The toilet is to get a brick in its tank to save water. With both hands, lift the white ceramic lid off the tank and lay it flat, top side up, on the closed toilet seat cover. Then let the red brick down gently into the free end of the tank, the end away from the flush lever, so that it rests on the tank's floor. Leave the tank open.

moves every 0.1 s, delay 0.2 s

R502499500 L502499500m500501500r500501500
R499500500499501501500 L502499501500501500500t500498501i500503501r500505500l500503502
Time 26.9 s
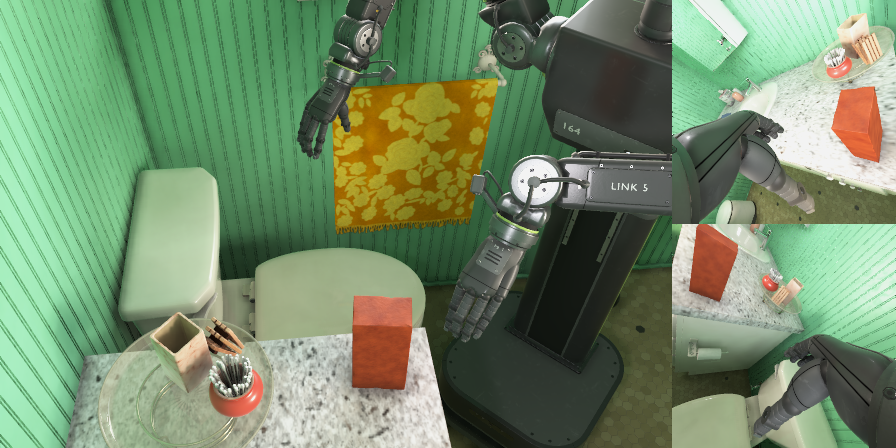C547 R495695490500600500436500423081t513490603i518589604m503590605r489590602l476588586e546596544 L546683384500600500564500577081t513510603i518411604m503410605r489410602l476412586e634625382

R495501499497502501500 L501498502500503499500t500490503i500505502m500503501
R488503498494503503500 L500497505501507498500t500498501i500502501m500503500r500502500l500501501
R480505498491505505500 L499495508501511496500t500495501i500503501m500501500r500501500l500501501
R470507498488508507500e481524514 L498493512502516495500t500483502i500509502m500505500
R462510498485511509500e477534519 L497491515502520494500t500498501i500499500m500501500
R456511498483513511500e475543525 L497490517502523494500t500490501i500504501m500504500
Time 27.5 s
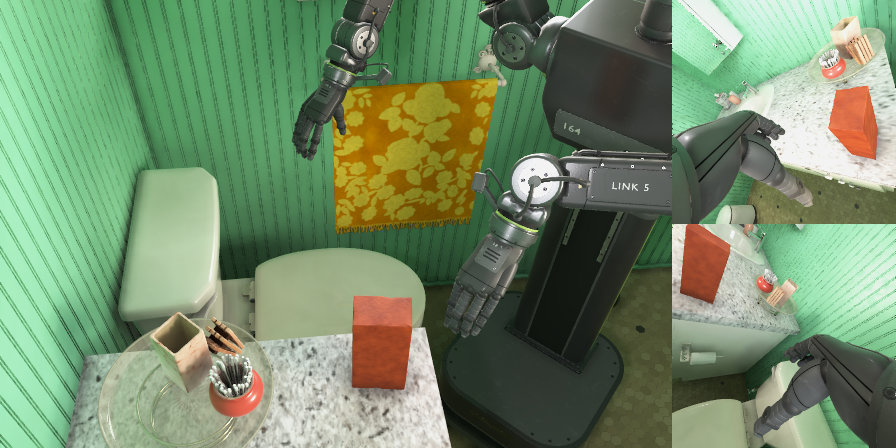C547 R492696490498600495434495425081t513490603i518589604m503590605r489590602l476588586e543599546 L546683385502600501569498573079t513506605i518415606m503414605r490414602l476415587e634625382

R453512500482515512500e476551528 L497490518501525494500t500510498i500496499m500499500
R453512502482516513500e478553526 L497490518500526495500t500501500i500501500m500502500
R453512504483517513500 L497490518500526496500t500510498i500497499m500499500
R455511505484517514500 L497490519499526497500
R456510507484518514500 L498490519499527497500t500505499
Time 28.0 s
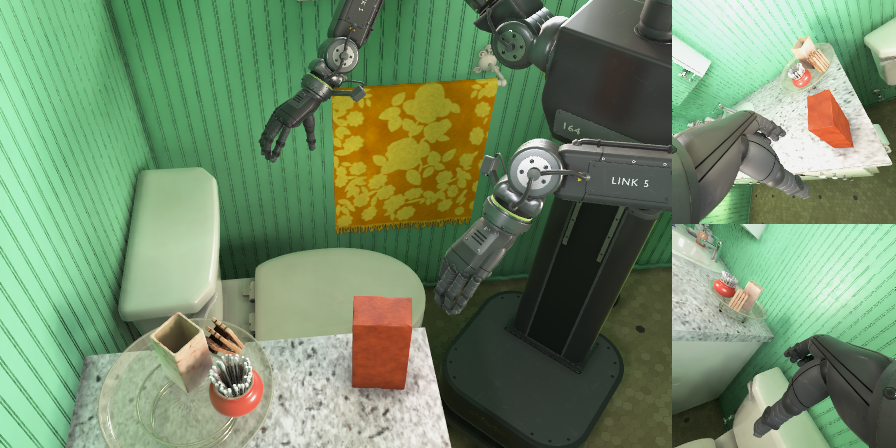C547 R474700488482595475425471441081t513490603i518589604m503590605r489590602l476588586e535615556 L544679392511599500587491549071t513501606i518418606m503416606r490415602l476416588e633625382

R458508508485518514500 L498490519498527498500
R459507509485519514500 L498490519498527498500
R461505510486520514500 L498490519497527499500
R463503511486520513500 L498490519497526500500e495502502
R464501512487521513500 L498491519496526501500e495502502
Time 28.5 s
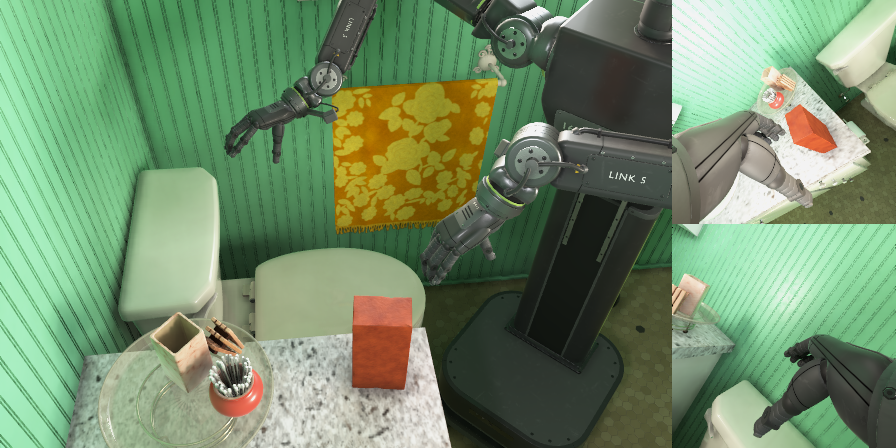C547 R456704490459583463421447468081t513490603i518589604m503590605r489590602l476588586e529634561 L542675399514599494598487515078t512506605i518416606m503416606r490415602l476416588e632627382

R466499512487521512500 L498491519496526501500e494501503
R468497512487522512500 L499491519495526502500
R469495512487522511500 L499491519495526502500
R471493513487523509500 L499492520494526503500
R472491513487523508500 L499492520494526503500
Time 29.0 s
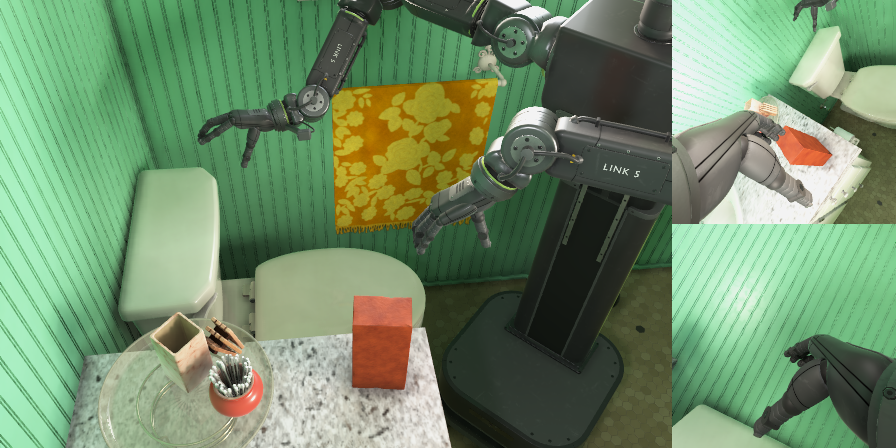C547 R440704495436568464427432500081t513490603i518589604m503590605r489590602l476588586e525649560 L541672406509598484597488481078t512506605i518416606m503416606r490415602l476416588e630628383

R473489514487523506500 L499493520493526503500
R475488514487523505500 L499492519493526504500
R476487514486523503500 L499493519492525504500
R478486514485523501500 L499493519492525505500e495501503
R479484515484522499500 L500494519491525505500
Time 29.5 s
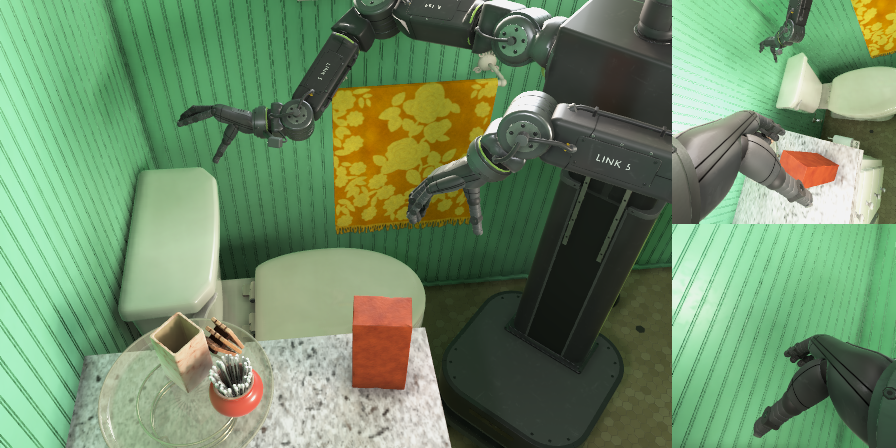C547 R428701500421555475439428533081t513490603i518589604m503590605r489590602l476588586e522663556 L539669413498596474585488449078t512506605i518416606m503416606r490415602l476416588e628629384

R480484516484521497500 L500494519491525506500
R481484516483519494500 L500494519491524506500
R482486516482517492500 L499495519490524507500
R483487516481515491500 L499495518490524507500
R485489516480513490500 L500495519489524507500
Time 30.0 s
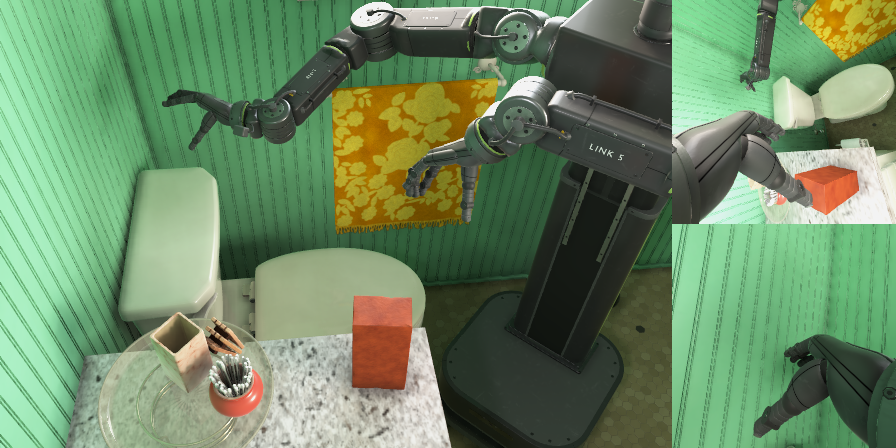C547 R419695507416553488452440564081t513490603i518589604m503590605r489590602l476588586e520672549 L538667420481592466564486425078t512506605i518416606m503416606r490415602l476416588e626630385

R486490515479510489500 L500495519489523507500
R488491515478507488500 L500496519488523507500
R489493514478503488500 L500496519488523508500e494500504
R490495513477501488500 L500497518488522508500e495499504
R490497512477498489500 L500497518487522508500
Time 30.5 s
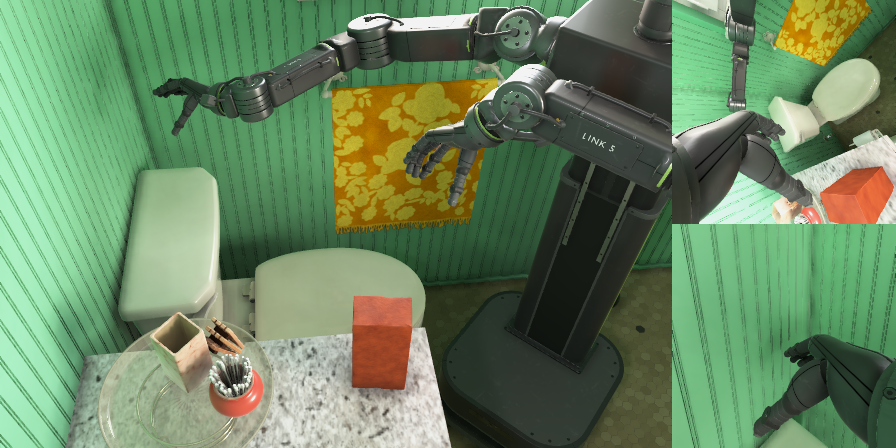C547 R412692513422561486458467584081t513490603i518589604m503590605r489590602l476588586e518673544 L536665428461584462539478411078t512506605i518416606m503416606r490415602l476416588e624631386

R491499512476496490500 L500498518487522509500
R492501513476493492500 L500498518486522509500
R494502514476492494500 L500498518486521509500
R495503516476491497500 L499498518486520509500
R496504520476490500500 L499498518485520509500
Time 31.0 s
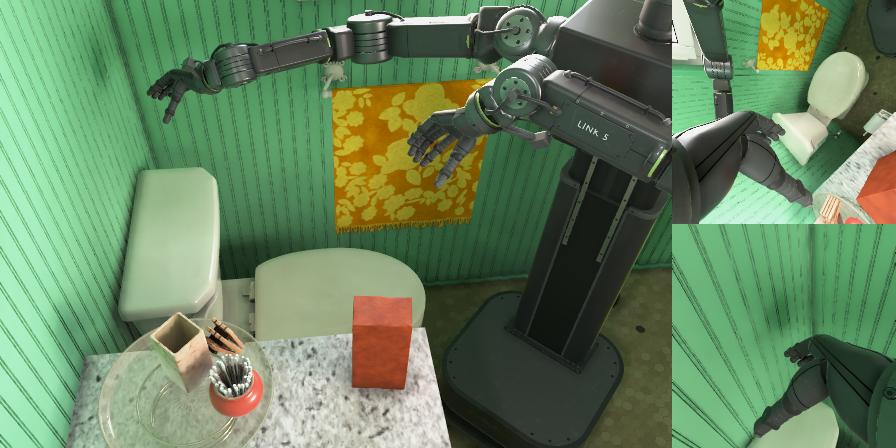C547 R408692517433565464453501588081t513490603i518589604m503590605r489590602l476588586e517671544 L535663435441572464514465407078t512506605i518416606m503416606r490415602l476416588e622631387

R497507525476490503500 L499498518485520509500
R499509533476491505500 L500498518484520509500
R502512542478494508500 L500499518484519510500e494495507
R505514551480497510500e513507519 L499499517484519510500e495494507
R508516559483500512500e514515517 L499499517483518510500
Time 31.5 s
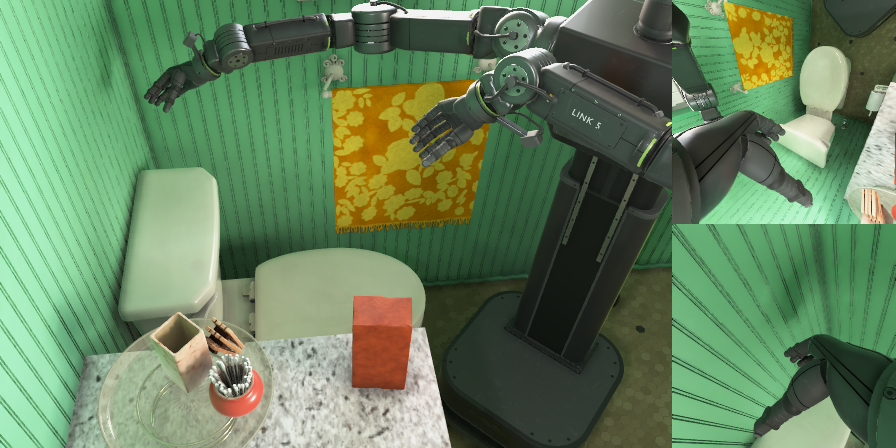C547 R406694524441549436442529576081t513490603i518589604m503590605r489590602l476588586e520668550 L533662442423557469495447415078t512506605i518416606m503416606r490415602l476416588e620630389

R510518565487503512500e515527511 L499499517483518510500
R512519566491506511500 L499499516484516510500
R514518561494507509500 L500500514486514509500
R513515549497506507500 L500500511489511507500
R511510536498505505500 L501500508492509505500
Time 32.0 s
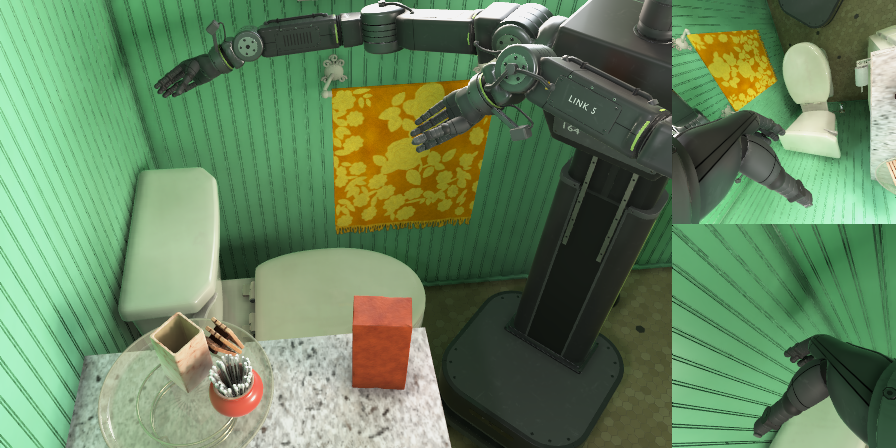C547 R407700545436525427436536568081t513490603i518589604m503590605r489590602l476588586e525674556 L532662449410539479484428432078t512506605i518416606m503416606r490415602l476416588e618628392

R508506522 L501499505494506504500
L501499502497503502500
hold
hold
R503498500
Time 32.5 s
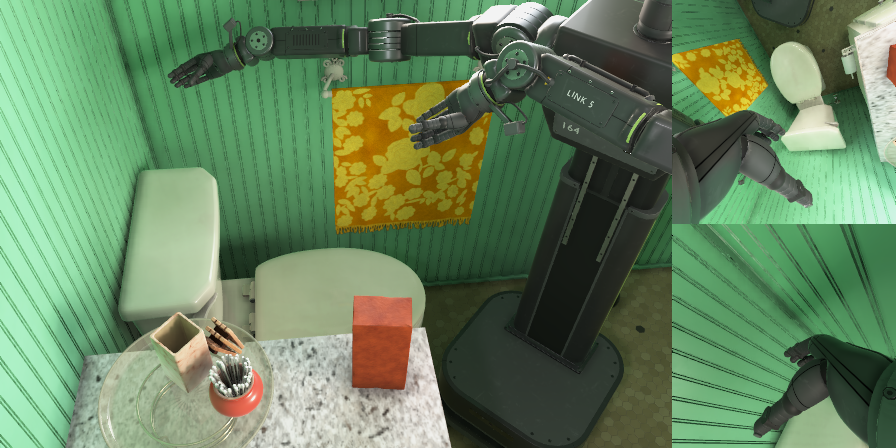C547 R410705560431518430438535570081t513490603i518589604m503590605r489590602l476588586e528680557 L531661452406531486483420443078t512506605i518416606m503416606r490415602l476416588e618627393

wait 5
L503499500
L504499500
hold
hold
hold
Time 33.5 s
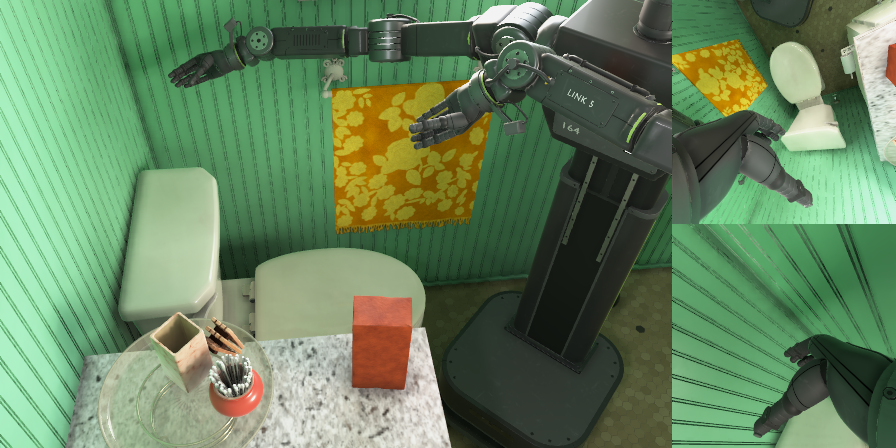C547 R410705560430518430438535571081t513490603i518589604m503590605r489590602l476588586e528681557 L531661452406530486483420443078t512506605i518416606m503416606r490415602l476416588e618627393

hold
Rt515494498i501508497m500490501
Rm500488501
Rt515496497i501507496m500490500
Rt514498497i501507496m500495499
hold
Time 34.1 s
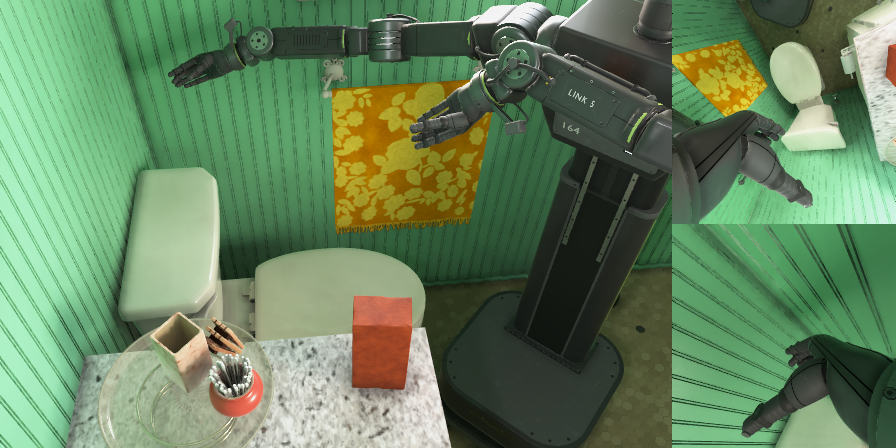C547 R410705560430518430438535571081t525485601i518594602m503580606r489590602l476588586e528681557 L532661452406530486483420443078t512506605i518416606m503416606r490415602l476416588e618627393

Rt508500499
Rt510500497
Rt512501497i500504498
Rt512501496
Rt511501496
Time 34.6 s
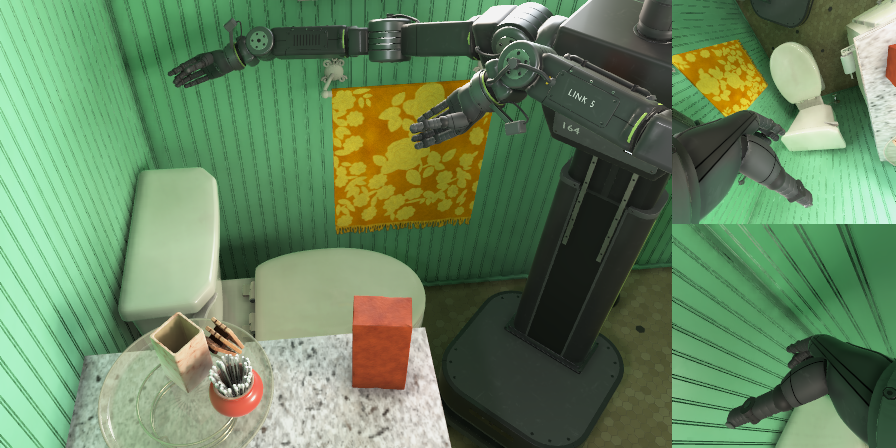C547 R410705560430518430438535571081t542484598i519597601m503577605r489590602l476588586e528681557 L532661452406530486483420443078t512506605i518416606m503416606r490415602l476416588e618627393

Rt512501494
Rt512501494
Rt511502494
Rt510502494
Rt511503493
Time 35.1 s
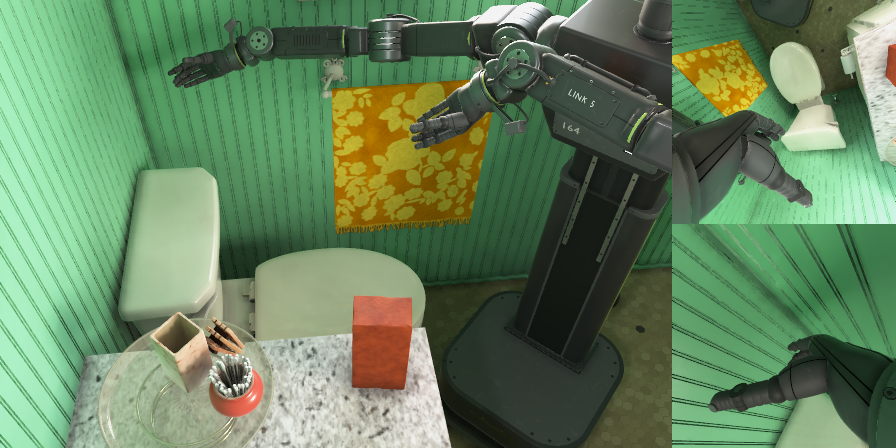C547 R410705560430518430438535571081t561486590i519601599m503577605r489590602l476588586e528681557 L532661452406530486483420443078t512506605i518416606m503416606r490415602l476416588e618627393

Rt510503493
R503499500t509503493 L502500500
R503502500e500503500 L502503500e498504502
R503507500e500508500 L502508500e498509502
R503513500e500514500 L502513500e498514502
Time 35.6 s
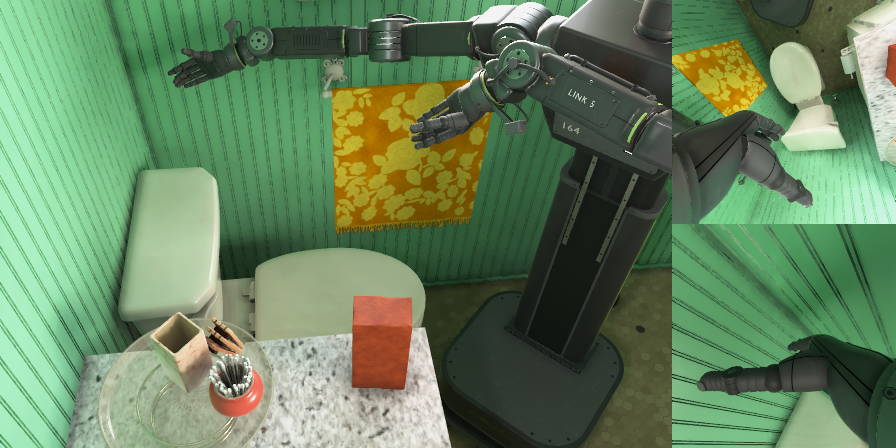C547 R410705560430518430438535571081t576490580i519601599m503577605r489590602l476588586e528681557 L532661452406530486483420443078t512506605i518416606m503416606r490415602l476416588e618627393

R503518499e500520499 L501518501e498520502
R503523499e499525498 L501524501e498525501
R503528499e499529496 L502529500e498529501
R502531500e498531495 L502533500e498531500
R502532500e498532495 L502534500e498532500
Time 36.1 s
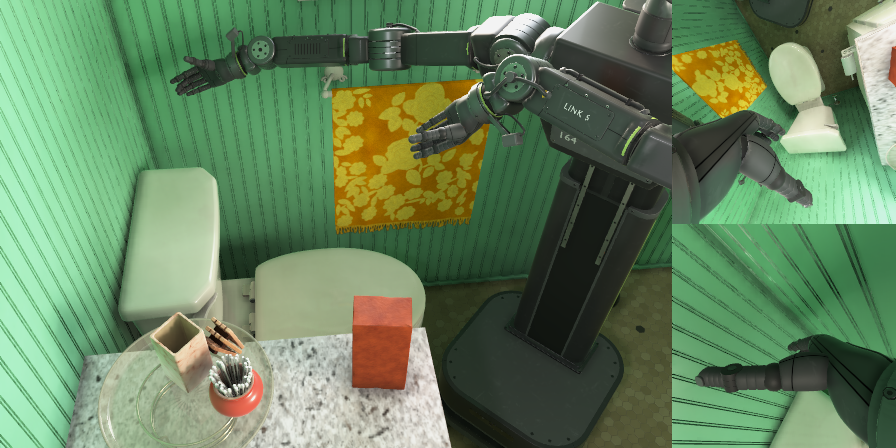C547 R410712560430518430438535571081t578491578i519601599m503577605r489590602l476588586e528686557 L531668452406530486483420443078t512506605i518416606m503416606r490415602l476416588e618632393

R502531500e498532497 L502532500e498532501
R503530500e499532498 L502531500e498532501
R503529500e499531498 L502530500e498531501
R503529500e499530498 L502529500e498530501
R502527499e499529499 L502528500e498529501
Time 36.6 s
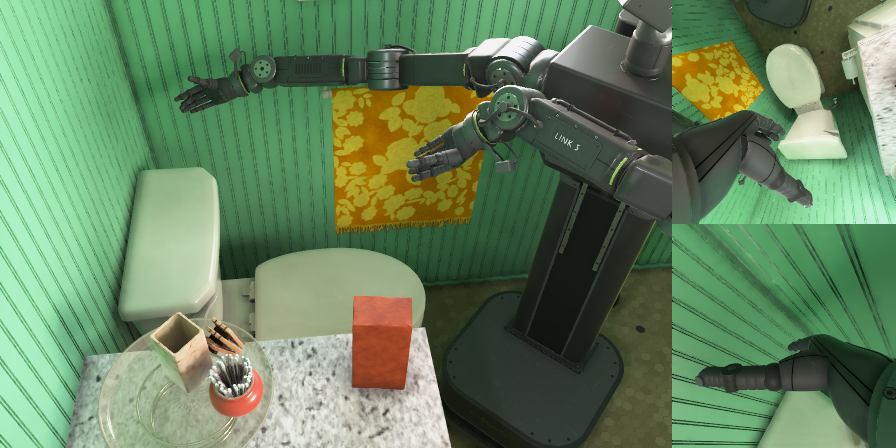C547 R410725560430518430438535571081t578491578i519601599m503577605r489590602l476588586e528698556 L532681452406530486483420443078t512506605i518416606m503416606r490415602l476416588e618644393

R502527499e500530499 L502528500e499530501
R502528500e500531500 L502529500e498531501
R503529500e500532499 L502530500e498532501
R503530500e499532498 L501531500e498531501
R503528499e500530499 L501530500e498530501
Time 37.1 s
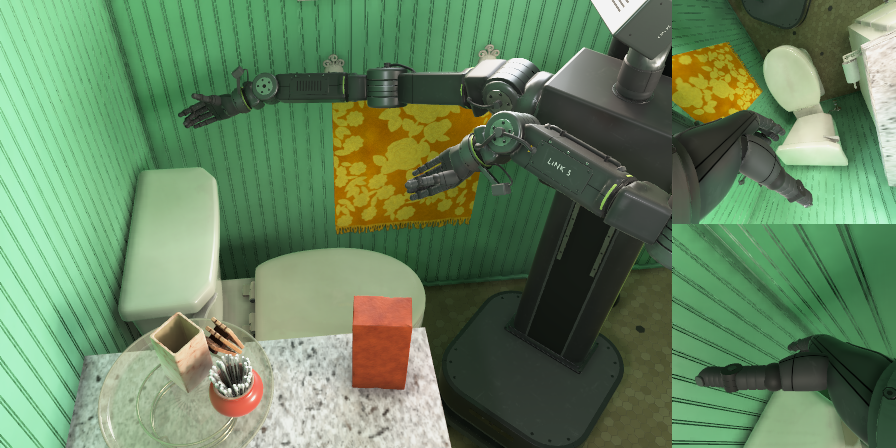C547 R410736560430518430438535571081t578491578i519601599m503577605r489590602l476588586e528710556 L532693452406530486483420443078t512506605i518416606m503416606r490415602l476416588e618656392

R502527499e499529499 L501528501e498529501
R502527500e500529499 L502528501e498530501
R502528500e499530499 L502529501e499530501
R502530500e499532498 L502531500e499532501
R502530500e500532499 L502531500e499532501
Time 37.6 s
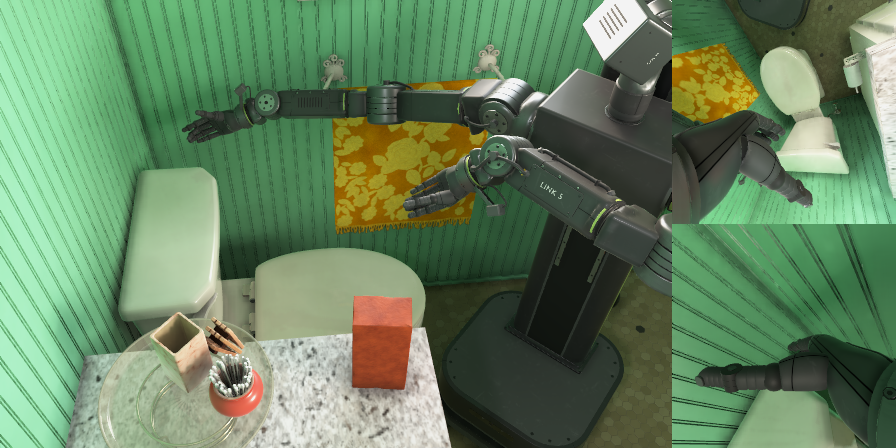C547 R410748560430518430438535571081t578491578i519601599m503577605r489590602l476588586e528722556 L532705452406530486483420443078t512506605i518416606m503416606r490415602l476416588e617668393

R503530500e500533499 L502531500e499533501
R503530500e500532499 L501531500e498532501
R503528500e500531499 L501529500e498531501
R502527499e499529499 L501528500e499530501
R502528499e499530499 L502529500e499530501
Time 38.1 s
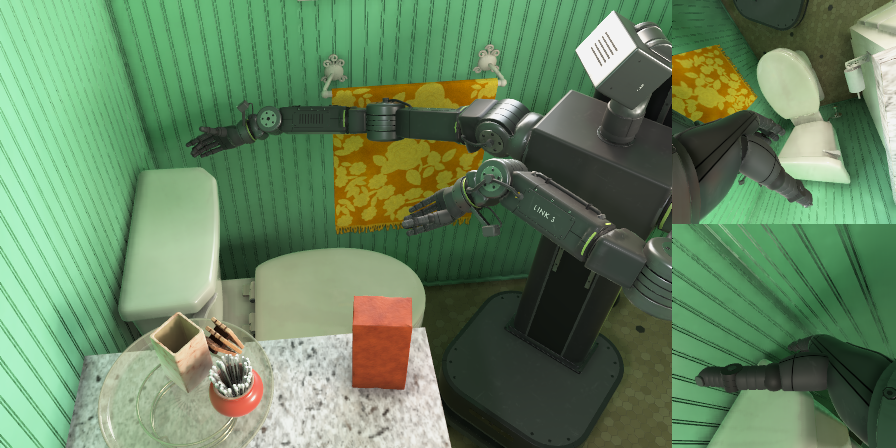C547 R410761560431518430438535571081t578491578i519601599m503577605r489590602l476588586e528734556 L532717452406530486483420443078t512506605i518416606m503416606r490415602l476416588e618680393

R502529499e499531499 L502530500e499531501
R502528500e500531499 L502530500e499531501
R502526500e500530501 L501527500e499530501
R502521500e501526503 L501523500e499527502
R502516500e501521502 L501517500e499521502
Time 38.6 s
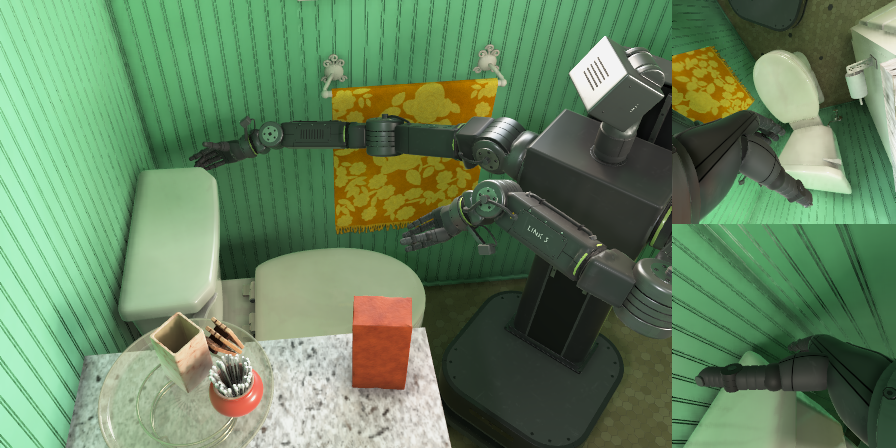C547 R410772560430518430438535571081t578491578i519601599m503577605r489590602l476588586e528746556 L532729452406530486483420443078t512506605i518416606m503416606r490415602l476416588e618692393

R502511500e500514501 L502511500e498514500
Re500508498 L502506500
hold
hold
hold
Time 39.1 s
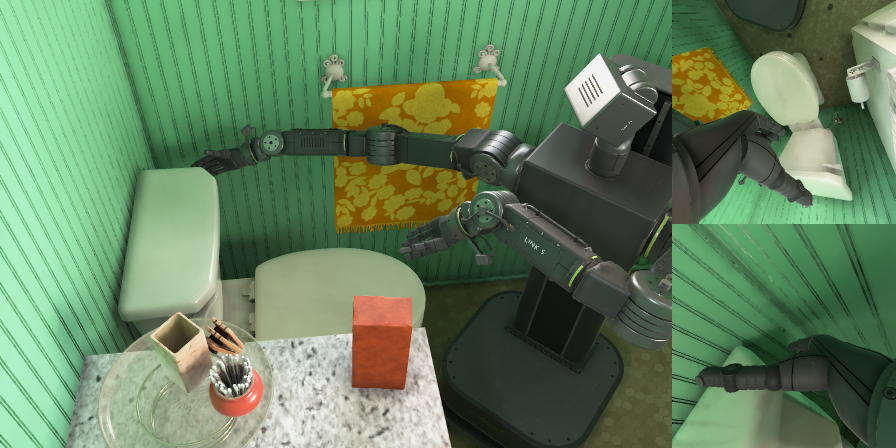C547 R410778560430518430438534571081t578491578i519601599m503577605r489590602l476588586e528753557 L532734452406530486483420443078t512506605i518416606m503416606r490415602l476416588e618700393

hold
R502499498
R501498496
R499498492
R497498489
R495499486
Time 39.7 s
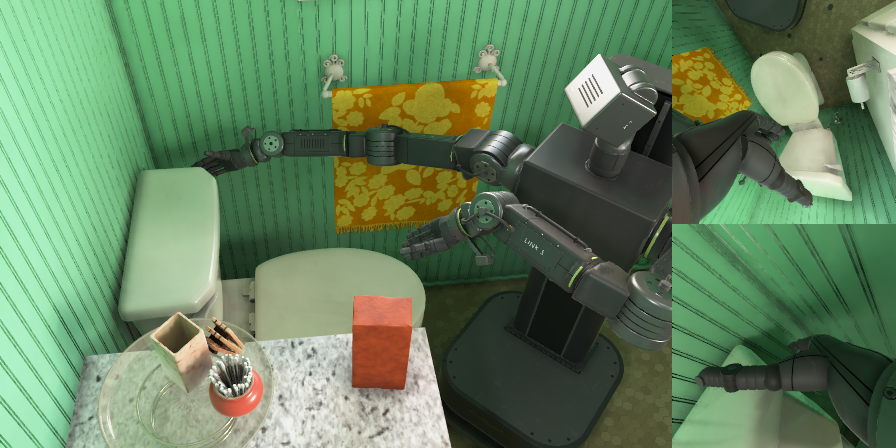C547 R410778559430518430438535571081t578491578i519601599m503577605r489590602l476588586e528754557 L532735452406530486483420443078t512506605i518416606m503416606r490415602l476416588e618700393

R494499484
R494498484
R495497485
R496495488
R498493490
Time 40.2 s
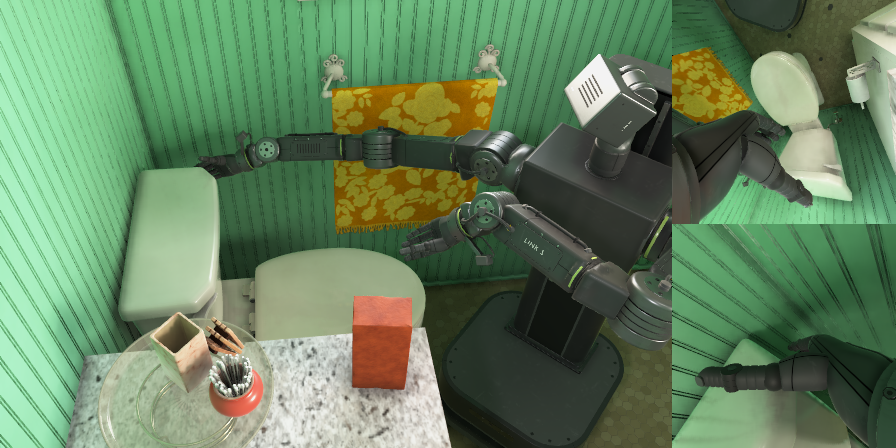C547 R407778554430518431438534571081t578491578i519601599m503577605r489590602l476588586e526753554 L532735452406530486483420443078t512506605i518416606m503416606r490415602l476416588e618700393

R499491493
R500488496
R501485498m500498500
R502482498m500496501
R503481498m501493501
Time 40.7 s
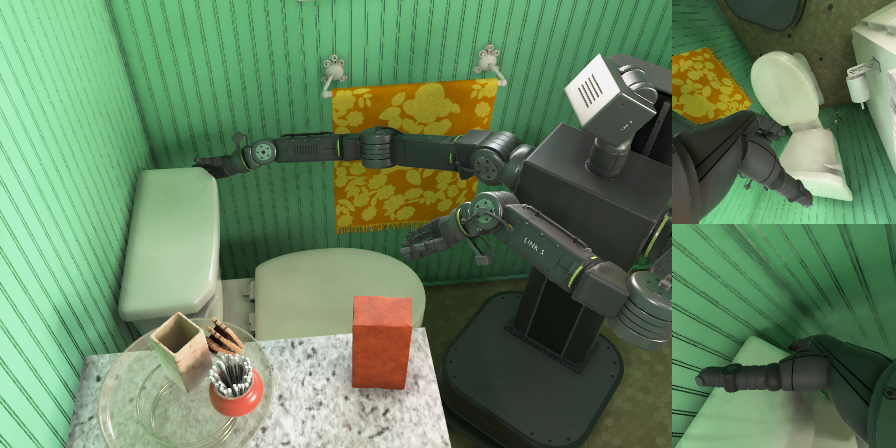C547 R405776551430518431438535571081t578491578i519601599m503579605r489590602l476588586e525752553 L532735452406530486483420443078t512506605i518416606m503416606r490415602l476416588e618700393

R503478498m504489500 L502499500
R503476498m506486499
R504474497501500502500
R505477497
R505481497
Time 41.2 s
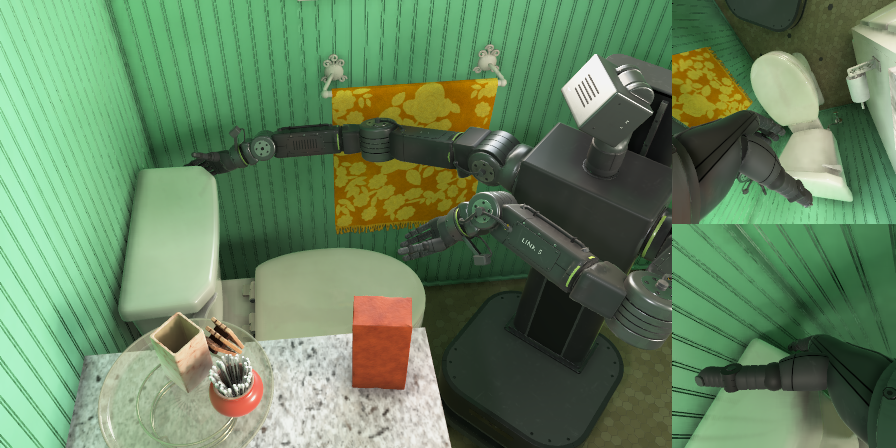C547 R405772551431519430439537570081t578491578i519601599m498582605r488590602l476588586e525748556 L531735453406531486482420443078t512506605i518416606m503416606r490415602l476416588e618700393

Rm507485500
R504490498
hold
hold
hold
R507492500502502502500
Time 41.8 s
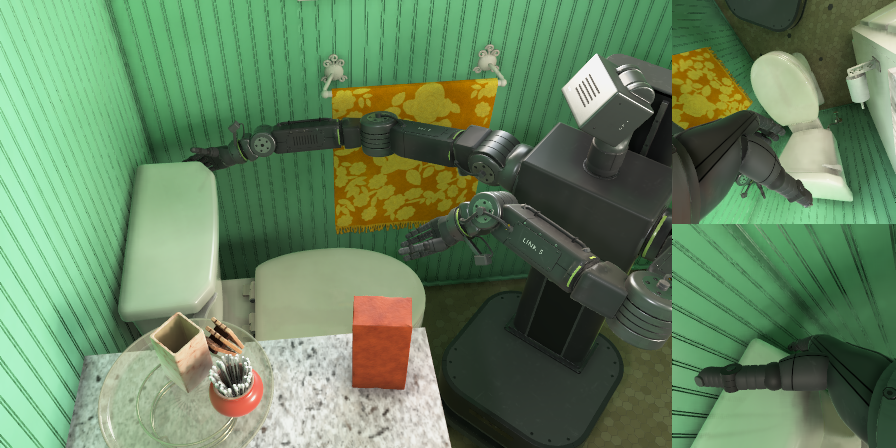C547 R405768550431518430439537570081t578491578i519601599m499582605r488591602l476588586e526745558 L531735452406531486482420443078t512506605i518416606m503416606r490415602l476416588e618700392

R511492499
R517493497502504502500
R522493493501504502500
R526492492501505502500
R529490492501507502500e526531516
R530489494501508502500r502499500
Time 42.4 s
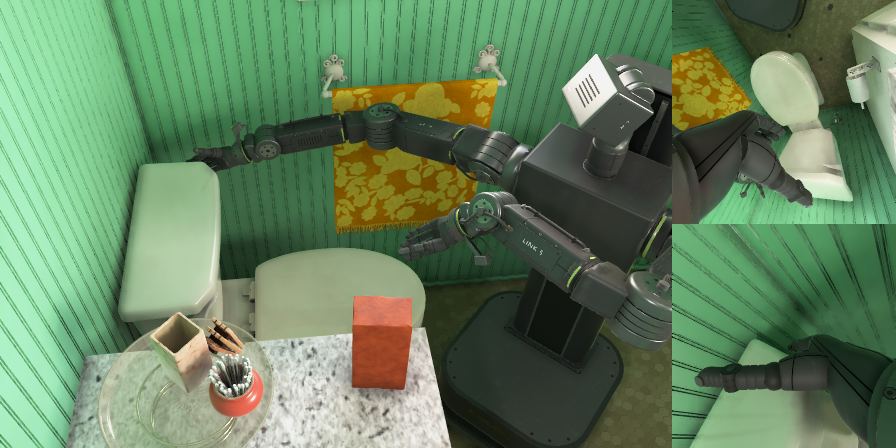C547 R408768550428519433442536573081t578491578i519601599m499581606r488590602l476588586e529742563 L531735452406531486482420443078t512506605i518416606m503416606r490415602l476416588e618700392

R531489493501508503500r502496501
R531492493501508502500r502496501
R530494492501507502500r501498501
R526496493501506502500r501500500
R521499494501504502500r500501500
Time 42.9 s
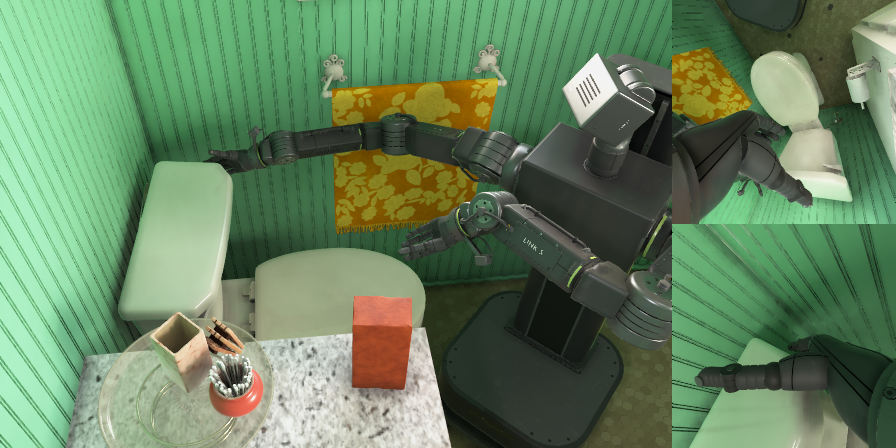C547 R418767548422519440449536578081t578491578i519601599m500582606r489590602l476588586e539755568 L531735452406531486482420443078t512506605i518416606m503416606r490415602l476416588e618700392

R515504496
R510509497
R506512499
R504513499e502506497
R503513500e501505497
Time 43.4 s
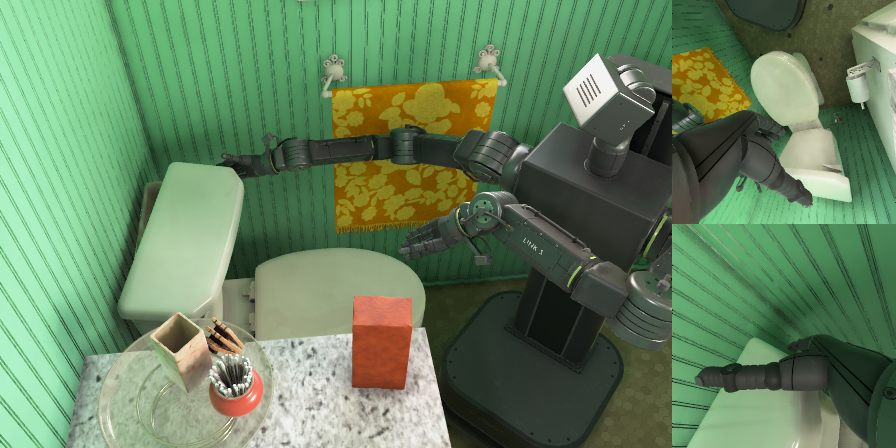C547 R425769546418518445454536581081t578491578i519601599m500581606r489590602l476588586e545763568 L531735452406531486482420443078t512506605i518416606m503416606r490415602l476416588e618700393

R503514500e501505497
R504513503500501502500
R506515506498502503500m504489499
R509513512494503505500m502492499
R513510519489504507500
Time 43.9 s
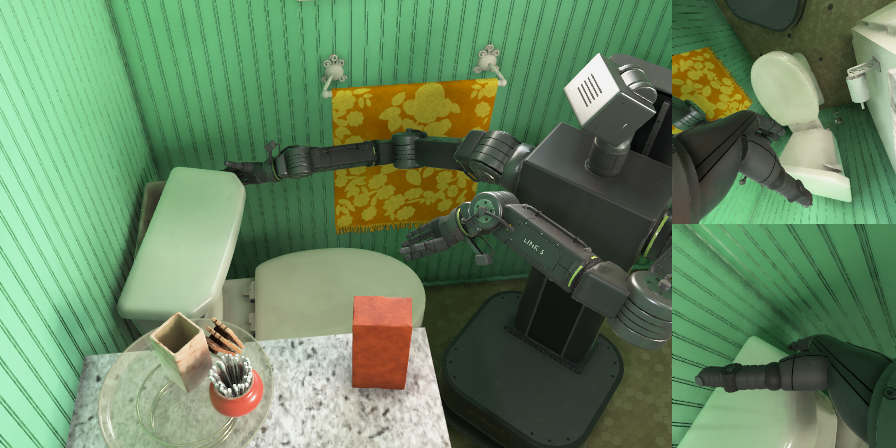C547 R426775546418517445453535581081t578491578i519601599m504574606r489590602l476588586e546766567 L532735452406530486483420443078t512506605i518416606m503416606r490415602l476416588e618700393

R517507521485505509500
R521504520483505511500
R526502514482506512500
R530501509480506513500
R534501503479507514500
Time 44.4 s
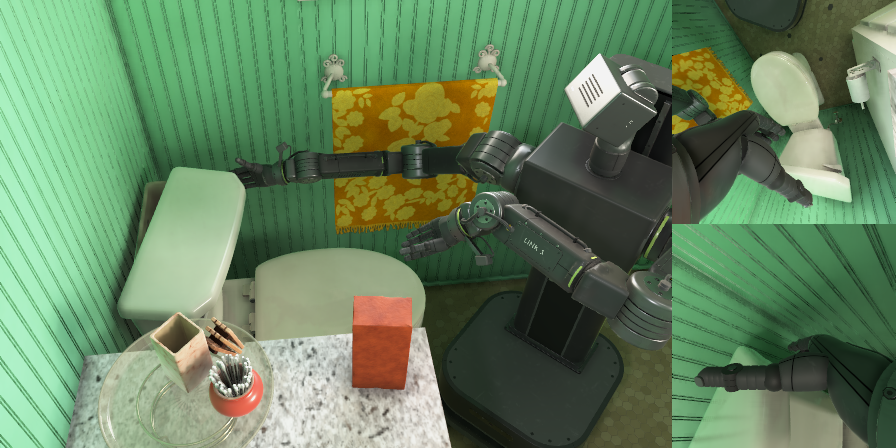C547 R430778552415502448453542578081t578490578i519601599m506567605r489590602l476588586e553775564 L532735452406530486482420443078t512506605i518416606m503416606r490415602l476416588e618700393

R536501499478507515500
R536501497479507515500
R535501496480506515500
R530501497483505513500
R523500497486504510500
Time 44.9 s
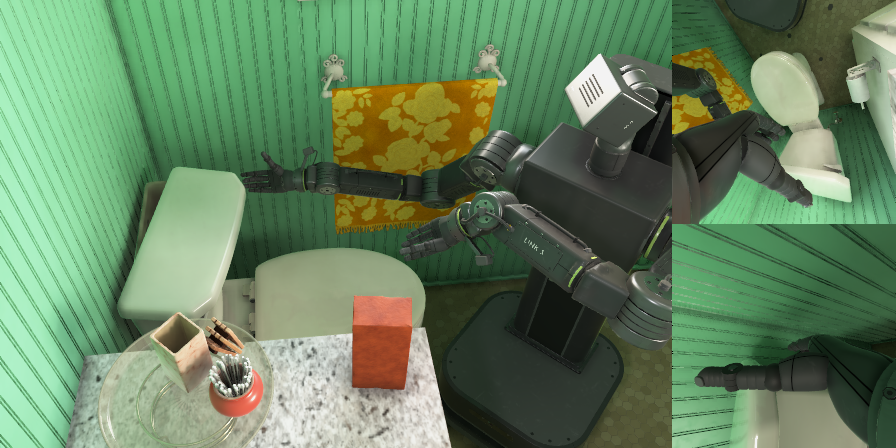C547 R443778554413473459451554569081t578490578i519601599m506567605r489590602l476588586e565791552 L532735452406530486483420443078t512506605i518416606m503416606r490415602l476416588e618700393

R515500498491503507500
hold
hold
R502499500
hold
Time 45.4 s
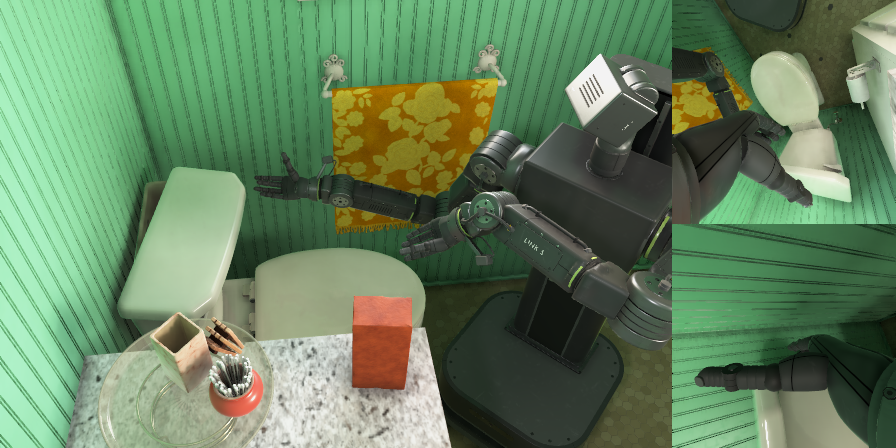C547 R451778553415456470447559562081t578490578i519601599m506567605r489590602l476588586e572798541 L532735452406530486483420443078t512506605i518416606m503416606r490415602l476416588e617700393

hold
hold
hold
R502498500
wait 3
Rt497499502i500498501m500503500r500499500
R502498495498500499500t472498519i499483507m498510501r500494500l500496502
R502498488497500497500t445505526i499477506r500488500l500491504
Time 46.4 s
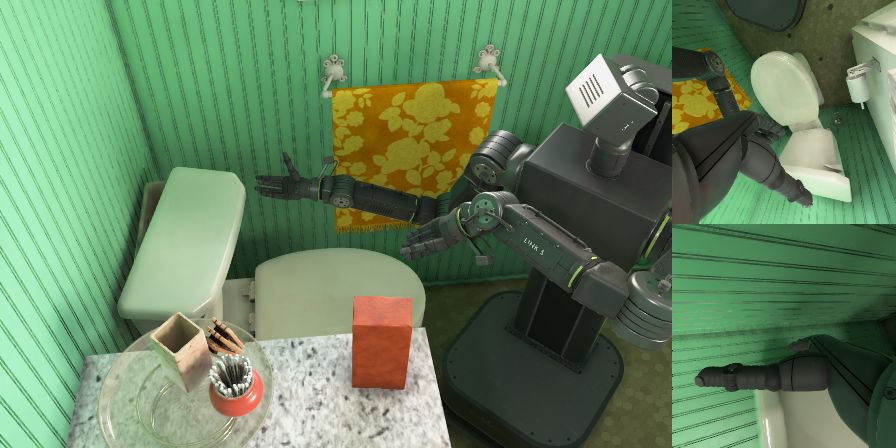C547 R451778553416455471447559562081t578490578i519601599m506567605r489590602l476588586e573798540 L532735452406530486483420443078t512506605i518416606m503416606r490415602l476416588e617700393

R502497476495500495500t441512521i499484504r500489500l500492504
R503496465493500493500i499493501r500496500
R503495451490501490500t483506501i500497500r500498500l500498501
R504494440487501487500t495502500i500497500
R504493431485501485500t499499500i500499500
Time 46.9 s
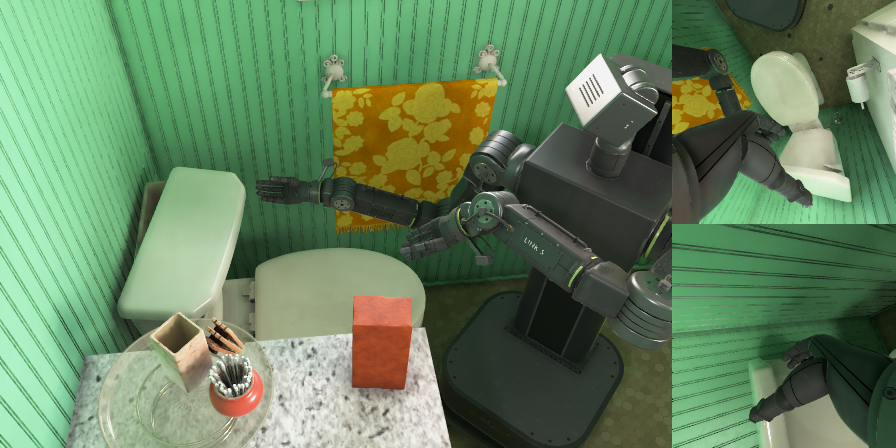C547 R452778548414458473450564559067t517498605i518580605m504576606r489578602l476580590e572800535 L532735452406530486483420443078t512506605i518416606m503416606r490415602l476416588e617700393

R505492426484501485500t500507500i500497500m500498499r500499500e486500427
R505491425484501484500t500501500i500499500m500500499e486494427
R504491425483501484500t500504500i500497500m500499499e486489431
R501492427483500485500t500499500i500501500m500501500e484486442
R498493429482500487500e484485455
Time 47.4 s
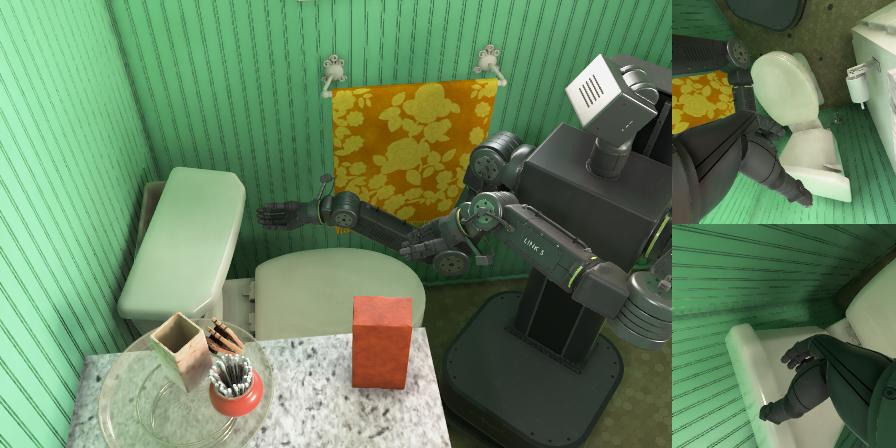C547 R453776522406471481465582546059t513503605i518576605m504575605r489577602l476579590e568802508 L532735452406530486483420443078t512506605i518416606m503416606r490415602l476416588e617700393

R493494434481499489500e482485465
R489495439479498491500e480485473
R484497446479497493500e480485477
R481497453480497495500e480484479
R478498462483497497500e481483480
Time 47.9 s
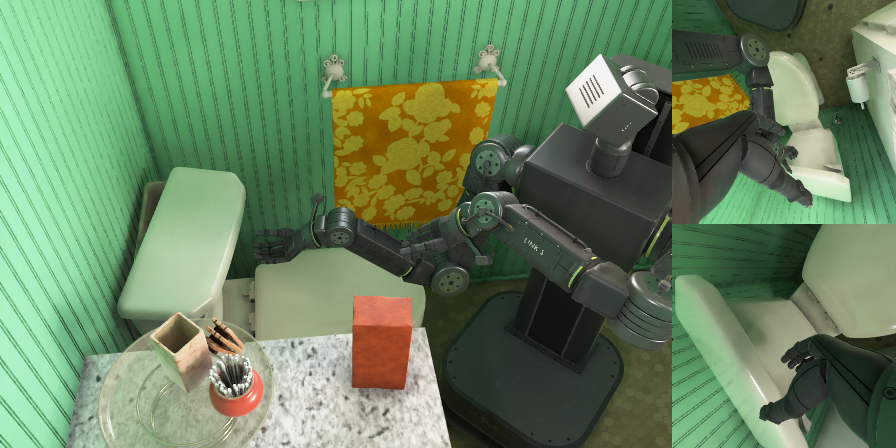C547 R451775495402484487481595523061t513503605i518577605m504576605r489577602l476579590e562797490 L532735452406530486483420443078t512506605i518416606m503416606r490415602l476416588e617700393

R477498470487497498500e482482479
R477499479491498498500
R477499485494499499500
R478499491
R479498495
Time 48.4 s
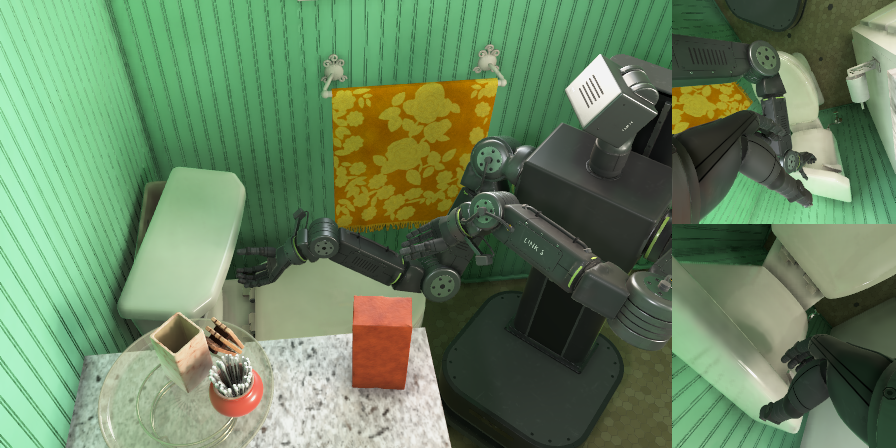C547 R442774480402486487485599501061t513503605i518577605m504576605r489577602l476579590e555790482 L532735452406530486483420443078t512506605i518416606m503416606r490415602l476416588e617700393

R481498497
R484498498
R488499499
R492499499
hold
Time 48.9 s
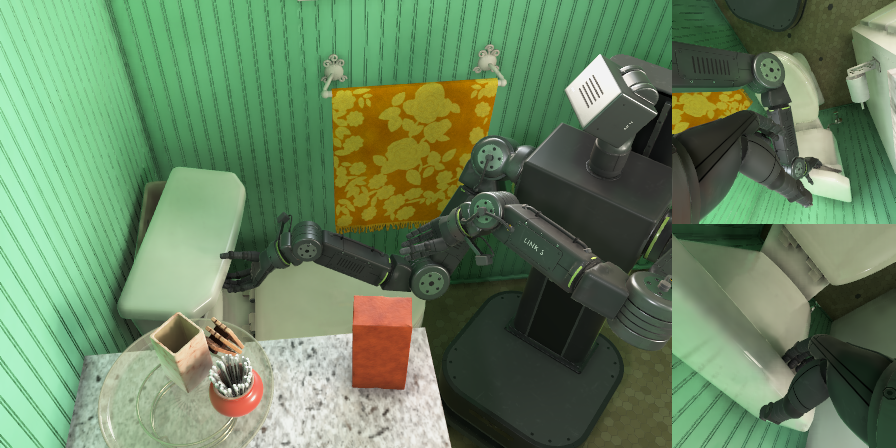C547 R434774477402486487486599498061t513503605i518577605m504576605r489577602l476579590e548786480 L532735452406530486483420443078t512506605i518416606m503416606r490415602l476416588e617700393

hold
hold
hold
R499499500t500503500i500495500m500495500r500495500l500491501
R498499499
R498499500t500503500i500495500m500495500r500495500l500492501
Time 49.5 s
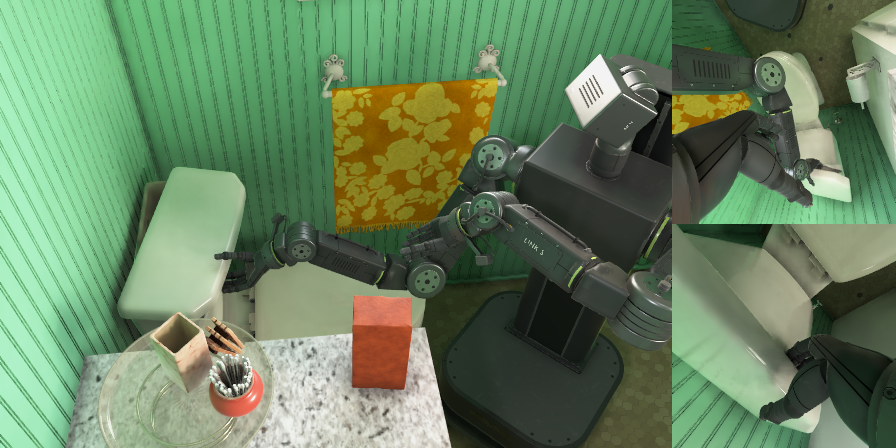C547 R431774477402486487486599498061t513503605i518576605m504576605r489577602l476578590e546784480 L532735452406530486483420443078t512506605i518416606m503416606r490415602l476416588e617700393

R499499500t500503500i500495500m500495500r500495500l500494500
Rt500503500i500495500m500495500r500495500l500494500
Rt500503500i500495500m500495500r500495500l500495500
Rt500504500i500495500m500495500r500495500l501500500
Ri500495500m500495500r500495500
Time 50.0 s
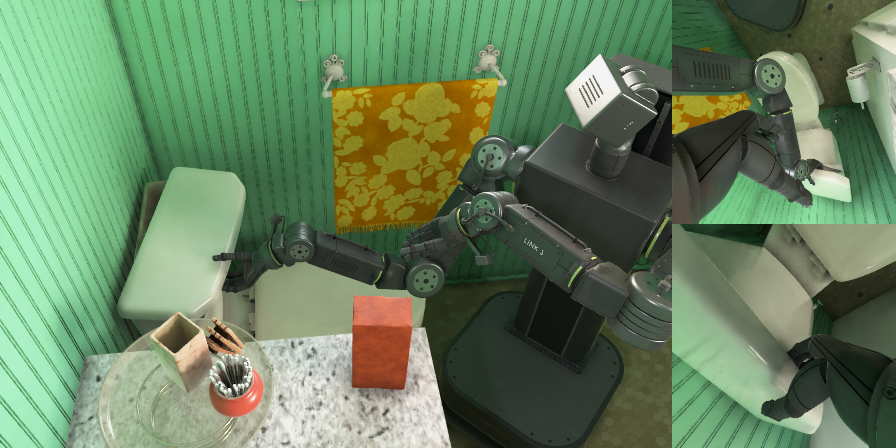C547 R430775477402486487486599498048t513507605i518568605m504568605r489569602l476566591e545784480 L532735452406530486483420443078t512506605i518416606m503416606r490415602l476416588e617700393

Rt500504500i500495500m500495500r500495500l500501500
Rt500505500i500495500m500495500r500495500
Ri500499500m500501500r500495500
Rt500505500i500501500r500500499
Rt500505500r500501500
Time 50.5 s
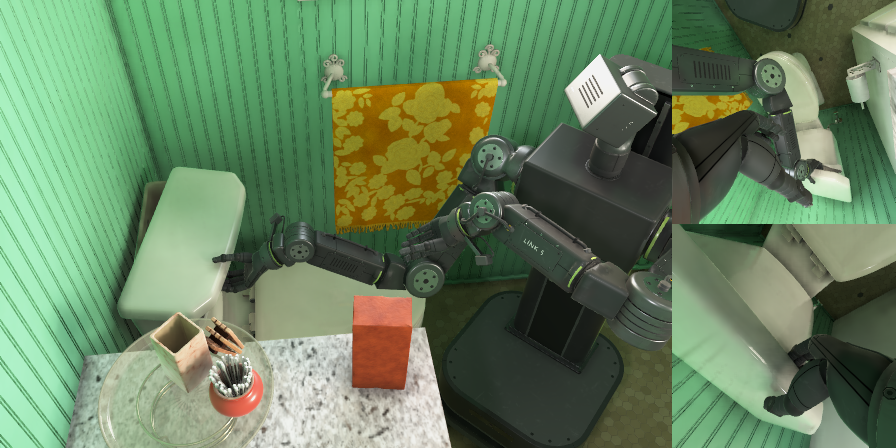C547 R430775477402486487486599498036t513513605i518562606m504562605r489562603l477567592e545784480 L532735452406530486483420443078t512506605i518416606m503416606r490415602l476416588e617700393

Rt500506500
Rt500505500
Rt500503499i500497499m500499499l500499500
R501497499t501516496i500490498m500495499r500497499l500498500
R502496499t503528490i500484496m500492498r500495499l500497500
R503493497500499500500t503533487i499482496m500491498r500494499l500496500
R505491494500498501500
R508490489499497502500i499481495m500490498
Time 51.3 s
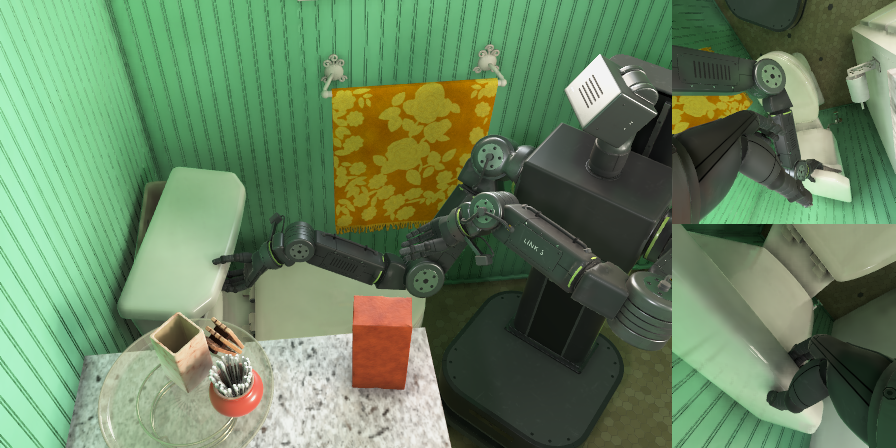C547 R430774477402486487486599498030t513520604i518562605m504563605r489563602l477567591e545784480 L532735452406530486483420443078t512506605i518416606m503416606r490415602l476416588e617700393

R511489483499495503500m500489497r501493498l500495501e506503498
R514489477498494503500i499479495e508504498
R517489474498493504500
R518491475498492504500i499478494r500493498l500496500
R520492478498492505500
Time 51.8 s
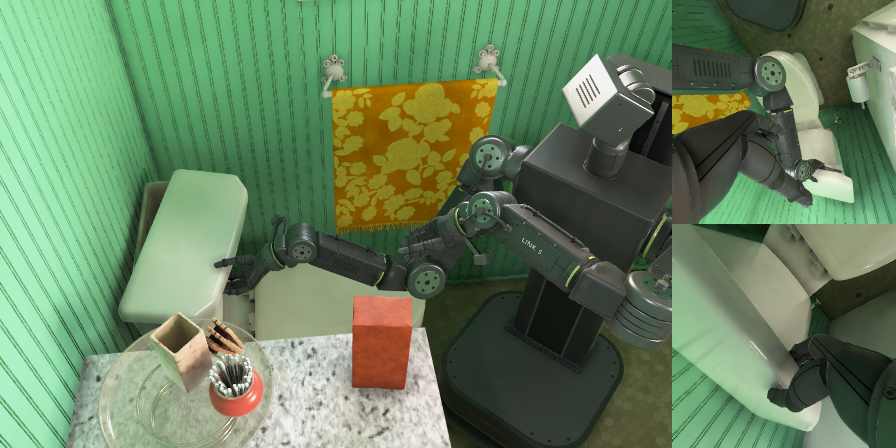C547 R432773473403486483486599498029t514522604i518564605m504565605r490564602l477568592e547785480 L531735452406531486482420443078t512506605i518416606m503416606r490415602l476416588e618700393

R520493480498492505500
R520493483498493505500
R517492486498494504500
R512489490498495504500
Rt502529488r500494499l502496500
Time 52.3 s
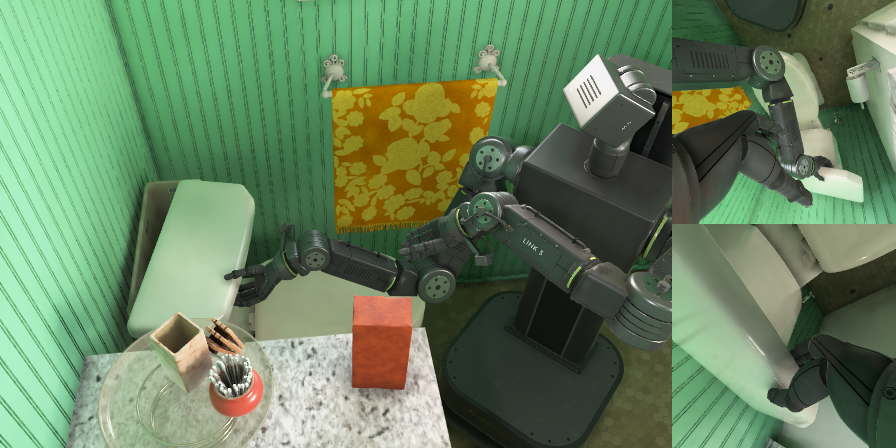C547 R439773465405482474483598496029t513522604i518564605m504565605r489564602l476568592e553788479 L531735452406531486482420443078t512506605i518416606m503416606r490415602l476416588e618700393

hold
hold
hold
R502492499
hold
R503492499
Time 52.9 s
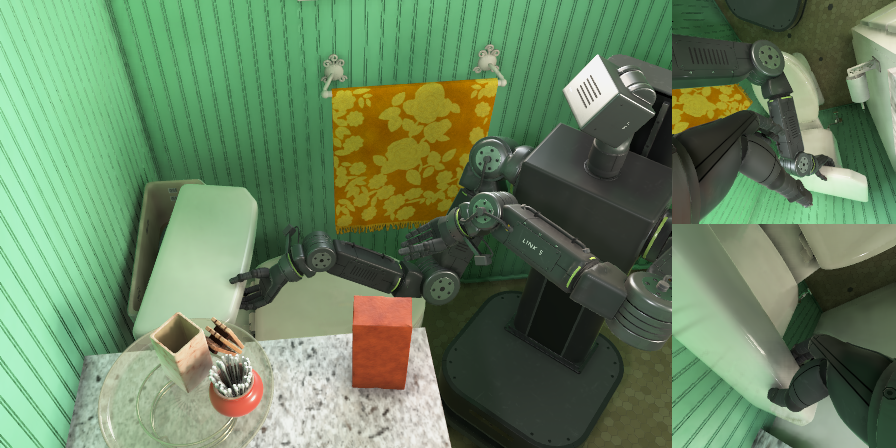C547 R441772462406481471482598495030t513523604i518565605m504565605r489565602l477568591e554788479 L531735452406531486482420443078t512506605i518416606m503416606r490415602l476416588e618700393

R506491498498498503500e501505508
R511491497498496503500e504508512
R519490494498494504500e509513516
R527490493497491505500e514516519
R534490492497489506500t503530486i499479495m500488497r501495499l500497500e519517520
R537490493497488506500e521517521
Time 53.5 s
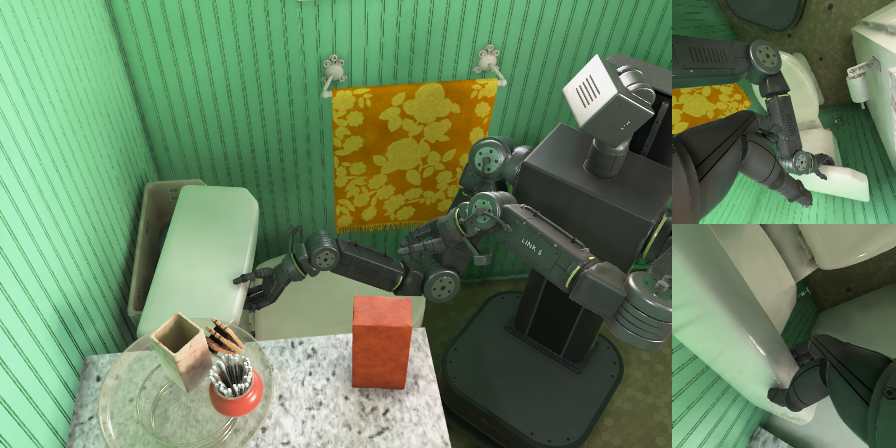C547 R444772462407480468481598494030t514523604i518565605m504565605r489565602l477568591e555790481 L531735453406531486482420443078t512506605i518416606m503416606r490415602l476416588e618700393

R538490497498487505500e521517524
R539490500498487505500r500495499e520518530
R539491504498487505500e519517532
R539491507499487505500e519516535
R538491510499488504500e518514539
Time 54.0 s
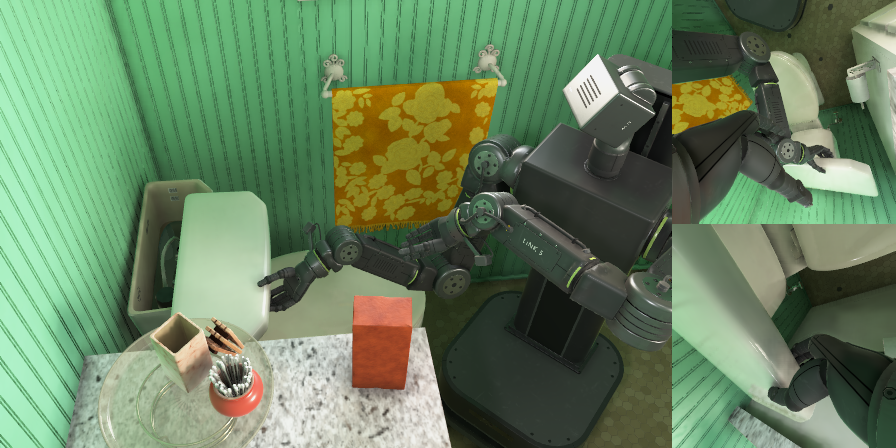C547 R458772460414477454479597491030t514524604i518567605m504567605r490567602l477569591e563797489 L531735452406531486482420443078t512506605i518416606m503416606r490415602l476416588e618700393

R536491512499488504500e516512539
R534491514499489504500
R529492514499491504500
R523492511498493503500
R517493508498495503500
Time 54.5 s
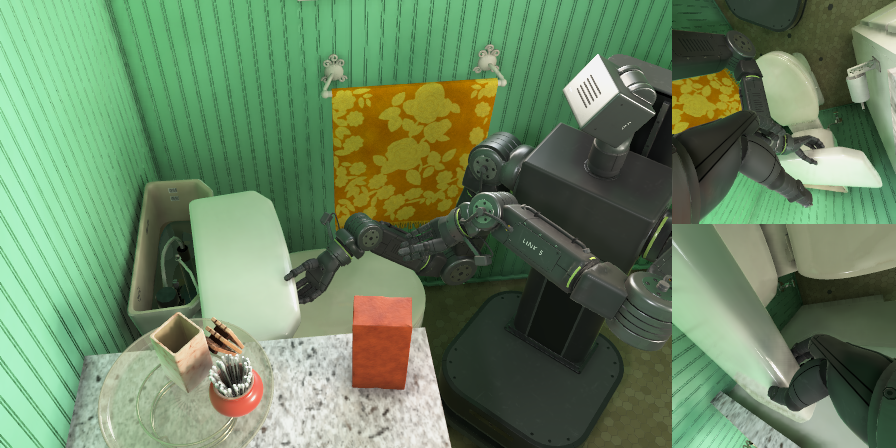C547 R472771464422476442478597488030t514525604i518568605m504568605r489567602l476568591e570802503 L531735452406531486482420443078t512506605i518416606m503416606r490415602l476416588e618700393

hold
hold
hold
hold
hold
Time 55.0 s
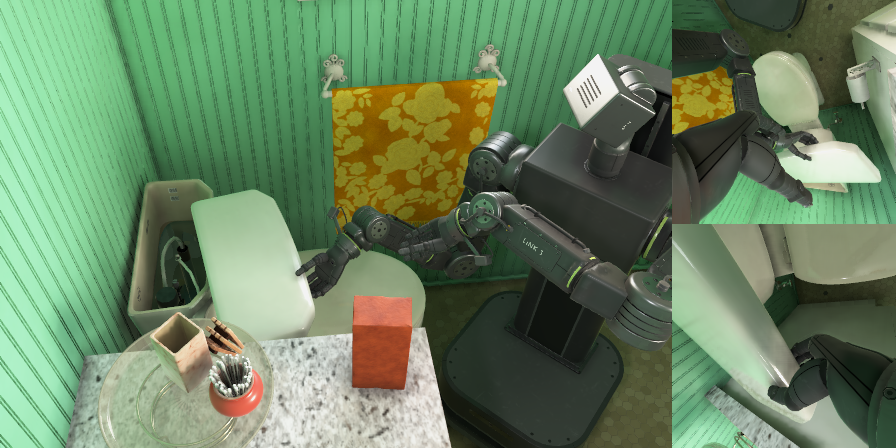C547 R477771467426475438478597488030t515525604i518568605m504568605r489567602l477568591e573803509 L531735452406531486482420443078t512506605i518416606m503416606r490415602l476416588e618700393

R504493502498499502500 L502500501499501502500
R506493505498498503500 L502502501497503504500
R511493510499497503500 L501505502494506507500
R515493516499495503500e509503523 L500507502492509510500
R518493521499494503500e510501537 L499510503490511512500
R520493525499493503500e510499549 L498511503489512513500
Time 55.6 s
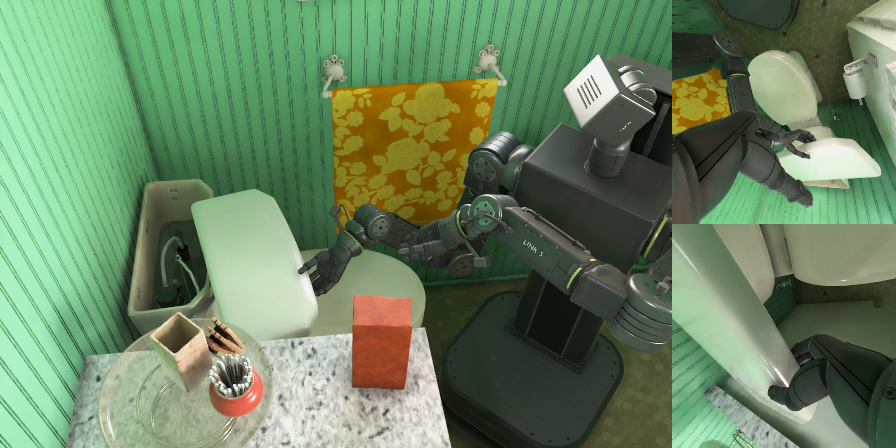C547 R478771468427475436478597488030t515525604i518568605m504568605r489567602l476568591e574803511 L531736453404526488484417447078t512506605i518416606m503416606r490415602l476416588e618700393

R520493527499493503500e512497549 L498511504488513514500
R518494529499493503500e513496544 L498512503487513514500
R516494530500493504500e514495538 L498512503488513513500
R514494532500493504500e515494536 L498512502488513513500
R512494533500494504500e514490542 L497511503488513513500
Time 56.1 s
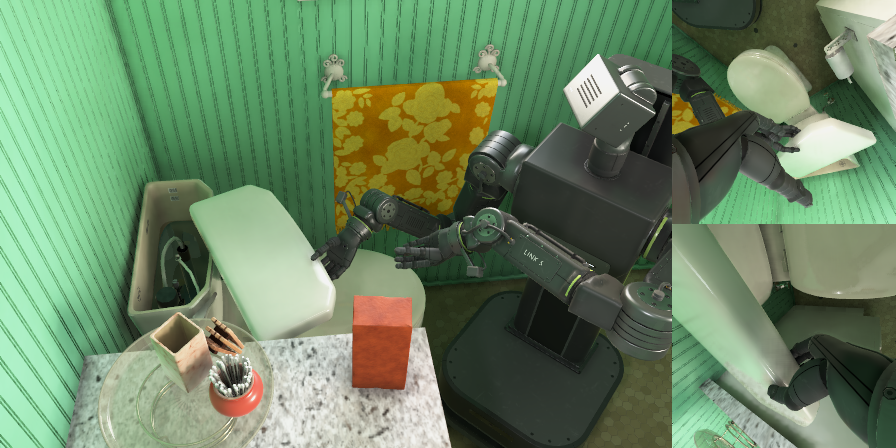C547 R485771478434475430477596486030t515526604i517569605m504568605r489567602l476568591e578803527 L529740454400508502492408462078t512506605i518416606m503416606r490415602l476416588e618704391

R510495534499494503500e513486547 L497510502489512513500
R508495535499494503500e512484545 L497510502489512513500
R506495536499494503500e511485537 L498510502489511512500
R503494536500494503500 L498510502489511512500
R501494535500494503500 L498509502490511512500
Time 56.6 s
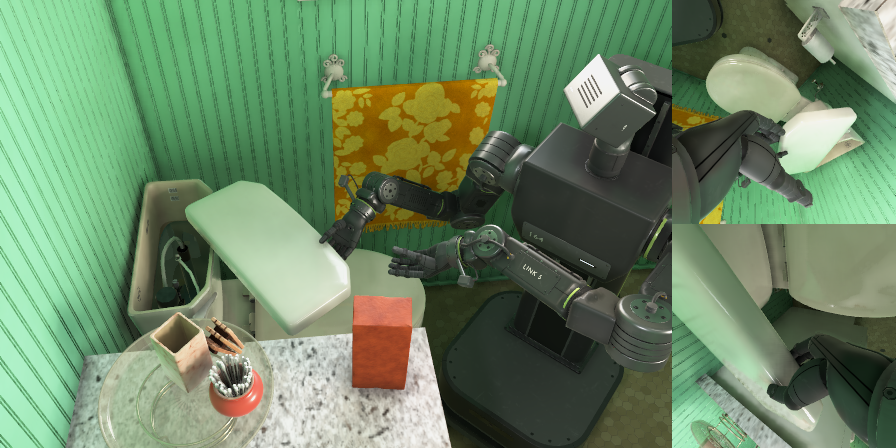C547 R489771491441474423476596486030t516526604i517570605m503568605r489566602l477567591e583798544 L527744455402492519503403477078t512506605i518416606m503416606r490415602l476416588e618709389

R499494534499495503500 L498509502491510511500
R498495532499496504500 L498508501491509510500
R497495527499497503500t500526488r501496500l500496501 L498506501493507508500
R498495520499498503500 L499504501495506506500
R498495512 L501502501497504504500
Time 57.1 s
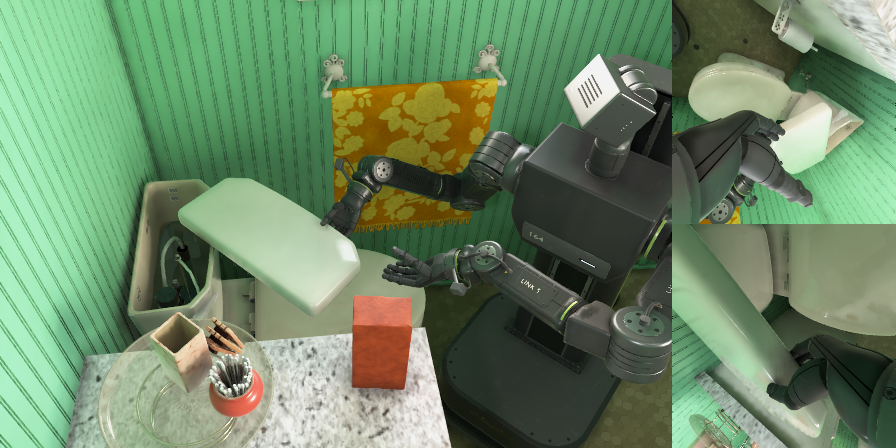C547 R490770504449474418476596485030t517526603i516570605m503568605r489566602l477567591e585793555 L525748457408482534515402489078t512506605i518416606m503416606r490415602l476416588e617715387

Rl500498500
hold
hold
hold
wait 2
L502498500
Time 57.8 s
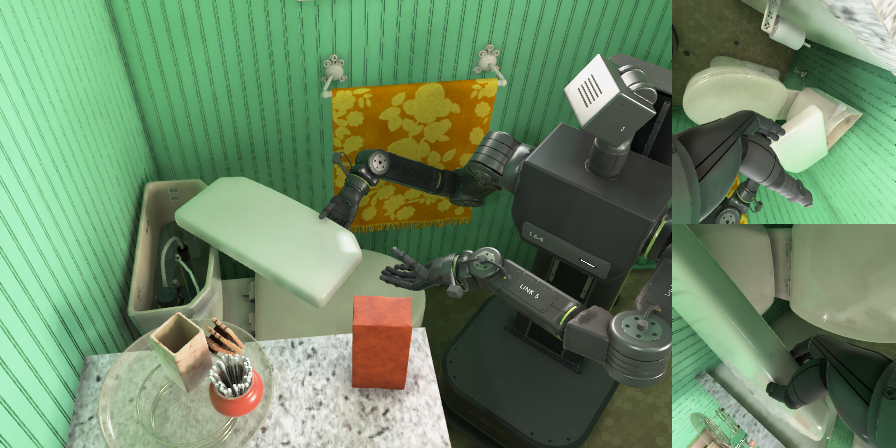C547 R489770508451474417475596485030t518527603i516570605m503568605r490566602l477566592e585791557 L525749457410479539519402492078t512506605i518416606m503416606r490415602l476416588e618718387

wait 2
L501503502
L498510505
L494522509500501500500
L490532512
L486539513500502500500
L482541513
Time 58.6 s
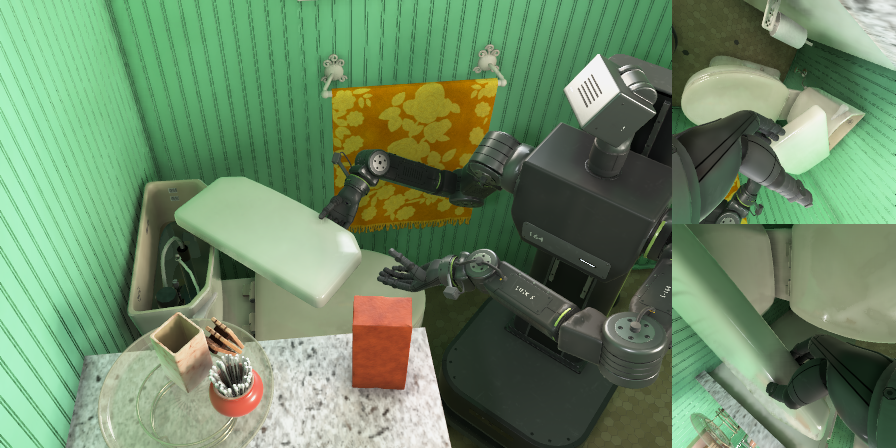C547 R489770508451474417475596485030t518527603i516570605m503568605r490566602l477566592e585791557 L523753459410479539519402492078t512506605i518416606m503416606r490415602l476416588e616720388

L478538510e484540518
L474533507e486541519
L471528504e488539520
L470522503e487530522
L471515503e488523522
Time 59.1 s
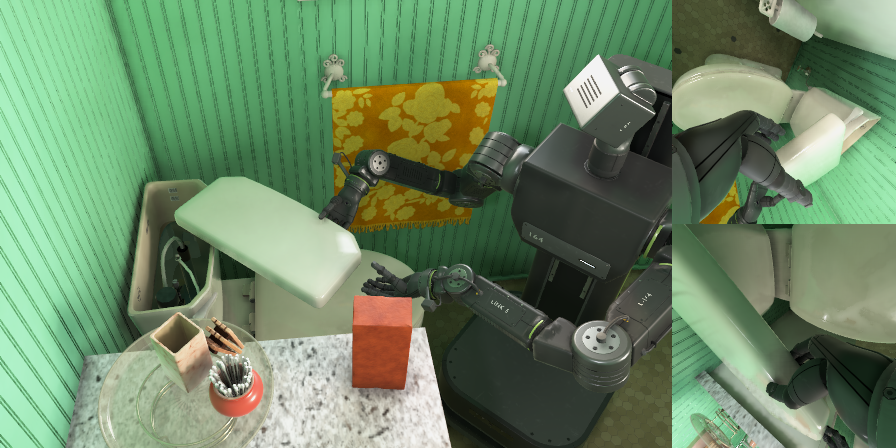C547 R489771508450474417475596485030t518527603i516570605m503568605r490566602l477566592e585792557 L514768463411479540519402492078t512506605i518416606m503416606r490415602l476416588e610734394

L474508503e486514522
L476503504e487510521
L477500505e487506521
L478499505e488505521
L480498504e487503521
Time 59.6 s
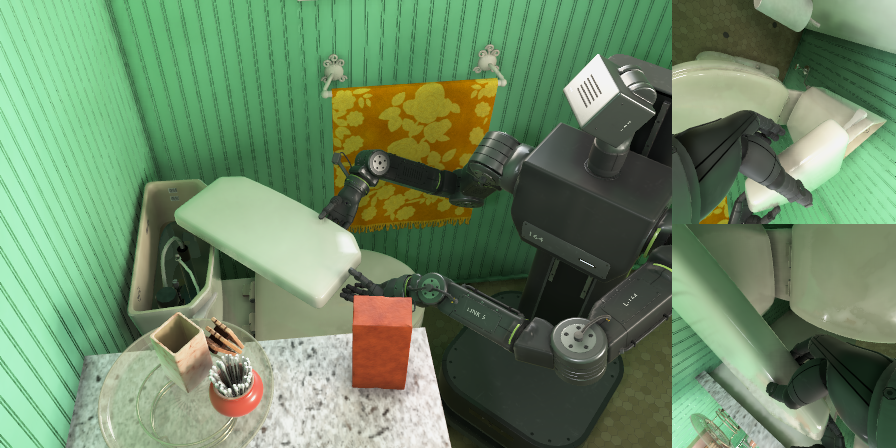C547 R489771508450474417475596485030t518527603i516570605m503568605r490566602l477566592e585791557 L503773464411479540519402492078t512506605i518416606m503416606r490415602l476416588e605743402

L484498504e490503518
L489498503e493503514
L494498501e496502509
hold
hold
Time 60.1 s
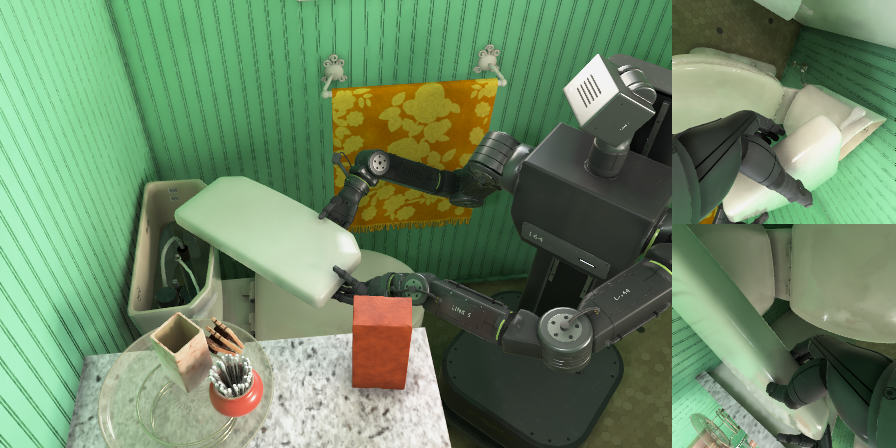C547 R489770508450474417475596485030t518527603i516570605m503568605r490566602l477566592e585791557 L495773466411479540519402492078t512506605i518416606m503416606r490415602l476416588e601745409

hold
hold
Lt500496500i500504500m500504500r500505500l500502501
hold
Lt500496500i500504500m500504500r500505500
Lt500497500i500503500m500504500r500505500l500502501
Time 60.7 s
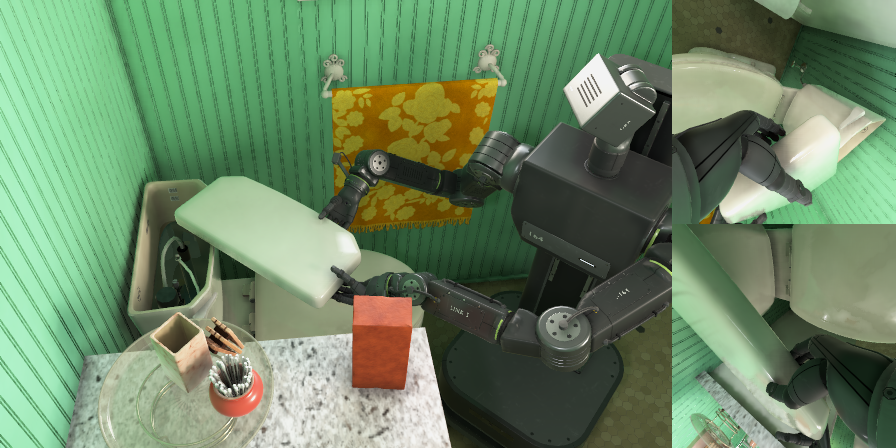C547 R489770508450474417475596485030t518527603i516570605m503568605r490566602l477566592e585791557 L494773466411479540519402492073t513504605i518418606m503418606r490418602l476416588e601746410

Lt500496500i500503500m500505500r500505500
Li500503500r500505500l500502501
Lt500497500i500503500m500505500r500505500l500503501
Lt500497500i500503500m500505500r500505500l501503501
Lt500497500i500503500m500505500r500505500l500503501
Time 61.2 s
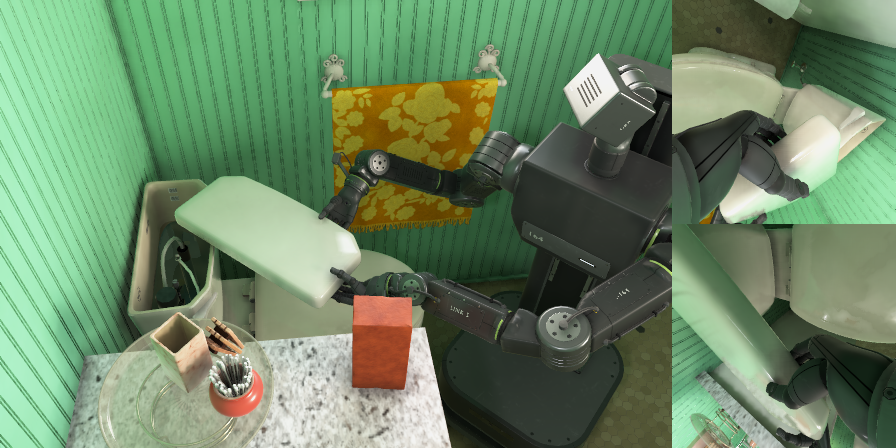C547 R489770508450474417475596485030t518527603i516570605m503568605r490566602l477566592e585791557 L494773466411479540519402492062t513498605i518423606m504424606r490425602l476419589e601746410

Lt500497500i500503500m500505500r500505500l500506502
Lt500497500i500503500m500505500r500505500l500509501
Lt500497500i500503500m500505500r500505500
Lt500497500i500503500m500505500r500505500l500505500
Lt500497500i500504500m500506500r500505500l500505500
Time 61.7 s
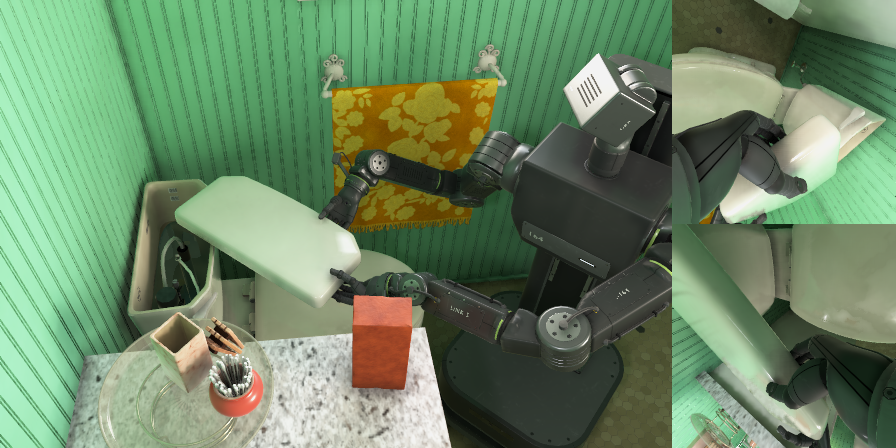C547 R489770508450474417475596485030t518527603i516570605m503568605r490566602l477566592e585791557 L494773466411479540519402492052t513494605i518428606m504432606r490433602l477429592e601746410

Lt500496500m500506500r500505500l500506500
Lt500496500i500504500m500506500r500505500l500505500
Lt500496500i500505500m500506500r500505500l500505500
Lt500495500i500505500m500506500r500505500l500505500
Lt500495500i500506500m500501500r500505500l500505500
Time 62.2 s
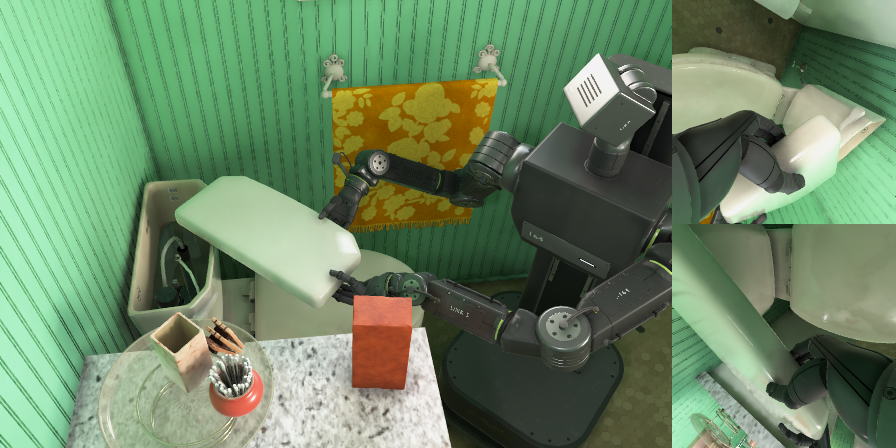C547 R489770508450474417475596485030t518527603i516570605m503568605r490566602l477566592e585791557 L494773466411480540519402492040t513489605i517433606m504441606r490441602l477437592e601746410

Lt500500499i500506500m500500499r499500500l500505500
Li500507500r500499500l500505500
Li500507500l500505500
Lt500498500i500502499r500501500l500502500
Lt501484498i500507498m500504499r500503499
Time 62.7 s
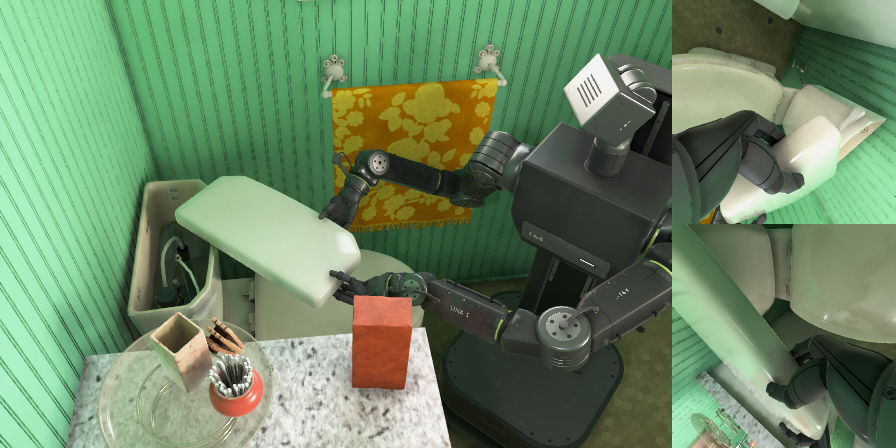C547 R489770508450474417475596485030t518527603i516570605m503568605r490566602l477566592e585791557 L494773466411480540519402492035t513489604i517442606m504441605r489442603l477445592e601746410

Lt502472494i500513496m500507498r500504499l501501500
Lt503464489i499519494m500510497r501505498l501502500
Lt503466489
Lt503465488i499520493m500511496l500503499
hold
Lr500504499
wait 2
R502499500t499514495i501486499m501492499r500498500l500499500 L503498501501501500500
R502500500t500499500i500499500m500499500r500499500l500500501 L503497501502501500500e500502501
R502501500i500501500m500501500r500501500l500501500 L502496500503500499500e500502501
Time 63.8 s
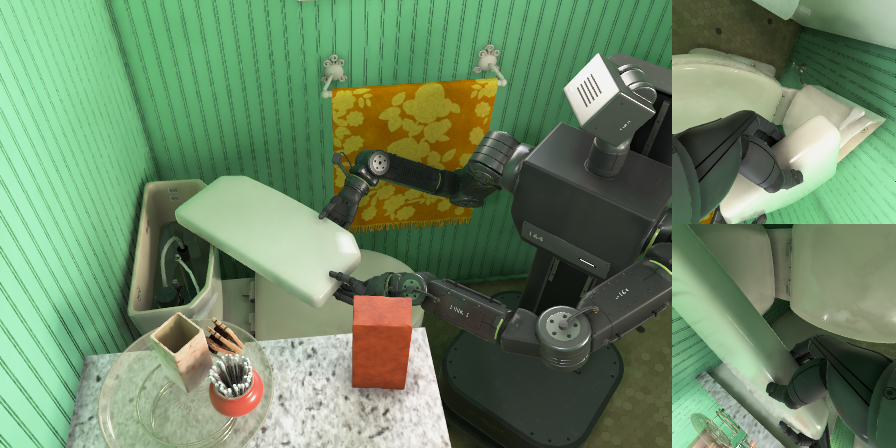C547 R489770508450474417475596485030t518527604i516570605m503568605r490566602l477566592e585791557 L494773466411480540519402492030t513485605i517443605m503443605r490443602l476446591e601745410

R502501500t500498500i500501500m500501500r500502500l500501500 L502494500503500499500e500503501
R502502500t500498500i500501500m500501500r500502500l500502500 L502492500504500498500e500500500
R502502500t500497500i500501500m500501500r500502500l500502500 L502491501504501498500e500499500
R502502500t498487501i501508500m501508500r500508500l500508499 L502491501504500498500t504468489i500522492m501514495e499500501
R502502500t496477500i501510500m501513500r500512500l500511498 L502491501504500499500t505467488i500522493m501513496r500505499l501503500e500501501
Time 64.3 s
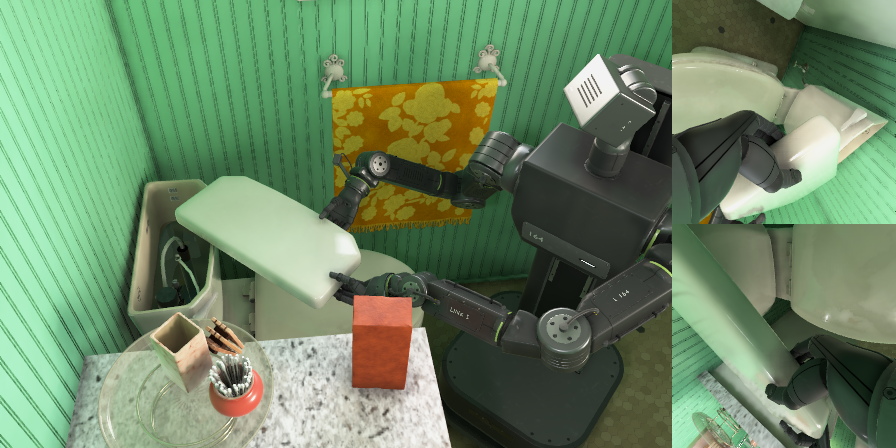C547 R489771508450473418474595484035t518524604i516573605m502571605r489569602l477568592e586792556 L494774466410480540517402490030t512483604i517441606m503441605r489441602l476443592e601747410

Rt495476500i501511499r500511500l500510497 Le499500501
Rt496485500i501506500m500505500r500505500l500505498
Rt498494500i501501500m500499500r501500500
Rt499500500i501497500m500497500r500499500l500499501 Ll500503499
Ri500496500m500496500r500499500
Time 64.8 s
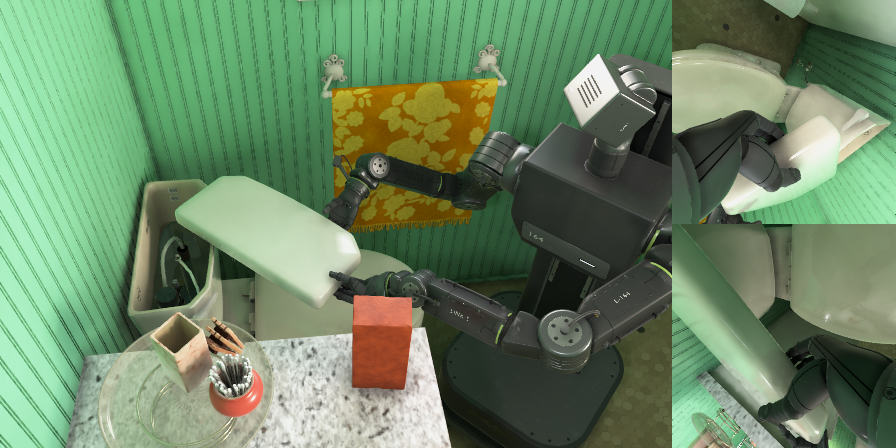C547 R489772508450473418474595484073t514499604i517586605m503584605r489581602l477580589e586792555 L494773465410481540515402487030t511482604i518440606m504439606r489438603l477440592e601747409

Ri500496500l500499500
Ri500497500m500499500l500501500 Lr500506498l500502500
hold
Rl500500501
R503498501l500499500 Lr501505499
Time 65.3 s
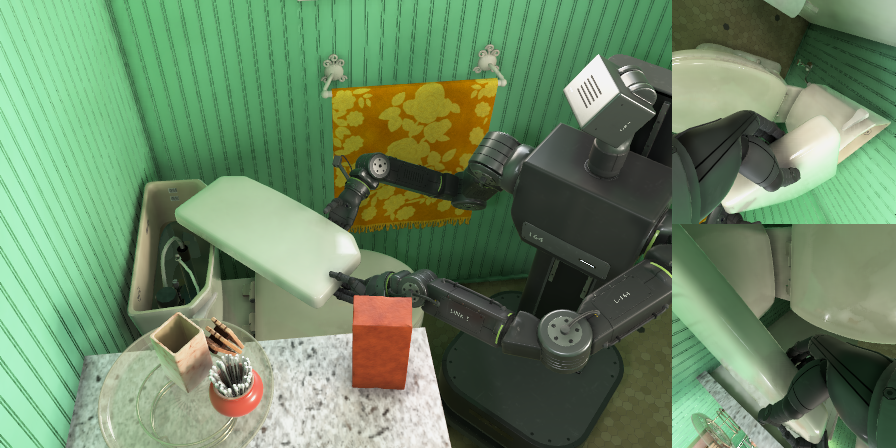C547 R489772508450473418474595484068t513499604i517580605m503580605r490580602l477580589e586792555 L495773465410481540515402487030t511481604i518439606m504438606r489438602l477439592e601747409

Rl500499500
Rl500502499
hold
R502498500l499503499
hold
hold
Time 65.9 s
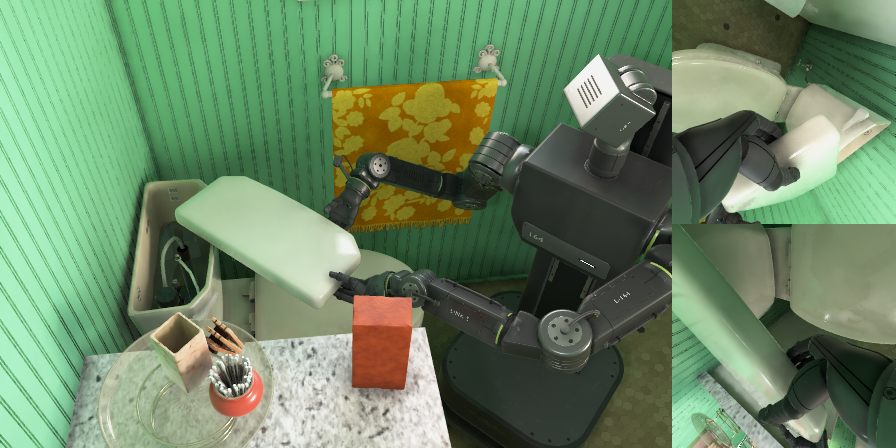C547 R489772508450473418474595484068t513499604i517580605m503580605r490580602l478578590e586792555 L495773465410481540515402487030t511481604i519439606m504437606r490437602l478438592e601747409

R498498503500501500500t500496500i500504500m500504500r500504500l500504498
R494498507499502499500
R485499513499504498500
R477500519499505496500 L501492501
R468501526499507495500t500499500 L501492501502500501500
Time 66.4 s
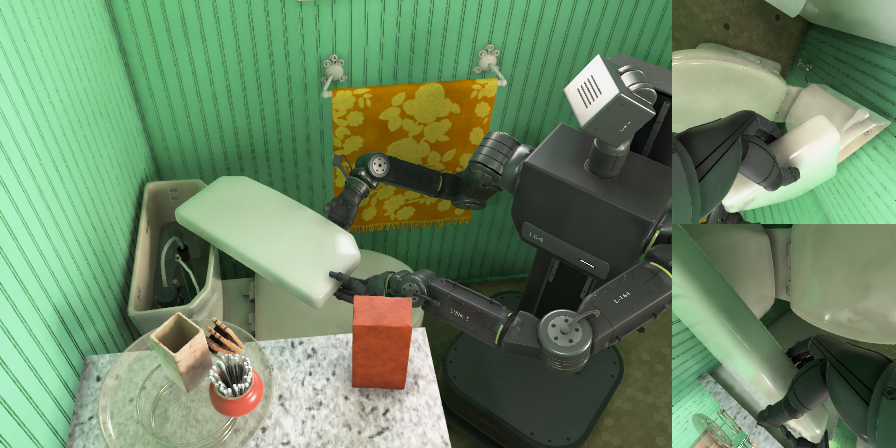C547 R488772509450473418474595484074t513496604i517583605m503583605r490583602l477582589e586792555 L495773465410481540515402487030t511481604i519439606m504437606r490437602l478438592e601747409

R461500532498509494500
R457500536498511494500
R454500537498511494500
R454500537498511494500
R453499536498511495500
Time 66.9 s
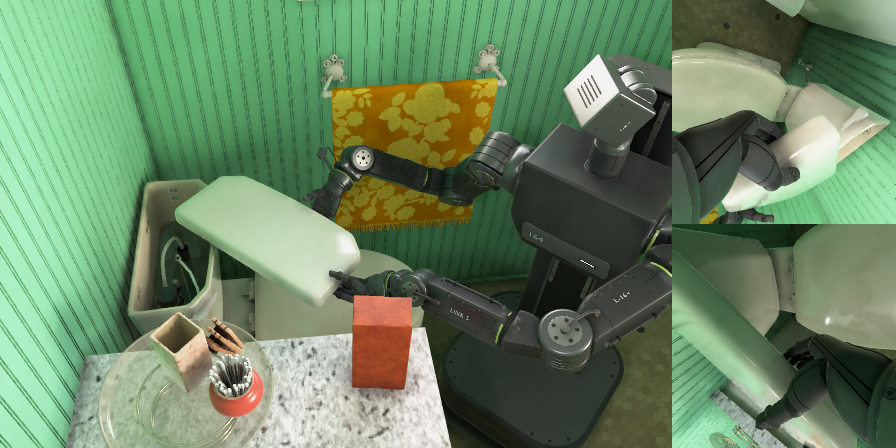C547 R475773519441475424479596484076t513495604i517584605m503584605r490584602l477583589e577790558 L494772465410481539515402487030t511481604i519439606m504437606r490437602l478438592e601747409

R454499535499510497500
R454498534499510499500
R455499533499510500500
R455498531499509500500
R458499528500508500500
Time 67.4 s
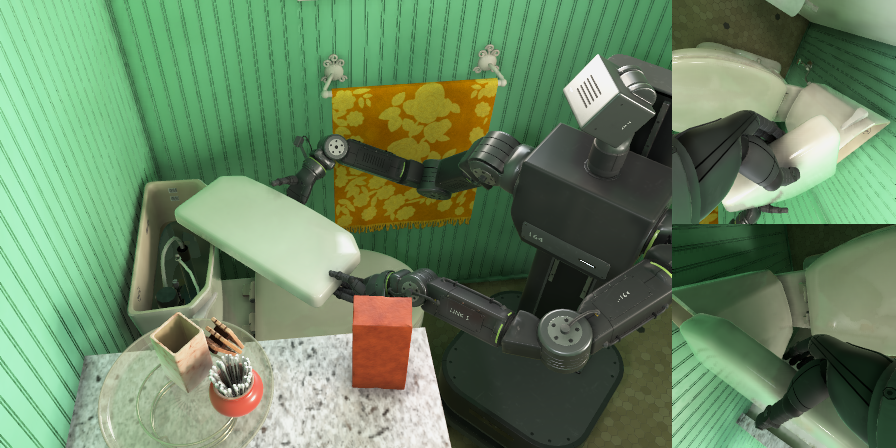C547 R456774533430477433483597484076t513495604i517584605m503584605r490584602l477583589e563785559 L494772466410481539515402487030t511481604i519439606m504437606r490437602l478438592e601747409

R460498524500507500500
R466498518500506501500
R470498511
R476498504
R480498499500500500500 Lr500505499l499502500
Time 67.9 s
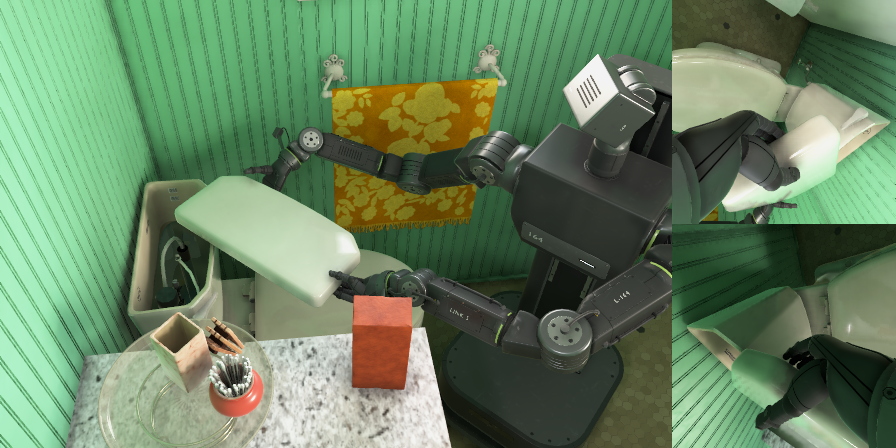C547 R439774544424476440481597485076t513495604i517584605m503584605r490584602l477583589e549778558 L494772466410481539515402487030t511481604i519439606m504437606r490437602l478438592e601747409

R485498496
R489497495500499500500 L502495501502500501500
R492497496
R495497497500499500500
hold
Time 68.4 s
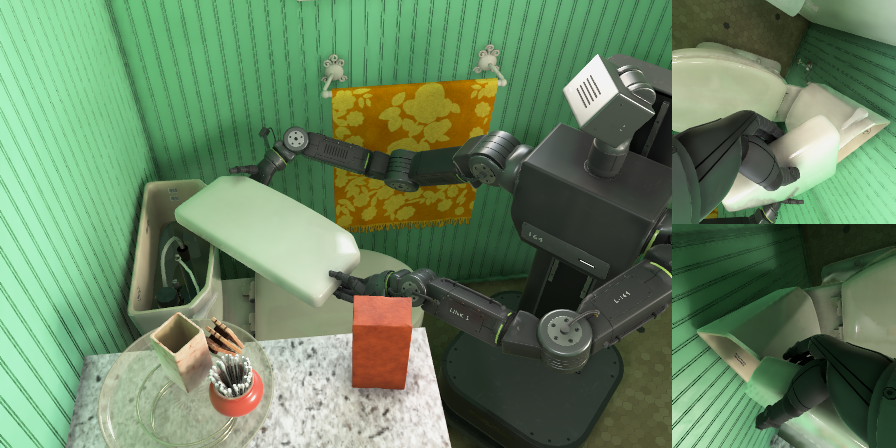C547 R430774544423476440481597485076t513495604i517584605m503584605r490584602l477583589e542774556 L494772466410481539515402487030t511480604i519438606m504437606r490436602l477438592e601747409

hold
hold
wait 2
L501495501502500501500
hold
hold
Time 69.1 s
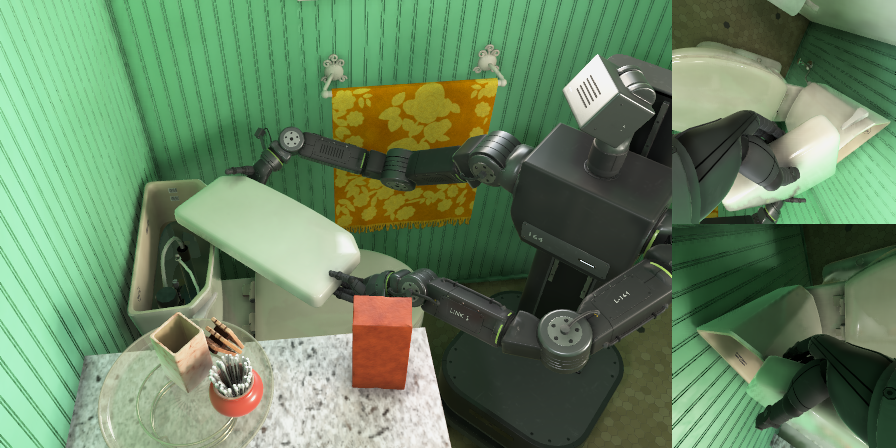C547 R428774543424476440481597485076t513495604i517584605m503584605r490584602l477583589e540773555 L494772466410481539515402486030t511480604i519438606m504437606r490436602l477438592e601747409

hold
R502497500t500503500i500497500m500497500r500497500l499497501
Rt500505500i500495500m500495500r500495500l500495502 L502495501
Rt500505500i500495500m500495500r500495500l500495502
Rt500505500i500495500m500495500r500495500l500495501
Rt500505500i500495500m500495500r500495500l499495500
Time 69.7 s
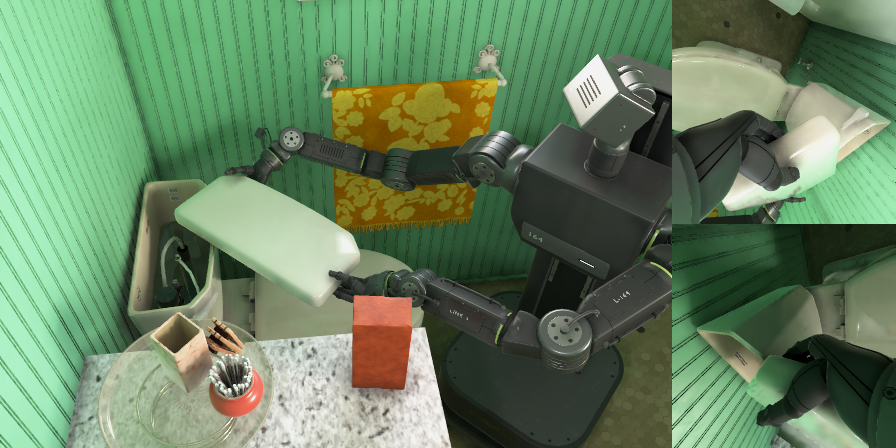C547 R428774543424476440481597485069t513498605i517580605m503580605r490581602l478577591e540773555 L494772466410481539515402486030t511480604i519438606m504437606r490436602l477438592e601747409

Rt500505500i500495500m500495500r500495500
Rt500505500i500495500m500495500r500495500
Rt500505500i500495500m500495500r500495500l500497500
Rt500504500i500495500m500495500r500495500l500494500
Rt500504500i500495500m500495500r500495500
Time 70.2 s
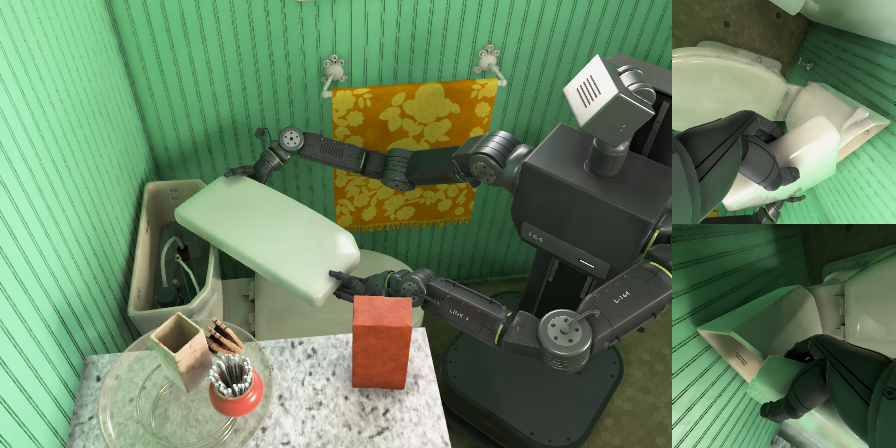C547 R428774543424476440481597485054t513506605i517572605m503573605r490573602l477571591e540773555 L494772466410481539515402486030t511480604i519438606m504437606r490436602l477438592e601747409

Rt500504500i500495500m500495500r500495500l500496500
Rt500504500i500495500m500495500r500495500l500495500
Rt500504500i500495500m500495500r500495500l500495500
Rt500504500i500495500m500495500r500495500l500495500
Rt500505500i500495500m500495500r500495500l500495500
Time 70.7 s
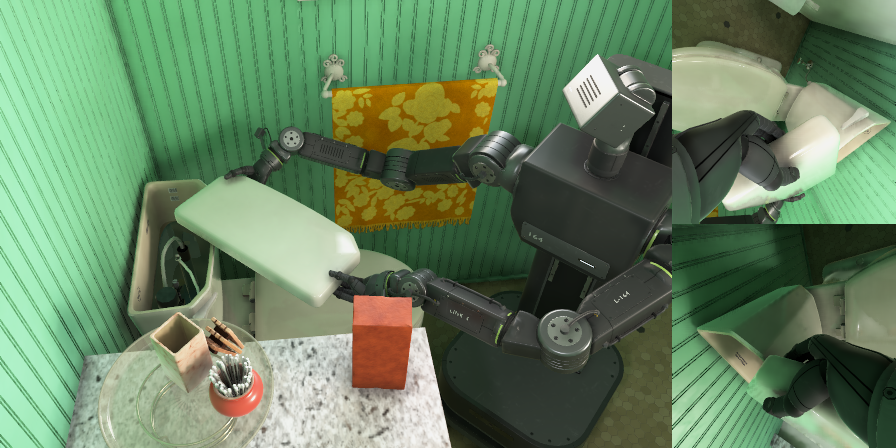C547 R428774543424476440481597485041t513511605i517564605m503565605r490565602l477562592e540773555 L494772466410481539515402486030t511480604i519438606m504437606r490436602l477438592e601747409

Rt500505500i500495500m500495500r500495500l500495500
Rt500501500i500499500m500499500r500494500l500499500
Rt501513498i500494499m500497499
Rt502526493i500487497m500494498r500497499
Rt503535488i500482495m500491497r500495498l500499500
Rt503533488
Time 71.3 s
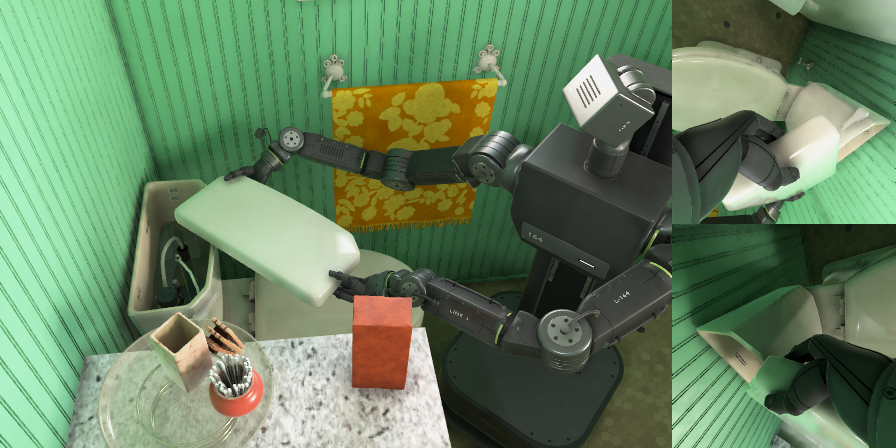C547 R428774543424476440481597485032t513515605i517560605m503560605r490559603l477557592e540773555 L494772466410481539515402486030t511480604i519438606m504437606r490436602l477437592e601747409

Rt503534487i499480493m501488496
Rl500498500
hold
Ri500481494
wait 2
R503496500 L502494501501500501500
R503493500 L502491501500500502500
R503488500499500501500e499496503 L502487501499500503500
R503483500e498494503 L502483501498500504500
R503478500498500502500e498493503 L502480501498500504500
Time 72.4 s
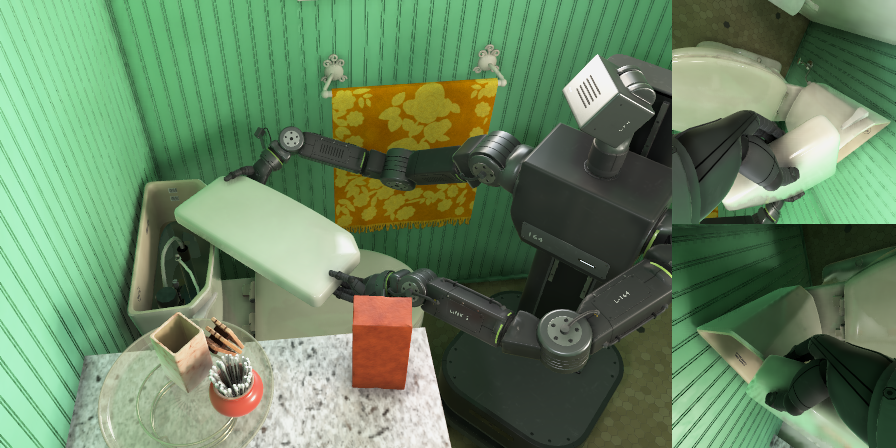C547 R428774543424476440482597485030t513517604i518560605m504560605r489559602l477557592e540772556 L494772466410481539515402486030t511480604i519438606m504437606r490436602l477437592e601747409

R503474499t502531488i499478493r501494499l501497499 L503479501497500505500
R503472499497500503500t502531488i499478494m500487497r501495499l500497500 L504479500497500505500
R503470498497500503500 L504480500497500505500
R502475498 L503482500498500505500
R502480499 L502486501
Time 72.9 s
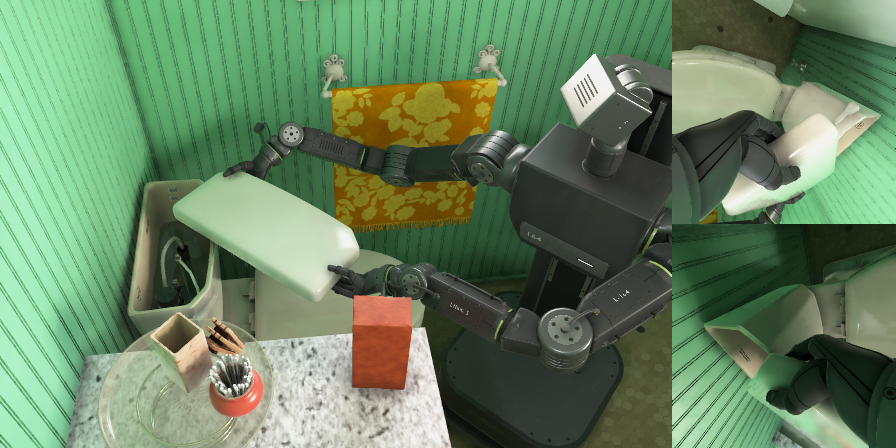C547 R428769543424476440481597485030t514519604i518562605m504562606r490562602l477558592e540771557 L494766466411480541518402491030t513480604i519437606m504437606r490437602l477439592e601744408

R503486499 L503489501
L503492501
hold
Lt502471488l500502500
hold
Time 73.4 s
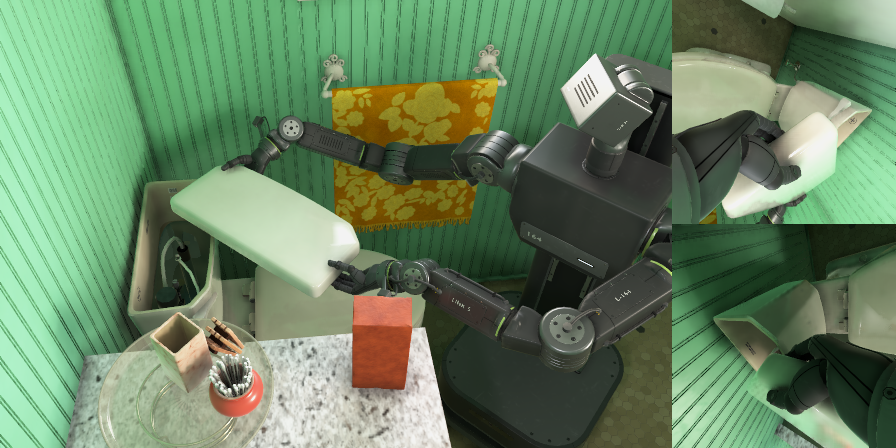C547 R428764543424474440480597484030t513520604i518563606m504563606r490563602l477559592e539769558 L494763466411479541521402494030t513479604i518437606m504437606r490437602l477439592e601743408

R503493499m500486496r500495499l500497499
hold
Re502491509
Re505483519
Re507474527
R504493500498500501500e506467529
Re505465526
Re502464522
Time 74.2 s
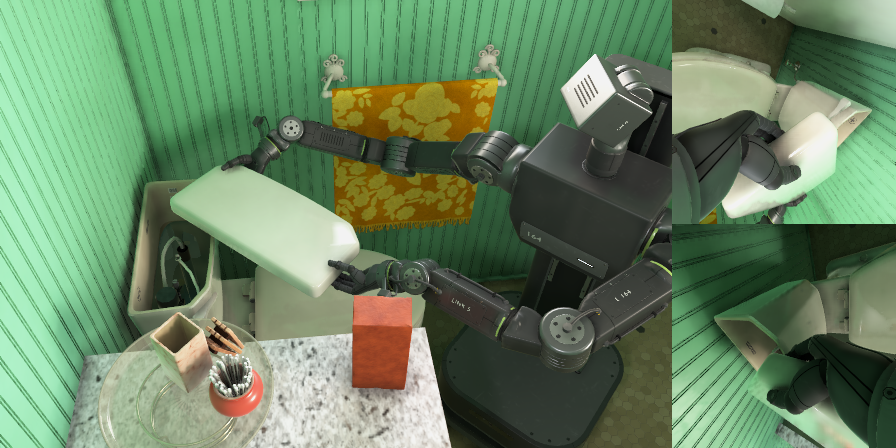C547 R428764543424474440480597484030t513520604i518563606m503564606r490563602l477560592e541766563 L494763466411479541521402494030t513480604i518437606m504437606r490437602l477439592e601743408

R503493499e500464517
Re498465513
R504493499e499468510
R508493500498501501500 L506495500
R513494502 L509495501500501502500
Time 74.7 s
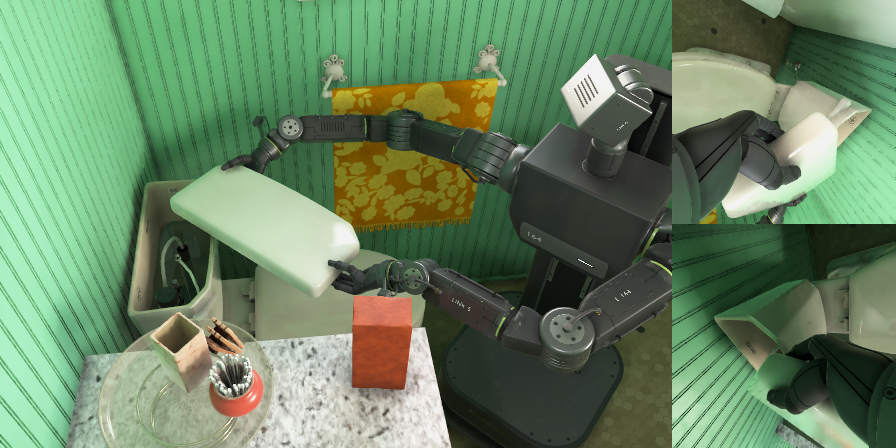C547 R428764543425474440479597484030t513520604i518563606m503564606r490563602l477560592e543752572 L494763466411479541521402494030t513480604i518437606m504437606r490437602l477439592e601743408

R520494504498502501500e515505508 L514495501500502502500
R528494506498503500500e524514510 L519495501501503502500
R537495509498504501500e534521512 L525496501501504502500
R546495511498505501500e543524513 L530497501501505502500
R553496513498506501500e551529512 L534498502501506502500e515506483
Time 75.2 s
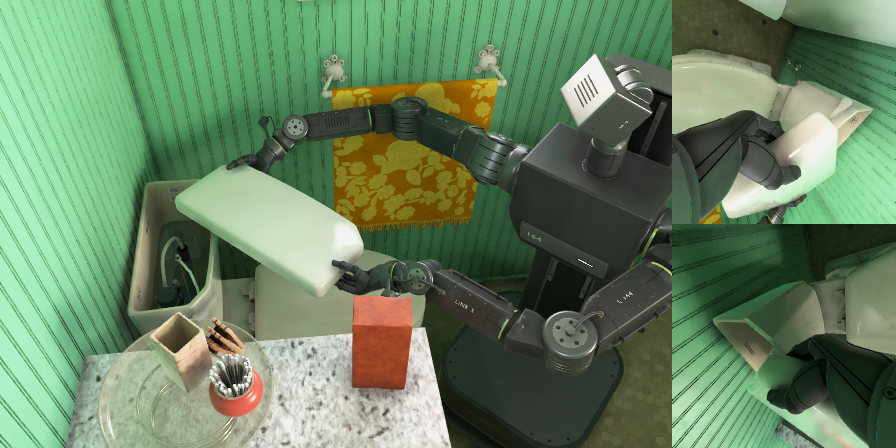C547 R432764544423474441479597484030t513520604i518563606m503564606r490563602l477560592e547748577 L497763466412479543521402494030t513480604i518437606m504437606r490437602l477439592e603744405

R558498515499507501500e556534507 L536500502501508502500e516506482
R560501515499508501500e559541500 L535503501501509502500e516504482
R561505515498509501500e560544492 L532506500501510502500e515501483
R560509514498510501500e561538490 L528510499501510502500e513498485
R559513514498511501500e562528490 L525514499501511501500e510495487
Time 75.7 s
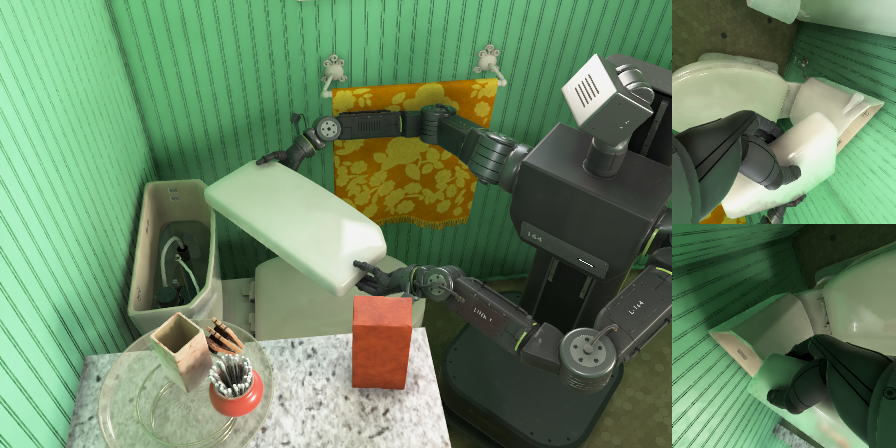C547 R451766550419474448478597486030t513521604i518563606m503564606r490563602l477560592e567758582 L509765466416478550520402492030t513480604i518437606m504437606r490437602l477440592e609746398

R558517513498511501500e562519490 L522517499501511501500e506489490
R558519513498511501500e562514487 L520519499501512502500e501481493
R557520513498511502500e562512483 L518521499501512502500e497474497
R557522512499512501500e561511479 L516522499501513502500e492472501
R556523512499512501500e559510475 L514523500501513501500
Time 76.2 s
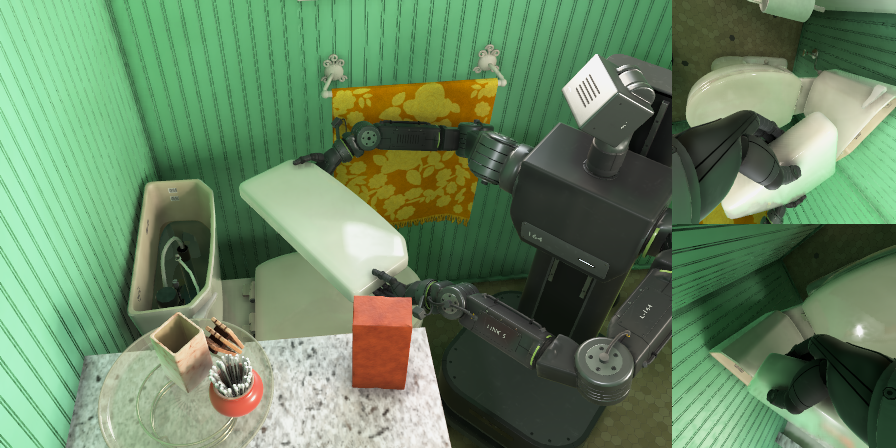C547 R473773557412474460476597489030t513521604i518563606m504564606r490563602l477560592e592769578 L518772466424479561519402490030t513480604i518437606m504437606r490437602l477440592e614744392

R555524513499513501500e557509471 L511524501501513501500
R554526514498513501500e554507468 L509525503501513501500
R552528514498513502500e550498473 L507527504501513501500
R548532513498512501500e543487482 L504531505501512501500e484506519
R543535512498511501500e533478494 L502533506501511501500e486517520
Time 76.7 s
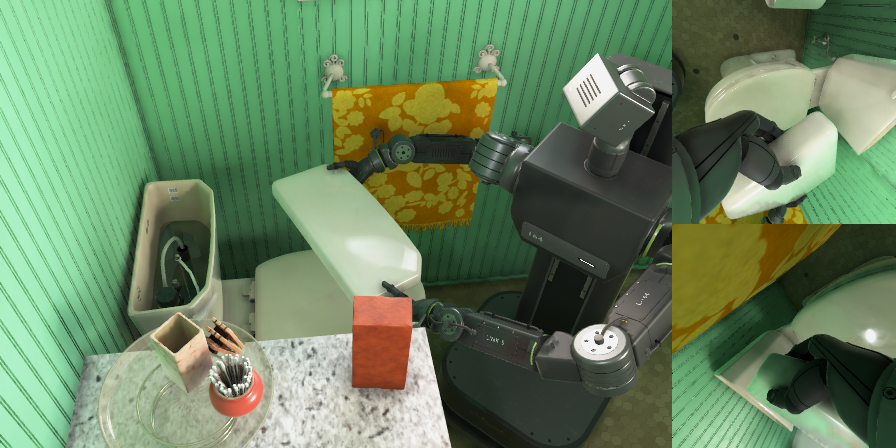C547 R494783563407474476475597494030t514521604i518563606m504564606r490563602l477560592e616772568 L524783466435478573518402486030t513480604i518437606m504437606r490437602l477440592e611735393

R537536511499510501500e522472505 L501535506501510501500e489526519
R531535510499509501500e513478506 L500534506501509501500e491529519
R524532508499507501500e509498493 L499531505501507501500e494530518
R517528506499505501500e506515482 L499527504501505501500e496529516
R511521504499503501500e504522479 L500521503e498524513
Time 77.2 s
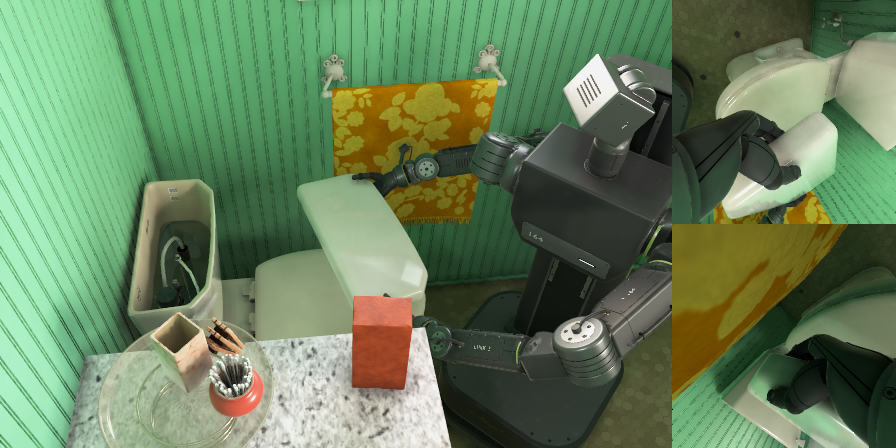C547 R510797568404473489473596497030t513521604i518563606m504564606r490563602l477560592e629765565 L524797468447478582516403484030t513480604i518437606m504437606r490437602l477440592e606740399

R507514501e501518484 L500514502e499519509
R504506500e499511491 L501506501e500512506
R502500500498501502500e498506496 Le500506504
hold
hold
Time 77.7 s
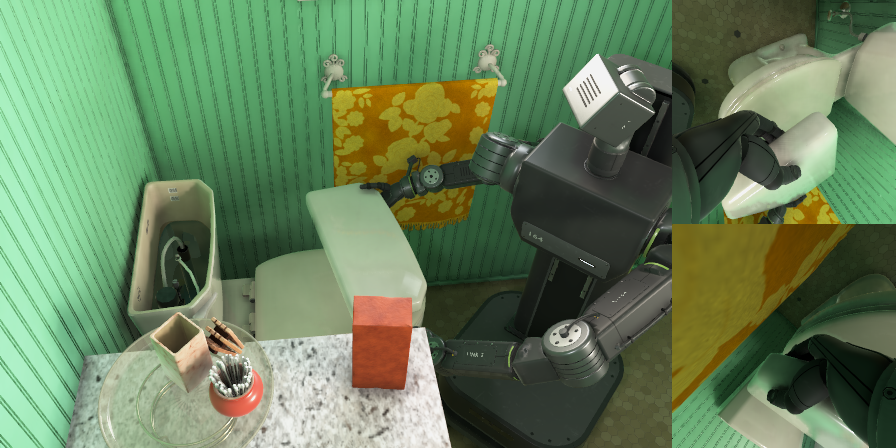C547 R514807570404474494474596499030t513521604i518563606m503564606r490563602l477560592e632770559 L524807469451478584515403483030t513479604i518437606m504437606r490437602l477440592e605748404

Rr500495499l500498500
hold
hold
hold
hold
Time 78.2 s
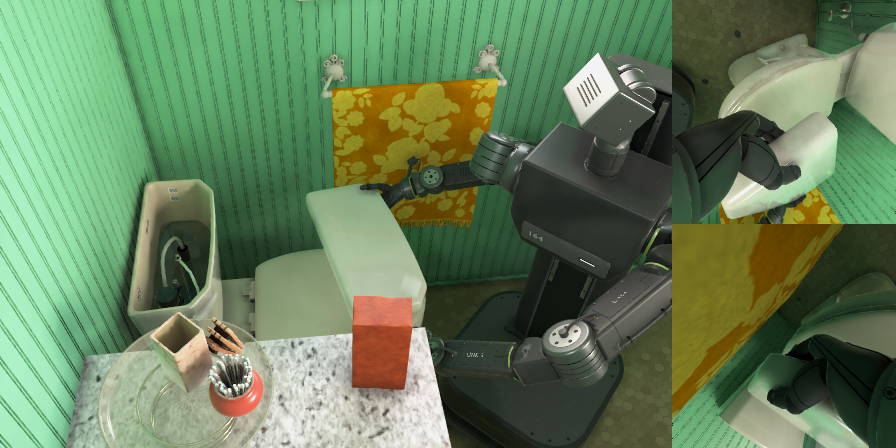C547 R514808570404473494473596498030t513521604i518564606m503564606r489563602l477561592e631770559 L524807469451478584515402484030t513479604i518437606m504437606r490437602l477440592e605749404

hold
hold
hold
hold
hold
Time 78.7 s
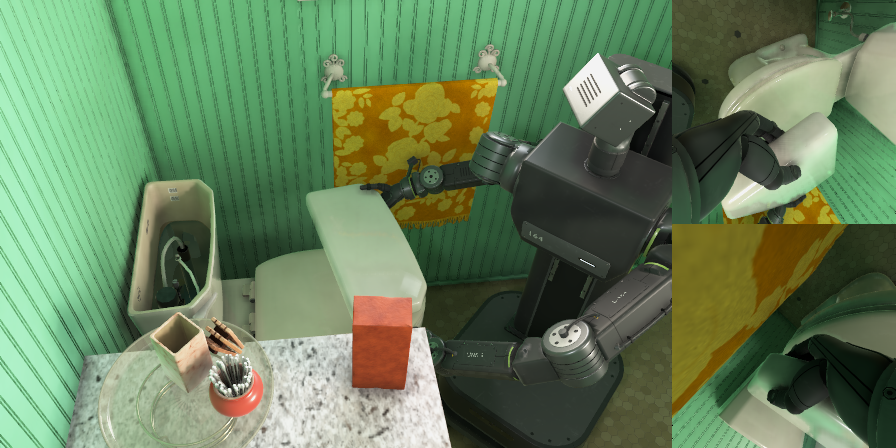C547 R514808570404473494473596498030t513521604i518564606m503564606r489564602l477561592e631770559 L524807469451478584515402484030t513479604i518437606m504437606r490437602l477440592e605749404

hold
hold
hold
hold
hold
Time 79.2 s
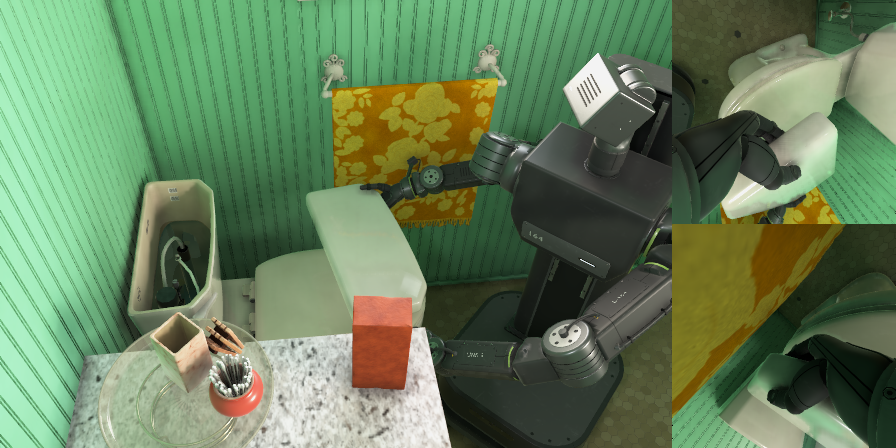C547 R514808570404473494473596498030t513521604i518564606m503564606r489564602l477561592e631770559 L524807469451478584515402484030t513479604i518437606m504437606r490437602l477440592e605749404

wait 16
R501495499 L502496500
R501499499e498503504 L502500500e499504501
R501506499e498510504 L502507500e499511501
R501515500e498520502 L502516501e499520501
R501523500e499531497 L501524501e500528502
R501530500e499539492 L501530501e500534503
R501529499e499538494 L502530500e500534502
R501528499e499537495 L502529500e500533501
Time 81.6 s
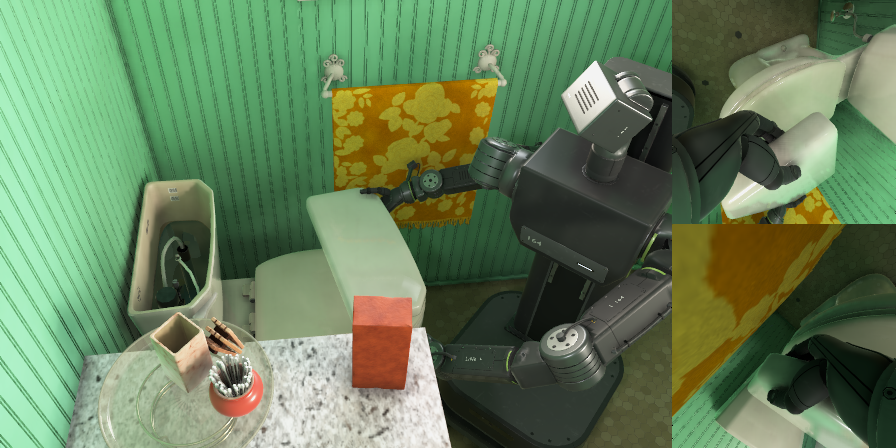C547 R514813570404473494473596498030t513521604i518564606m503564606r489564602l477561592e631774560 L524812469451478584515402484030t513479604i518437606m504437606r490437602l477440592e605753404

R501527499e499534497 L502527500e500532501
R501525500e499533498 L502526501e500531501
R500524500e499531500 L501524501e500530500
R500524500e499532499 L501525501e500531500
R500525499e499532499 L501525500e500531500
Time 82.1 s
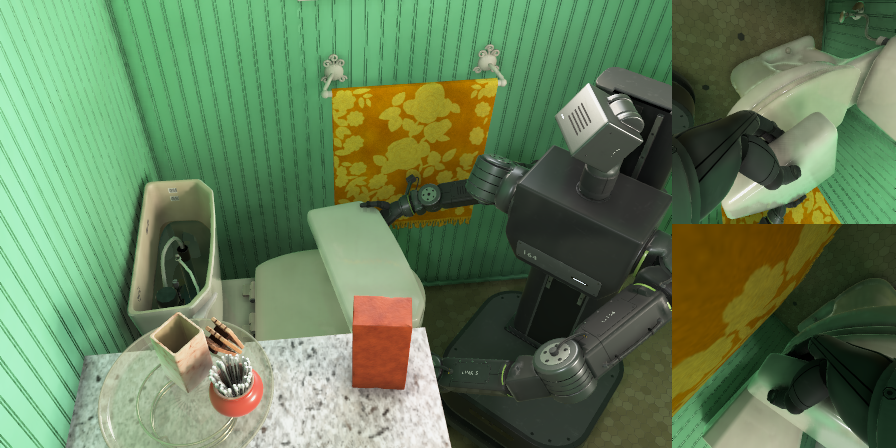C547 R514826570404473494473596498030t513521604i518564606m503564606r489564602l477561592e631788558 L524825469451478584515402484030t513479604i518437606m504437606r490437602l477440592e605766405

R501525499e499532499 L501525500e500531500
R501523499e499529502 L501523500e500529499
R501517500e500522507 L501518501e500525497
R500509500e500519501 L502510501e500519498
Re500513499 Le500511499
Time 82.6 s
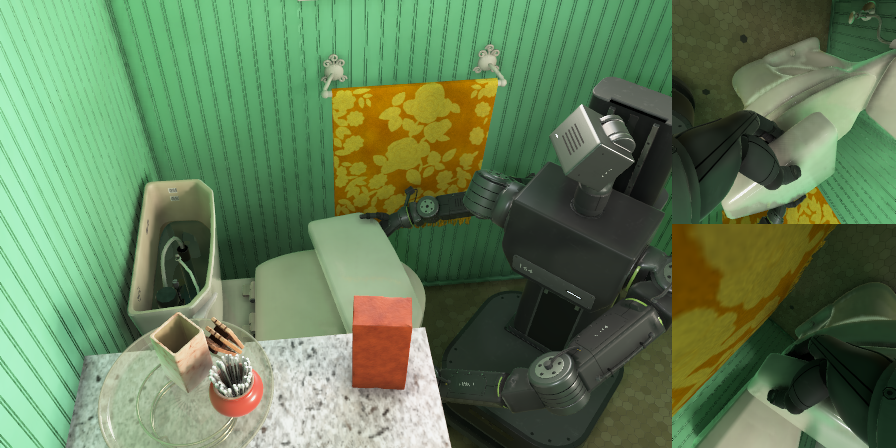C547 R514838570404473494473596498030t513521604i518564606m503564606r489564602l477561592e631799558 L524837469451478584515402484030t513479604i518437606m504437606r490437602l477440592e605778405

hold
hold
hold
hold
R501496500 L501497501e500504502
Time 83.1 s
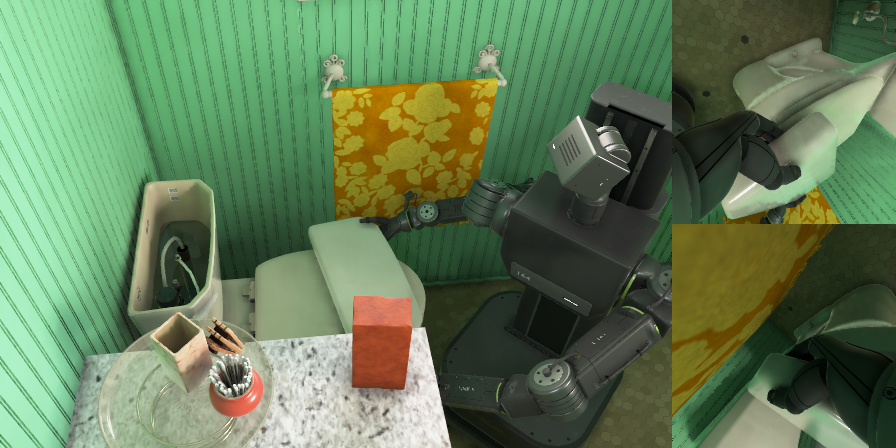C547 R514841570404473494473596498030t513521604i518564606m503564606r489564602l477561592e631804559 L524841469451478584515402484030t513479604i518437606m504437606r490437602l477440592e605782404

R501497499e498500501 L501498500502501500500e501505502
R501499499 L501500500e502508502
R500501499 L501502500e501509503
R500503500499500501500 L502504501502500500500e502510503
R500504500499500500500e495500504 L502505501502500499500e501511504
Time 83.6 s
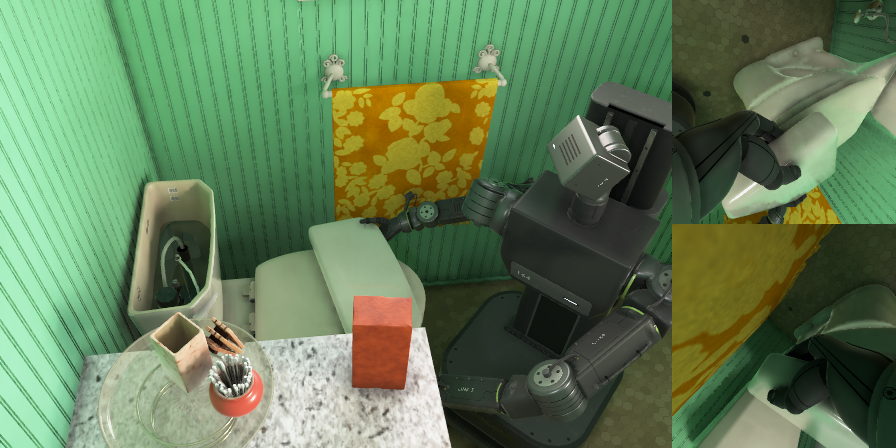C547 R514842570404473494473596498030t513521604i518564606m503564606r489564602l477561592e631803559 L524841469451478585514402483030t513480604i518437606m504437606r490437602l477440592e606783404

R501505500e495498506 L502506501e502512505
R501505500e495498507 L502507501502500499500e501512505
R501505500499501500500e496502503 L501506501e501511505
R501503499e496503501 L501505501e501510505
R500501499e497502501 L501503500502500500500e502509504
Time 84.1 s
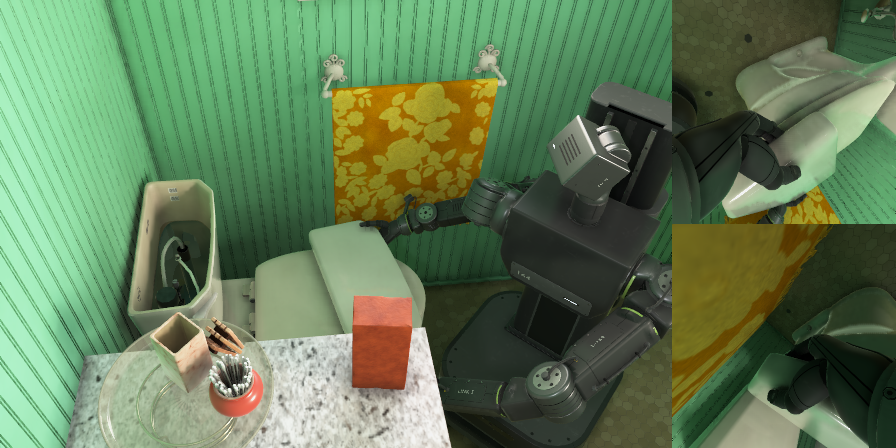C547 R514846570403475494475597498030t513521604i518564606m503564606r489564602l477561592e630803561 L524845469451479585512402483030t513479604i518437606m504437606r490437602l477440592e606787405

R501501499500500501500e497502500 L501501500e502508503
Re498503499 Le502506502
R501500500e499504498 L501500500501500500500
Re500504496
Re501505496
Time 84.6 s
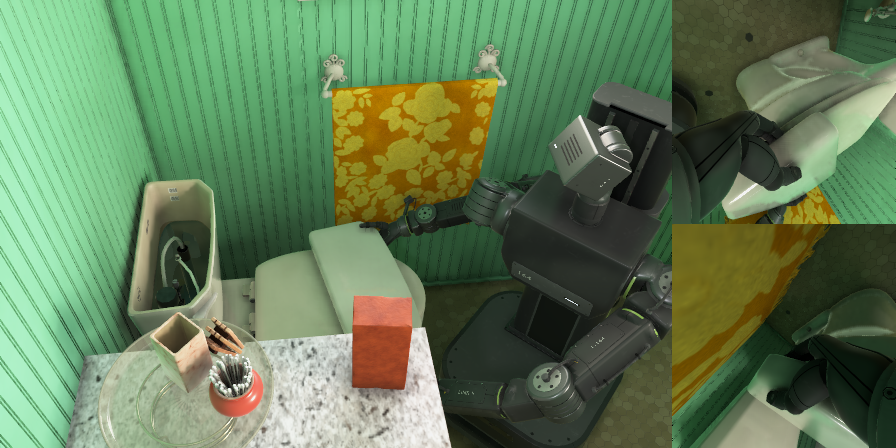C547 R514847570403475494475597499030t513519604i518562606m503562606r489562602l477560592e629803562 L524847469451478584512402482030t513481604i518438606m504438606r490438602l477440592e607790407

R501499500t503532487i499480494m500489497e501504496 Lt503469488i499523493m500513496l500502500
R501499500499500501500e501504496
Re501504496
Re501504495
Re501504496
Re501504496
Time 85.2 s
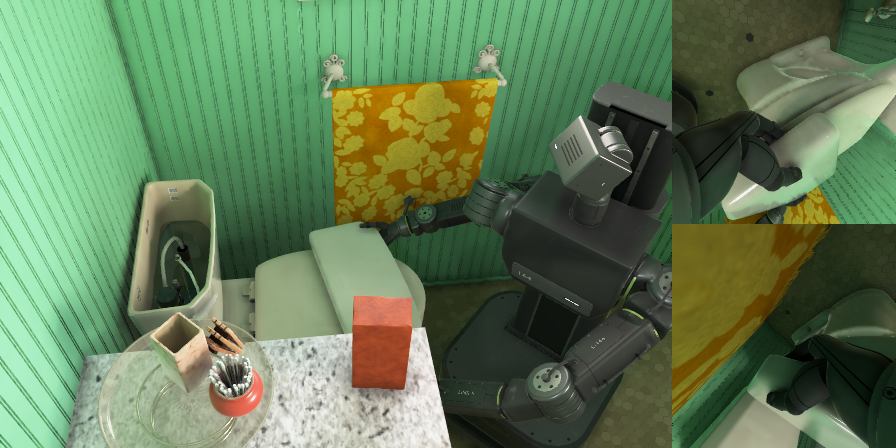C547 R514847570403475494475597498031t512518604i517561605m503562606r489562602l477559592e629803562 L524847469451478584512402482030t513482604i519439606m504439606r490439602l477442592e607790407

Re501504496
R501499500500500500500t503529490i500485496m500492498r500497500 L500496501
Rt503525493i501491498m500493498r500498500
Rt500503501i501514499m500504499r500505501l499503500 Lt503467487i498522493
Rt500473499i501535493m500531495r500525498l497515499
Rt500456489i500545487m500540491r499539492l496529493
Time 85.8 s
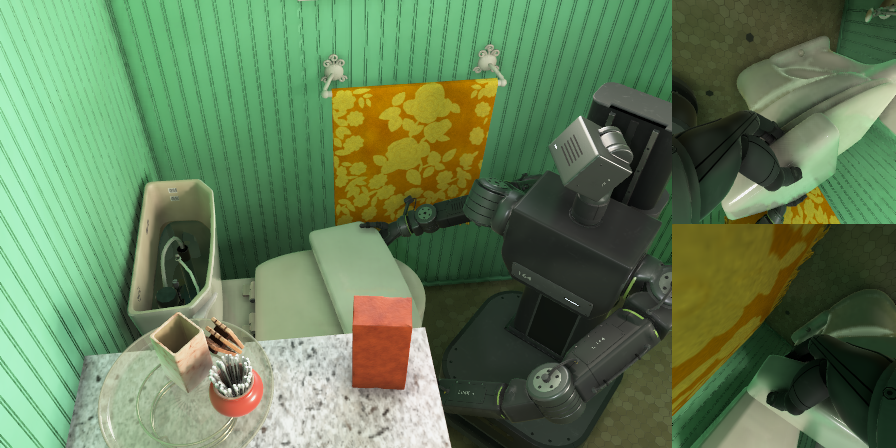C547 R514847570403476494476597498031t512518604i517561605m503562606r489562602l477559592e629802563 L524847469451479584512402482030t513482604i519439606m504439606r490439602l477442592e607790407

R500499500t500458486m501538488r501536488l497539481 L501497501
Rt500475486r501523490l498530481
Rt500489491i500507495l501515487
Rm500505496r500508495l501507492
hold
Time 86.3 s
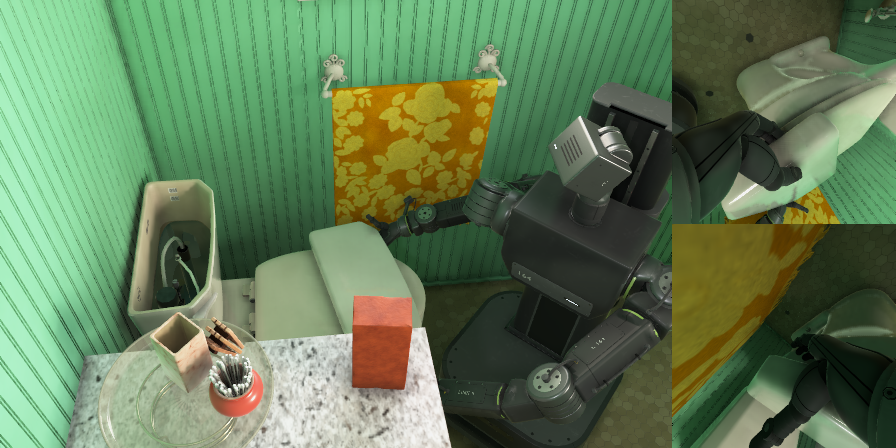C547 R514847570403476495476597498081t512474594i518607593m503605595r490603593l473599577e629803563 L524847469451479584512402482030t513481604i519439606m503439606r490439602l477441592e607790407

Rt500499499l501502498 L501500500500500500500t501480494i499514497m500508498r500502500
R503499501502500500500i500500499m500501499 Lt500496500i500502500m500502500r500501500l500501500
R505500502504499499500 Lt500501500i500499500m500499500r500499500l500499500
R507500503506498499500 Lt500501500i500498500m500498500r500498500l500498500
R509500503509497498500 Lt500501500i500498500m500498500r500497500l500497500
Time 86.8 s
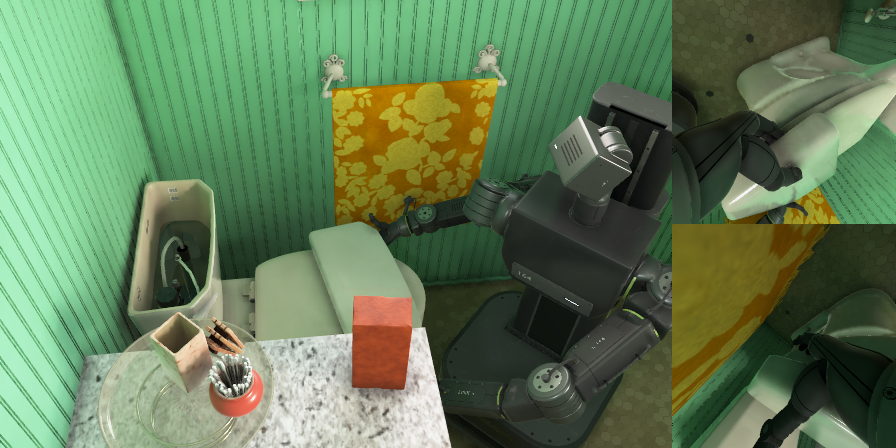C547 R514847570403475494476597498081t512469589i518610590m504610591r489611588l474605570e629803562 L524847469451479584512402482031t513483604i518439606m503439606r490439602l477441592e607790407

R511499504512496498500e505488505 Lt500502500i500498500m500497500r500497500l500497500
R512499504515495497500 Lt500506499i500494499m500494499r500493500l500492500
R512498504517494497500 Lt500510499i500491499m500489499r500488500l500488500
R510498503519492497500 Lt499513500i499487499m500486499r500485500l500485499
R509498501521491497500e505493500 Lt499511501i499490500r500488500l500488498
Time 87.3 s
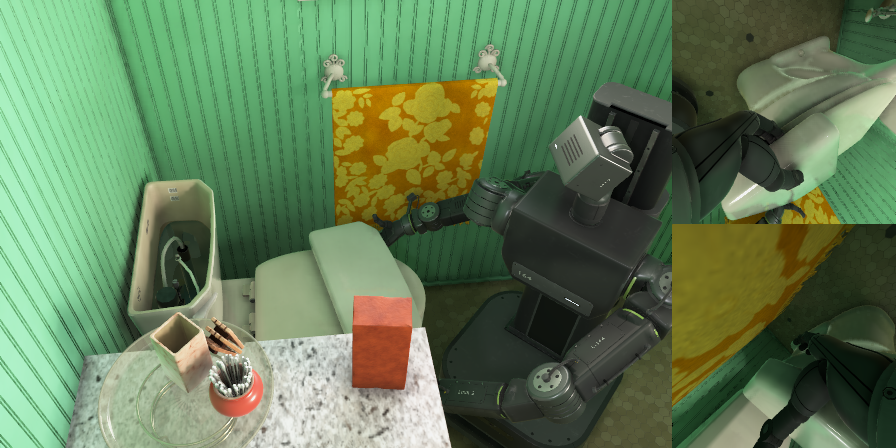C547 R518847572403479488478597510081t512469589i518610590m504610591r489611588l474605570e630799564 L524847469451479584512402482039t513486605i519435606m503434606r490434602l477437592e607790407

R507498501522491497500e506497497 Lt500507500m500495500r500494500
R507498501522491497500e507500494 L502499499i500498500r499500500
R506498501522491497500e506501494 L503500498
R506497500523490498500l500500499e505500495 L505500496r500502500e505502494
R505497499523489498500e505500496 L507500494e507503492
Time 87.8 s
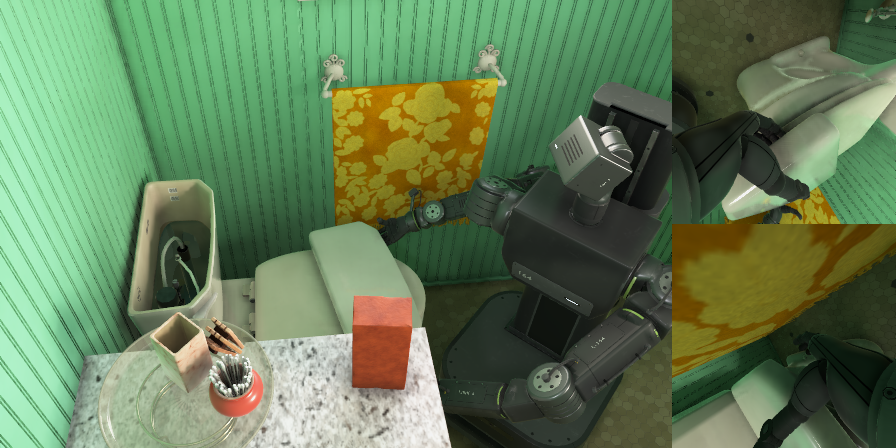C547 R521847572405489472480592534081t512469589i518610590m504610591r489611588l474605570e632796564 L524847469451479584512402482067t513500604i518421606m503421605r490419602l477421590e607790407

R505497498523489498500e504499496 L509500491e510503489
R504497497523488497500 L511499489e511503487
R504496497523488497500 L513500487e513502485
R504496497523488497500 L515500487500499500500e515502483
R504495497522488498500e504500496 L519500487499498499500e518502480
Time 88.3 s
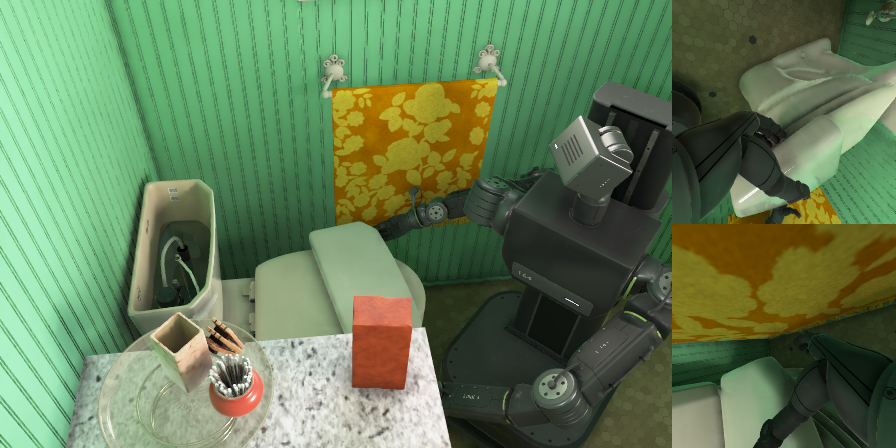C547 R523847571409503458476578557081t512469589i518610590m504610591r489611588l475604572e634796562 L527847466451479584512402482067t513500604i518421606m503421605r490421602l477421590e609791403

R503494497521488498500e504500496 L525499488499496499500e523501476
R502493497520489499500 L532499490498494498500e528499472
R502492496519489499500 L540499492497491498500e533497469
R502491496518490499500e504499497 L549499494496488497500
R502490496516490499500e504500496 L556499496496486497500
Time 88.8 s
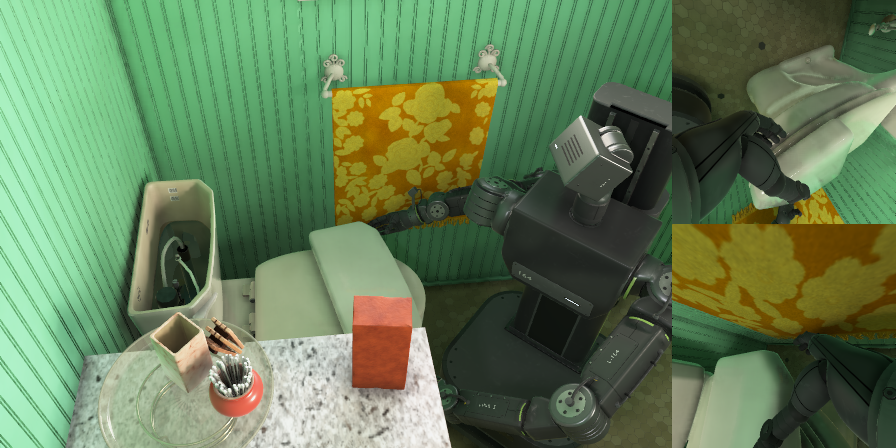C547 R524846569418521447468560573081t512469589i518610590m504610591r489611588l475604572e636796561 L534848461447480583511402484067t513500604i518421606m503421605r490421602l477421590e617792395

R502489497515491499500e504501495 L559498497495484496500
R501489497514491500500e503500497 L558497498496485496500
R501491498512493500500 L552497499496486496500
R500493498508495500500 L543498500497489497500
R501496499505497500500 L531499500498492498500
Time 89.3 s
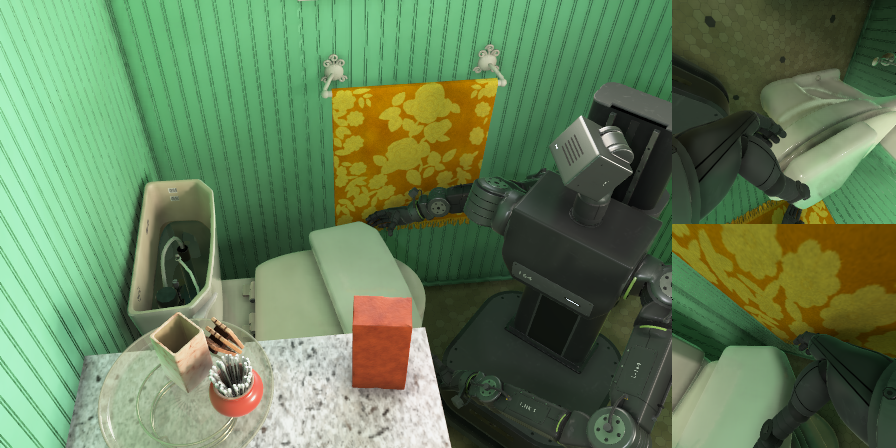C547 R525843568425533443459544580081t512469589i518610590m504610591r489611588l475604572e637795559 L552848459433487573509401491067t513500604i518421606m503421605r490421602l477421590e633791383

L521499500498495499500e519508497
R500499500 L512499500499497499500e512505498
Le507504500
hold
L500500500
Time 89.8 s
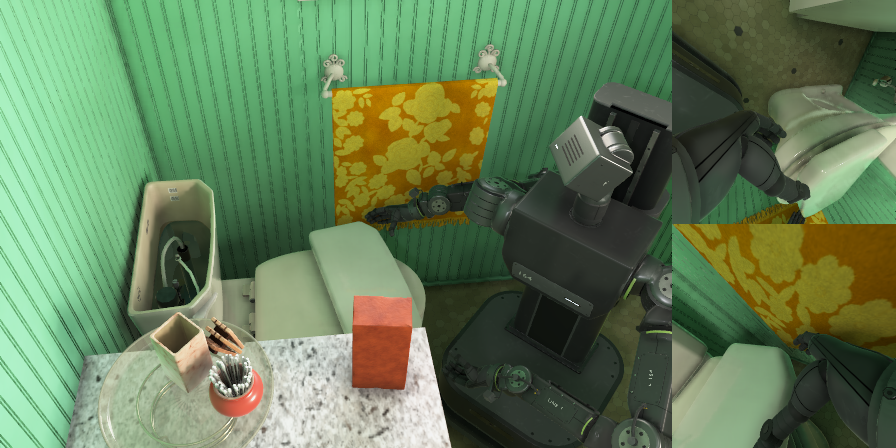C547 R525841567428539442454536581081t512469589i518610590m504610591r489611588l475604572e638795559 L567847459424493564506400496067t513500604i518421606m503421605r490421602l477421590e643794380

hold
hold
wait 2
R499501500 L499501500
L498501500
R499501500
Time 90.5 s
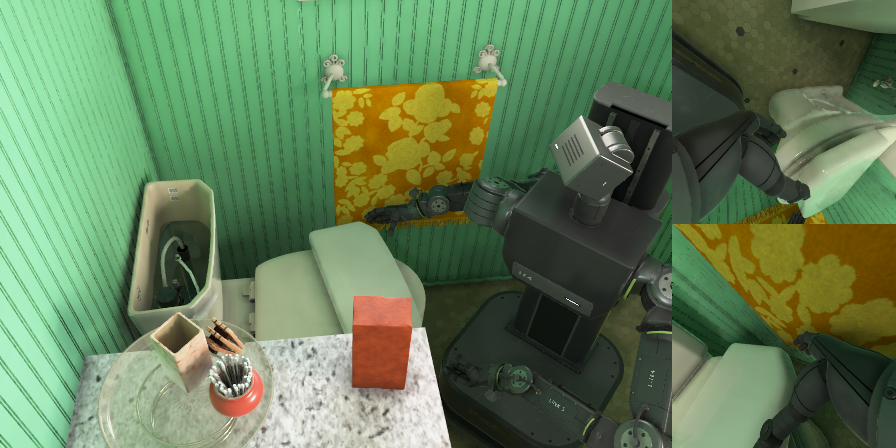C547 R525841567428539442454537581081t512469589i518610590m504610591r489611588l475604572e638795559 L567847459423493564506400496067t513500604i518421606m503421605r490421602l477421590e644794380

hold
L500500500
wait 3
R500497500 L501497500
R500493500e500495499 L501493500e500493500
R500488500e500489499 L500488500e500488500
R500483500e500483499 L500483500e500483501
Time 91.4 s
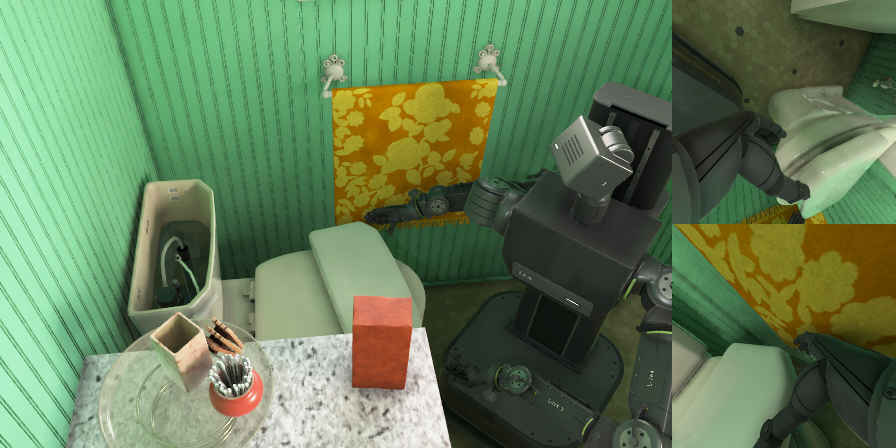C547 R525842567428539442454537581081t512469589i518610590m504610591r489611588l475604572e637795559 L566848459423493564506400496067t513500604i518421606m503421605r490421602l477421590e643794380

R500479500e500479500 L500479500e500479501
R500475500e500475500 L500475500e500475500
R500470500e501472500 L500470500e499471499
R501466500e501470500 L500466500e498467498
R501466500e501470499 L501466500e499468498
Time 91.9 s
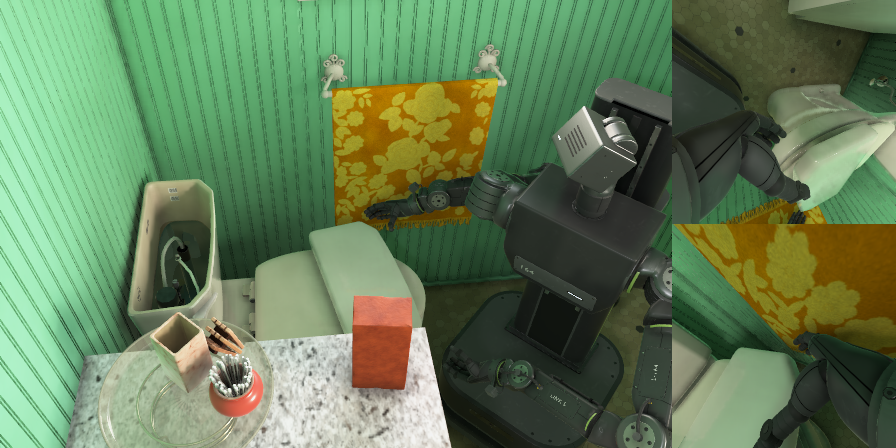C547 R525835567428539442454537581081t512469589i518610590m504610591r489611588l475604572e637789559 L566841459423493564506400496067t513500604i518421606m503421605r490421602l477421590e643788380

R501467500e501470499 L501468500e499469499
R500470500e500471500 L501470500e500471500
R500471500e500471500 L500471500e500471500
R500472500e500471500 L500471500e500471500
R500471500e500471500 L500471500e500471500
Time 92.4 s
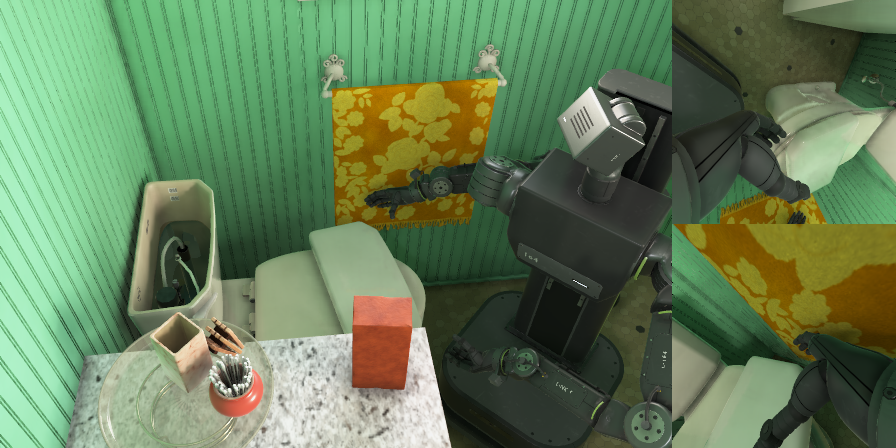C547 R525822567428539442454536581081t512469589i518610590m504610591r489611588l475604572e638778559 L567829459423493564506400496067t513500604i518421606m503421605r490421602l477421590e643775379

R501470499e500471500 L500470500e500471500
R501471500e500471500 L500471500e500472500
R501472500e500472500 L500472500e500472500
R500473500e500472500 L501473500e500473500
R500473500e500473500 L501473500e500473500
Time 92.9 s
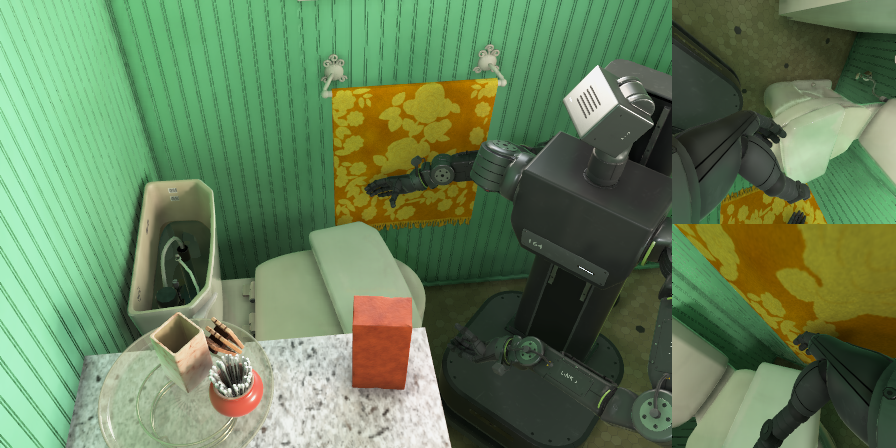C547 R525811567428539442454537581081t512469589i518610590m504610591r489611588l475604572e638766559 L566817459423493564506400496067t513500604i518421606m503421605r490421602l477421590e643764379

R500473500e500473500 L501473500e500473500
R500472500e500473500 L500473500e500473500
R500472500e500472500 L500472500e500473500
R500472500e500472500 L500472500e500473501
R501471500e500471500 L500471500e500471500
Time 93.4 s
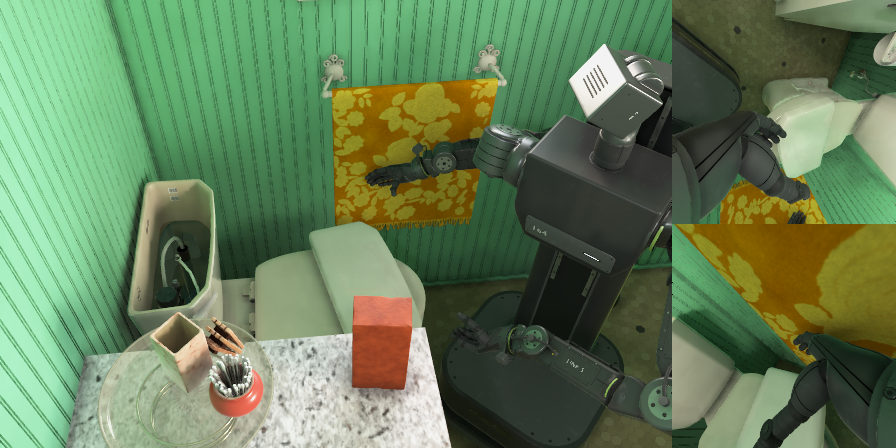C547 R525800567428539442454537581081t512469589i518610590m504610591r489611588l475604572e638756559 L567807459423493564506400496067t513500604i518421606m503421605r490421602l477421590e643753379

R501471500e500471500 L501471500e500472500
R501471500e500472500 L501472500e500472500
R500472500e500473500 L501472500e500473500
R500473500e500473500 L500473500e500473500
R500472500e500472500 L500472500e500472500
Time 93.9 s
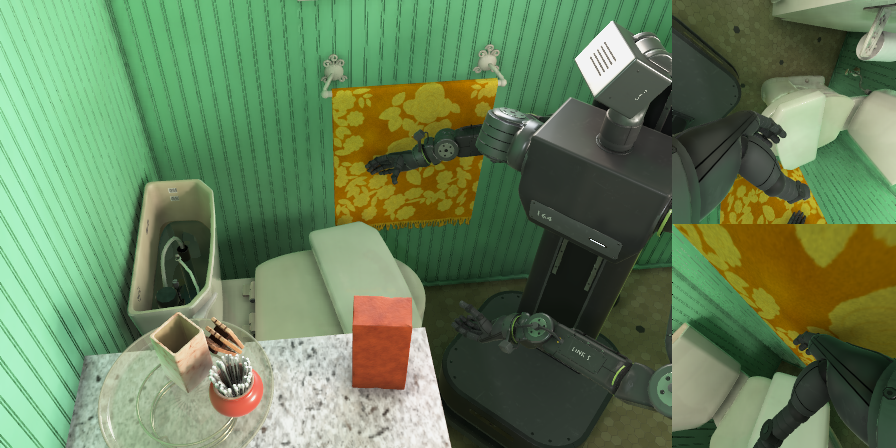C547 R525789567428539442454537581081t512469589i518610590m504610591r489611588l475604572e638745559 L566796459423493564506400496067t513500604i518421606m503421605r490421602l477421590e643742380

R501471500e500471500 L500471500e500471500
R501470500e500471500 L500470500e500471500
R501472500e500472500 L500471500e500472500
R500472500e500473500 L500472500e500473500
R500473500e500473500 L501473500e500473500
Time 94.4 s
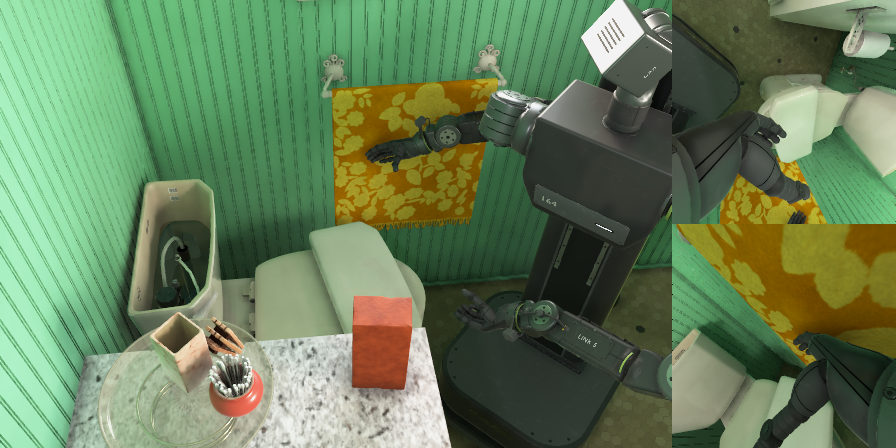C547 R525778567428539442454537581081t512469589i518610590m504610591r489611588l475604572e638734559 L566785459423493564506400496067t513500604i518421606m503421605r490421602l477421590e643731380

R500473500e500473500 L501473500e500473500
R500472500e500472500 L501473500e500473500
R501472500e500472500 L500473500e500473500
R501472500e500472500 L500472500e500473500
R501473500e500473500 L500472500e500473500
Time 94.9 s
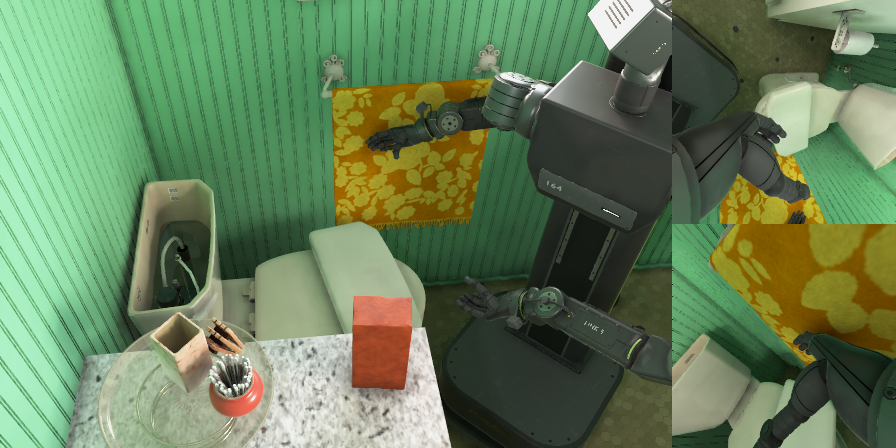C547 R525768567428539442454537581081t512469589i518610590m504610591r489611588l475604572e638723559 L566774459423493564506400496067t513500604i518421606m503421605r490421602l477421590e643721379

R500473499e500473500 L501473500e500473500
R500474499e499473500 L501474500e501474501
R500476500e499473500 L501476500e501475502
R501480500e499476500 L500480500e502479502
R501484500e499481500 L500484500e501484502
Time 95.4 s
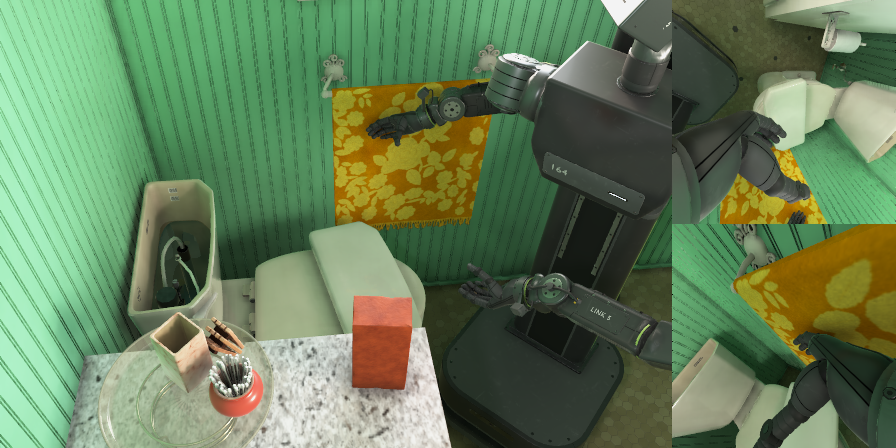C547 R525757567428539442454537581081t512469589i518610590m504610591r489611588l475604572e638712559 L566763459423493564506400496067t513500604i518421606m503421605r490421602l477421590e643710380

R500489500 L500489500e500489501
R500493500 Le500493500
hold
hold
hold
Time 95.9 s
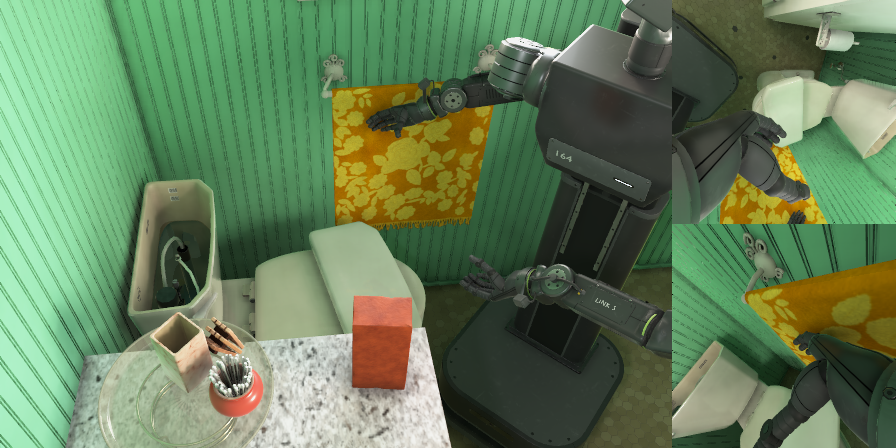C547 R525751567428539442454537581081t512469589i518610590m504610591r489611588l475604572e637705559 L566757459423493564506400496067t513500604i518421606m503421605r490421602l477421590e643704380

R500499499
R498499496500499499500
R495500490500497499500e495501505
R489501480499494497500e490500511
R484502470498491495500e483498519
R477504459498488493500e474502523
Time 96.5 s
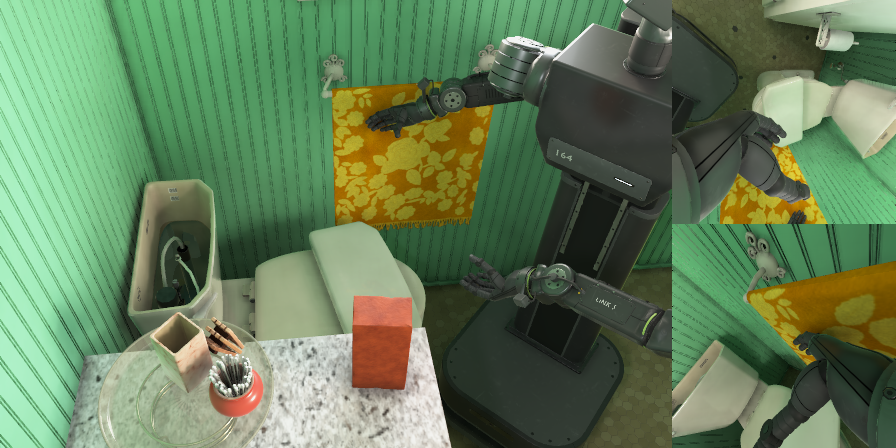C547 R524751566429539441454537581081t512469589i518610590m504610591r489611588l475604572e637706559 L566757459423493564506400496067t513500604i518421606m503421605r490421602l477421590e643703380

R472504449498485492500e466511522
R467504442497483491500e458519520
R465502438497481490500
R464501435498480490500
R464499434498479490500
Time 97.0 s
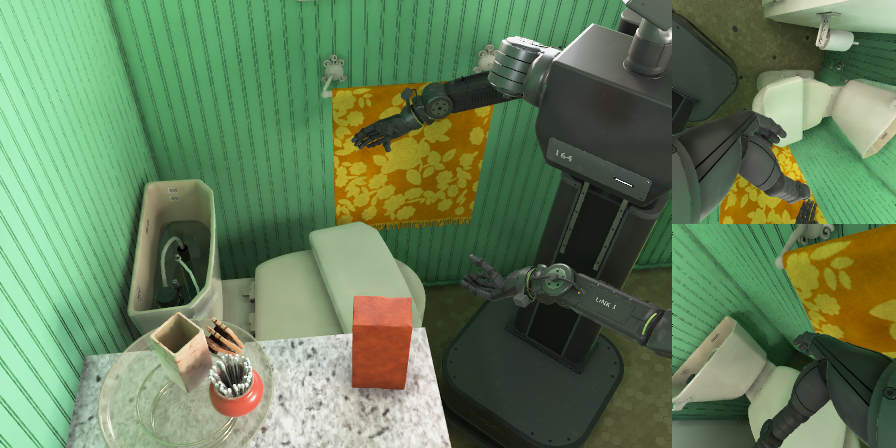C547 R516753550443543430445543571081t512469589i518610590m504610591r489611588l475604572e627708567 L566757459423493564506400496067t513500604i518421606m503421605r490421602l477421590e643704380

R464497434498479490500e432527507
R464495434498479490500e427524503
R464492434499479491500e422519501
R465490434499478492500
R465487434499478492500
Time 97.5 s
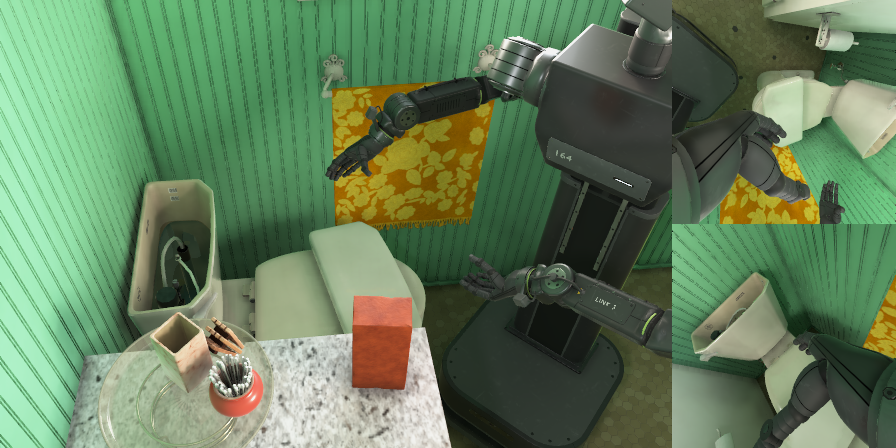C547 R502753524470546416435554553081t512469589i518610590m504610591r489611588l475604572e603718572 L566757459423493564506400496067t513500604i518421606m503421605r490421602l477421590e643703380

R466484434499477493500e410491496
R467480435500477493500e409483491
R468476435500477494500e410477485
R469472436501477495500
R471467437501477497500
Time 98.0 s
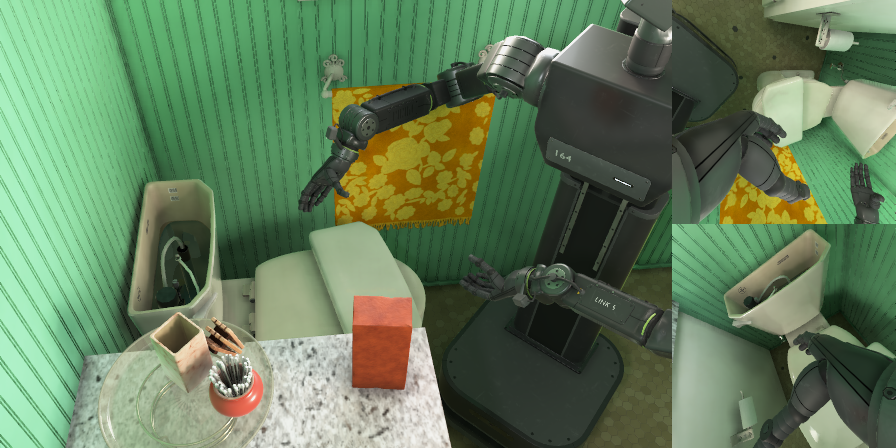C547 R489749498502546411428562531081t512469589i518610590m504610591r489611588l475604572e569719571 L566757459423493564506400496067t513500604i518421606m503421605r490421602l477421590e643703380

R473462439502477498500
R476458442502478499500
R480452444503478501500
R483448447503479502500
R488443450504480504500e455471451
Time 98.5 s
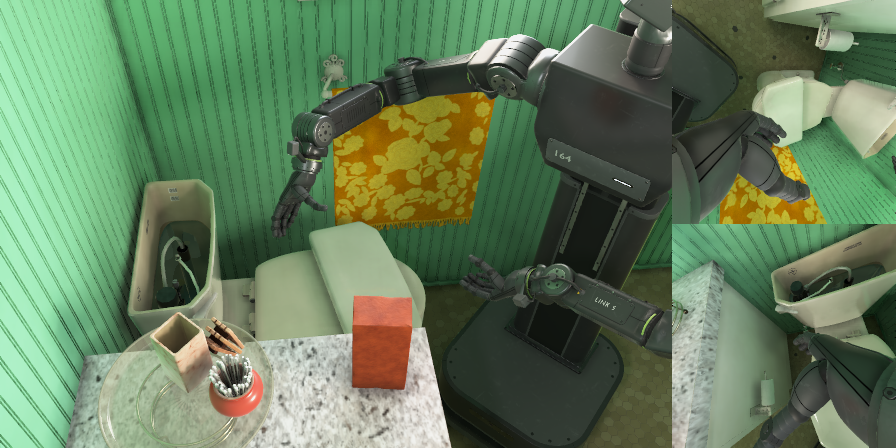C547 R478737473532547418426566509081t512469589i518610590m504610591r489611588l475604572e537708559 L566757459423493564506400496067t513500604i518421606m503421605r490421602l477421590e643704380

R493440452505481506500e461470451
R499437454506483508500e466466454
R505435456507484510500e471465455
R511434458508486512500e475461459
R517434459508488514500e479452465
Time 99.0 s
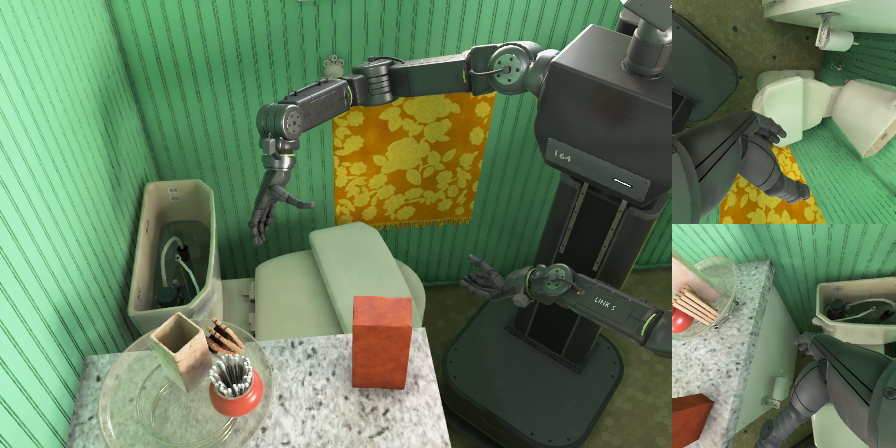C547 R474717453551553432423563492081t512469589i518610590m504610591r489611588l475604572e519696541 L566757459423493564506400496067t513500604i518421606m503421605r490421602l477421590e644704380

R524436459510490516500e483442470
R530439460511492518500e487435472 Le499499500
R535445461512495519500e493431471
R539452460513498520500e498430469
R542462459514500521500e504428464
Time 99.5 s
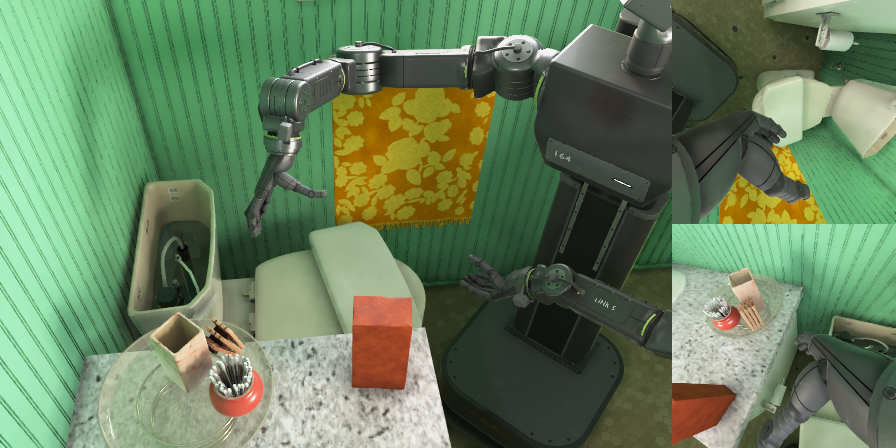C547 R480693437549570449414550486081t512469589i518610590m504610591r489611588l475604572e511677527 L566757459423493564506400496067t513500604i518421606m503421605r490421602l477421590e644704380

R544471458514502522500e510428457
R545481456515504522500e518428449
R545489455515506521500e526431440
R544498454516507520500e535437432
R542504454515507519500e543445427
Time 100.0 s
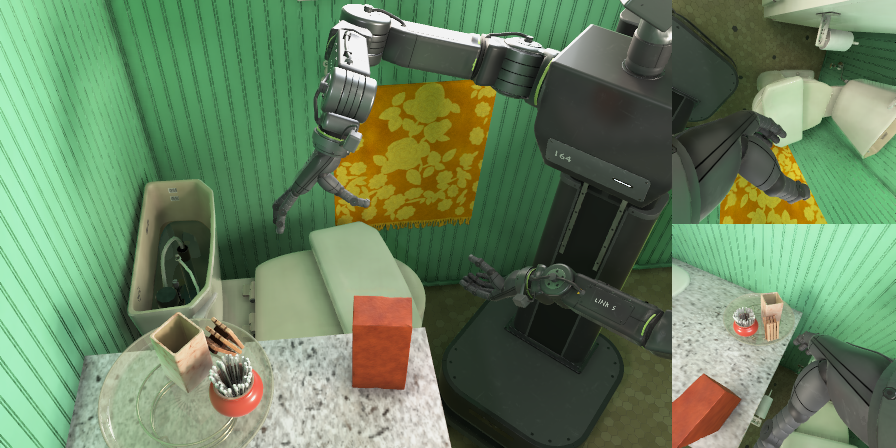C547 R495679421528589464404527492081t512469589i518610590m504610591r489611588l475604572e512650513 L566757459423493564506400496067t513500604i518421606m503421605r490421602l477421590e643704380

R538508457513507517500e546457429
R532509463511506514500e546469436
R525508472508505510500e538481449
R517507480506504507500e529490463
R510503489
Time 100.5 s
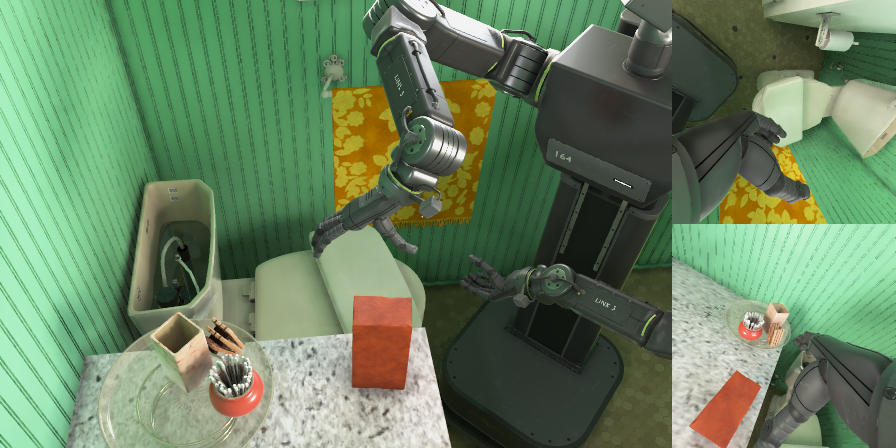C547 R510681403502598482400503504081t512469589i518610590m504610591r489611588l475604572e527629487 L566757459423493564506400496067t513500604i518421606m503421605r490421602l477421590e643703380

hold
R502500499500500501500
hold
R501500501
hold
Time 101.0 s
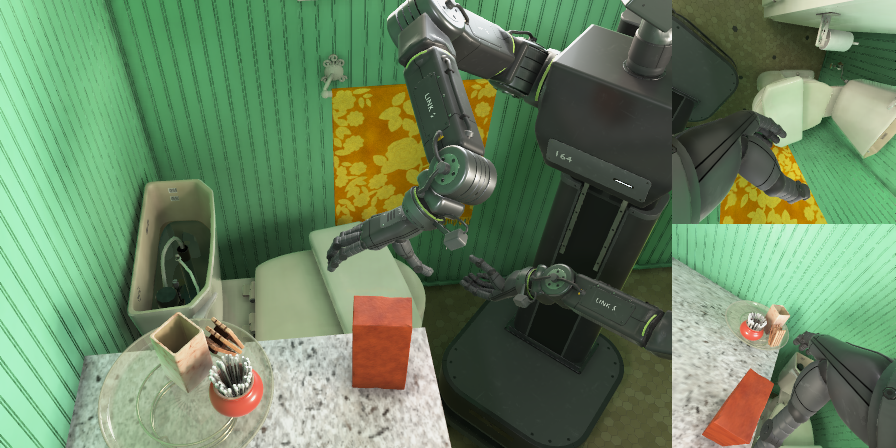C547 R514683398496599487400497508081t512469589i518610590m504610591r489611588l475604572e534626477 L566757459423493564506400496067t513500604i518421606m503421605r490421602l477421590e643703380

Rt500502502i500497502m500497502r500496503l501497504
R502504500501500500500t500504504i500492507m500492507r500494504l501495506
R503509498i500491508m500491508r500494504l501495505e505501492
R504519495502499500500t500503503i500496504m500496504r500495504e508502487
R505527492i500496502m500497502r500496503e508506483
R505533491502498500500t500502502i500498501m500498501r500496503e505512482
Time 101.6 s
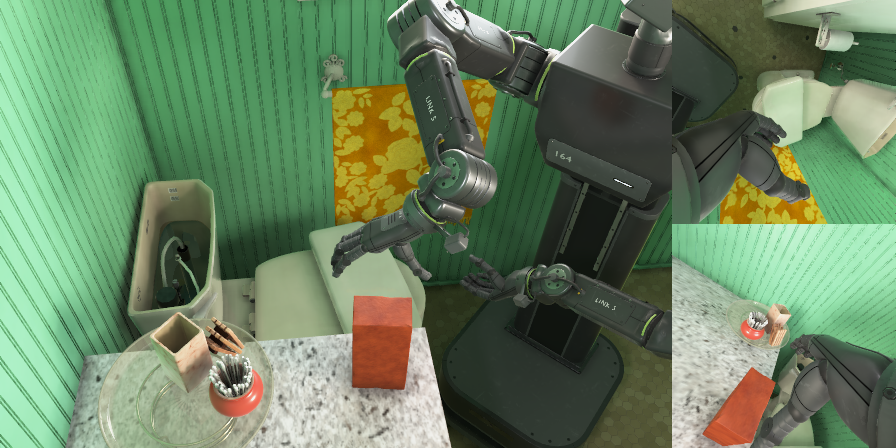C547 R514685398496599487400497507081t512473593i518603596m504603597r490605592l476598578e535626477 L566757459423493564506400496067t513500604i518421606m503421605r490421602l477421590e643703380

R505536491t500503502
R504535494t500504502m500499500
R503532497501499500500t500505502i500497502m500498501
R502526499t500501501i500499500m499500500
R501521500t500500501m500501500
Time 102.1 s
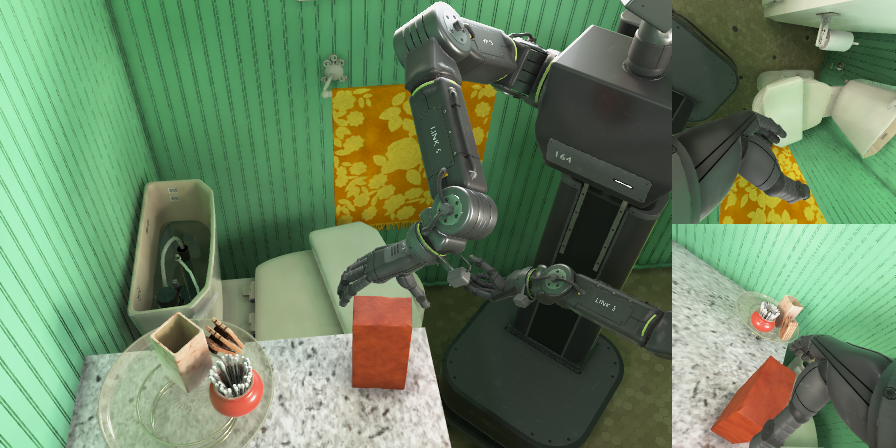C547 R516698394496599490400496506081t512477596i518600598m504601598r490601595l476598578e537630471 L566757459423493564506400496067t513500604i518421606m503421605r490421602l477421590e643704380

R501515501i500501499m500501500
R501511501
Ri500501500
hold
hold
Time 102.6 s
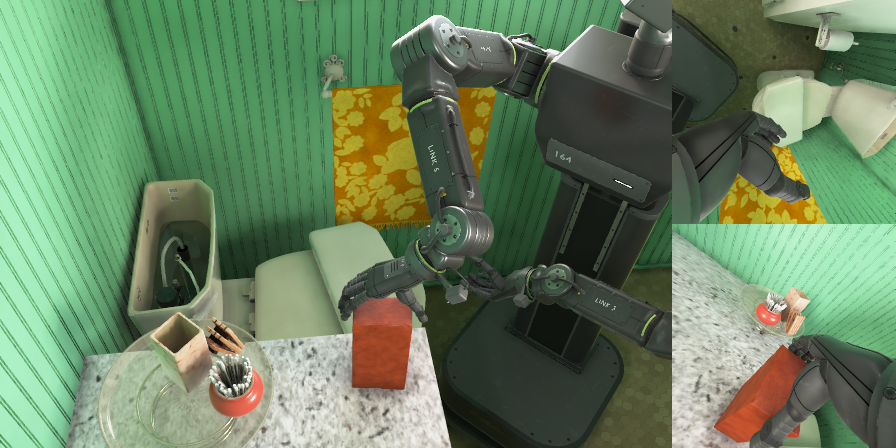C547 R516705394496599490400496505081t512478597i518600598m503601599r490601595l476598578e536634468 L566757459423493564506400496067t513500604i518421606m503421605r490421602l477421590e643704380

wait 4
R501499502
hold
hold
hold
Rt500503501i500496502m500497502r500498502l500498502
Rt500506503i500494504m500494504r500496503l500496504
Rr500495503
Ri500495503m500494503r500494503l500495504
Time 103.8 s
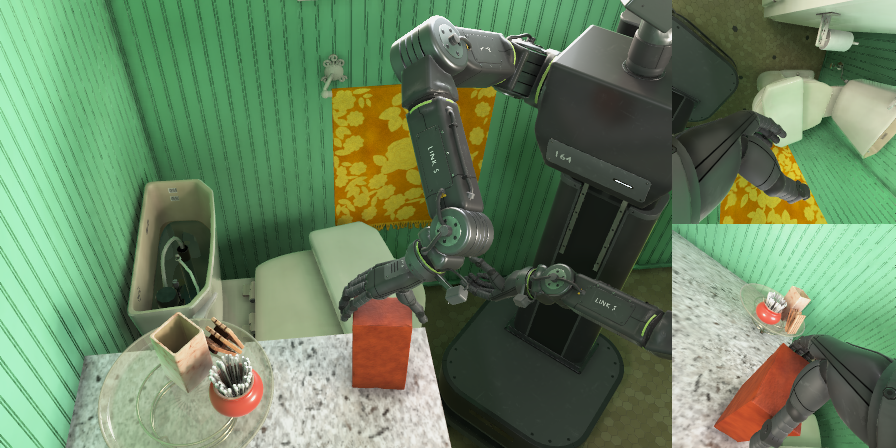C547 R516706394496599490400496505081t512478598i518600598m503600599r490600596l476598578e535634468 L566757459423493564506400496067t513500604i518421606m503421605r490421602l477421590e643704380

Ri500499500m500494503r500495503
Rt500496498m500494503r500496503l500493505
Rm500495502r500496502
Rt500504501i500495502m500498500r500499500
Rt500519505i499489504m500495500r500496501
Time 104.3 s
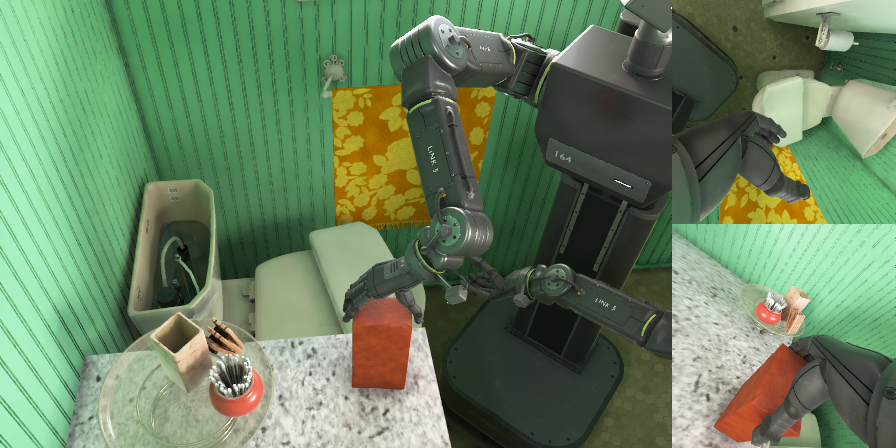C547 R516706394496599490400496505081t512483600i518596600m503592605r490593601l476591584e535634468 L566757459423493564506400496067t513500604i518421606m503421605r490421602l477421590e643704380

Rt501532506i499483505m500491501r500496501
Rt501532504i499481505m500489501r500496501
Ri500480505m500487501r500495501l500499501
hold
hold
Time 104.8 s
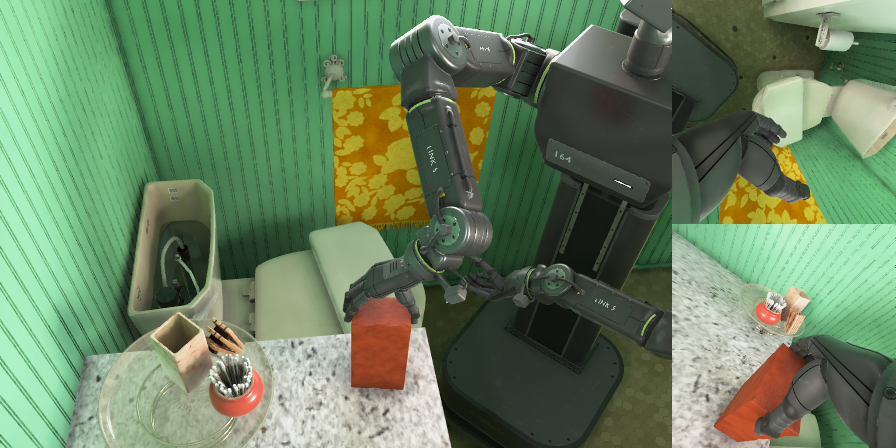C547 R516706395496599490400496505081t512491602i518593601m503591605r490592601l476587586e535634468 L566757459423493564506400496067t513500604i518421606m503421605r490421602l477421590e643704380

Rr500496501
hold
hold
R503498499
R503496499m501485502
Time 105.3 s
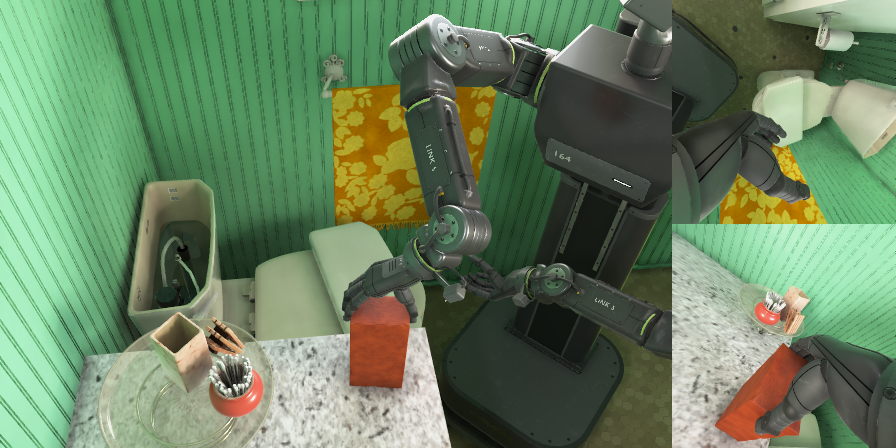C547 R515705395496599490400496505081t512491603i518593601m503591604r489592601l476586587e535634469 L566757459423493564506400496067t513500604i518421606m503421605r490421602l477421590e643704380

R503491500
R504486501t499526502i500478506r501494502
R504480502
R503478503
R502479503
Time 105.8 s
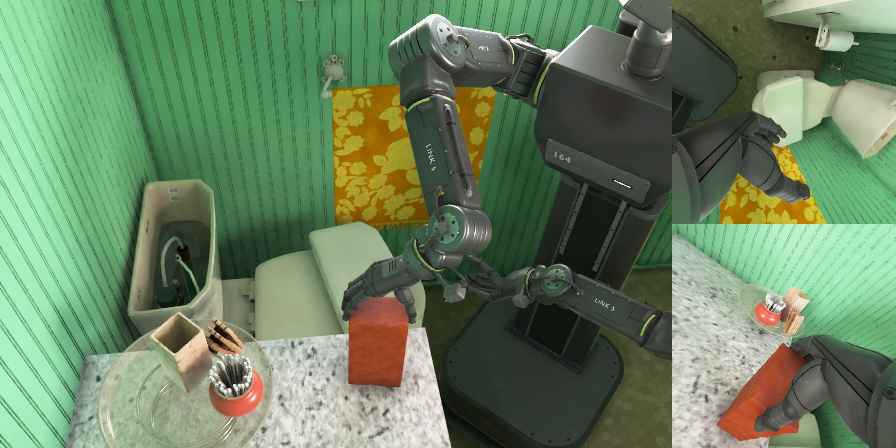C547 R515704395496599490400497505081t513492603i518594601m503592605r489593600l476586587e535633469 L566757458423493564506400496067t513500604i518421606m503421605r490421602l477421590e643704380

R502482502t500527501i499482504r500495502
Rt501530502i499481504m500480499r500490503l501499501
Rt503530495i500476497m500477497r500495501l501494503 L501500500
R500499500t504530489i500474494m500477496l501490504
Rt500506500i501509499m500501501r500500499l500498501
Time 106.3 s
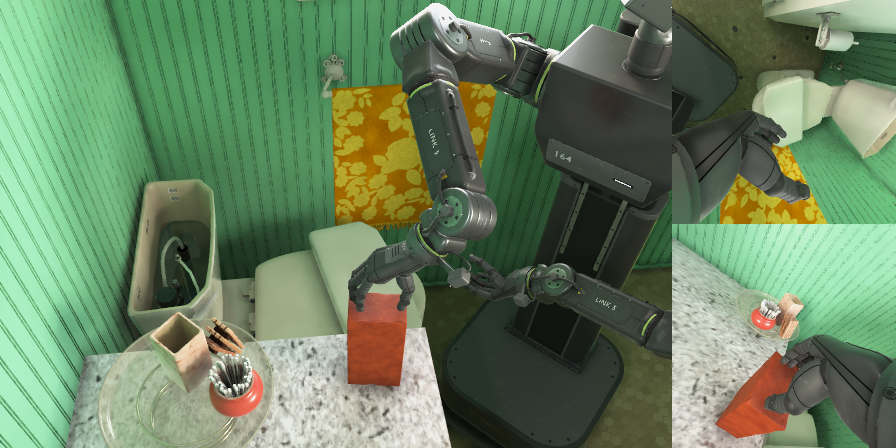C547 R516698395496599490400496505046t512516605i517574607m504576606r490586603l476585587e535631471 L566757459423493564506400496067t513500604i518421606m503421605r490421602l477421590e643704380

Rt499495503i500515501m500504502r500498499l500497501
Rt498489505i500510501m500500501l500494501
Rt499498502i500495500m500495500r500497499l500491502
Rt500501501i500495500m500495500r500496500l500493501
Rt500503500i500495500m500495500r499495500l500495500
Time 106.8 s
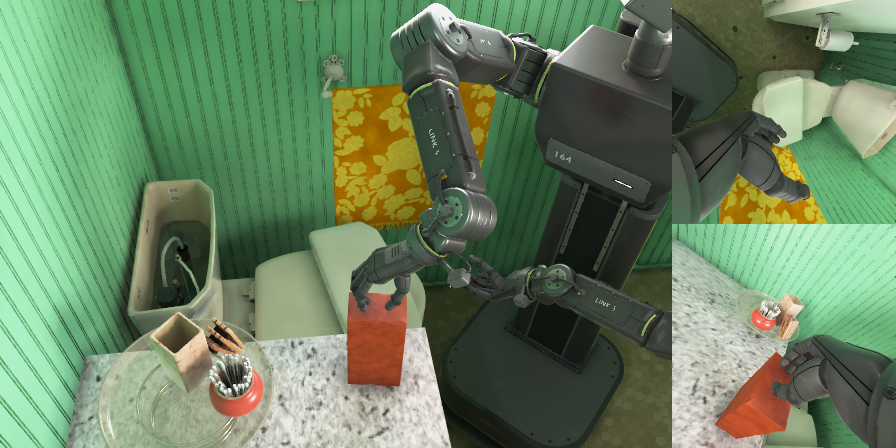C547 R516698395496599490400496505024t513530604i517569605m504564605r490581602l477576591e535631471 L566757459423493564506400496067t513500604i518421606m503421605r490421602l477421590e643704380

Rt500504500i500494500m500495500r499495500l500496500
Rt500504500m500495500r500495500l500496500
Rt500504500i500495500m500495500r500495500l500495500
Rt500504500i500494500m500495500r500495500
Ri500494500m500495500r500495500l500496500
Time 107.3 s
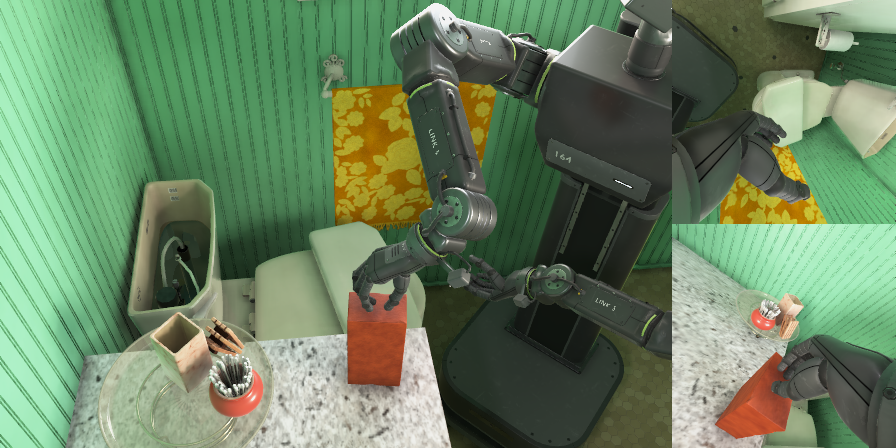C547 R516698395496599490400496505012t513533605i517560606m504556605r489574602l477567592e535631471 L566757459423493564506400496067t513500604i518421606m503421605r490421602l477421590e643704380

Rt501501499i500497500m500497500r500499500l500499500
Rt503493499i500509500m500507499r500512500l503503500
Rt504490500i500514502m500509501r500514499l502513498
Rt503472503i500514502m500514504r499514499l501512498
Rt501464501i501514500m500514503r499514497l497512498
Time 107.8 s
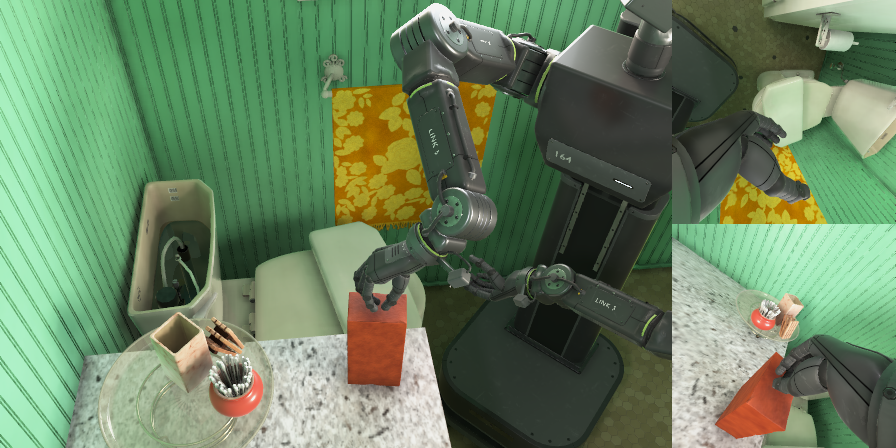C547 R516698395496599490400496505005t514536604i517556606m504551605r489572602l477563592e535631471 L566757459423493564506400496067t513500604i518421606m503421605r490421602l477421590e643704380

Rt499467499i501514499m500514502r499514496l496511497
Rt499476496i502514498m500515501r499514495l496511496
Ri501514497m500515500r499513494l496511495
Ri501512497m500515499r499511495l497510494
Rt500497499i501512496m500515498r499508496l497509494
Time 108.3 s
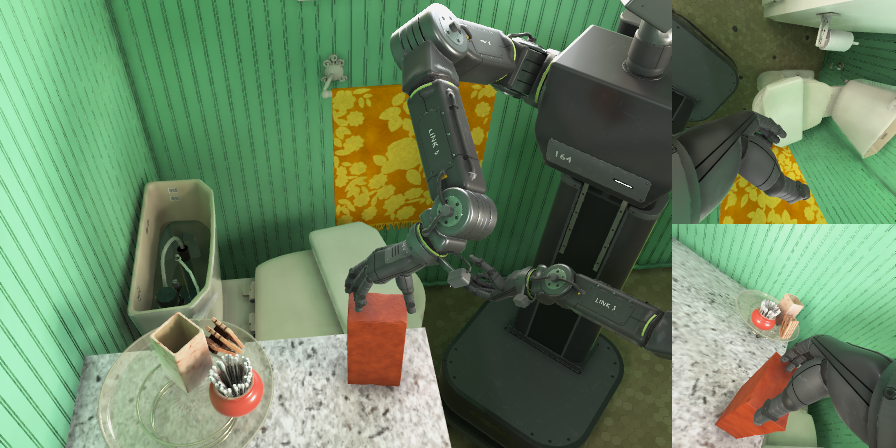C547 R516698395496599490400496505069t516494605i519580606m504573609r488596598l475582588e535631471 L566757459423493564506400496067t513500604i518421606m503421605r490421602l477421590e643704380

Ri501509496m500515497r499506497l498507494
Rm500515496r499505498l498508493
Ri500506497m500515495r500504498l498507493
Rm500514493r500504498l497507492
Ri500506497m500512493r500504497
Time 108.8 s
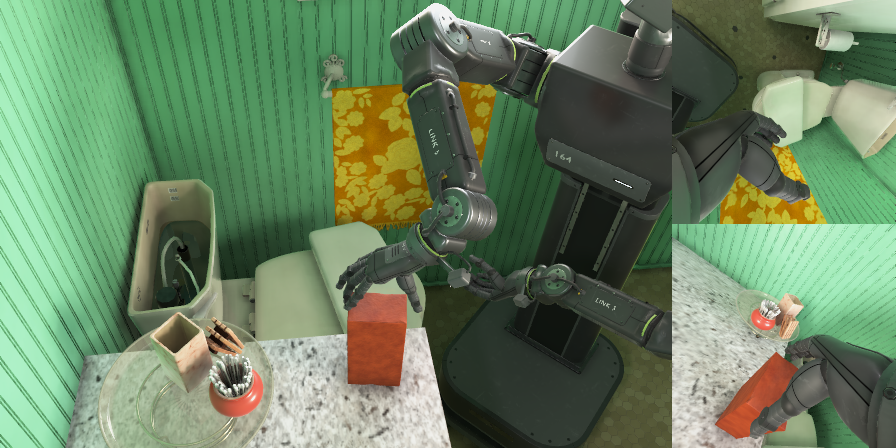C547 R516698395496599490400496505081t516488603i520594602m503597606r487609592l471596579e535631471 L566757459423493564506400496067t513500604i518421606m503421605r490421602l477421590e643704380

Ri501505497m500509494
R502500501500500499500i501505496
R503500501501501498500i501505496
R503500501501501497500i500505496r500501500
Ri500505496
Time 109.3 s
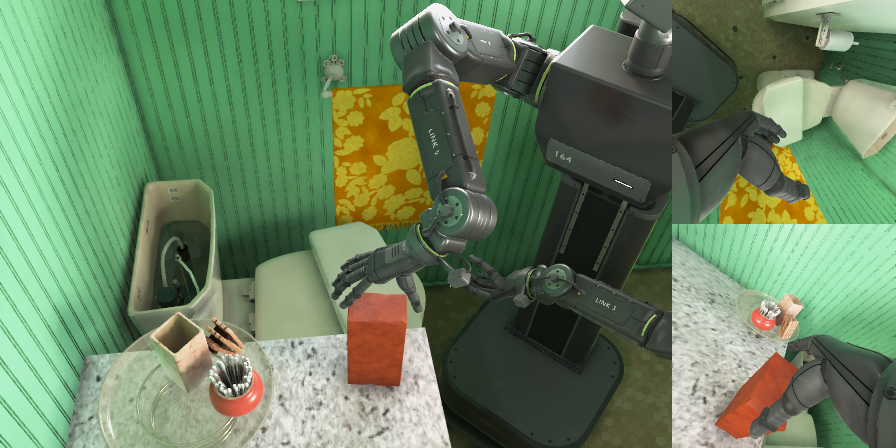C547 R516698395496599490400497505081t516488603i521601599m503615597r486615588l468603571e535631471 L566757459423493564506400496067t513500604i518421606m503421605r490421602l477421590e643704380

Ri500505496
R501500501i501505496
Ri501505496
Ri501505496
Ri499503497
Ri500505496
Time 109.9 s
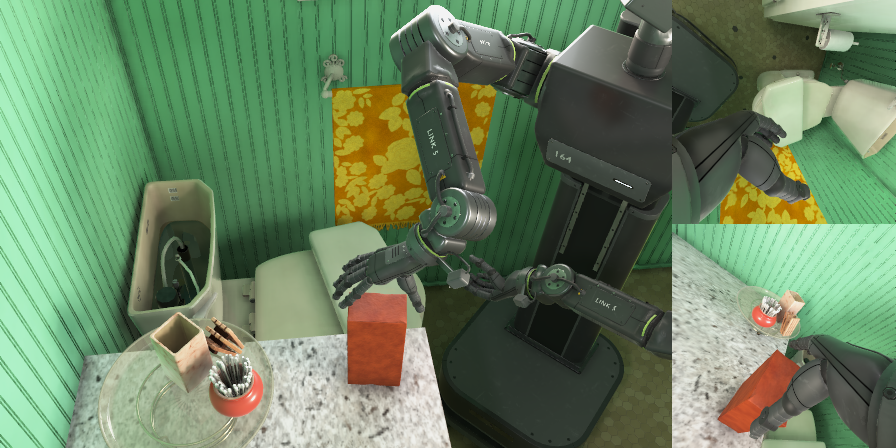C547 R517698395499600491400499506081t516487603i521606596m503616597r486616588l468603571e535631471 L566757459423493564506400496067t513500604i518421606m503421605r490421602l477421590e643704380

hold
Ri501505496
Ri501505496
Ri501505496
Ri501505496
Ri501505496
Ri500505495
Ri500504495
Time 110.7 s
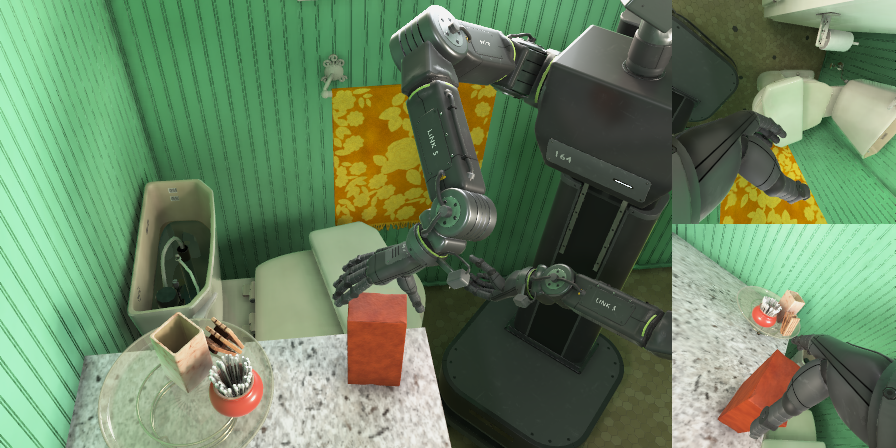C547 R517698395499600491400499506081t516487603i522612591m503616597r486616588l468603571e535631471 L566757459423493564506400496067t513500604i518421606m503421605r490421602l477421590e643704380

Ri500504495
Ri501504495
hold
Ri501504495
Ri500504495
Ri500504495
R501501501i500504495
R501503501i501504495
R501508501i501504495
R501513501i501504495
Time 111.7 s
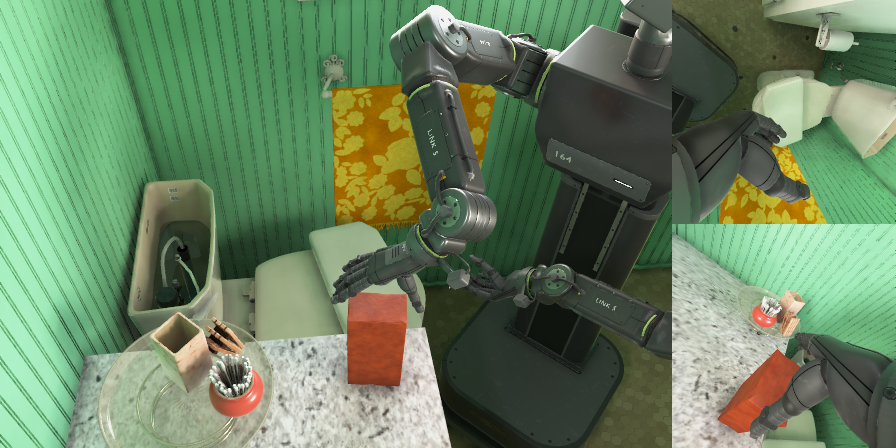C547 R517698395499600491400499506081t516488603i522618584m503616597r486616588l468603571e535631471 L566757459423493564506400496067t513500604i518421606m503421605r490421602l477421590e643704380

R500517501
R500519501
R501517501i500501498
R501514501
R501508501
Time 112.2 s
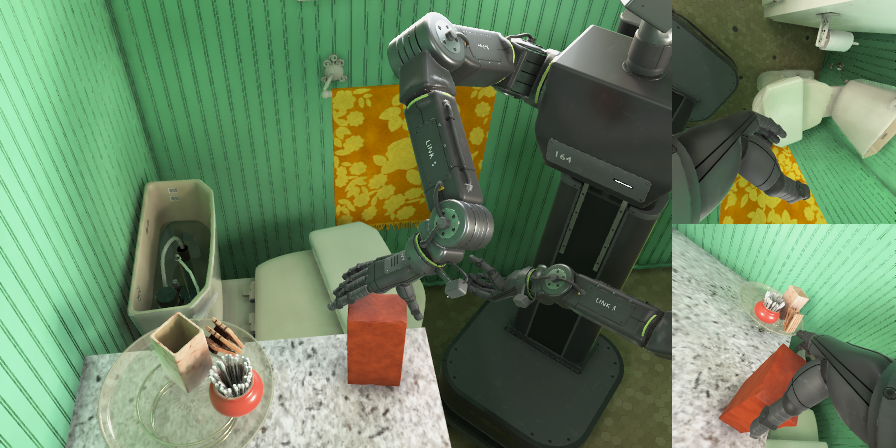C547 R517704395499600491400499506081t516488603i523622580m503616597r486616588l468603571e534634470 L566757458423493564506400496067t513500604i518421606m503421605r490421602l477421590e643704380

Ri500502497
hold
hold
Rt500502501m500499501
Rt499512502m500488507r502490508
Rt498518503m500486508r502488509
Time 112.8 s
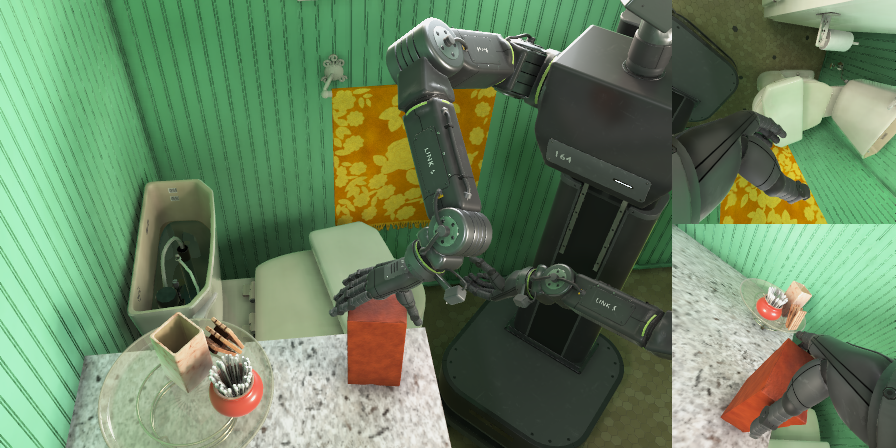C547 R517707395499600491400499506081t516488603i523620582m503616597r486616588l468603571e534635469 L566757459423493564506400496067t513500604i518421606m503421605r490421602l477421590e643704380

Rt499516503m499486507r501487509
Rt504501501m499486506r500487508
Rt505501501m498486506r497487508
Rt506502501m498488505r494486508
Rt505505502m498493503r493485507
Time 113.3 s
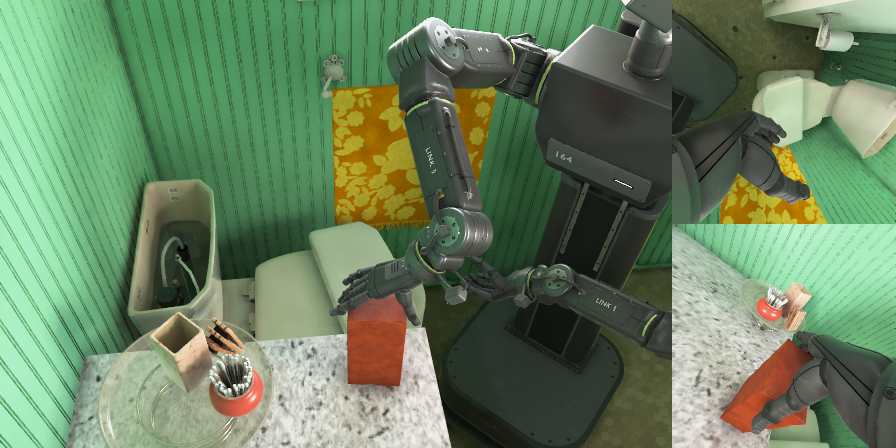C547 R516706395498600491400499506081t517490603i523621582m503605603r487608595l468603571e534635469 L566757458423493564506400496067t513500604i518421606m503421605r490421602l477421590e643704380

Rt502506502m499495502r493485506
Rt497505501m501493502r494485506
Rt489505501m503492503r495485505
Rt483506500r498485505
hold
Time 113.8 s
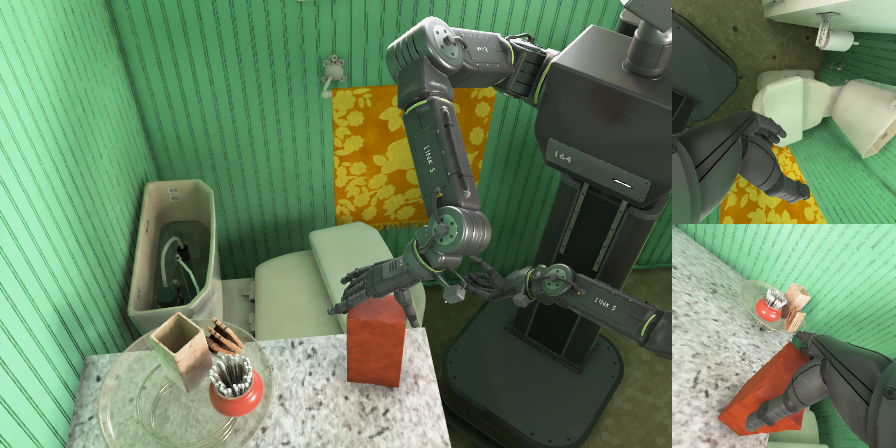C547 R516706395498600492400498505081t521490603i523621581m500600604r479600598l468603571e534635469 L566757459423493564506400496067t513500604i518421606m503421605r490421602l477421590e643704380

R504503501
Rt515503501m502493503
Rt514503502
Rm501492503
Rt505502500r501491503
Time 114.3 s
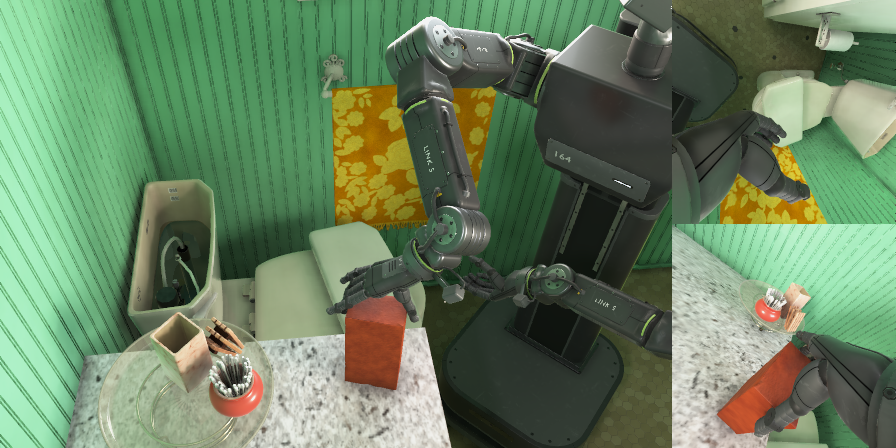C547 R516706396498600492400498506081t517490602i523621581m501600605r478596599l468603571e534635469 L566757459423493564506400496067t513500604i518421606m503421605r490421602l477421590e643704380

Rt500501500m502492502r501491503
Rt493500500m503493502r501491503
hold
hold
R505502498
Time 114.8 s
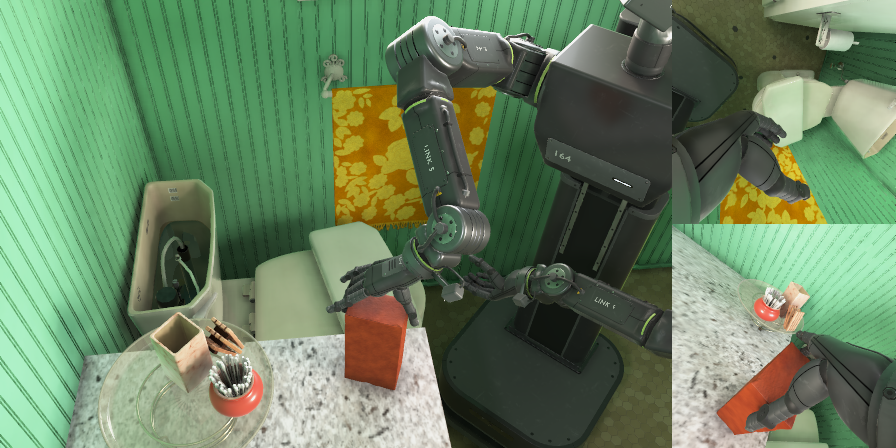C547 R516706396498600491400498506081t521489602i523621581m500598605r477593600l468603571e534635469 L566757459423493564506400496067t513500604i518421606m503421605r490421602l477421590e643704380

R505501499
R504499499
R504498499
R504496499
R504495499
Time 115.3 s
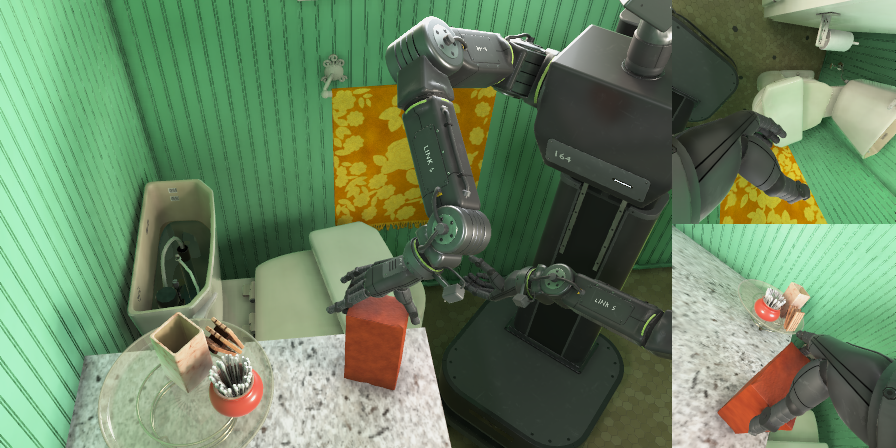C547 R516706396498600492400498506081t518489602i523621581m501598605r477592600l468603571e534635469 L566757459423493564506400496067t513500604i518421606m503421605r490421602l477421590e643704380

R504495499
R503495499t505502501m501493502r501492502
Rt508502500m500491502r500491502
Rt509502500m500491502r500490502
Rt502502500m500491502r500491502
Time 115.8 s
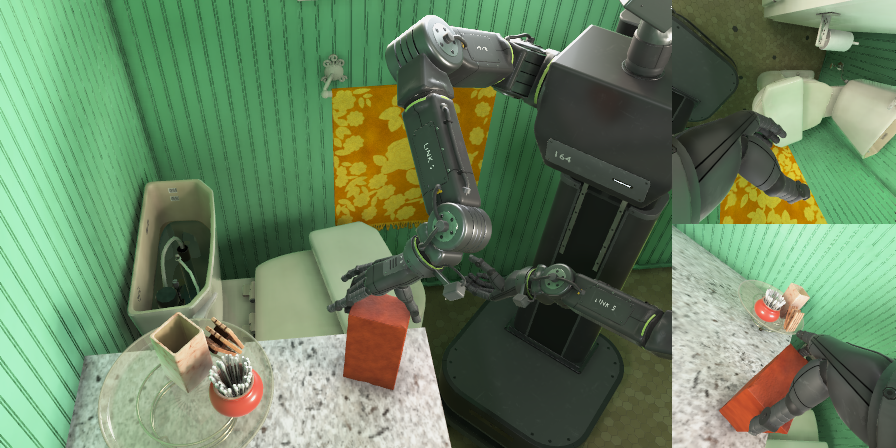C547 R516705396499600492400499506081t519489602i523621581m502594606r477589602l468603571e534635469 L566757459423493564506400496067t513500604i518421606m503421605r490421602l477421590e643704380

Rt495503501m500491502r501491502
Rt489504501m501490501r502491502
hold
R504499500t500503501m501490501r502491502
R504498501t504504501m500489502r501489502
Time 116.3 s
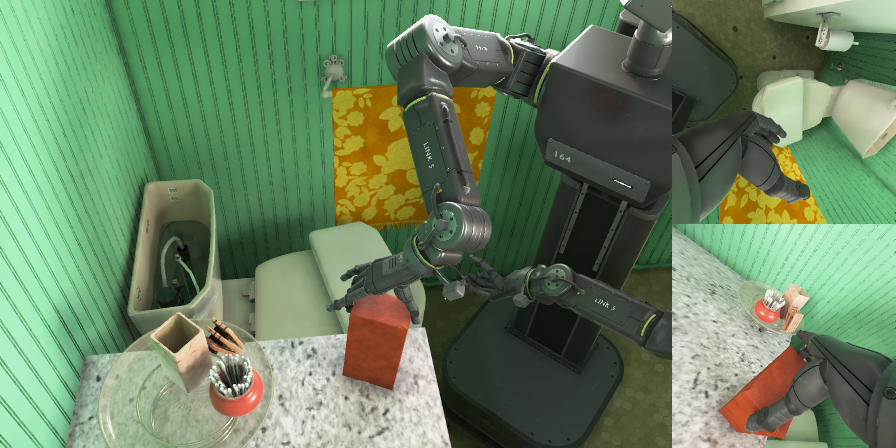C547 R516704395498600492400499506081t520489602i523622580m501591607r476585603l468603571e534634469 L566757459423493564506400496067t513500604i518421606m503421605r490421602l477421590e643704380

R504496501t506504501i500501499m500488502r501488502
R504495501r500489501
R504493500t498506501m500488501r501490501
R503491500t493508502r501491501
R503490500e504496499
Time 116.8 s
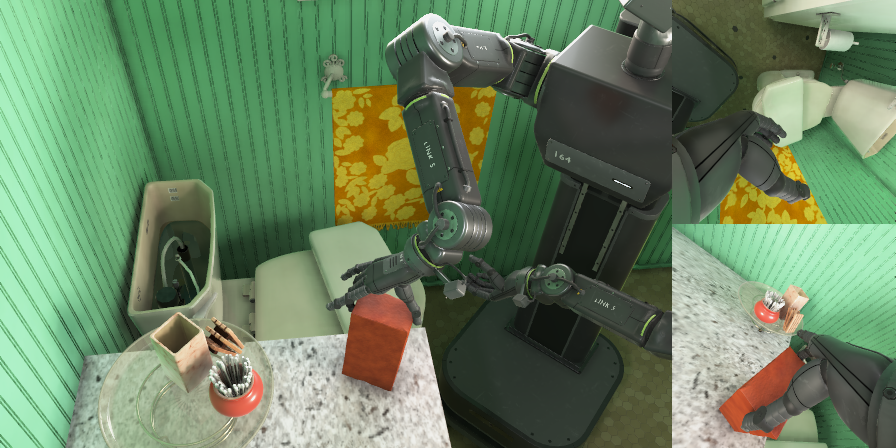C547 R516704395498600492400499506081t526488601i523622579m500588608r475580603l468603571e534634470 L566757459423493564506400496067t513500604i518421606m503421605r490421602l477421590e643704380

R503490501
R503491501
hold
hold
Rt498503500m500491500r501493500
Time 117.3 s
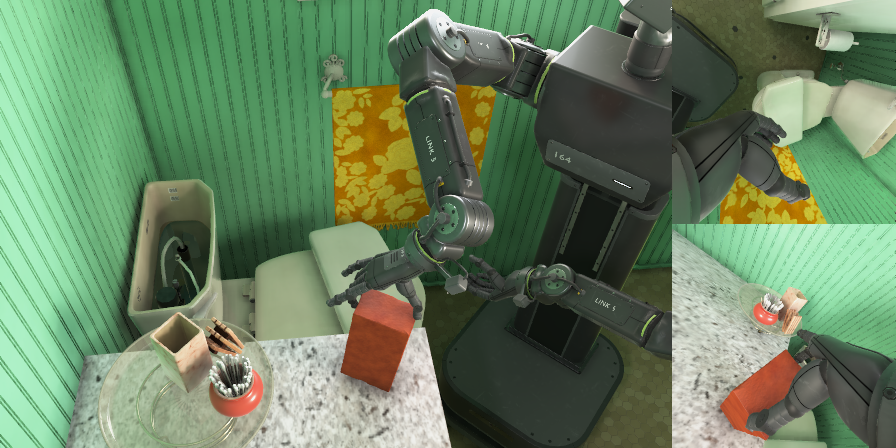C547 R516701395499600491400499506081t521491602i523623579m500584608r475576604l468603571e535633470 L566757459423493564506400496067t513500604i518421606m503421605r490421602l477421590e643704380

Rm500490501r501491500
Rt496504500m500489501r502490500
R503498501t493507500m501488500r503490500
Rt492501500m500508499r498507500
R503498501t488502501m500515497r496512498
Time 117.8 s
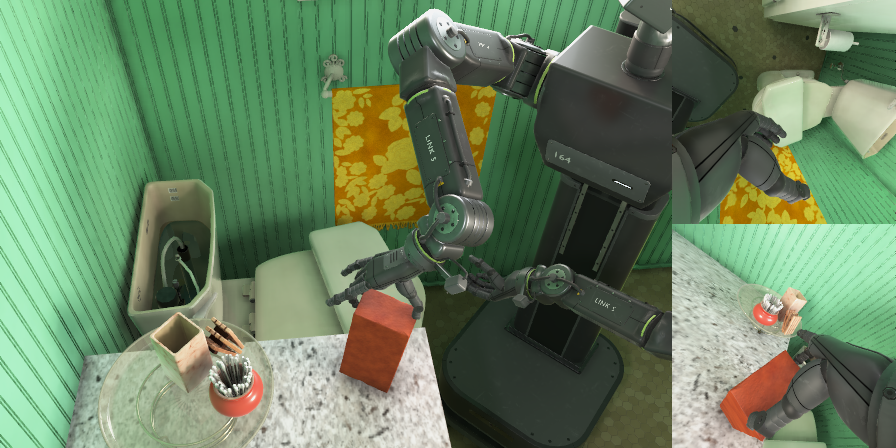C547 R516701395498600491400499506081t522491601i523623579m499583608r474573604l468603571e535632470 L566757458423493564506400496067t513500604i518421606m503421605r490421602l477421590e643704380

Rt487502501m500515497r495513497
Rt494501500m502515495r501515496
Rt504499500i500499501m505514494r505516495
Rt508499500m507514493r506515494
Rt507499500i500499501m506513491r507515492
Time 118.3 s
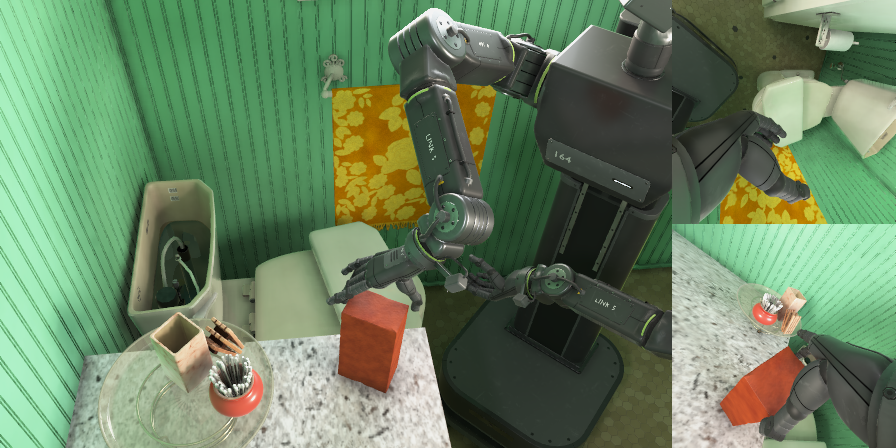C547 R516701396499600491400499506081t509492601i523622579m498605603r470595599l468603571e535632470 L566757459423493564506400496067t513500604i518421606m503421605r490421602l477421590e643704380

Rt504500500i500499501m501510493r504513491
Rm499505496r505511491
Rm498500500r505507494
Rm499499501r506504497
Rm500499501
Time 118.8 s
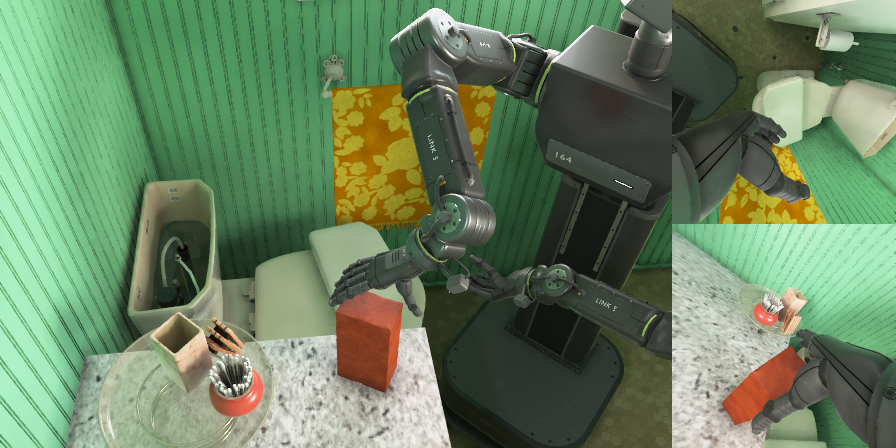C547 R517700395499600491400499506081t517491601i523621581m503621593r479616587l468603571e535632470 L566757458423493564506400496067t513500604i518421606m503421605r490421602l477421590e643704380

Rr503500500
hold
Rr501500500
Rr501500500
R501496501500498500500
R501493501499496500500
R501489501498492499500
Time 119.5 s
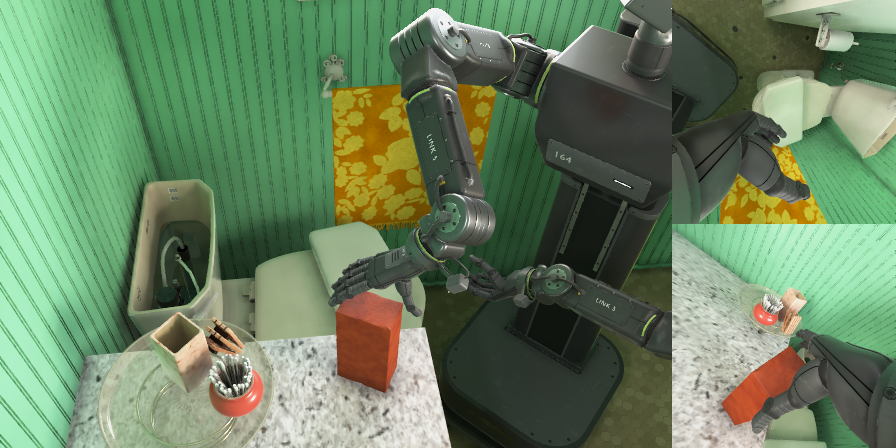C547 R517700395499600491400499506081t517491601i523621581m503620594r485618586l468603571e535632470 L566757458423493564506400496067t513500604i518421606m503421605r490421602l477421590e643704380

R500488502497488499500
R499488502496483498500
R499489502495480498500
R499492502494477498500
R499496502494476497500
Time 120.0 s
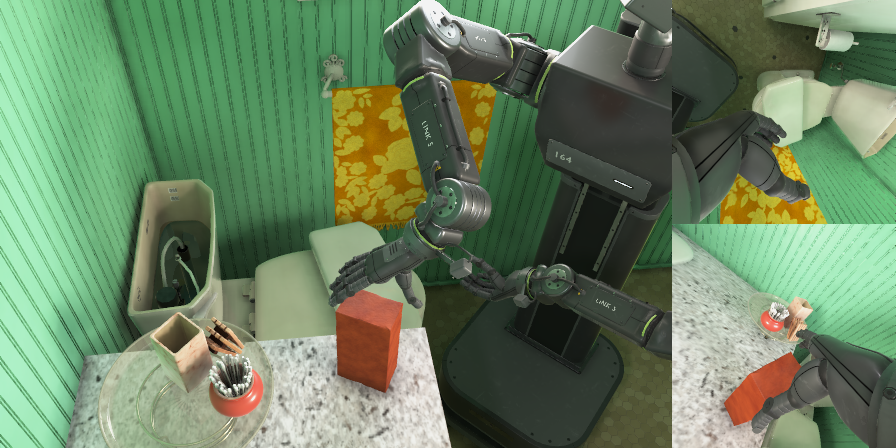C547 R517697395501599488400500492081t517491601i523621581m503620594r486618586l468603571e533631474 L566757458423493564506400496067t513500604i518421606m503421605r490421602l477421590e643704380

R499498502494475497500e475514528
R498499502494476497500
R498499501493475497500
R498499501493475497500
R498499501493475497500
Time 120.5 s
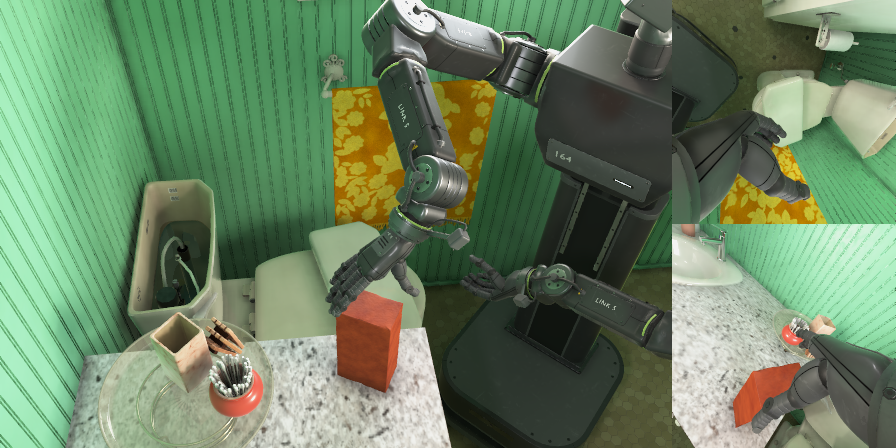C547 R516695395510598482408502460081t517491601i523621581m503620594r486618586l468603571e525633485 L566757459423493564506400496067t513500604i518421606m503421605r490421602l477421590e643703380

R499499501494476498500
R499499501494476498500
R499500501494476498500
R498499501493475497500
R498500501493475497500
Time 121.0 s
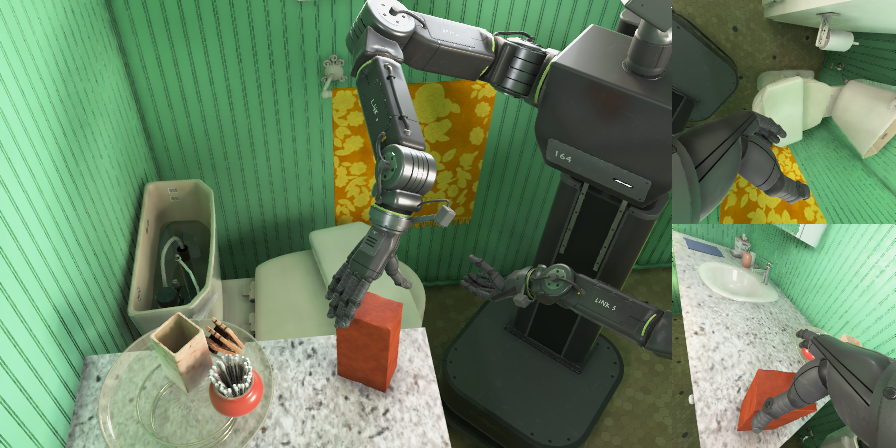C547 R516695395520596479427500432081t517491601i523621581m503620594r486618586l468603571e518639495 L566757459423493564506400496067t513500604i518421606m503421605r490421602l477421590e643703380

R498499501494477497500
R498499501494480498500e493518506
R500499501496484499500
R500499500497489499500
hold
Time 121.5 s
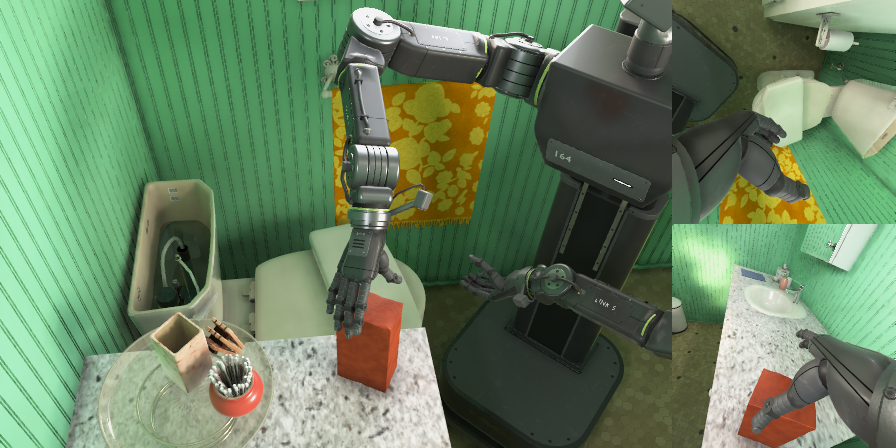C547 R515695395530593480451497413081t517491601i523621581m503620594r486618586l468603571e514648500 L566757459423493564506400496067t513500604i518421606m503421605r490421602l477421590e643703380

R501499500499497499500
hold
hold
hold
hold
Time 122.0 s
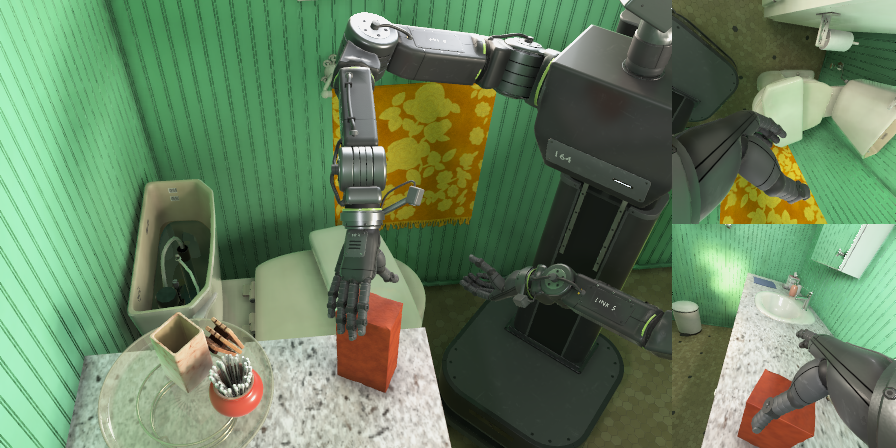C547 R515695395532592480458495409081t517491601i523621581m503620594r486618586l468603571e513650501 L566757459423493564506400496067t513500604i518421606m503421605r490421602l477421590e643704380

hold
R502500501
hold
R503500500
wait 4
R501499501t501502500i500499501l500500501
Rt501499501i498493507m500495503r500498501
Rt498498502i497481517m500485508r501492507l502497504
Rt497496501i496474519m500481509r502486510l504494507
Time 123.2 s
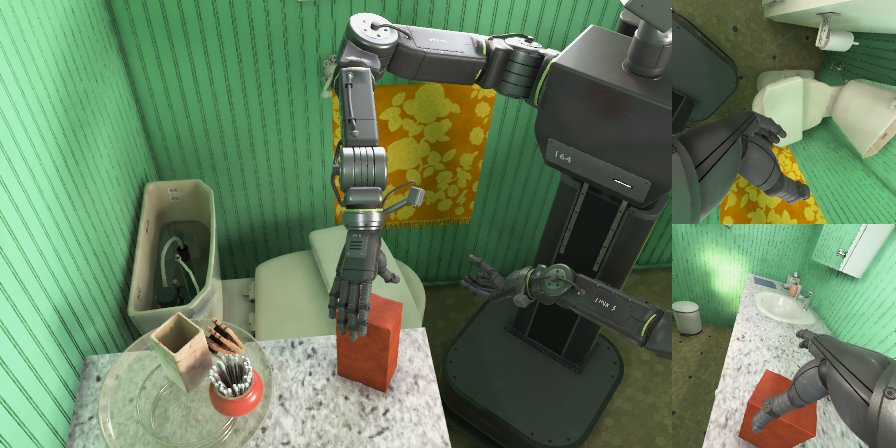C547 R515695395533592480458495409081t518492601i523620582m503620594r486618586l467604571e513650500 L566757459423493564506400496067t513500604i518421606m503421605r490421602l477421590e643704380

Ri497479514m500481507r503482512l507489511
Rt498499500i498489506m500486504l507488511
Ri499493503m500489502r502488505
Rr501490503
Rt498500500l501498501
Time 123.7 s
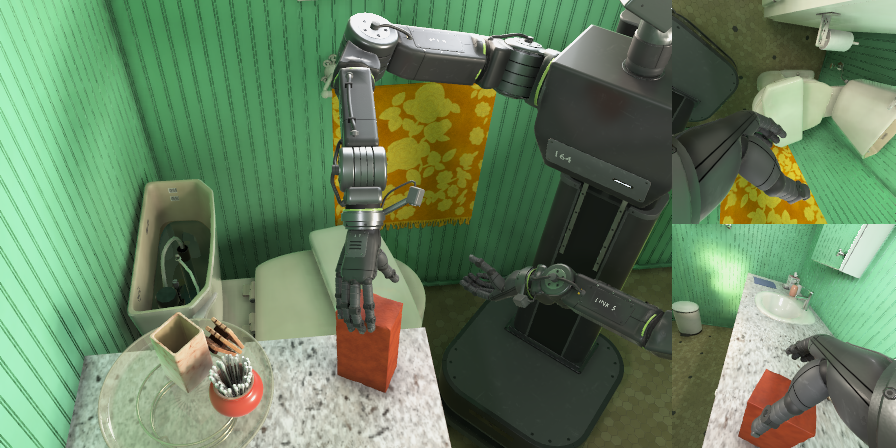C547 R515695395533592480458495409081t515489603i518593602m503595605r489599599l475591584e513650501 L566757459423493564506400496067t513500604i518421606m503421605r490421602l477421590e643704380

R502501500t498507501i500491502m500494500r500492501l501496503
R502502500r500493501
R502506501i500494501m500495500r500494501l500497502
R501510501t500504501m500499500r500496500l500497502
R501515501t500510501i500495500m500497500
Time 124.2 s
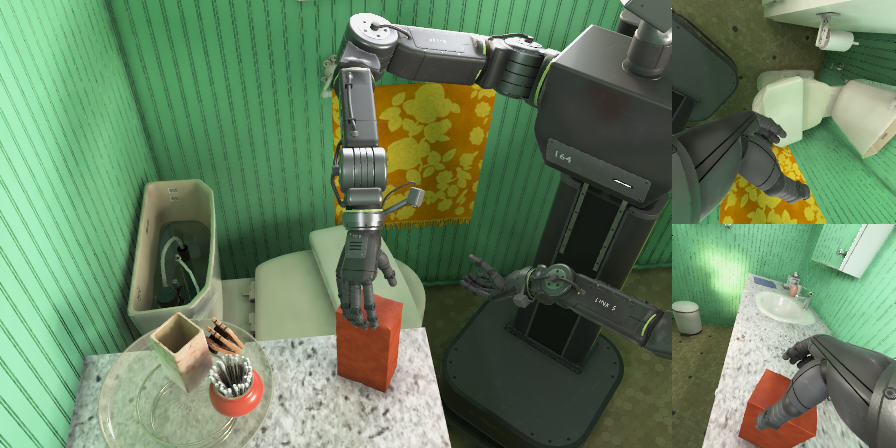C547 R515696395533592480458495409076t513496604i518582605m503585605r490585602l477584588e513651501 L566757459423493564506400496067t513500604i518421606m503421605r490421602l477421590e643704380

R501519501500501501500t500501500i500500499
R502520501t500498499i500501500
R502520501t500495499
R502517501500501500500
R501513501
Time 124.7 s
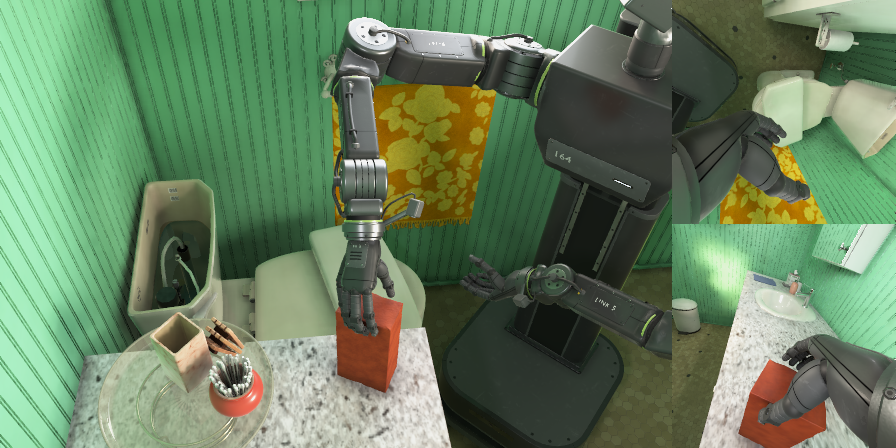C547 R515702395532593480458495409070t513499605i518581605m503582605r490582602l477582589e512653500 L566757459423493564506400496067t513500604i518421606m503421605r490421602l477421590e643704380

R501508501
hold
hold
Rl499498501
Rl498497501
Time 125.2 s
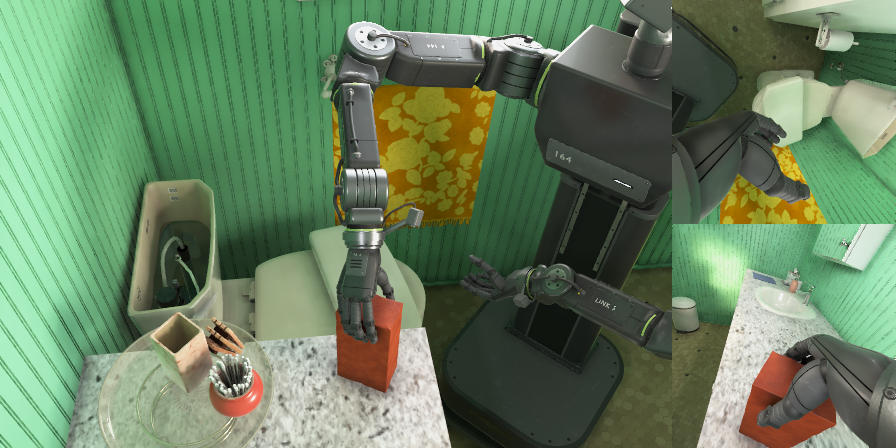C547 R515706395531593480457495410072t513497604i518581606m503582605r490582602l478584588e512654500 L566757459423493564506400496067t513500604i518421606m503421605r490421602l477421590e643704380

Rl498497502
Rl498497502
Rt500506500i500496500m500495500r500494500l499503499
Rl500503499
Rt500506500i500496500m500495500r500494500
Rt500506500i500496500m500495500r500494500
Rt500506500i500496500m500495500r500495500l499501500
Rt500506500i500496500m500495500r500499500
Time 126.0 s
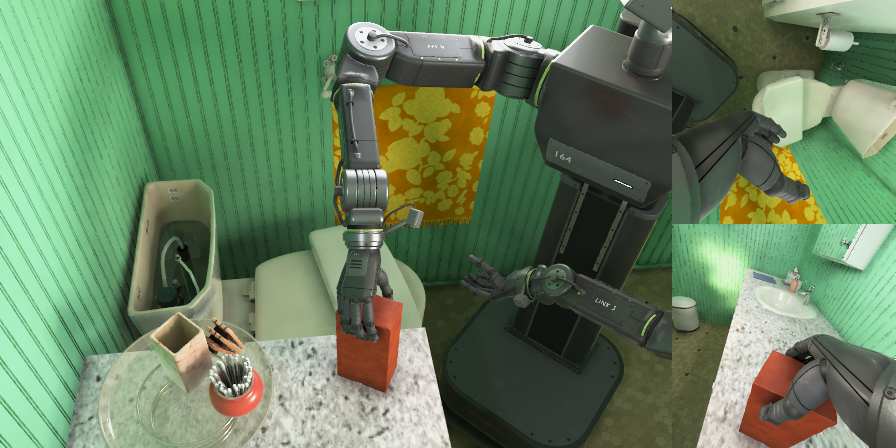C547 R515707396531593480457495410062t513503604i518577606m503577605r490576602l477587586e512655500 L566757459423493564506400496067t513500604i518421606m503421605r490421602l477421590e643704380

Rt500500501i500496500m500498500
Ri500496500m500501500
Rt500508500i500498500m500498500r500499500
Rt501523497i500491500m500494500r500497500l499499501
Rt502534492i500484499m500490499r500495500l499498501
Rt503535491i499482498m500490498
Rt503535491i499481498m500489498r500494500
Rm500488498
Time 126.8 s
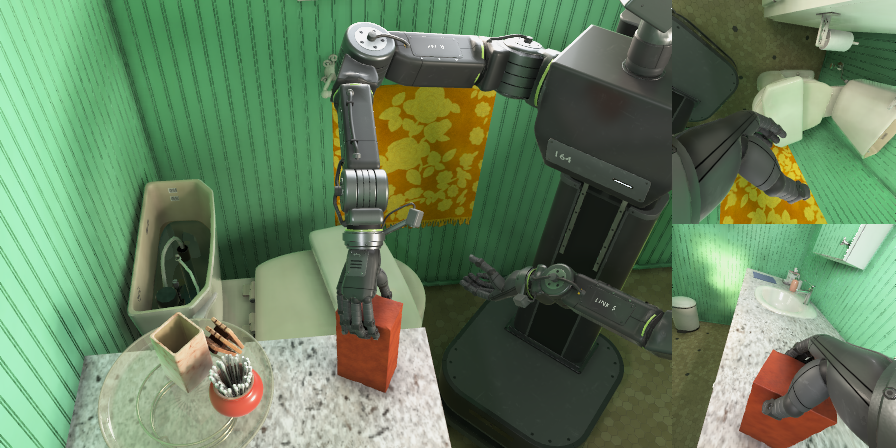C547 R515707396532593480457495410051t513509605i518573605m503573605r490574602l477588586e512655500 L566757459423493564506400496067t513500604i518421606m503421605r490421602l477421590e643704380

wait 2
R500499501
R499498501499501499500
R497497502499501498500
R495495503498501496500
R492493505498501495500
R490491506497501494500
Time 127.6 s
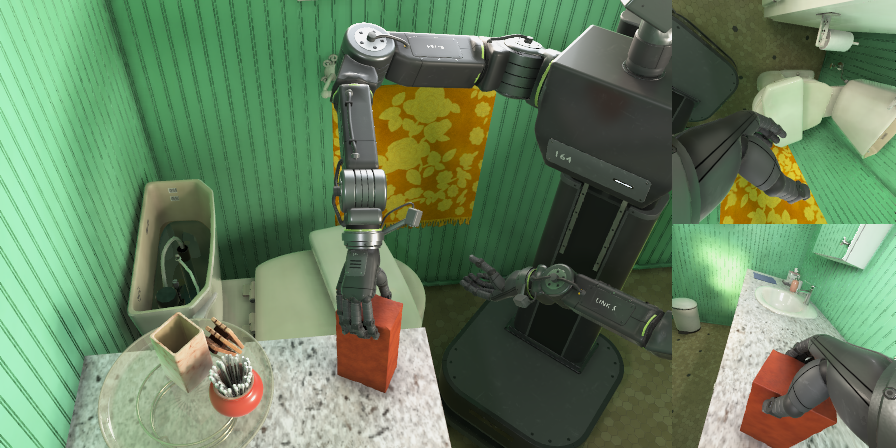C547 R515707396533592480458495410051t513509605i517573605m503573605r489574602l477587586e512655500 L566757458423493564506400496067t513500604i518421606m503421605r490421602l477421590e643704380

R490490506497500494500
R490490505497500494500
R491488505497500495500
R492487504497500495500t501535490m501490498
R494485504497500496500
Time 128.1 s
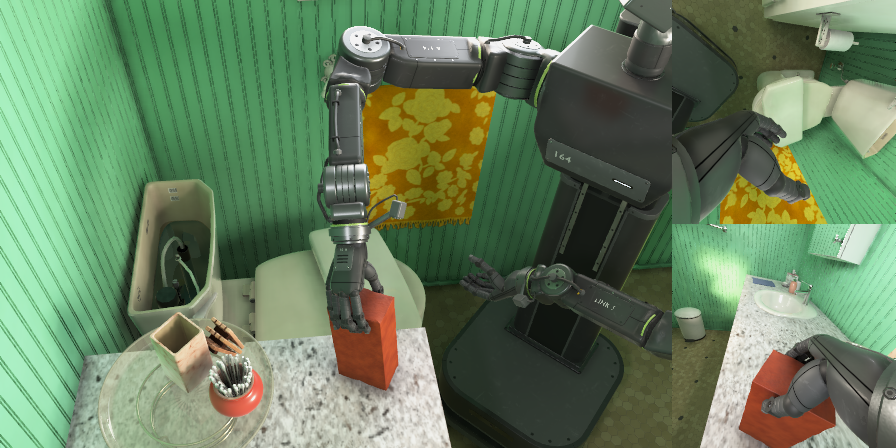C547 R511705397540589477457496410051t514509605i517573605m503573605r489573602l476586586e511658503 L566757459423493564506400496067t513500604i518421606m503421605r490421602l477421590e643704380

R495483504498500496500
R497481504498500497500
R498481503e501495501
R498477503499500499500
R498478502
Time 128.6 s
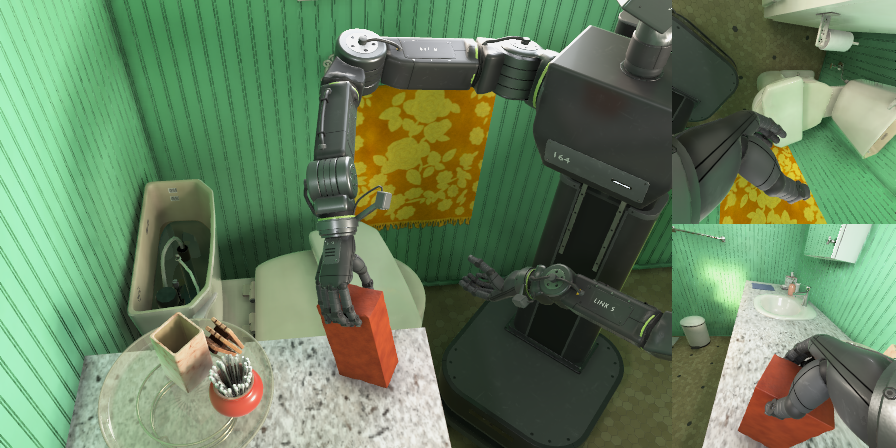C547 R508702399545586475456496410051t509509605i516572605m503573605r489573602l476586586e510660505 L566757458423493564506400496067t513500604i518421606m503421605r490421602l477421590e643704380

R499482502499500500500
R501487502
Rt505531488i500485496m500484498
R502506500t502513495i500488497m500487499r500495500
Rt498482509i501505502m500502502r500498500
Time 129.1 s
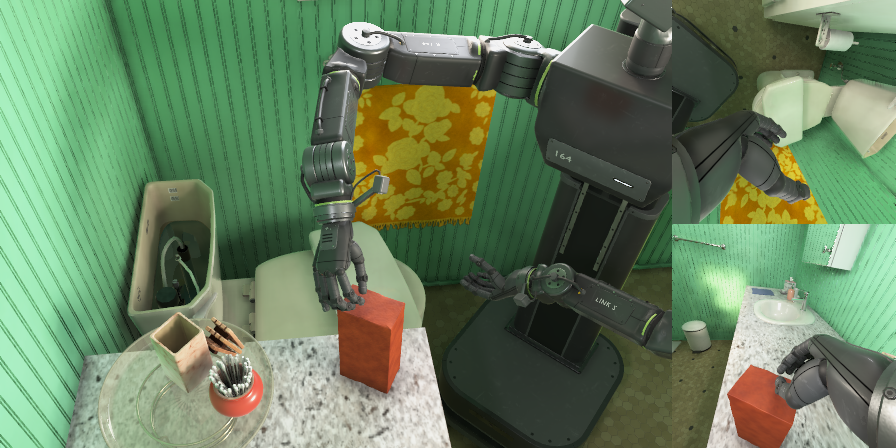C547 R508695399546585473456495410006t514540597i517555604m504563603r489569602l476586586e510658506 L567757459423493564506400496067t513500604i518421606m503421605r490421602l477421590e643704380

R502505500t498483509i501502502m500502502r500495500l500498501
Rt498487507i501501502m500498502r500495500
Ri500498501m500496501
Ri500496500m500495500r500495500
R502499500t500502501i500495500m500494500r500495500l501495503
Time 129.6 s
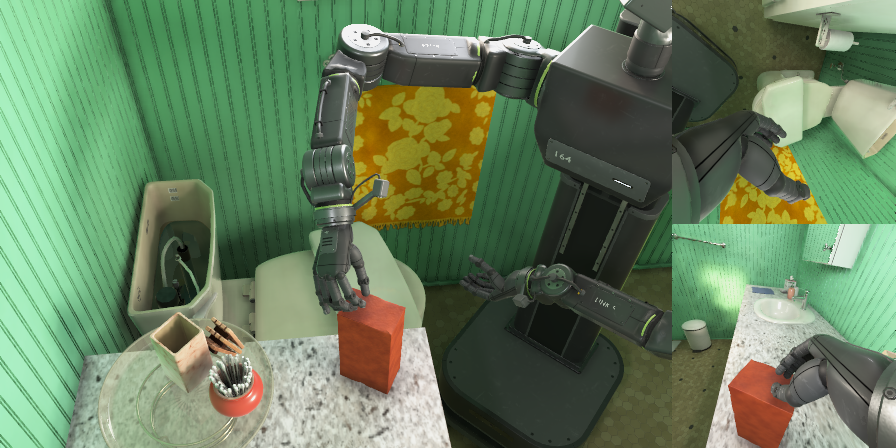C547 R508697399546585473456495410012t513530604i518553605m504556605r490562602l476585587e510658506 L566757459423493564506400496067t513500604i518421606m503421605r490421602l477421590e643704380

Ri500495500r500495500l501490504
Rt500503500i500495500m500495500r500495500l500488504
Rt500505500i500495500m500494500r500495500l500499500
Rt500505500i500495500m500494500r500495500l500500501
Ri500496500m500494500r500495500l500495500
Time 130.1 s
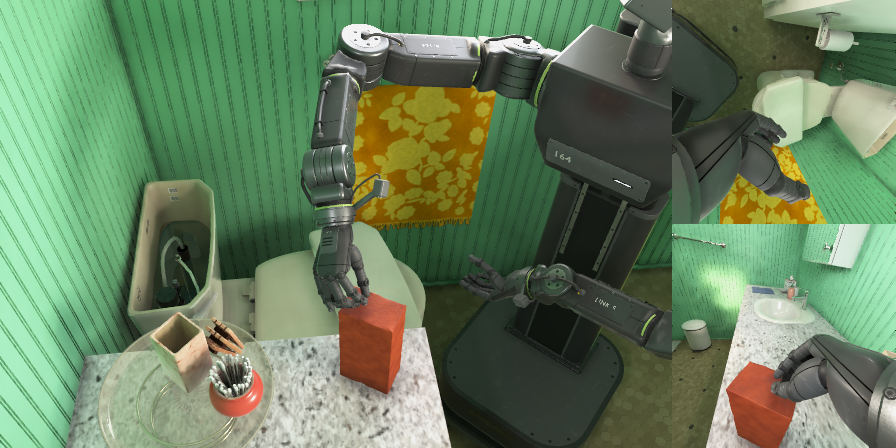C547 R508697399546585474456495410003t513532605i518547605m504549606r490555602l477574591e510658506 L566757459423493564506400496067t513500604i518421606m503421605r490421602l477421590e643704380

Rt501510496i499493498m500497498r500492500l500487501
Rt502520491i499488495m500495497r500491500l500484500
Rt502517493i499490496l500484500
Rt502512496i499492497m500497499l500486500
Rt501505499i499497499m500502501r499504501l499495501
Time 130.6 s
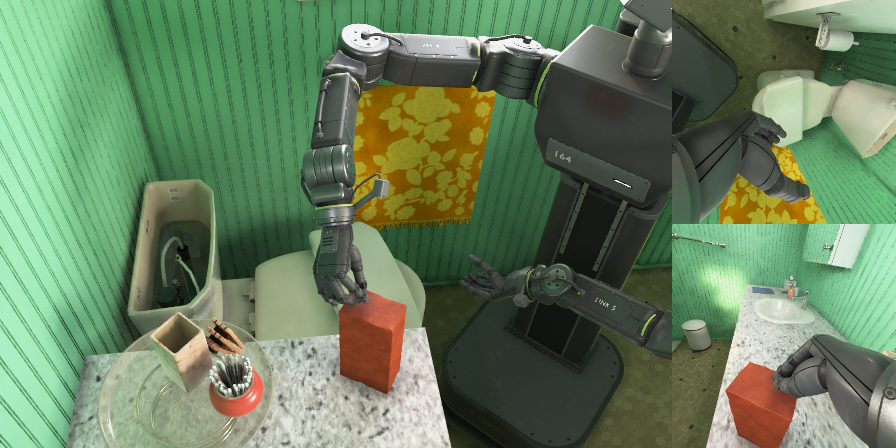C547 R508697399546585474456495410000t512539604i519543606m503543605r489544602l477562592e510658506 L566757459423493564506400496067t513500604i518421606m503421605r490421602l477421590e643704380

Rt500482503i501517503m500516503r499521504l498512501
R503499500500500501500t499462502i501536501m499538502r498539501l497527498
R504499500t500456500i500539499m500539500r500536499l500527496
R505499499501501502500t501468497i498526497m500527497r500527497l501518495
R506498498501501502500i498513497r502514497l503509496
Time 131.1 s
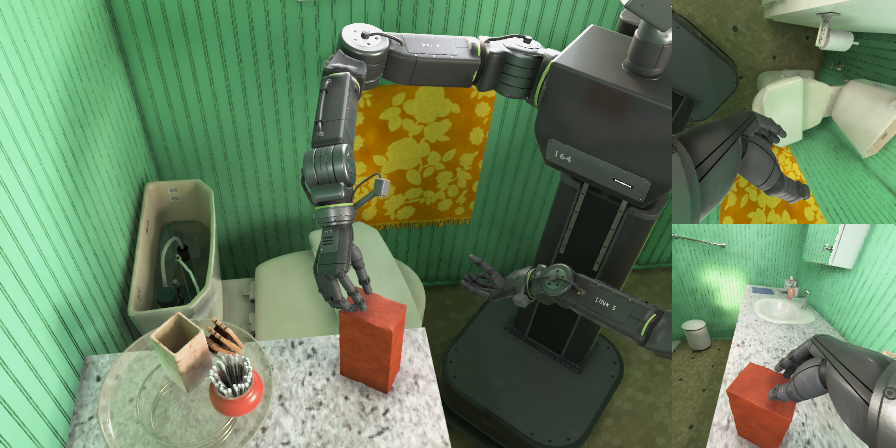C547 R508696399545585474456495410040t511515607i520567609m503568608r488569605l474572592e510658506 L566757459423493564506400496067t513500604i518421606m503421605r490421602l477421590e643704380

R507498498501501503500r501505499
R508498499501501503500l501502499
R508498499501501503500r500499500
R507498499501502503500
R507498498
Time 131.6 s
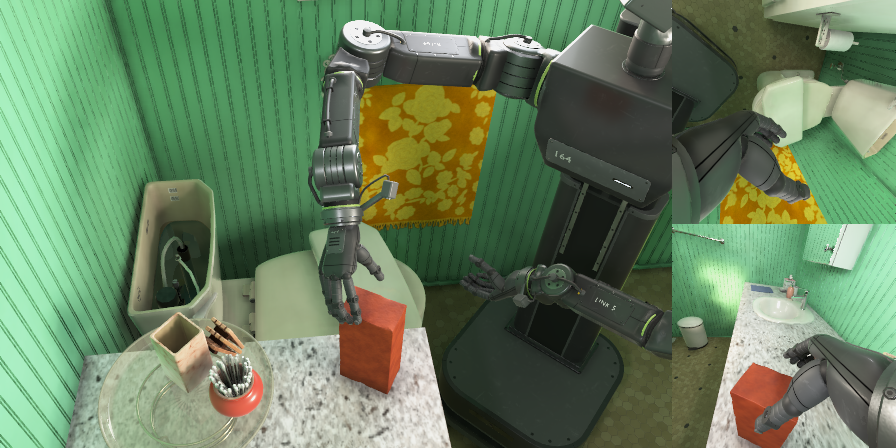C547 R510696398542587474456495411081t513492604i518587605m503586605r489588602l477585587e511657505 L566757459423493564506400496067t513500604i518421606m503421605r490421602l477421590e643704380

R507498498502501502500
R507499499502501502500
R507499499502501503500
R507499499
R506499499501501502500
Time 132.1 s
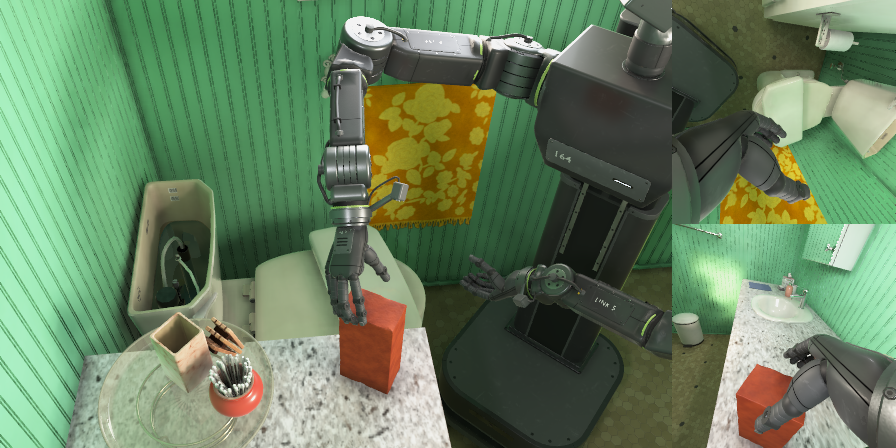C547 R512696398539588475454496411081t513492604i518587605m503586605r489587602l476586587e511654504 L566757459423493564506400496067t513500604i518421606m503421605r490421602l477421590e643704380

R505500499
hold
R502501500500500501500
R502502500
R502502501
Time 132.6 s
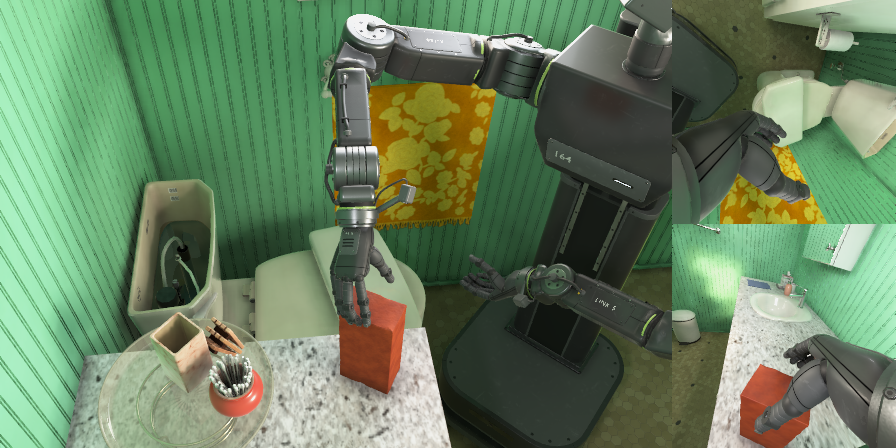C547 R513696397537589476453496412081t513492604i518587605m503586605r489587602l476586587e512653504 L566757459423493564506400496067t513500604i518421606m503421605r490421602l477421590e643704380

R502502501
R501503501
R501504500
R501507500
R502510500
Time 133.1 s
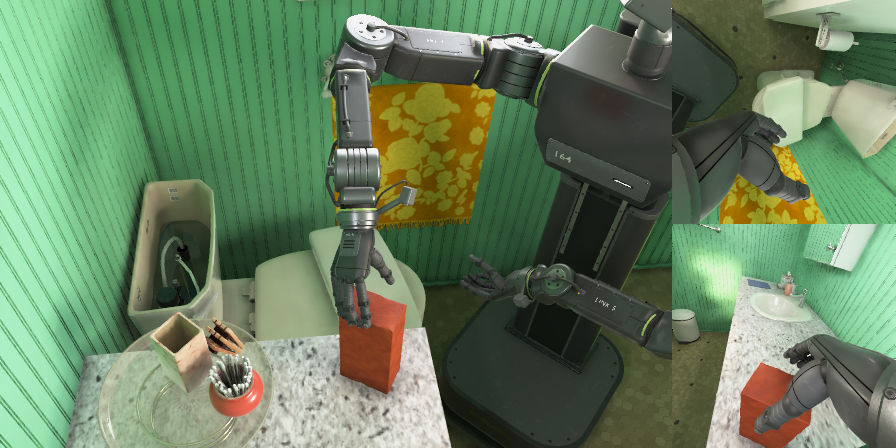C547 R513697397537590476453495412081t513492604i518587605m503586605r489587602l476586587e512653504 L566757459423493564506400496067t513500604i518421606m503421605r490421602l477421590e643704380

R502514501
R502517501
R501519501e499506497
R501518500e500504496
R502515500
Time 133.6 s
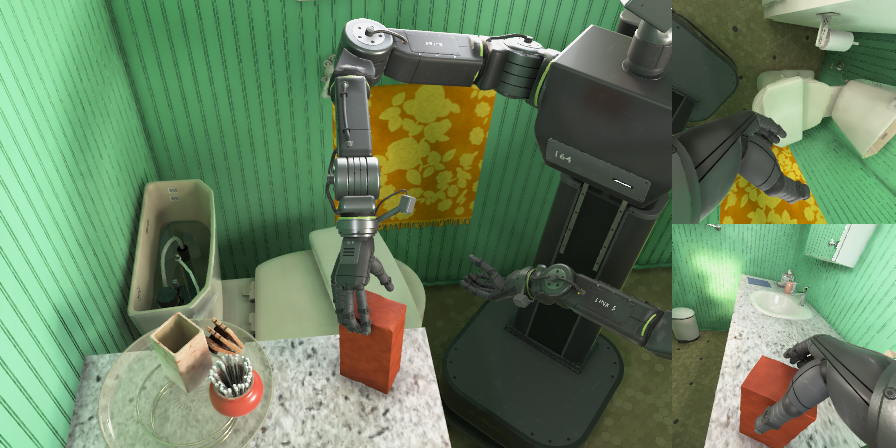C547 R513702397537590476453495412081t513492604i518587605m503586605r489587602l476586587e511655503 L566757459423493564506400496067t513500604i518421606m503421605r490421602l477421590e643704380

R502511501
R502508501
hold
Rl498496502
R502505502l497495503
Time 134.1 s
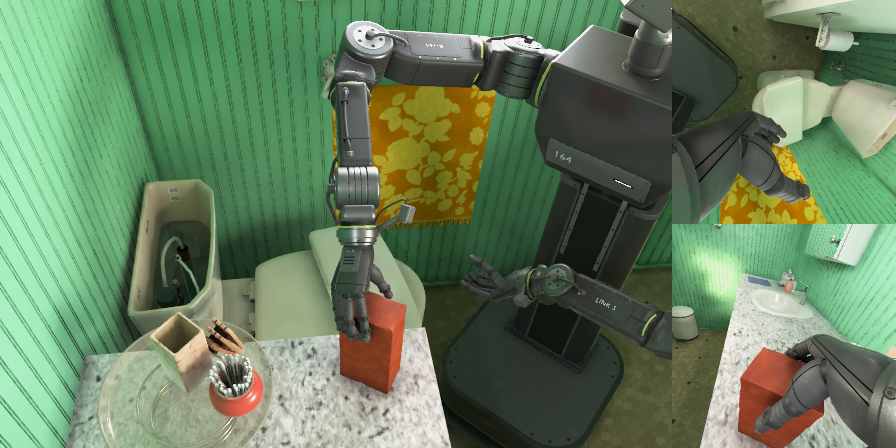C547 R513706397536590475454494412081t513492604i518587605m503586605r490587602l478589585e511656503 L566757459423493564506400496067t513500604i518421606m503421605r490421602l477421590e643704380

hold
Rl497495503
Rt500501500m500499500l499497502
Rt500507500i500499500m500495500r500495500l501501500
Ri501500500l502501499
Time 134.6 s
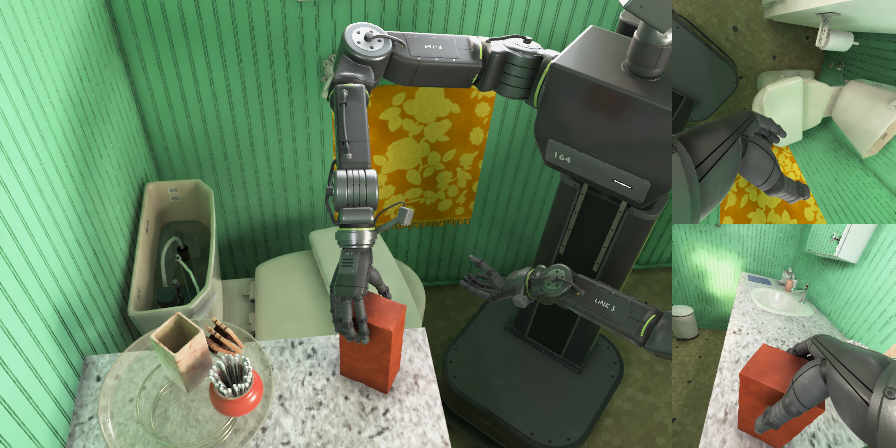C547 R513708397536590476454495412081t513492604i518587605m503586605r489587602l474586587e511656503 L566757459423493564506400496067t513500604i518421606m503421605r490421602l477421590e643704380

Rt500506500i500501500m500495500r500495500l503500500
Rt500506500i500501500m500495500r500495500
Rt500507500m500495500r500495500
Rt500507500m500495500r500495500
Rt500506500m500495500r500495500
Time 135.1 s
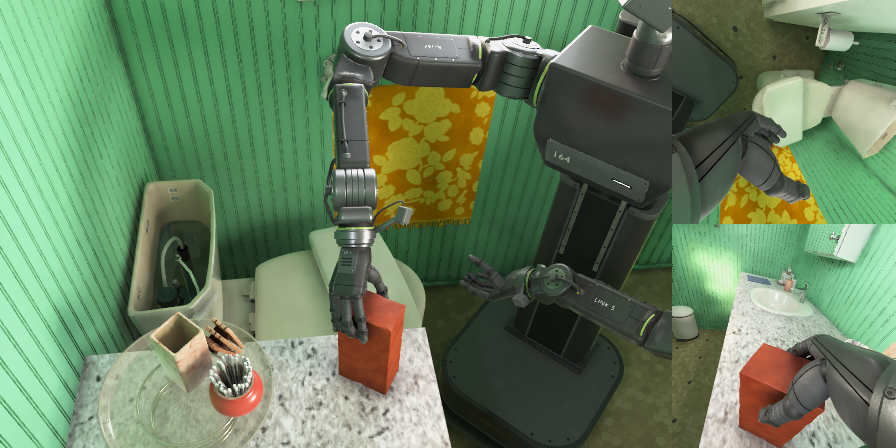C547 R512708397537590475453495412069t513501604i518588605m503579605r490580602l474589585e511656503 L566757459423493564506400496067t513500604i518421606m503421605r490421602l477421590e643704380

Rt500506500m500495500r500495500
Rt500506500m501500500r500499500
Rt500502500m501500500
Rt501515499i500492502m500496500r500499500
Rt502527495i499485503m500491499r500496500l502497502
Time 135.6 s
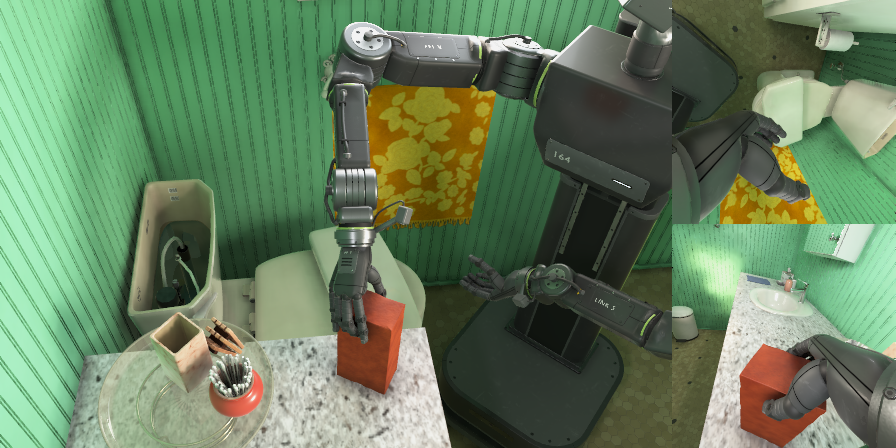C547 R512708397537590475453495412061t513509604i518587605m503576605r490576602l474590585e511656503 L566757459423493564506400496067t513500604i518421606m503421605r490421602l477421590e643704380

Rt503535491i499482503m500488499r500494500l502496503
Ri499487502r500493500
Rt503535489i500488501m500486498
hold
Rr501493500
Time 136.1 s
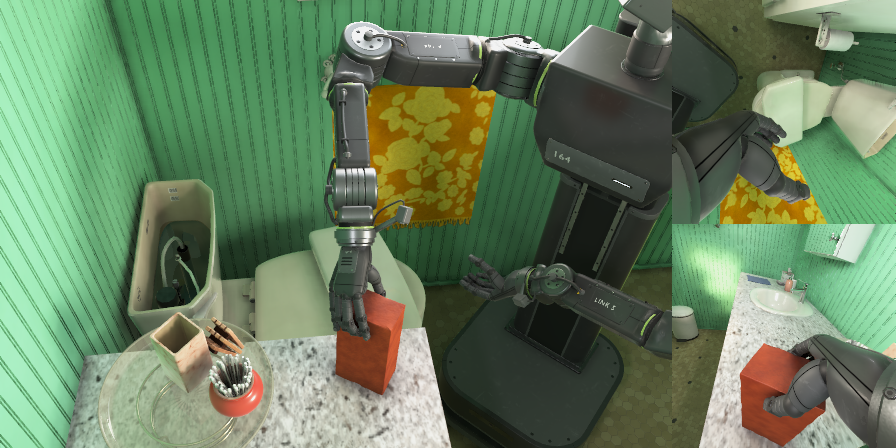C547 R513707397537590476453495412054t513511605i517580607m503575605r489576602l475588586e511656503 L566757459423493564506400496067t513500604i518421606m503421605r490421602l477421590e643704380

Ri500492501
hold
hold
R505500500
R505498500
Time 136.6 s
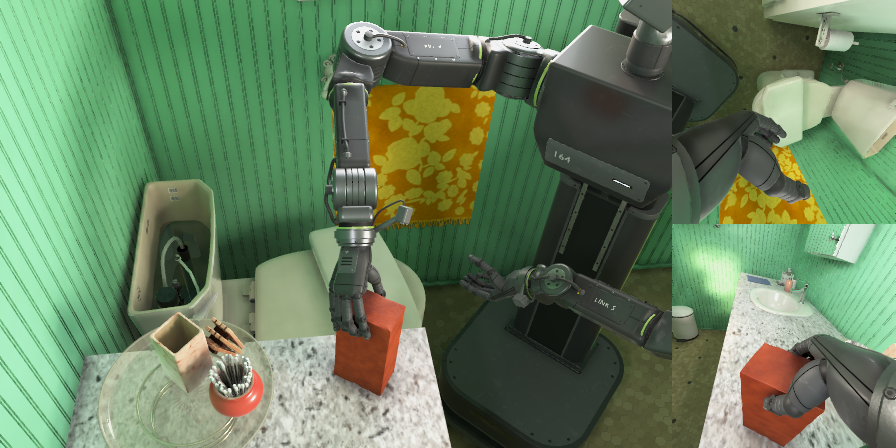C547 R512707397536590475453495412052t514512604i518578607m503576605r490576602l475588586e511656503 L566757459423493564506400496067t513500604i518421606m503421605r490421602l477421590e643704380

R505496500
R505493500
R505492500
R504491500
R504491500
hold
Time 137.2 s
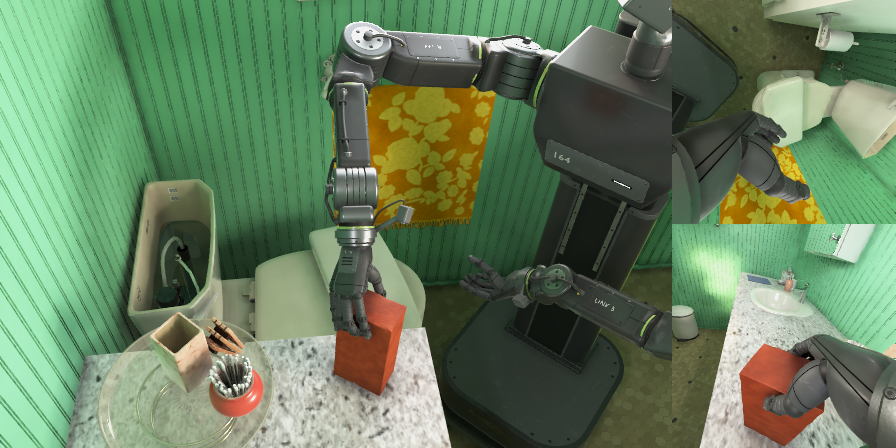C547 R513707397537590476453495412052t513512605i517578607m503576605r490576602l475587586e511656503 L566757458423493564506400496067t513500604i518421606m503421605r490421602l477421590e643704380

hold
hold
Rt502535489i500493501l501500500
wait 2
R502491502
R502490502
R502489502t503535489i500487501m501488498r500495500l502499501
R502488501
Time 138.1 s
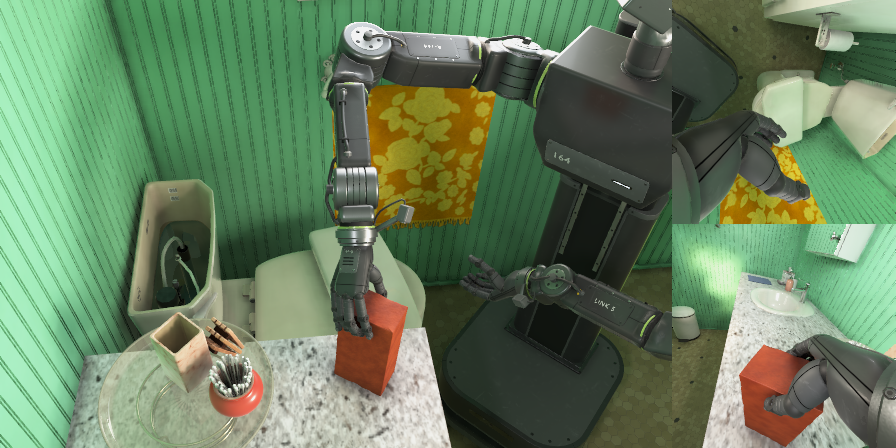C547 R513706397537590476453496412052t512512605i517578607m502576605r489576602l474588586e511656503 L566757458423493564506400496067t513500604i518421606m503421605r490421602l477421590e643704380

R502488501
R502488501
R501485502l502498501
hold
hold
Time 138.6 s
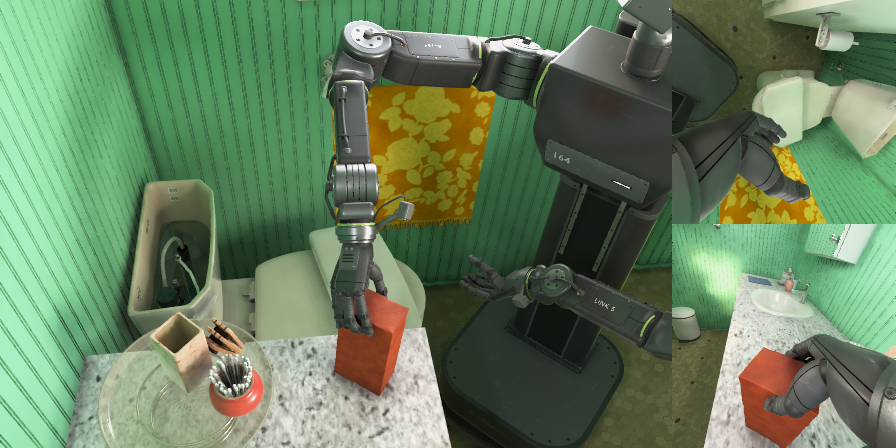C547 R513705397538589476453496412052t512512605i517577607m503576605r489575602l474587587e511655503 L566757458423493564506400496067t513500604i518421606m503421605r490421602l477421590e643704380

Rt505534489i500487501m501487498r501495500l500499501
Rl500498501
hold
hold
hold
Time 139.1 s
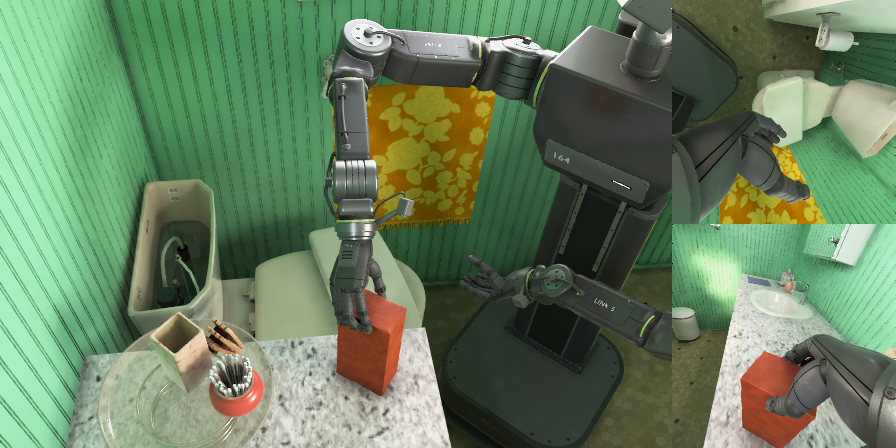C547 R513703397537590476453496412051t510512604i517577607m502576605r489576602l476583588e511655503 L566757458423493564506400496067t513500604i518421606m503421605r490421602l477421590e643704380

R502492502
R503491502
hold
R503492502
hold
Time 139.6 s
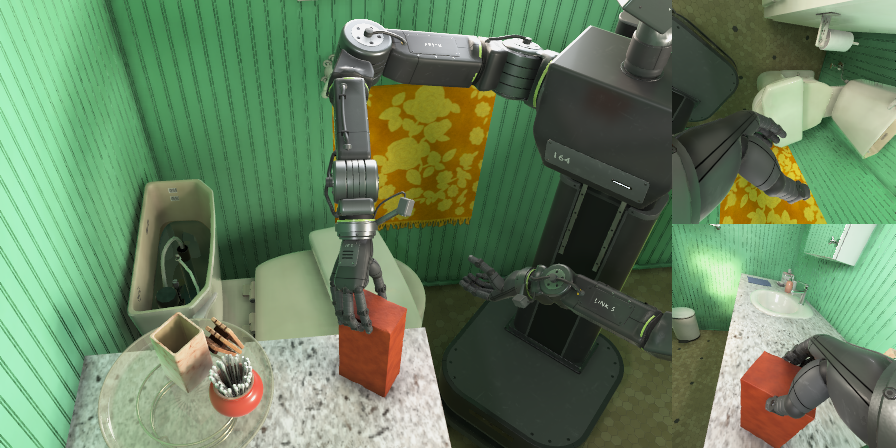C547 R513703397537590476453496412051t510512604i517577607m502576605r489576602l476582589e511654503 L566757458423493564506400496067t513500604i518421606m503421605r490421602l477421590e643704380

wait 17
R502493502
R502492502
R502491502
hold
R503490501
hold
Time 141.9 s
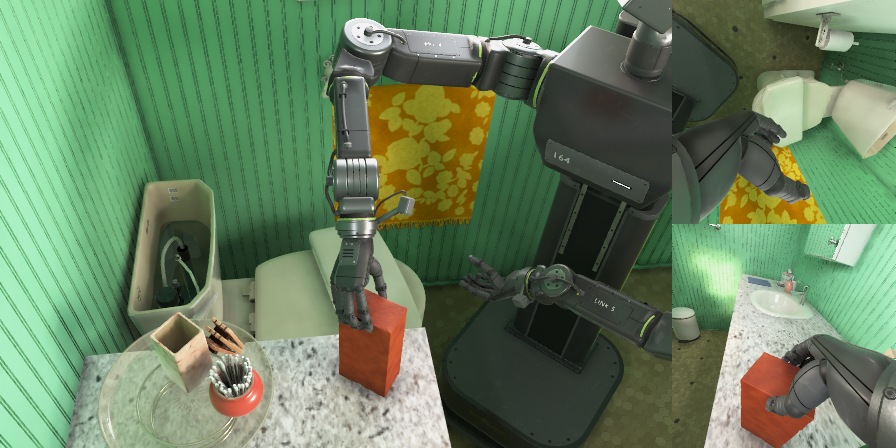C547 R513702397537590476453496412051t510512604i517577607m502576605r489576602l476582589e511654504 L566757458423493564506400496067t513500604i518421606m503421605r490421602l477421590e643704380

R502491502
R502492502
hold
hold
Rm501494500
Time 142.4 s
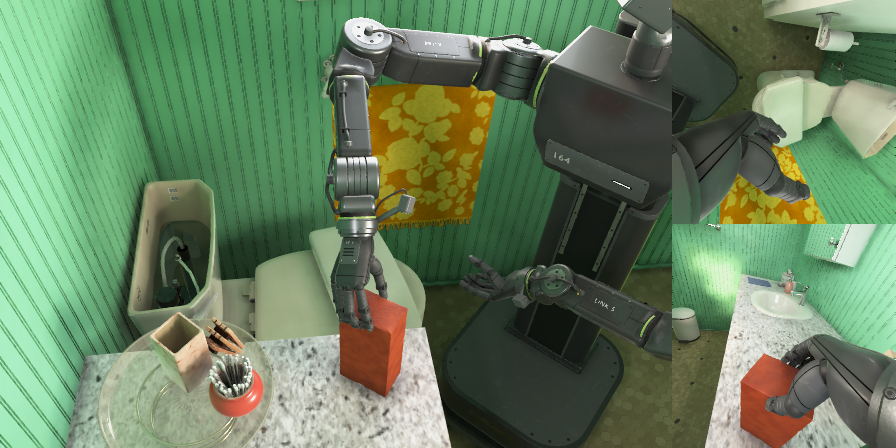C547 R513701397537590476453496412051t510513604i517577607m502576605r489576602l476582589e511654504 L566757458423493564506400496067t513500604i518421606m503421605r490421602l477421590e643704380

Rm501489500
hold
hold
Rt502526491m501485499r501491500
Rt501523492i500499500m500487499r501489500
Rr501488500
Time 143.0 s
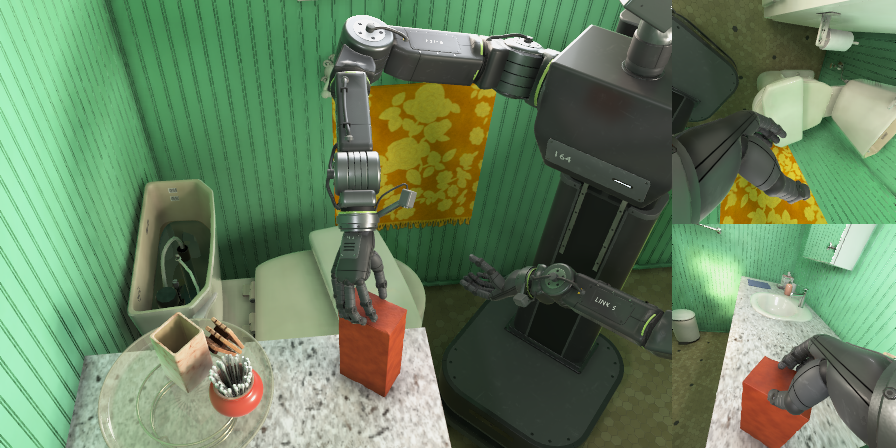C547 R514699398537590475453494412037t513521604i517565608m503576606r489579602l476582589e511653504 L566757459423493564506400496067t513500604i518421606m503421605r490421602l477421590e643704380

hold
hold
R502506499t500518494m500491499r500493500
Rt500506499m500497500r499499500
R501504500t500499500m501500500r499502500
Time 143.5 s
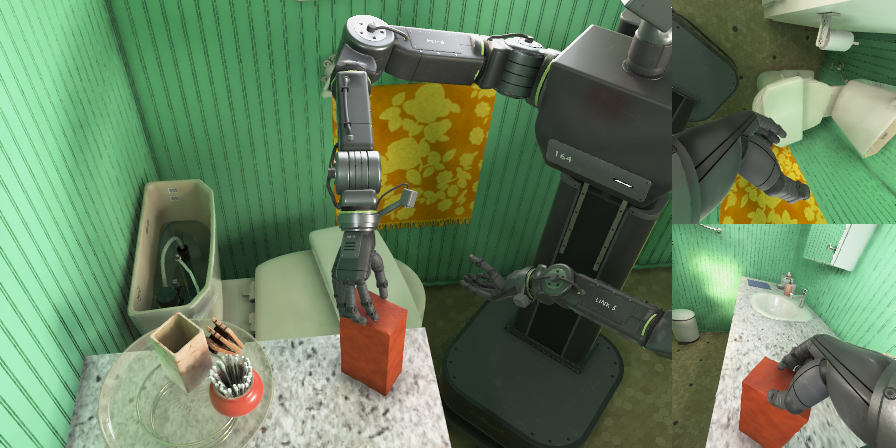C547 R514699397536590475453494412037t513521604i517565608m502576607r491574602l476582589e512653504 L566757459423493564506400496067t513500604i518421606m503421605r490421602l477421590e643704380

R501501500t500498500i500502500m500501500r499504500l500501499
R501499499t499498500i500503500m500503500l500502499
R502496499t499497500i500503499m500504500r499505500l500503499
R503495499500499501500t499495500i500505499m500507500r500507500l500504498
R503494499500498501500t499490499i500509497m500511499r500508500
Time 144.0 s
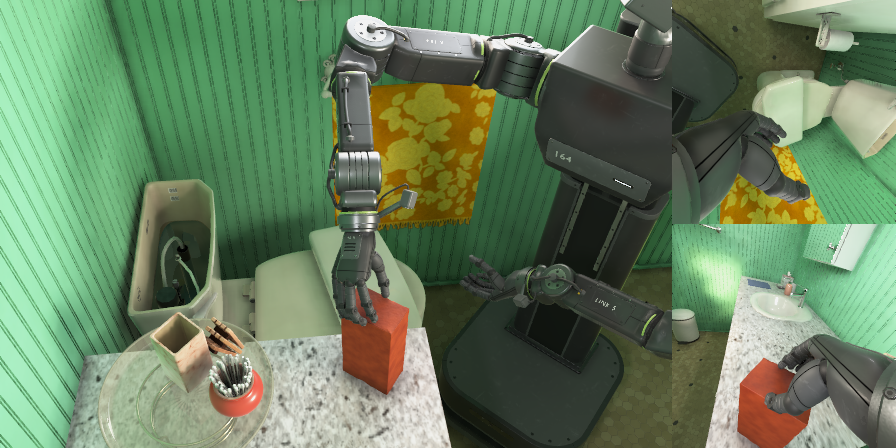C547 R514699397537590475453495412045t514514604i517567608m503577607r490578602l476584588e512654504 L566757459423493564506400496067t513500604i518421606m503421605r490421602l477421590e643704380

R504496499499497502500t500485500i500514497m500510499r500510500
R504496499499497502500t500483500i500515498m501506499l500502499
R505497498499497502500t500487500i500509500
R505497498499497502500t500492500
R505497498499496503500i500502500
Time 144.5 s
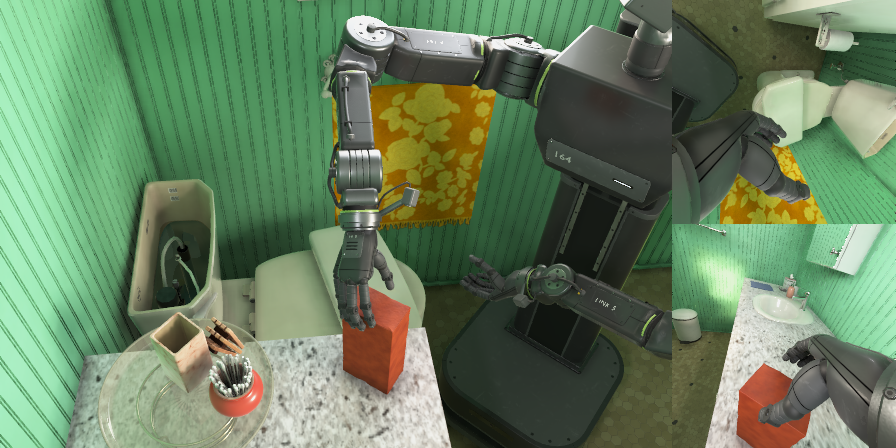C547 R514697396536590476456493410076t513498604i517583605m503589606r490589602l476587587e512653503 L566757459423493564506400496067t513500604i518421606m503421605r490421602l477421590e643704380

R504497498499496503500
R504499498
R504501498499497502500
R503505498
R503509499
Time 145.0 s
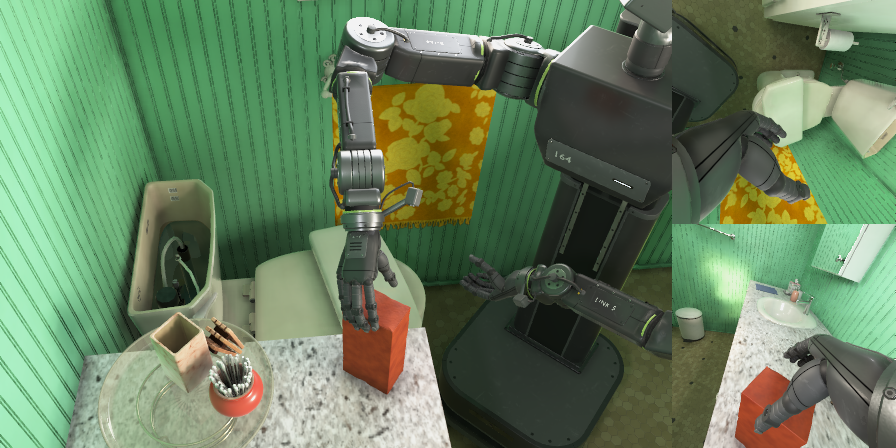C547 R516697395534591476460491409081t513492604i517587605m504589606r490590602l476587586e512653502 L566757459423493564506400496067t513500604i518421606m503421605r490421602l477421590e643704380

R502513500e500502496
R502516501r500499500
R502516500m500499500r500498500
R502516500m500498500
R501512500m500498500
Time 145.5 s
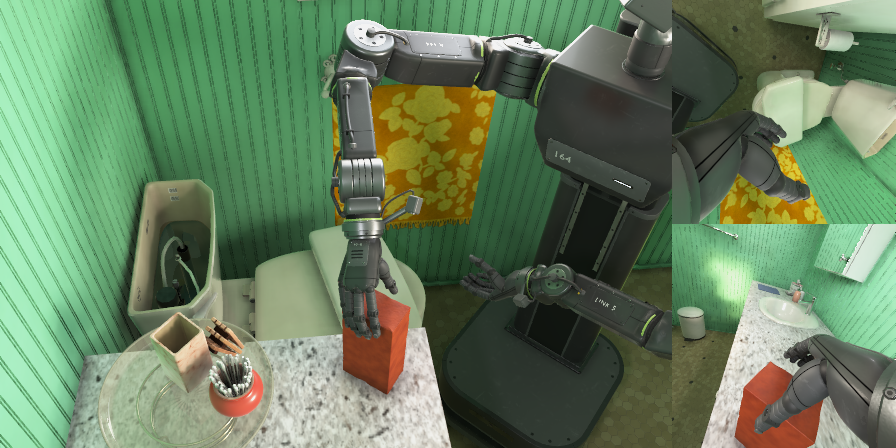C547 R516701395533591476462490408081t513492604i517587605m504589606r490589602l476587586e512654502 L566757459423493564506400496067t513500604i518421606m503421605r490421602l477421590e643704380

R501509501
hold
hold
Rl500499501
hold
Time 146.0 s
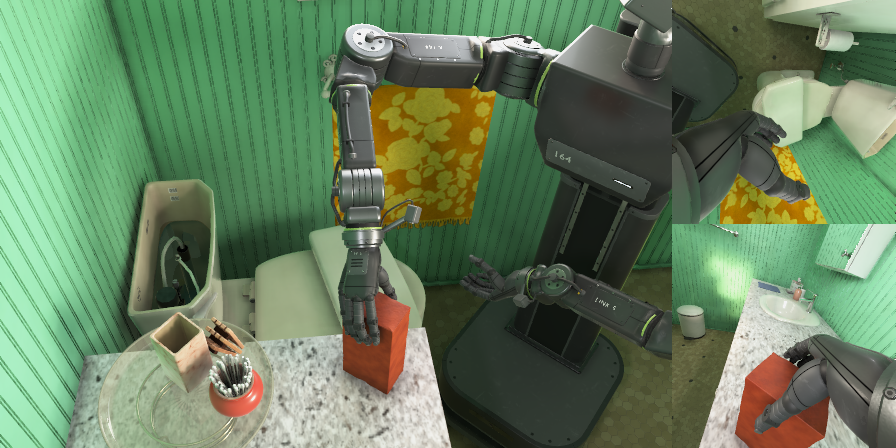C547 R516705395533591476462490408081t513492604i517587605m504587606r490588602l476587586e511656501 L566757459423493564506400496067t513500604i518421606m503421605r490421602l477421590e643704380

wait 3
R500500500
hold
hold
R501500500
hold
hold
Rt502510500m500488500r500490501
Rt503519502m499486501r499486502
Rt504532501m499489501r497486501
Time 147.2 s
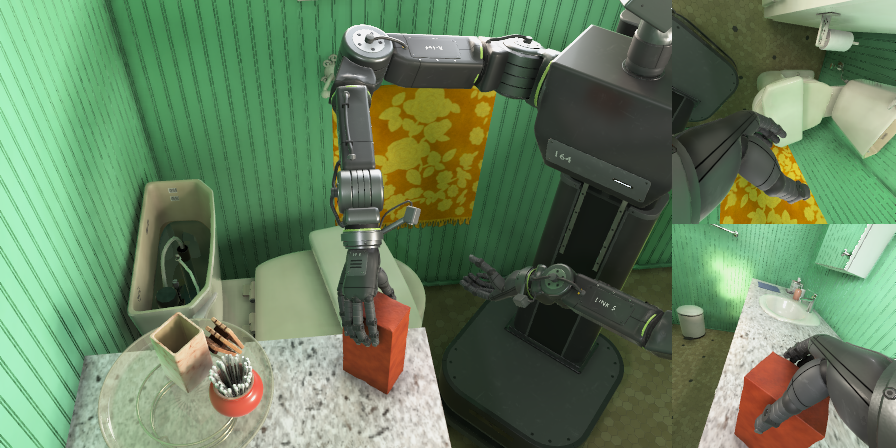C547 R516706395533591476462490408081t513492604i517587605m504587606r490588602l476586587e511656501 L566757459423493564506400496067t513500604i518421606m503421605r490421602l477421590e643704380

Rt500504501m500486498r497486500
Rt500503499m500486498r499486499
Rt500500498r500486498
Rm500487497r501487497
Rm500487496r501487497
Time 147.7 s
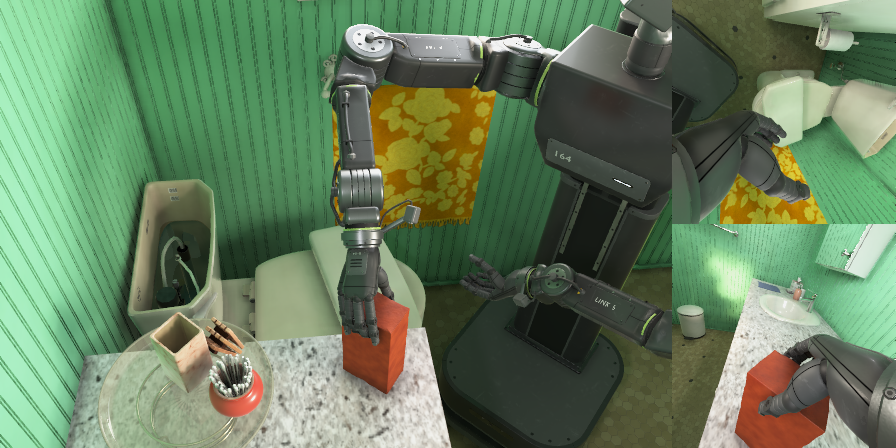C547 R516706395533591476462490408062t516504606i517587605m503569605r487567603l476586587e511657501 L566757459423493564506400496067t513500604i518421606m503421605r490421602l477421590e643704380

Rm500487496r502487496
Rm501487495r502487496
Rm501487495
hold
hold
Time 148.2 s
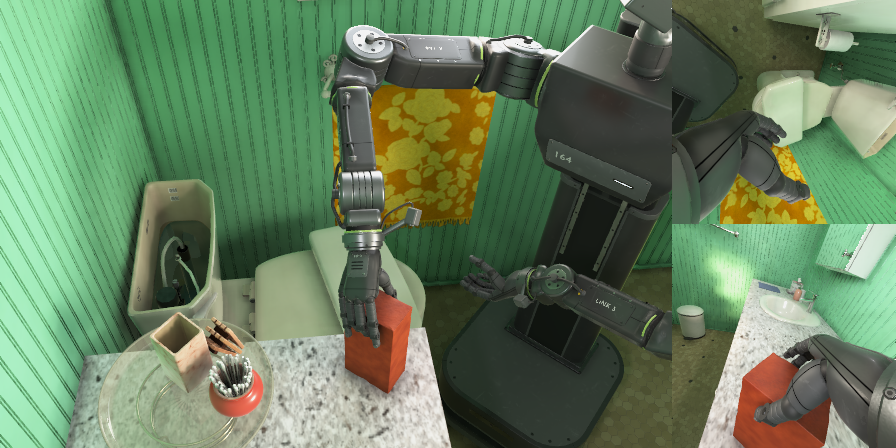C547 R516706394533591476462490408063t518499604i517587605m502562604r488558601l476586587e511657501 L566757458423493564506400496067t513500604i518421606m503421605r490421602l477421590e643704380

Ri501498500
Ri501492502
Ri501486503
Rt495511501i502485502
Ri502485501
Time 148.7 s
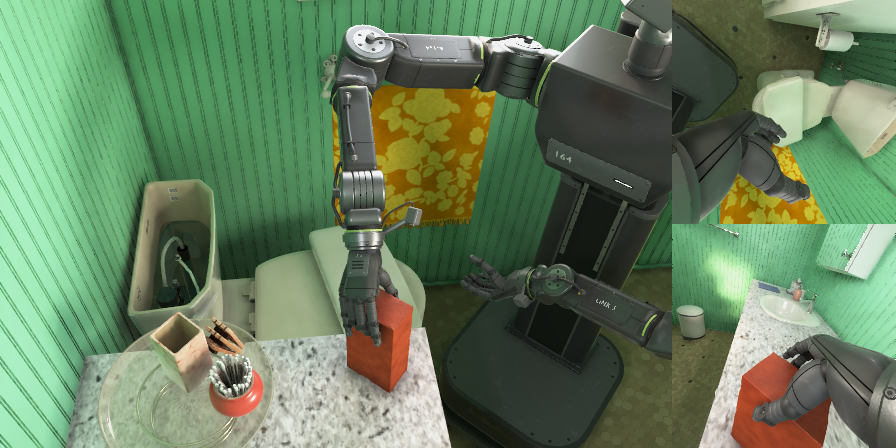C547 R516706394533591476462489408062t519498604i518584605m503561604r488557601l476586587e511656501 L566757458423493564506400496067t513500604i518421606m503421605r490421602l477421590e643704380

Ri501485500
Ri499486499m501489496r501491497
Ri499486498
Ri499486498r501491497
Ri499486498m500490496r501490496
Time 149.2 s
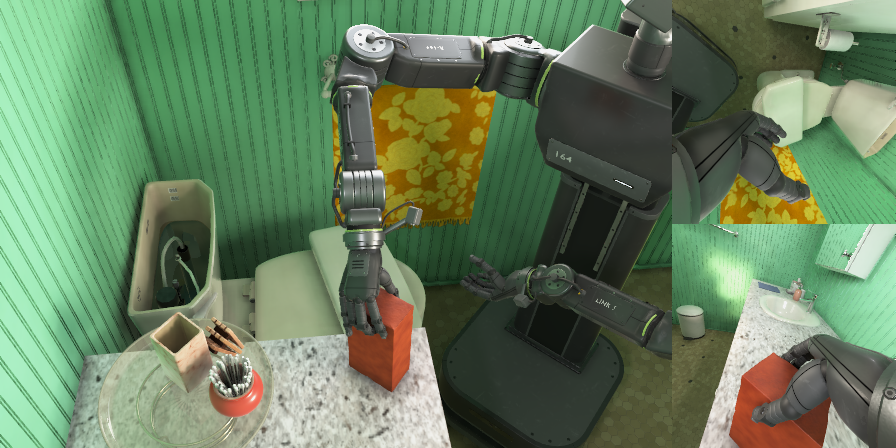C547 R516706394533591476462490408053t520497604i520566608m503561604r488556601l476586587e511656501 L566757459423493564506400496067t513500604i518421606m503421605r490421602l477421590e643704380

hold
hold
R500500500501500501500
R502500499502500502500
R505501497503500504500
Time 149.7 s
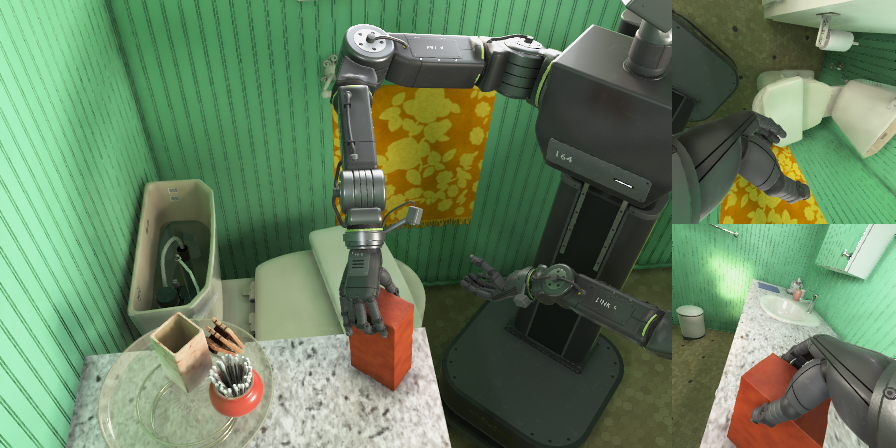C547 R516706394533591476462490408053t520497604i520564608m502560603r488555601l475586587e511656501 L567757459423493564506400496067t513500604i518421606m503421605r490421602l477421590e643704380

R507501495504500505500
R509501494505500506500
R510501494505499507500
R512502493505499507500
R513502491505500507500
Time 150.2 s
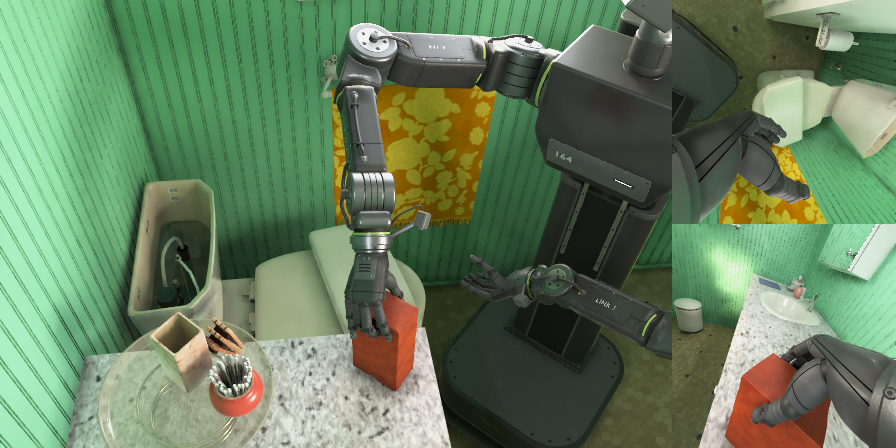C547 R518706393529593479462491408053t519496604i520564608m502559603r488555601l475586587e512654498 L566757459423493564506400496067t513500604i518421606m503421605r490421602l477421590e643704380

R512502491505500507500
R510501492
R507500495
R504499497502500502500
R503498498
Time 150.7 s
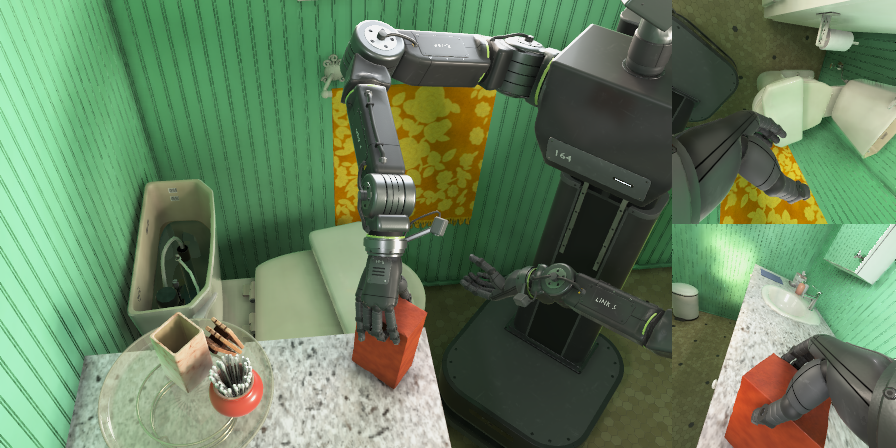C547 R521706391521597485463494407053t519496604i520564608m502559603r488555601l475586587e515650493 L567757459423493564506400496067t513500604i518421606m503421605r490421602l477421590e643704380

hold
hold
R503498499
hold
hold
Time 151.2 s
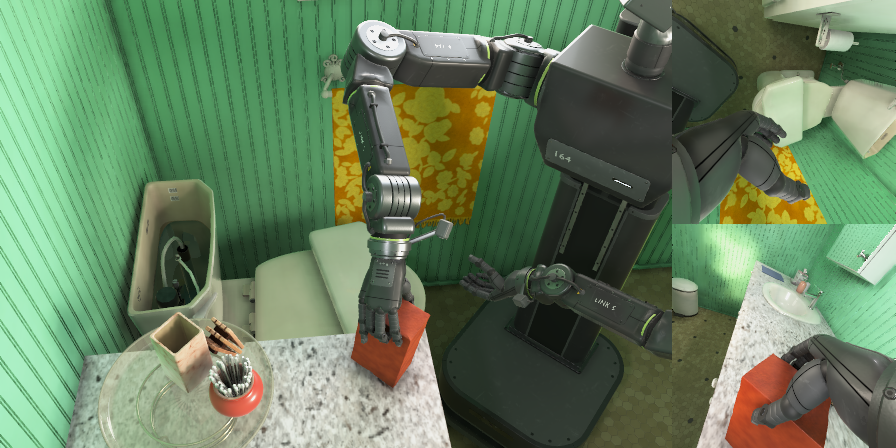C547 R522705390520597487463495407053t519496604i520564608m502559603r488555601l475586587e515649491 L566757459423493564506400496067t513500604i518421606m503421605r490421602l477421590e643703380

R501498501498500500500
R499499504497500499500
R496500508495500497500
R494500512493500495500e493507519
R492501514491500494500
R492500515491500494500
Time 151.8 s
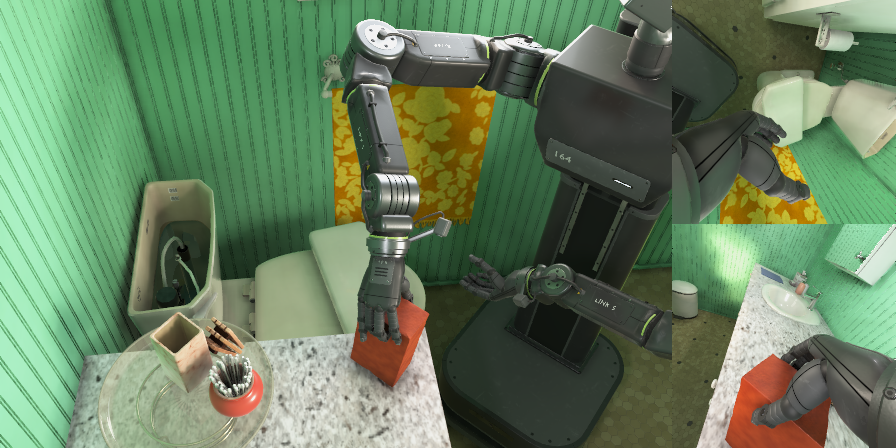C547 R521705391521597485463493407053t519496604i520564608m502559603r488555601l475586587e515650493 L566757459423493564506400496067t513500604i518421606m503421605r490421602l477421590e643703380

R492499515491500494500
R492497514491500494500
R492495513492500493500
R492492512492500493500
R491491512493500494500
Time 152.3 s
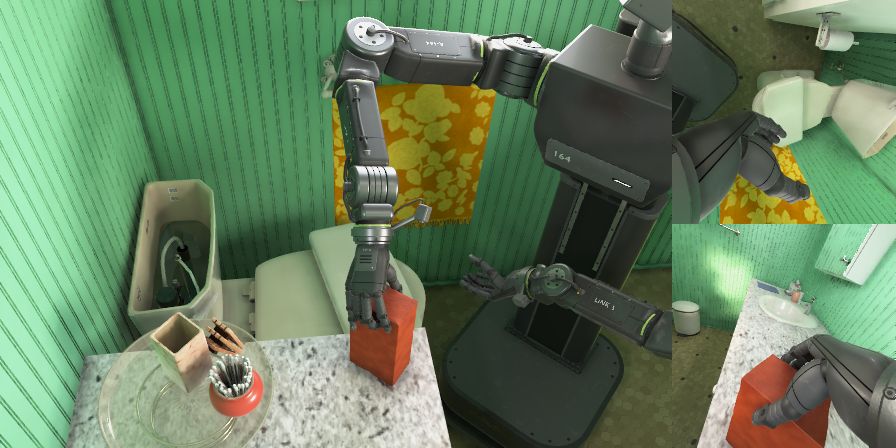C547 R517706397528592474462486409053t518496604i520564608m502559603r488555601l475586587e511654503 L566757459423493564506400496067t513500604i518421606m503421605r490421602l477421590e643704380

R490491512494500495500
R492490510495500496500
R496489508497500497500
R499489505498500498500
R500488503
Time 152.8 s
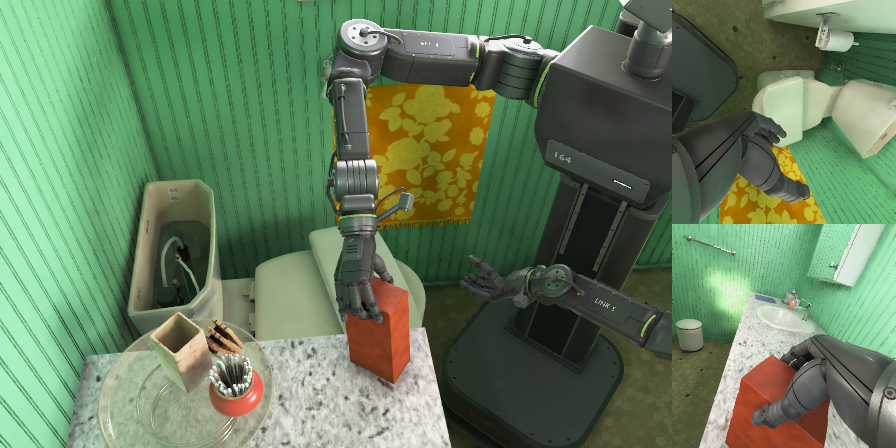C547 R514704400536587466461481410053t518496604i520563608m502559603r488555601l475586587e510659510 L566757458423493564506400496067t513500604i518421606m503421605r490421602l477421590e643703380

hold
R501490502
R502492502500500500500
R501489503
hold
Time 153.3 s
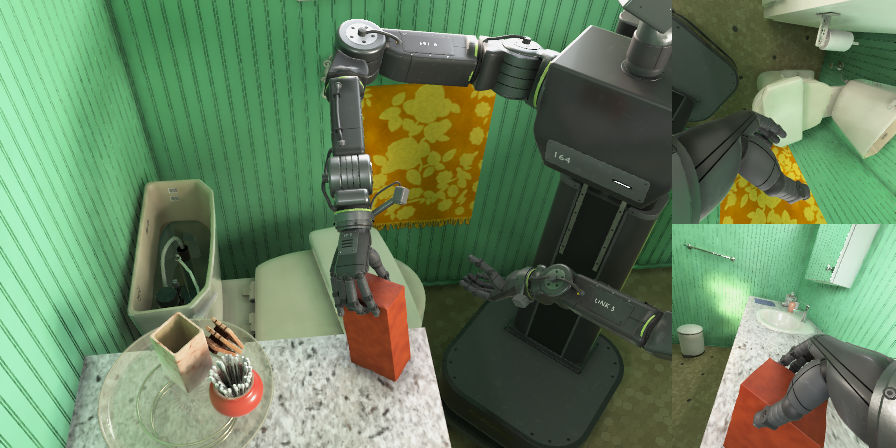C547 R513702401537586464460480410053t516495604i520562608m502559603r488555601l475586587e510660512 L566757459423493564506400496067t513500604i518421606m503421605r490421602l477421590e643704380

hold
hold
hold
R503495500501500501500
R506496499502500502500
R509497496504500504500e502489487
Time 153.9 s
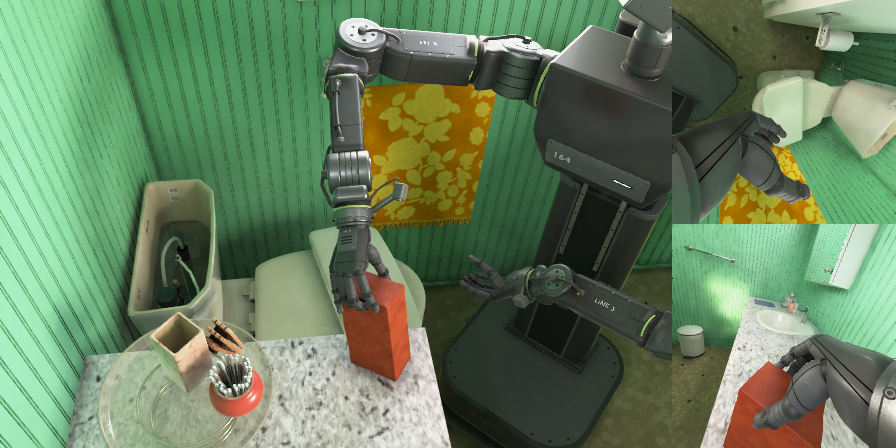C547 R513701401537585464460480411053t516494604i519561608m502558603r488555601l475586587e510659513 L566757458423493564506400496067t513500604i518421606m503421605r490421602l477421590e643704380

R512498493505500506500e503486482
R514499491506500507500e504484479
R515499490506500507500e505484478
R513499492505500506500
R510499495504501505500
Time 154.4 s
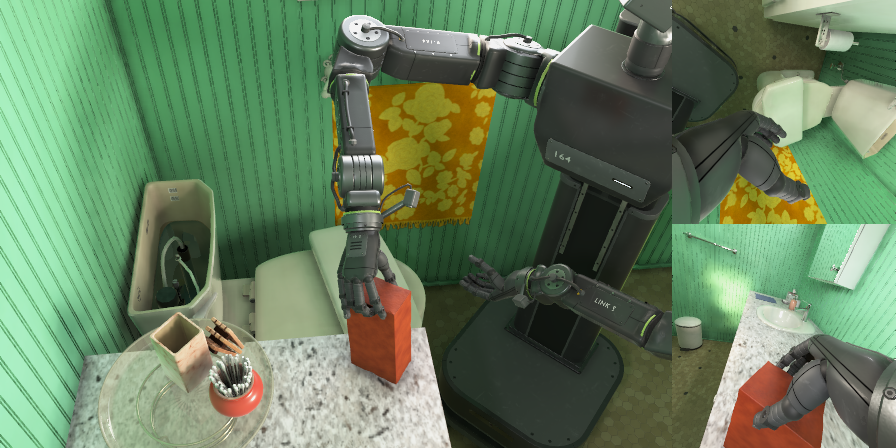C547 R516702399532589469461482409053t516494604i520561608m502558603r488554601l475586587e510656509 L566757458423493564506400496067t513500604i518421606m503421605r490421602l477421590e643703380

hold
hold
R502497502501500501500
hold
hold
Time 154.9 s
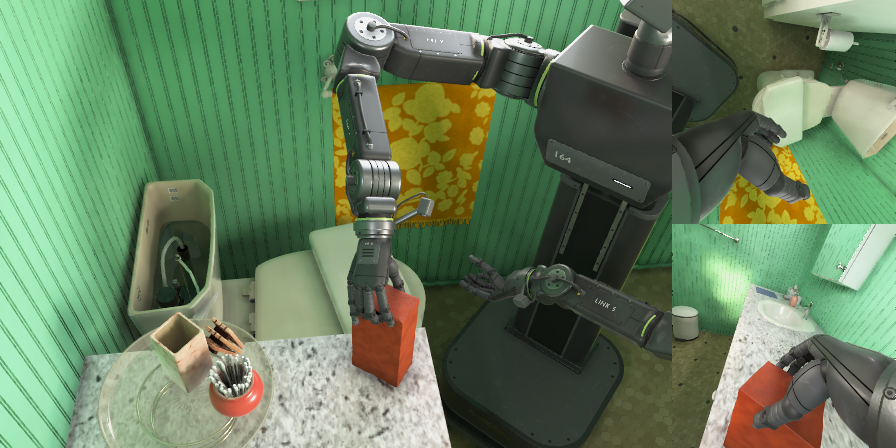C547 R519703396527592472462484409053t516494604i520561608m502558603r488554601l475586587e512652504 L566757458423493564506400496067t513500604i518421606m503421605r490421602l477421590e643704380

hold
Rt500501500i501513500m500509500r500509500
Ri500509501m500512502r500513502
Ri499511500m500514503r501514502
R502503501t500499500i500506500m499514502r500514501
Ri500511498m500514500r500514500
Ri499512497m501514499r500514499
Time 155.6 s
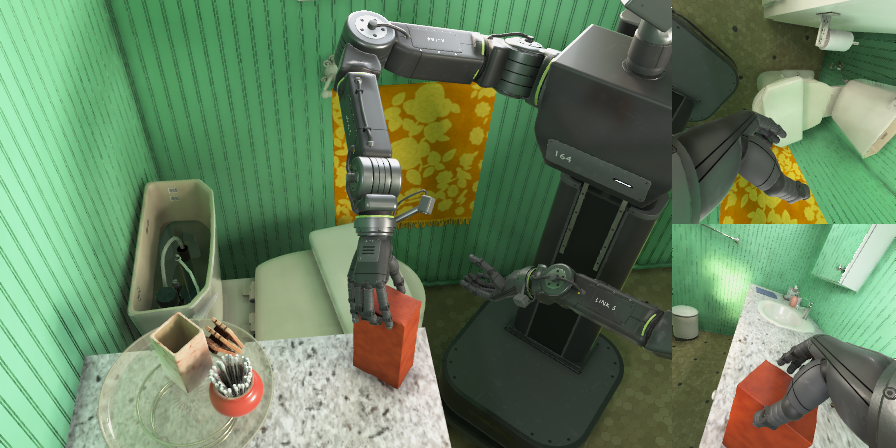C547 R519702397527592472462484409062t516495604i520571608m502569605r488566602l476586587e512652504 L566757459423493564506400496067t513500604i518421606m503421605r490421602l477421590e643704380

Ri498510497r501510499
Rr501507500
Rm501502500r501505500
hold
hold
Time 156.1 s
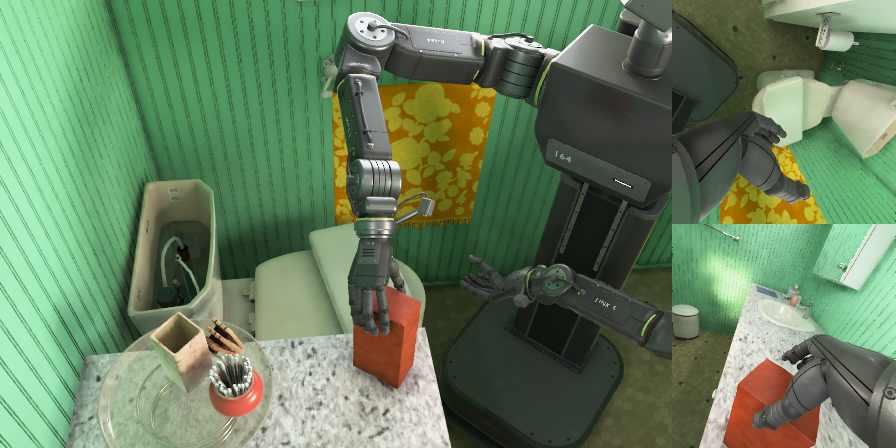C547 R519703397527592473462484409078t516494604i518583606m503587605r489585602l476586587e512652504 L566757459423493564506400496067t513500604i518421606m503421605r490421602l477421590e643704380

Ri500504499r500501500
Rt499499500i501505498r500494501l500498501
Rt498497500m501501501r500473497l501483505
Rt497496500i502504499m501502501r501450477l505457497
Rt497497499m502502500r502455456l506449474
Rm501501500r501475461l504467460
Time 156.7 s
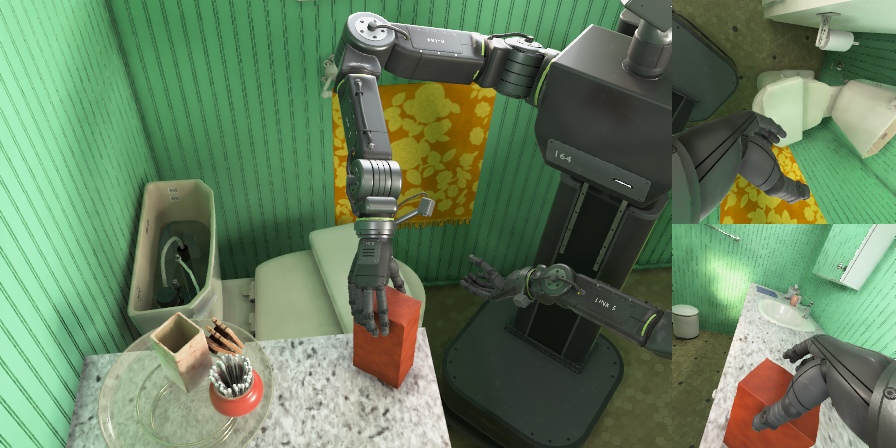C547 R519703397527592473462484409081t515491604i518585606m504588605r490569601l477576591e512652504 L566757459423493564506400496067t513500604i518421606m503421605r490421602l477421590e643703380

Rt496509504r501485468l501488466
Rt494518508r501498484l500500479
Rt498506502r500500494l501500495
Rt500501500r500500498l501500499
Rt500498500
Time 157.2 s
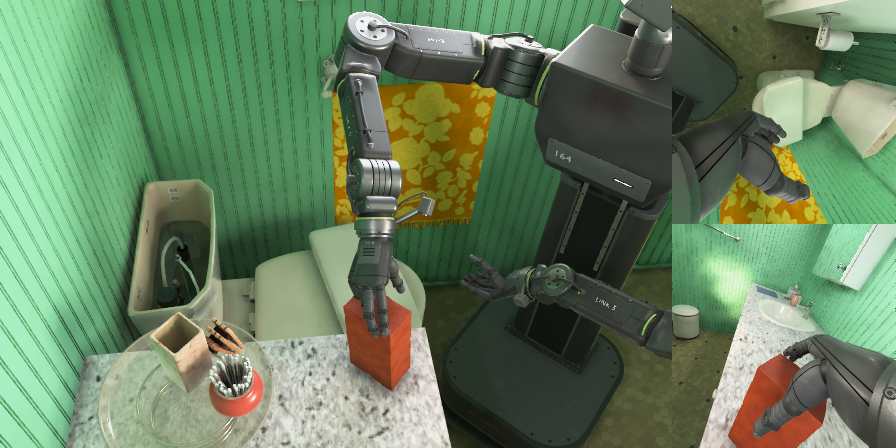C547 R519703397527592473462484409081t513491604i520589604m505590605r492534556l481534549e512652504 L566757459423493564506400496067t513500604i518421606m503421605r490421602l477421590e643703380

Rr500500501
hold
hold
hold
hold
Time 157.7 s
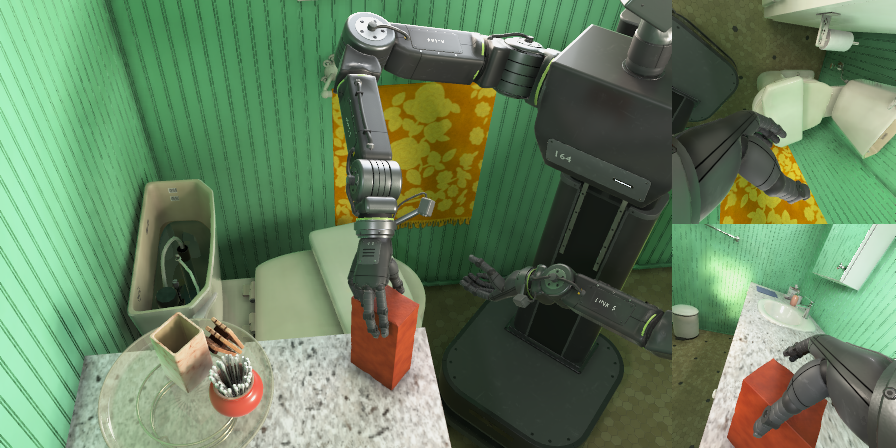C547 R519703397527592473462484409081t513489603i520589604m505590605r491534556l482533550e512652504 L566757459423493564506400496067t513500604i518421606m503421605r490421602l477421590e643703380

hold
hold
R501496500
R501492501
R501485502500502499500
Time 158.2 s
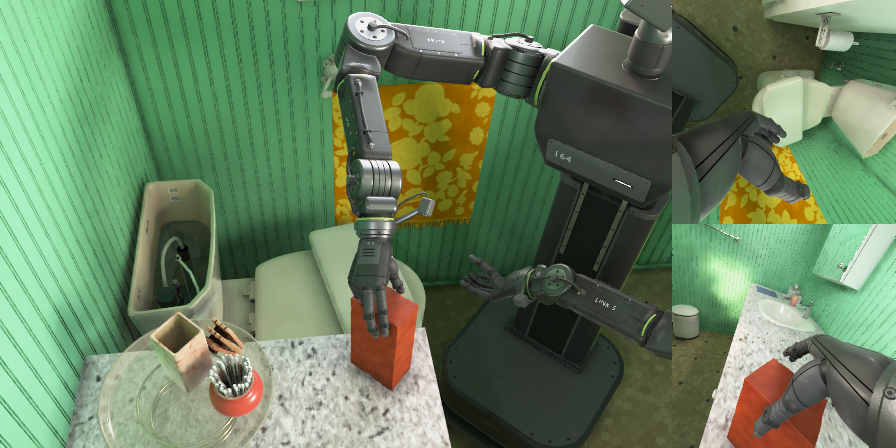C547 R519703397527592473462484409081t513490603i520589604m505590605r491534556l482533550e512652504 L566757459423493564506400496067t513500604i518421606m503421605r490421602l477421590e643703380

R501481504501505497500
R501480506501509493500
R500483508502513491500
R500488508502513490500
R500491507501511492500e502492505
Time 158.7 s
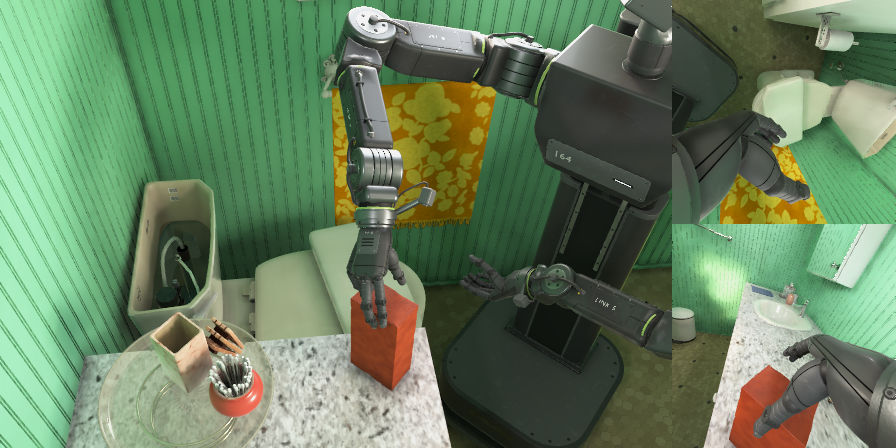C547 R519697398529591472456487411081t513490603i520589604m505590605r491534556l482533550e512650505 L566757459423493564506400496067t513500604i518421606m503421605r490421602l477421590e643703380

R500495505501507495500
hold
hold
hold
hold
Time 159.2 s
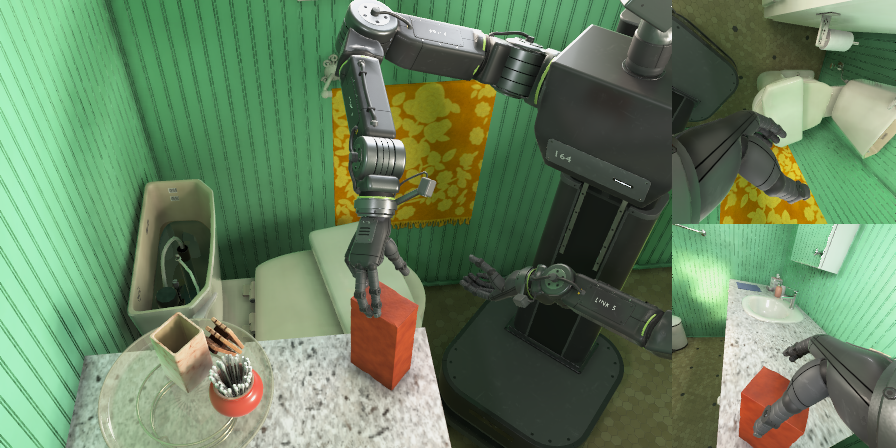C547 R518695400534589469445492417081t513490603i520589604m505590605r491534556l482533550e513647508 L566757459423493564506400496067t513500604i518421606m503421605r490421602l477421590e643703380

hold
Ri499500500r500499504l500499501
Rm499500500r499501521l501498512
Ri498500500m498500500r498523542l499507532
Rr497546542l496535539
Rr499553524l493556523
Rr500532505l493545505
Rr501515498l499522495
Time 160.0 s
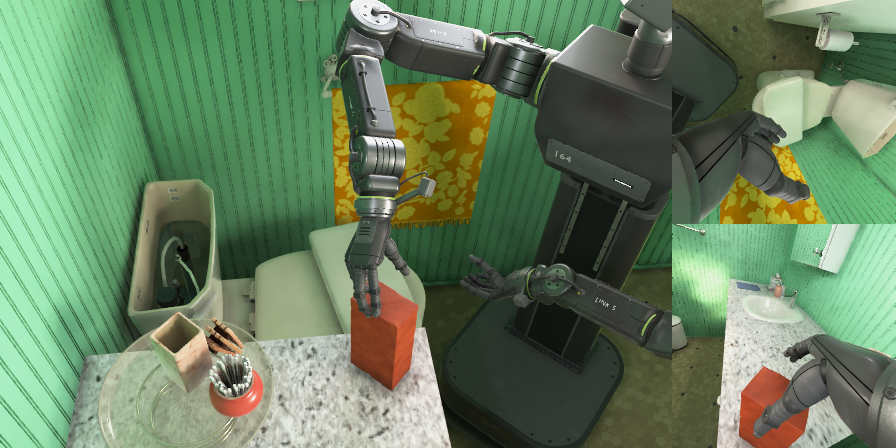C547 R518695400534589470445492417081t513490603i518589604m504590605r490553598l481540582e513647508 L566757459423493564506400496067t513500604i518421606m503421605r490421602l477421590e643703380

Rr500507498l501506497
R502501500l501503498
R502505500l500502499
R502510500r500501500
R501517500
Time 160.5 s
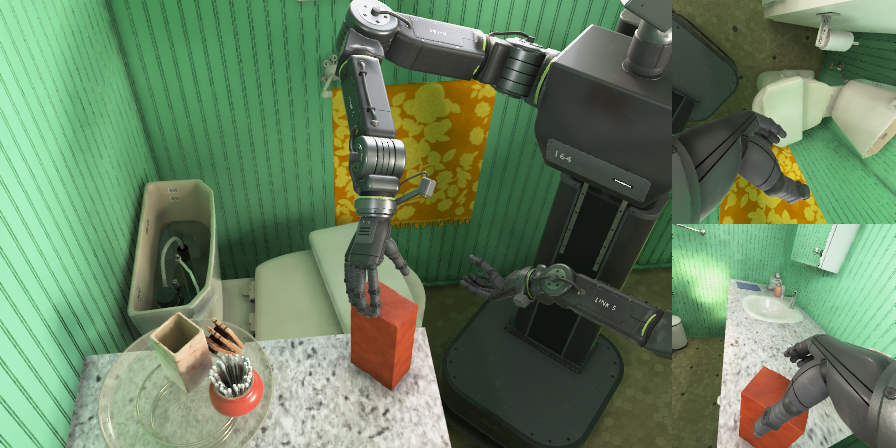C547 R518695400534589470445492417081t513490603i518589604m503590605r490589602l477586587e513647508 L566757459423493564506400496067t513500604i518421606m503421605r490421602l477421590e643703380

R501521500
R500524499l500501500
R501522499
R501519499
R501513500
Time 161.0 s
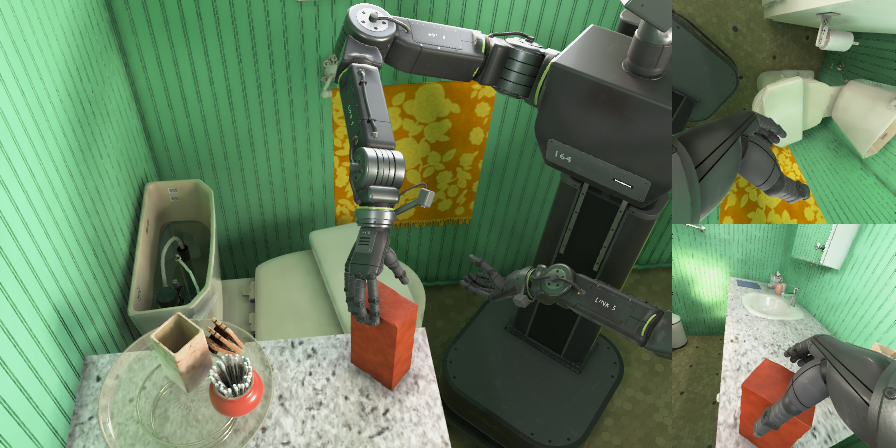C547 R518701400534589470445492417081t513490603i518589604m503590605r490590602l476587586e512650507 L566757459423493564506400496067t513500604i518421606m503421605r490421602l477421590e643703380

hold
hold
hold
hold
Rt501505501i501507497m500494500r499508497l498504497
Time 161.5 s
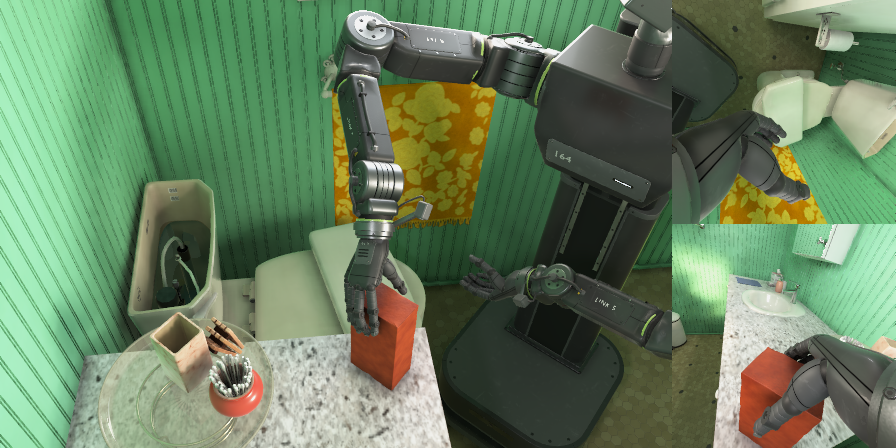C547 R518706399534589470445492417081t513490603i518589604m503590605r490590602l477587586e512652506 L566757459423493564506400496067t513500604i518421606m503421605r490421602l477421590e643703380

Rt502511501i501506497m500489500r498514494l497504497
Ri502506497m500489500r497513494l496504498
Ri502506497m500492500r498513493l496504498
Rr498512491l497504497
Ri501506497r499512491l498504497
Ri501506497r499511490l499504497
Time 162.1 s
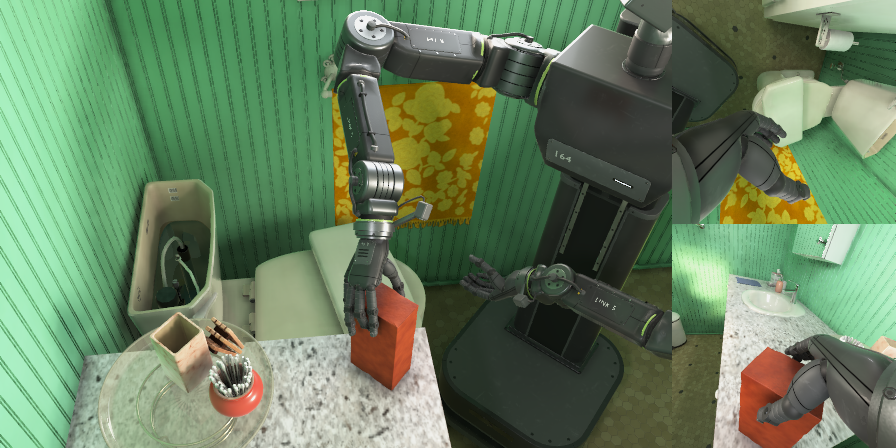C547 R518706399534589470445492417073t514500604i519593603m503578605r487606595l473590584e512652506 L566757459423493564506400496067t513500604i518421606m503421605r490421602l477421590e643703380

Ri501506497l499504497
Ri500506497r499504495l499504497
Ri500505497l499504497
Ri500505496r500501499l499504496
Ri501505496l499503496
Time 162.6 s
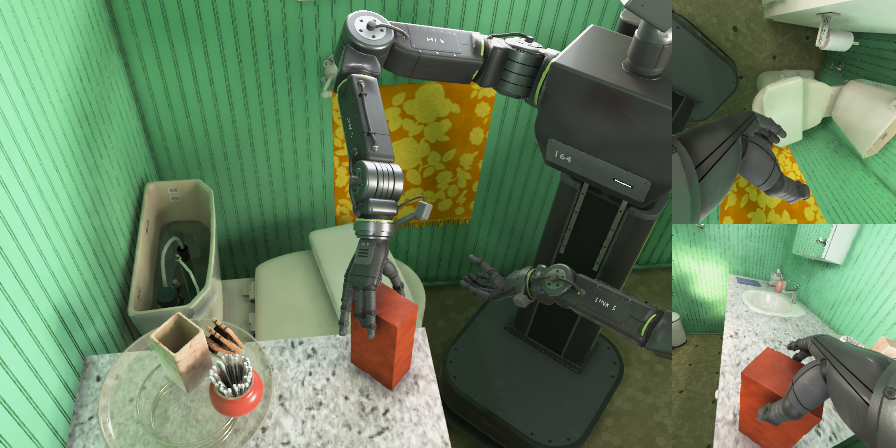C547 R518706399534589470445492417076t515501604i521601599m503576605r485621583l471595581e512652506 L566757459423493564506400496067t513500604i518421606m503421605r490421602l477421590e643703380

Ri501505496l499504496
Ri501505496l498505494
Rt498501500i498493504m500497500r503481515l502497503
Rt498504500i497480509m500495500r504463520l508483514
Rt498503500i497481508m500495500
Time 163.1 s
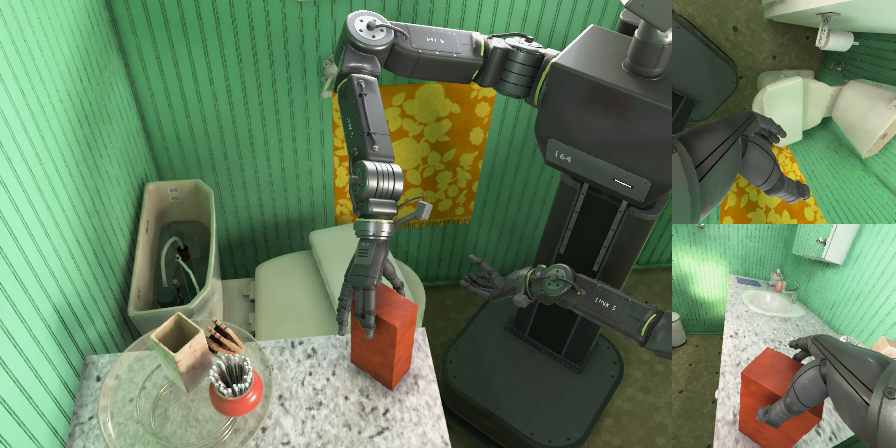C547 R518706399534589470445492417078t515500604i521605596m503576605r485622582l469602574e512652506 L566757459423493564506400496067t513500604i518421606m503421605r490421602l477421590e643703380

Rm500495500
Rt500501500i499497500m500500499r501491502l501496502
Ri500504499m500501500r500493501l500496502
Rt500501500r500494500l500499500
Rt500502500r500495500l500501499
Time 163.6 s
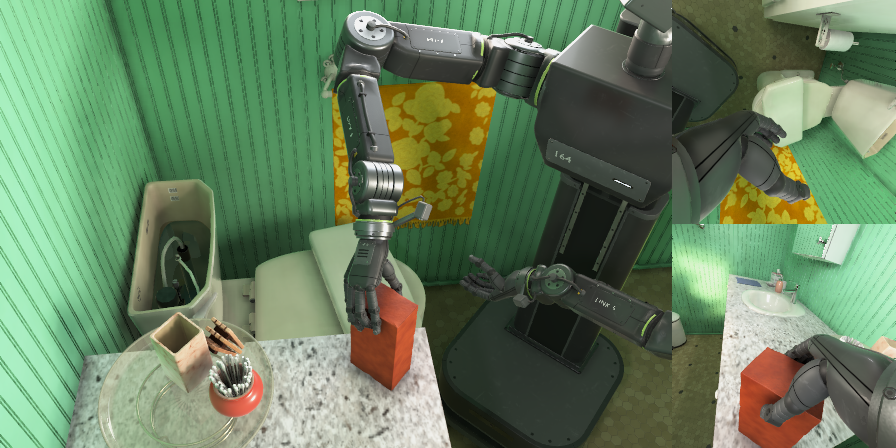C547 R518706399534589470445492417061t512504604i518582606m503573605r489584602l477584588e512652506 L566757458423493564506400496067t513500604i518421606m503421605r490421602l477421590e643703380

Rt500504500r500495500
Rt500504500r500495500
Rt500504500r500495500
Rt500504500r500495500
Rt500506500i500497501m500498500r500502500l500498501
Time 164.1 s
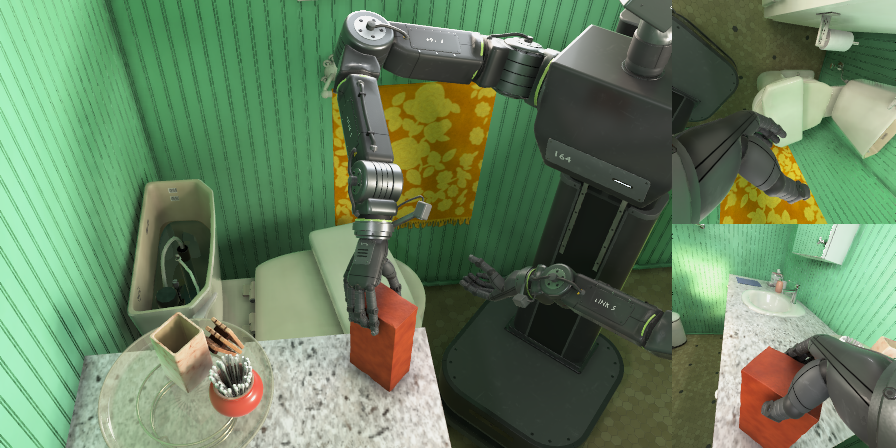C547 R518706399534589470445492417061t513507604i518587605m503575606r489575602l477582589e512652506 L566757459423493564506400496067t513500604i518421606m503421605r490421602l477421590e643704380

Rt501519498i500490502m500493499
Rt502531493i499483503m500489498l500497501
Rt502532491i499484502m501488498r500499500
Rt502533491i500486502m501486498r500495500l500497501
Rt501533490i500487501m501486498l500497501
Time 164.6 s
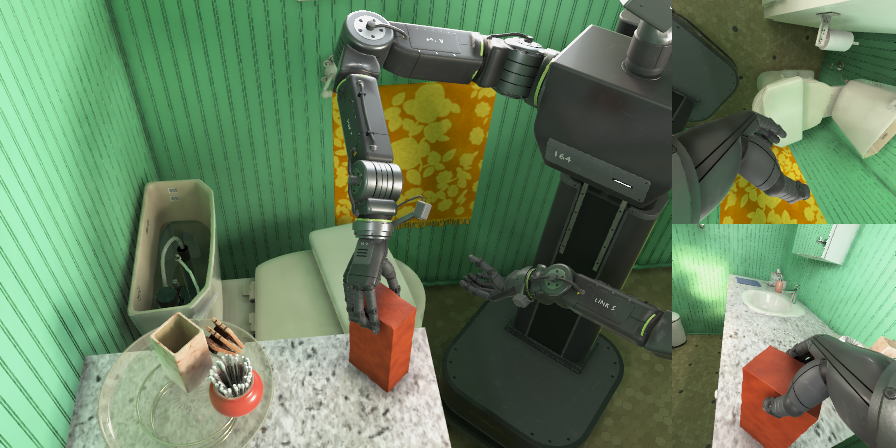C547 R517706399534589470445492417054t513511605i517581606m503575605r489575602l477581589e512652506 L566757459423493564506400496067t513500604i518421606m503421605r490421602l477421590e643704380

Rr500495500l500497501
Rt500534489m501486498r500499500
hold
hold
hold
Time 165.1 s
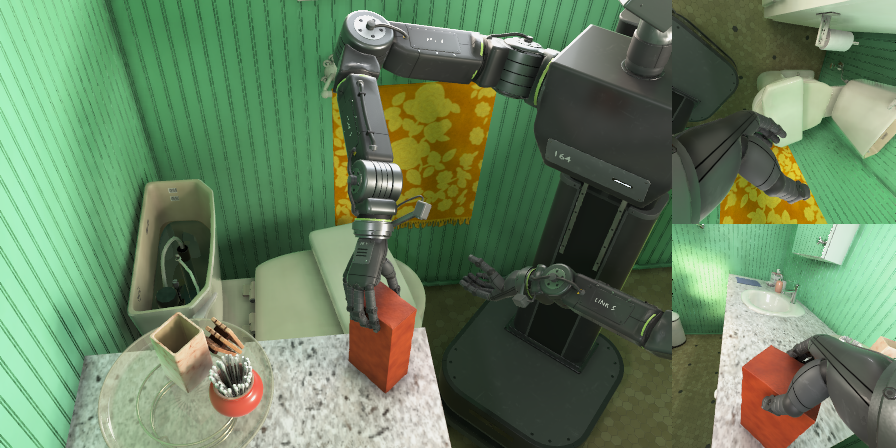C547 R517706399533589470445492417052t515511605i517578607m503574605r489572602l477577591e512652506 L566757459423493564506400496067t513500604i518421606m503421605r490421602l477421590e643704380

R504499500t498534490i501489501l501499500
hold
R504498500
hold
R504497500
Rt497534489l501500500
R504496500
hold
R504495500i501490501r501497500l501500500
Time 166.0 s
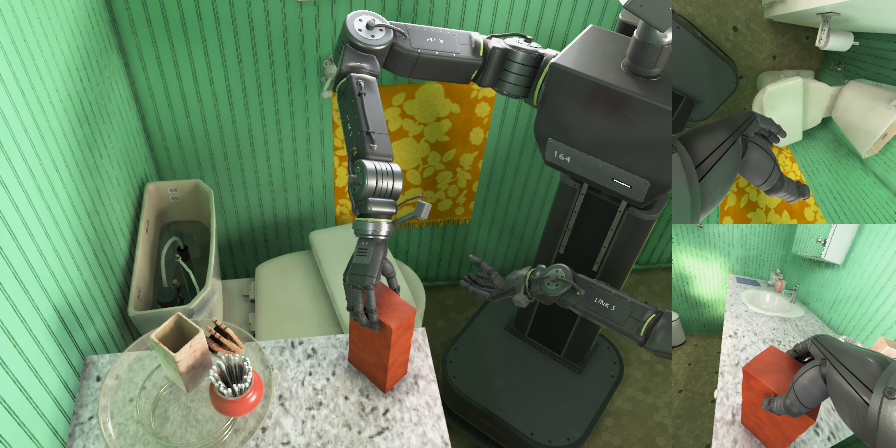C547 R517706399533589470445493417052t514511605i517578607m503574605r489573602l477578591e512652506 L566757459423493564506400496067t513500604i518421606m503421605r490421602l477421590e643704380

hold
R503495500499500500500
Rt500534490l500499500
hold
hold
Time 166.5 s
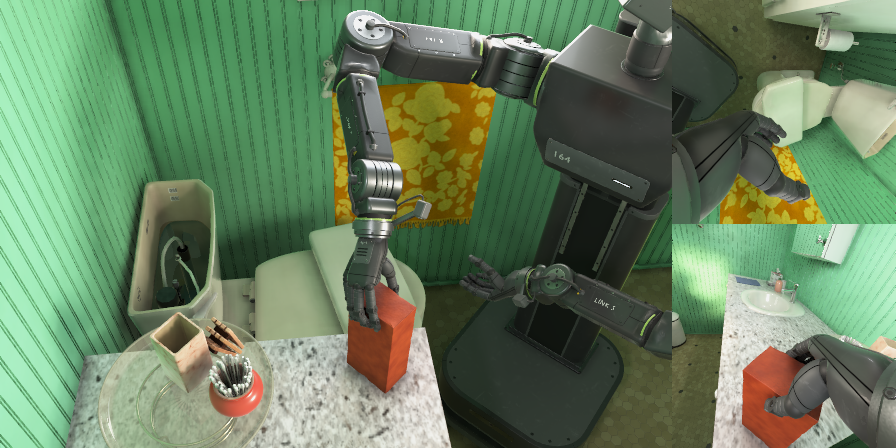C547 R517706399534589470444493417052t511511605i517578607m503574605r490573602l477580590e512652506 L566757459423493564506400496067t513500604i518421606m503421605r490421602l477421590e643704380

R504495500
hold
hold
R504494500
hold
R503493500t502534490i501492501r500497500
hold
R503493500
R503492500
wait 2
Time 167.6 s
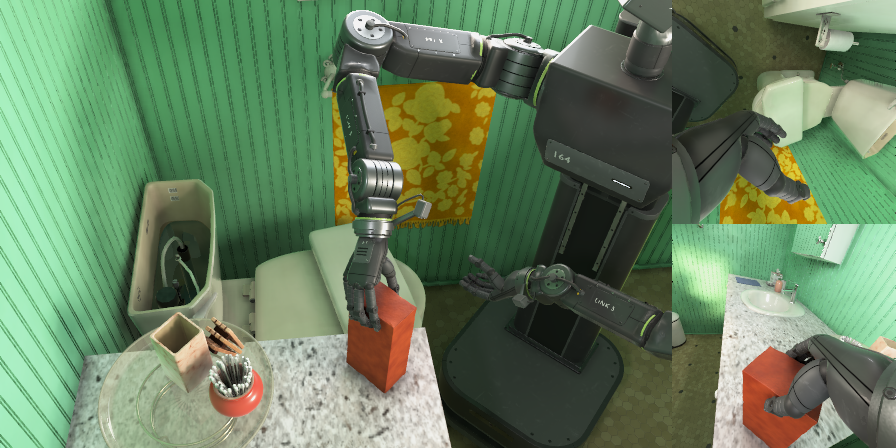C547 R517706399534589470445493417052t511511605i517578607m503574605r489573602l477580590e512652506 L566757459423493564506400496067t513500604i518421606m503421605r490421602l477421590e643704380

R503491500
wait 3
Rt504534490r500497500l499500500
hold
hold
R502495502
R502496502
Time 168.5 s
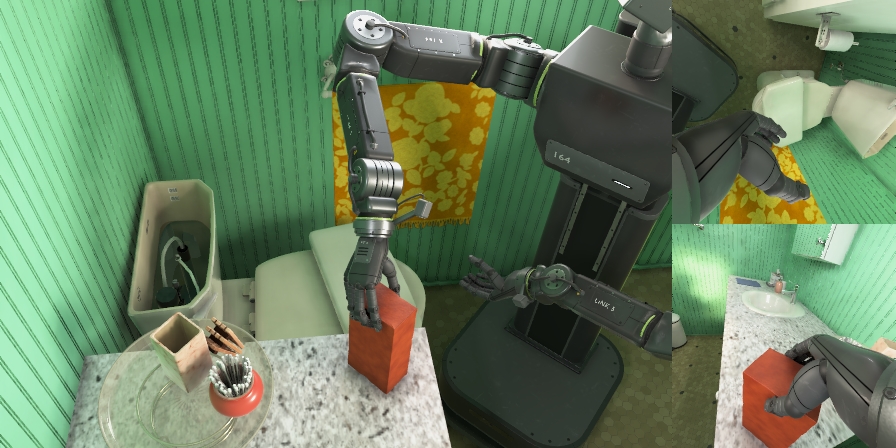C547 R518705399534589469445493417053t511511605i518578607m503575606r489573602l476579590e512652506 L566757458423493564506400496067t513500604i518421606m503421605r490421602l477421590e643704380

R502498502
R502499502
R501500502e501498497
R501501502
hold
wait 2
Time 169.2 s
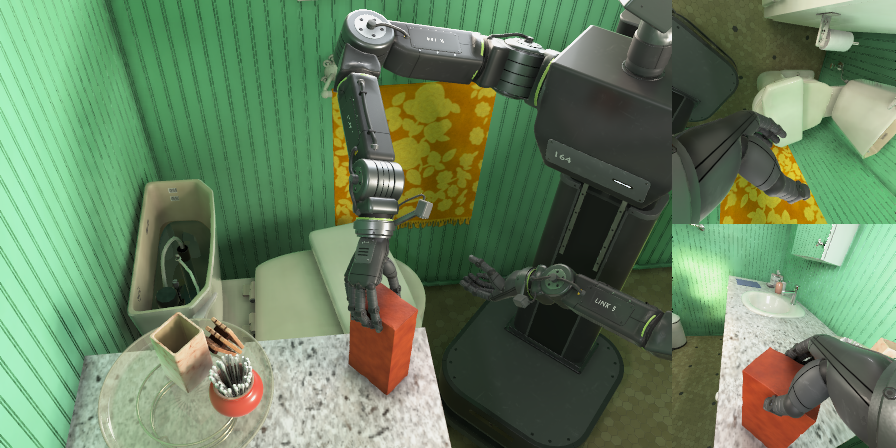C547 R518705399534589469445492417052t513512605i518579607m503575606r489573602l477579590e512651506 L566757458423493564506400496067t513500604i518421606m503421605r490421602l477421590e643704380

Ri500499501m501485498r500507500l499505498
Ri501514496r500512499l498507497
Ri502514495m501483498r499514498l497504498
Rt501529491i503508497m501480497r498514497l496504498
Rt500525492i504506497m501477496r498514496l495503498
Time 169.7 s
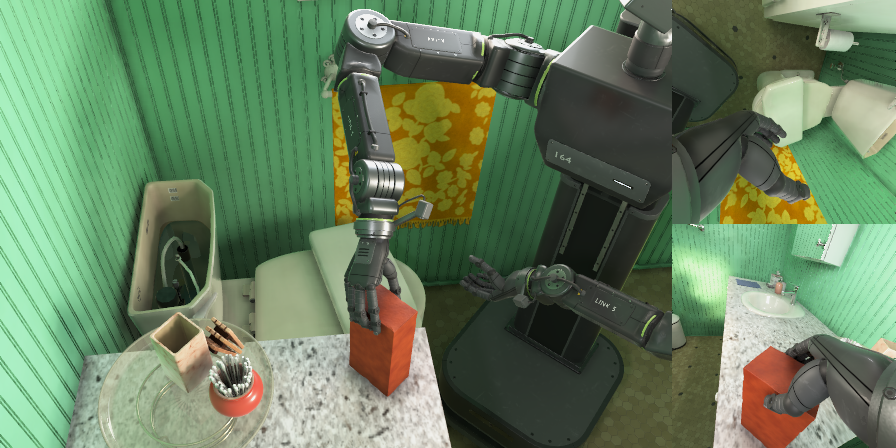C547 R518705398534589469445492417055t514515605i519587605m503578606r489579602l476583588e512651506 L566757458423493564506400496067t513500604i518421606m503421605r490421602l477421590e643704380

Ri504505497r498514495l494503498
Ri501506497r499513494l495503498
Ri499506497r499513493l497504497
Ri499507496m502477497r499512492l501505497
Ri500507495r499509494l502505497
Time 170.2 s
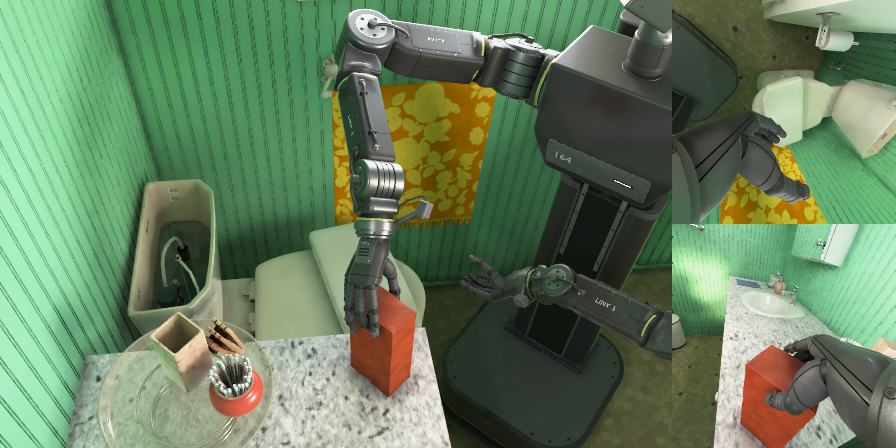C547 R518705399534589469445492417058t514517604i523595602m503580606r487601596l470588586e512651506 L566757459423493564506400496067t513500604i518421606m503421605r490421602l477421590e643704380

hold
hold
hold
hold
Ri497496503r502494506l504498501
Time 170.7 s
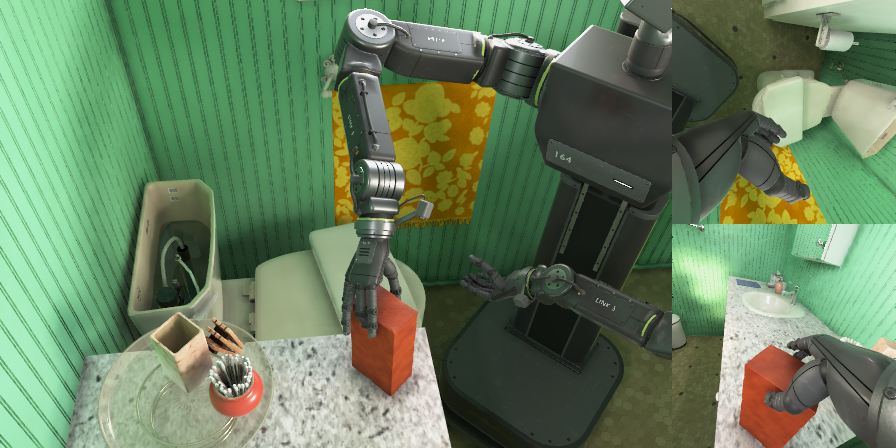C547 R518705399534589469445492417061t515517604i522602598m504580606r486614588l471593582e512651506 L566757459423493564506400496067t513500604i518421606m503421605r490421602l477421590e643704380

Ri496487506r503489508l504495504
Ri497487506r502488508l502489506
Ri500486505r500487507l496488506
Ri502486504r498486506l497487506
Ri504485503r496486505l498487504
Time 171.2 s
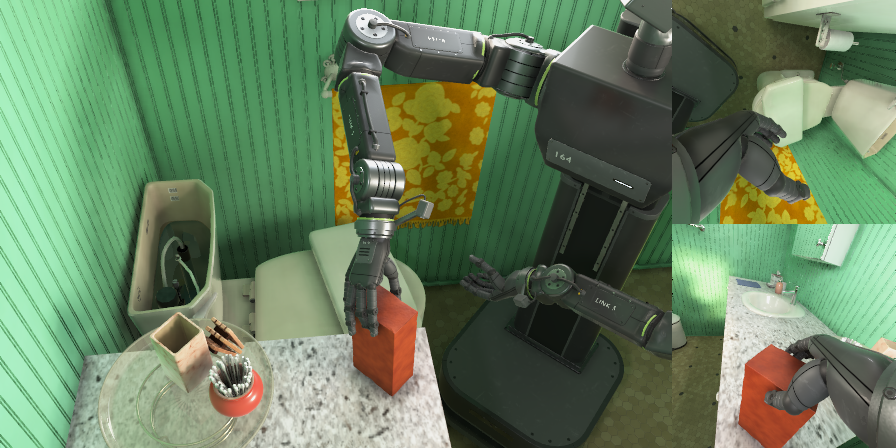C547 R518705399534589469445492417056t515518604i518592603m504580606r488604595l474588585e512651506 L566757459423493564506400496067t513500604i518421606m503421605r490421602l477421590e643704380

Ri505485503m500479497r497486504l498487503
Rt499529491i504485502m500482497r499486503l499487502
Ri503485501m500484497r501486502l500487501
Rr502486501l501487501
Ri501487501m500486498r502486500l501487500
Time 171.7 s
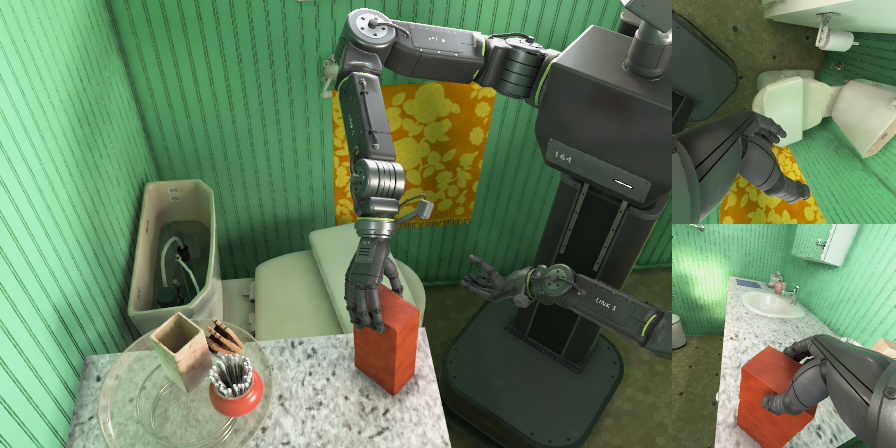C547 R518705399534589469445492417053t515513605i523580606m505576607r484583603l469569592e512651506 L566757458423493564506400496067t513500604i518421606m503421605r490421602l477421590e643704380

Rr502486499l501487500
Rr502486498
Rr502486498
Rm500489498r502486498l502491500
Ri501490501
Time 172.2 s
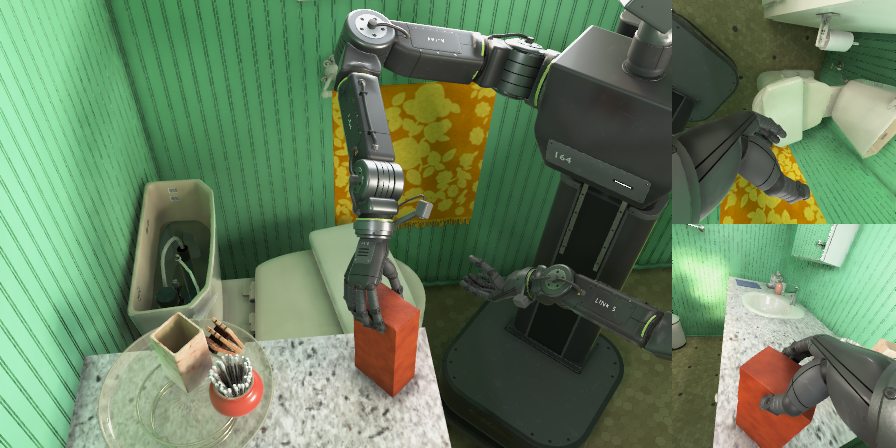C547 R518705398533589468445491417052t517510605i524577607m505573606r486569604l468563593e512651506 L566757458423493564506400496067t513500604i518421606m503421605r490421602l477421590e643704380

Rt495533491r503487498
Rl502493500
hold
hold
hold
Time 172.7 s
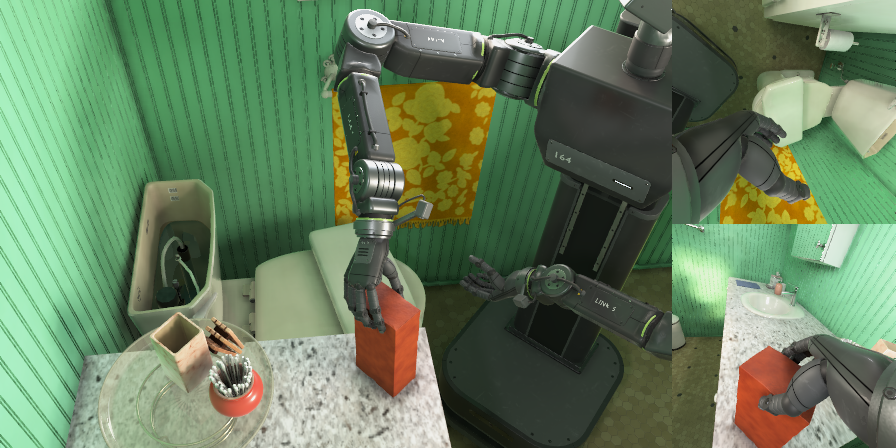C547 R518705398533589468445491417053t518510605i524577607m505572606r487567604l468562593e512651506 L566757458423493564506400496067t513500604i518421606m503421605r490421602l477421590e643704380

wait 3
R502500504
hold
R502499504
hold
R501498503
R501497503
hold
R502496503
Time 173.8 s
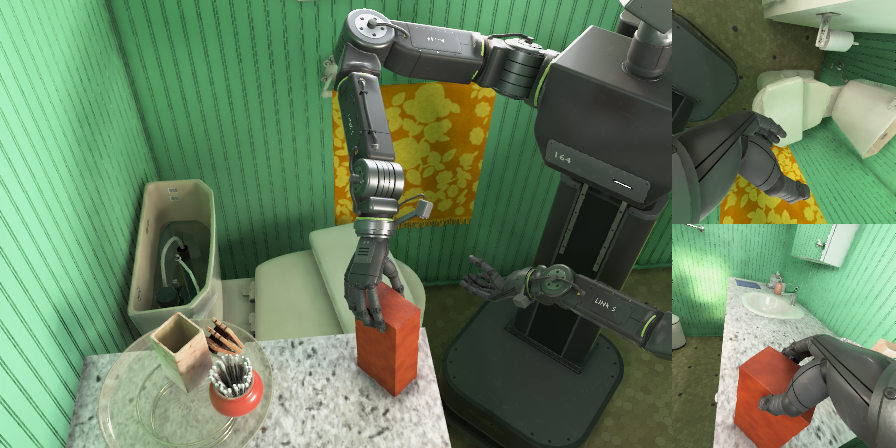C547 R518705398534589468445491417053t518509605i524577607m505572606r487567604l468562593e512651506 L566757458423493564506400496067t513500604i518421606m503421605r490421602l477421590e643704380

R502495503
R502494503
hold
hold
hold
R501494502
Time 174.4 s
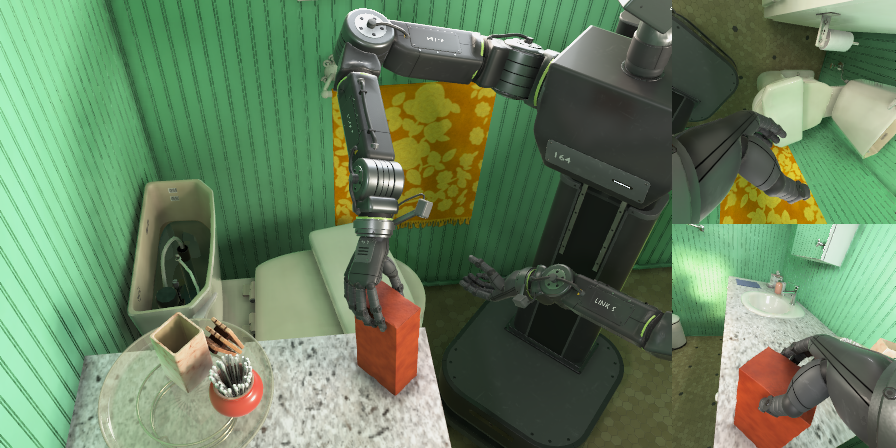C547 R518705399534589469445492417053t517508605i524576607m505571606r487567604l468562593e512651506 L566757458423493564506400496067t513500604i518421606m503421605r490421602l477421590e643704380

hold
R502493502
R502493502
R502492502
R502491502
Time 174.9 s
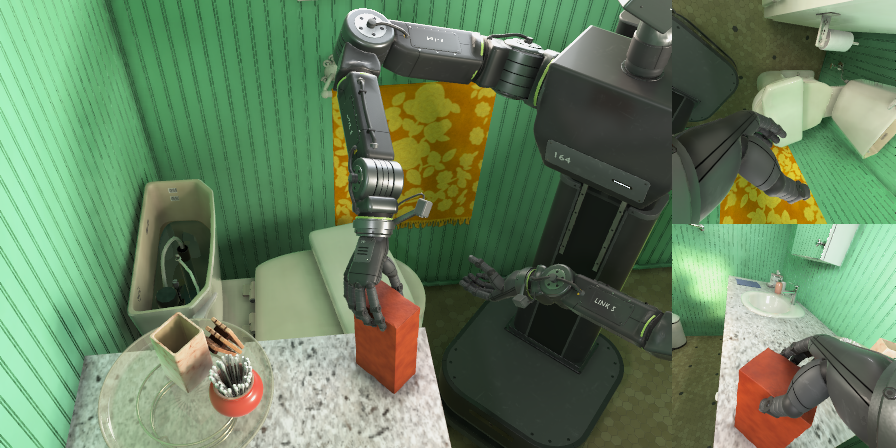C547 R518705399534589469445492417053t516508605i524575607m505571606r487567604l468562593e512651506 L566757458423493564506400496067t513500604i518421606m503421605r490421602l477421590e643704380

hold
R502491502
R502491502
R503491502
R503491502
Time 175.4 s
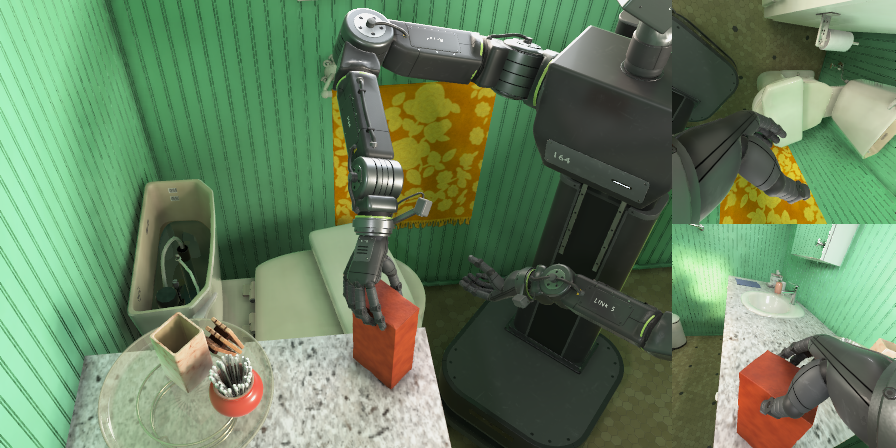C547 R518704399534589469445492417053t514507605i525575607m505571606r487566604l467562593e512651506 L566757458423493564506400496067t513500604i518421606m503421605r490421602l477421590e643704380

hold
R502492502
hold
hold
hold
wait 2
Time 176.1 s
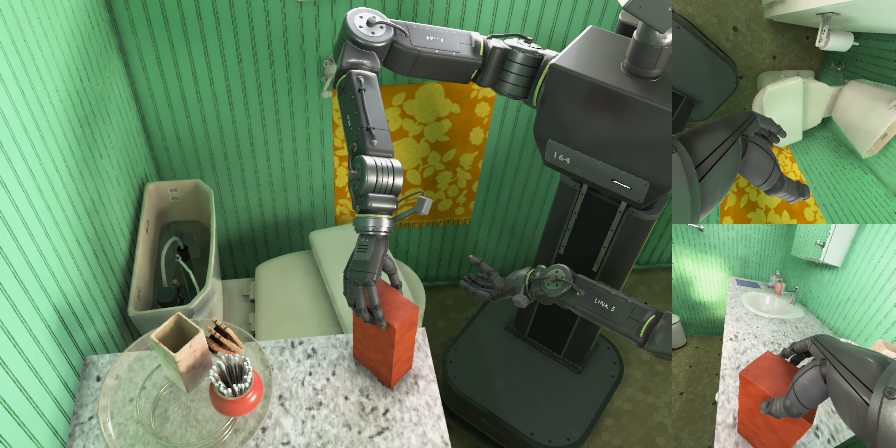C547 R518704399534589469445492417053t514507605i525575607m505571606r487567604l467562593e512651506 L566757458423493564506400496067t513500604i518421606m503421605r490421602l477421590e643704380

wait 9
R502495502
R503496502
R503498502
R503499502
R502499502
R502500502
R502500501
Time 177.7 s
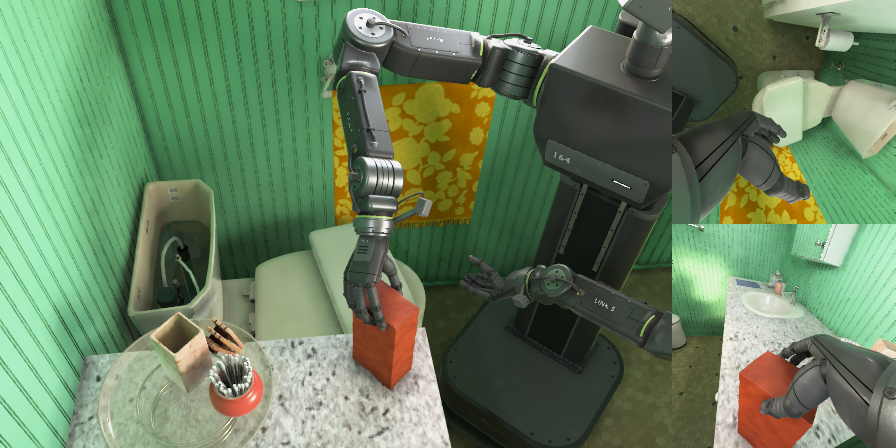C547 R518704399534589469445492417053t514507605i525575607m505571606r487566604l467562593e512651506 L566757459423493564506400496067t513500604i518421606m503421605r490421602l477421590e643704380

R502500500
hold
hold
Ri500503500r499513500l502502501
Ri503514496r499514500l499512498
Ri504514496r499514499l497512498
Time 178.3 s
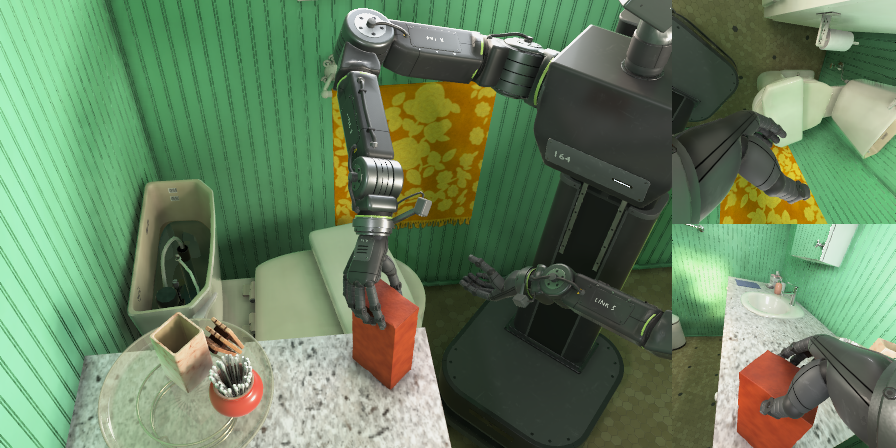C547 R517705399534589468445492417053t514507605i525575607m505571606r487566604l467562593e512651506 L566757459423493564506400496067t513500604i518421606m503421605r490421602l477421590e643704380

Rt499531492i506513495m501486498r498514498l495511497
Rt500527493i502513494m501481497r498514497l497511496
Ri501513493r498514496l499512494
Ri500513493r498514495l502508496
Rt501526493i501512492r499513494l503506497
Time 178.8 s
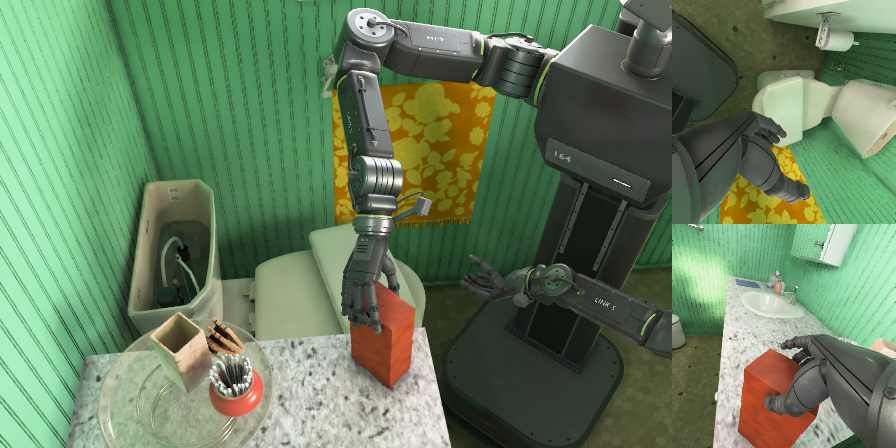C547 R517704399534589469444492417060t513514604i530596600m503577606r484590602l461581588e512651506 L566757459423493564506400496067t513500604i518421606m503421605r490421602l477421590e643704380

Ri501511491r499513493l499504497
Ri501509492r499512492l496503497
hold
hold
R503502500
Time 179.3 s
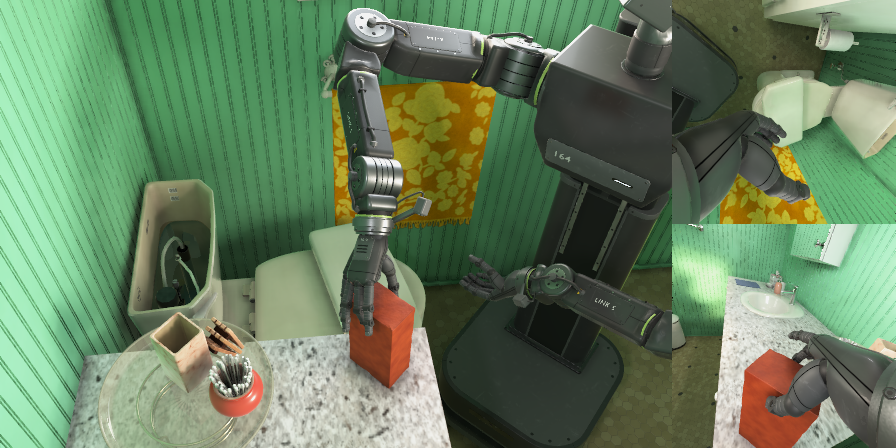C547 R517704399534589469444492417069t511514604i531614588m503577606r482611592l462586586e512651506 L566757459423493564506400496067t513500604i518421606m503421605r490421602l477421590e643704380

R503504500
R503506500
R503508500
R503509499
R503511499
R503512498
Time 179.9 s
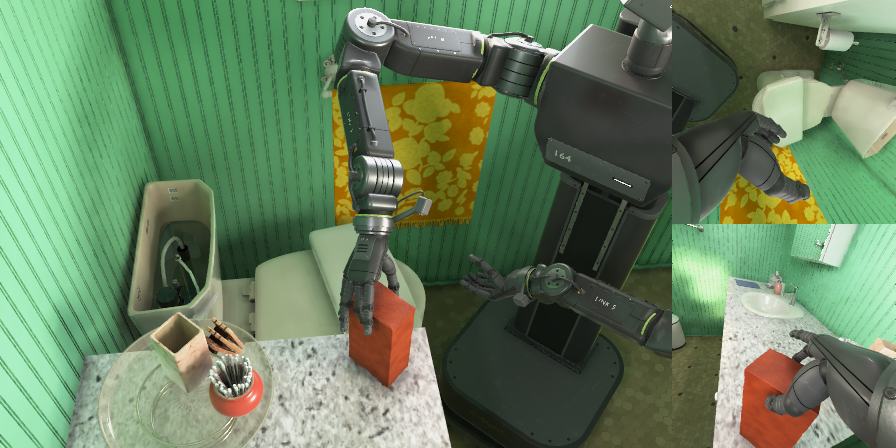C547 R518704400533589468444491417069t512514604i531615587m504578606r482613590l460587585e512651506 L566757459423493564506400496067t513500604i518421606m503421605r490421602l477421590e643704380

R502513498
R502512498
Ri500503497r499506495l498504497
Rl497503497
Rr499506495l497503497
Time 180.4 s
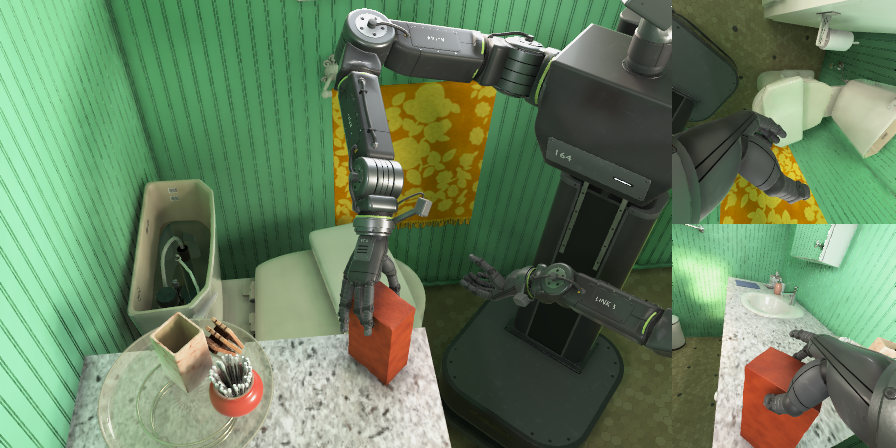C547 R518705400533589468444491417069t515515604i531615586m504577606r482613590l460587585e512652506 L566757459423493564506400496067t513500604i518421606m503421605r490421602l477421590e643704380

Rl498503497
Rl498505495
Rr500501499l498505495
R503508499l498506494
R503506499
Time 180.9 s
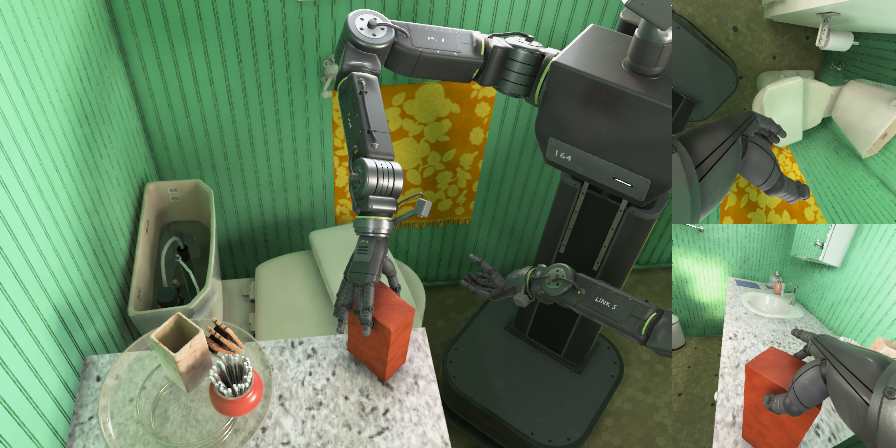C547 R518705400533589468444491417070t516515604i531618584m504578606r481619585l456594579e512652506 L566757459423493564506400496067t513500604i518421606m503421605r490421602l477421590e643703380

R502504499
R502502500
R502502503
R503502507
R503503510
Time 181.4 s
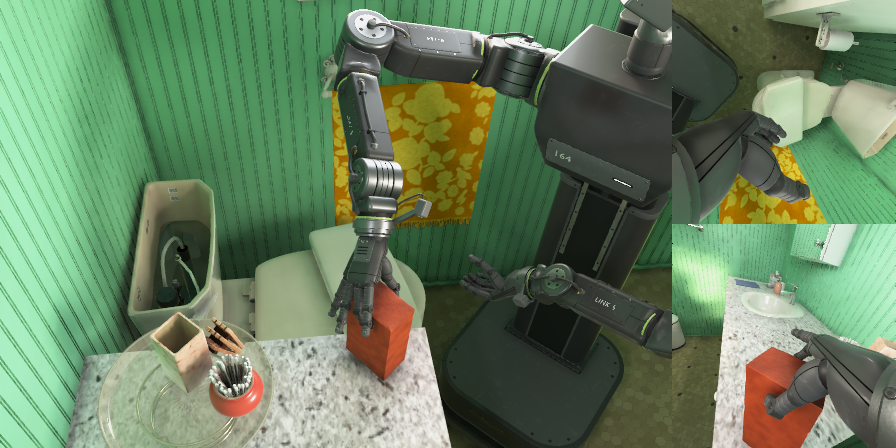C547 R517705399533589468444491417070t514515603i531618584m503578606r481620583l454598574e512652506 L566757459423493564506400496067t513500604i518421606m503421605r490421602l477421590e643703380

R502503511
R502503510
R502503508
Re500498502
hold
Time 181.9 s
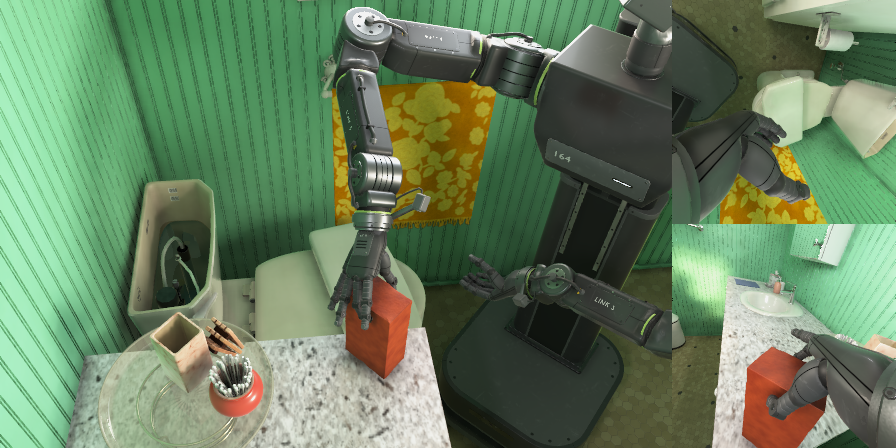C547 R517706403533589468444491418071t511515603i531618584m503578606r481620583l454598574e511653509 L566757459423493564506400496067t513500604i518421606m503421605r490421602l477421590e643703380

hold
hold
hold
Rt490493499l500500499
Rt487483498
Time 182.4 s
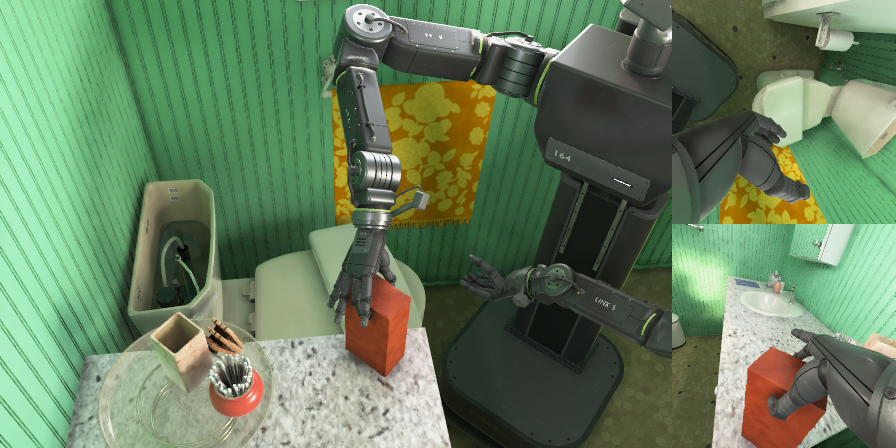C547 R517706404533589468444491417071t510515603i531618584m503578606r481620583l454598574e511652510 L566757459423493564506400496067t513500604i518421606m503421605r490421602l477421590e643703380

Rt489486498m501481498
Rt498500500m501489498l499502497
Rt502503501m500491498
Rt504502502
Rt505501502
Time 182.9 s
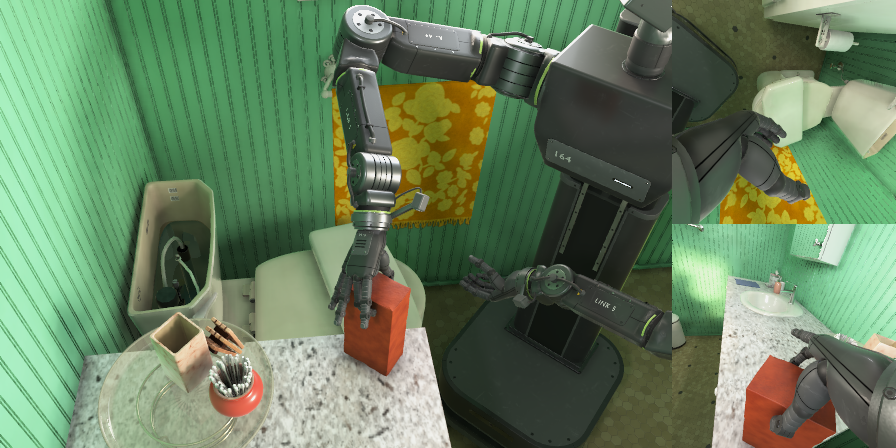C547 R517706403533589468444491417080t499499601i531618584m504566605r481620583l455597575e511652510 L566757458423493564506400496067t513500604i518421606m503421605r490421602l477421590e643703380

hold
hold
hold
Rt500501500m500496499l499501499
Rt499500500m500499500l500500501
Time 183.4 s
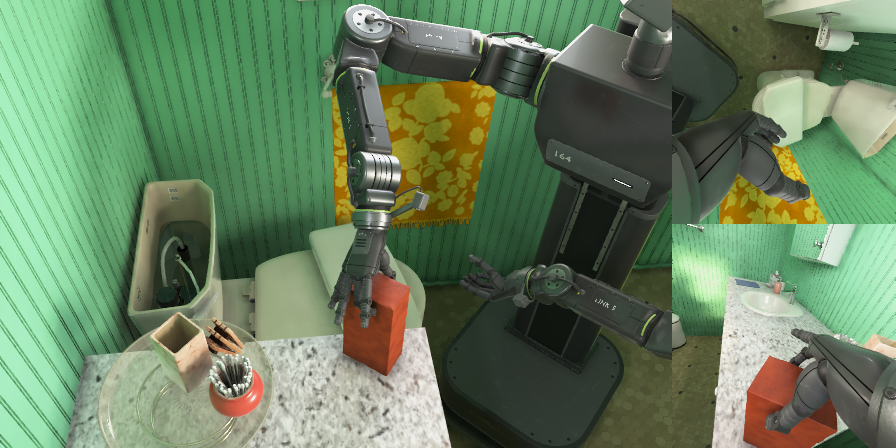C547 R517705403534589468444491417081t504498603i531618584m504566605r481620583l455598575e511652510 L566757459423493564506400496067t513500604i518421606m503421605r490421602l477421590e643703380

Rt499499500m500501500
Rt500498500m500501500
Rt500497500m500500499
Rt501497500i499499502m500500499r501499502l501500500
Rt505494500i493488511m500511499r504488511l509496507
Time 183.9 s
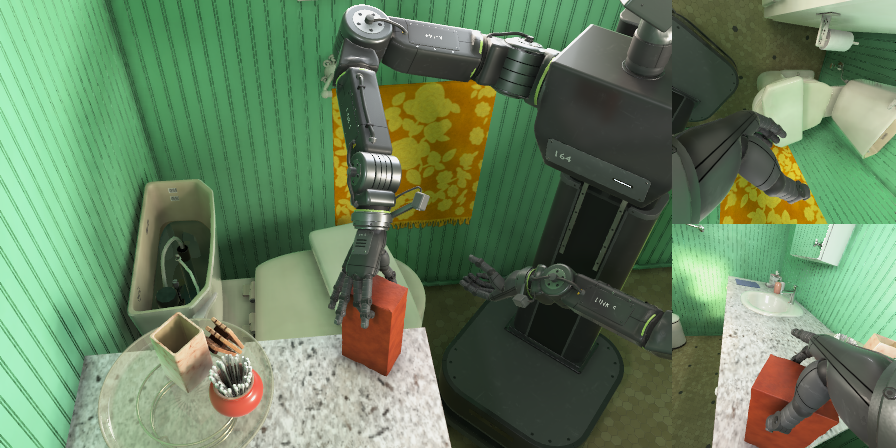C547 R517706403534589468444491417081t503497602i531618584m504572606r481620583l455597575e511652510 L566757459423493564506400496067t513500604i518421606m503421605r490421602l477421590e643703380

Rt507494500i490482515m500517499r506484513l514496507
Ri490480515m500520499r506482512l513496506
Rt506498501m500509500r504483508l513494506
Ri496489506r502489505l510493505
R502501501t502500500i498493503m500498500r501491503l508494504
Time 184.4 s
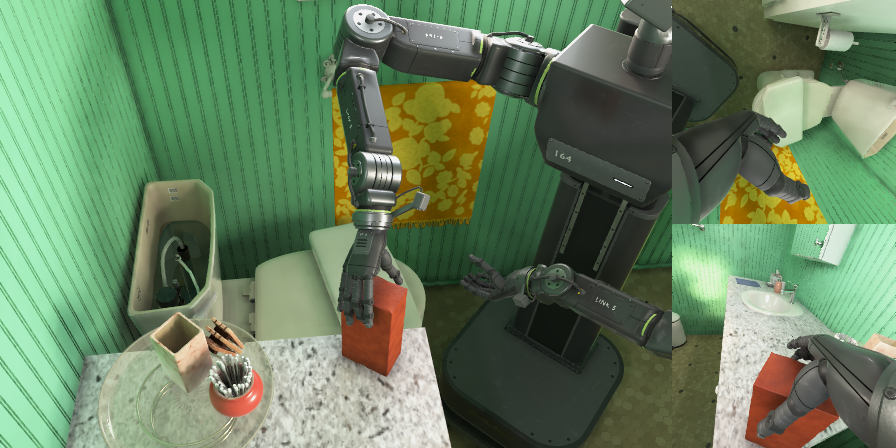C547 R517706404533589469445492417081t510490603i521599600m504591605r487602598l469594581e511652510 L566757459423493564506400496067t513500604i518421606m503421605r490421602l477421590e643703380

Rm500498500l506495503
Ri499498501r501497501l504494504
Rl503493504
hold
Rl501495503
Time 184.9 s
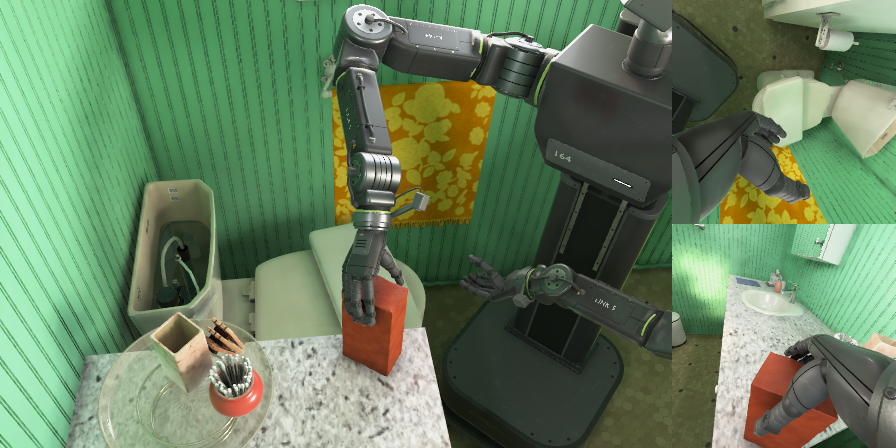C547 R517706404533589469445492417081t513490603i518590604m504590605r490591602l479588585e511652510 L566757459423493564506400496067t513500604i518421606m503421605r490421602l477421590e643703380

Ri500499500
hold
Rl500497502
Rl499498501
hold
Rl498499501
Rl498498501
Rl497499501
Rl498499501
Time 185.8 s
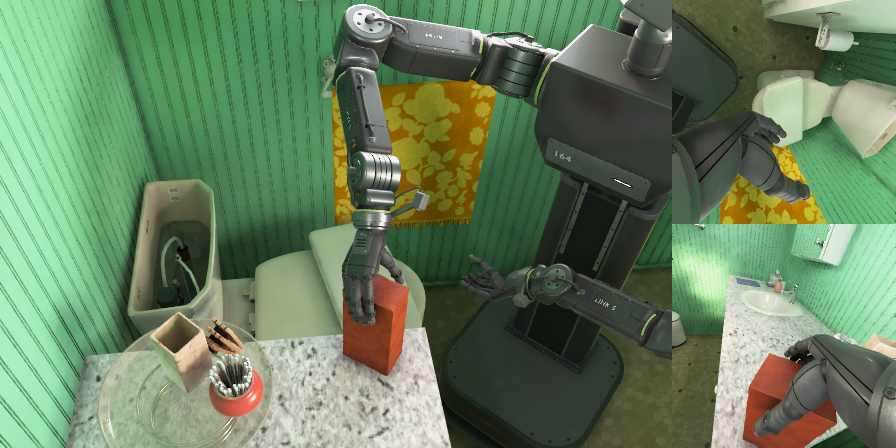C547 R517706404533589469445492417081t512490603i518589604m504590605r490591602l479585587e511652510 L566757459423493564506400496067t513500604i518421606m503421605r490421602l477421590e643703380

Rl498500500
hold
hold
hold
hold
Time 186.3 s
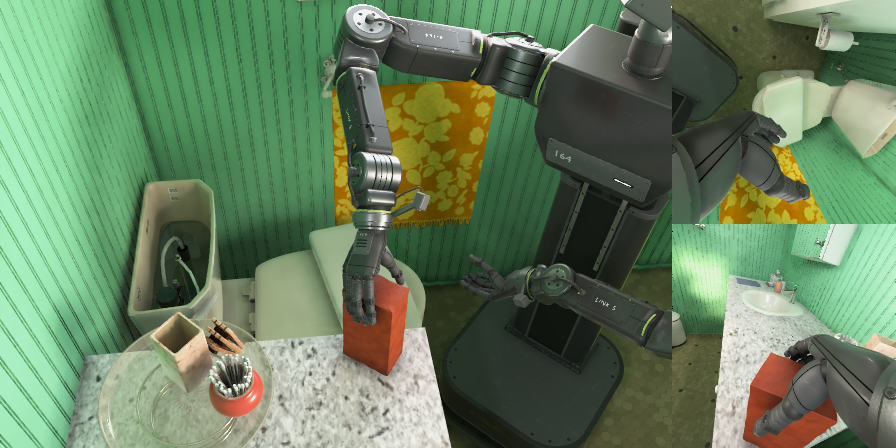C547 R517706404533589469445492417081t512490603i518589604m504590605r490591602l477587586e511652510 L566757459423493564506400496067t513500604i518421606m503421605r490421602l477421590e643703380

Rl499501500
hold
hold
Rl499501500
hold
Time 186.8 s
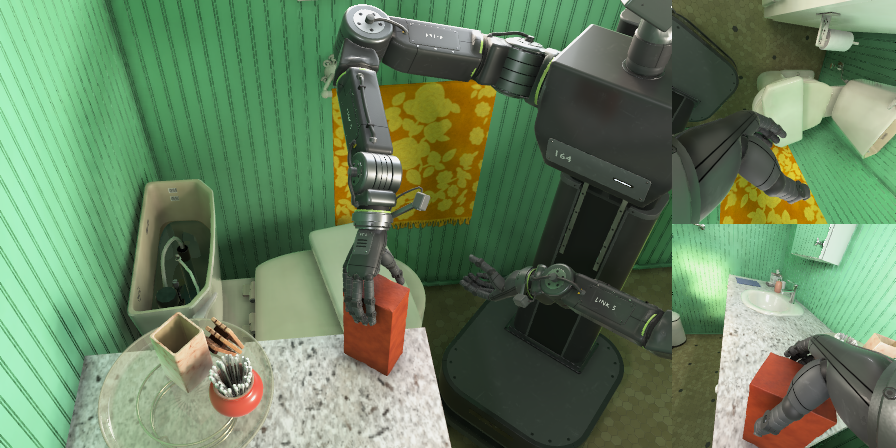C547 R517706404533589469445492417081t512490603i518589604m504590605r490591602l476587586e511652510 L566757459423493564506400496067t513500604i518421606m503421605r490421602l477421590e643703380

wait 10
Rl500501499
hold
hold
hold
hold
hold
hold
Rl499503498
hold
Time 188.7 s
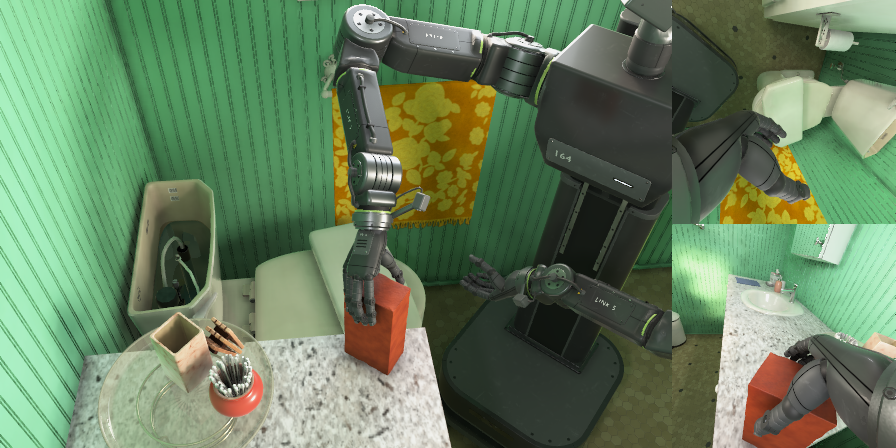C547 R517706404533589469445492417081t512490603i518589604m504590605r490591602l477588586e511652510 L566757459423493564506400496067t513500604i518421606m503421605r490421602l477421590e643703380

Rl498503498
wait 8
Rl500502498
hold
hold
hold
hold
hold
hold
Rl499501499
Rl500501500
hold
hold
hold
hold
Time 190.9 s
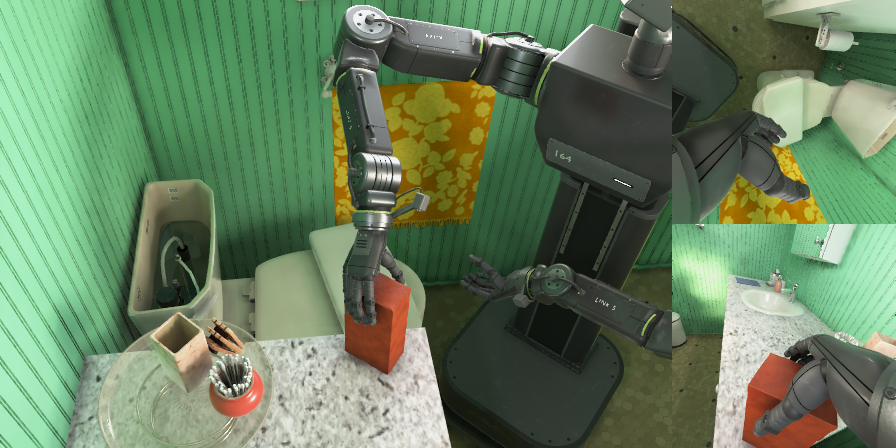C547 R517706404534589469445492417081t512490603i518589604m504590605r490591602l477588586e511652510 L566757459423493564506400496067t513500604i518421606m503421605r490421602l477421590e643703380

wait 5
R501500500499499501500
R499500499498497502500
R498501499498496503500
R498500498497495503500
R498501498497496504500
R498501498497496504500
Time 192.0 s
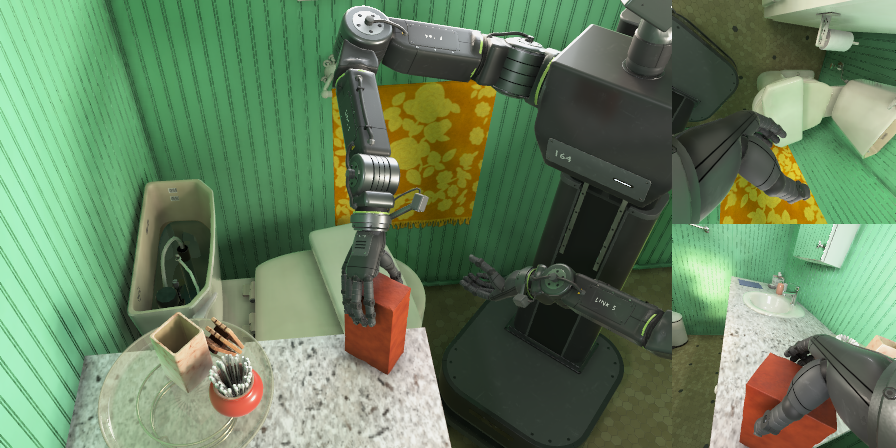C547 R517707404533589469447490416081t512490603i518589604m504590605r490591602l477588585e511652510 L566757459423493564506400496067t513500604i518421606m503421605r490421602l477421590e643703380

R497501498497496504500
R498500499497496503500
R498500499498496502500
hold
hold
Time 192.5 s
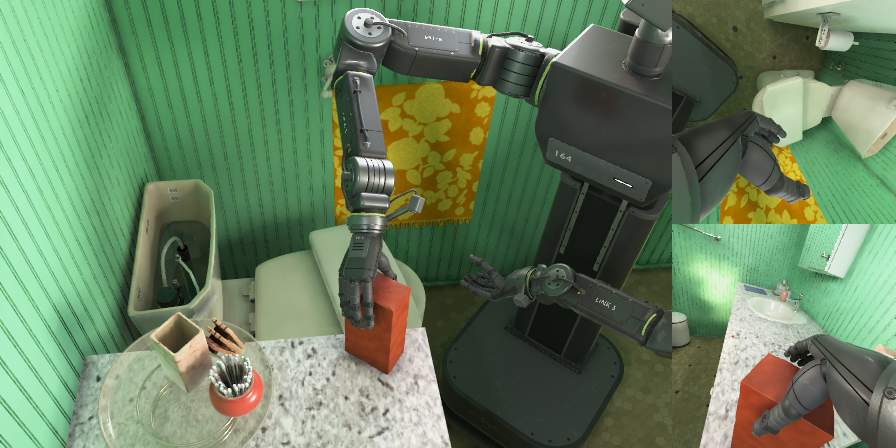C547 R516707403530589467453484413081t514489603i518589604m504590605r490591602l477588585e511654510 L566757459423493564506400496067t513500604i518421606m503421605r490421602l477421590e643703380

hold
Rt497501500
hold
Rt497502500
Rt497502500
Rt497503500
Rt498503500
Rt498504501
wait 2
Rt498502500
hold
Rt498504502i500498501m500498501r500498500l500499501
Rt499506502i500490501m500494500r500494500l500496502
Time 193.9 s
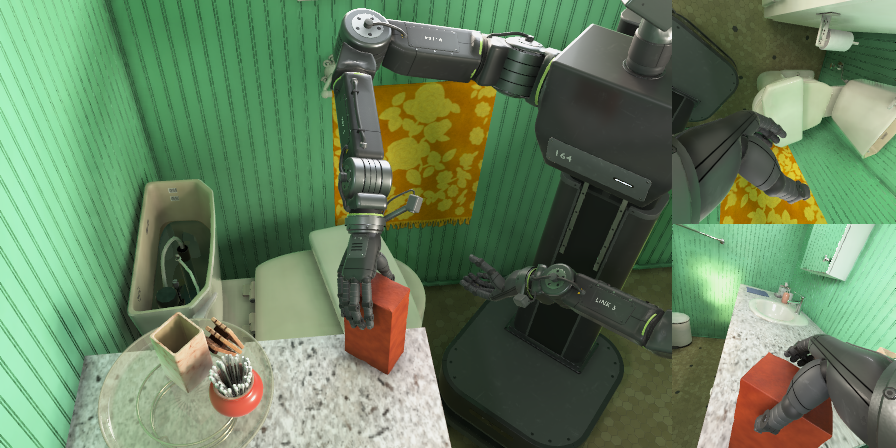C547 R515707403530589467454483413081t513492603i518589604m504590605r490591602l477588585e511654510 L566757459423493564506400496067t513500604i518421606m503421605r490421602l477421590e643703380

Rt499506501i500491501m500494500r500495500
Rt500502500m500495500r500495500
Ri500495500m500494500r500495500
Ri500494500r500495500l500497502
Rt499502501i500494500m500495500r500495500l500493504
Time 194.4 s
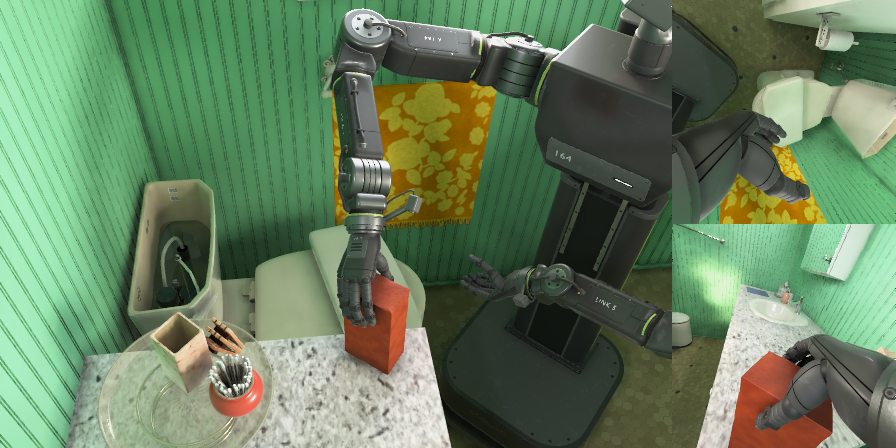C547 R515707403530589467454483413075t513494604i517580605m504583605r490584602l477584587e511654510 L566757459423493564506400496067t513500604i518421606m503421605r490421602l477421590e643703380

Rt499502501i500494500m500495500r500495500l500494503
Ri500494500m500495500r500495500l500498501
Ri500494500m500495500r500495500l500497501
Ri500495500m500495500r500495500l500496501
Ri500495500m500495500r500495500
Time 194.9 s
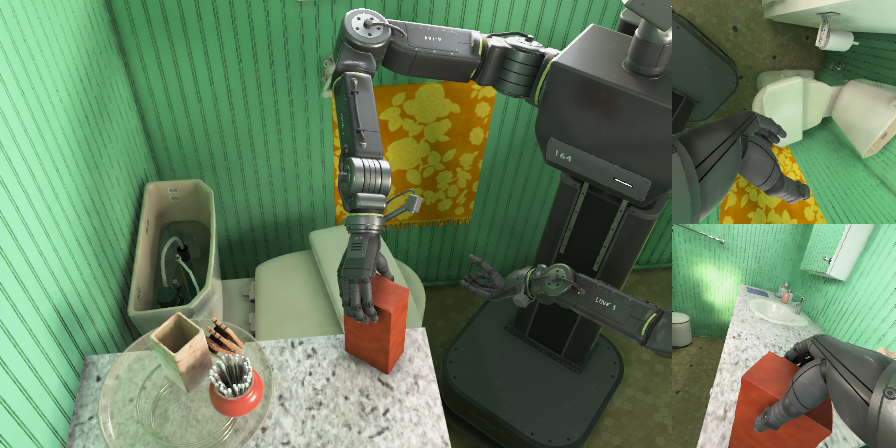C547 R515707403530589467454483413067t514493604i517570605m504575605r490576602l477579590e511654510 L566757459423493564506400496067t513500604i518421606m503421605r490421602l477421590e643703380

Ri500495500m500495500r500495500l500493501
Ri500495500m500495500r500495500
Ri500501500m500495500r500495500l500495500
Ri500501500m499495500r500495500l500496500
Rm499495500r500495500l500496500
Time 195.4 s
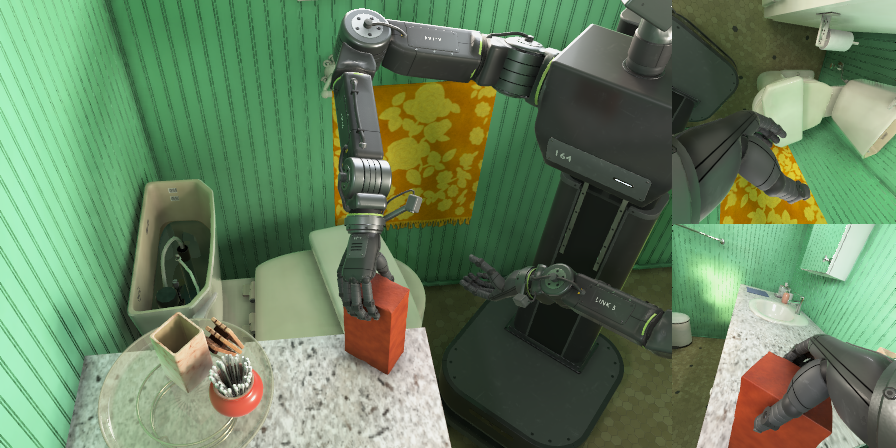C547 R515707403530589467454483413061t514492604i517564605m504567605r490568602l477570592e511654510 L566757459423493564506400496067t513500604i518421606m503421605r490421602l477421590e643703380

Rm500495500r500495500l500496500
Rm500495500r500495500l500496500
Rt499506501i500498500m501500500l500495500
Rt499521503i500491499m500497499
Rt500534501i500485497m500493498
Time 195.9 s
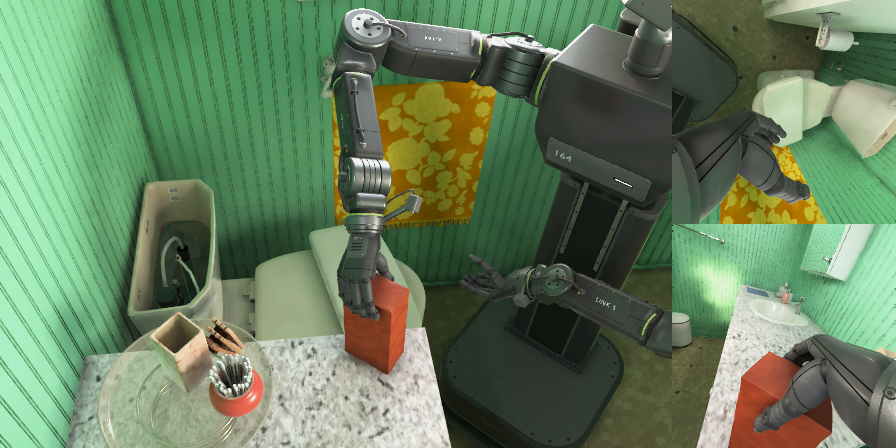C547 R515707403530589467454483413059t514492604i517566605m503562606r490561602l477564592e511654510 L566757459423493564506400496067t513500604i518421606m503421605r490421602l477421590e643703380

Rt500538499i500482496m500490497r500494499
R502501500500500500500t500535498i500481495m500489496r500493498
hold
Rr500493498
hold
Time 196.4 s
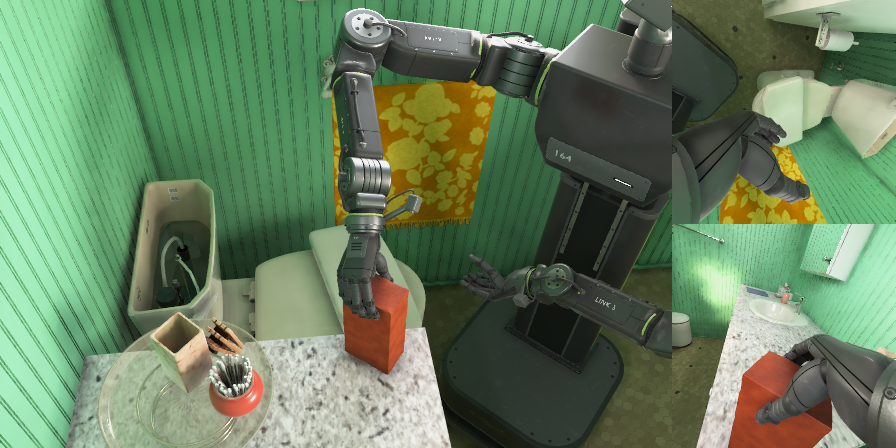C547 R515707403530589467454483413052t514499605i518565605m503563605r489561602l477561592e511654510 L566757459423493564506400496067t513500604i518421606m503421605r490421602l477421590e643703380

hold
hold
hold
hold
hold
Rt499534498
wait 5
Rt498534498i500508500m501490497r500510500l500508500
Ri500513500r500514501l502509499
Ri499514499r502514501l502510499
Rt499528498i499514498m501484495r501514499l503511497
Ri500506500m501482495r500513499l502511497
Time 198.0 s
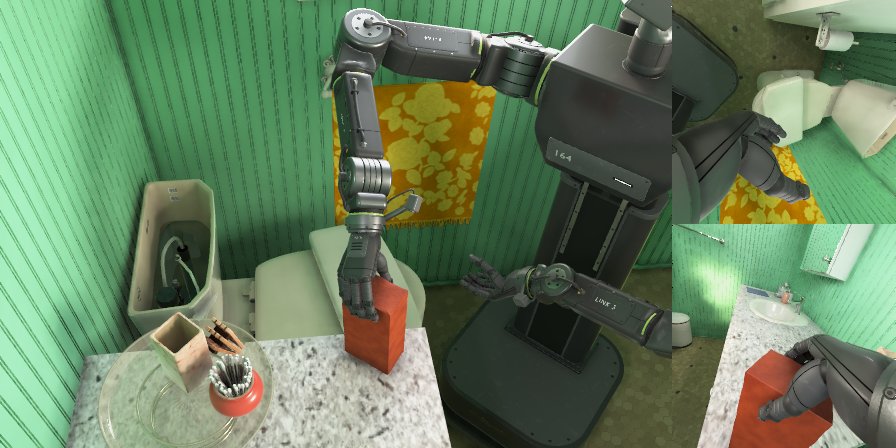C547 R515707403531589467454483413055t514503606i518574605m503566606r489571603l478569592e511654511 L566757459423493564506400496067t513500604i518421606m503421605r490421602l477421590e643703380

Ri500500501r499509499l501507498
Ri501498501r499504500l498502500
Ri500501501l497500501
hold
hold
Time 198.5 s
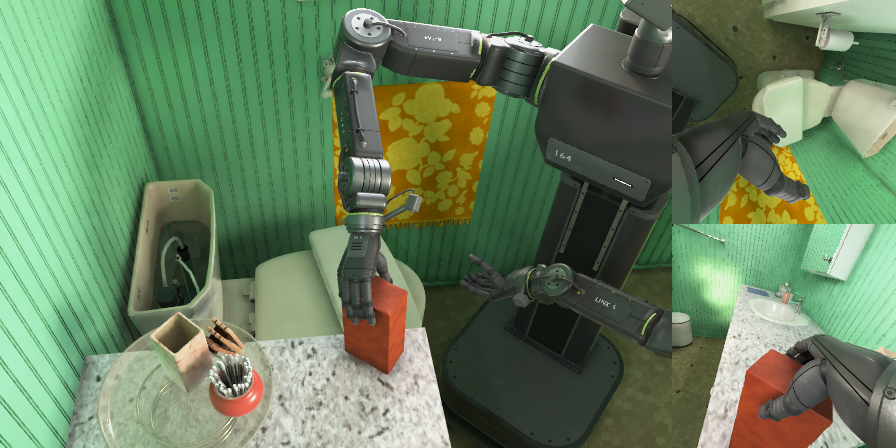C547 R515707403531589467454483413058t514503606i517581605m503567606r489585602l479580589e511654511 L566757459423493564506400496067t513500604i518421606m503421605r490421602l477421590e643703380

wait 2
R501501498501500499500
R501501498503500499500
R501501498504500498500
hold
R501501499503500498500
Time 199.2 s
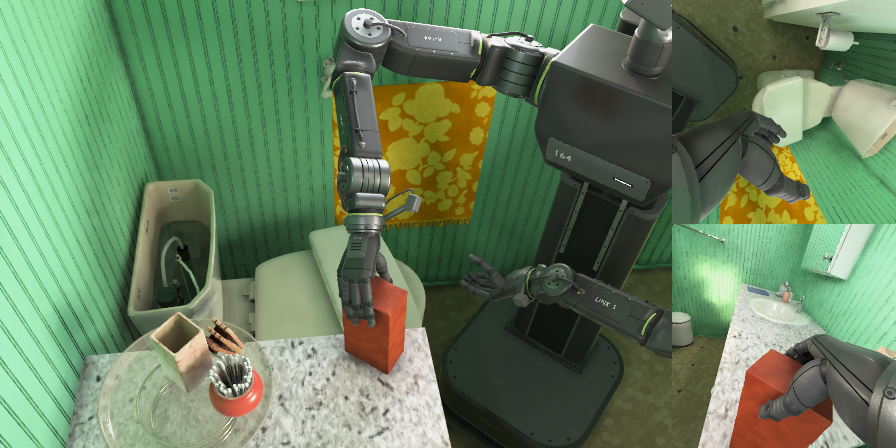C547 R515707403531589468455485412059t514503606i517583606m503567606r489585602l478580590e511654510 L566757459423493564506400496067t513500604i518421606m503421605r490421602l477421590e643703380

hold
hold
hold
hold
hold
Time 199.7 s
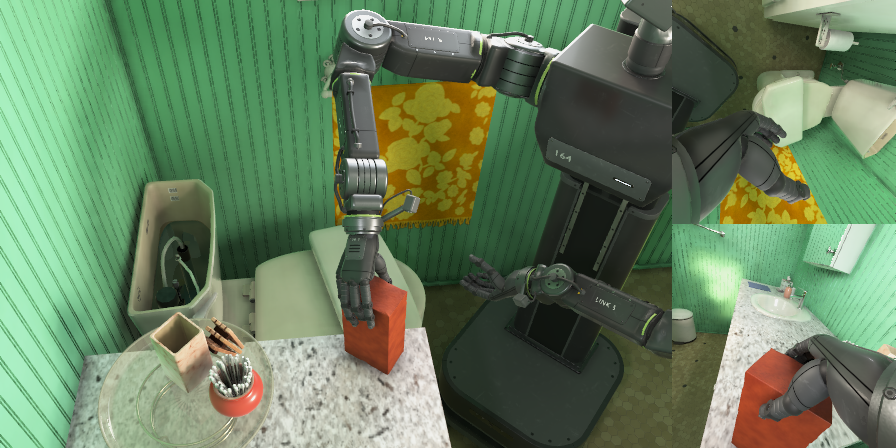C547 R515707403533590471454488412059t514504606i517583606m503567606r489585602l478580590e511654509 L566757459423493564506400496067t513500604i518421606m503421605r490421602l477421590e643703380

R502501499501500499500
hold
R502501499503500498500
R502501499503500498500
R502501499504500497500
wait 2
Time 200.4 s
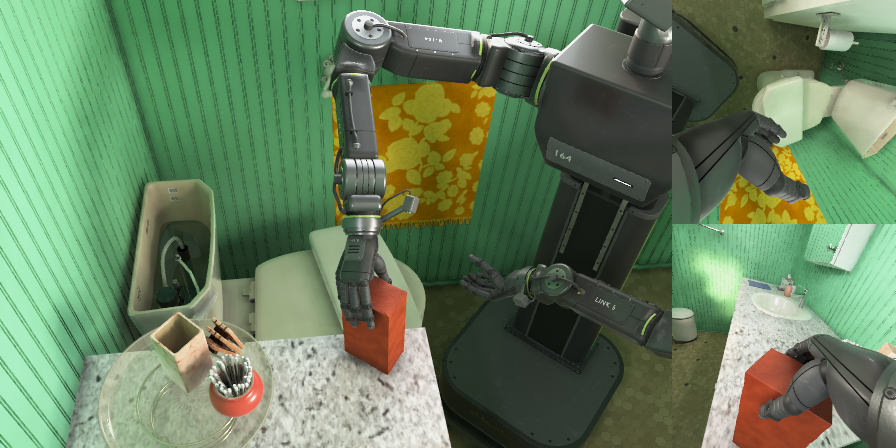C547 R515707402534590473454490412059t513504606i517583606m503567606r489585602l478580590e511654508 L566757459423493564506400496067t513500604i518421606m503421605r490421602l477421590e643703380

hold
hold
Ri501500499r500494500l499495502
Ri501491501r500486501l497493502
Ri501485502r499486501l498495502
Ri502485501r498486500l499498500
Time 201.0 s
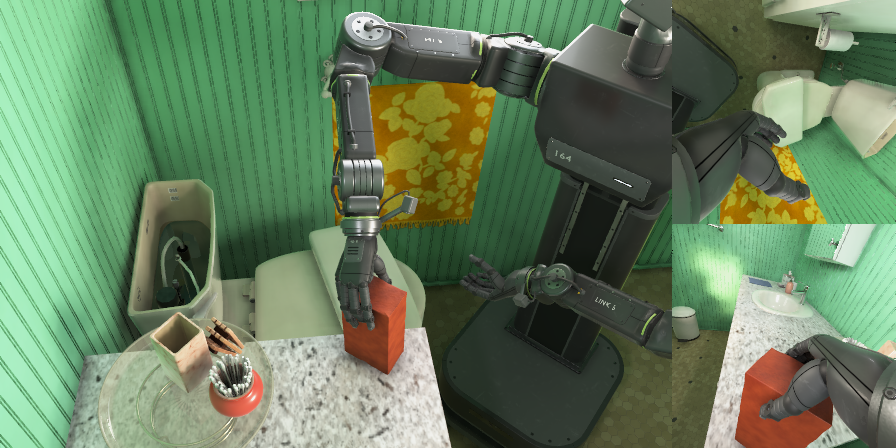C547 R515707402536590474454493412058t513504606i517583606m503567606r489583602l477579590e511654508 L566757459423493564506400496067t513500604i518421606m503421605r490421602l477421590e643703380

Ri502485500r499486499l500501500
Ri502485499r500486498
Rt499527498i502485499r501487497
Ri501485499m500484496r501487497l501499500
Rt499528498r501487497
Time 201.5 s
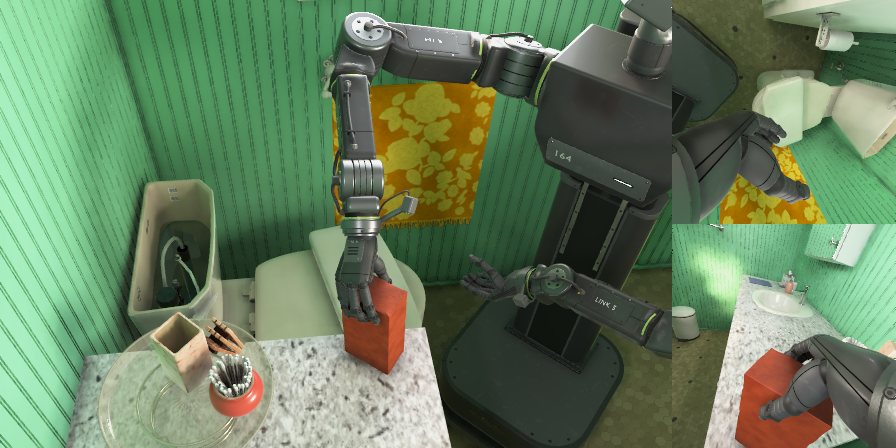C547 R515707402536590474454493412052t513503605i520569607m503566605r488564603l476576591e511654508 L566757459423493564506400496067t513500604i518421606m503421605r490421602l477421590e643703380

Ri500486498m500486496r501487496
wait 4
R503500501
hold
hold
R502500501502500499500
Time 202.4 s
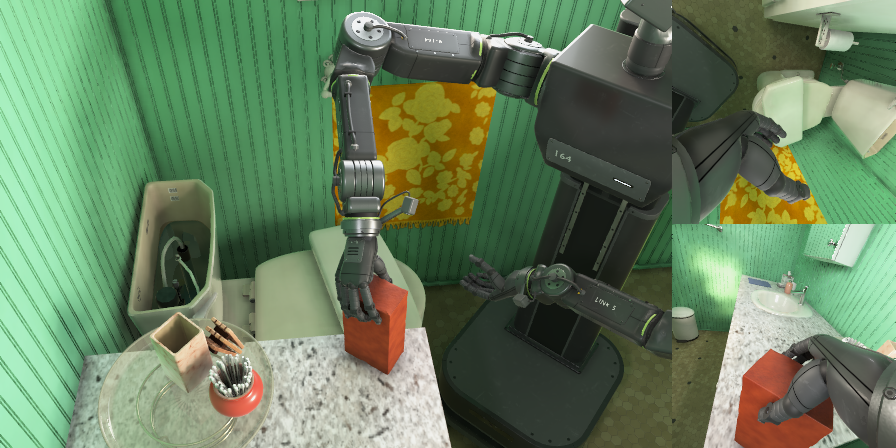C547 R515708402535590474453492412052t513500605i522567607m503564605r487562602l476575591e511654508 L566757459423493564506400496067t513500604i518421606m503421605r490421602l477421590e643703380

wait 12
R501499501
R501499501501500498500
R500498502500500498500
R499498502
R498497503500500498500
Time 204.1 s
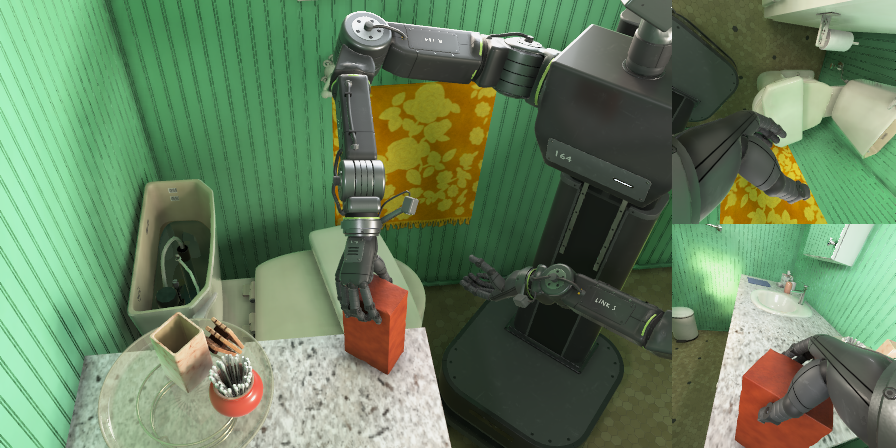C547 R515708402536590474453493412052t513500605i522567607m503564605r487562602l476575591e511654508 L566757459423493564506400496067t513500604i518421606m503421605r490421602l477421590e643703380

R497496503499500497500
R496496504
R496496503499500497500
R496496503499500498500
R496496503499500497500
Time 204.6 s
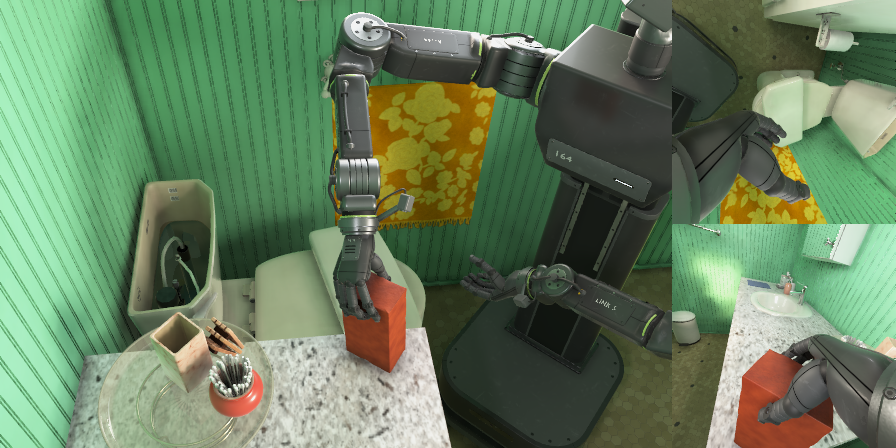C547 R514707403538588472453493412052t513500605i522566607m503564605r487562602l476575591e511655509 L566757459423493564506400496067t513500604i518421606m503421605r490421602l477421590e643703380

R496495503
R496495503499500497500
R496495503499500497500
R496495502499500497500
R496495502499500498500
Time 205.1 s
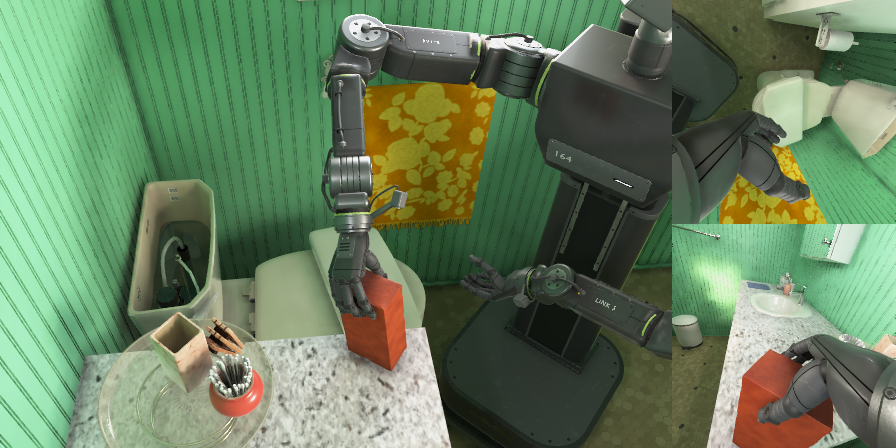C547 R513706404541586471452493412052t513500605i522566607m503564605r487561602l476575591e510657511 L566757459423493564506400496067t513500604i518421606m503421605r490421602l477421590e643703380

R496494502499500498500
R496494501499500498500
R497493501499500498500
R497493500499500498500
R498492500
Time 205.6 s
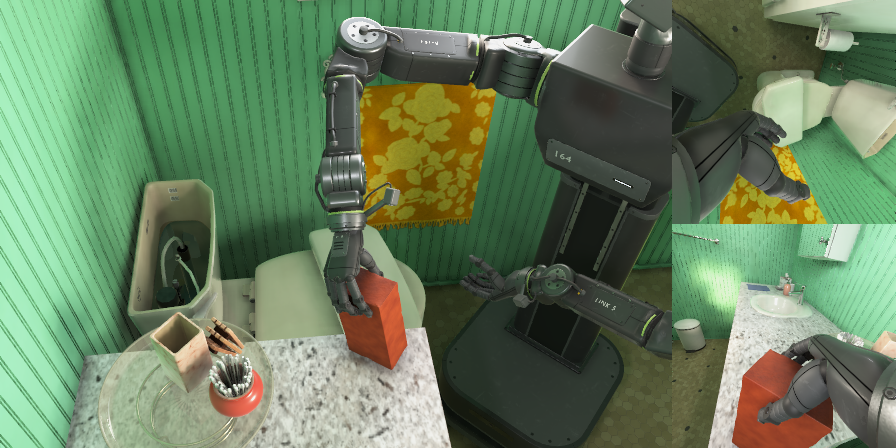C547 R511706404544585470452494412052t513500605i522566607m503564605r487561602l476575591e510659512 L566757459423493564506400496067t513500604i518421606m503421605r490421602l477421590e643703380

R498491499
R499490499499500500500
R500490498
R502489498
R503488497500500500500
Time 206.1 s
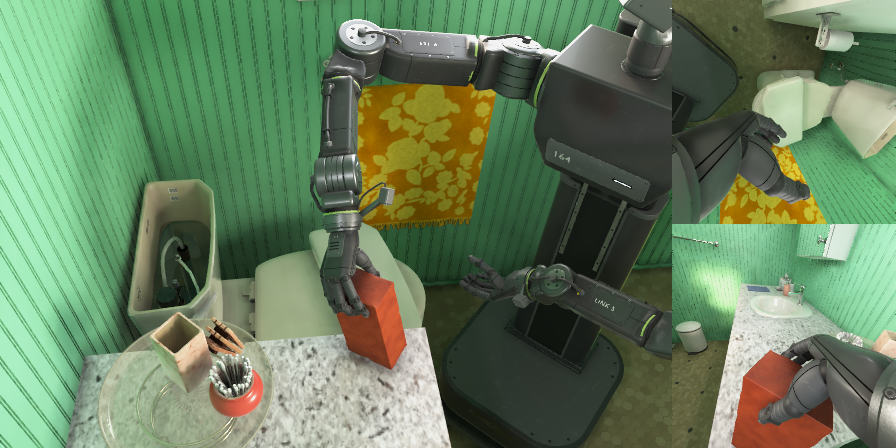C547 R510705404546583470452494413052t512500605i522566607m502564605r487561602l476575591e510660512 L566757458423493564506400496067t513500604i518421606m503421605r490421602l477421590e643703380

R503488497
R504488497
R504489496
R503485497l501499500
R502485497l500498501
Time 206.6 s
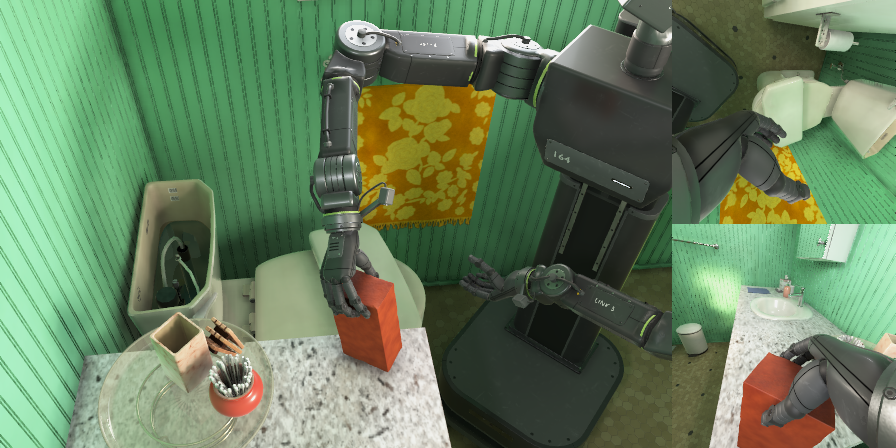C547 R510704402546583469452494413052t508499605i523565607m502564606r487562602l475575591e510659511 L566757458423493564506400496067t513500604i518421606m503421605r490421602l477421590e643703380

R502486498
R503489499501500500500l500497501
R503491500
hold
R502493501
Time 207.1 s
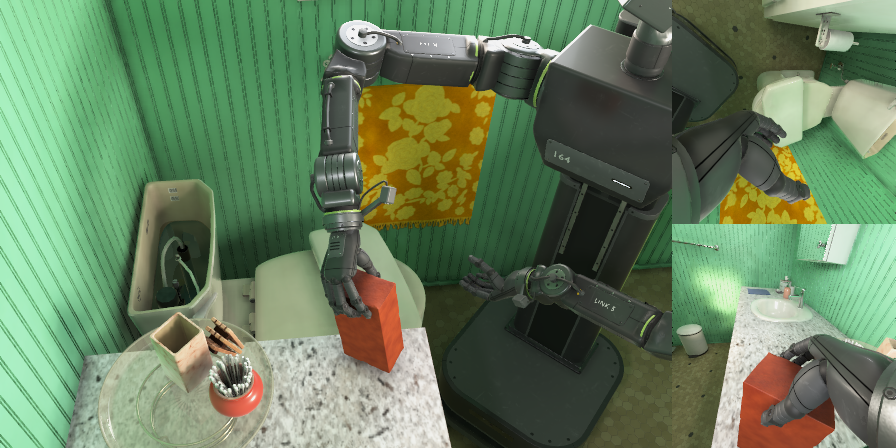C547 R510702400546583469452494413052t509499605i523565607m502564606r486562602l475574592e510658509 L566757458423493564506400496067t513500604i518421606m503421605r490421602l477421590e643703380

hold
hold
hold
hold
R503492502
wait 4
R502491502e501494496 L502497501
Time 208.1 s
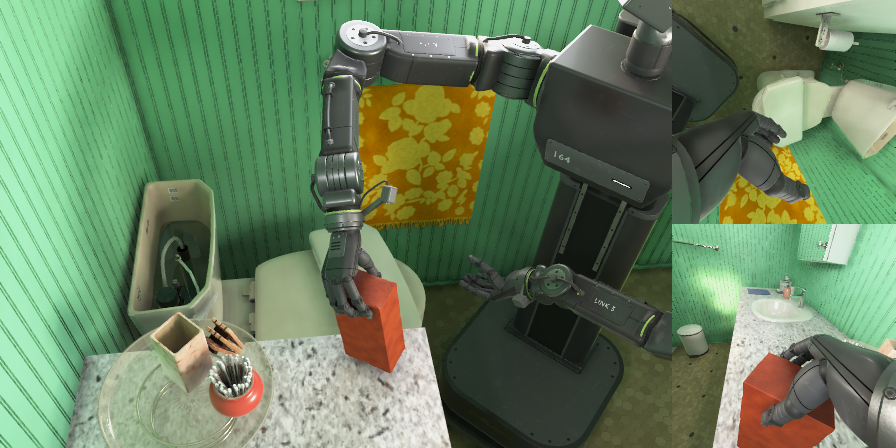C547 R511701400546583469452494412052t509499605i523565607m502564606r486562602l475573592e510658509 L566757458423493564506400496067t513500604i518421606m503421605r490421602l477421590e643703380

R502485502e501488497 L502492501e499492500
R502479502e501482497 L502485501e499486500
R502476502e501481497 L502482501e500483500
R502480502e500487496 L502486501e500487500
Re500493496 Le500492500
hold
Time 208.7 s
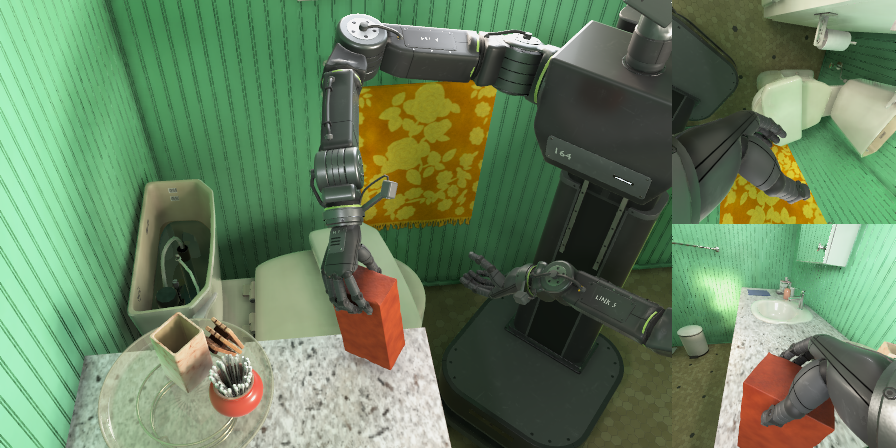C547 R511698400547583469452494413052t509499605i523565607m502564606r486562602l474573592e510654509 L566754459423493564506400496067t513500604i518421606m503421605r490421602l477421590e643700380

hold
hold
L503499501
hold
hold
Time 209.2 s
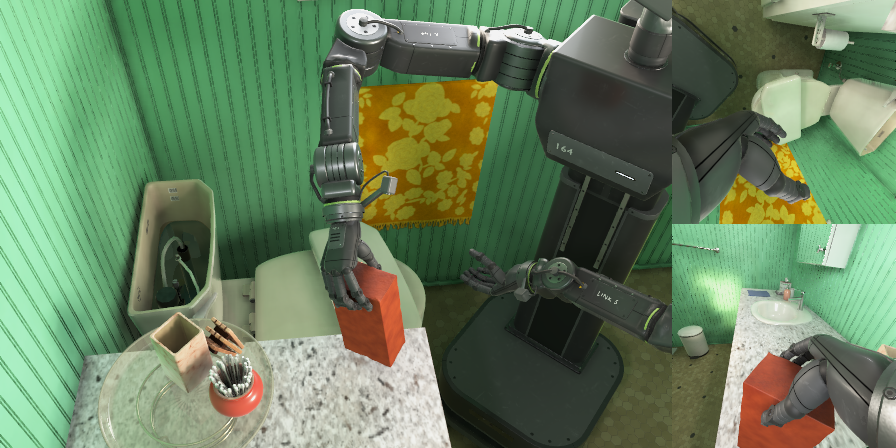C547 R511696400547583469452494412052t509499605i523565607m502564606r486562602l474573592e510653509 L566752458423493564506400496067t513500604i518421606m503421605r490421602l477421590e643699380

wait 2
R502493503501501500500
R501493504
R501493506
R499493508501502500500
R498493511501503500500
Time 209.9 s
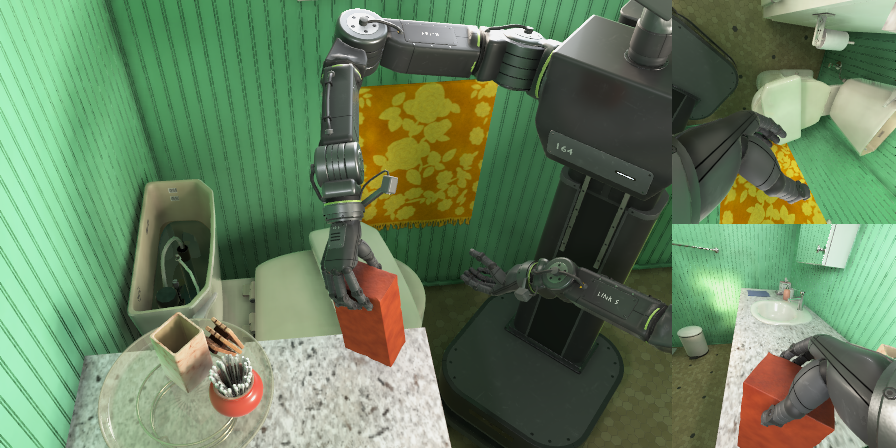C547 R511696400547583469451494413052t509499605i523565607m502564606r486562602l474573592e510652509 L566752458423493564506400496067t513500604i518421606m503421605r490421602l477421590e644699380

R497493514501504501500
R496493518501504501500
R494493522501505501500
R492493526501506500500
R490493530501507500500e502497525
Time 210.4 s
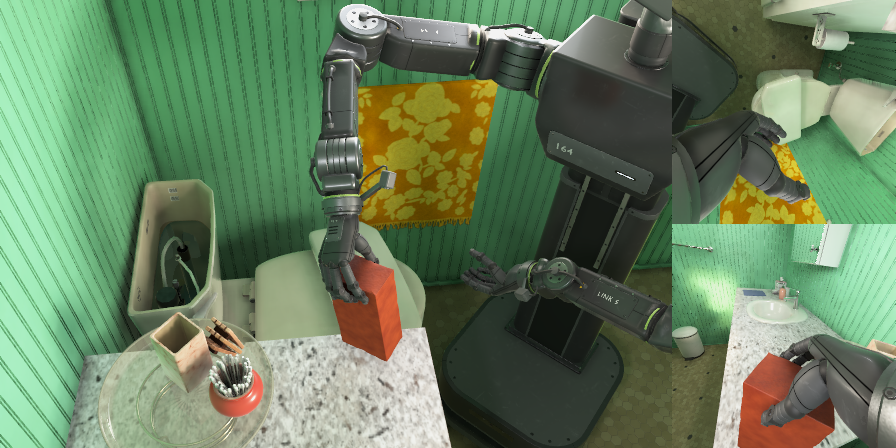C547 R509696404545583467448494415052t509499605i523565607m502564606r486562602l474573592e510652513 L566752458423493564506400496067t513500604i518421606m503421605r490421602l477421590e644699380

R489493534501508500500e503498528
R487492537501510500500e504500530
R485492539502511500500e505503533
R484493542502512500500e507504537
R482493543501513500500e508508537
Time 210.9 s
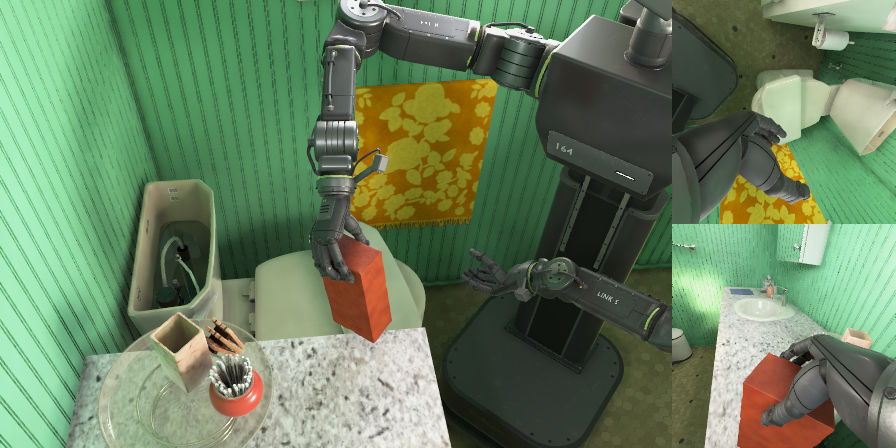C547 R504696415542583463440494420052t509499605i523565607m502564606r486562602l474573592e511652525 L566752459423493564506400496067t513500604i518421606m503421605r490421602l477421590e644699380

R480494545501513500500e510510539
R478493545501514500500e511512537
R477493545501515500500e512514535
R476493545501515500500e513515533
R475493544501516500500e513516531
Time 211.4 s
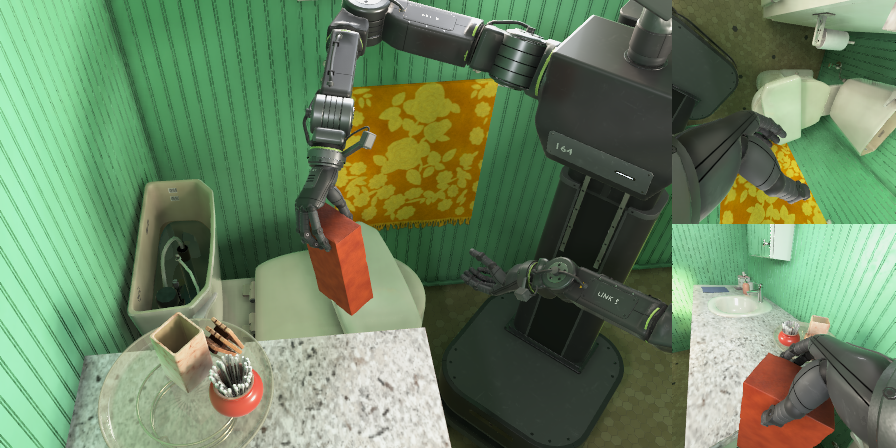C547 R496696431535583456427494432052t509499605i523565607m502564606r486562602l474573592e514656540 L566752459423493564506400496067t513500604i518421606m503421605r490421602l477421590e644699380

R474493544501516500500e514516528
R473493543501516500500
R472493542501517500500
R471494542501517500500
R471494542502518500500
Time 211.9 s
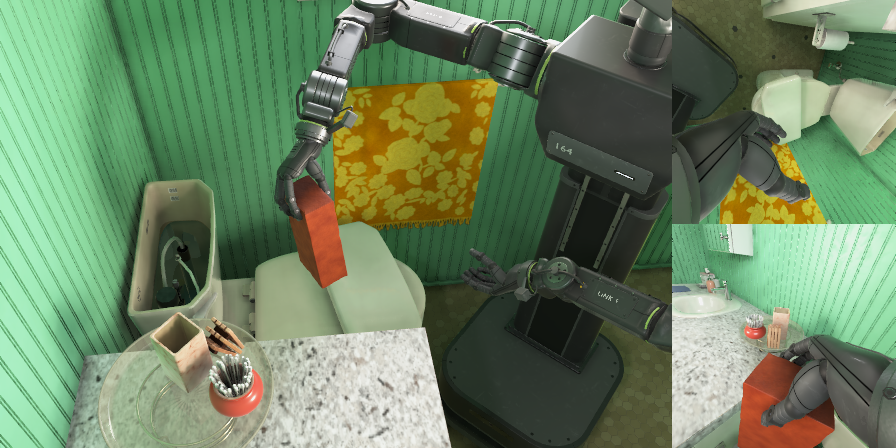C547 R485696448525583450414494449052t509499605i523565607m502564606r486562602l474573592e520663553 L566752459423493564506400496067t513500604i518421606m503421605r490421602l477421590e644699380

R470494542502518500500
R469493541501518500500
R469493541501518500500
R468493540501518500500
R468493539501519500500e507508506
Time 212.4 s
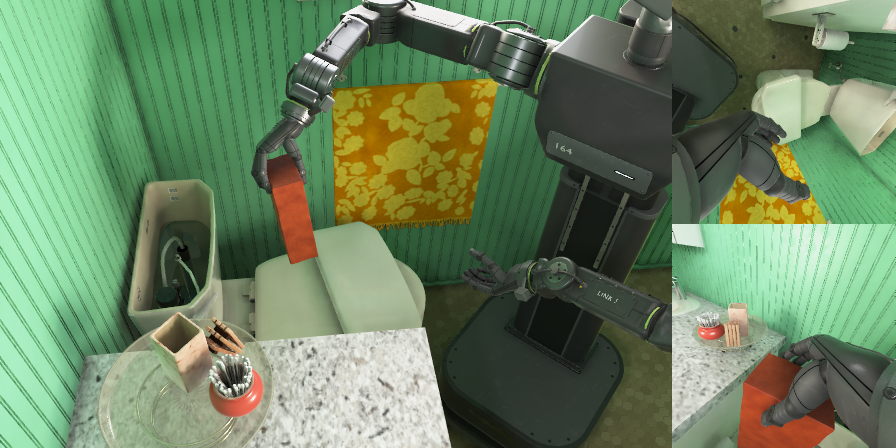C547 R472696463512583446405495471052t509499605i523565607m502564606r486562602l474573592e525668561 L566752459423493564506400496067t513500604i518421606m503421605r490421602l477421590e644699380

R468493539501519500500
R468493539501519500500
R468493538501519500500
R467493538501519500500
R467493538501520500500
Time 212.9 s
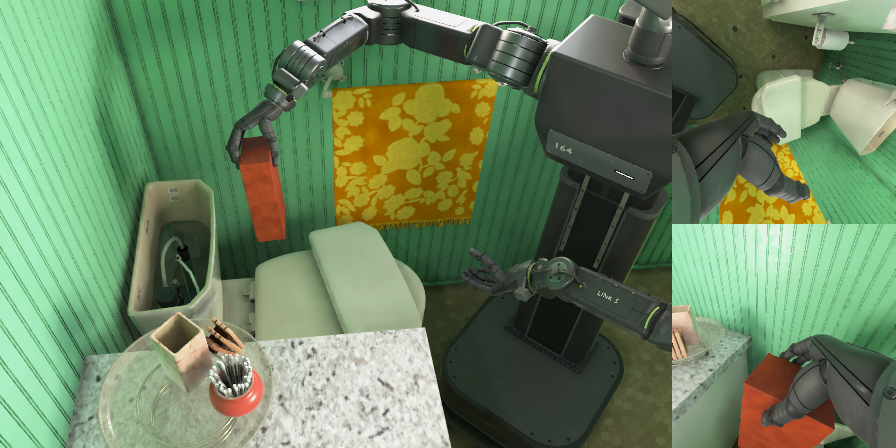C547 R457696479498583445400495495052t509499605i523565607m502564606r486562602l474573592e528671564 L566752459423493564506400496067t513500604i518421606m503421605r490421602l477421590e644699380

R467493538501520500500
R467493537501520500500
R467492537501520500500
R467492536501520500500
R467492536501520500500
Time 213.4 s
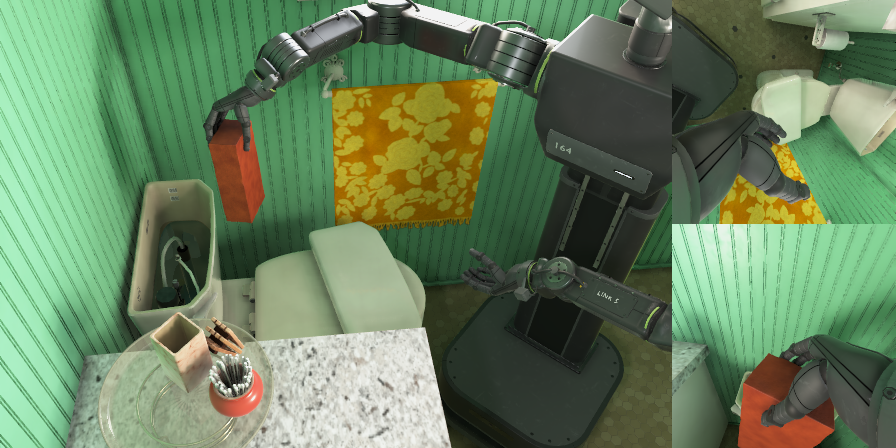C547 R443697493484583447402495521052t508499605i523565607m502564606r486562602l474573592e528671564 L566752459423493564506400496067t513500604i518421606m503421605r490421602l477421590e644699380

R468492536501519500500
R468492536500520501500
R468492535500519501500
R469492534500519500500
R470491532501518500500
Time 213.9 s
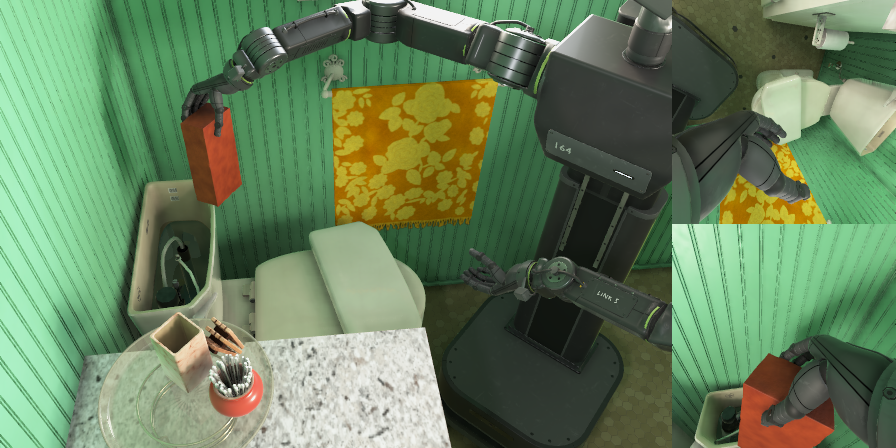C547 R428697508471583453411495546052t509499605i523565607m502564606r486562602l474573592e525668561 L566752459423493564506400496067t513500604i518421606m503421605r490421602l477421590e644699380

R472491530501518500500
R475491527501517500500
R478491525501515500500
R481491522500513500500
R484491519500512500500
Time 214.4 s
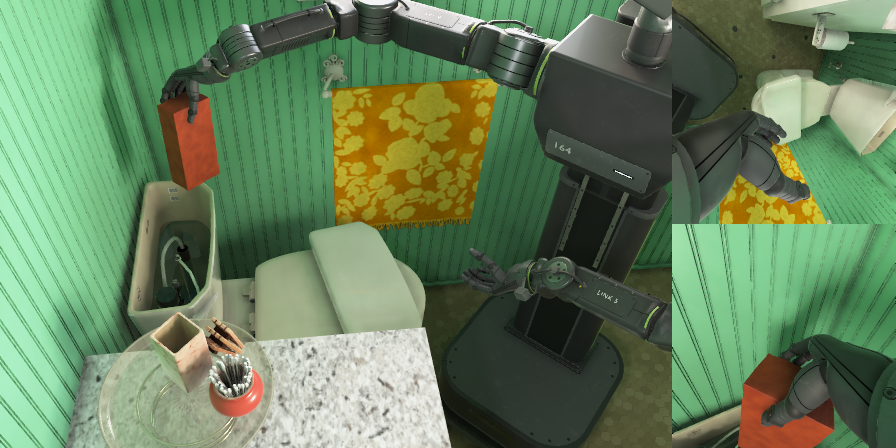C547 R414697521460583462425494566052t508499605i523565607m502564606r486562602l474573592e520663553 L566752459423493564506400496067t513500604i518421606m503421605r490421602l477421590e644699380

R487492516500510500500
R490492513501509500500
R494492511501507500500
R497491508500505500500
R500491506500504500500
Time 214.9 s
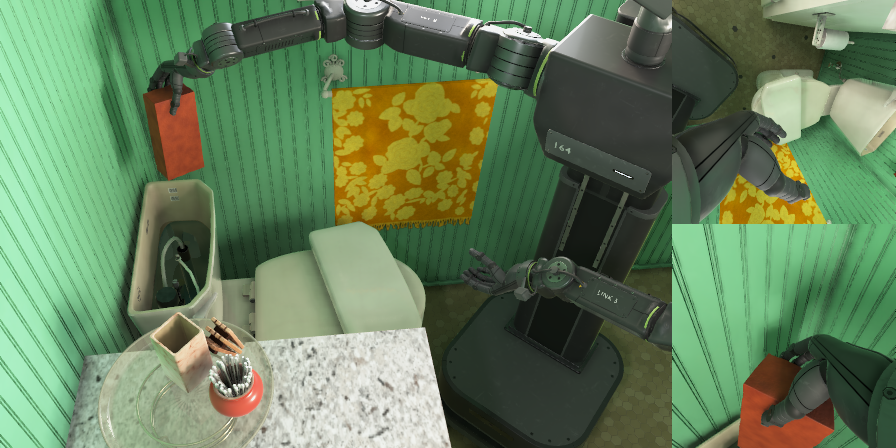C547 R405697529454583469437494577052t508500605i523565607m502564606r486562602l474573592e515661544 L566752459423493564505400496067t513500604i518421606m503421605r490421602l477421590e644699380

R502491504
hold
R505491502
hold
R506491501499501499500
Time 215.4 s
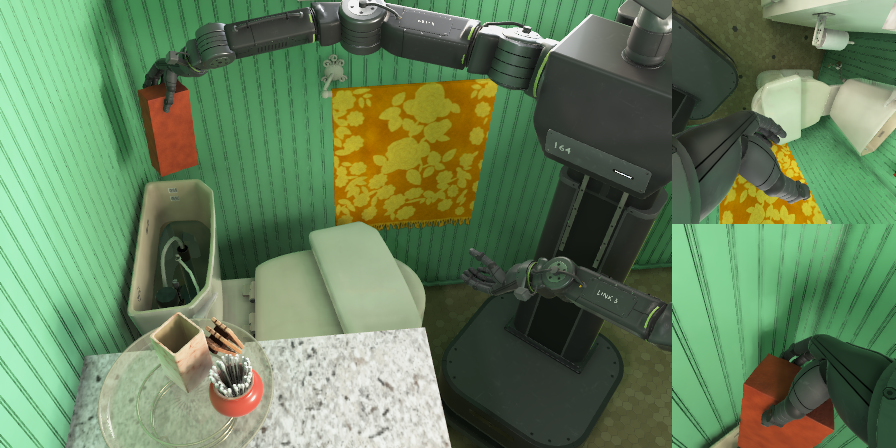C547 R402697531452583472441494580052t508499605i523565607m502564606r486562602l474573592e514660539 L566752459423493564506400496067t513500604i518421606m503421605r490421602l477421590e644699380

R507492500
hold
R507491500499500499500
hold
hold
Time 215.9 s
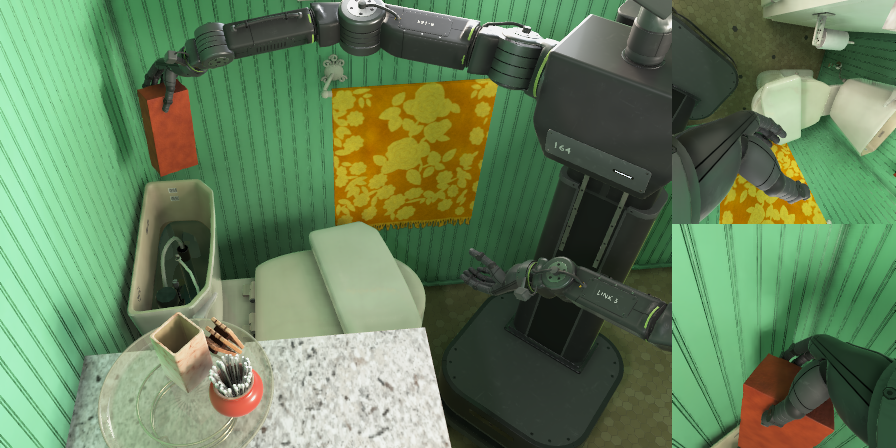C547 R402697532452583472442494581052t508499605i523565607m502564606r486562602l474573592e513660539 L566752459423493564505400496067t513500604i518421606m503421605r490421602l477421590e644699380

hold
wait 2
R506491501
R506491501499501500500
R505490502500503500500
R504489503500504500500
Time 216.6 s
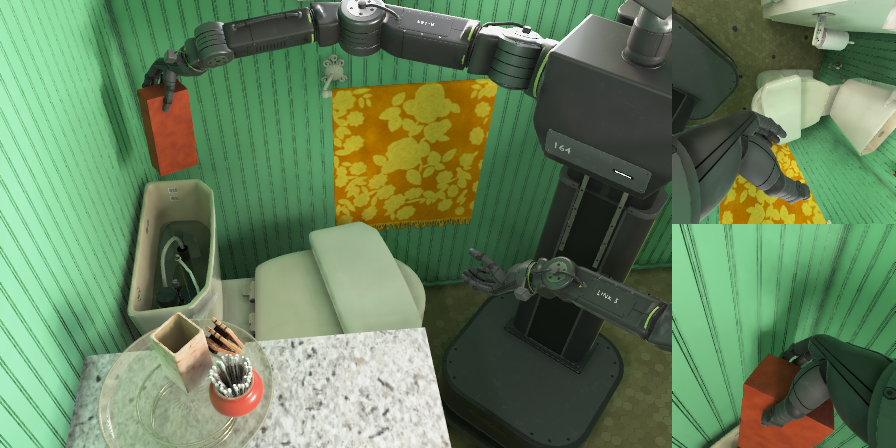C547 R402697532453583471441495581052t508499605i523565607m502564606r486562602l474573592e513660538 L566752459423493564505400496067t513500604i518421606m503421605r490421602l477421590e644699380

R503489504500505500500
R503488505500505500500
R503488505500505501500
R503488506500506501500
R503488505500505501500
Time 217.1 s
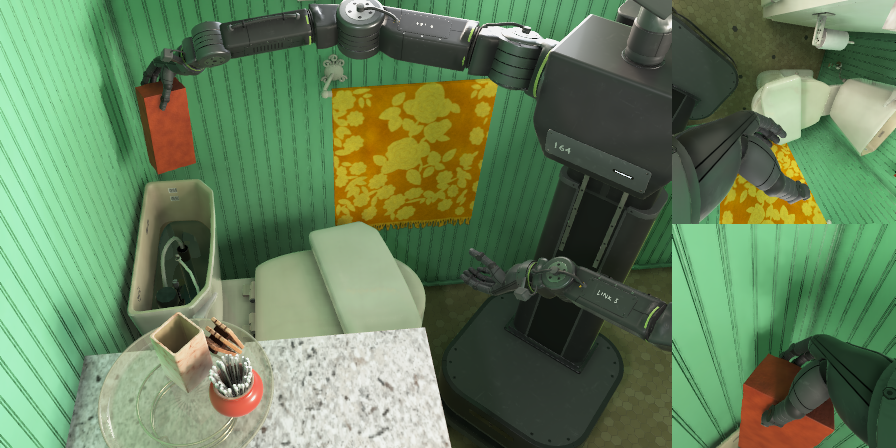C547 R401696533451583474445494584052t508499605i523565607m502564606r486562602l474573592e512660535 L566752459423493564505400496067t513500604i518421606m503421605r490421602l477421590e644699380

R504488504500505500500
R505489503500504500500
R506490502
R507490502500502500500
hold
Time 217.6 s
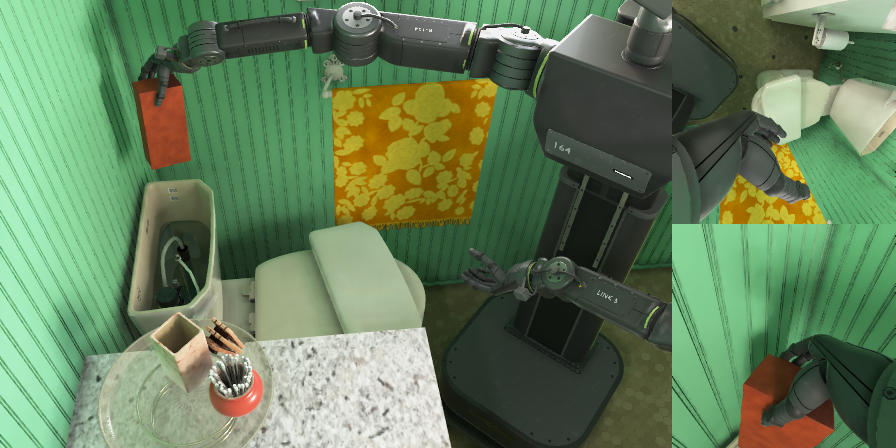C547 R399695535449583477451494587052t508499605i523565607m502564606r486562602l474573592e511660529 L566752459423493564505400496067t513500604i518421606m503421605r490421602l477421590e644699380

hold
R508491500
hold
hold
hold
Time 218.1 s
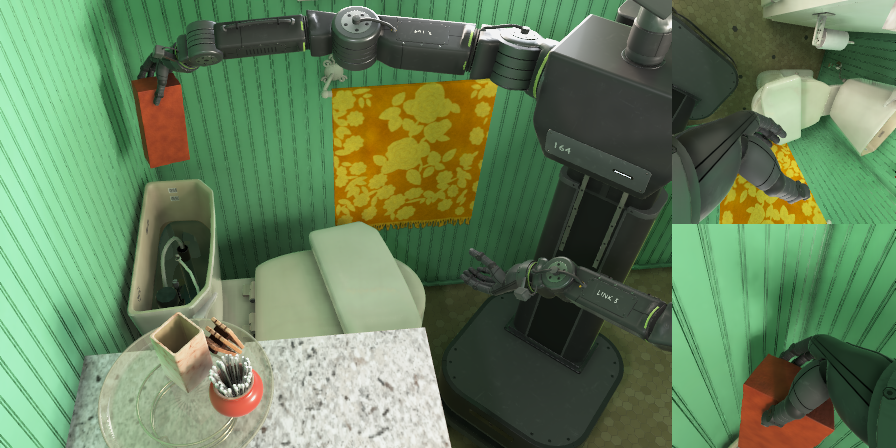C547 R398695535448583478453493588052t508499605i523565607m502564606r486562602l474573592e510661527 L566752459423493564505400496067t513500604i518421606m503421605r490421602l477421590e644699380

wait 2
R509492501
R509494500
R509496500e501501502 Le495499499
R509498500e501503502 L503498500e495500498
R509499500e500506501 Le494501498
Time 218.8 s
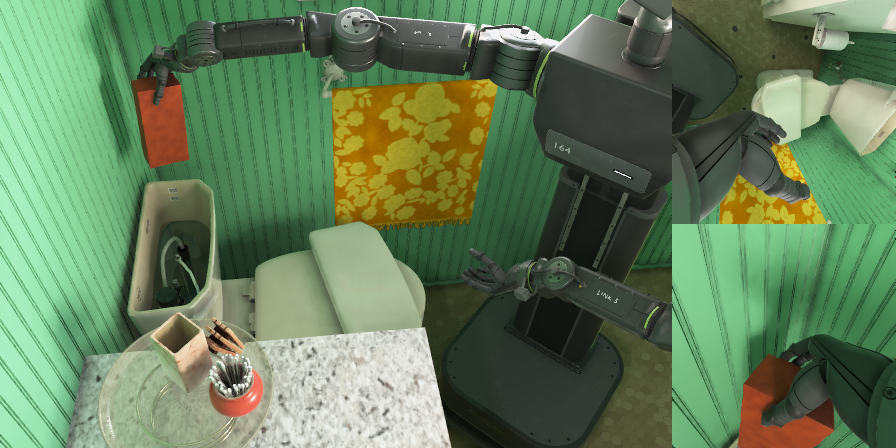C547 R398695535448583478453493588052t508499605i523565607m502564606r486562602l474573592e510661526 L566752459423493564506400496067t513500604i518421606m503421605r490421602l477421590e644699380

R508500500e500509499 Le494501497
R508503500e500511498 L503498500e494502497
R508505500e500513498 Le494502496
R508507500e500515498 Le494503496
R508508500e500517498 Le493503496
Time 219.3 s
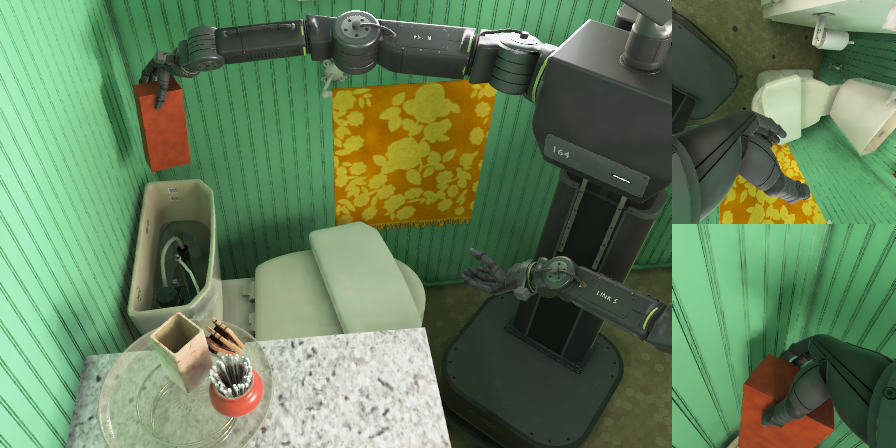C547 R398698535448583478453493588052t508499605i523565607m502564606r486562602l474573592e510664527 L566752459423493564505400496067t513500604i518421606m503421605r490421602l477421590e643699379

R508510500e500519498 Le493503495
R508512500e500520498 L503498500e493503495
R508514500e500521498 Le493504495
R508516500e500522498 Le493504496
R508517500e500523498 Le493503496
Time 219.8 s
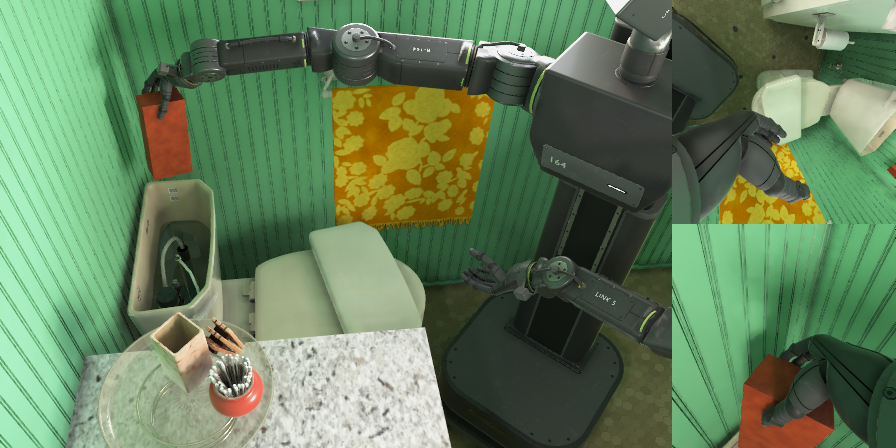C547 R398705535448583478453493588052t508499605i523565607m502564606r486562602l474573592e510671527 L566752459423494564505400496067t513500604i518421606m503421605r490421602l477421590e642700377

R508518500e500523499 Le493502496
R508517500e500523499 Le493503496
R508518500e500525499 Le493503496
R508519500e500526498 Le493503497
R508518500e500526498 Le494502497
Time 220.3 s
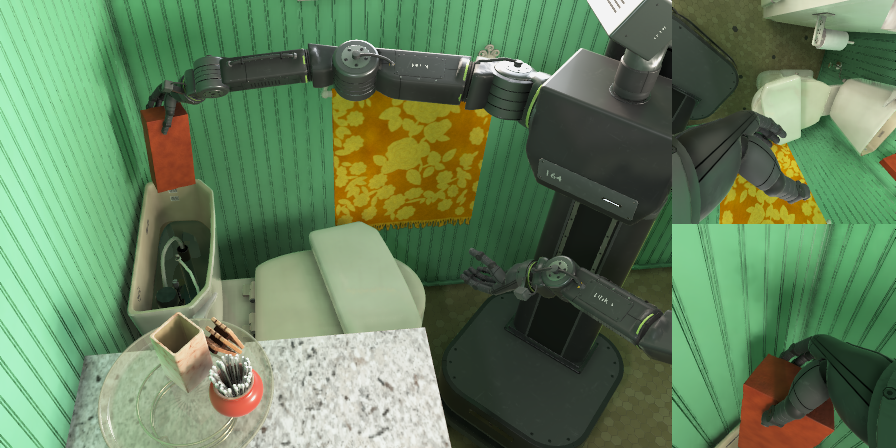C547 R398715535448583478453493588052t508499605i523565607m502564606r486562602l474573592e510680527 L566752459423493564505400496067t513500604i518421606m503421605r490421602l477421590e640702375

R508516500e500525498 Le494502498
R508517500e500525498 Le495501498
R508516500e500525498 Le495501499
R507515500e499531491
R507517500e499533491
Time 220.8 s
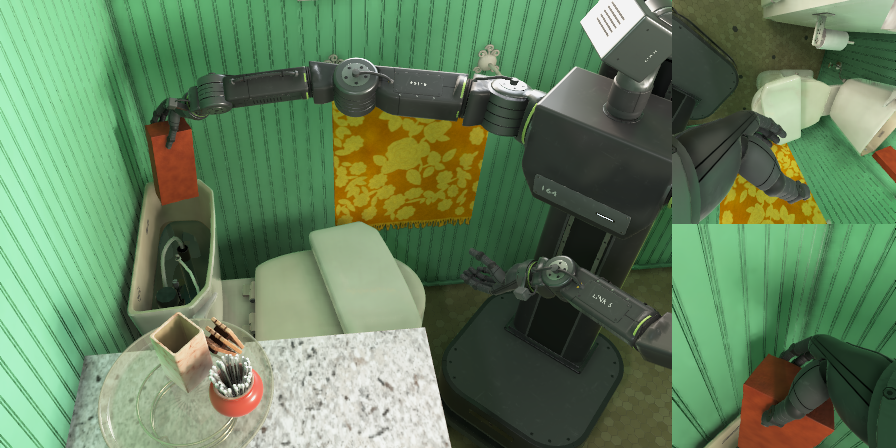C547 R398725535448583478453493588052t508499605i523565607m502564606r486562602l474573592e510690527 L566752459423494564505400496067t513500604i518421606m503421605r490421602l477421590e639703374

R508520500e501528500 Le498499501
R508516501e500525496
R508515501l500498500e501519504 Le499498502
R508510500e501515501 Le499498502
R508508500e501511501 Le499498502
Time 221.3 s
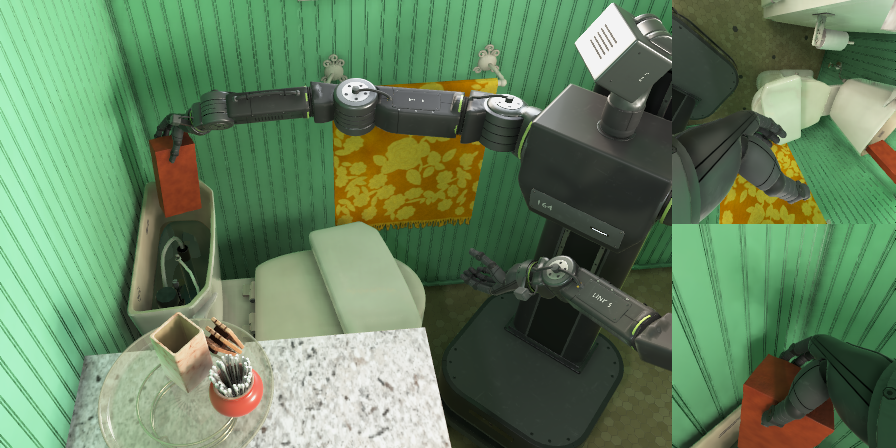C547 R398735535448583479453493588052t508499605i523565607m502564606r486562602l475573592e510701526 L566752459423494564505400496067t513500604i518421606m503421605r490421602l477421590e639703374

R507505500i499488498e501509499 Le499498503
R507503500i499487498e501509498 Le500499503
R507505500e501513498 Le500498503
R507508500e500516498 Le501498504
R507513500e500520498 Le502498505
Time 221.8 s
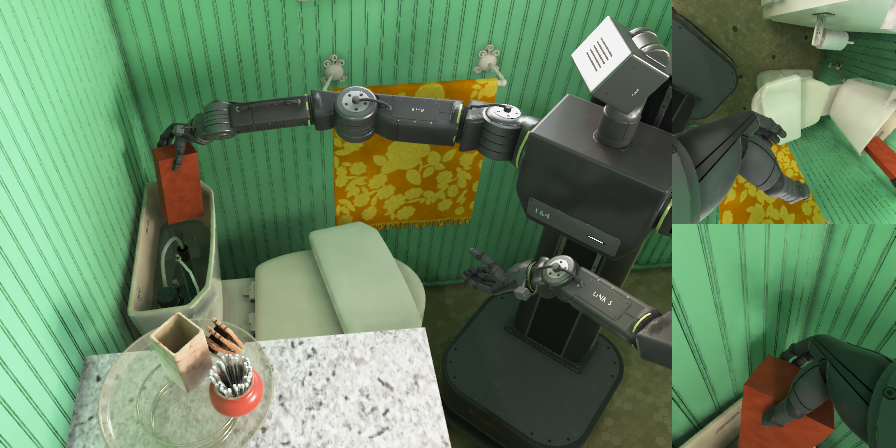C547 R398742535448583478453493588052t508499604i523565607m502564606r486562602l474571592e510707527 L566752459423493564505400496067t513500604i518421606m503421605r490421602l477421590e639702374

R507516500e500523499 Le503497506
R507518500e500526499 Le504496506
R507518500e500526499 Le504496507
R507517501e500525499 Le505496508
R507517501e500525499 L503499500e506496509
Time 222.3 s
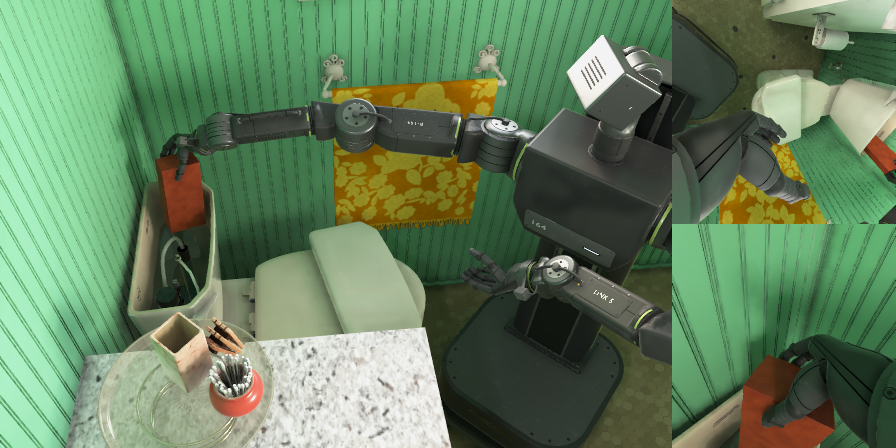C547 R399750535448582478453493588052t508499604i524565607m502563606r486562602l474571592e510715527 L566752459423493564505400496067t513500604i518421606m503421605r490421602l477421590e640702375

R507516500e500525499 Le507495510
R507516500e500525499 Le508495511
R507515500e500525498 Le509495512
R506514500e500525498 Le510495514
R506512500e500523498 Le510495514
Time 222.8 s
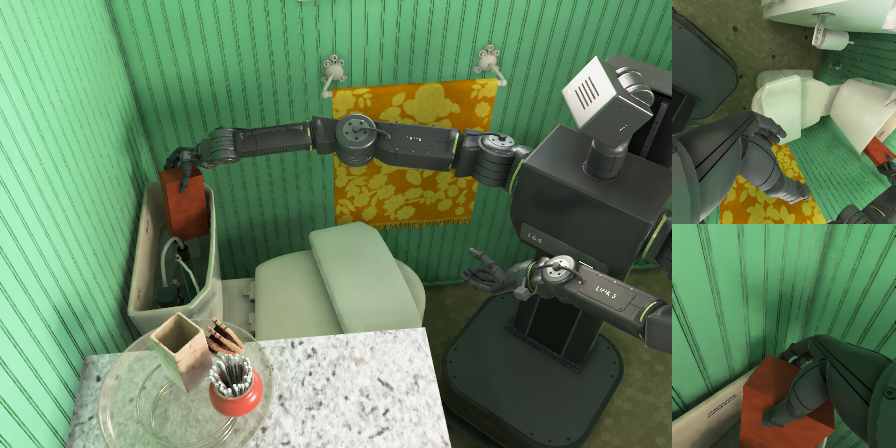C547 R399760535448583478453493588052t508499604i524565607m502563606r486562602l474571592e510725527 L566752459423494564505400496067t513500604i518421606m503421605r490421602l477421590e643700378

R506511500e500521499 L503499500e509495514
R506509500e500518499 Le507496512
R507508500e500515499 Le506497511
R506506500e500513499 Le505498510
R506504500e500511500 Le504499510
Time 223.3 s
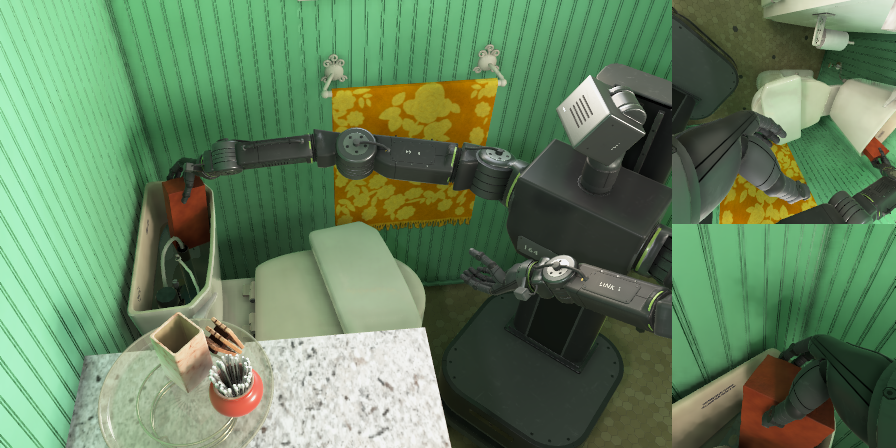C547 R399768535448582478453493588052t508499604i524565607m502563606r486562602l474571592e510734526 L566752459423493564505400496067t513500604i518421606m503421605r490421602l477421590e648698383

R506502500e500510499 Le503499509
R506501501e499512493
R506499501e499510493 L503500500
Re499507494
R506494500 Le497500501
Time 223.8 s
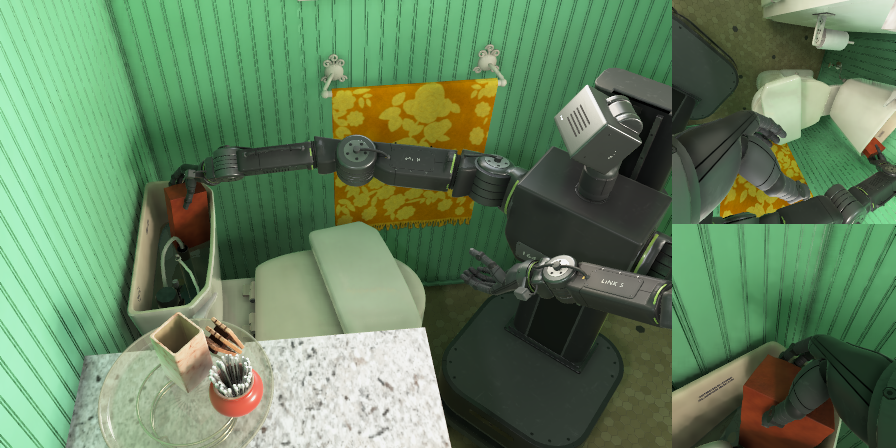C547 R399773535448582478453493588052t508499604i524565607m502563606r486562602l474571592e510739526 L566752459423493564505400496067t513500604i518421606m503421605r490421602l477421590e651697387

hold
hold
hold
hold
hold
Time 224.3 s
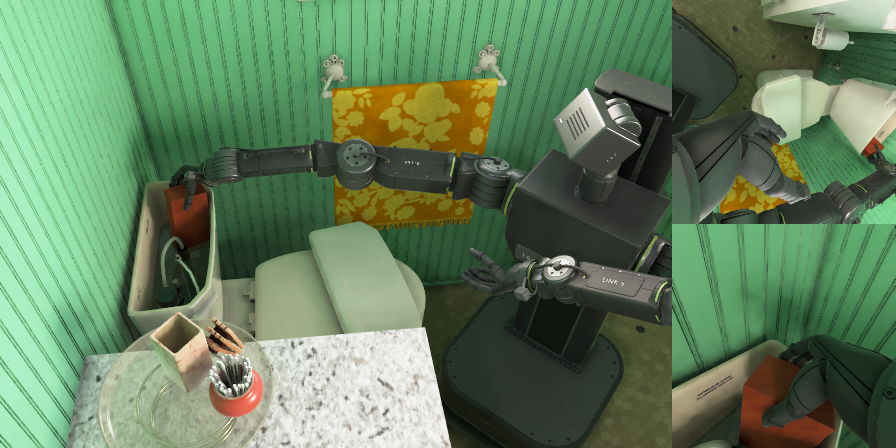C547 R399774535448583478453493588052t508499604i524565607m502563606r486562602l474571592e510740525 L566752459423493564506400496067t513500604i518421606m503421605r490421602l477421590e652697388

R506492500500500500500
hold
R506493499
R506494499500499500500
R505496499500498501500
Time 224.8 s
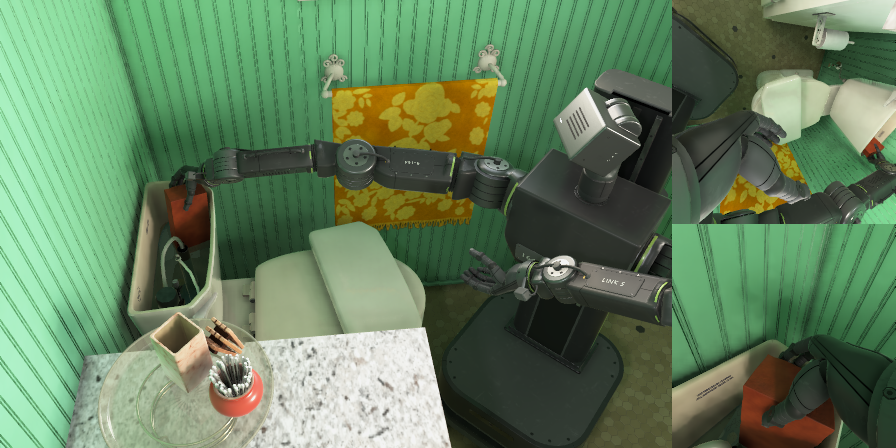C547 R399774535448583479453493588052t508499604i524565607m502563606r486562602l474571592e510740525 L566752459423493564506400496067t513500604i518421606m503421605r490421602l477421590e651697388

R504498499501498502500
R503500498501497502500
R503502497501497502500
R502503497501496502500
R502504497501496503500
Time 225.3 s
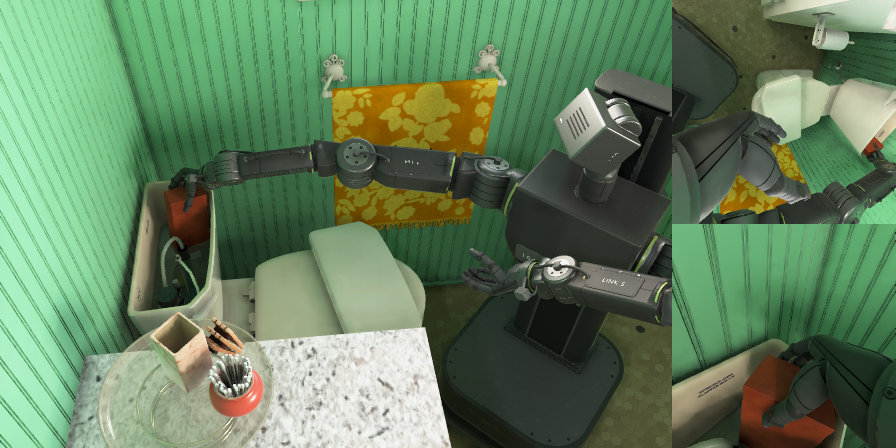C547 R398776535447582478451491587052t508499604i524565607m502563606r486562602l474571592e510741526 L566752459423493564506400496067t513500604i518421606m503421605r490421602l477421590e651697388

R502504497502496503500
R503505497502496503500
R503505497
R503506497501497502500
R503506497501497502500
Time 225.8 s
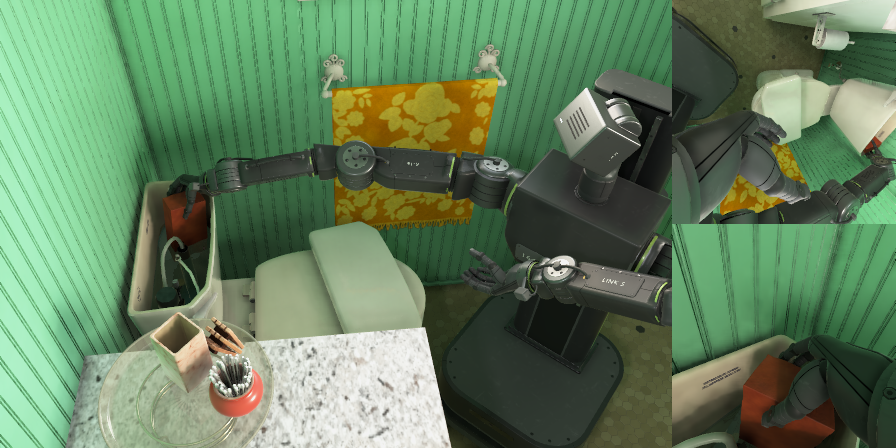C547 R397780533445580477447487584052t508499604i524565607m502563606r486562602l474571592e510743527 L566752459423493564506400496067t513500604i518421606m503421605r490421602l477421590e651697388

R503505497
R504504499501498501500
R504502499500498501500
R505501499
R505499499500499501500
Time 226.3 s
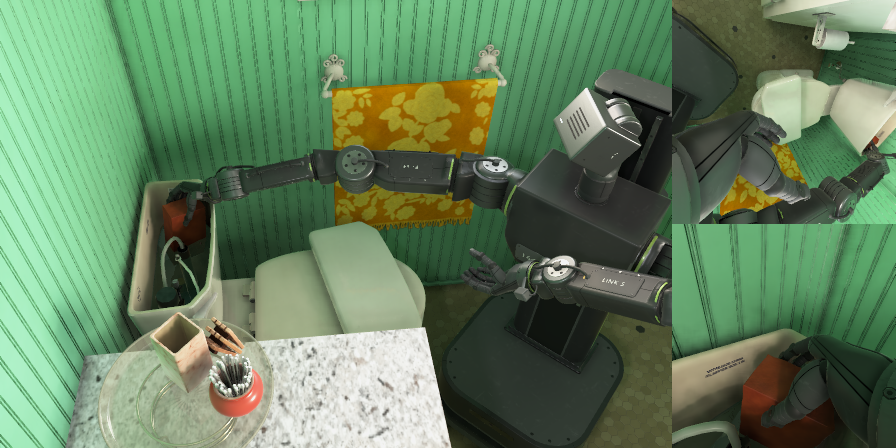C547 R396785532444579477444484581052t508499604i524565607m502563605r486562602l474571592e510746527 L566752459423493564506400496067t513500604i518421606m503421605r490421602l477421590e651697388

hold
hold
hold
hold
hold
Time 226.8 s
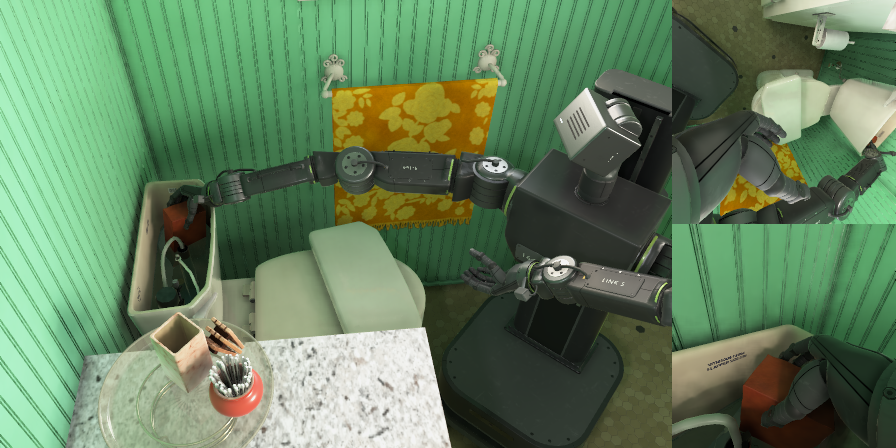C547 R396787532443579476443484581052t508499604i524565607m502563605r486562602l474571592e510747527 L566752459423493564506400496067t513500604i518421606m503421605r490421602l477421590e651697388

hold
hold
R505491499
hold
hold
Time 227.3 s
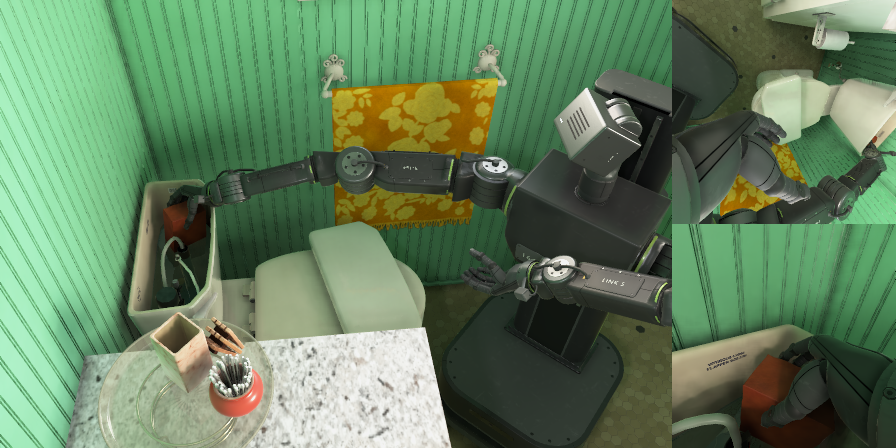C547 R396787532443579476443484581052t508499604i524565607m502563605r486562602l474571592e510747527 L566752459423493564506400496067t513500604i518421606m503421605r490421602l477421590e651697388

hold
hold
hold
R504494501
R503495501
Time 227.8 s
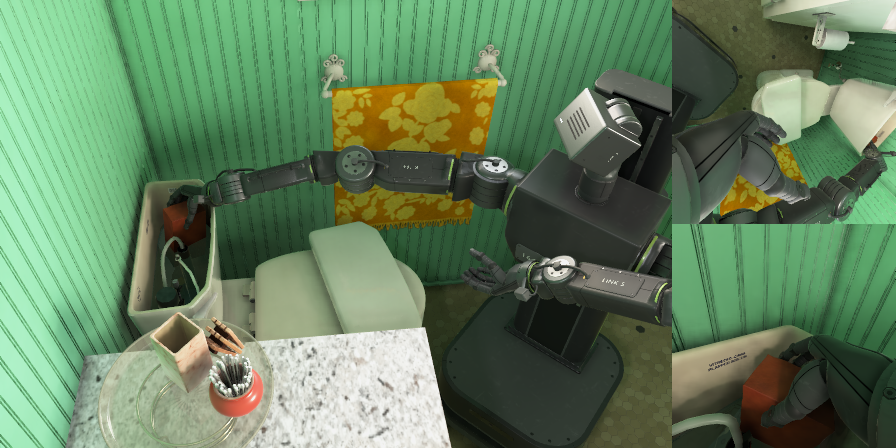C547 R396787531443579476443484581052t508499604i524565607m502563605r486562602l474571592e510747528 L566752459423493564506400496067t513500604i518421606m503421605r490421602l477421590e651697388

R503497501
R503497501
R503496501
hold
hold
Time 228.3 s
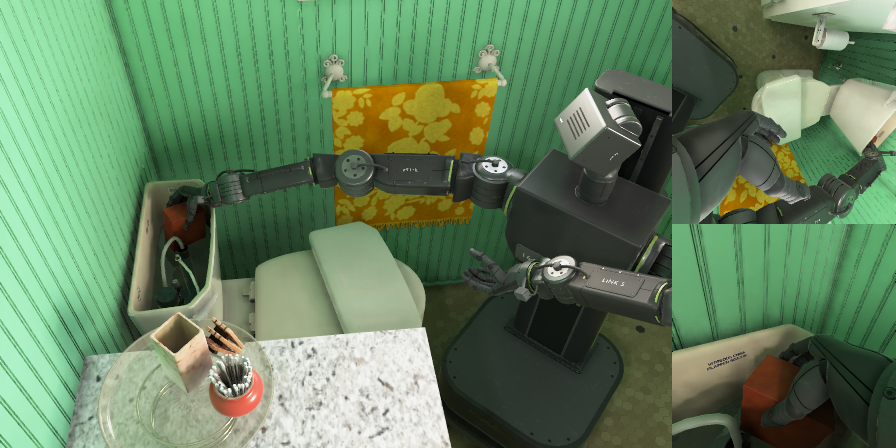C547 R396787532443579476443484581052t508499604i524565607m502563605r486562602l474571592e510748525 L566752459423493564506400496067t513500604i518421606m503421605r490421602l477421590e651697388

hold
hold
hold
Ri501507500l504501500
Ri502511500
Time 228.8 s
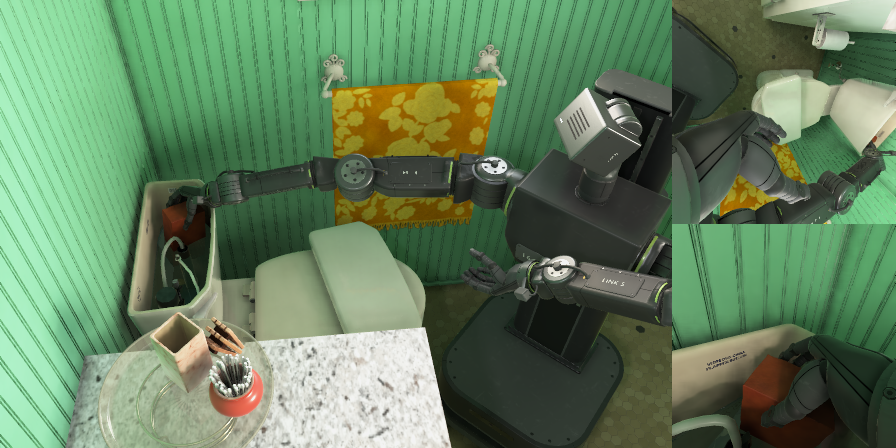C547 R395788532443579476443484581052t508499604i524565607m502563605r486562602l474571592e510749523 L566752459423493564506400496067t513500604i518421606m503421605r490421602l477421590e651697388

Ri502514499l503501500
Rt502529499i501506500l501503500
Ri499497500
Ri499492500m502486495l501504499
hold
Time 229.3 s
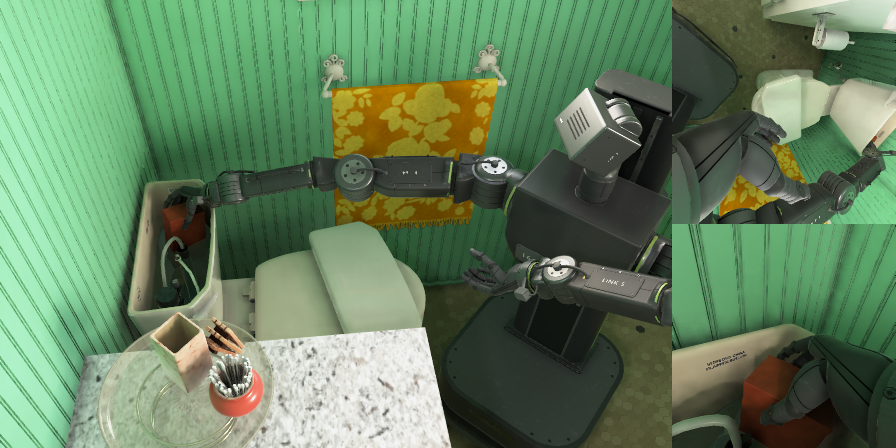C547 R395788532443579476443484581058t510500605i526577607m502564606r486562602l476573592e510749523 L566752459423493564506400496067t513500604i518421606m503421605r490421602l477421590e651697388

hold
hold
Rr504499500
Rl501501500
Rr505497500
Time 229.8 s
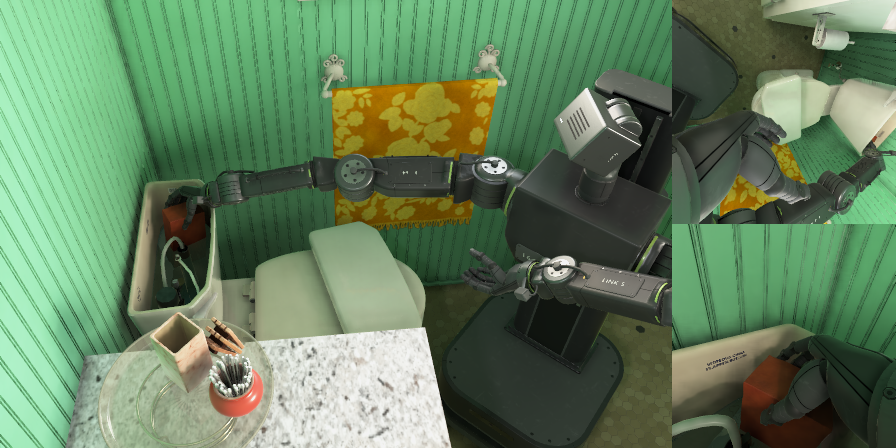C547 R395788532443579476443484581054t510500605i525570607m502564606r486562602l475576591e510749523 L566752459423493564506400496067t513500604i518421606m503421605r490421602l477421590e651697388

Rt502527499i499498501r504494499 L502499500
Rm502484494r503491498
R503501500501500500500t501517498i499500500m501492497r500494498
Ri497502499r498501500
Ri496504498r497504501
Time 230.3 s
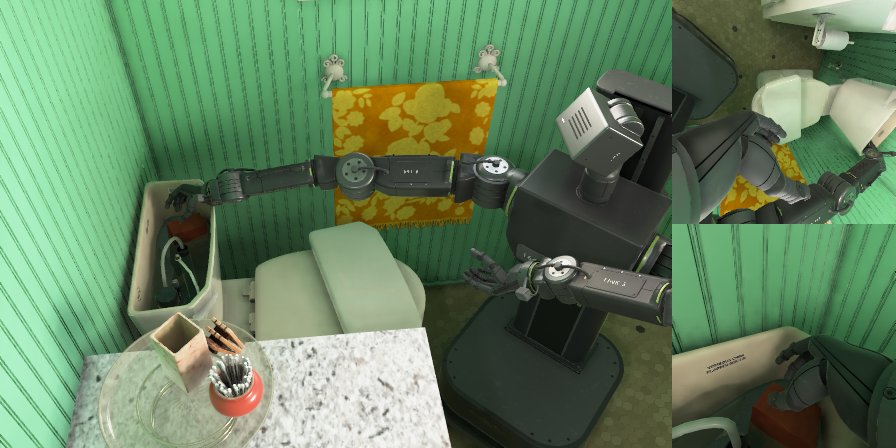C547 R396786532443579476443484581025t511523605i524569607m504552601r492558602l477576591e510749524 L567752459423493564506400496067t513500604i518421606m503421605r490421602l477421590e651697388

Rt500501500i495503499r498504501
Rr499503501
hold
Rr500501500
hold
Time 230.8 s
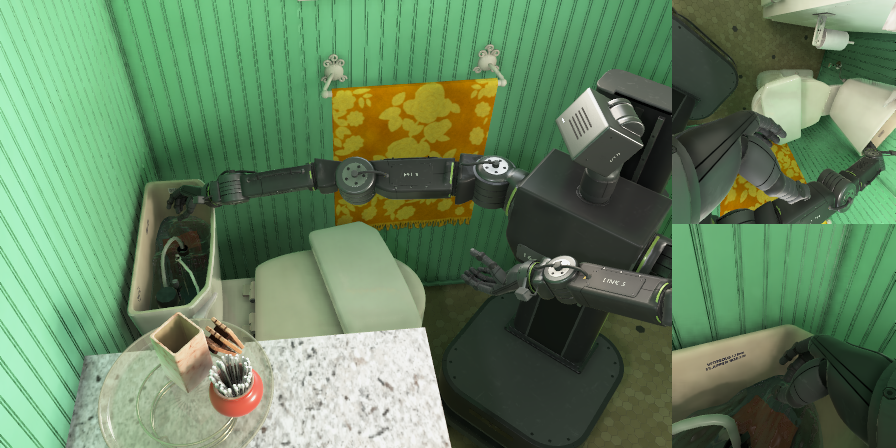C547 R396787532443579477443483580020t511528604i519572606m504550601r490561602l477576591e510751522 L566752459423493564506400496067t513500604i518421606m503421605r490421602l477421590e651697388

hold
hold
hold
R502495500t502486500i500492499m499514504r500503500l500490500
R503492500t502480500i500497499m499519504r500509500l500497500
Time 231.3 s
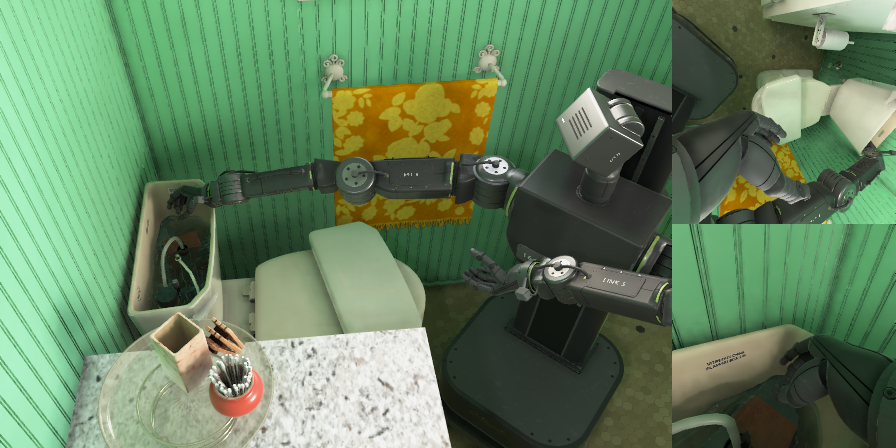C547 R396787532443579477443483580020t511529604i518572606m504550601r490562602l477576591e510751522 L566752459423493564506400496067t513500604i518421606m503421605r490421602l477421590e651697388

R504485500t501477501i500505500m500518504r500513500l500503499
R505477500500500502500t500480500i500514500m500518501r500515500l500510498
R506466499500500503500t500484500i499512500m500516500r500513500l501509497
R508456499500500505500i499508500r500509500l500506498
R510446498500500508500i500504500l500504498
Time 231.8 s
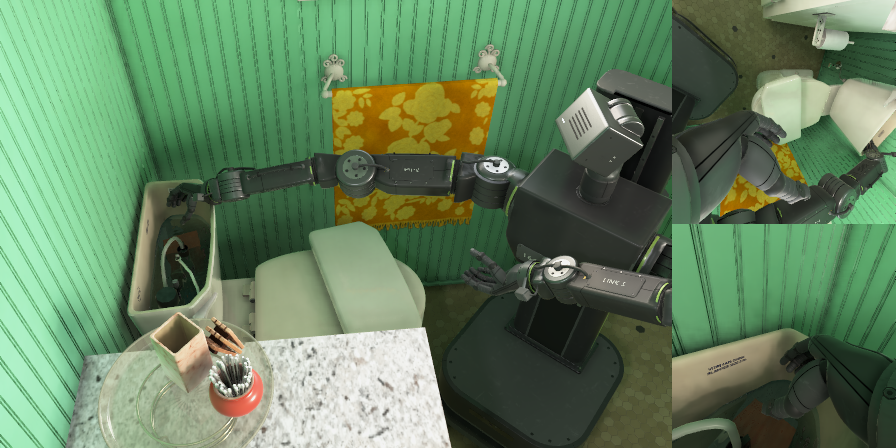C547 R396784532443579477443483581056t512505605i518575606m504572606r490574602l476577591e510747526 L566752459423493564506400496067t513500604i518421606m503421605r490421602l477421590e651697388

R513440498500500510500t500499500
R518437498501500513500
R524436497501499515500l500501500
R533437496501500518500
R539439495501500520500
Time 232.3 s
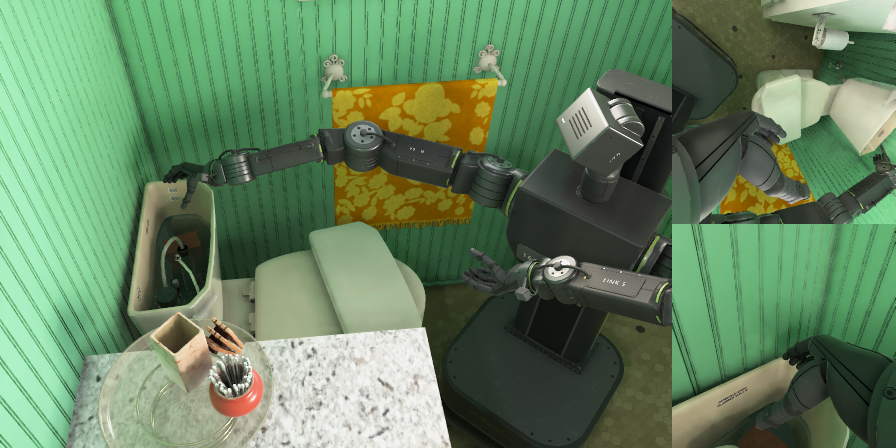C547 R399765531436573477445477581075t512495605i518583606m503583605r490583602l477583588e514739541 L566752459423493564506400496067t513500604i518421606m503421605r490421602l477421590e651697388

R541444495501500519500
R539452496501500517500
R531463497501500513500
R523474498501500510500
R514485499
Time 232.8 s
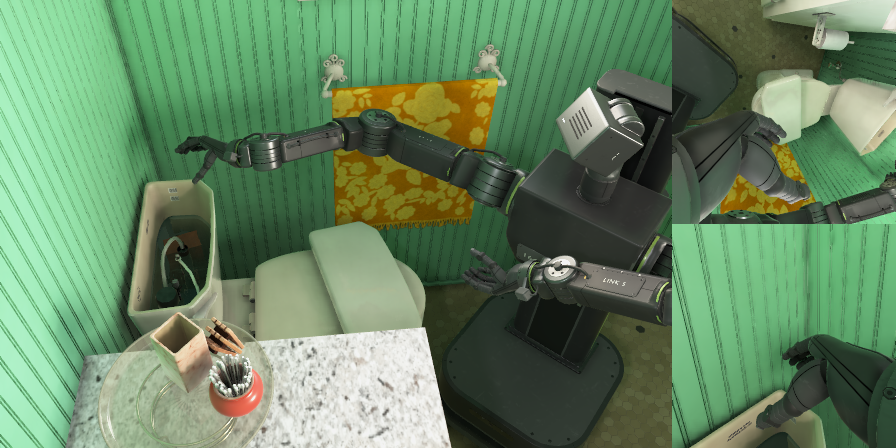C547 R412742529420557479452463580075t512495605i518583605m503583605r490583602l477583588e522743557 L566752459423493564506400496067t513500604i518421606m503421605r490421602l477421590e651697388

R507492499
hold
hold
hold
hold
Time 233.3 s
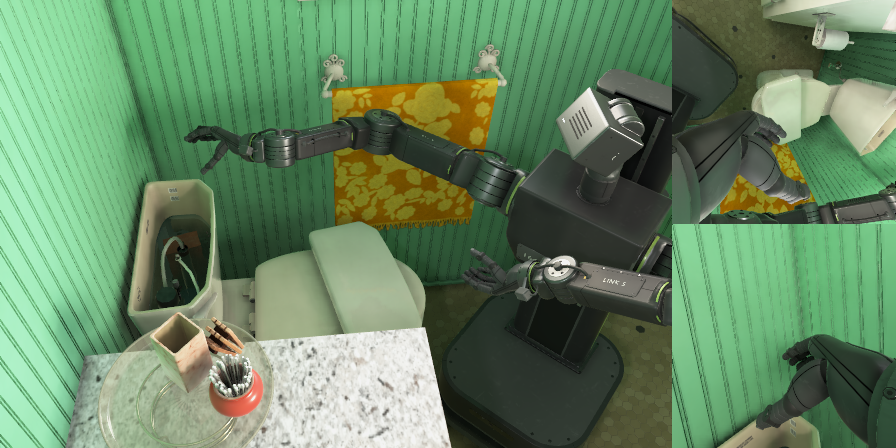C547 R418735529416550479456459580075t512495605i518583605m503583605r490583602l477583588e525746560 L566752459423493564506400496067t513500604i518421606m503421605r490421602l477421590e651697388

hold
R501500500
R499501500
R499502500
hold
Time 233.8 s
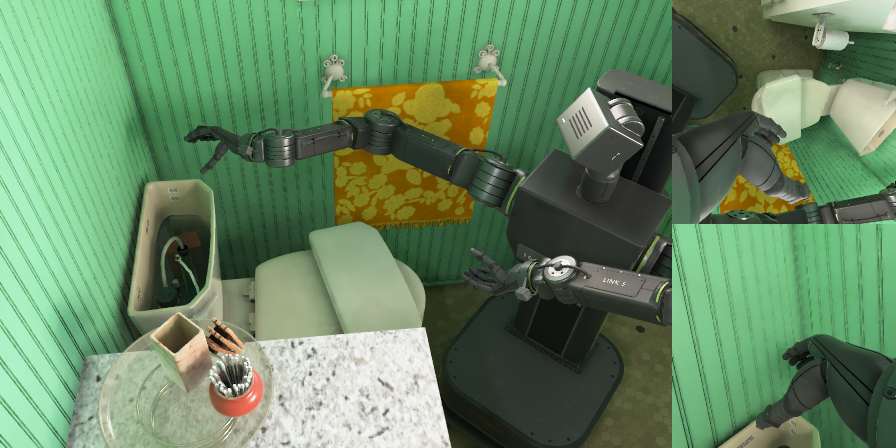C547 R418735529416550479456459580075t512495605i518583605m503583605r490583602l477583588e525746560 L566752459423493564506400496067t513500604i518421606m503421605r490421602l477421590e651697388

hold
hold
hold
hold
hold
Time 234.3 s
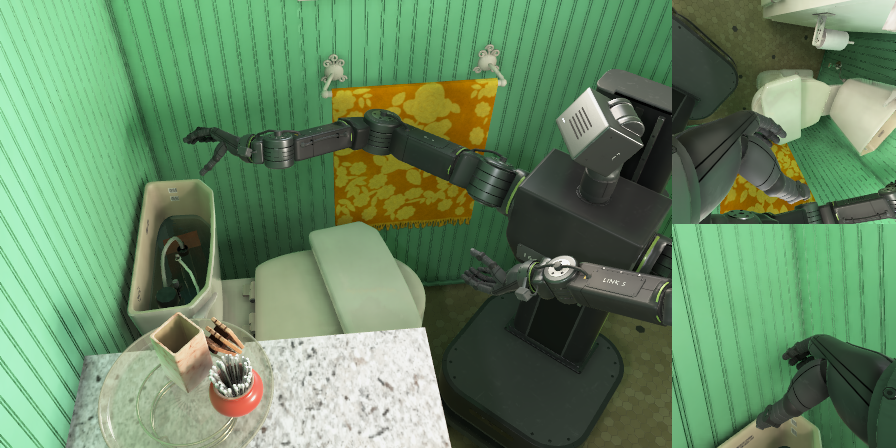C547 R417736529416550479456459580075t512495605i518583605m503583605r490583602l477583588e525745560 L566752459423493564506400496067t513500604i518421606m503421605r490421602l477421590e651697388

hold
hold
hold
hold
hold
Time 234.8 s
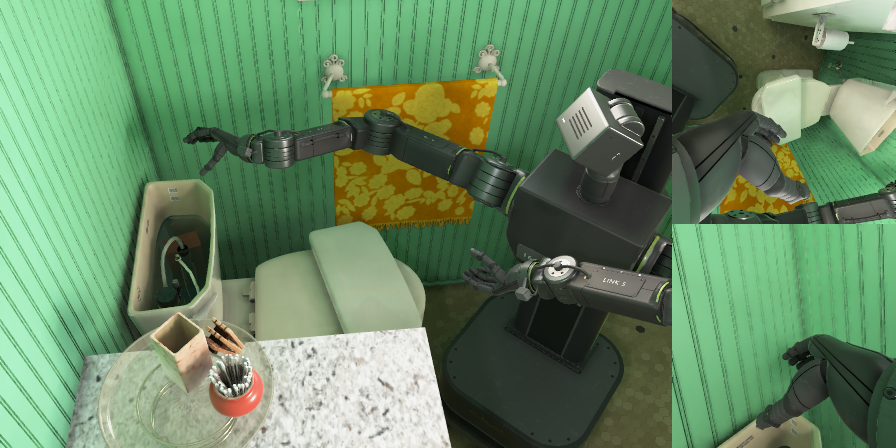C547 R417736529416550479456459580075t512495605i518583605m503583605r490583602l477583588e525745560 L566752459423493564506400496067t513500604i518421606m503421605r490421602l477421590e651697388

hold
hold
hold
hold
hold
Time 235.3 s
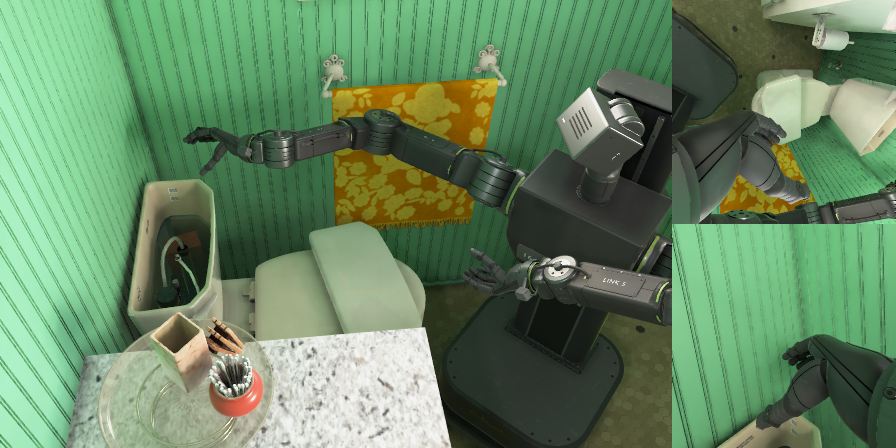C547 R417736529416550479456459580075t512495605i518583605m503583605r490583602l477583588e525745560 L566752459423493564506400496067t513500604i518421606m503421605r490421602l477421590e651697388

hold
hold
hold
hold
hold
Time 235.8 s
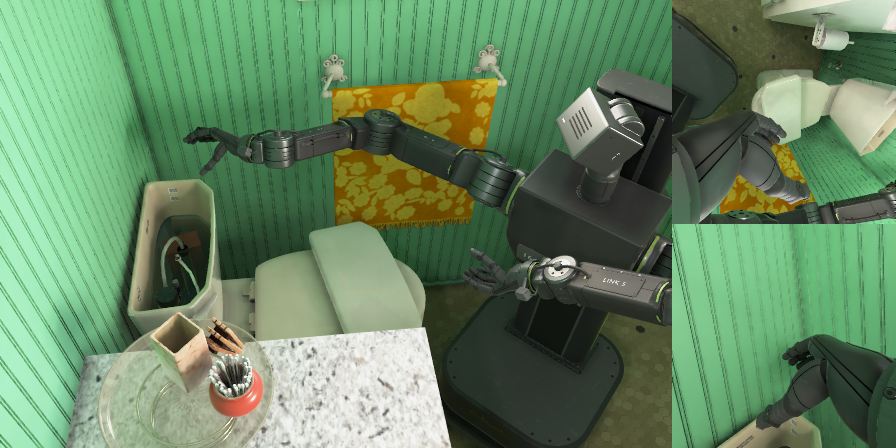C547 R417736529416550479456459580075t512495605i518583605m503583605r490583602l477583588e525745560 L566752459423493564506400496067t513500604i518421606m503421605r490421602l477421590e651697388

done
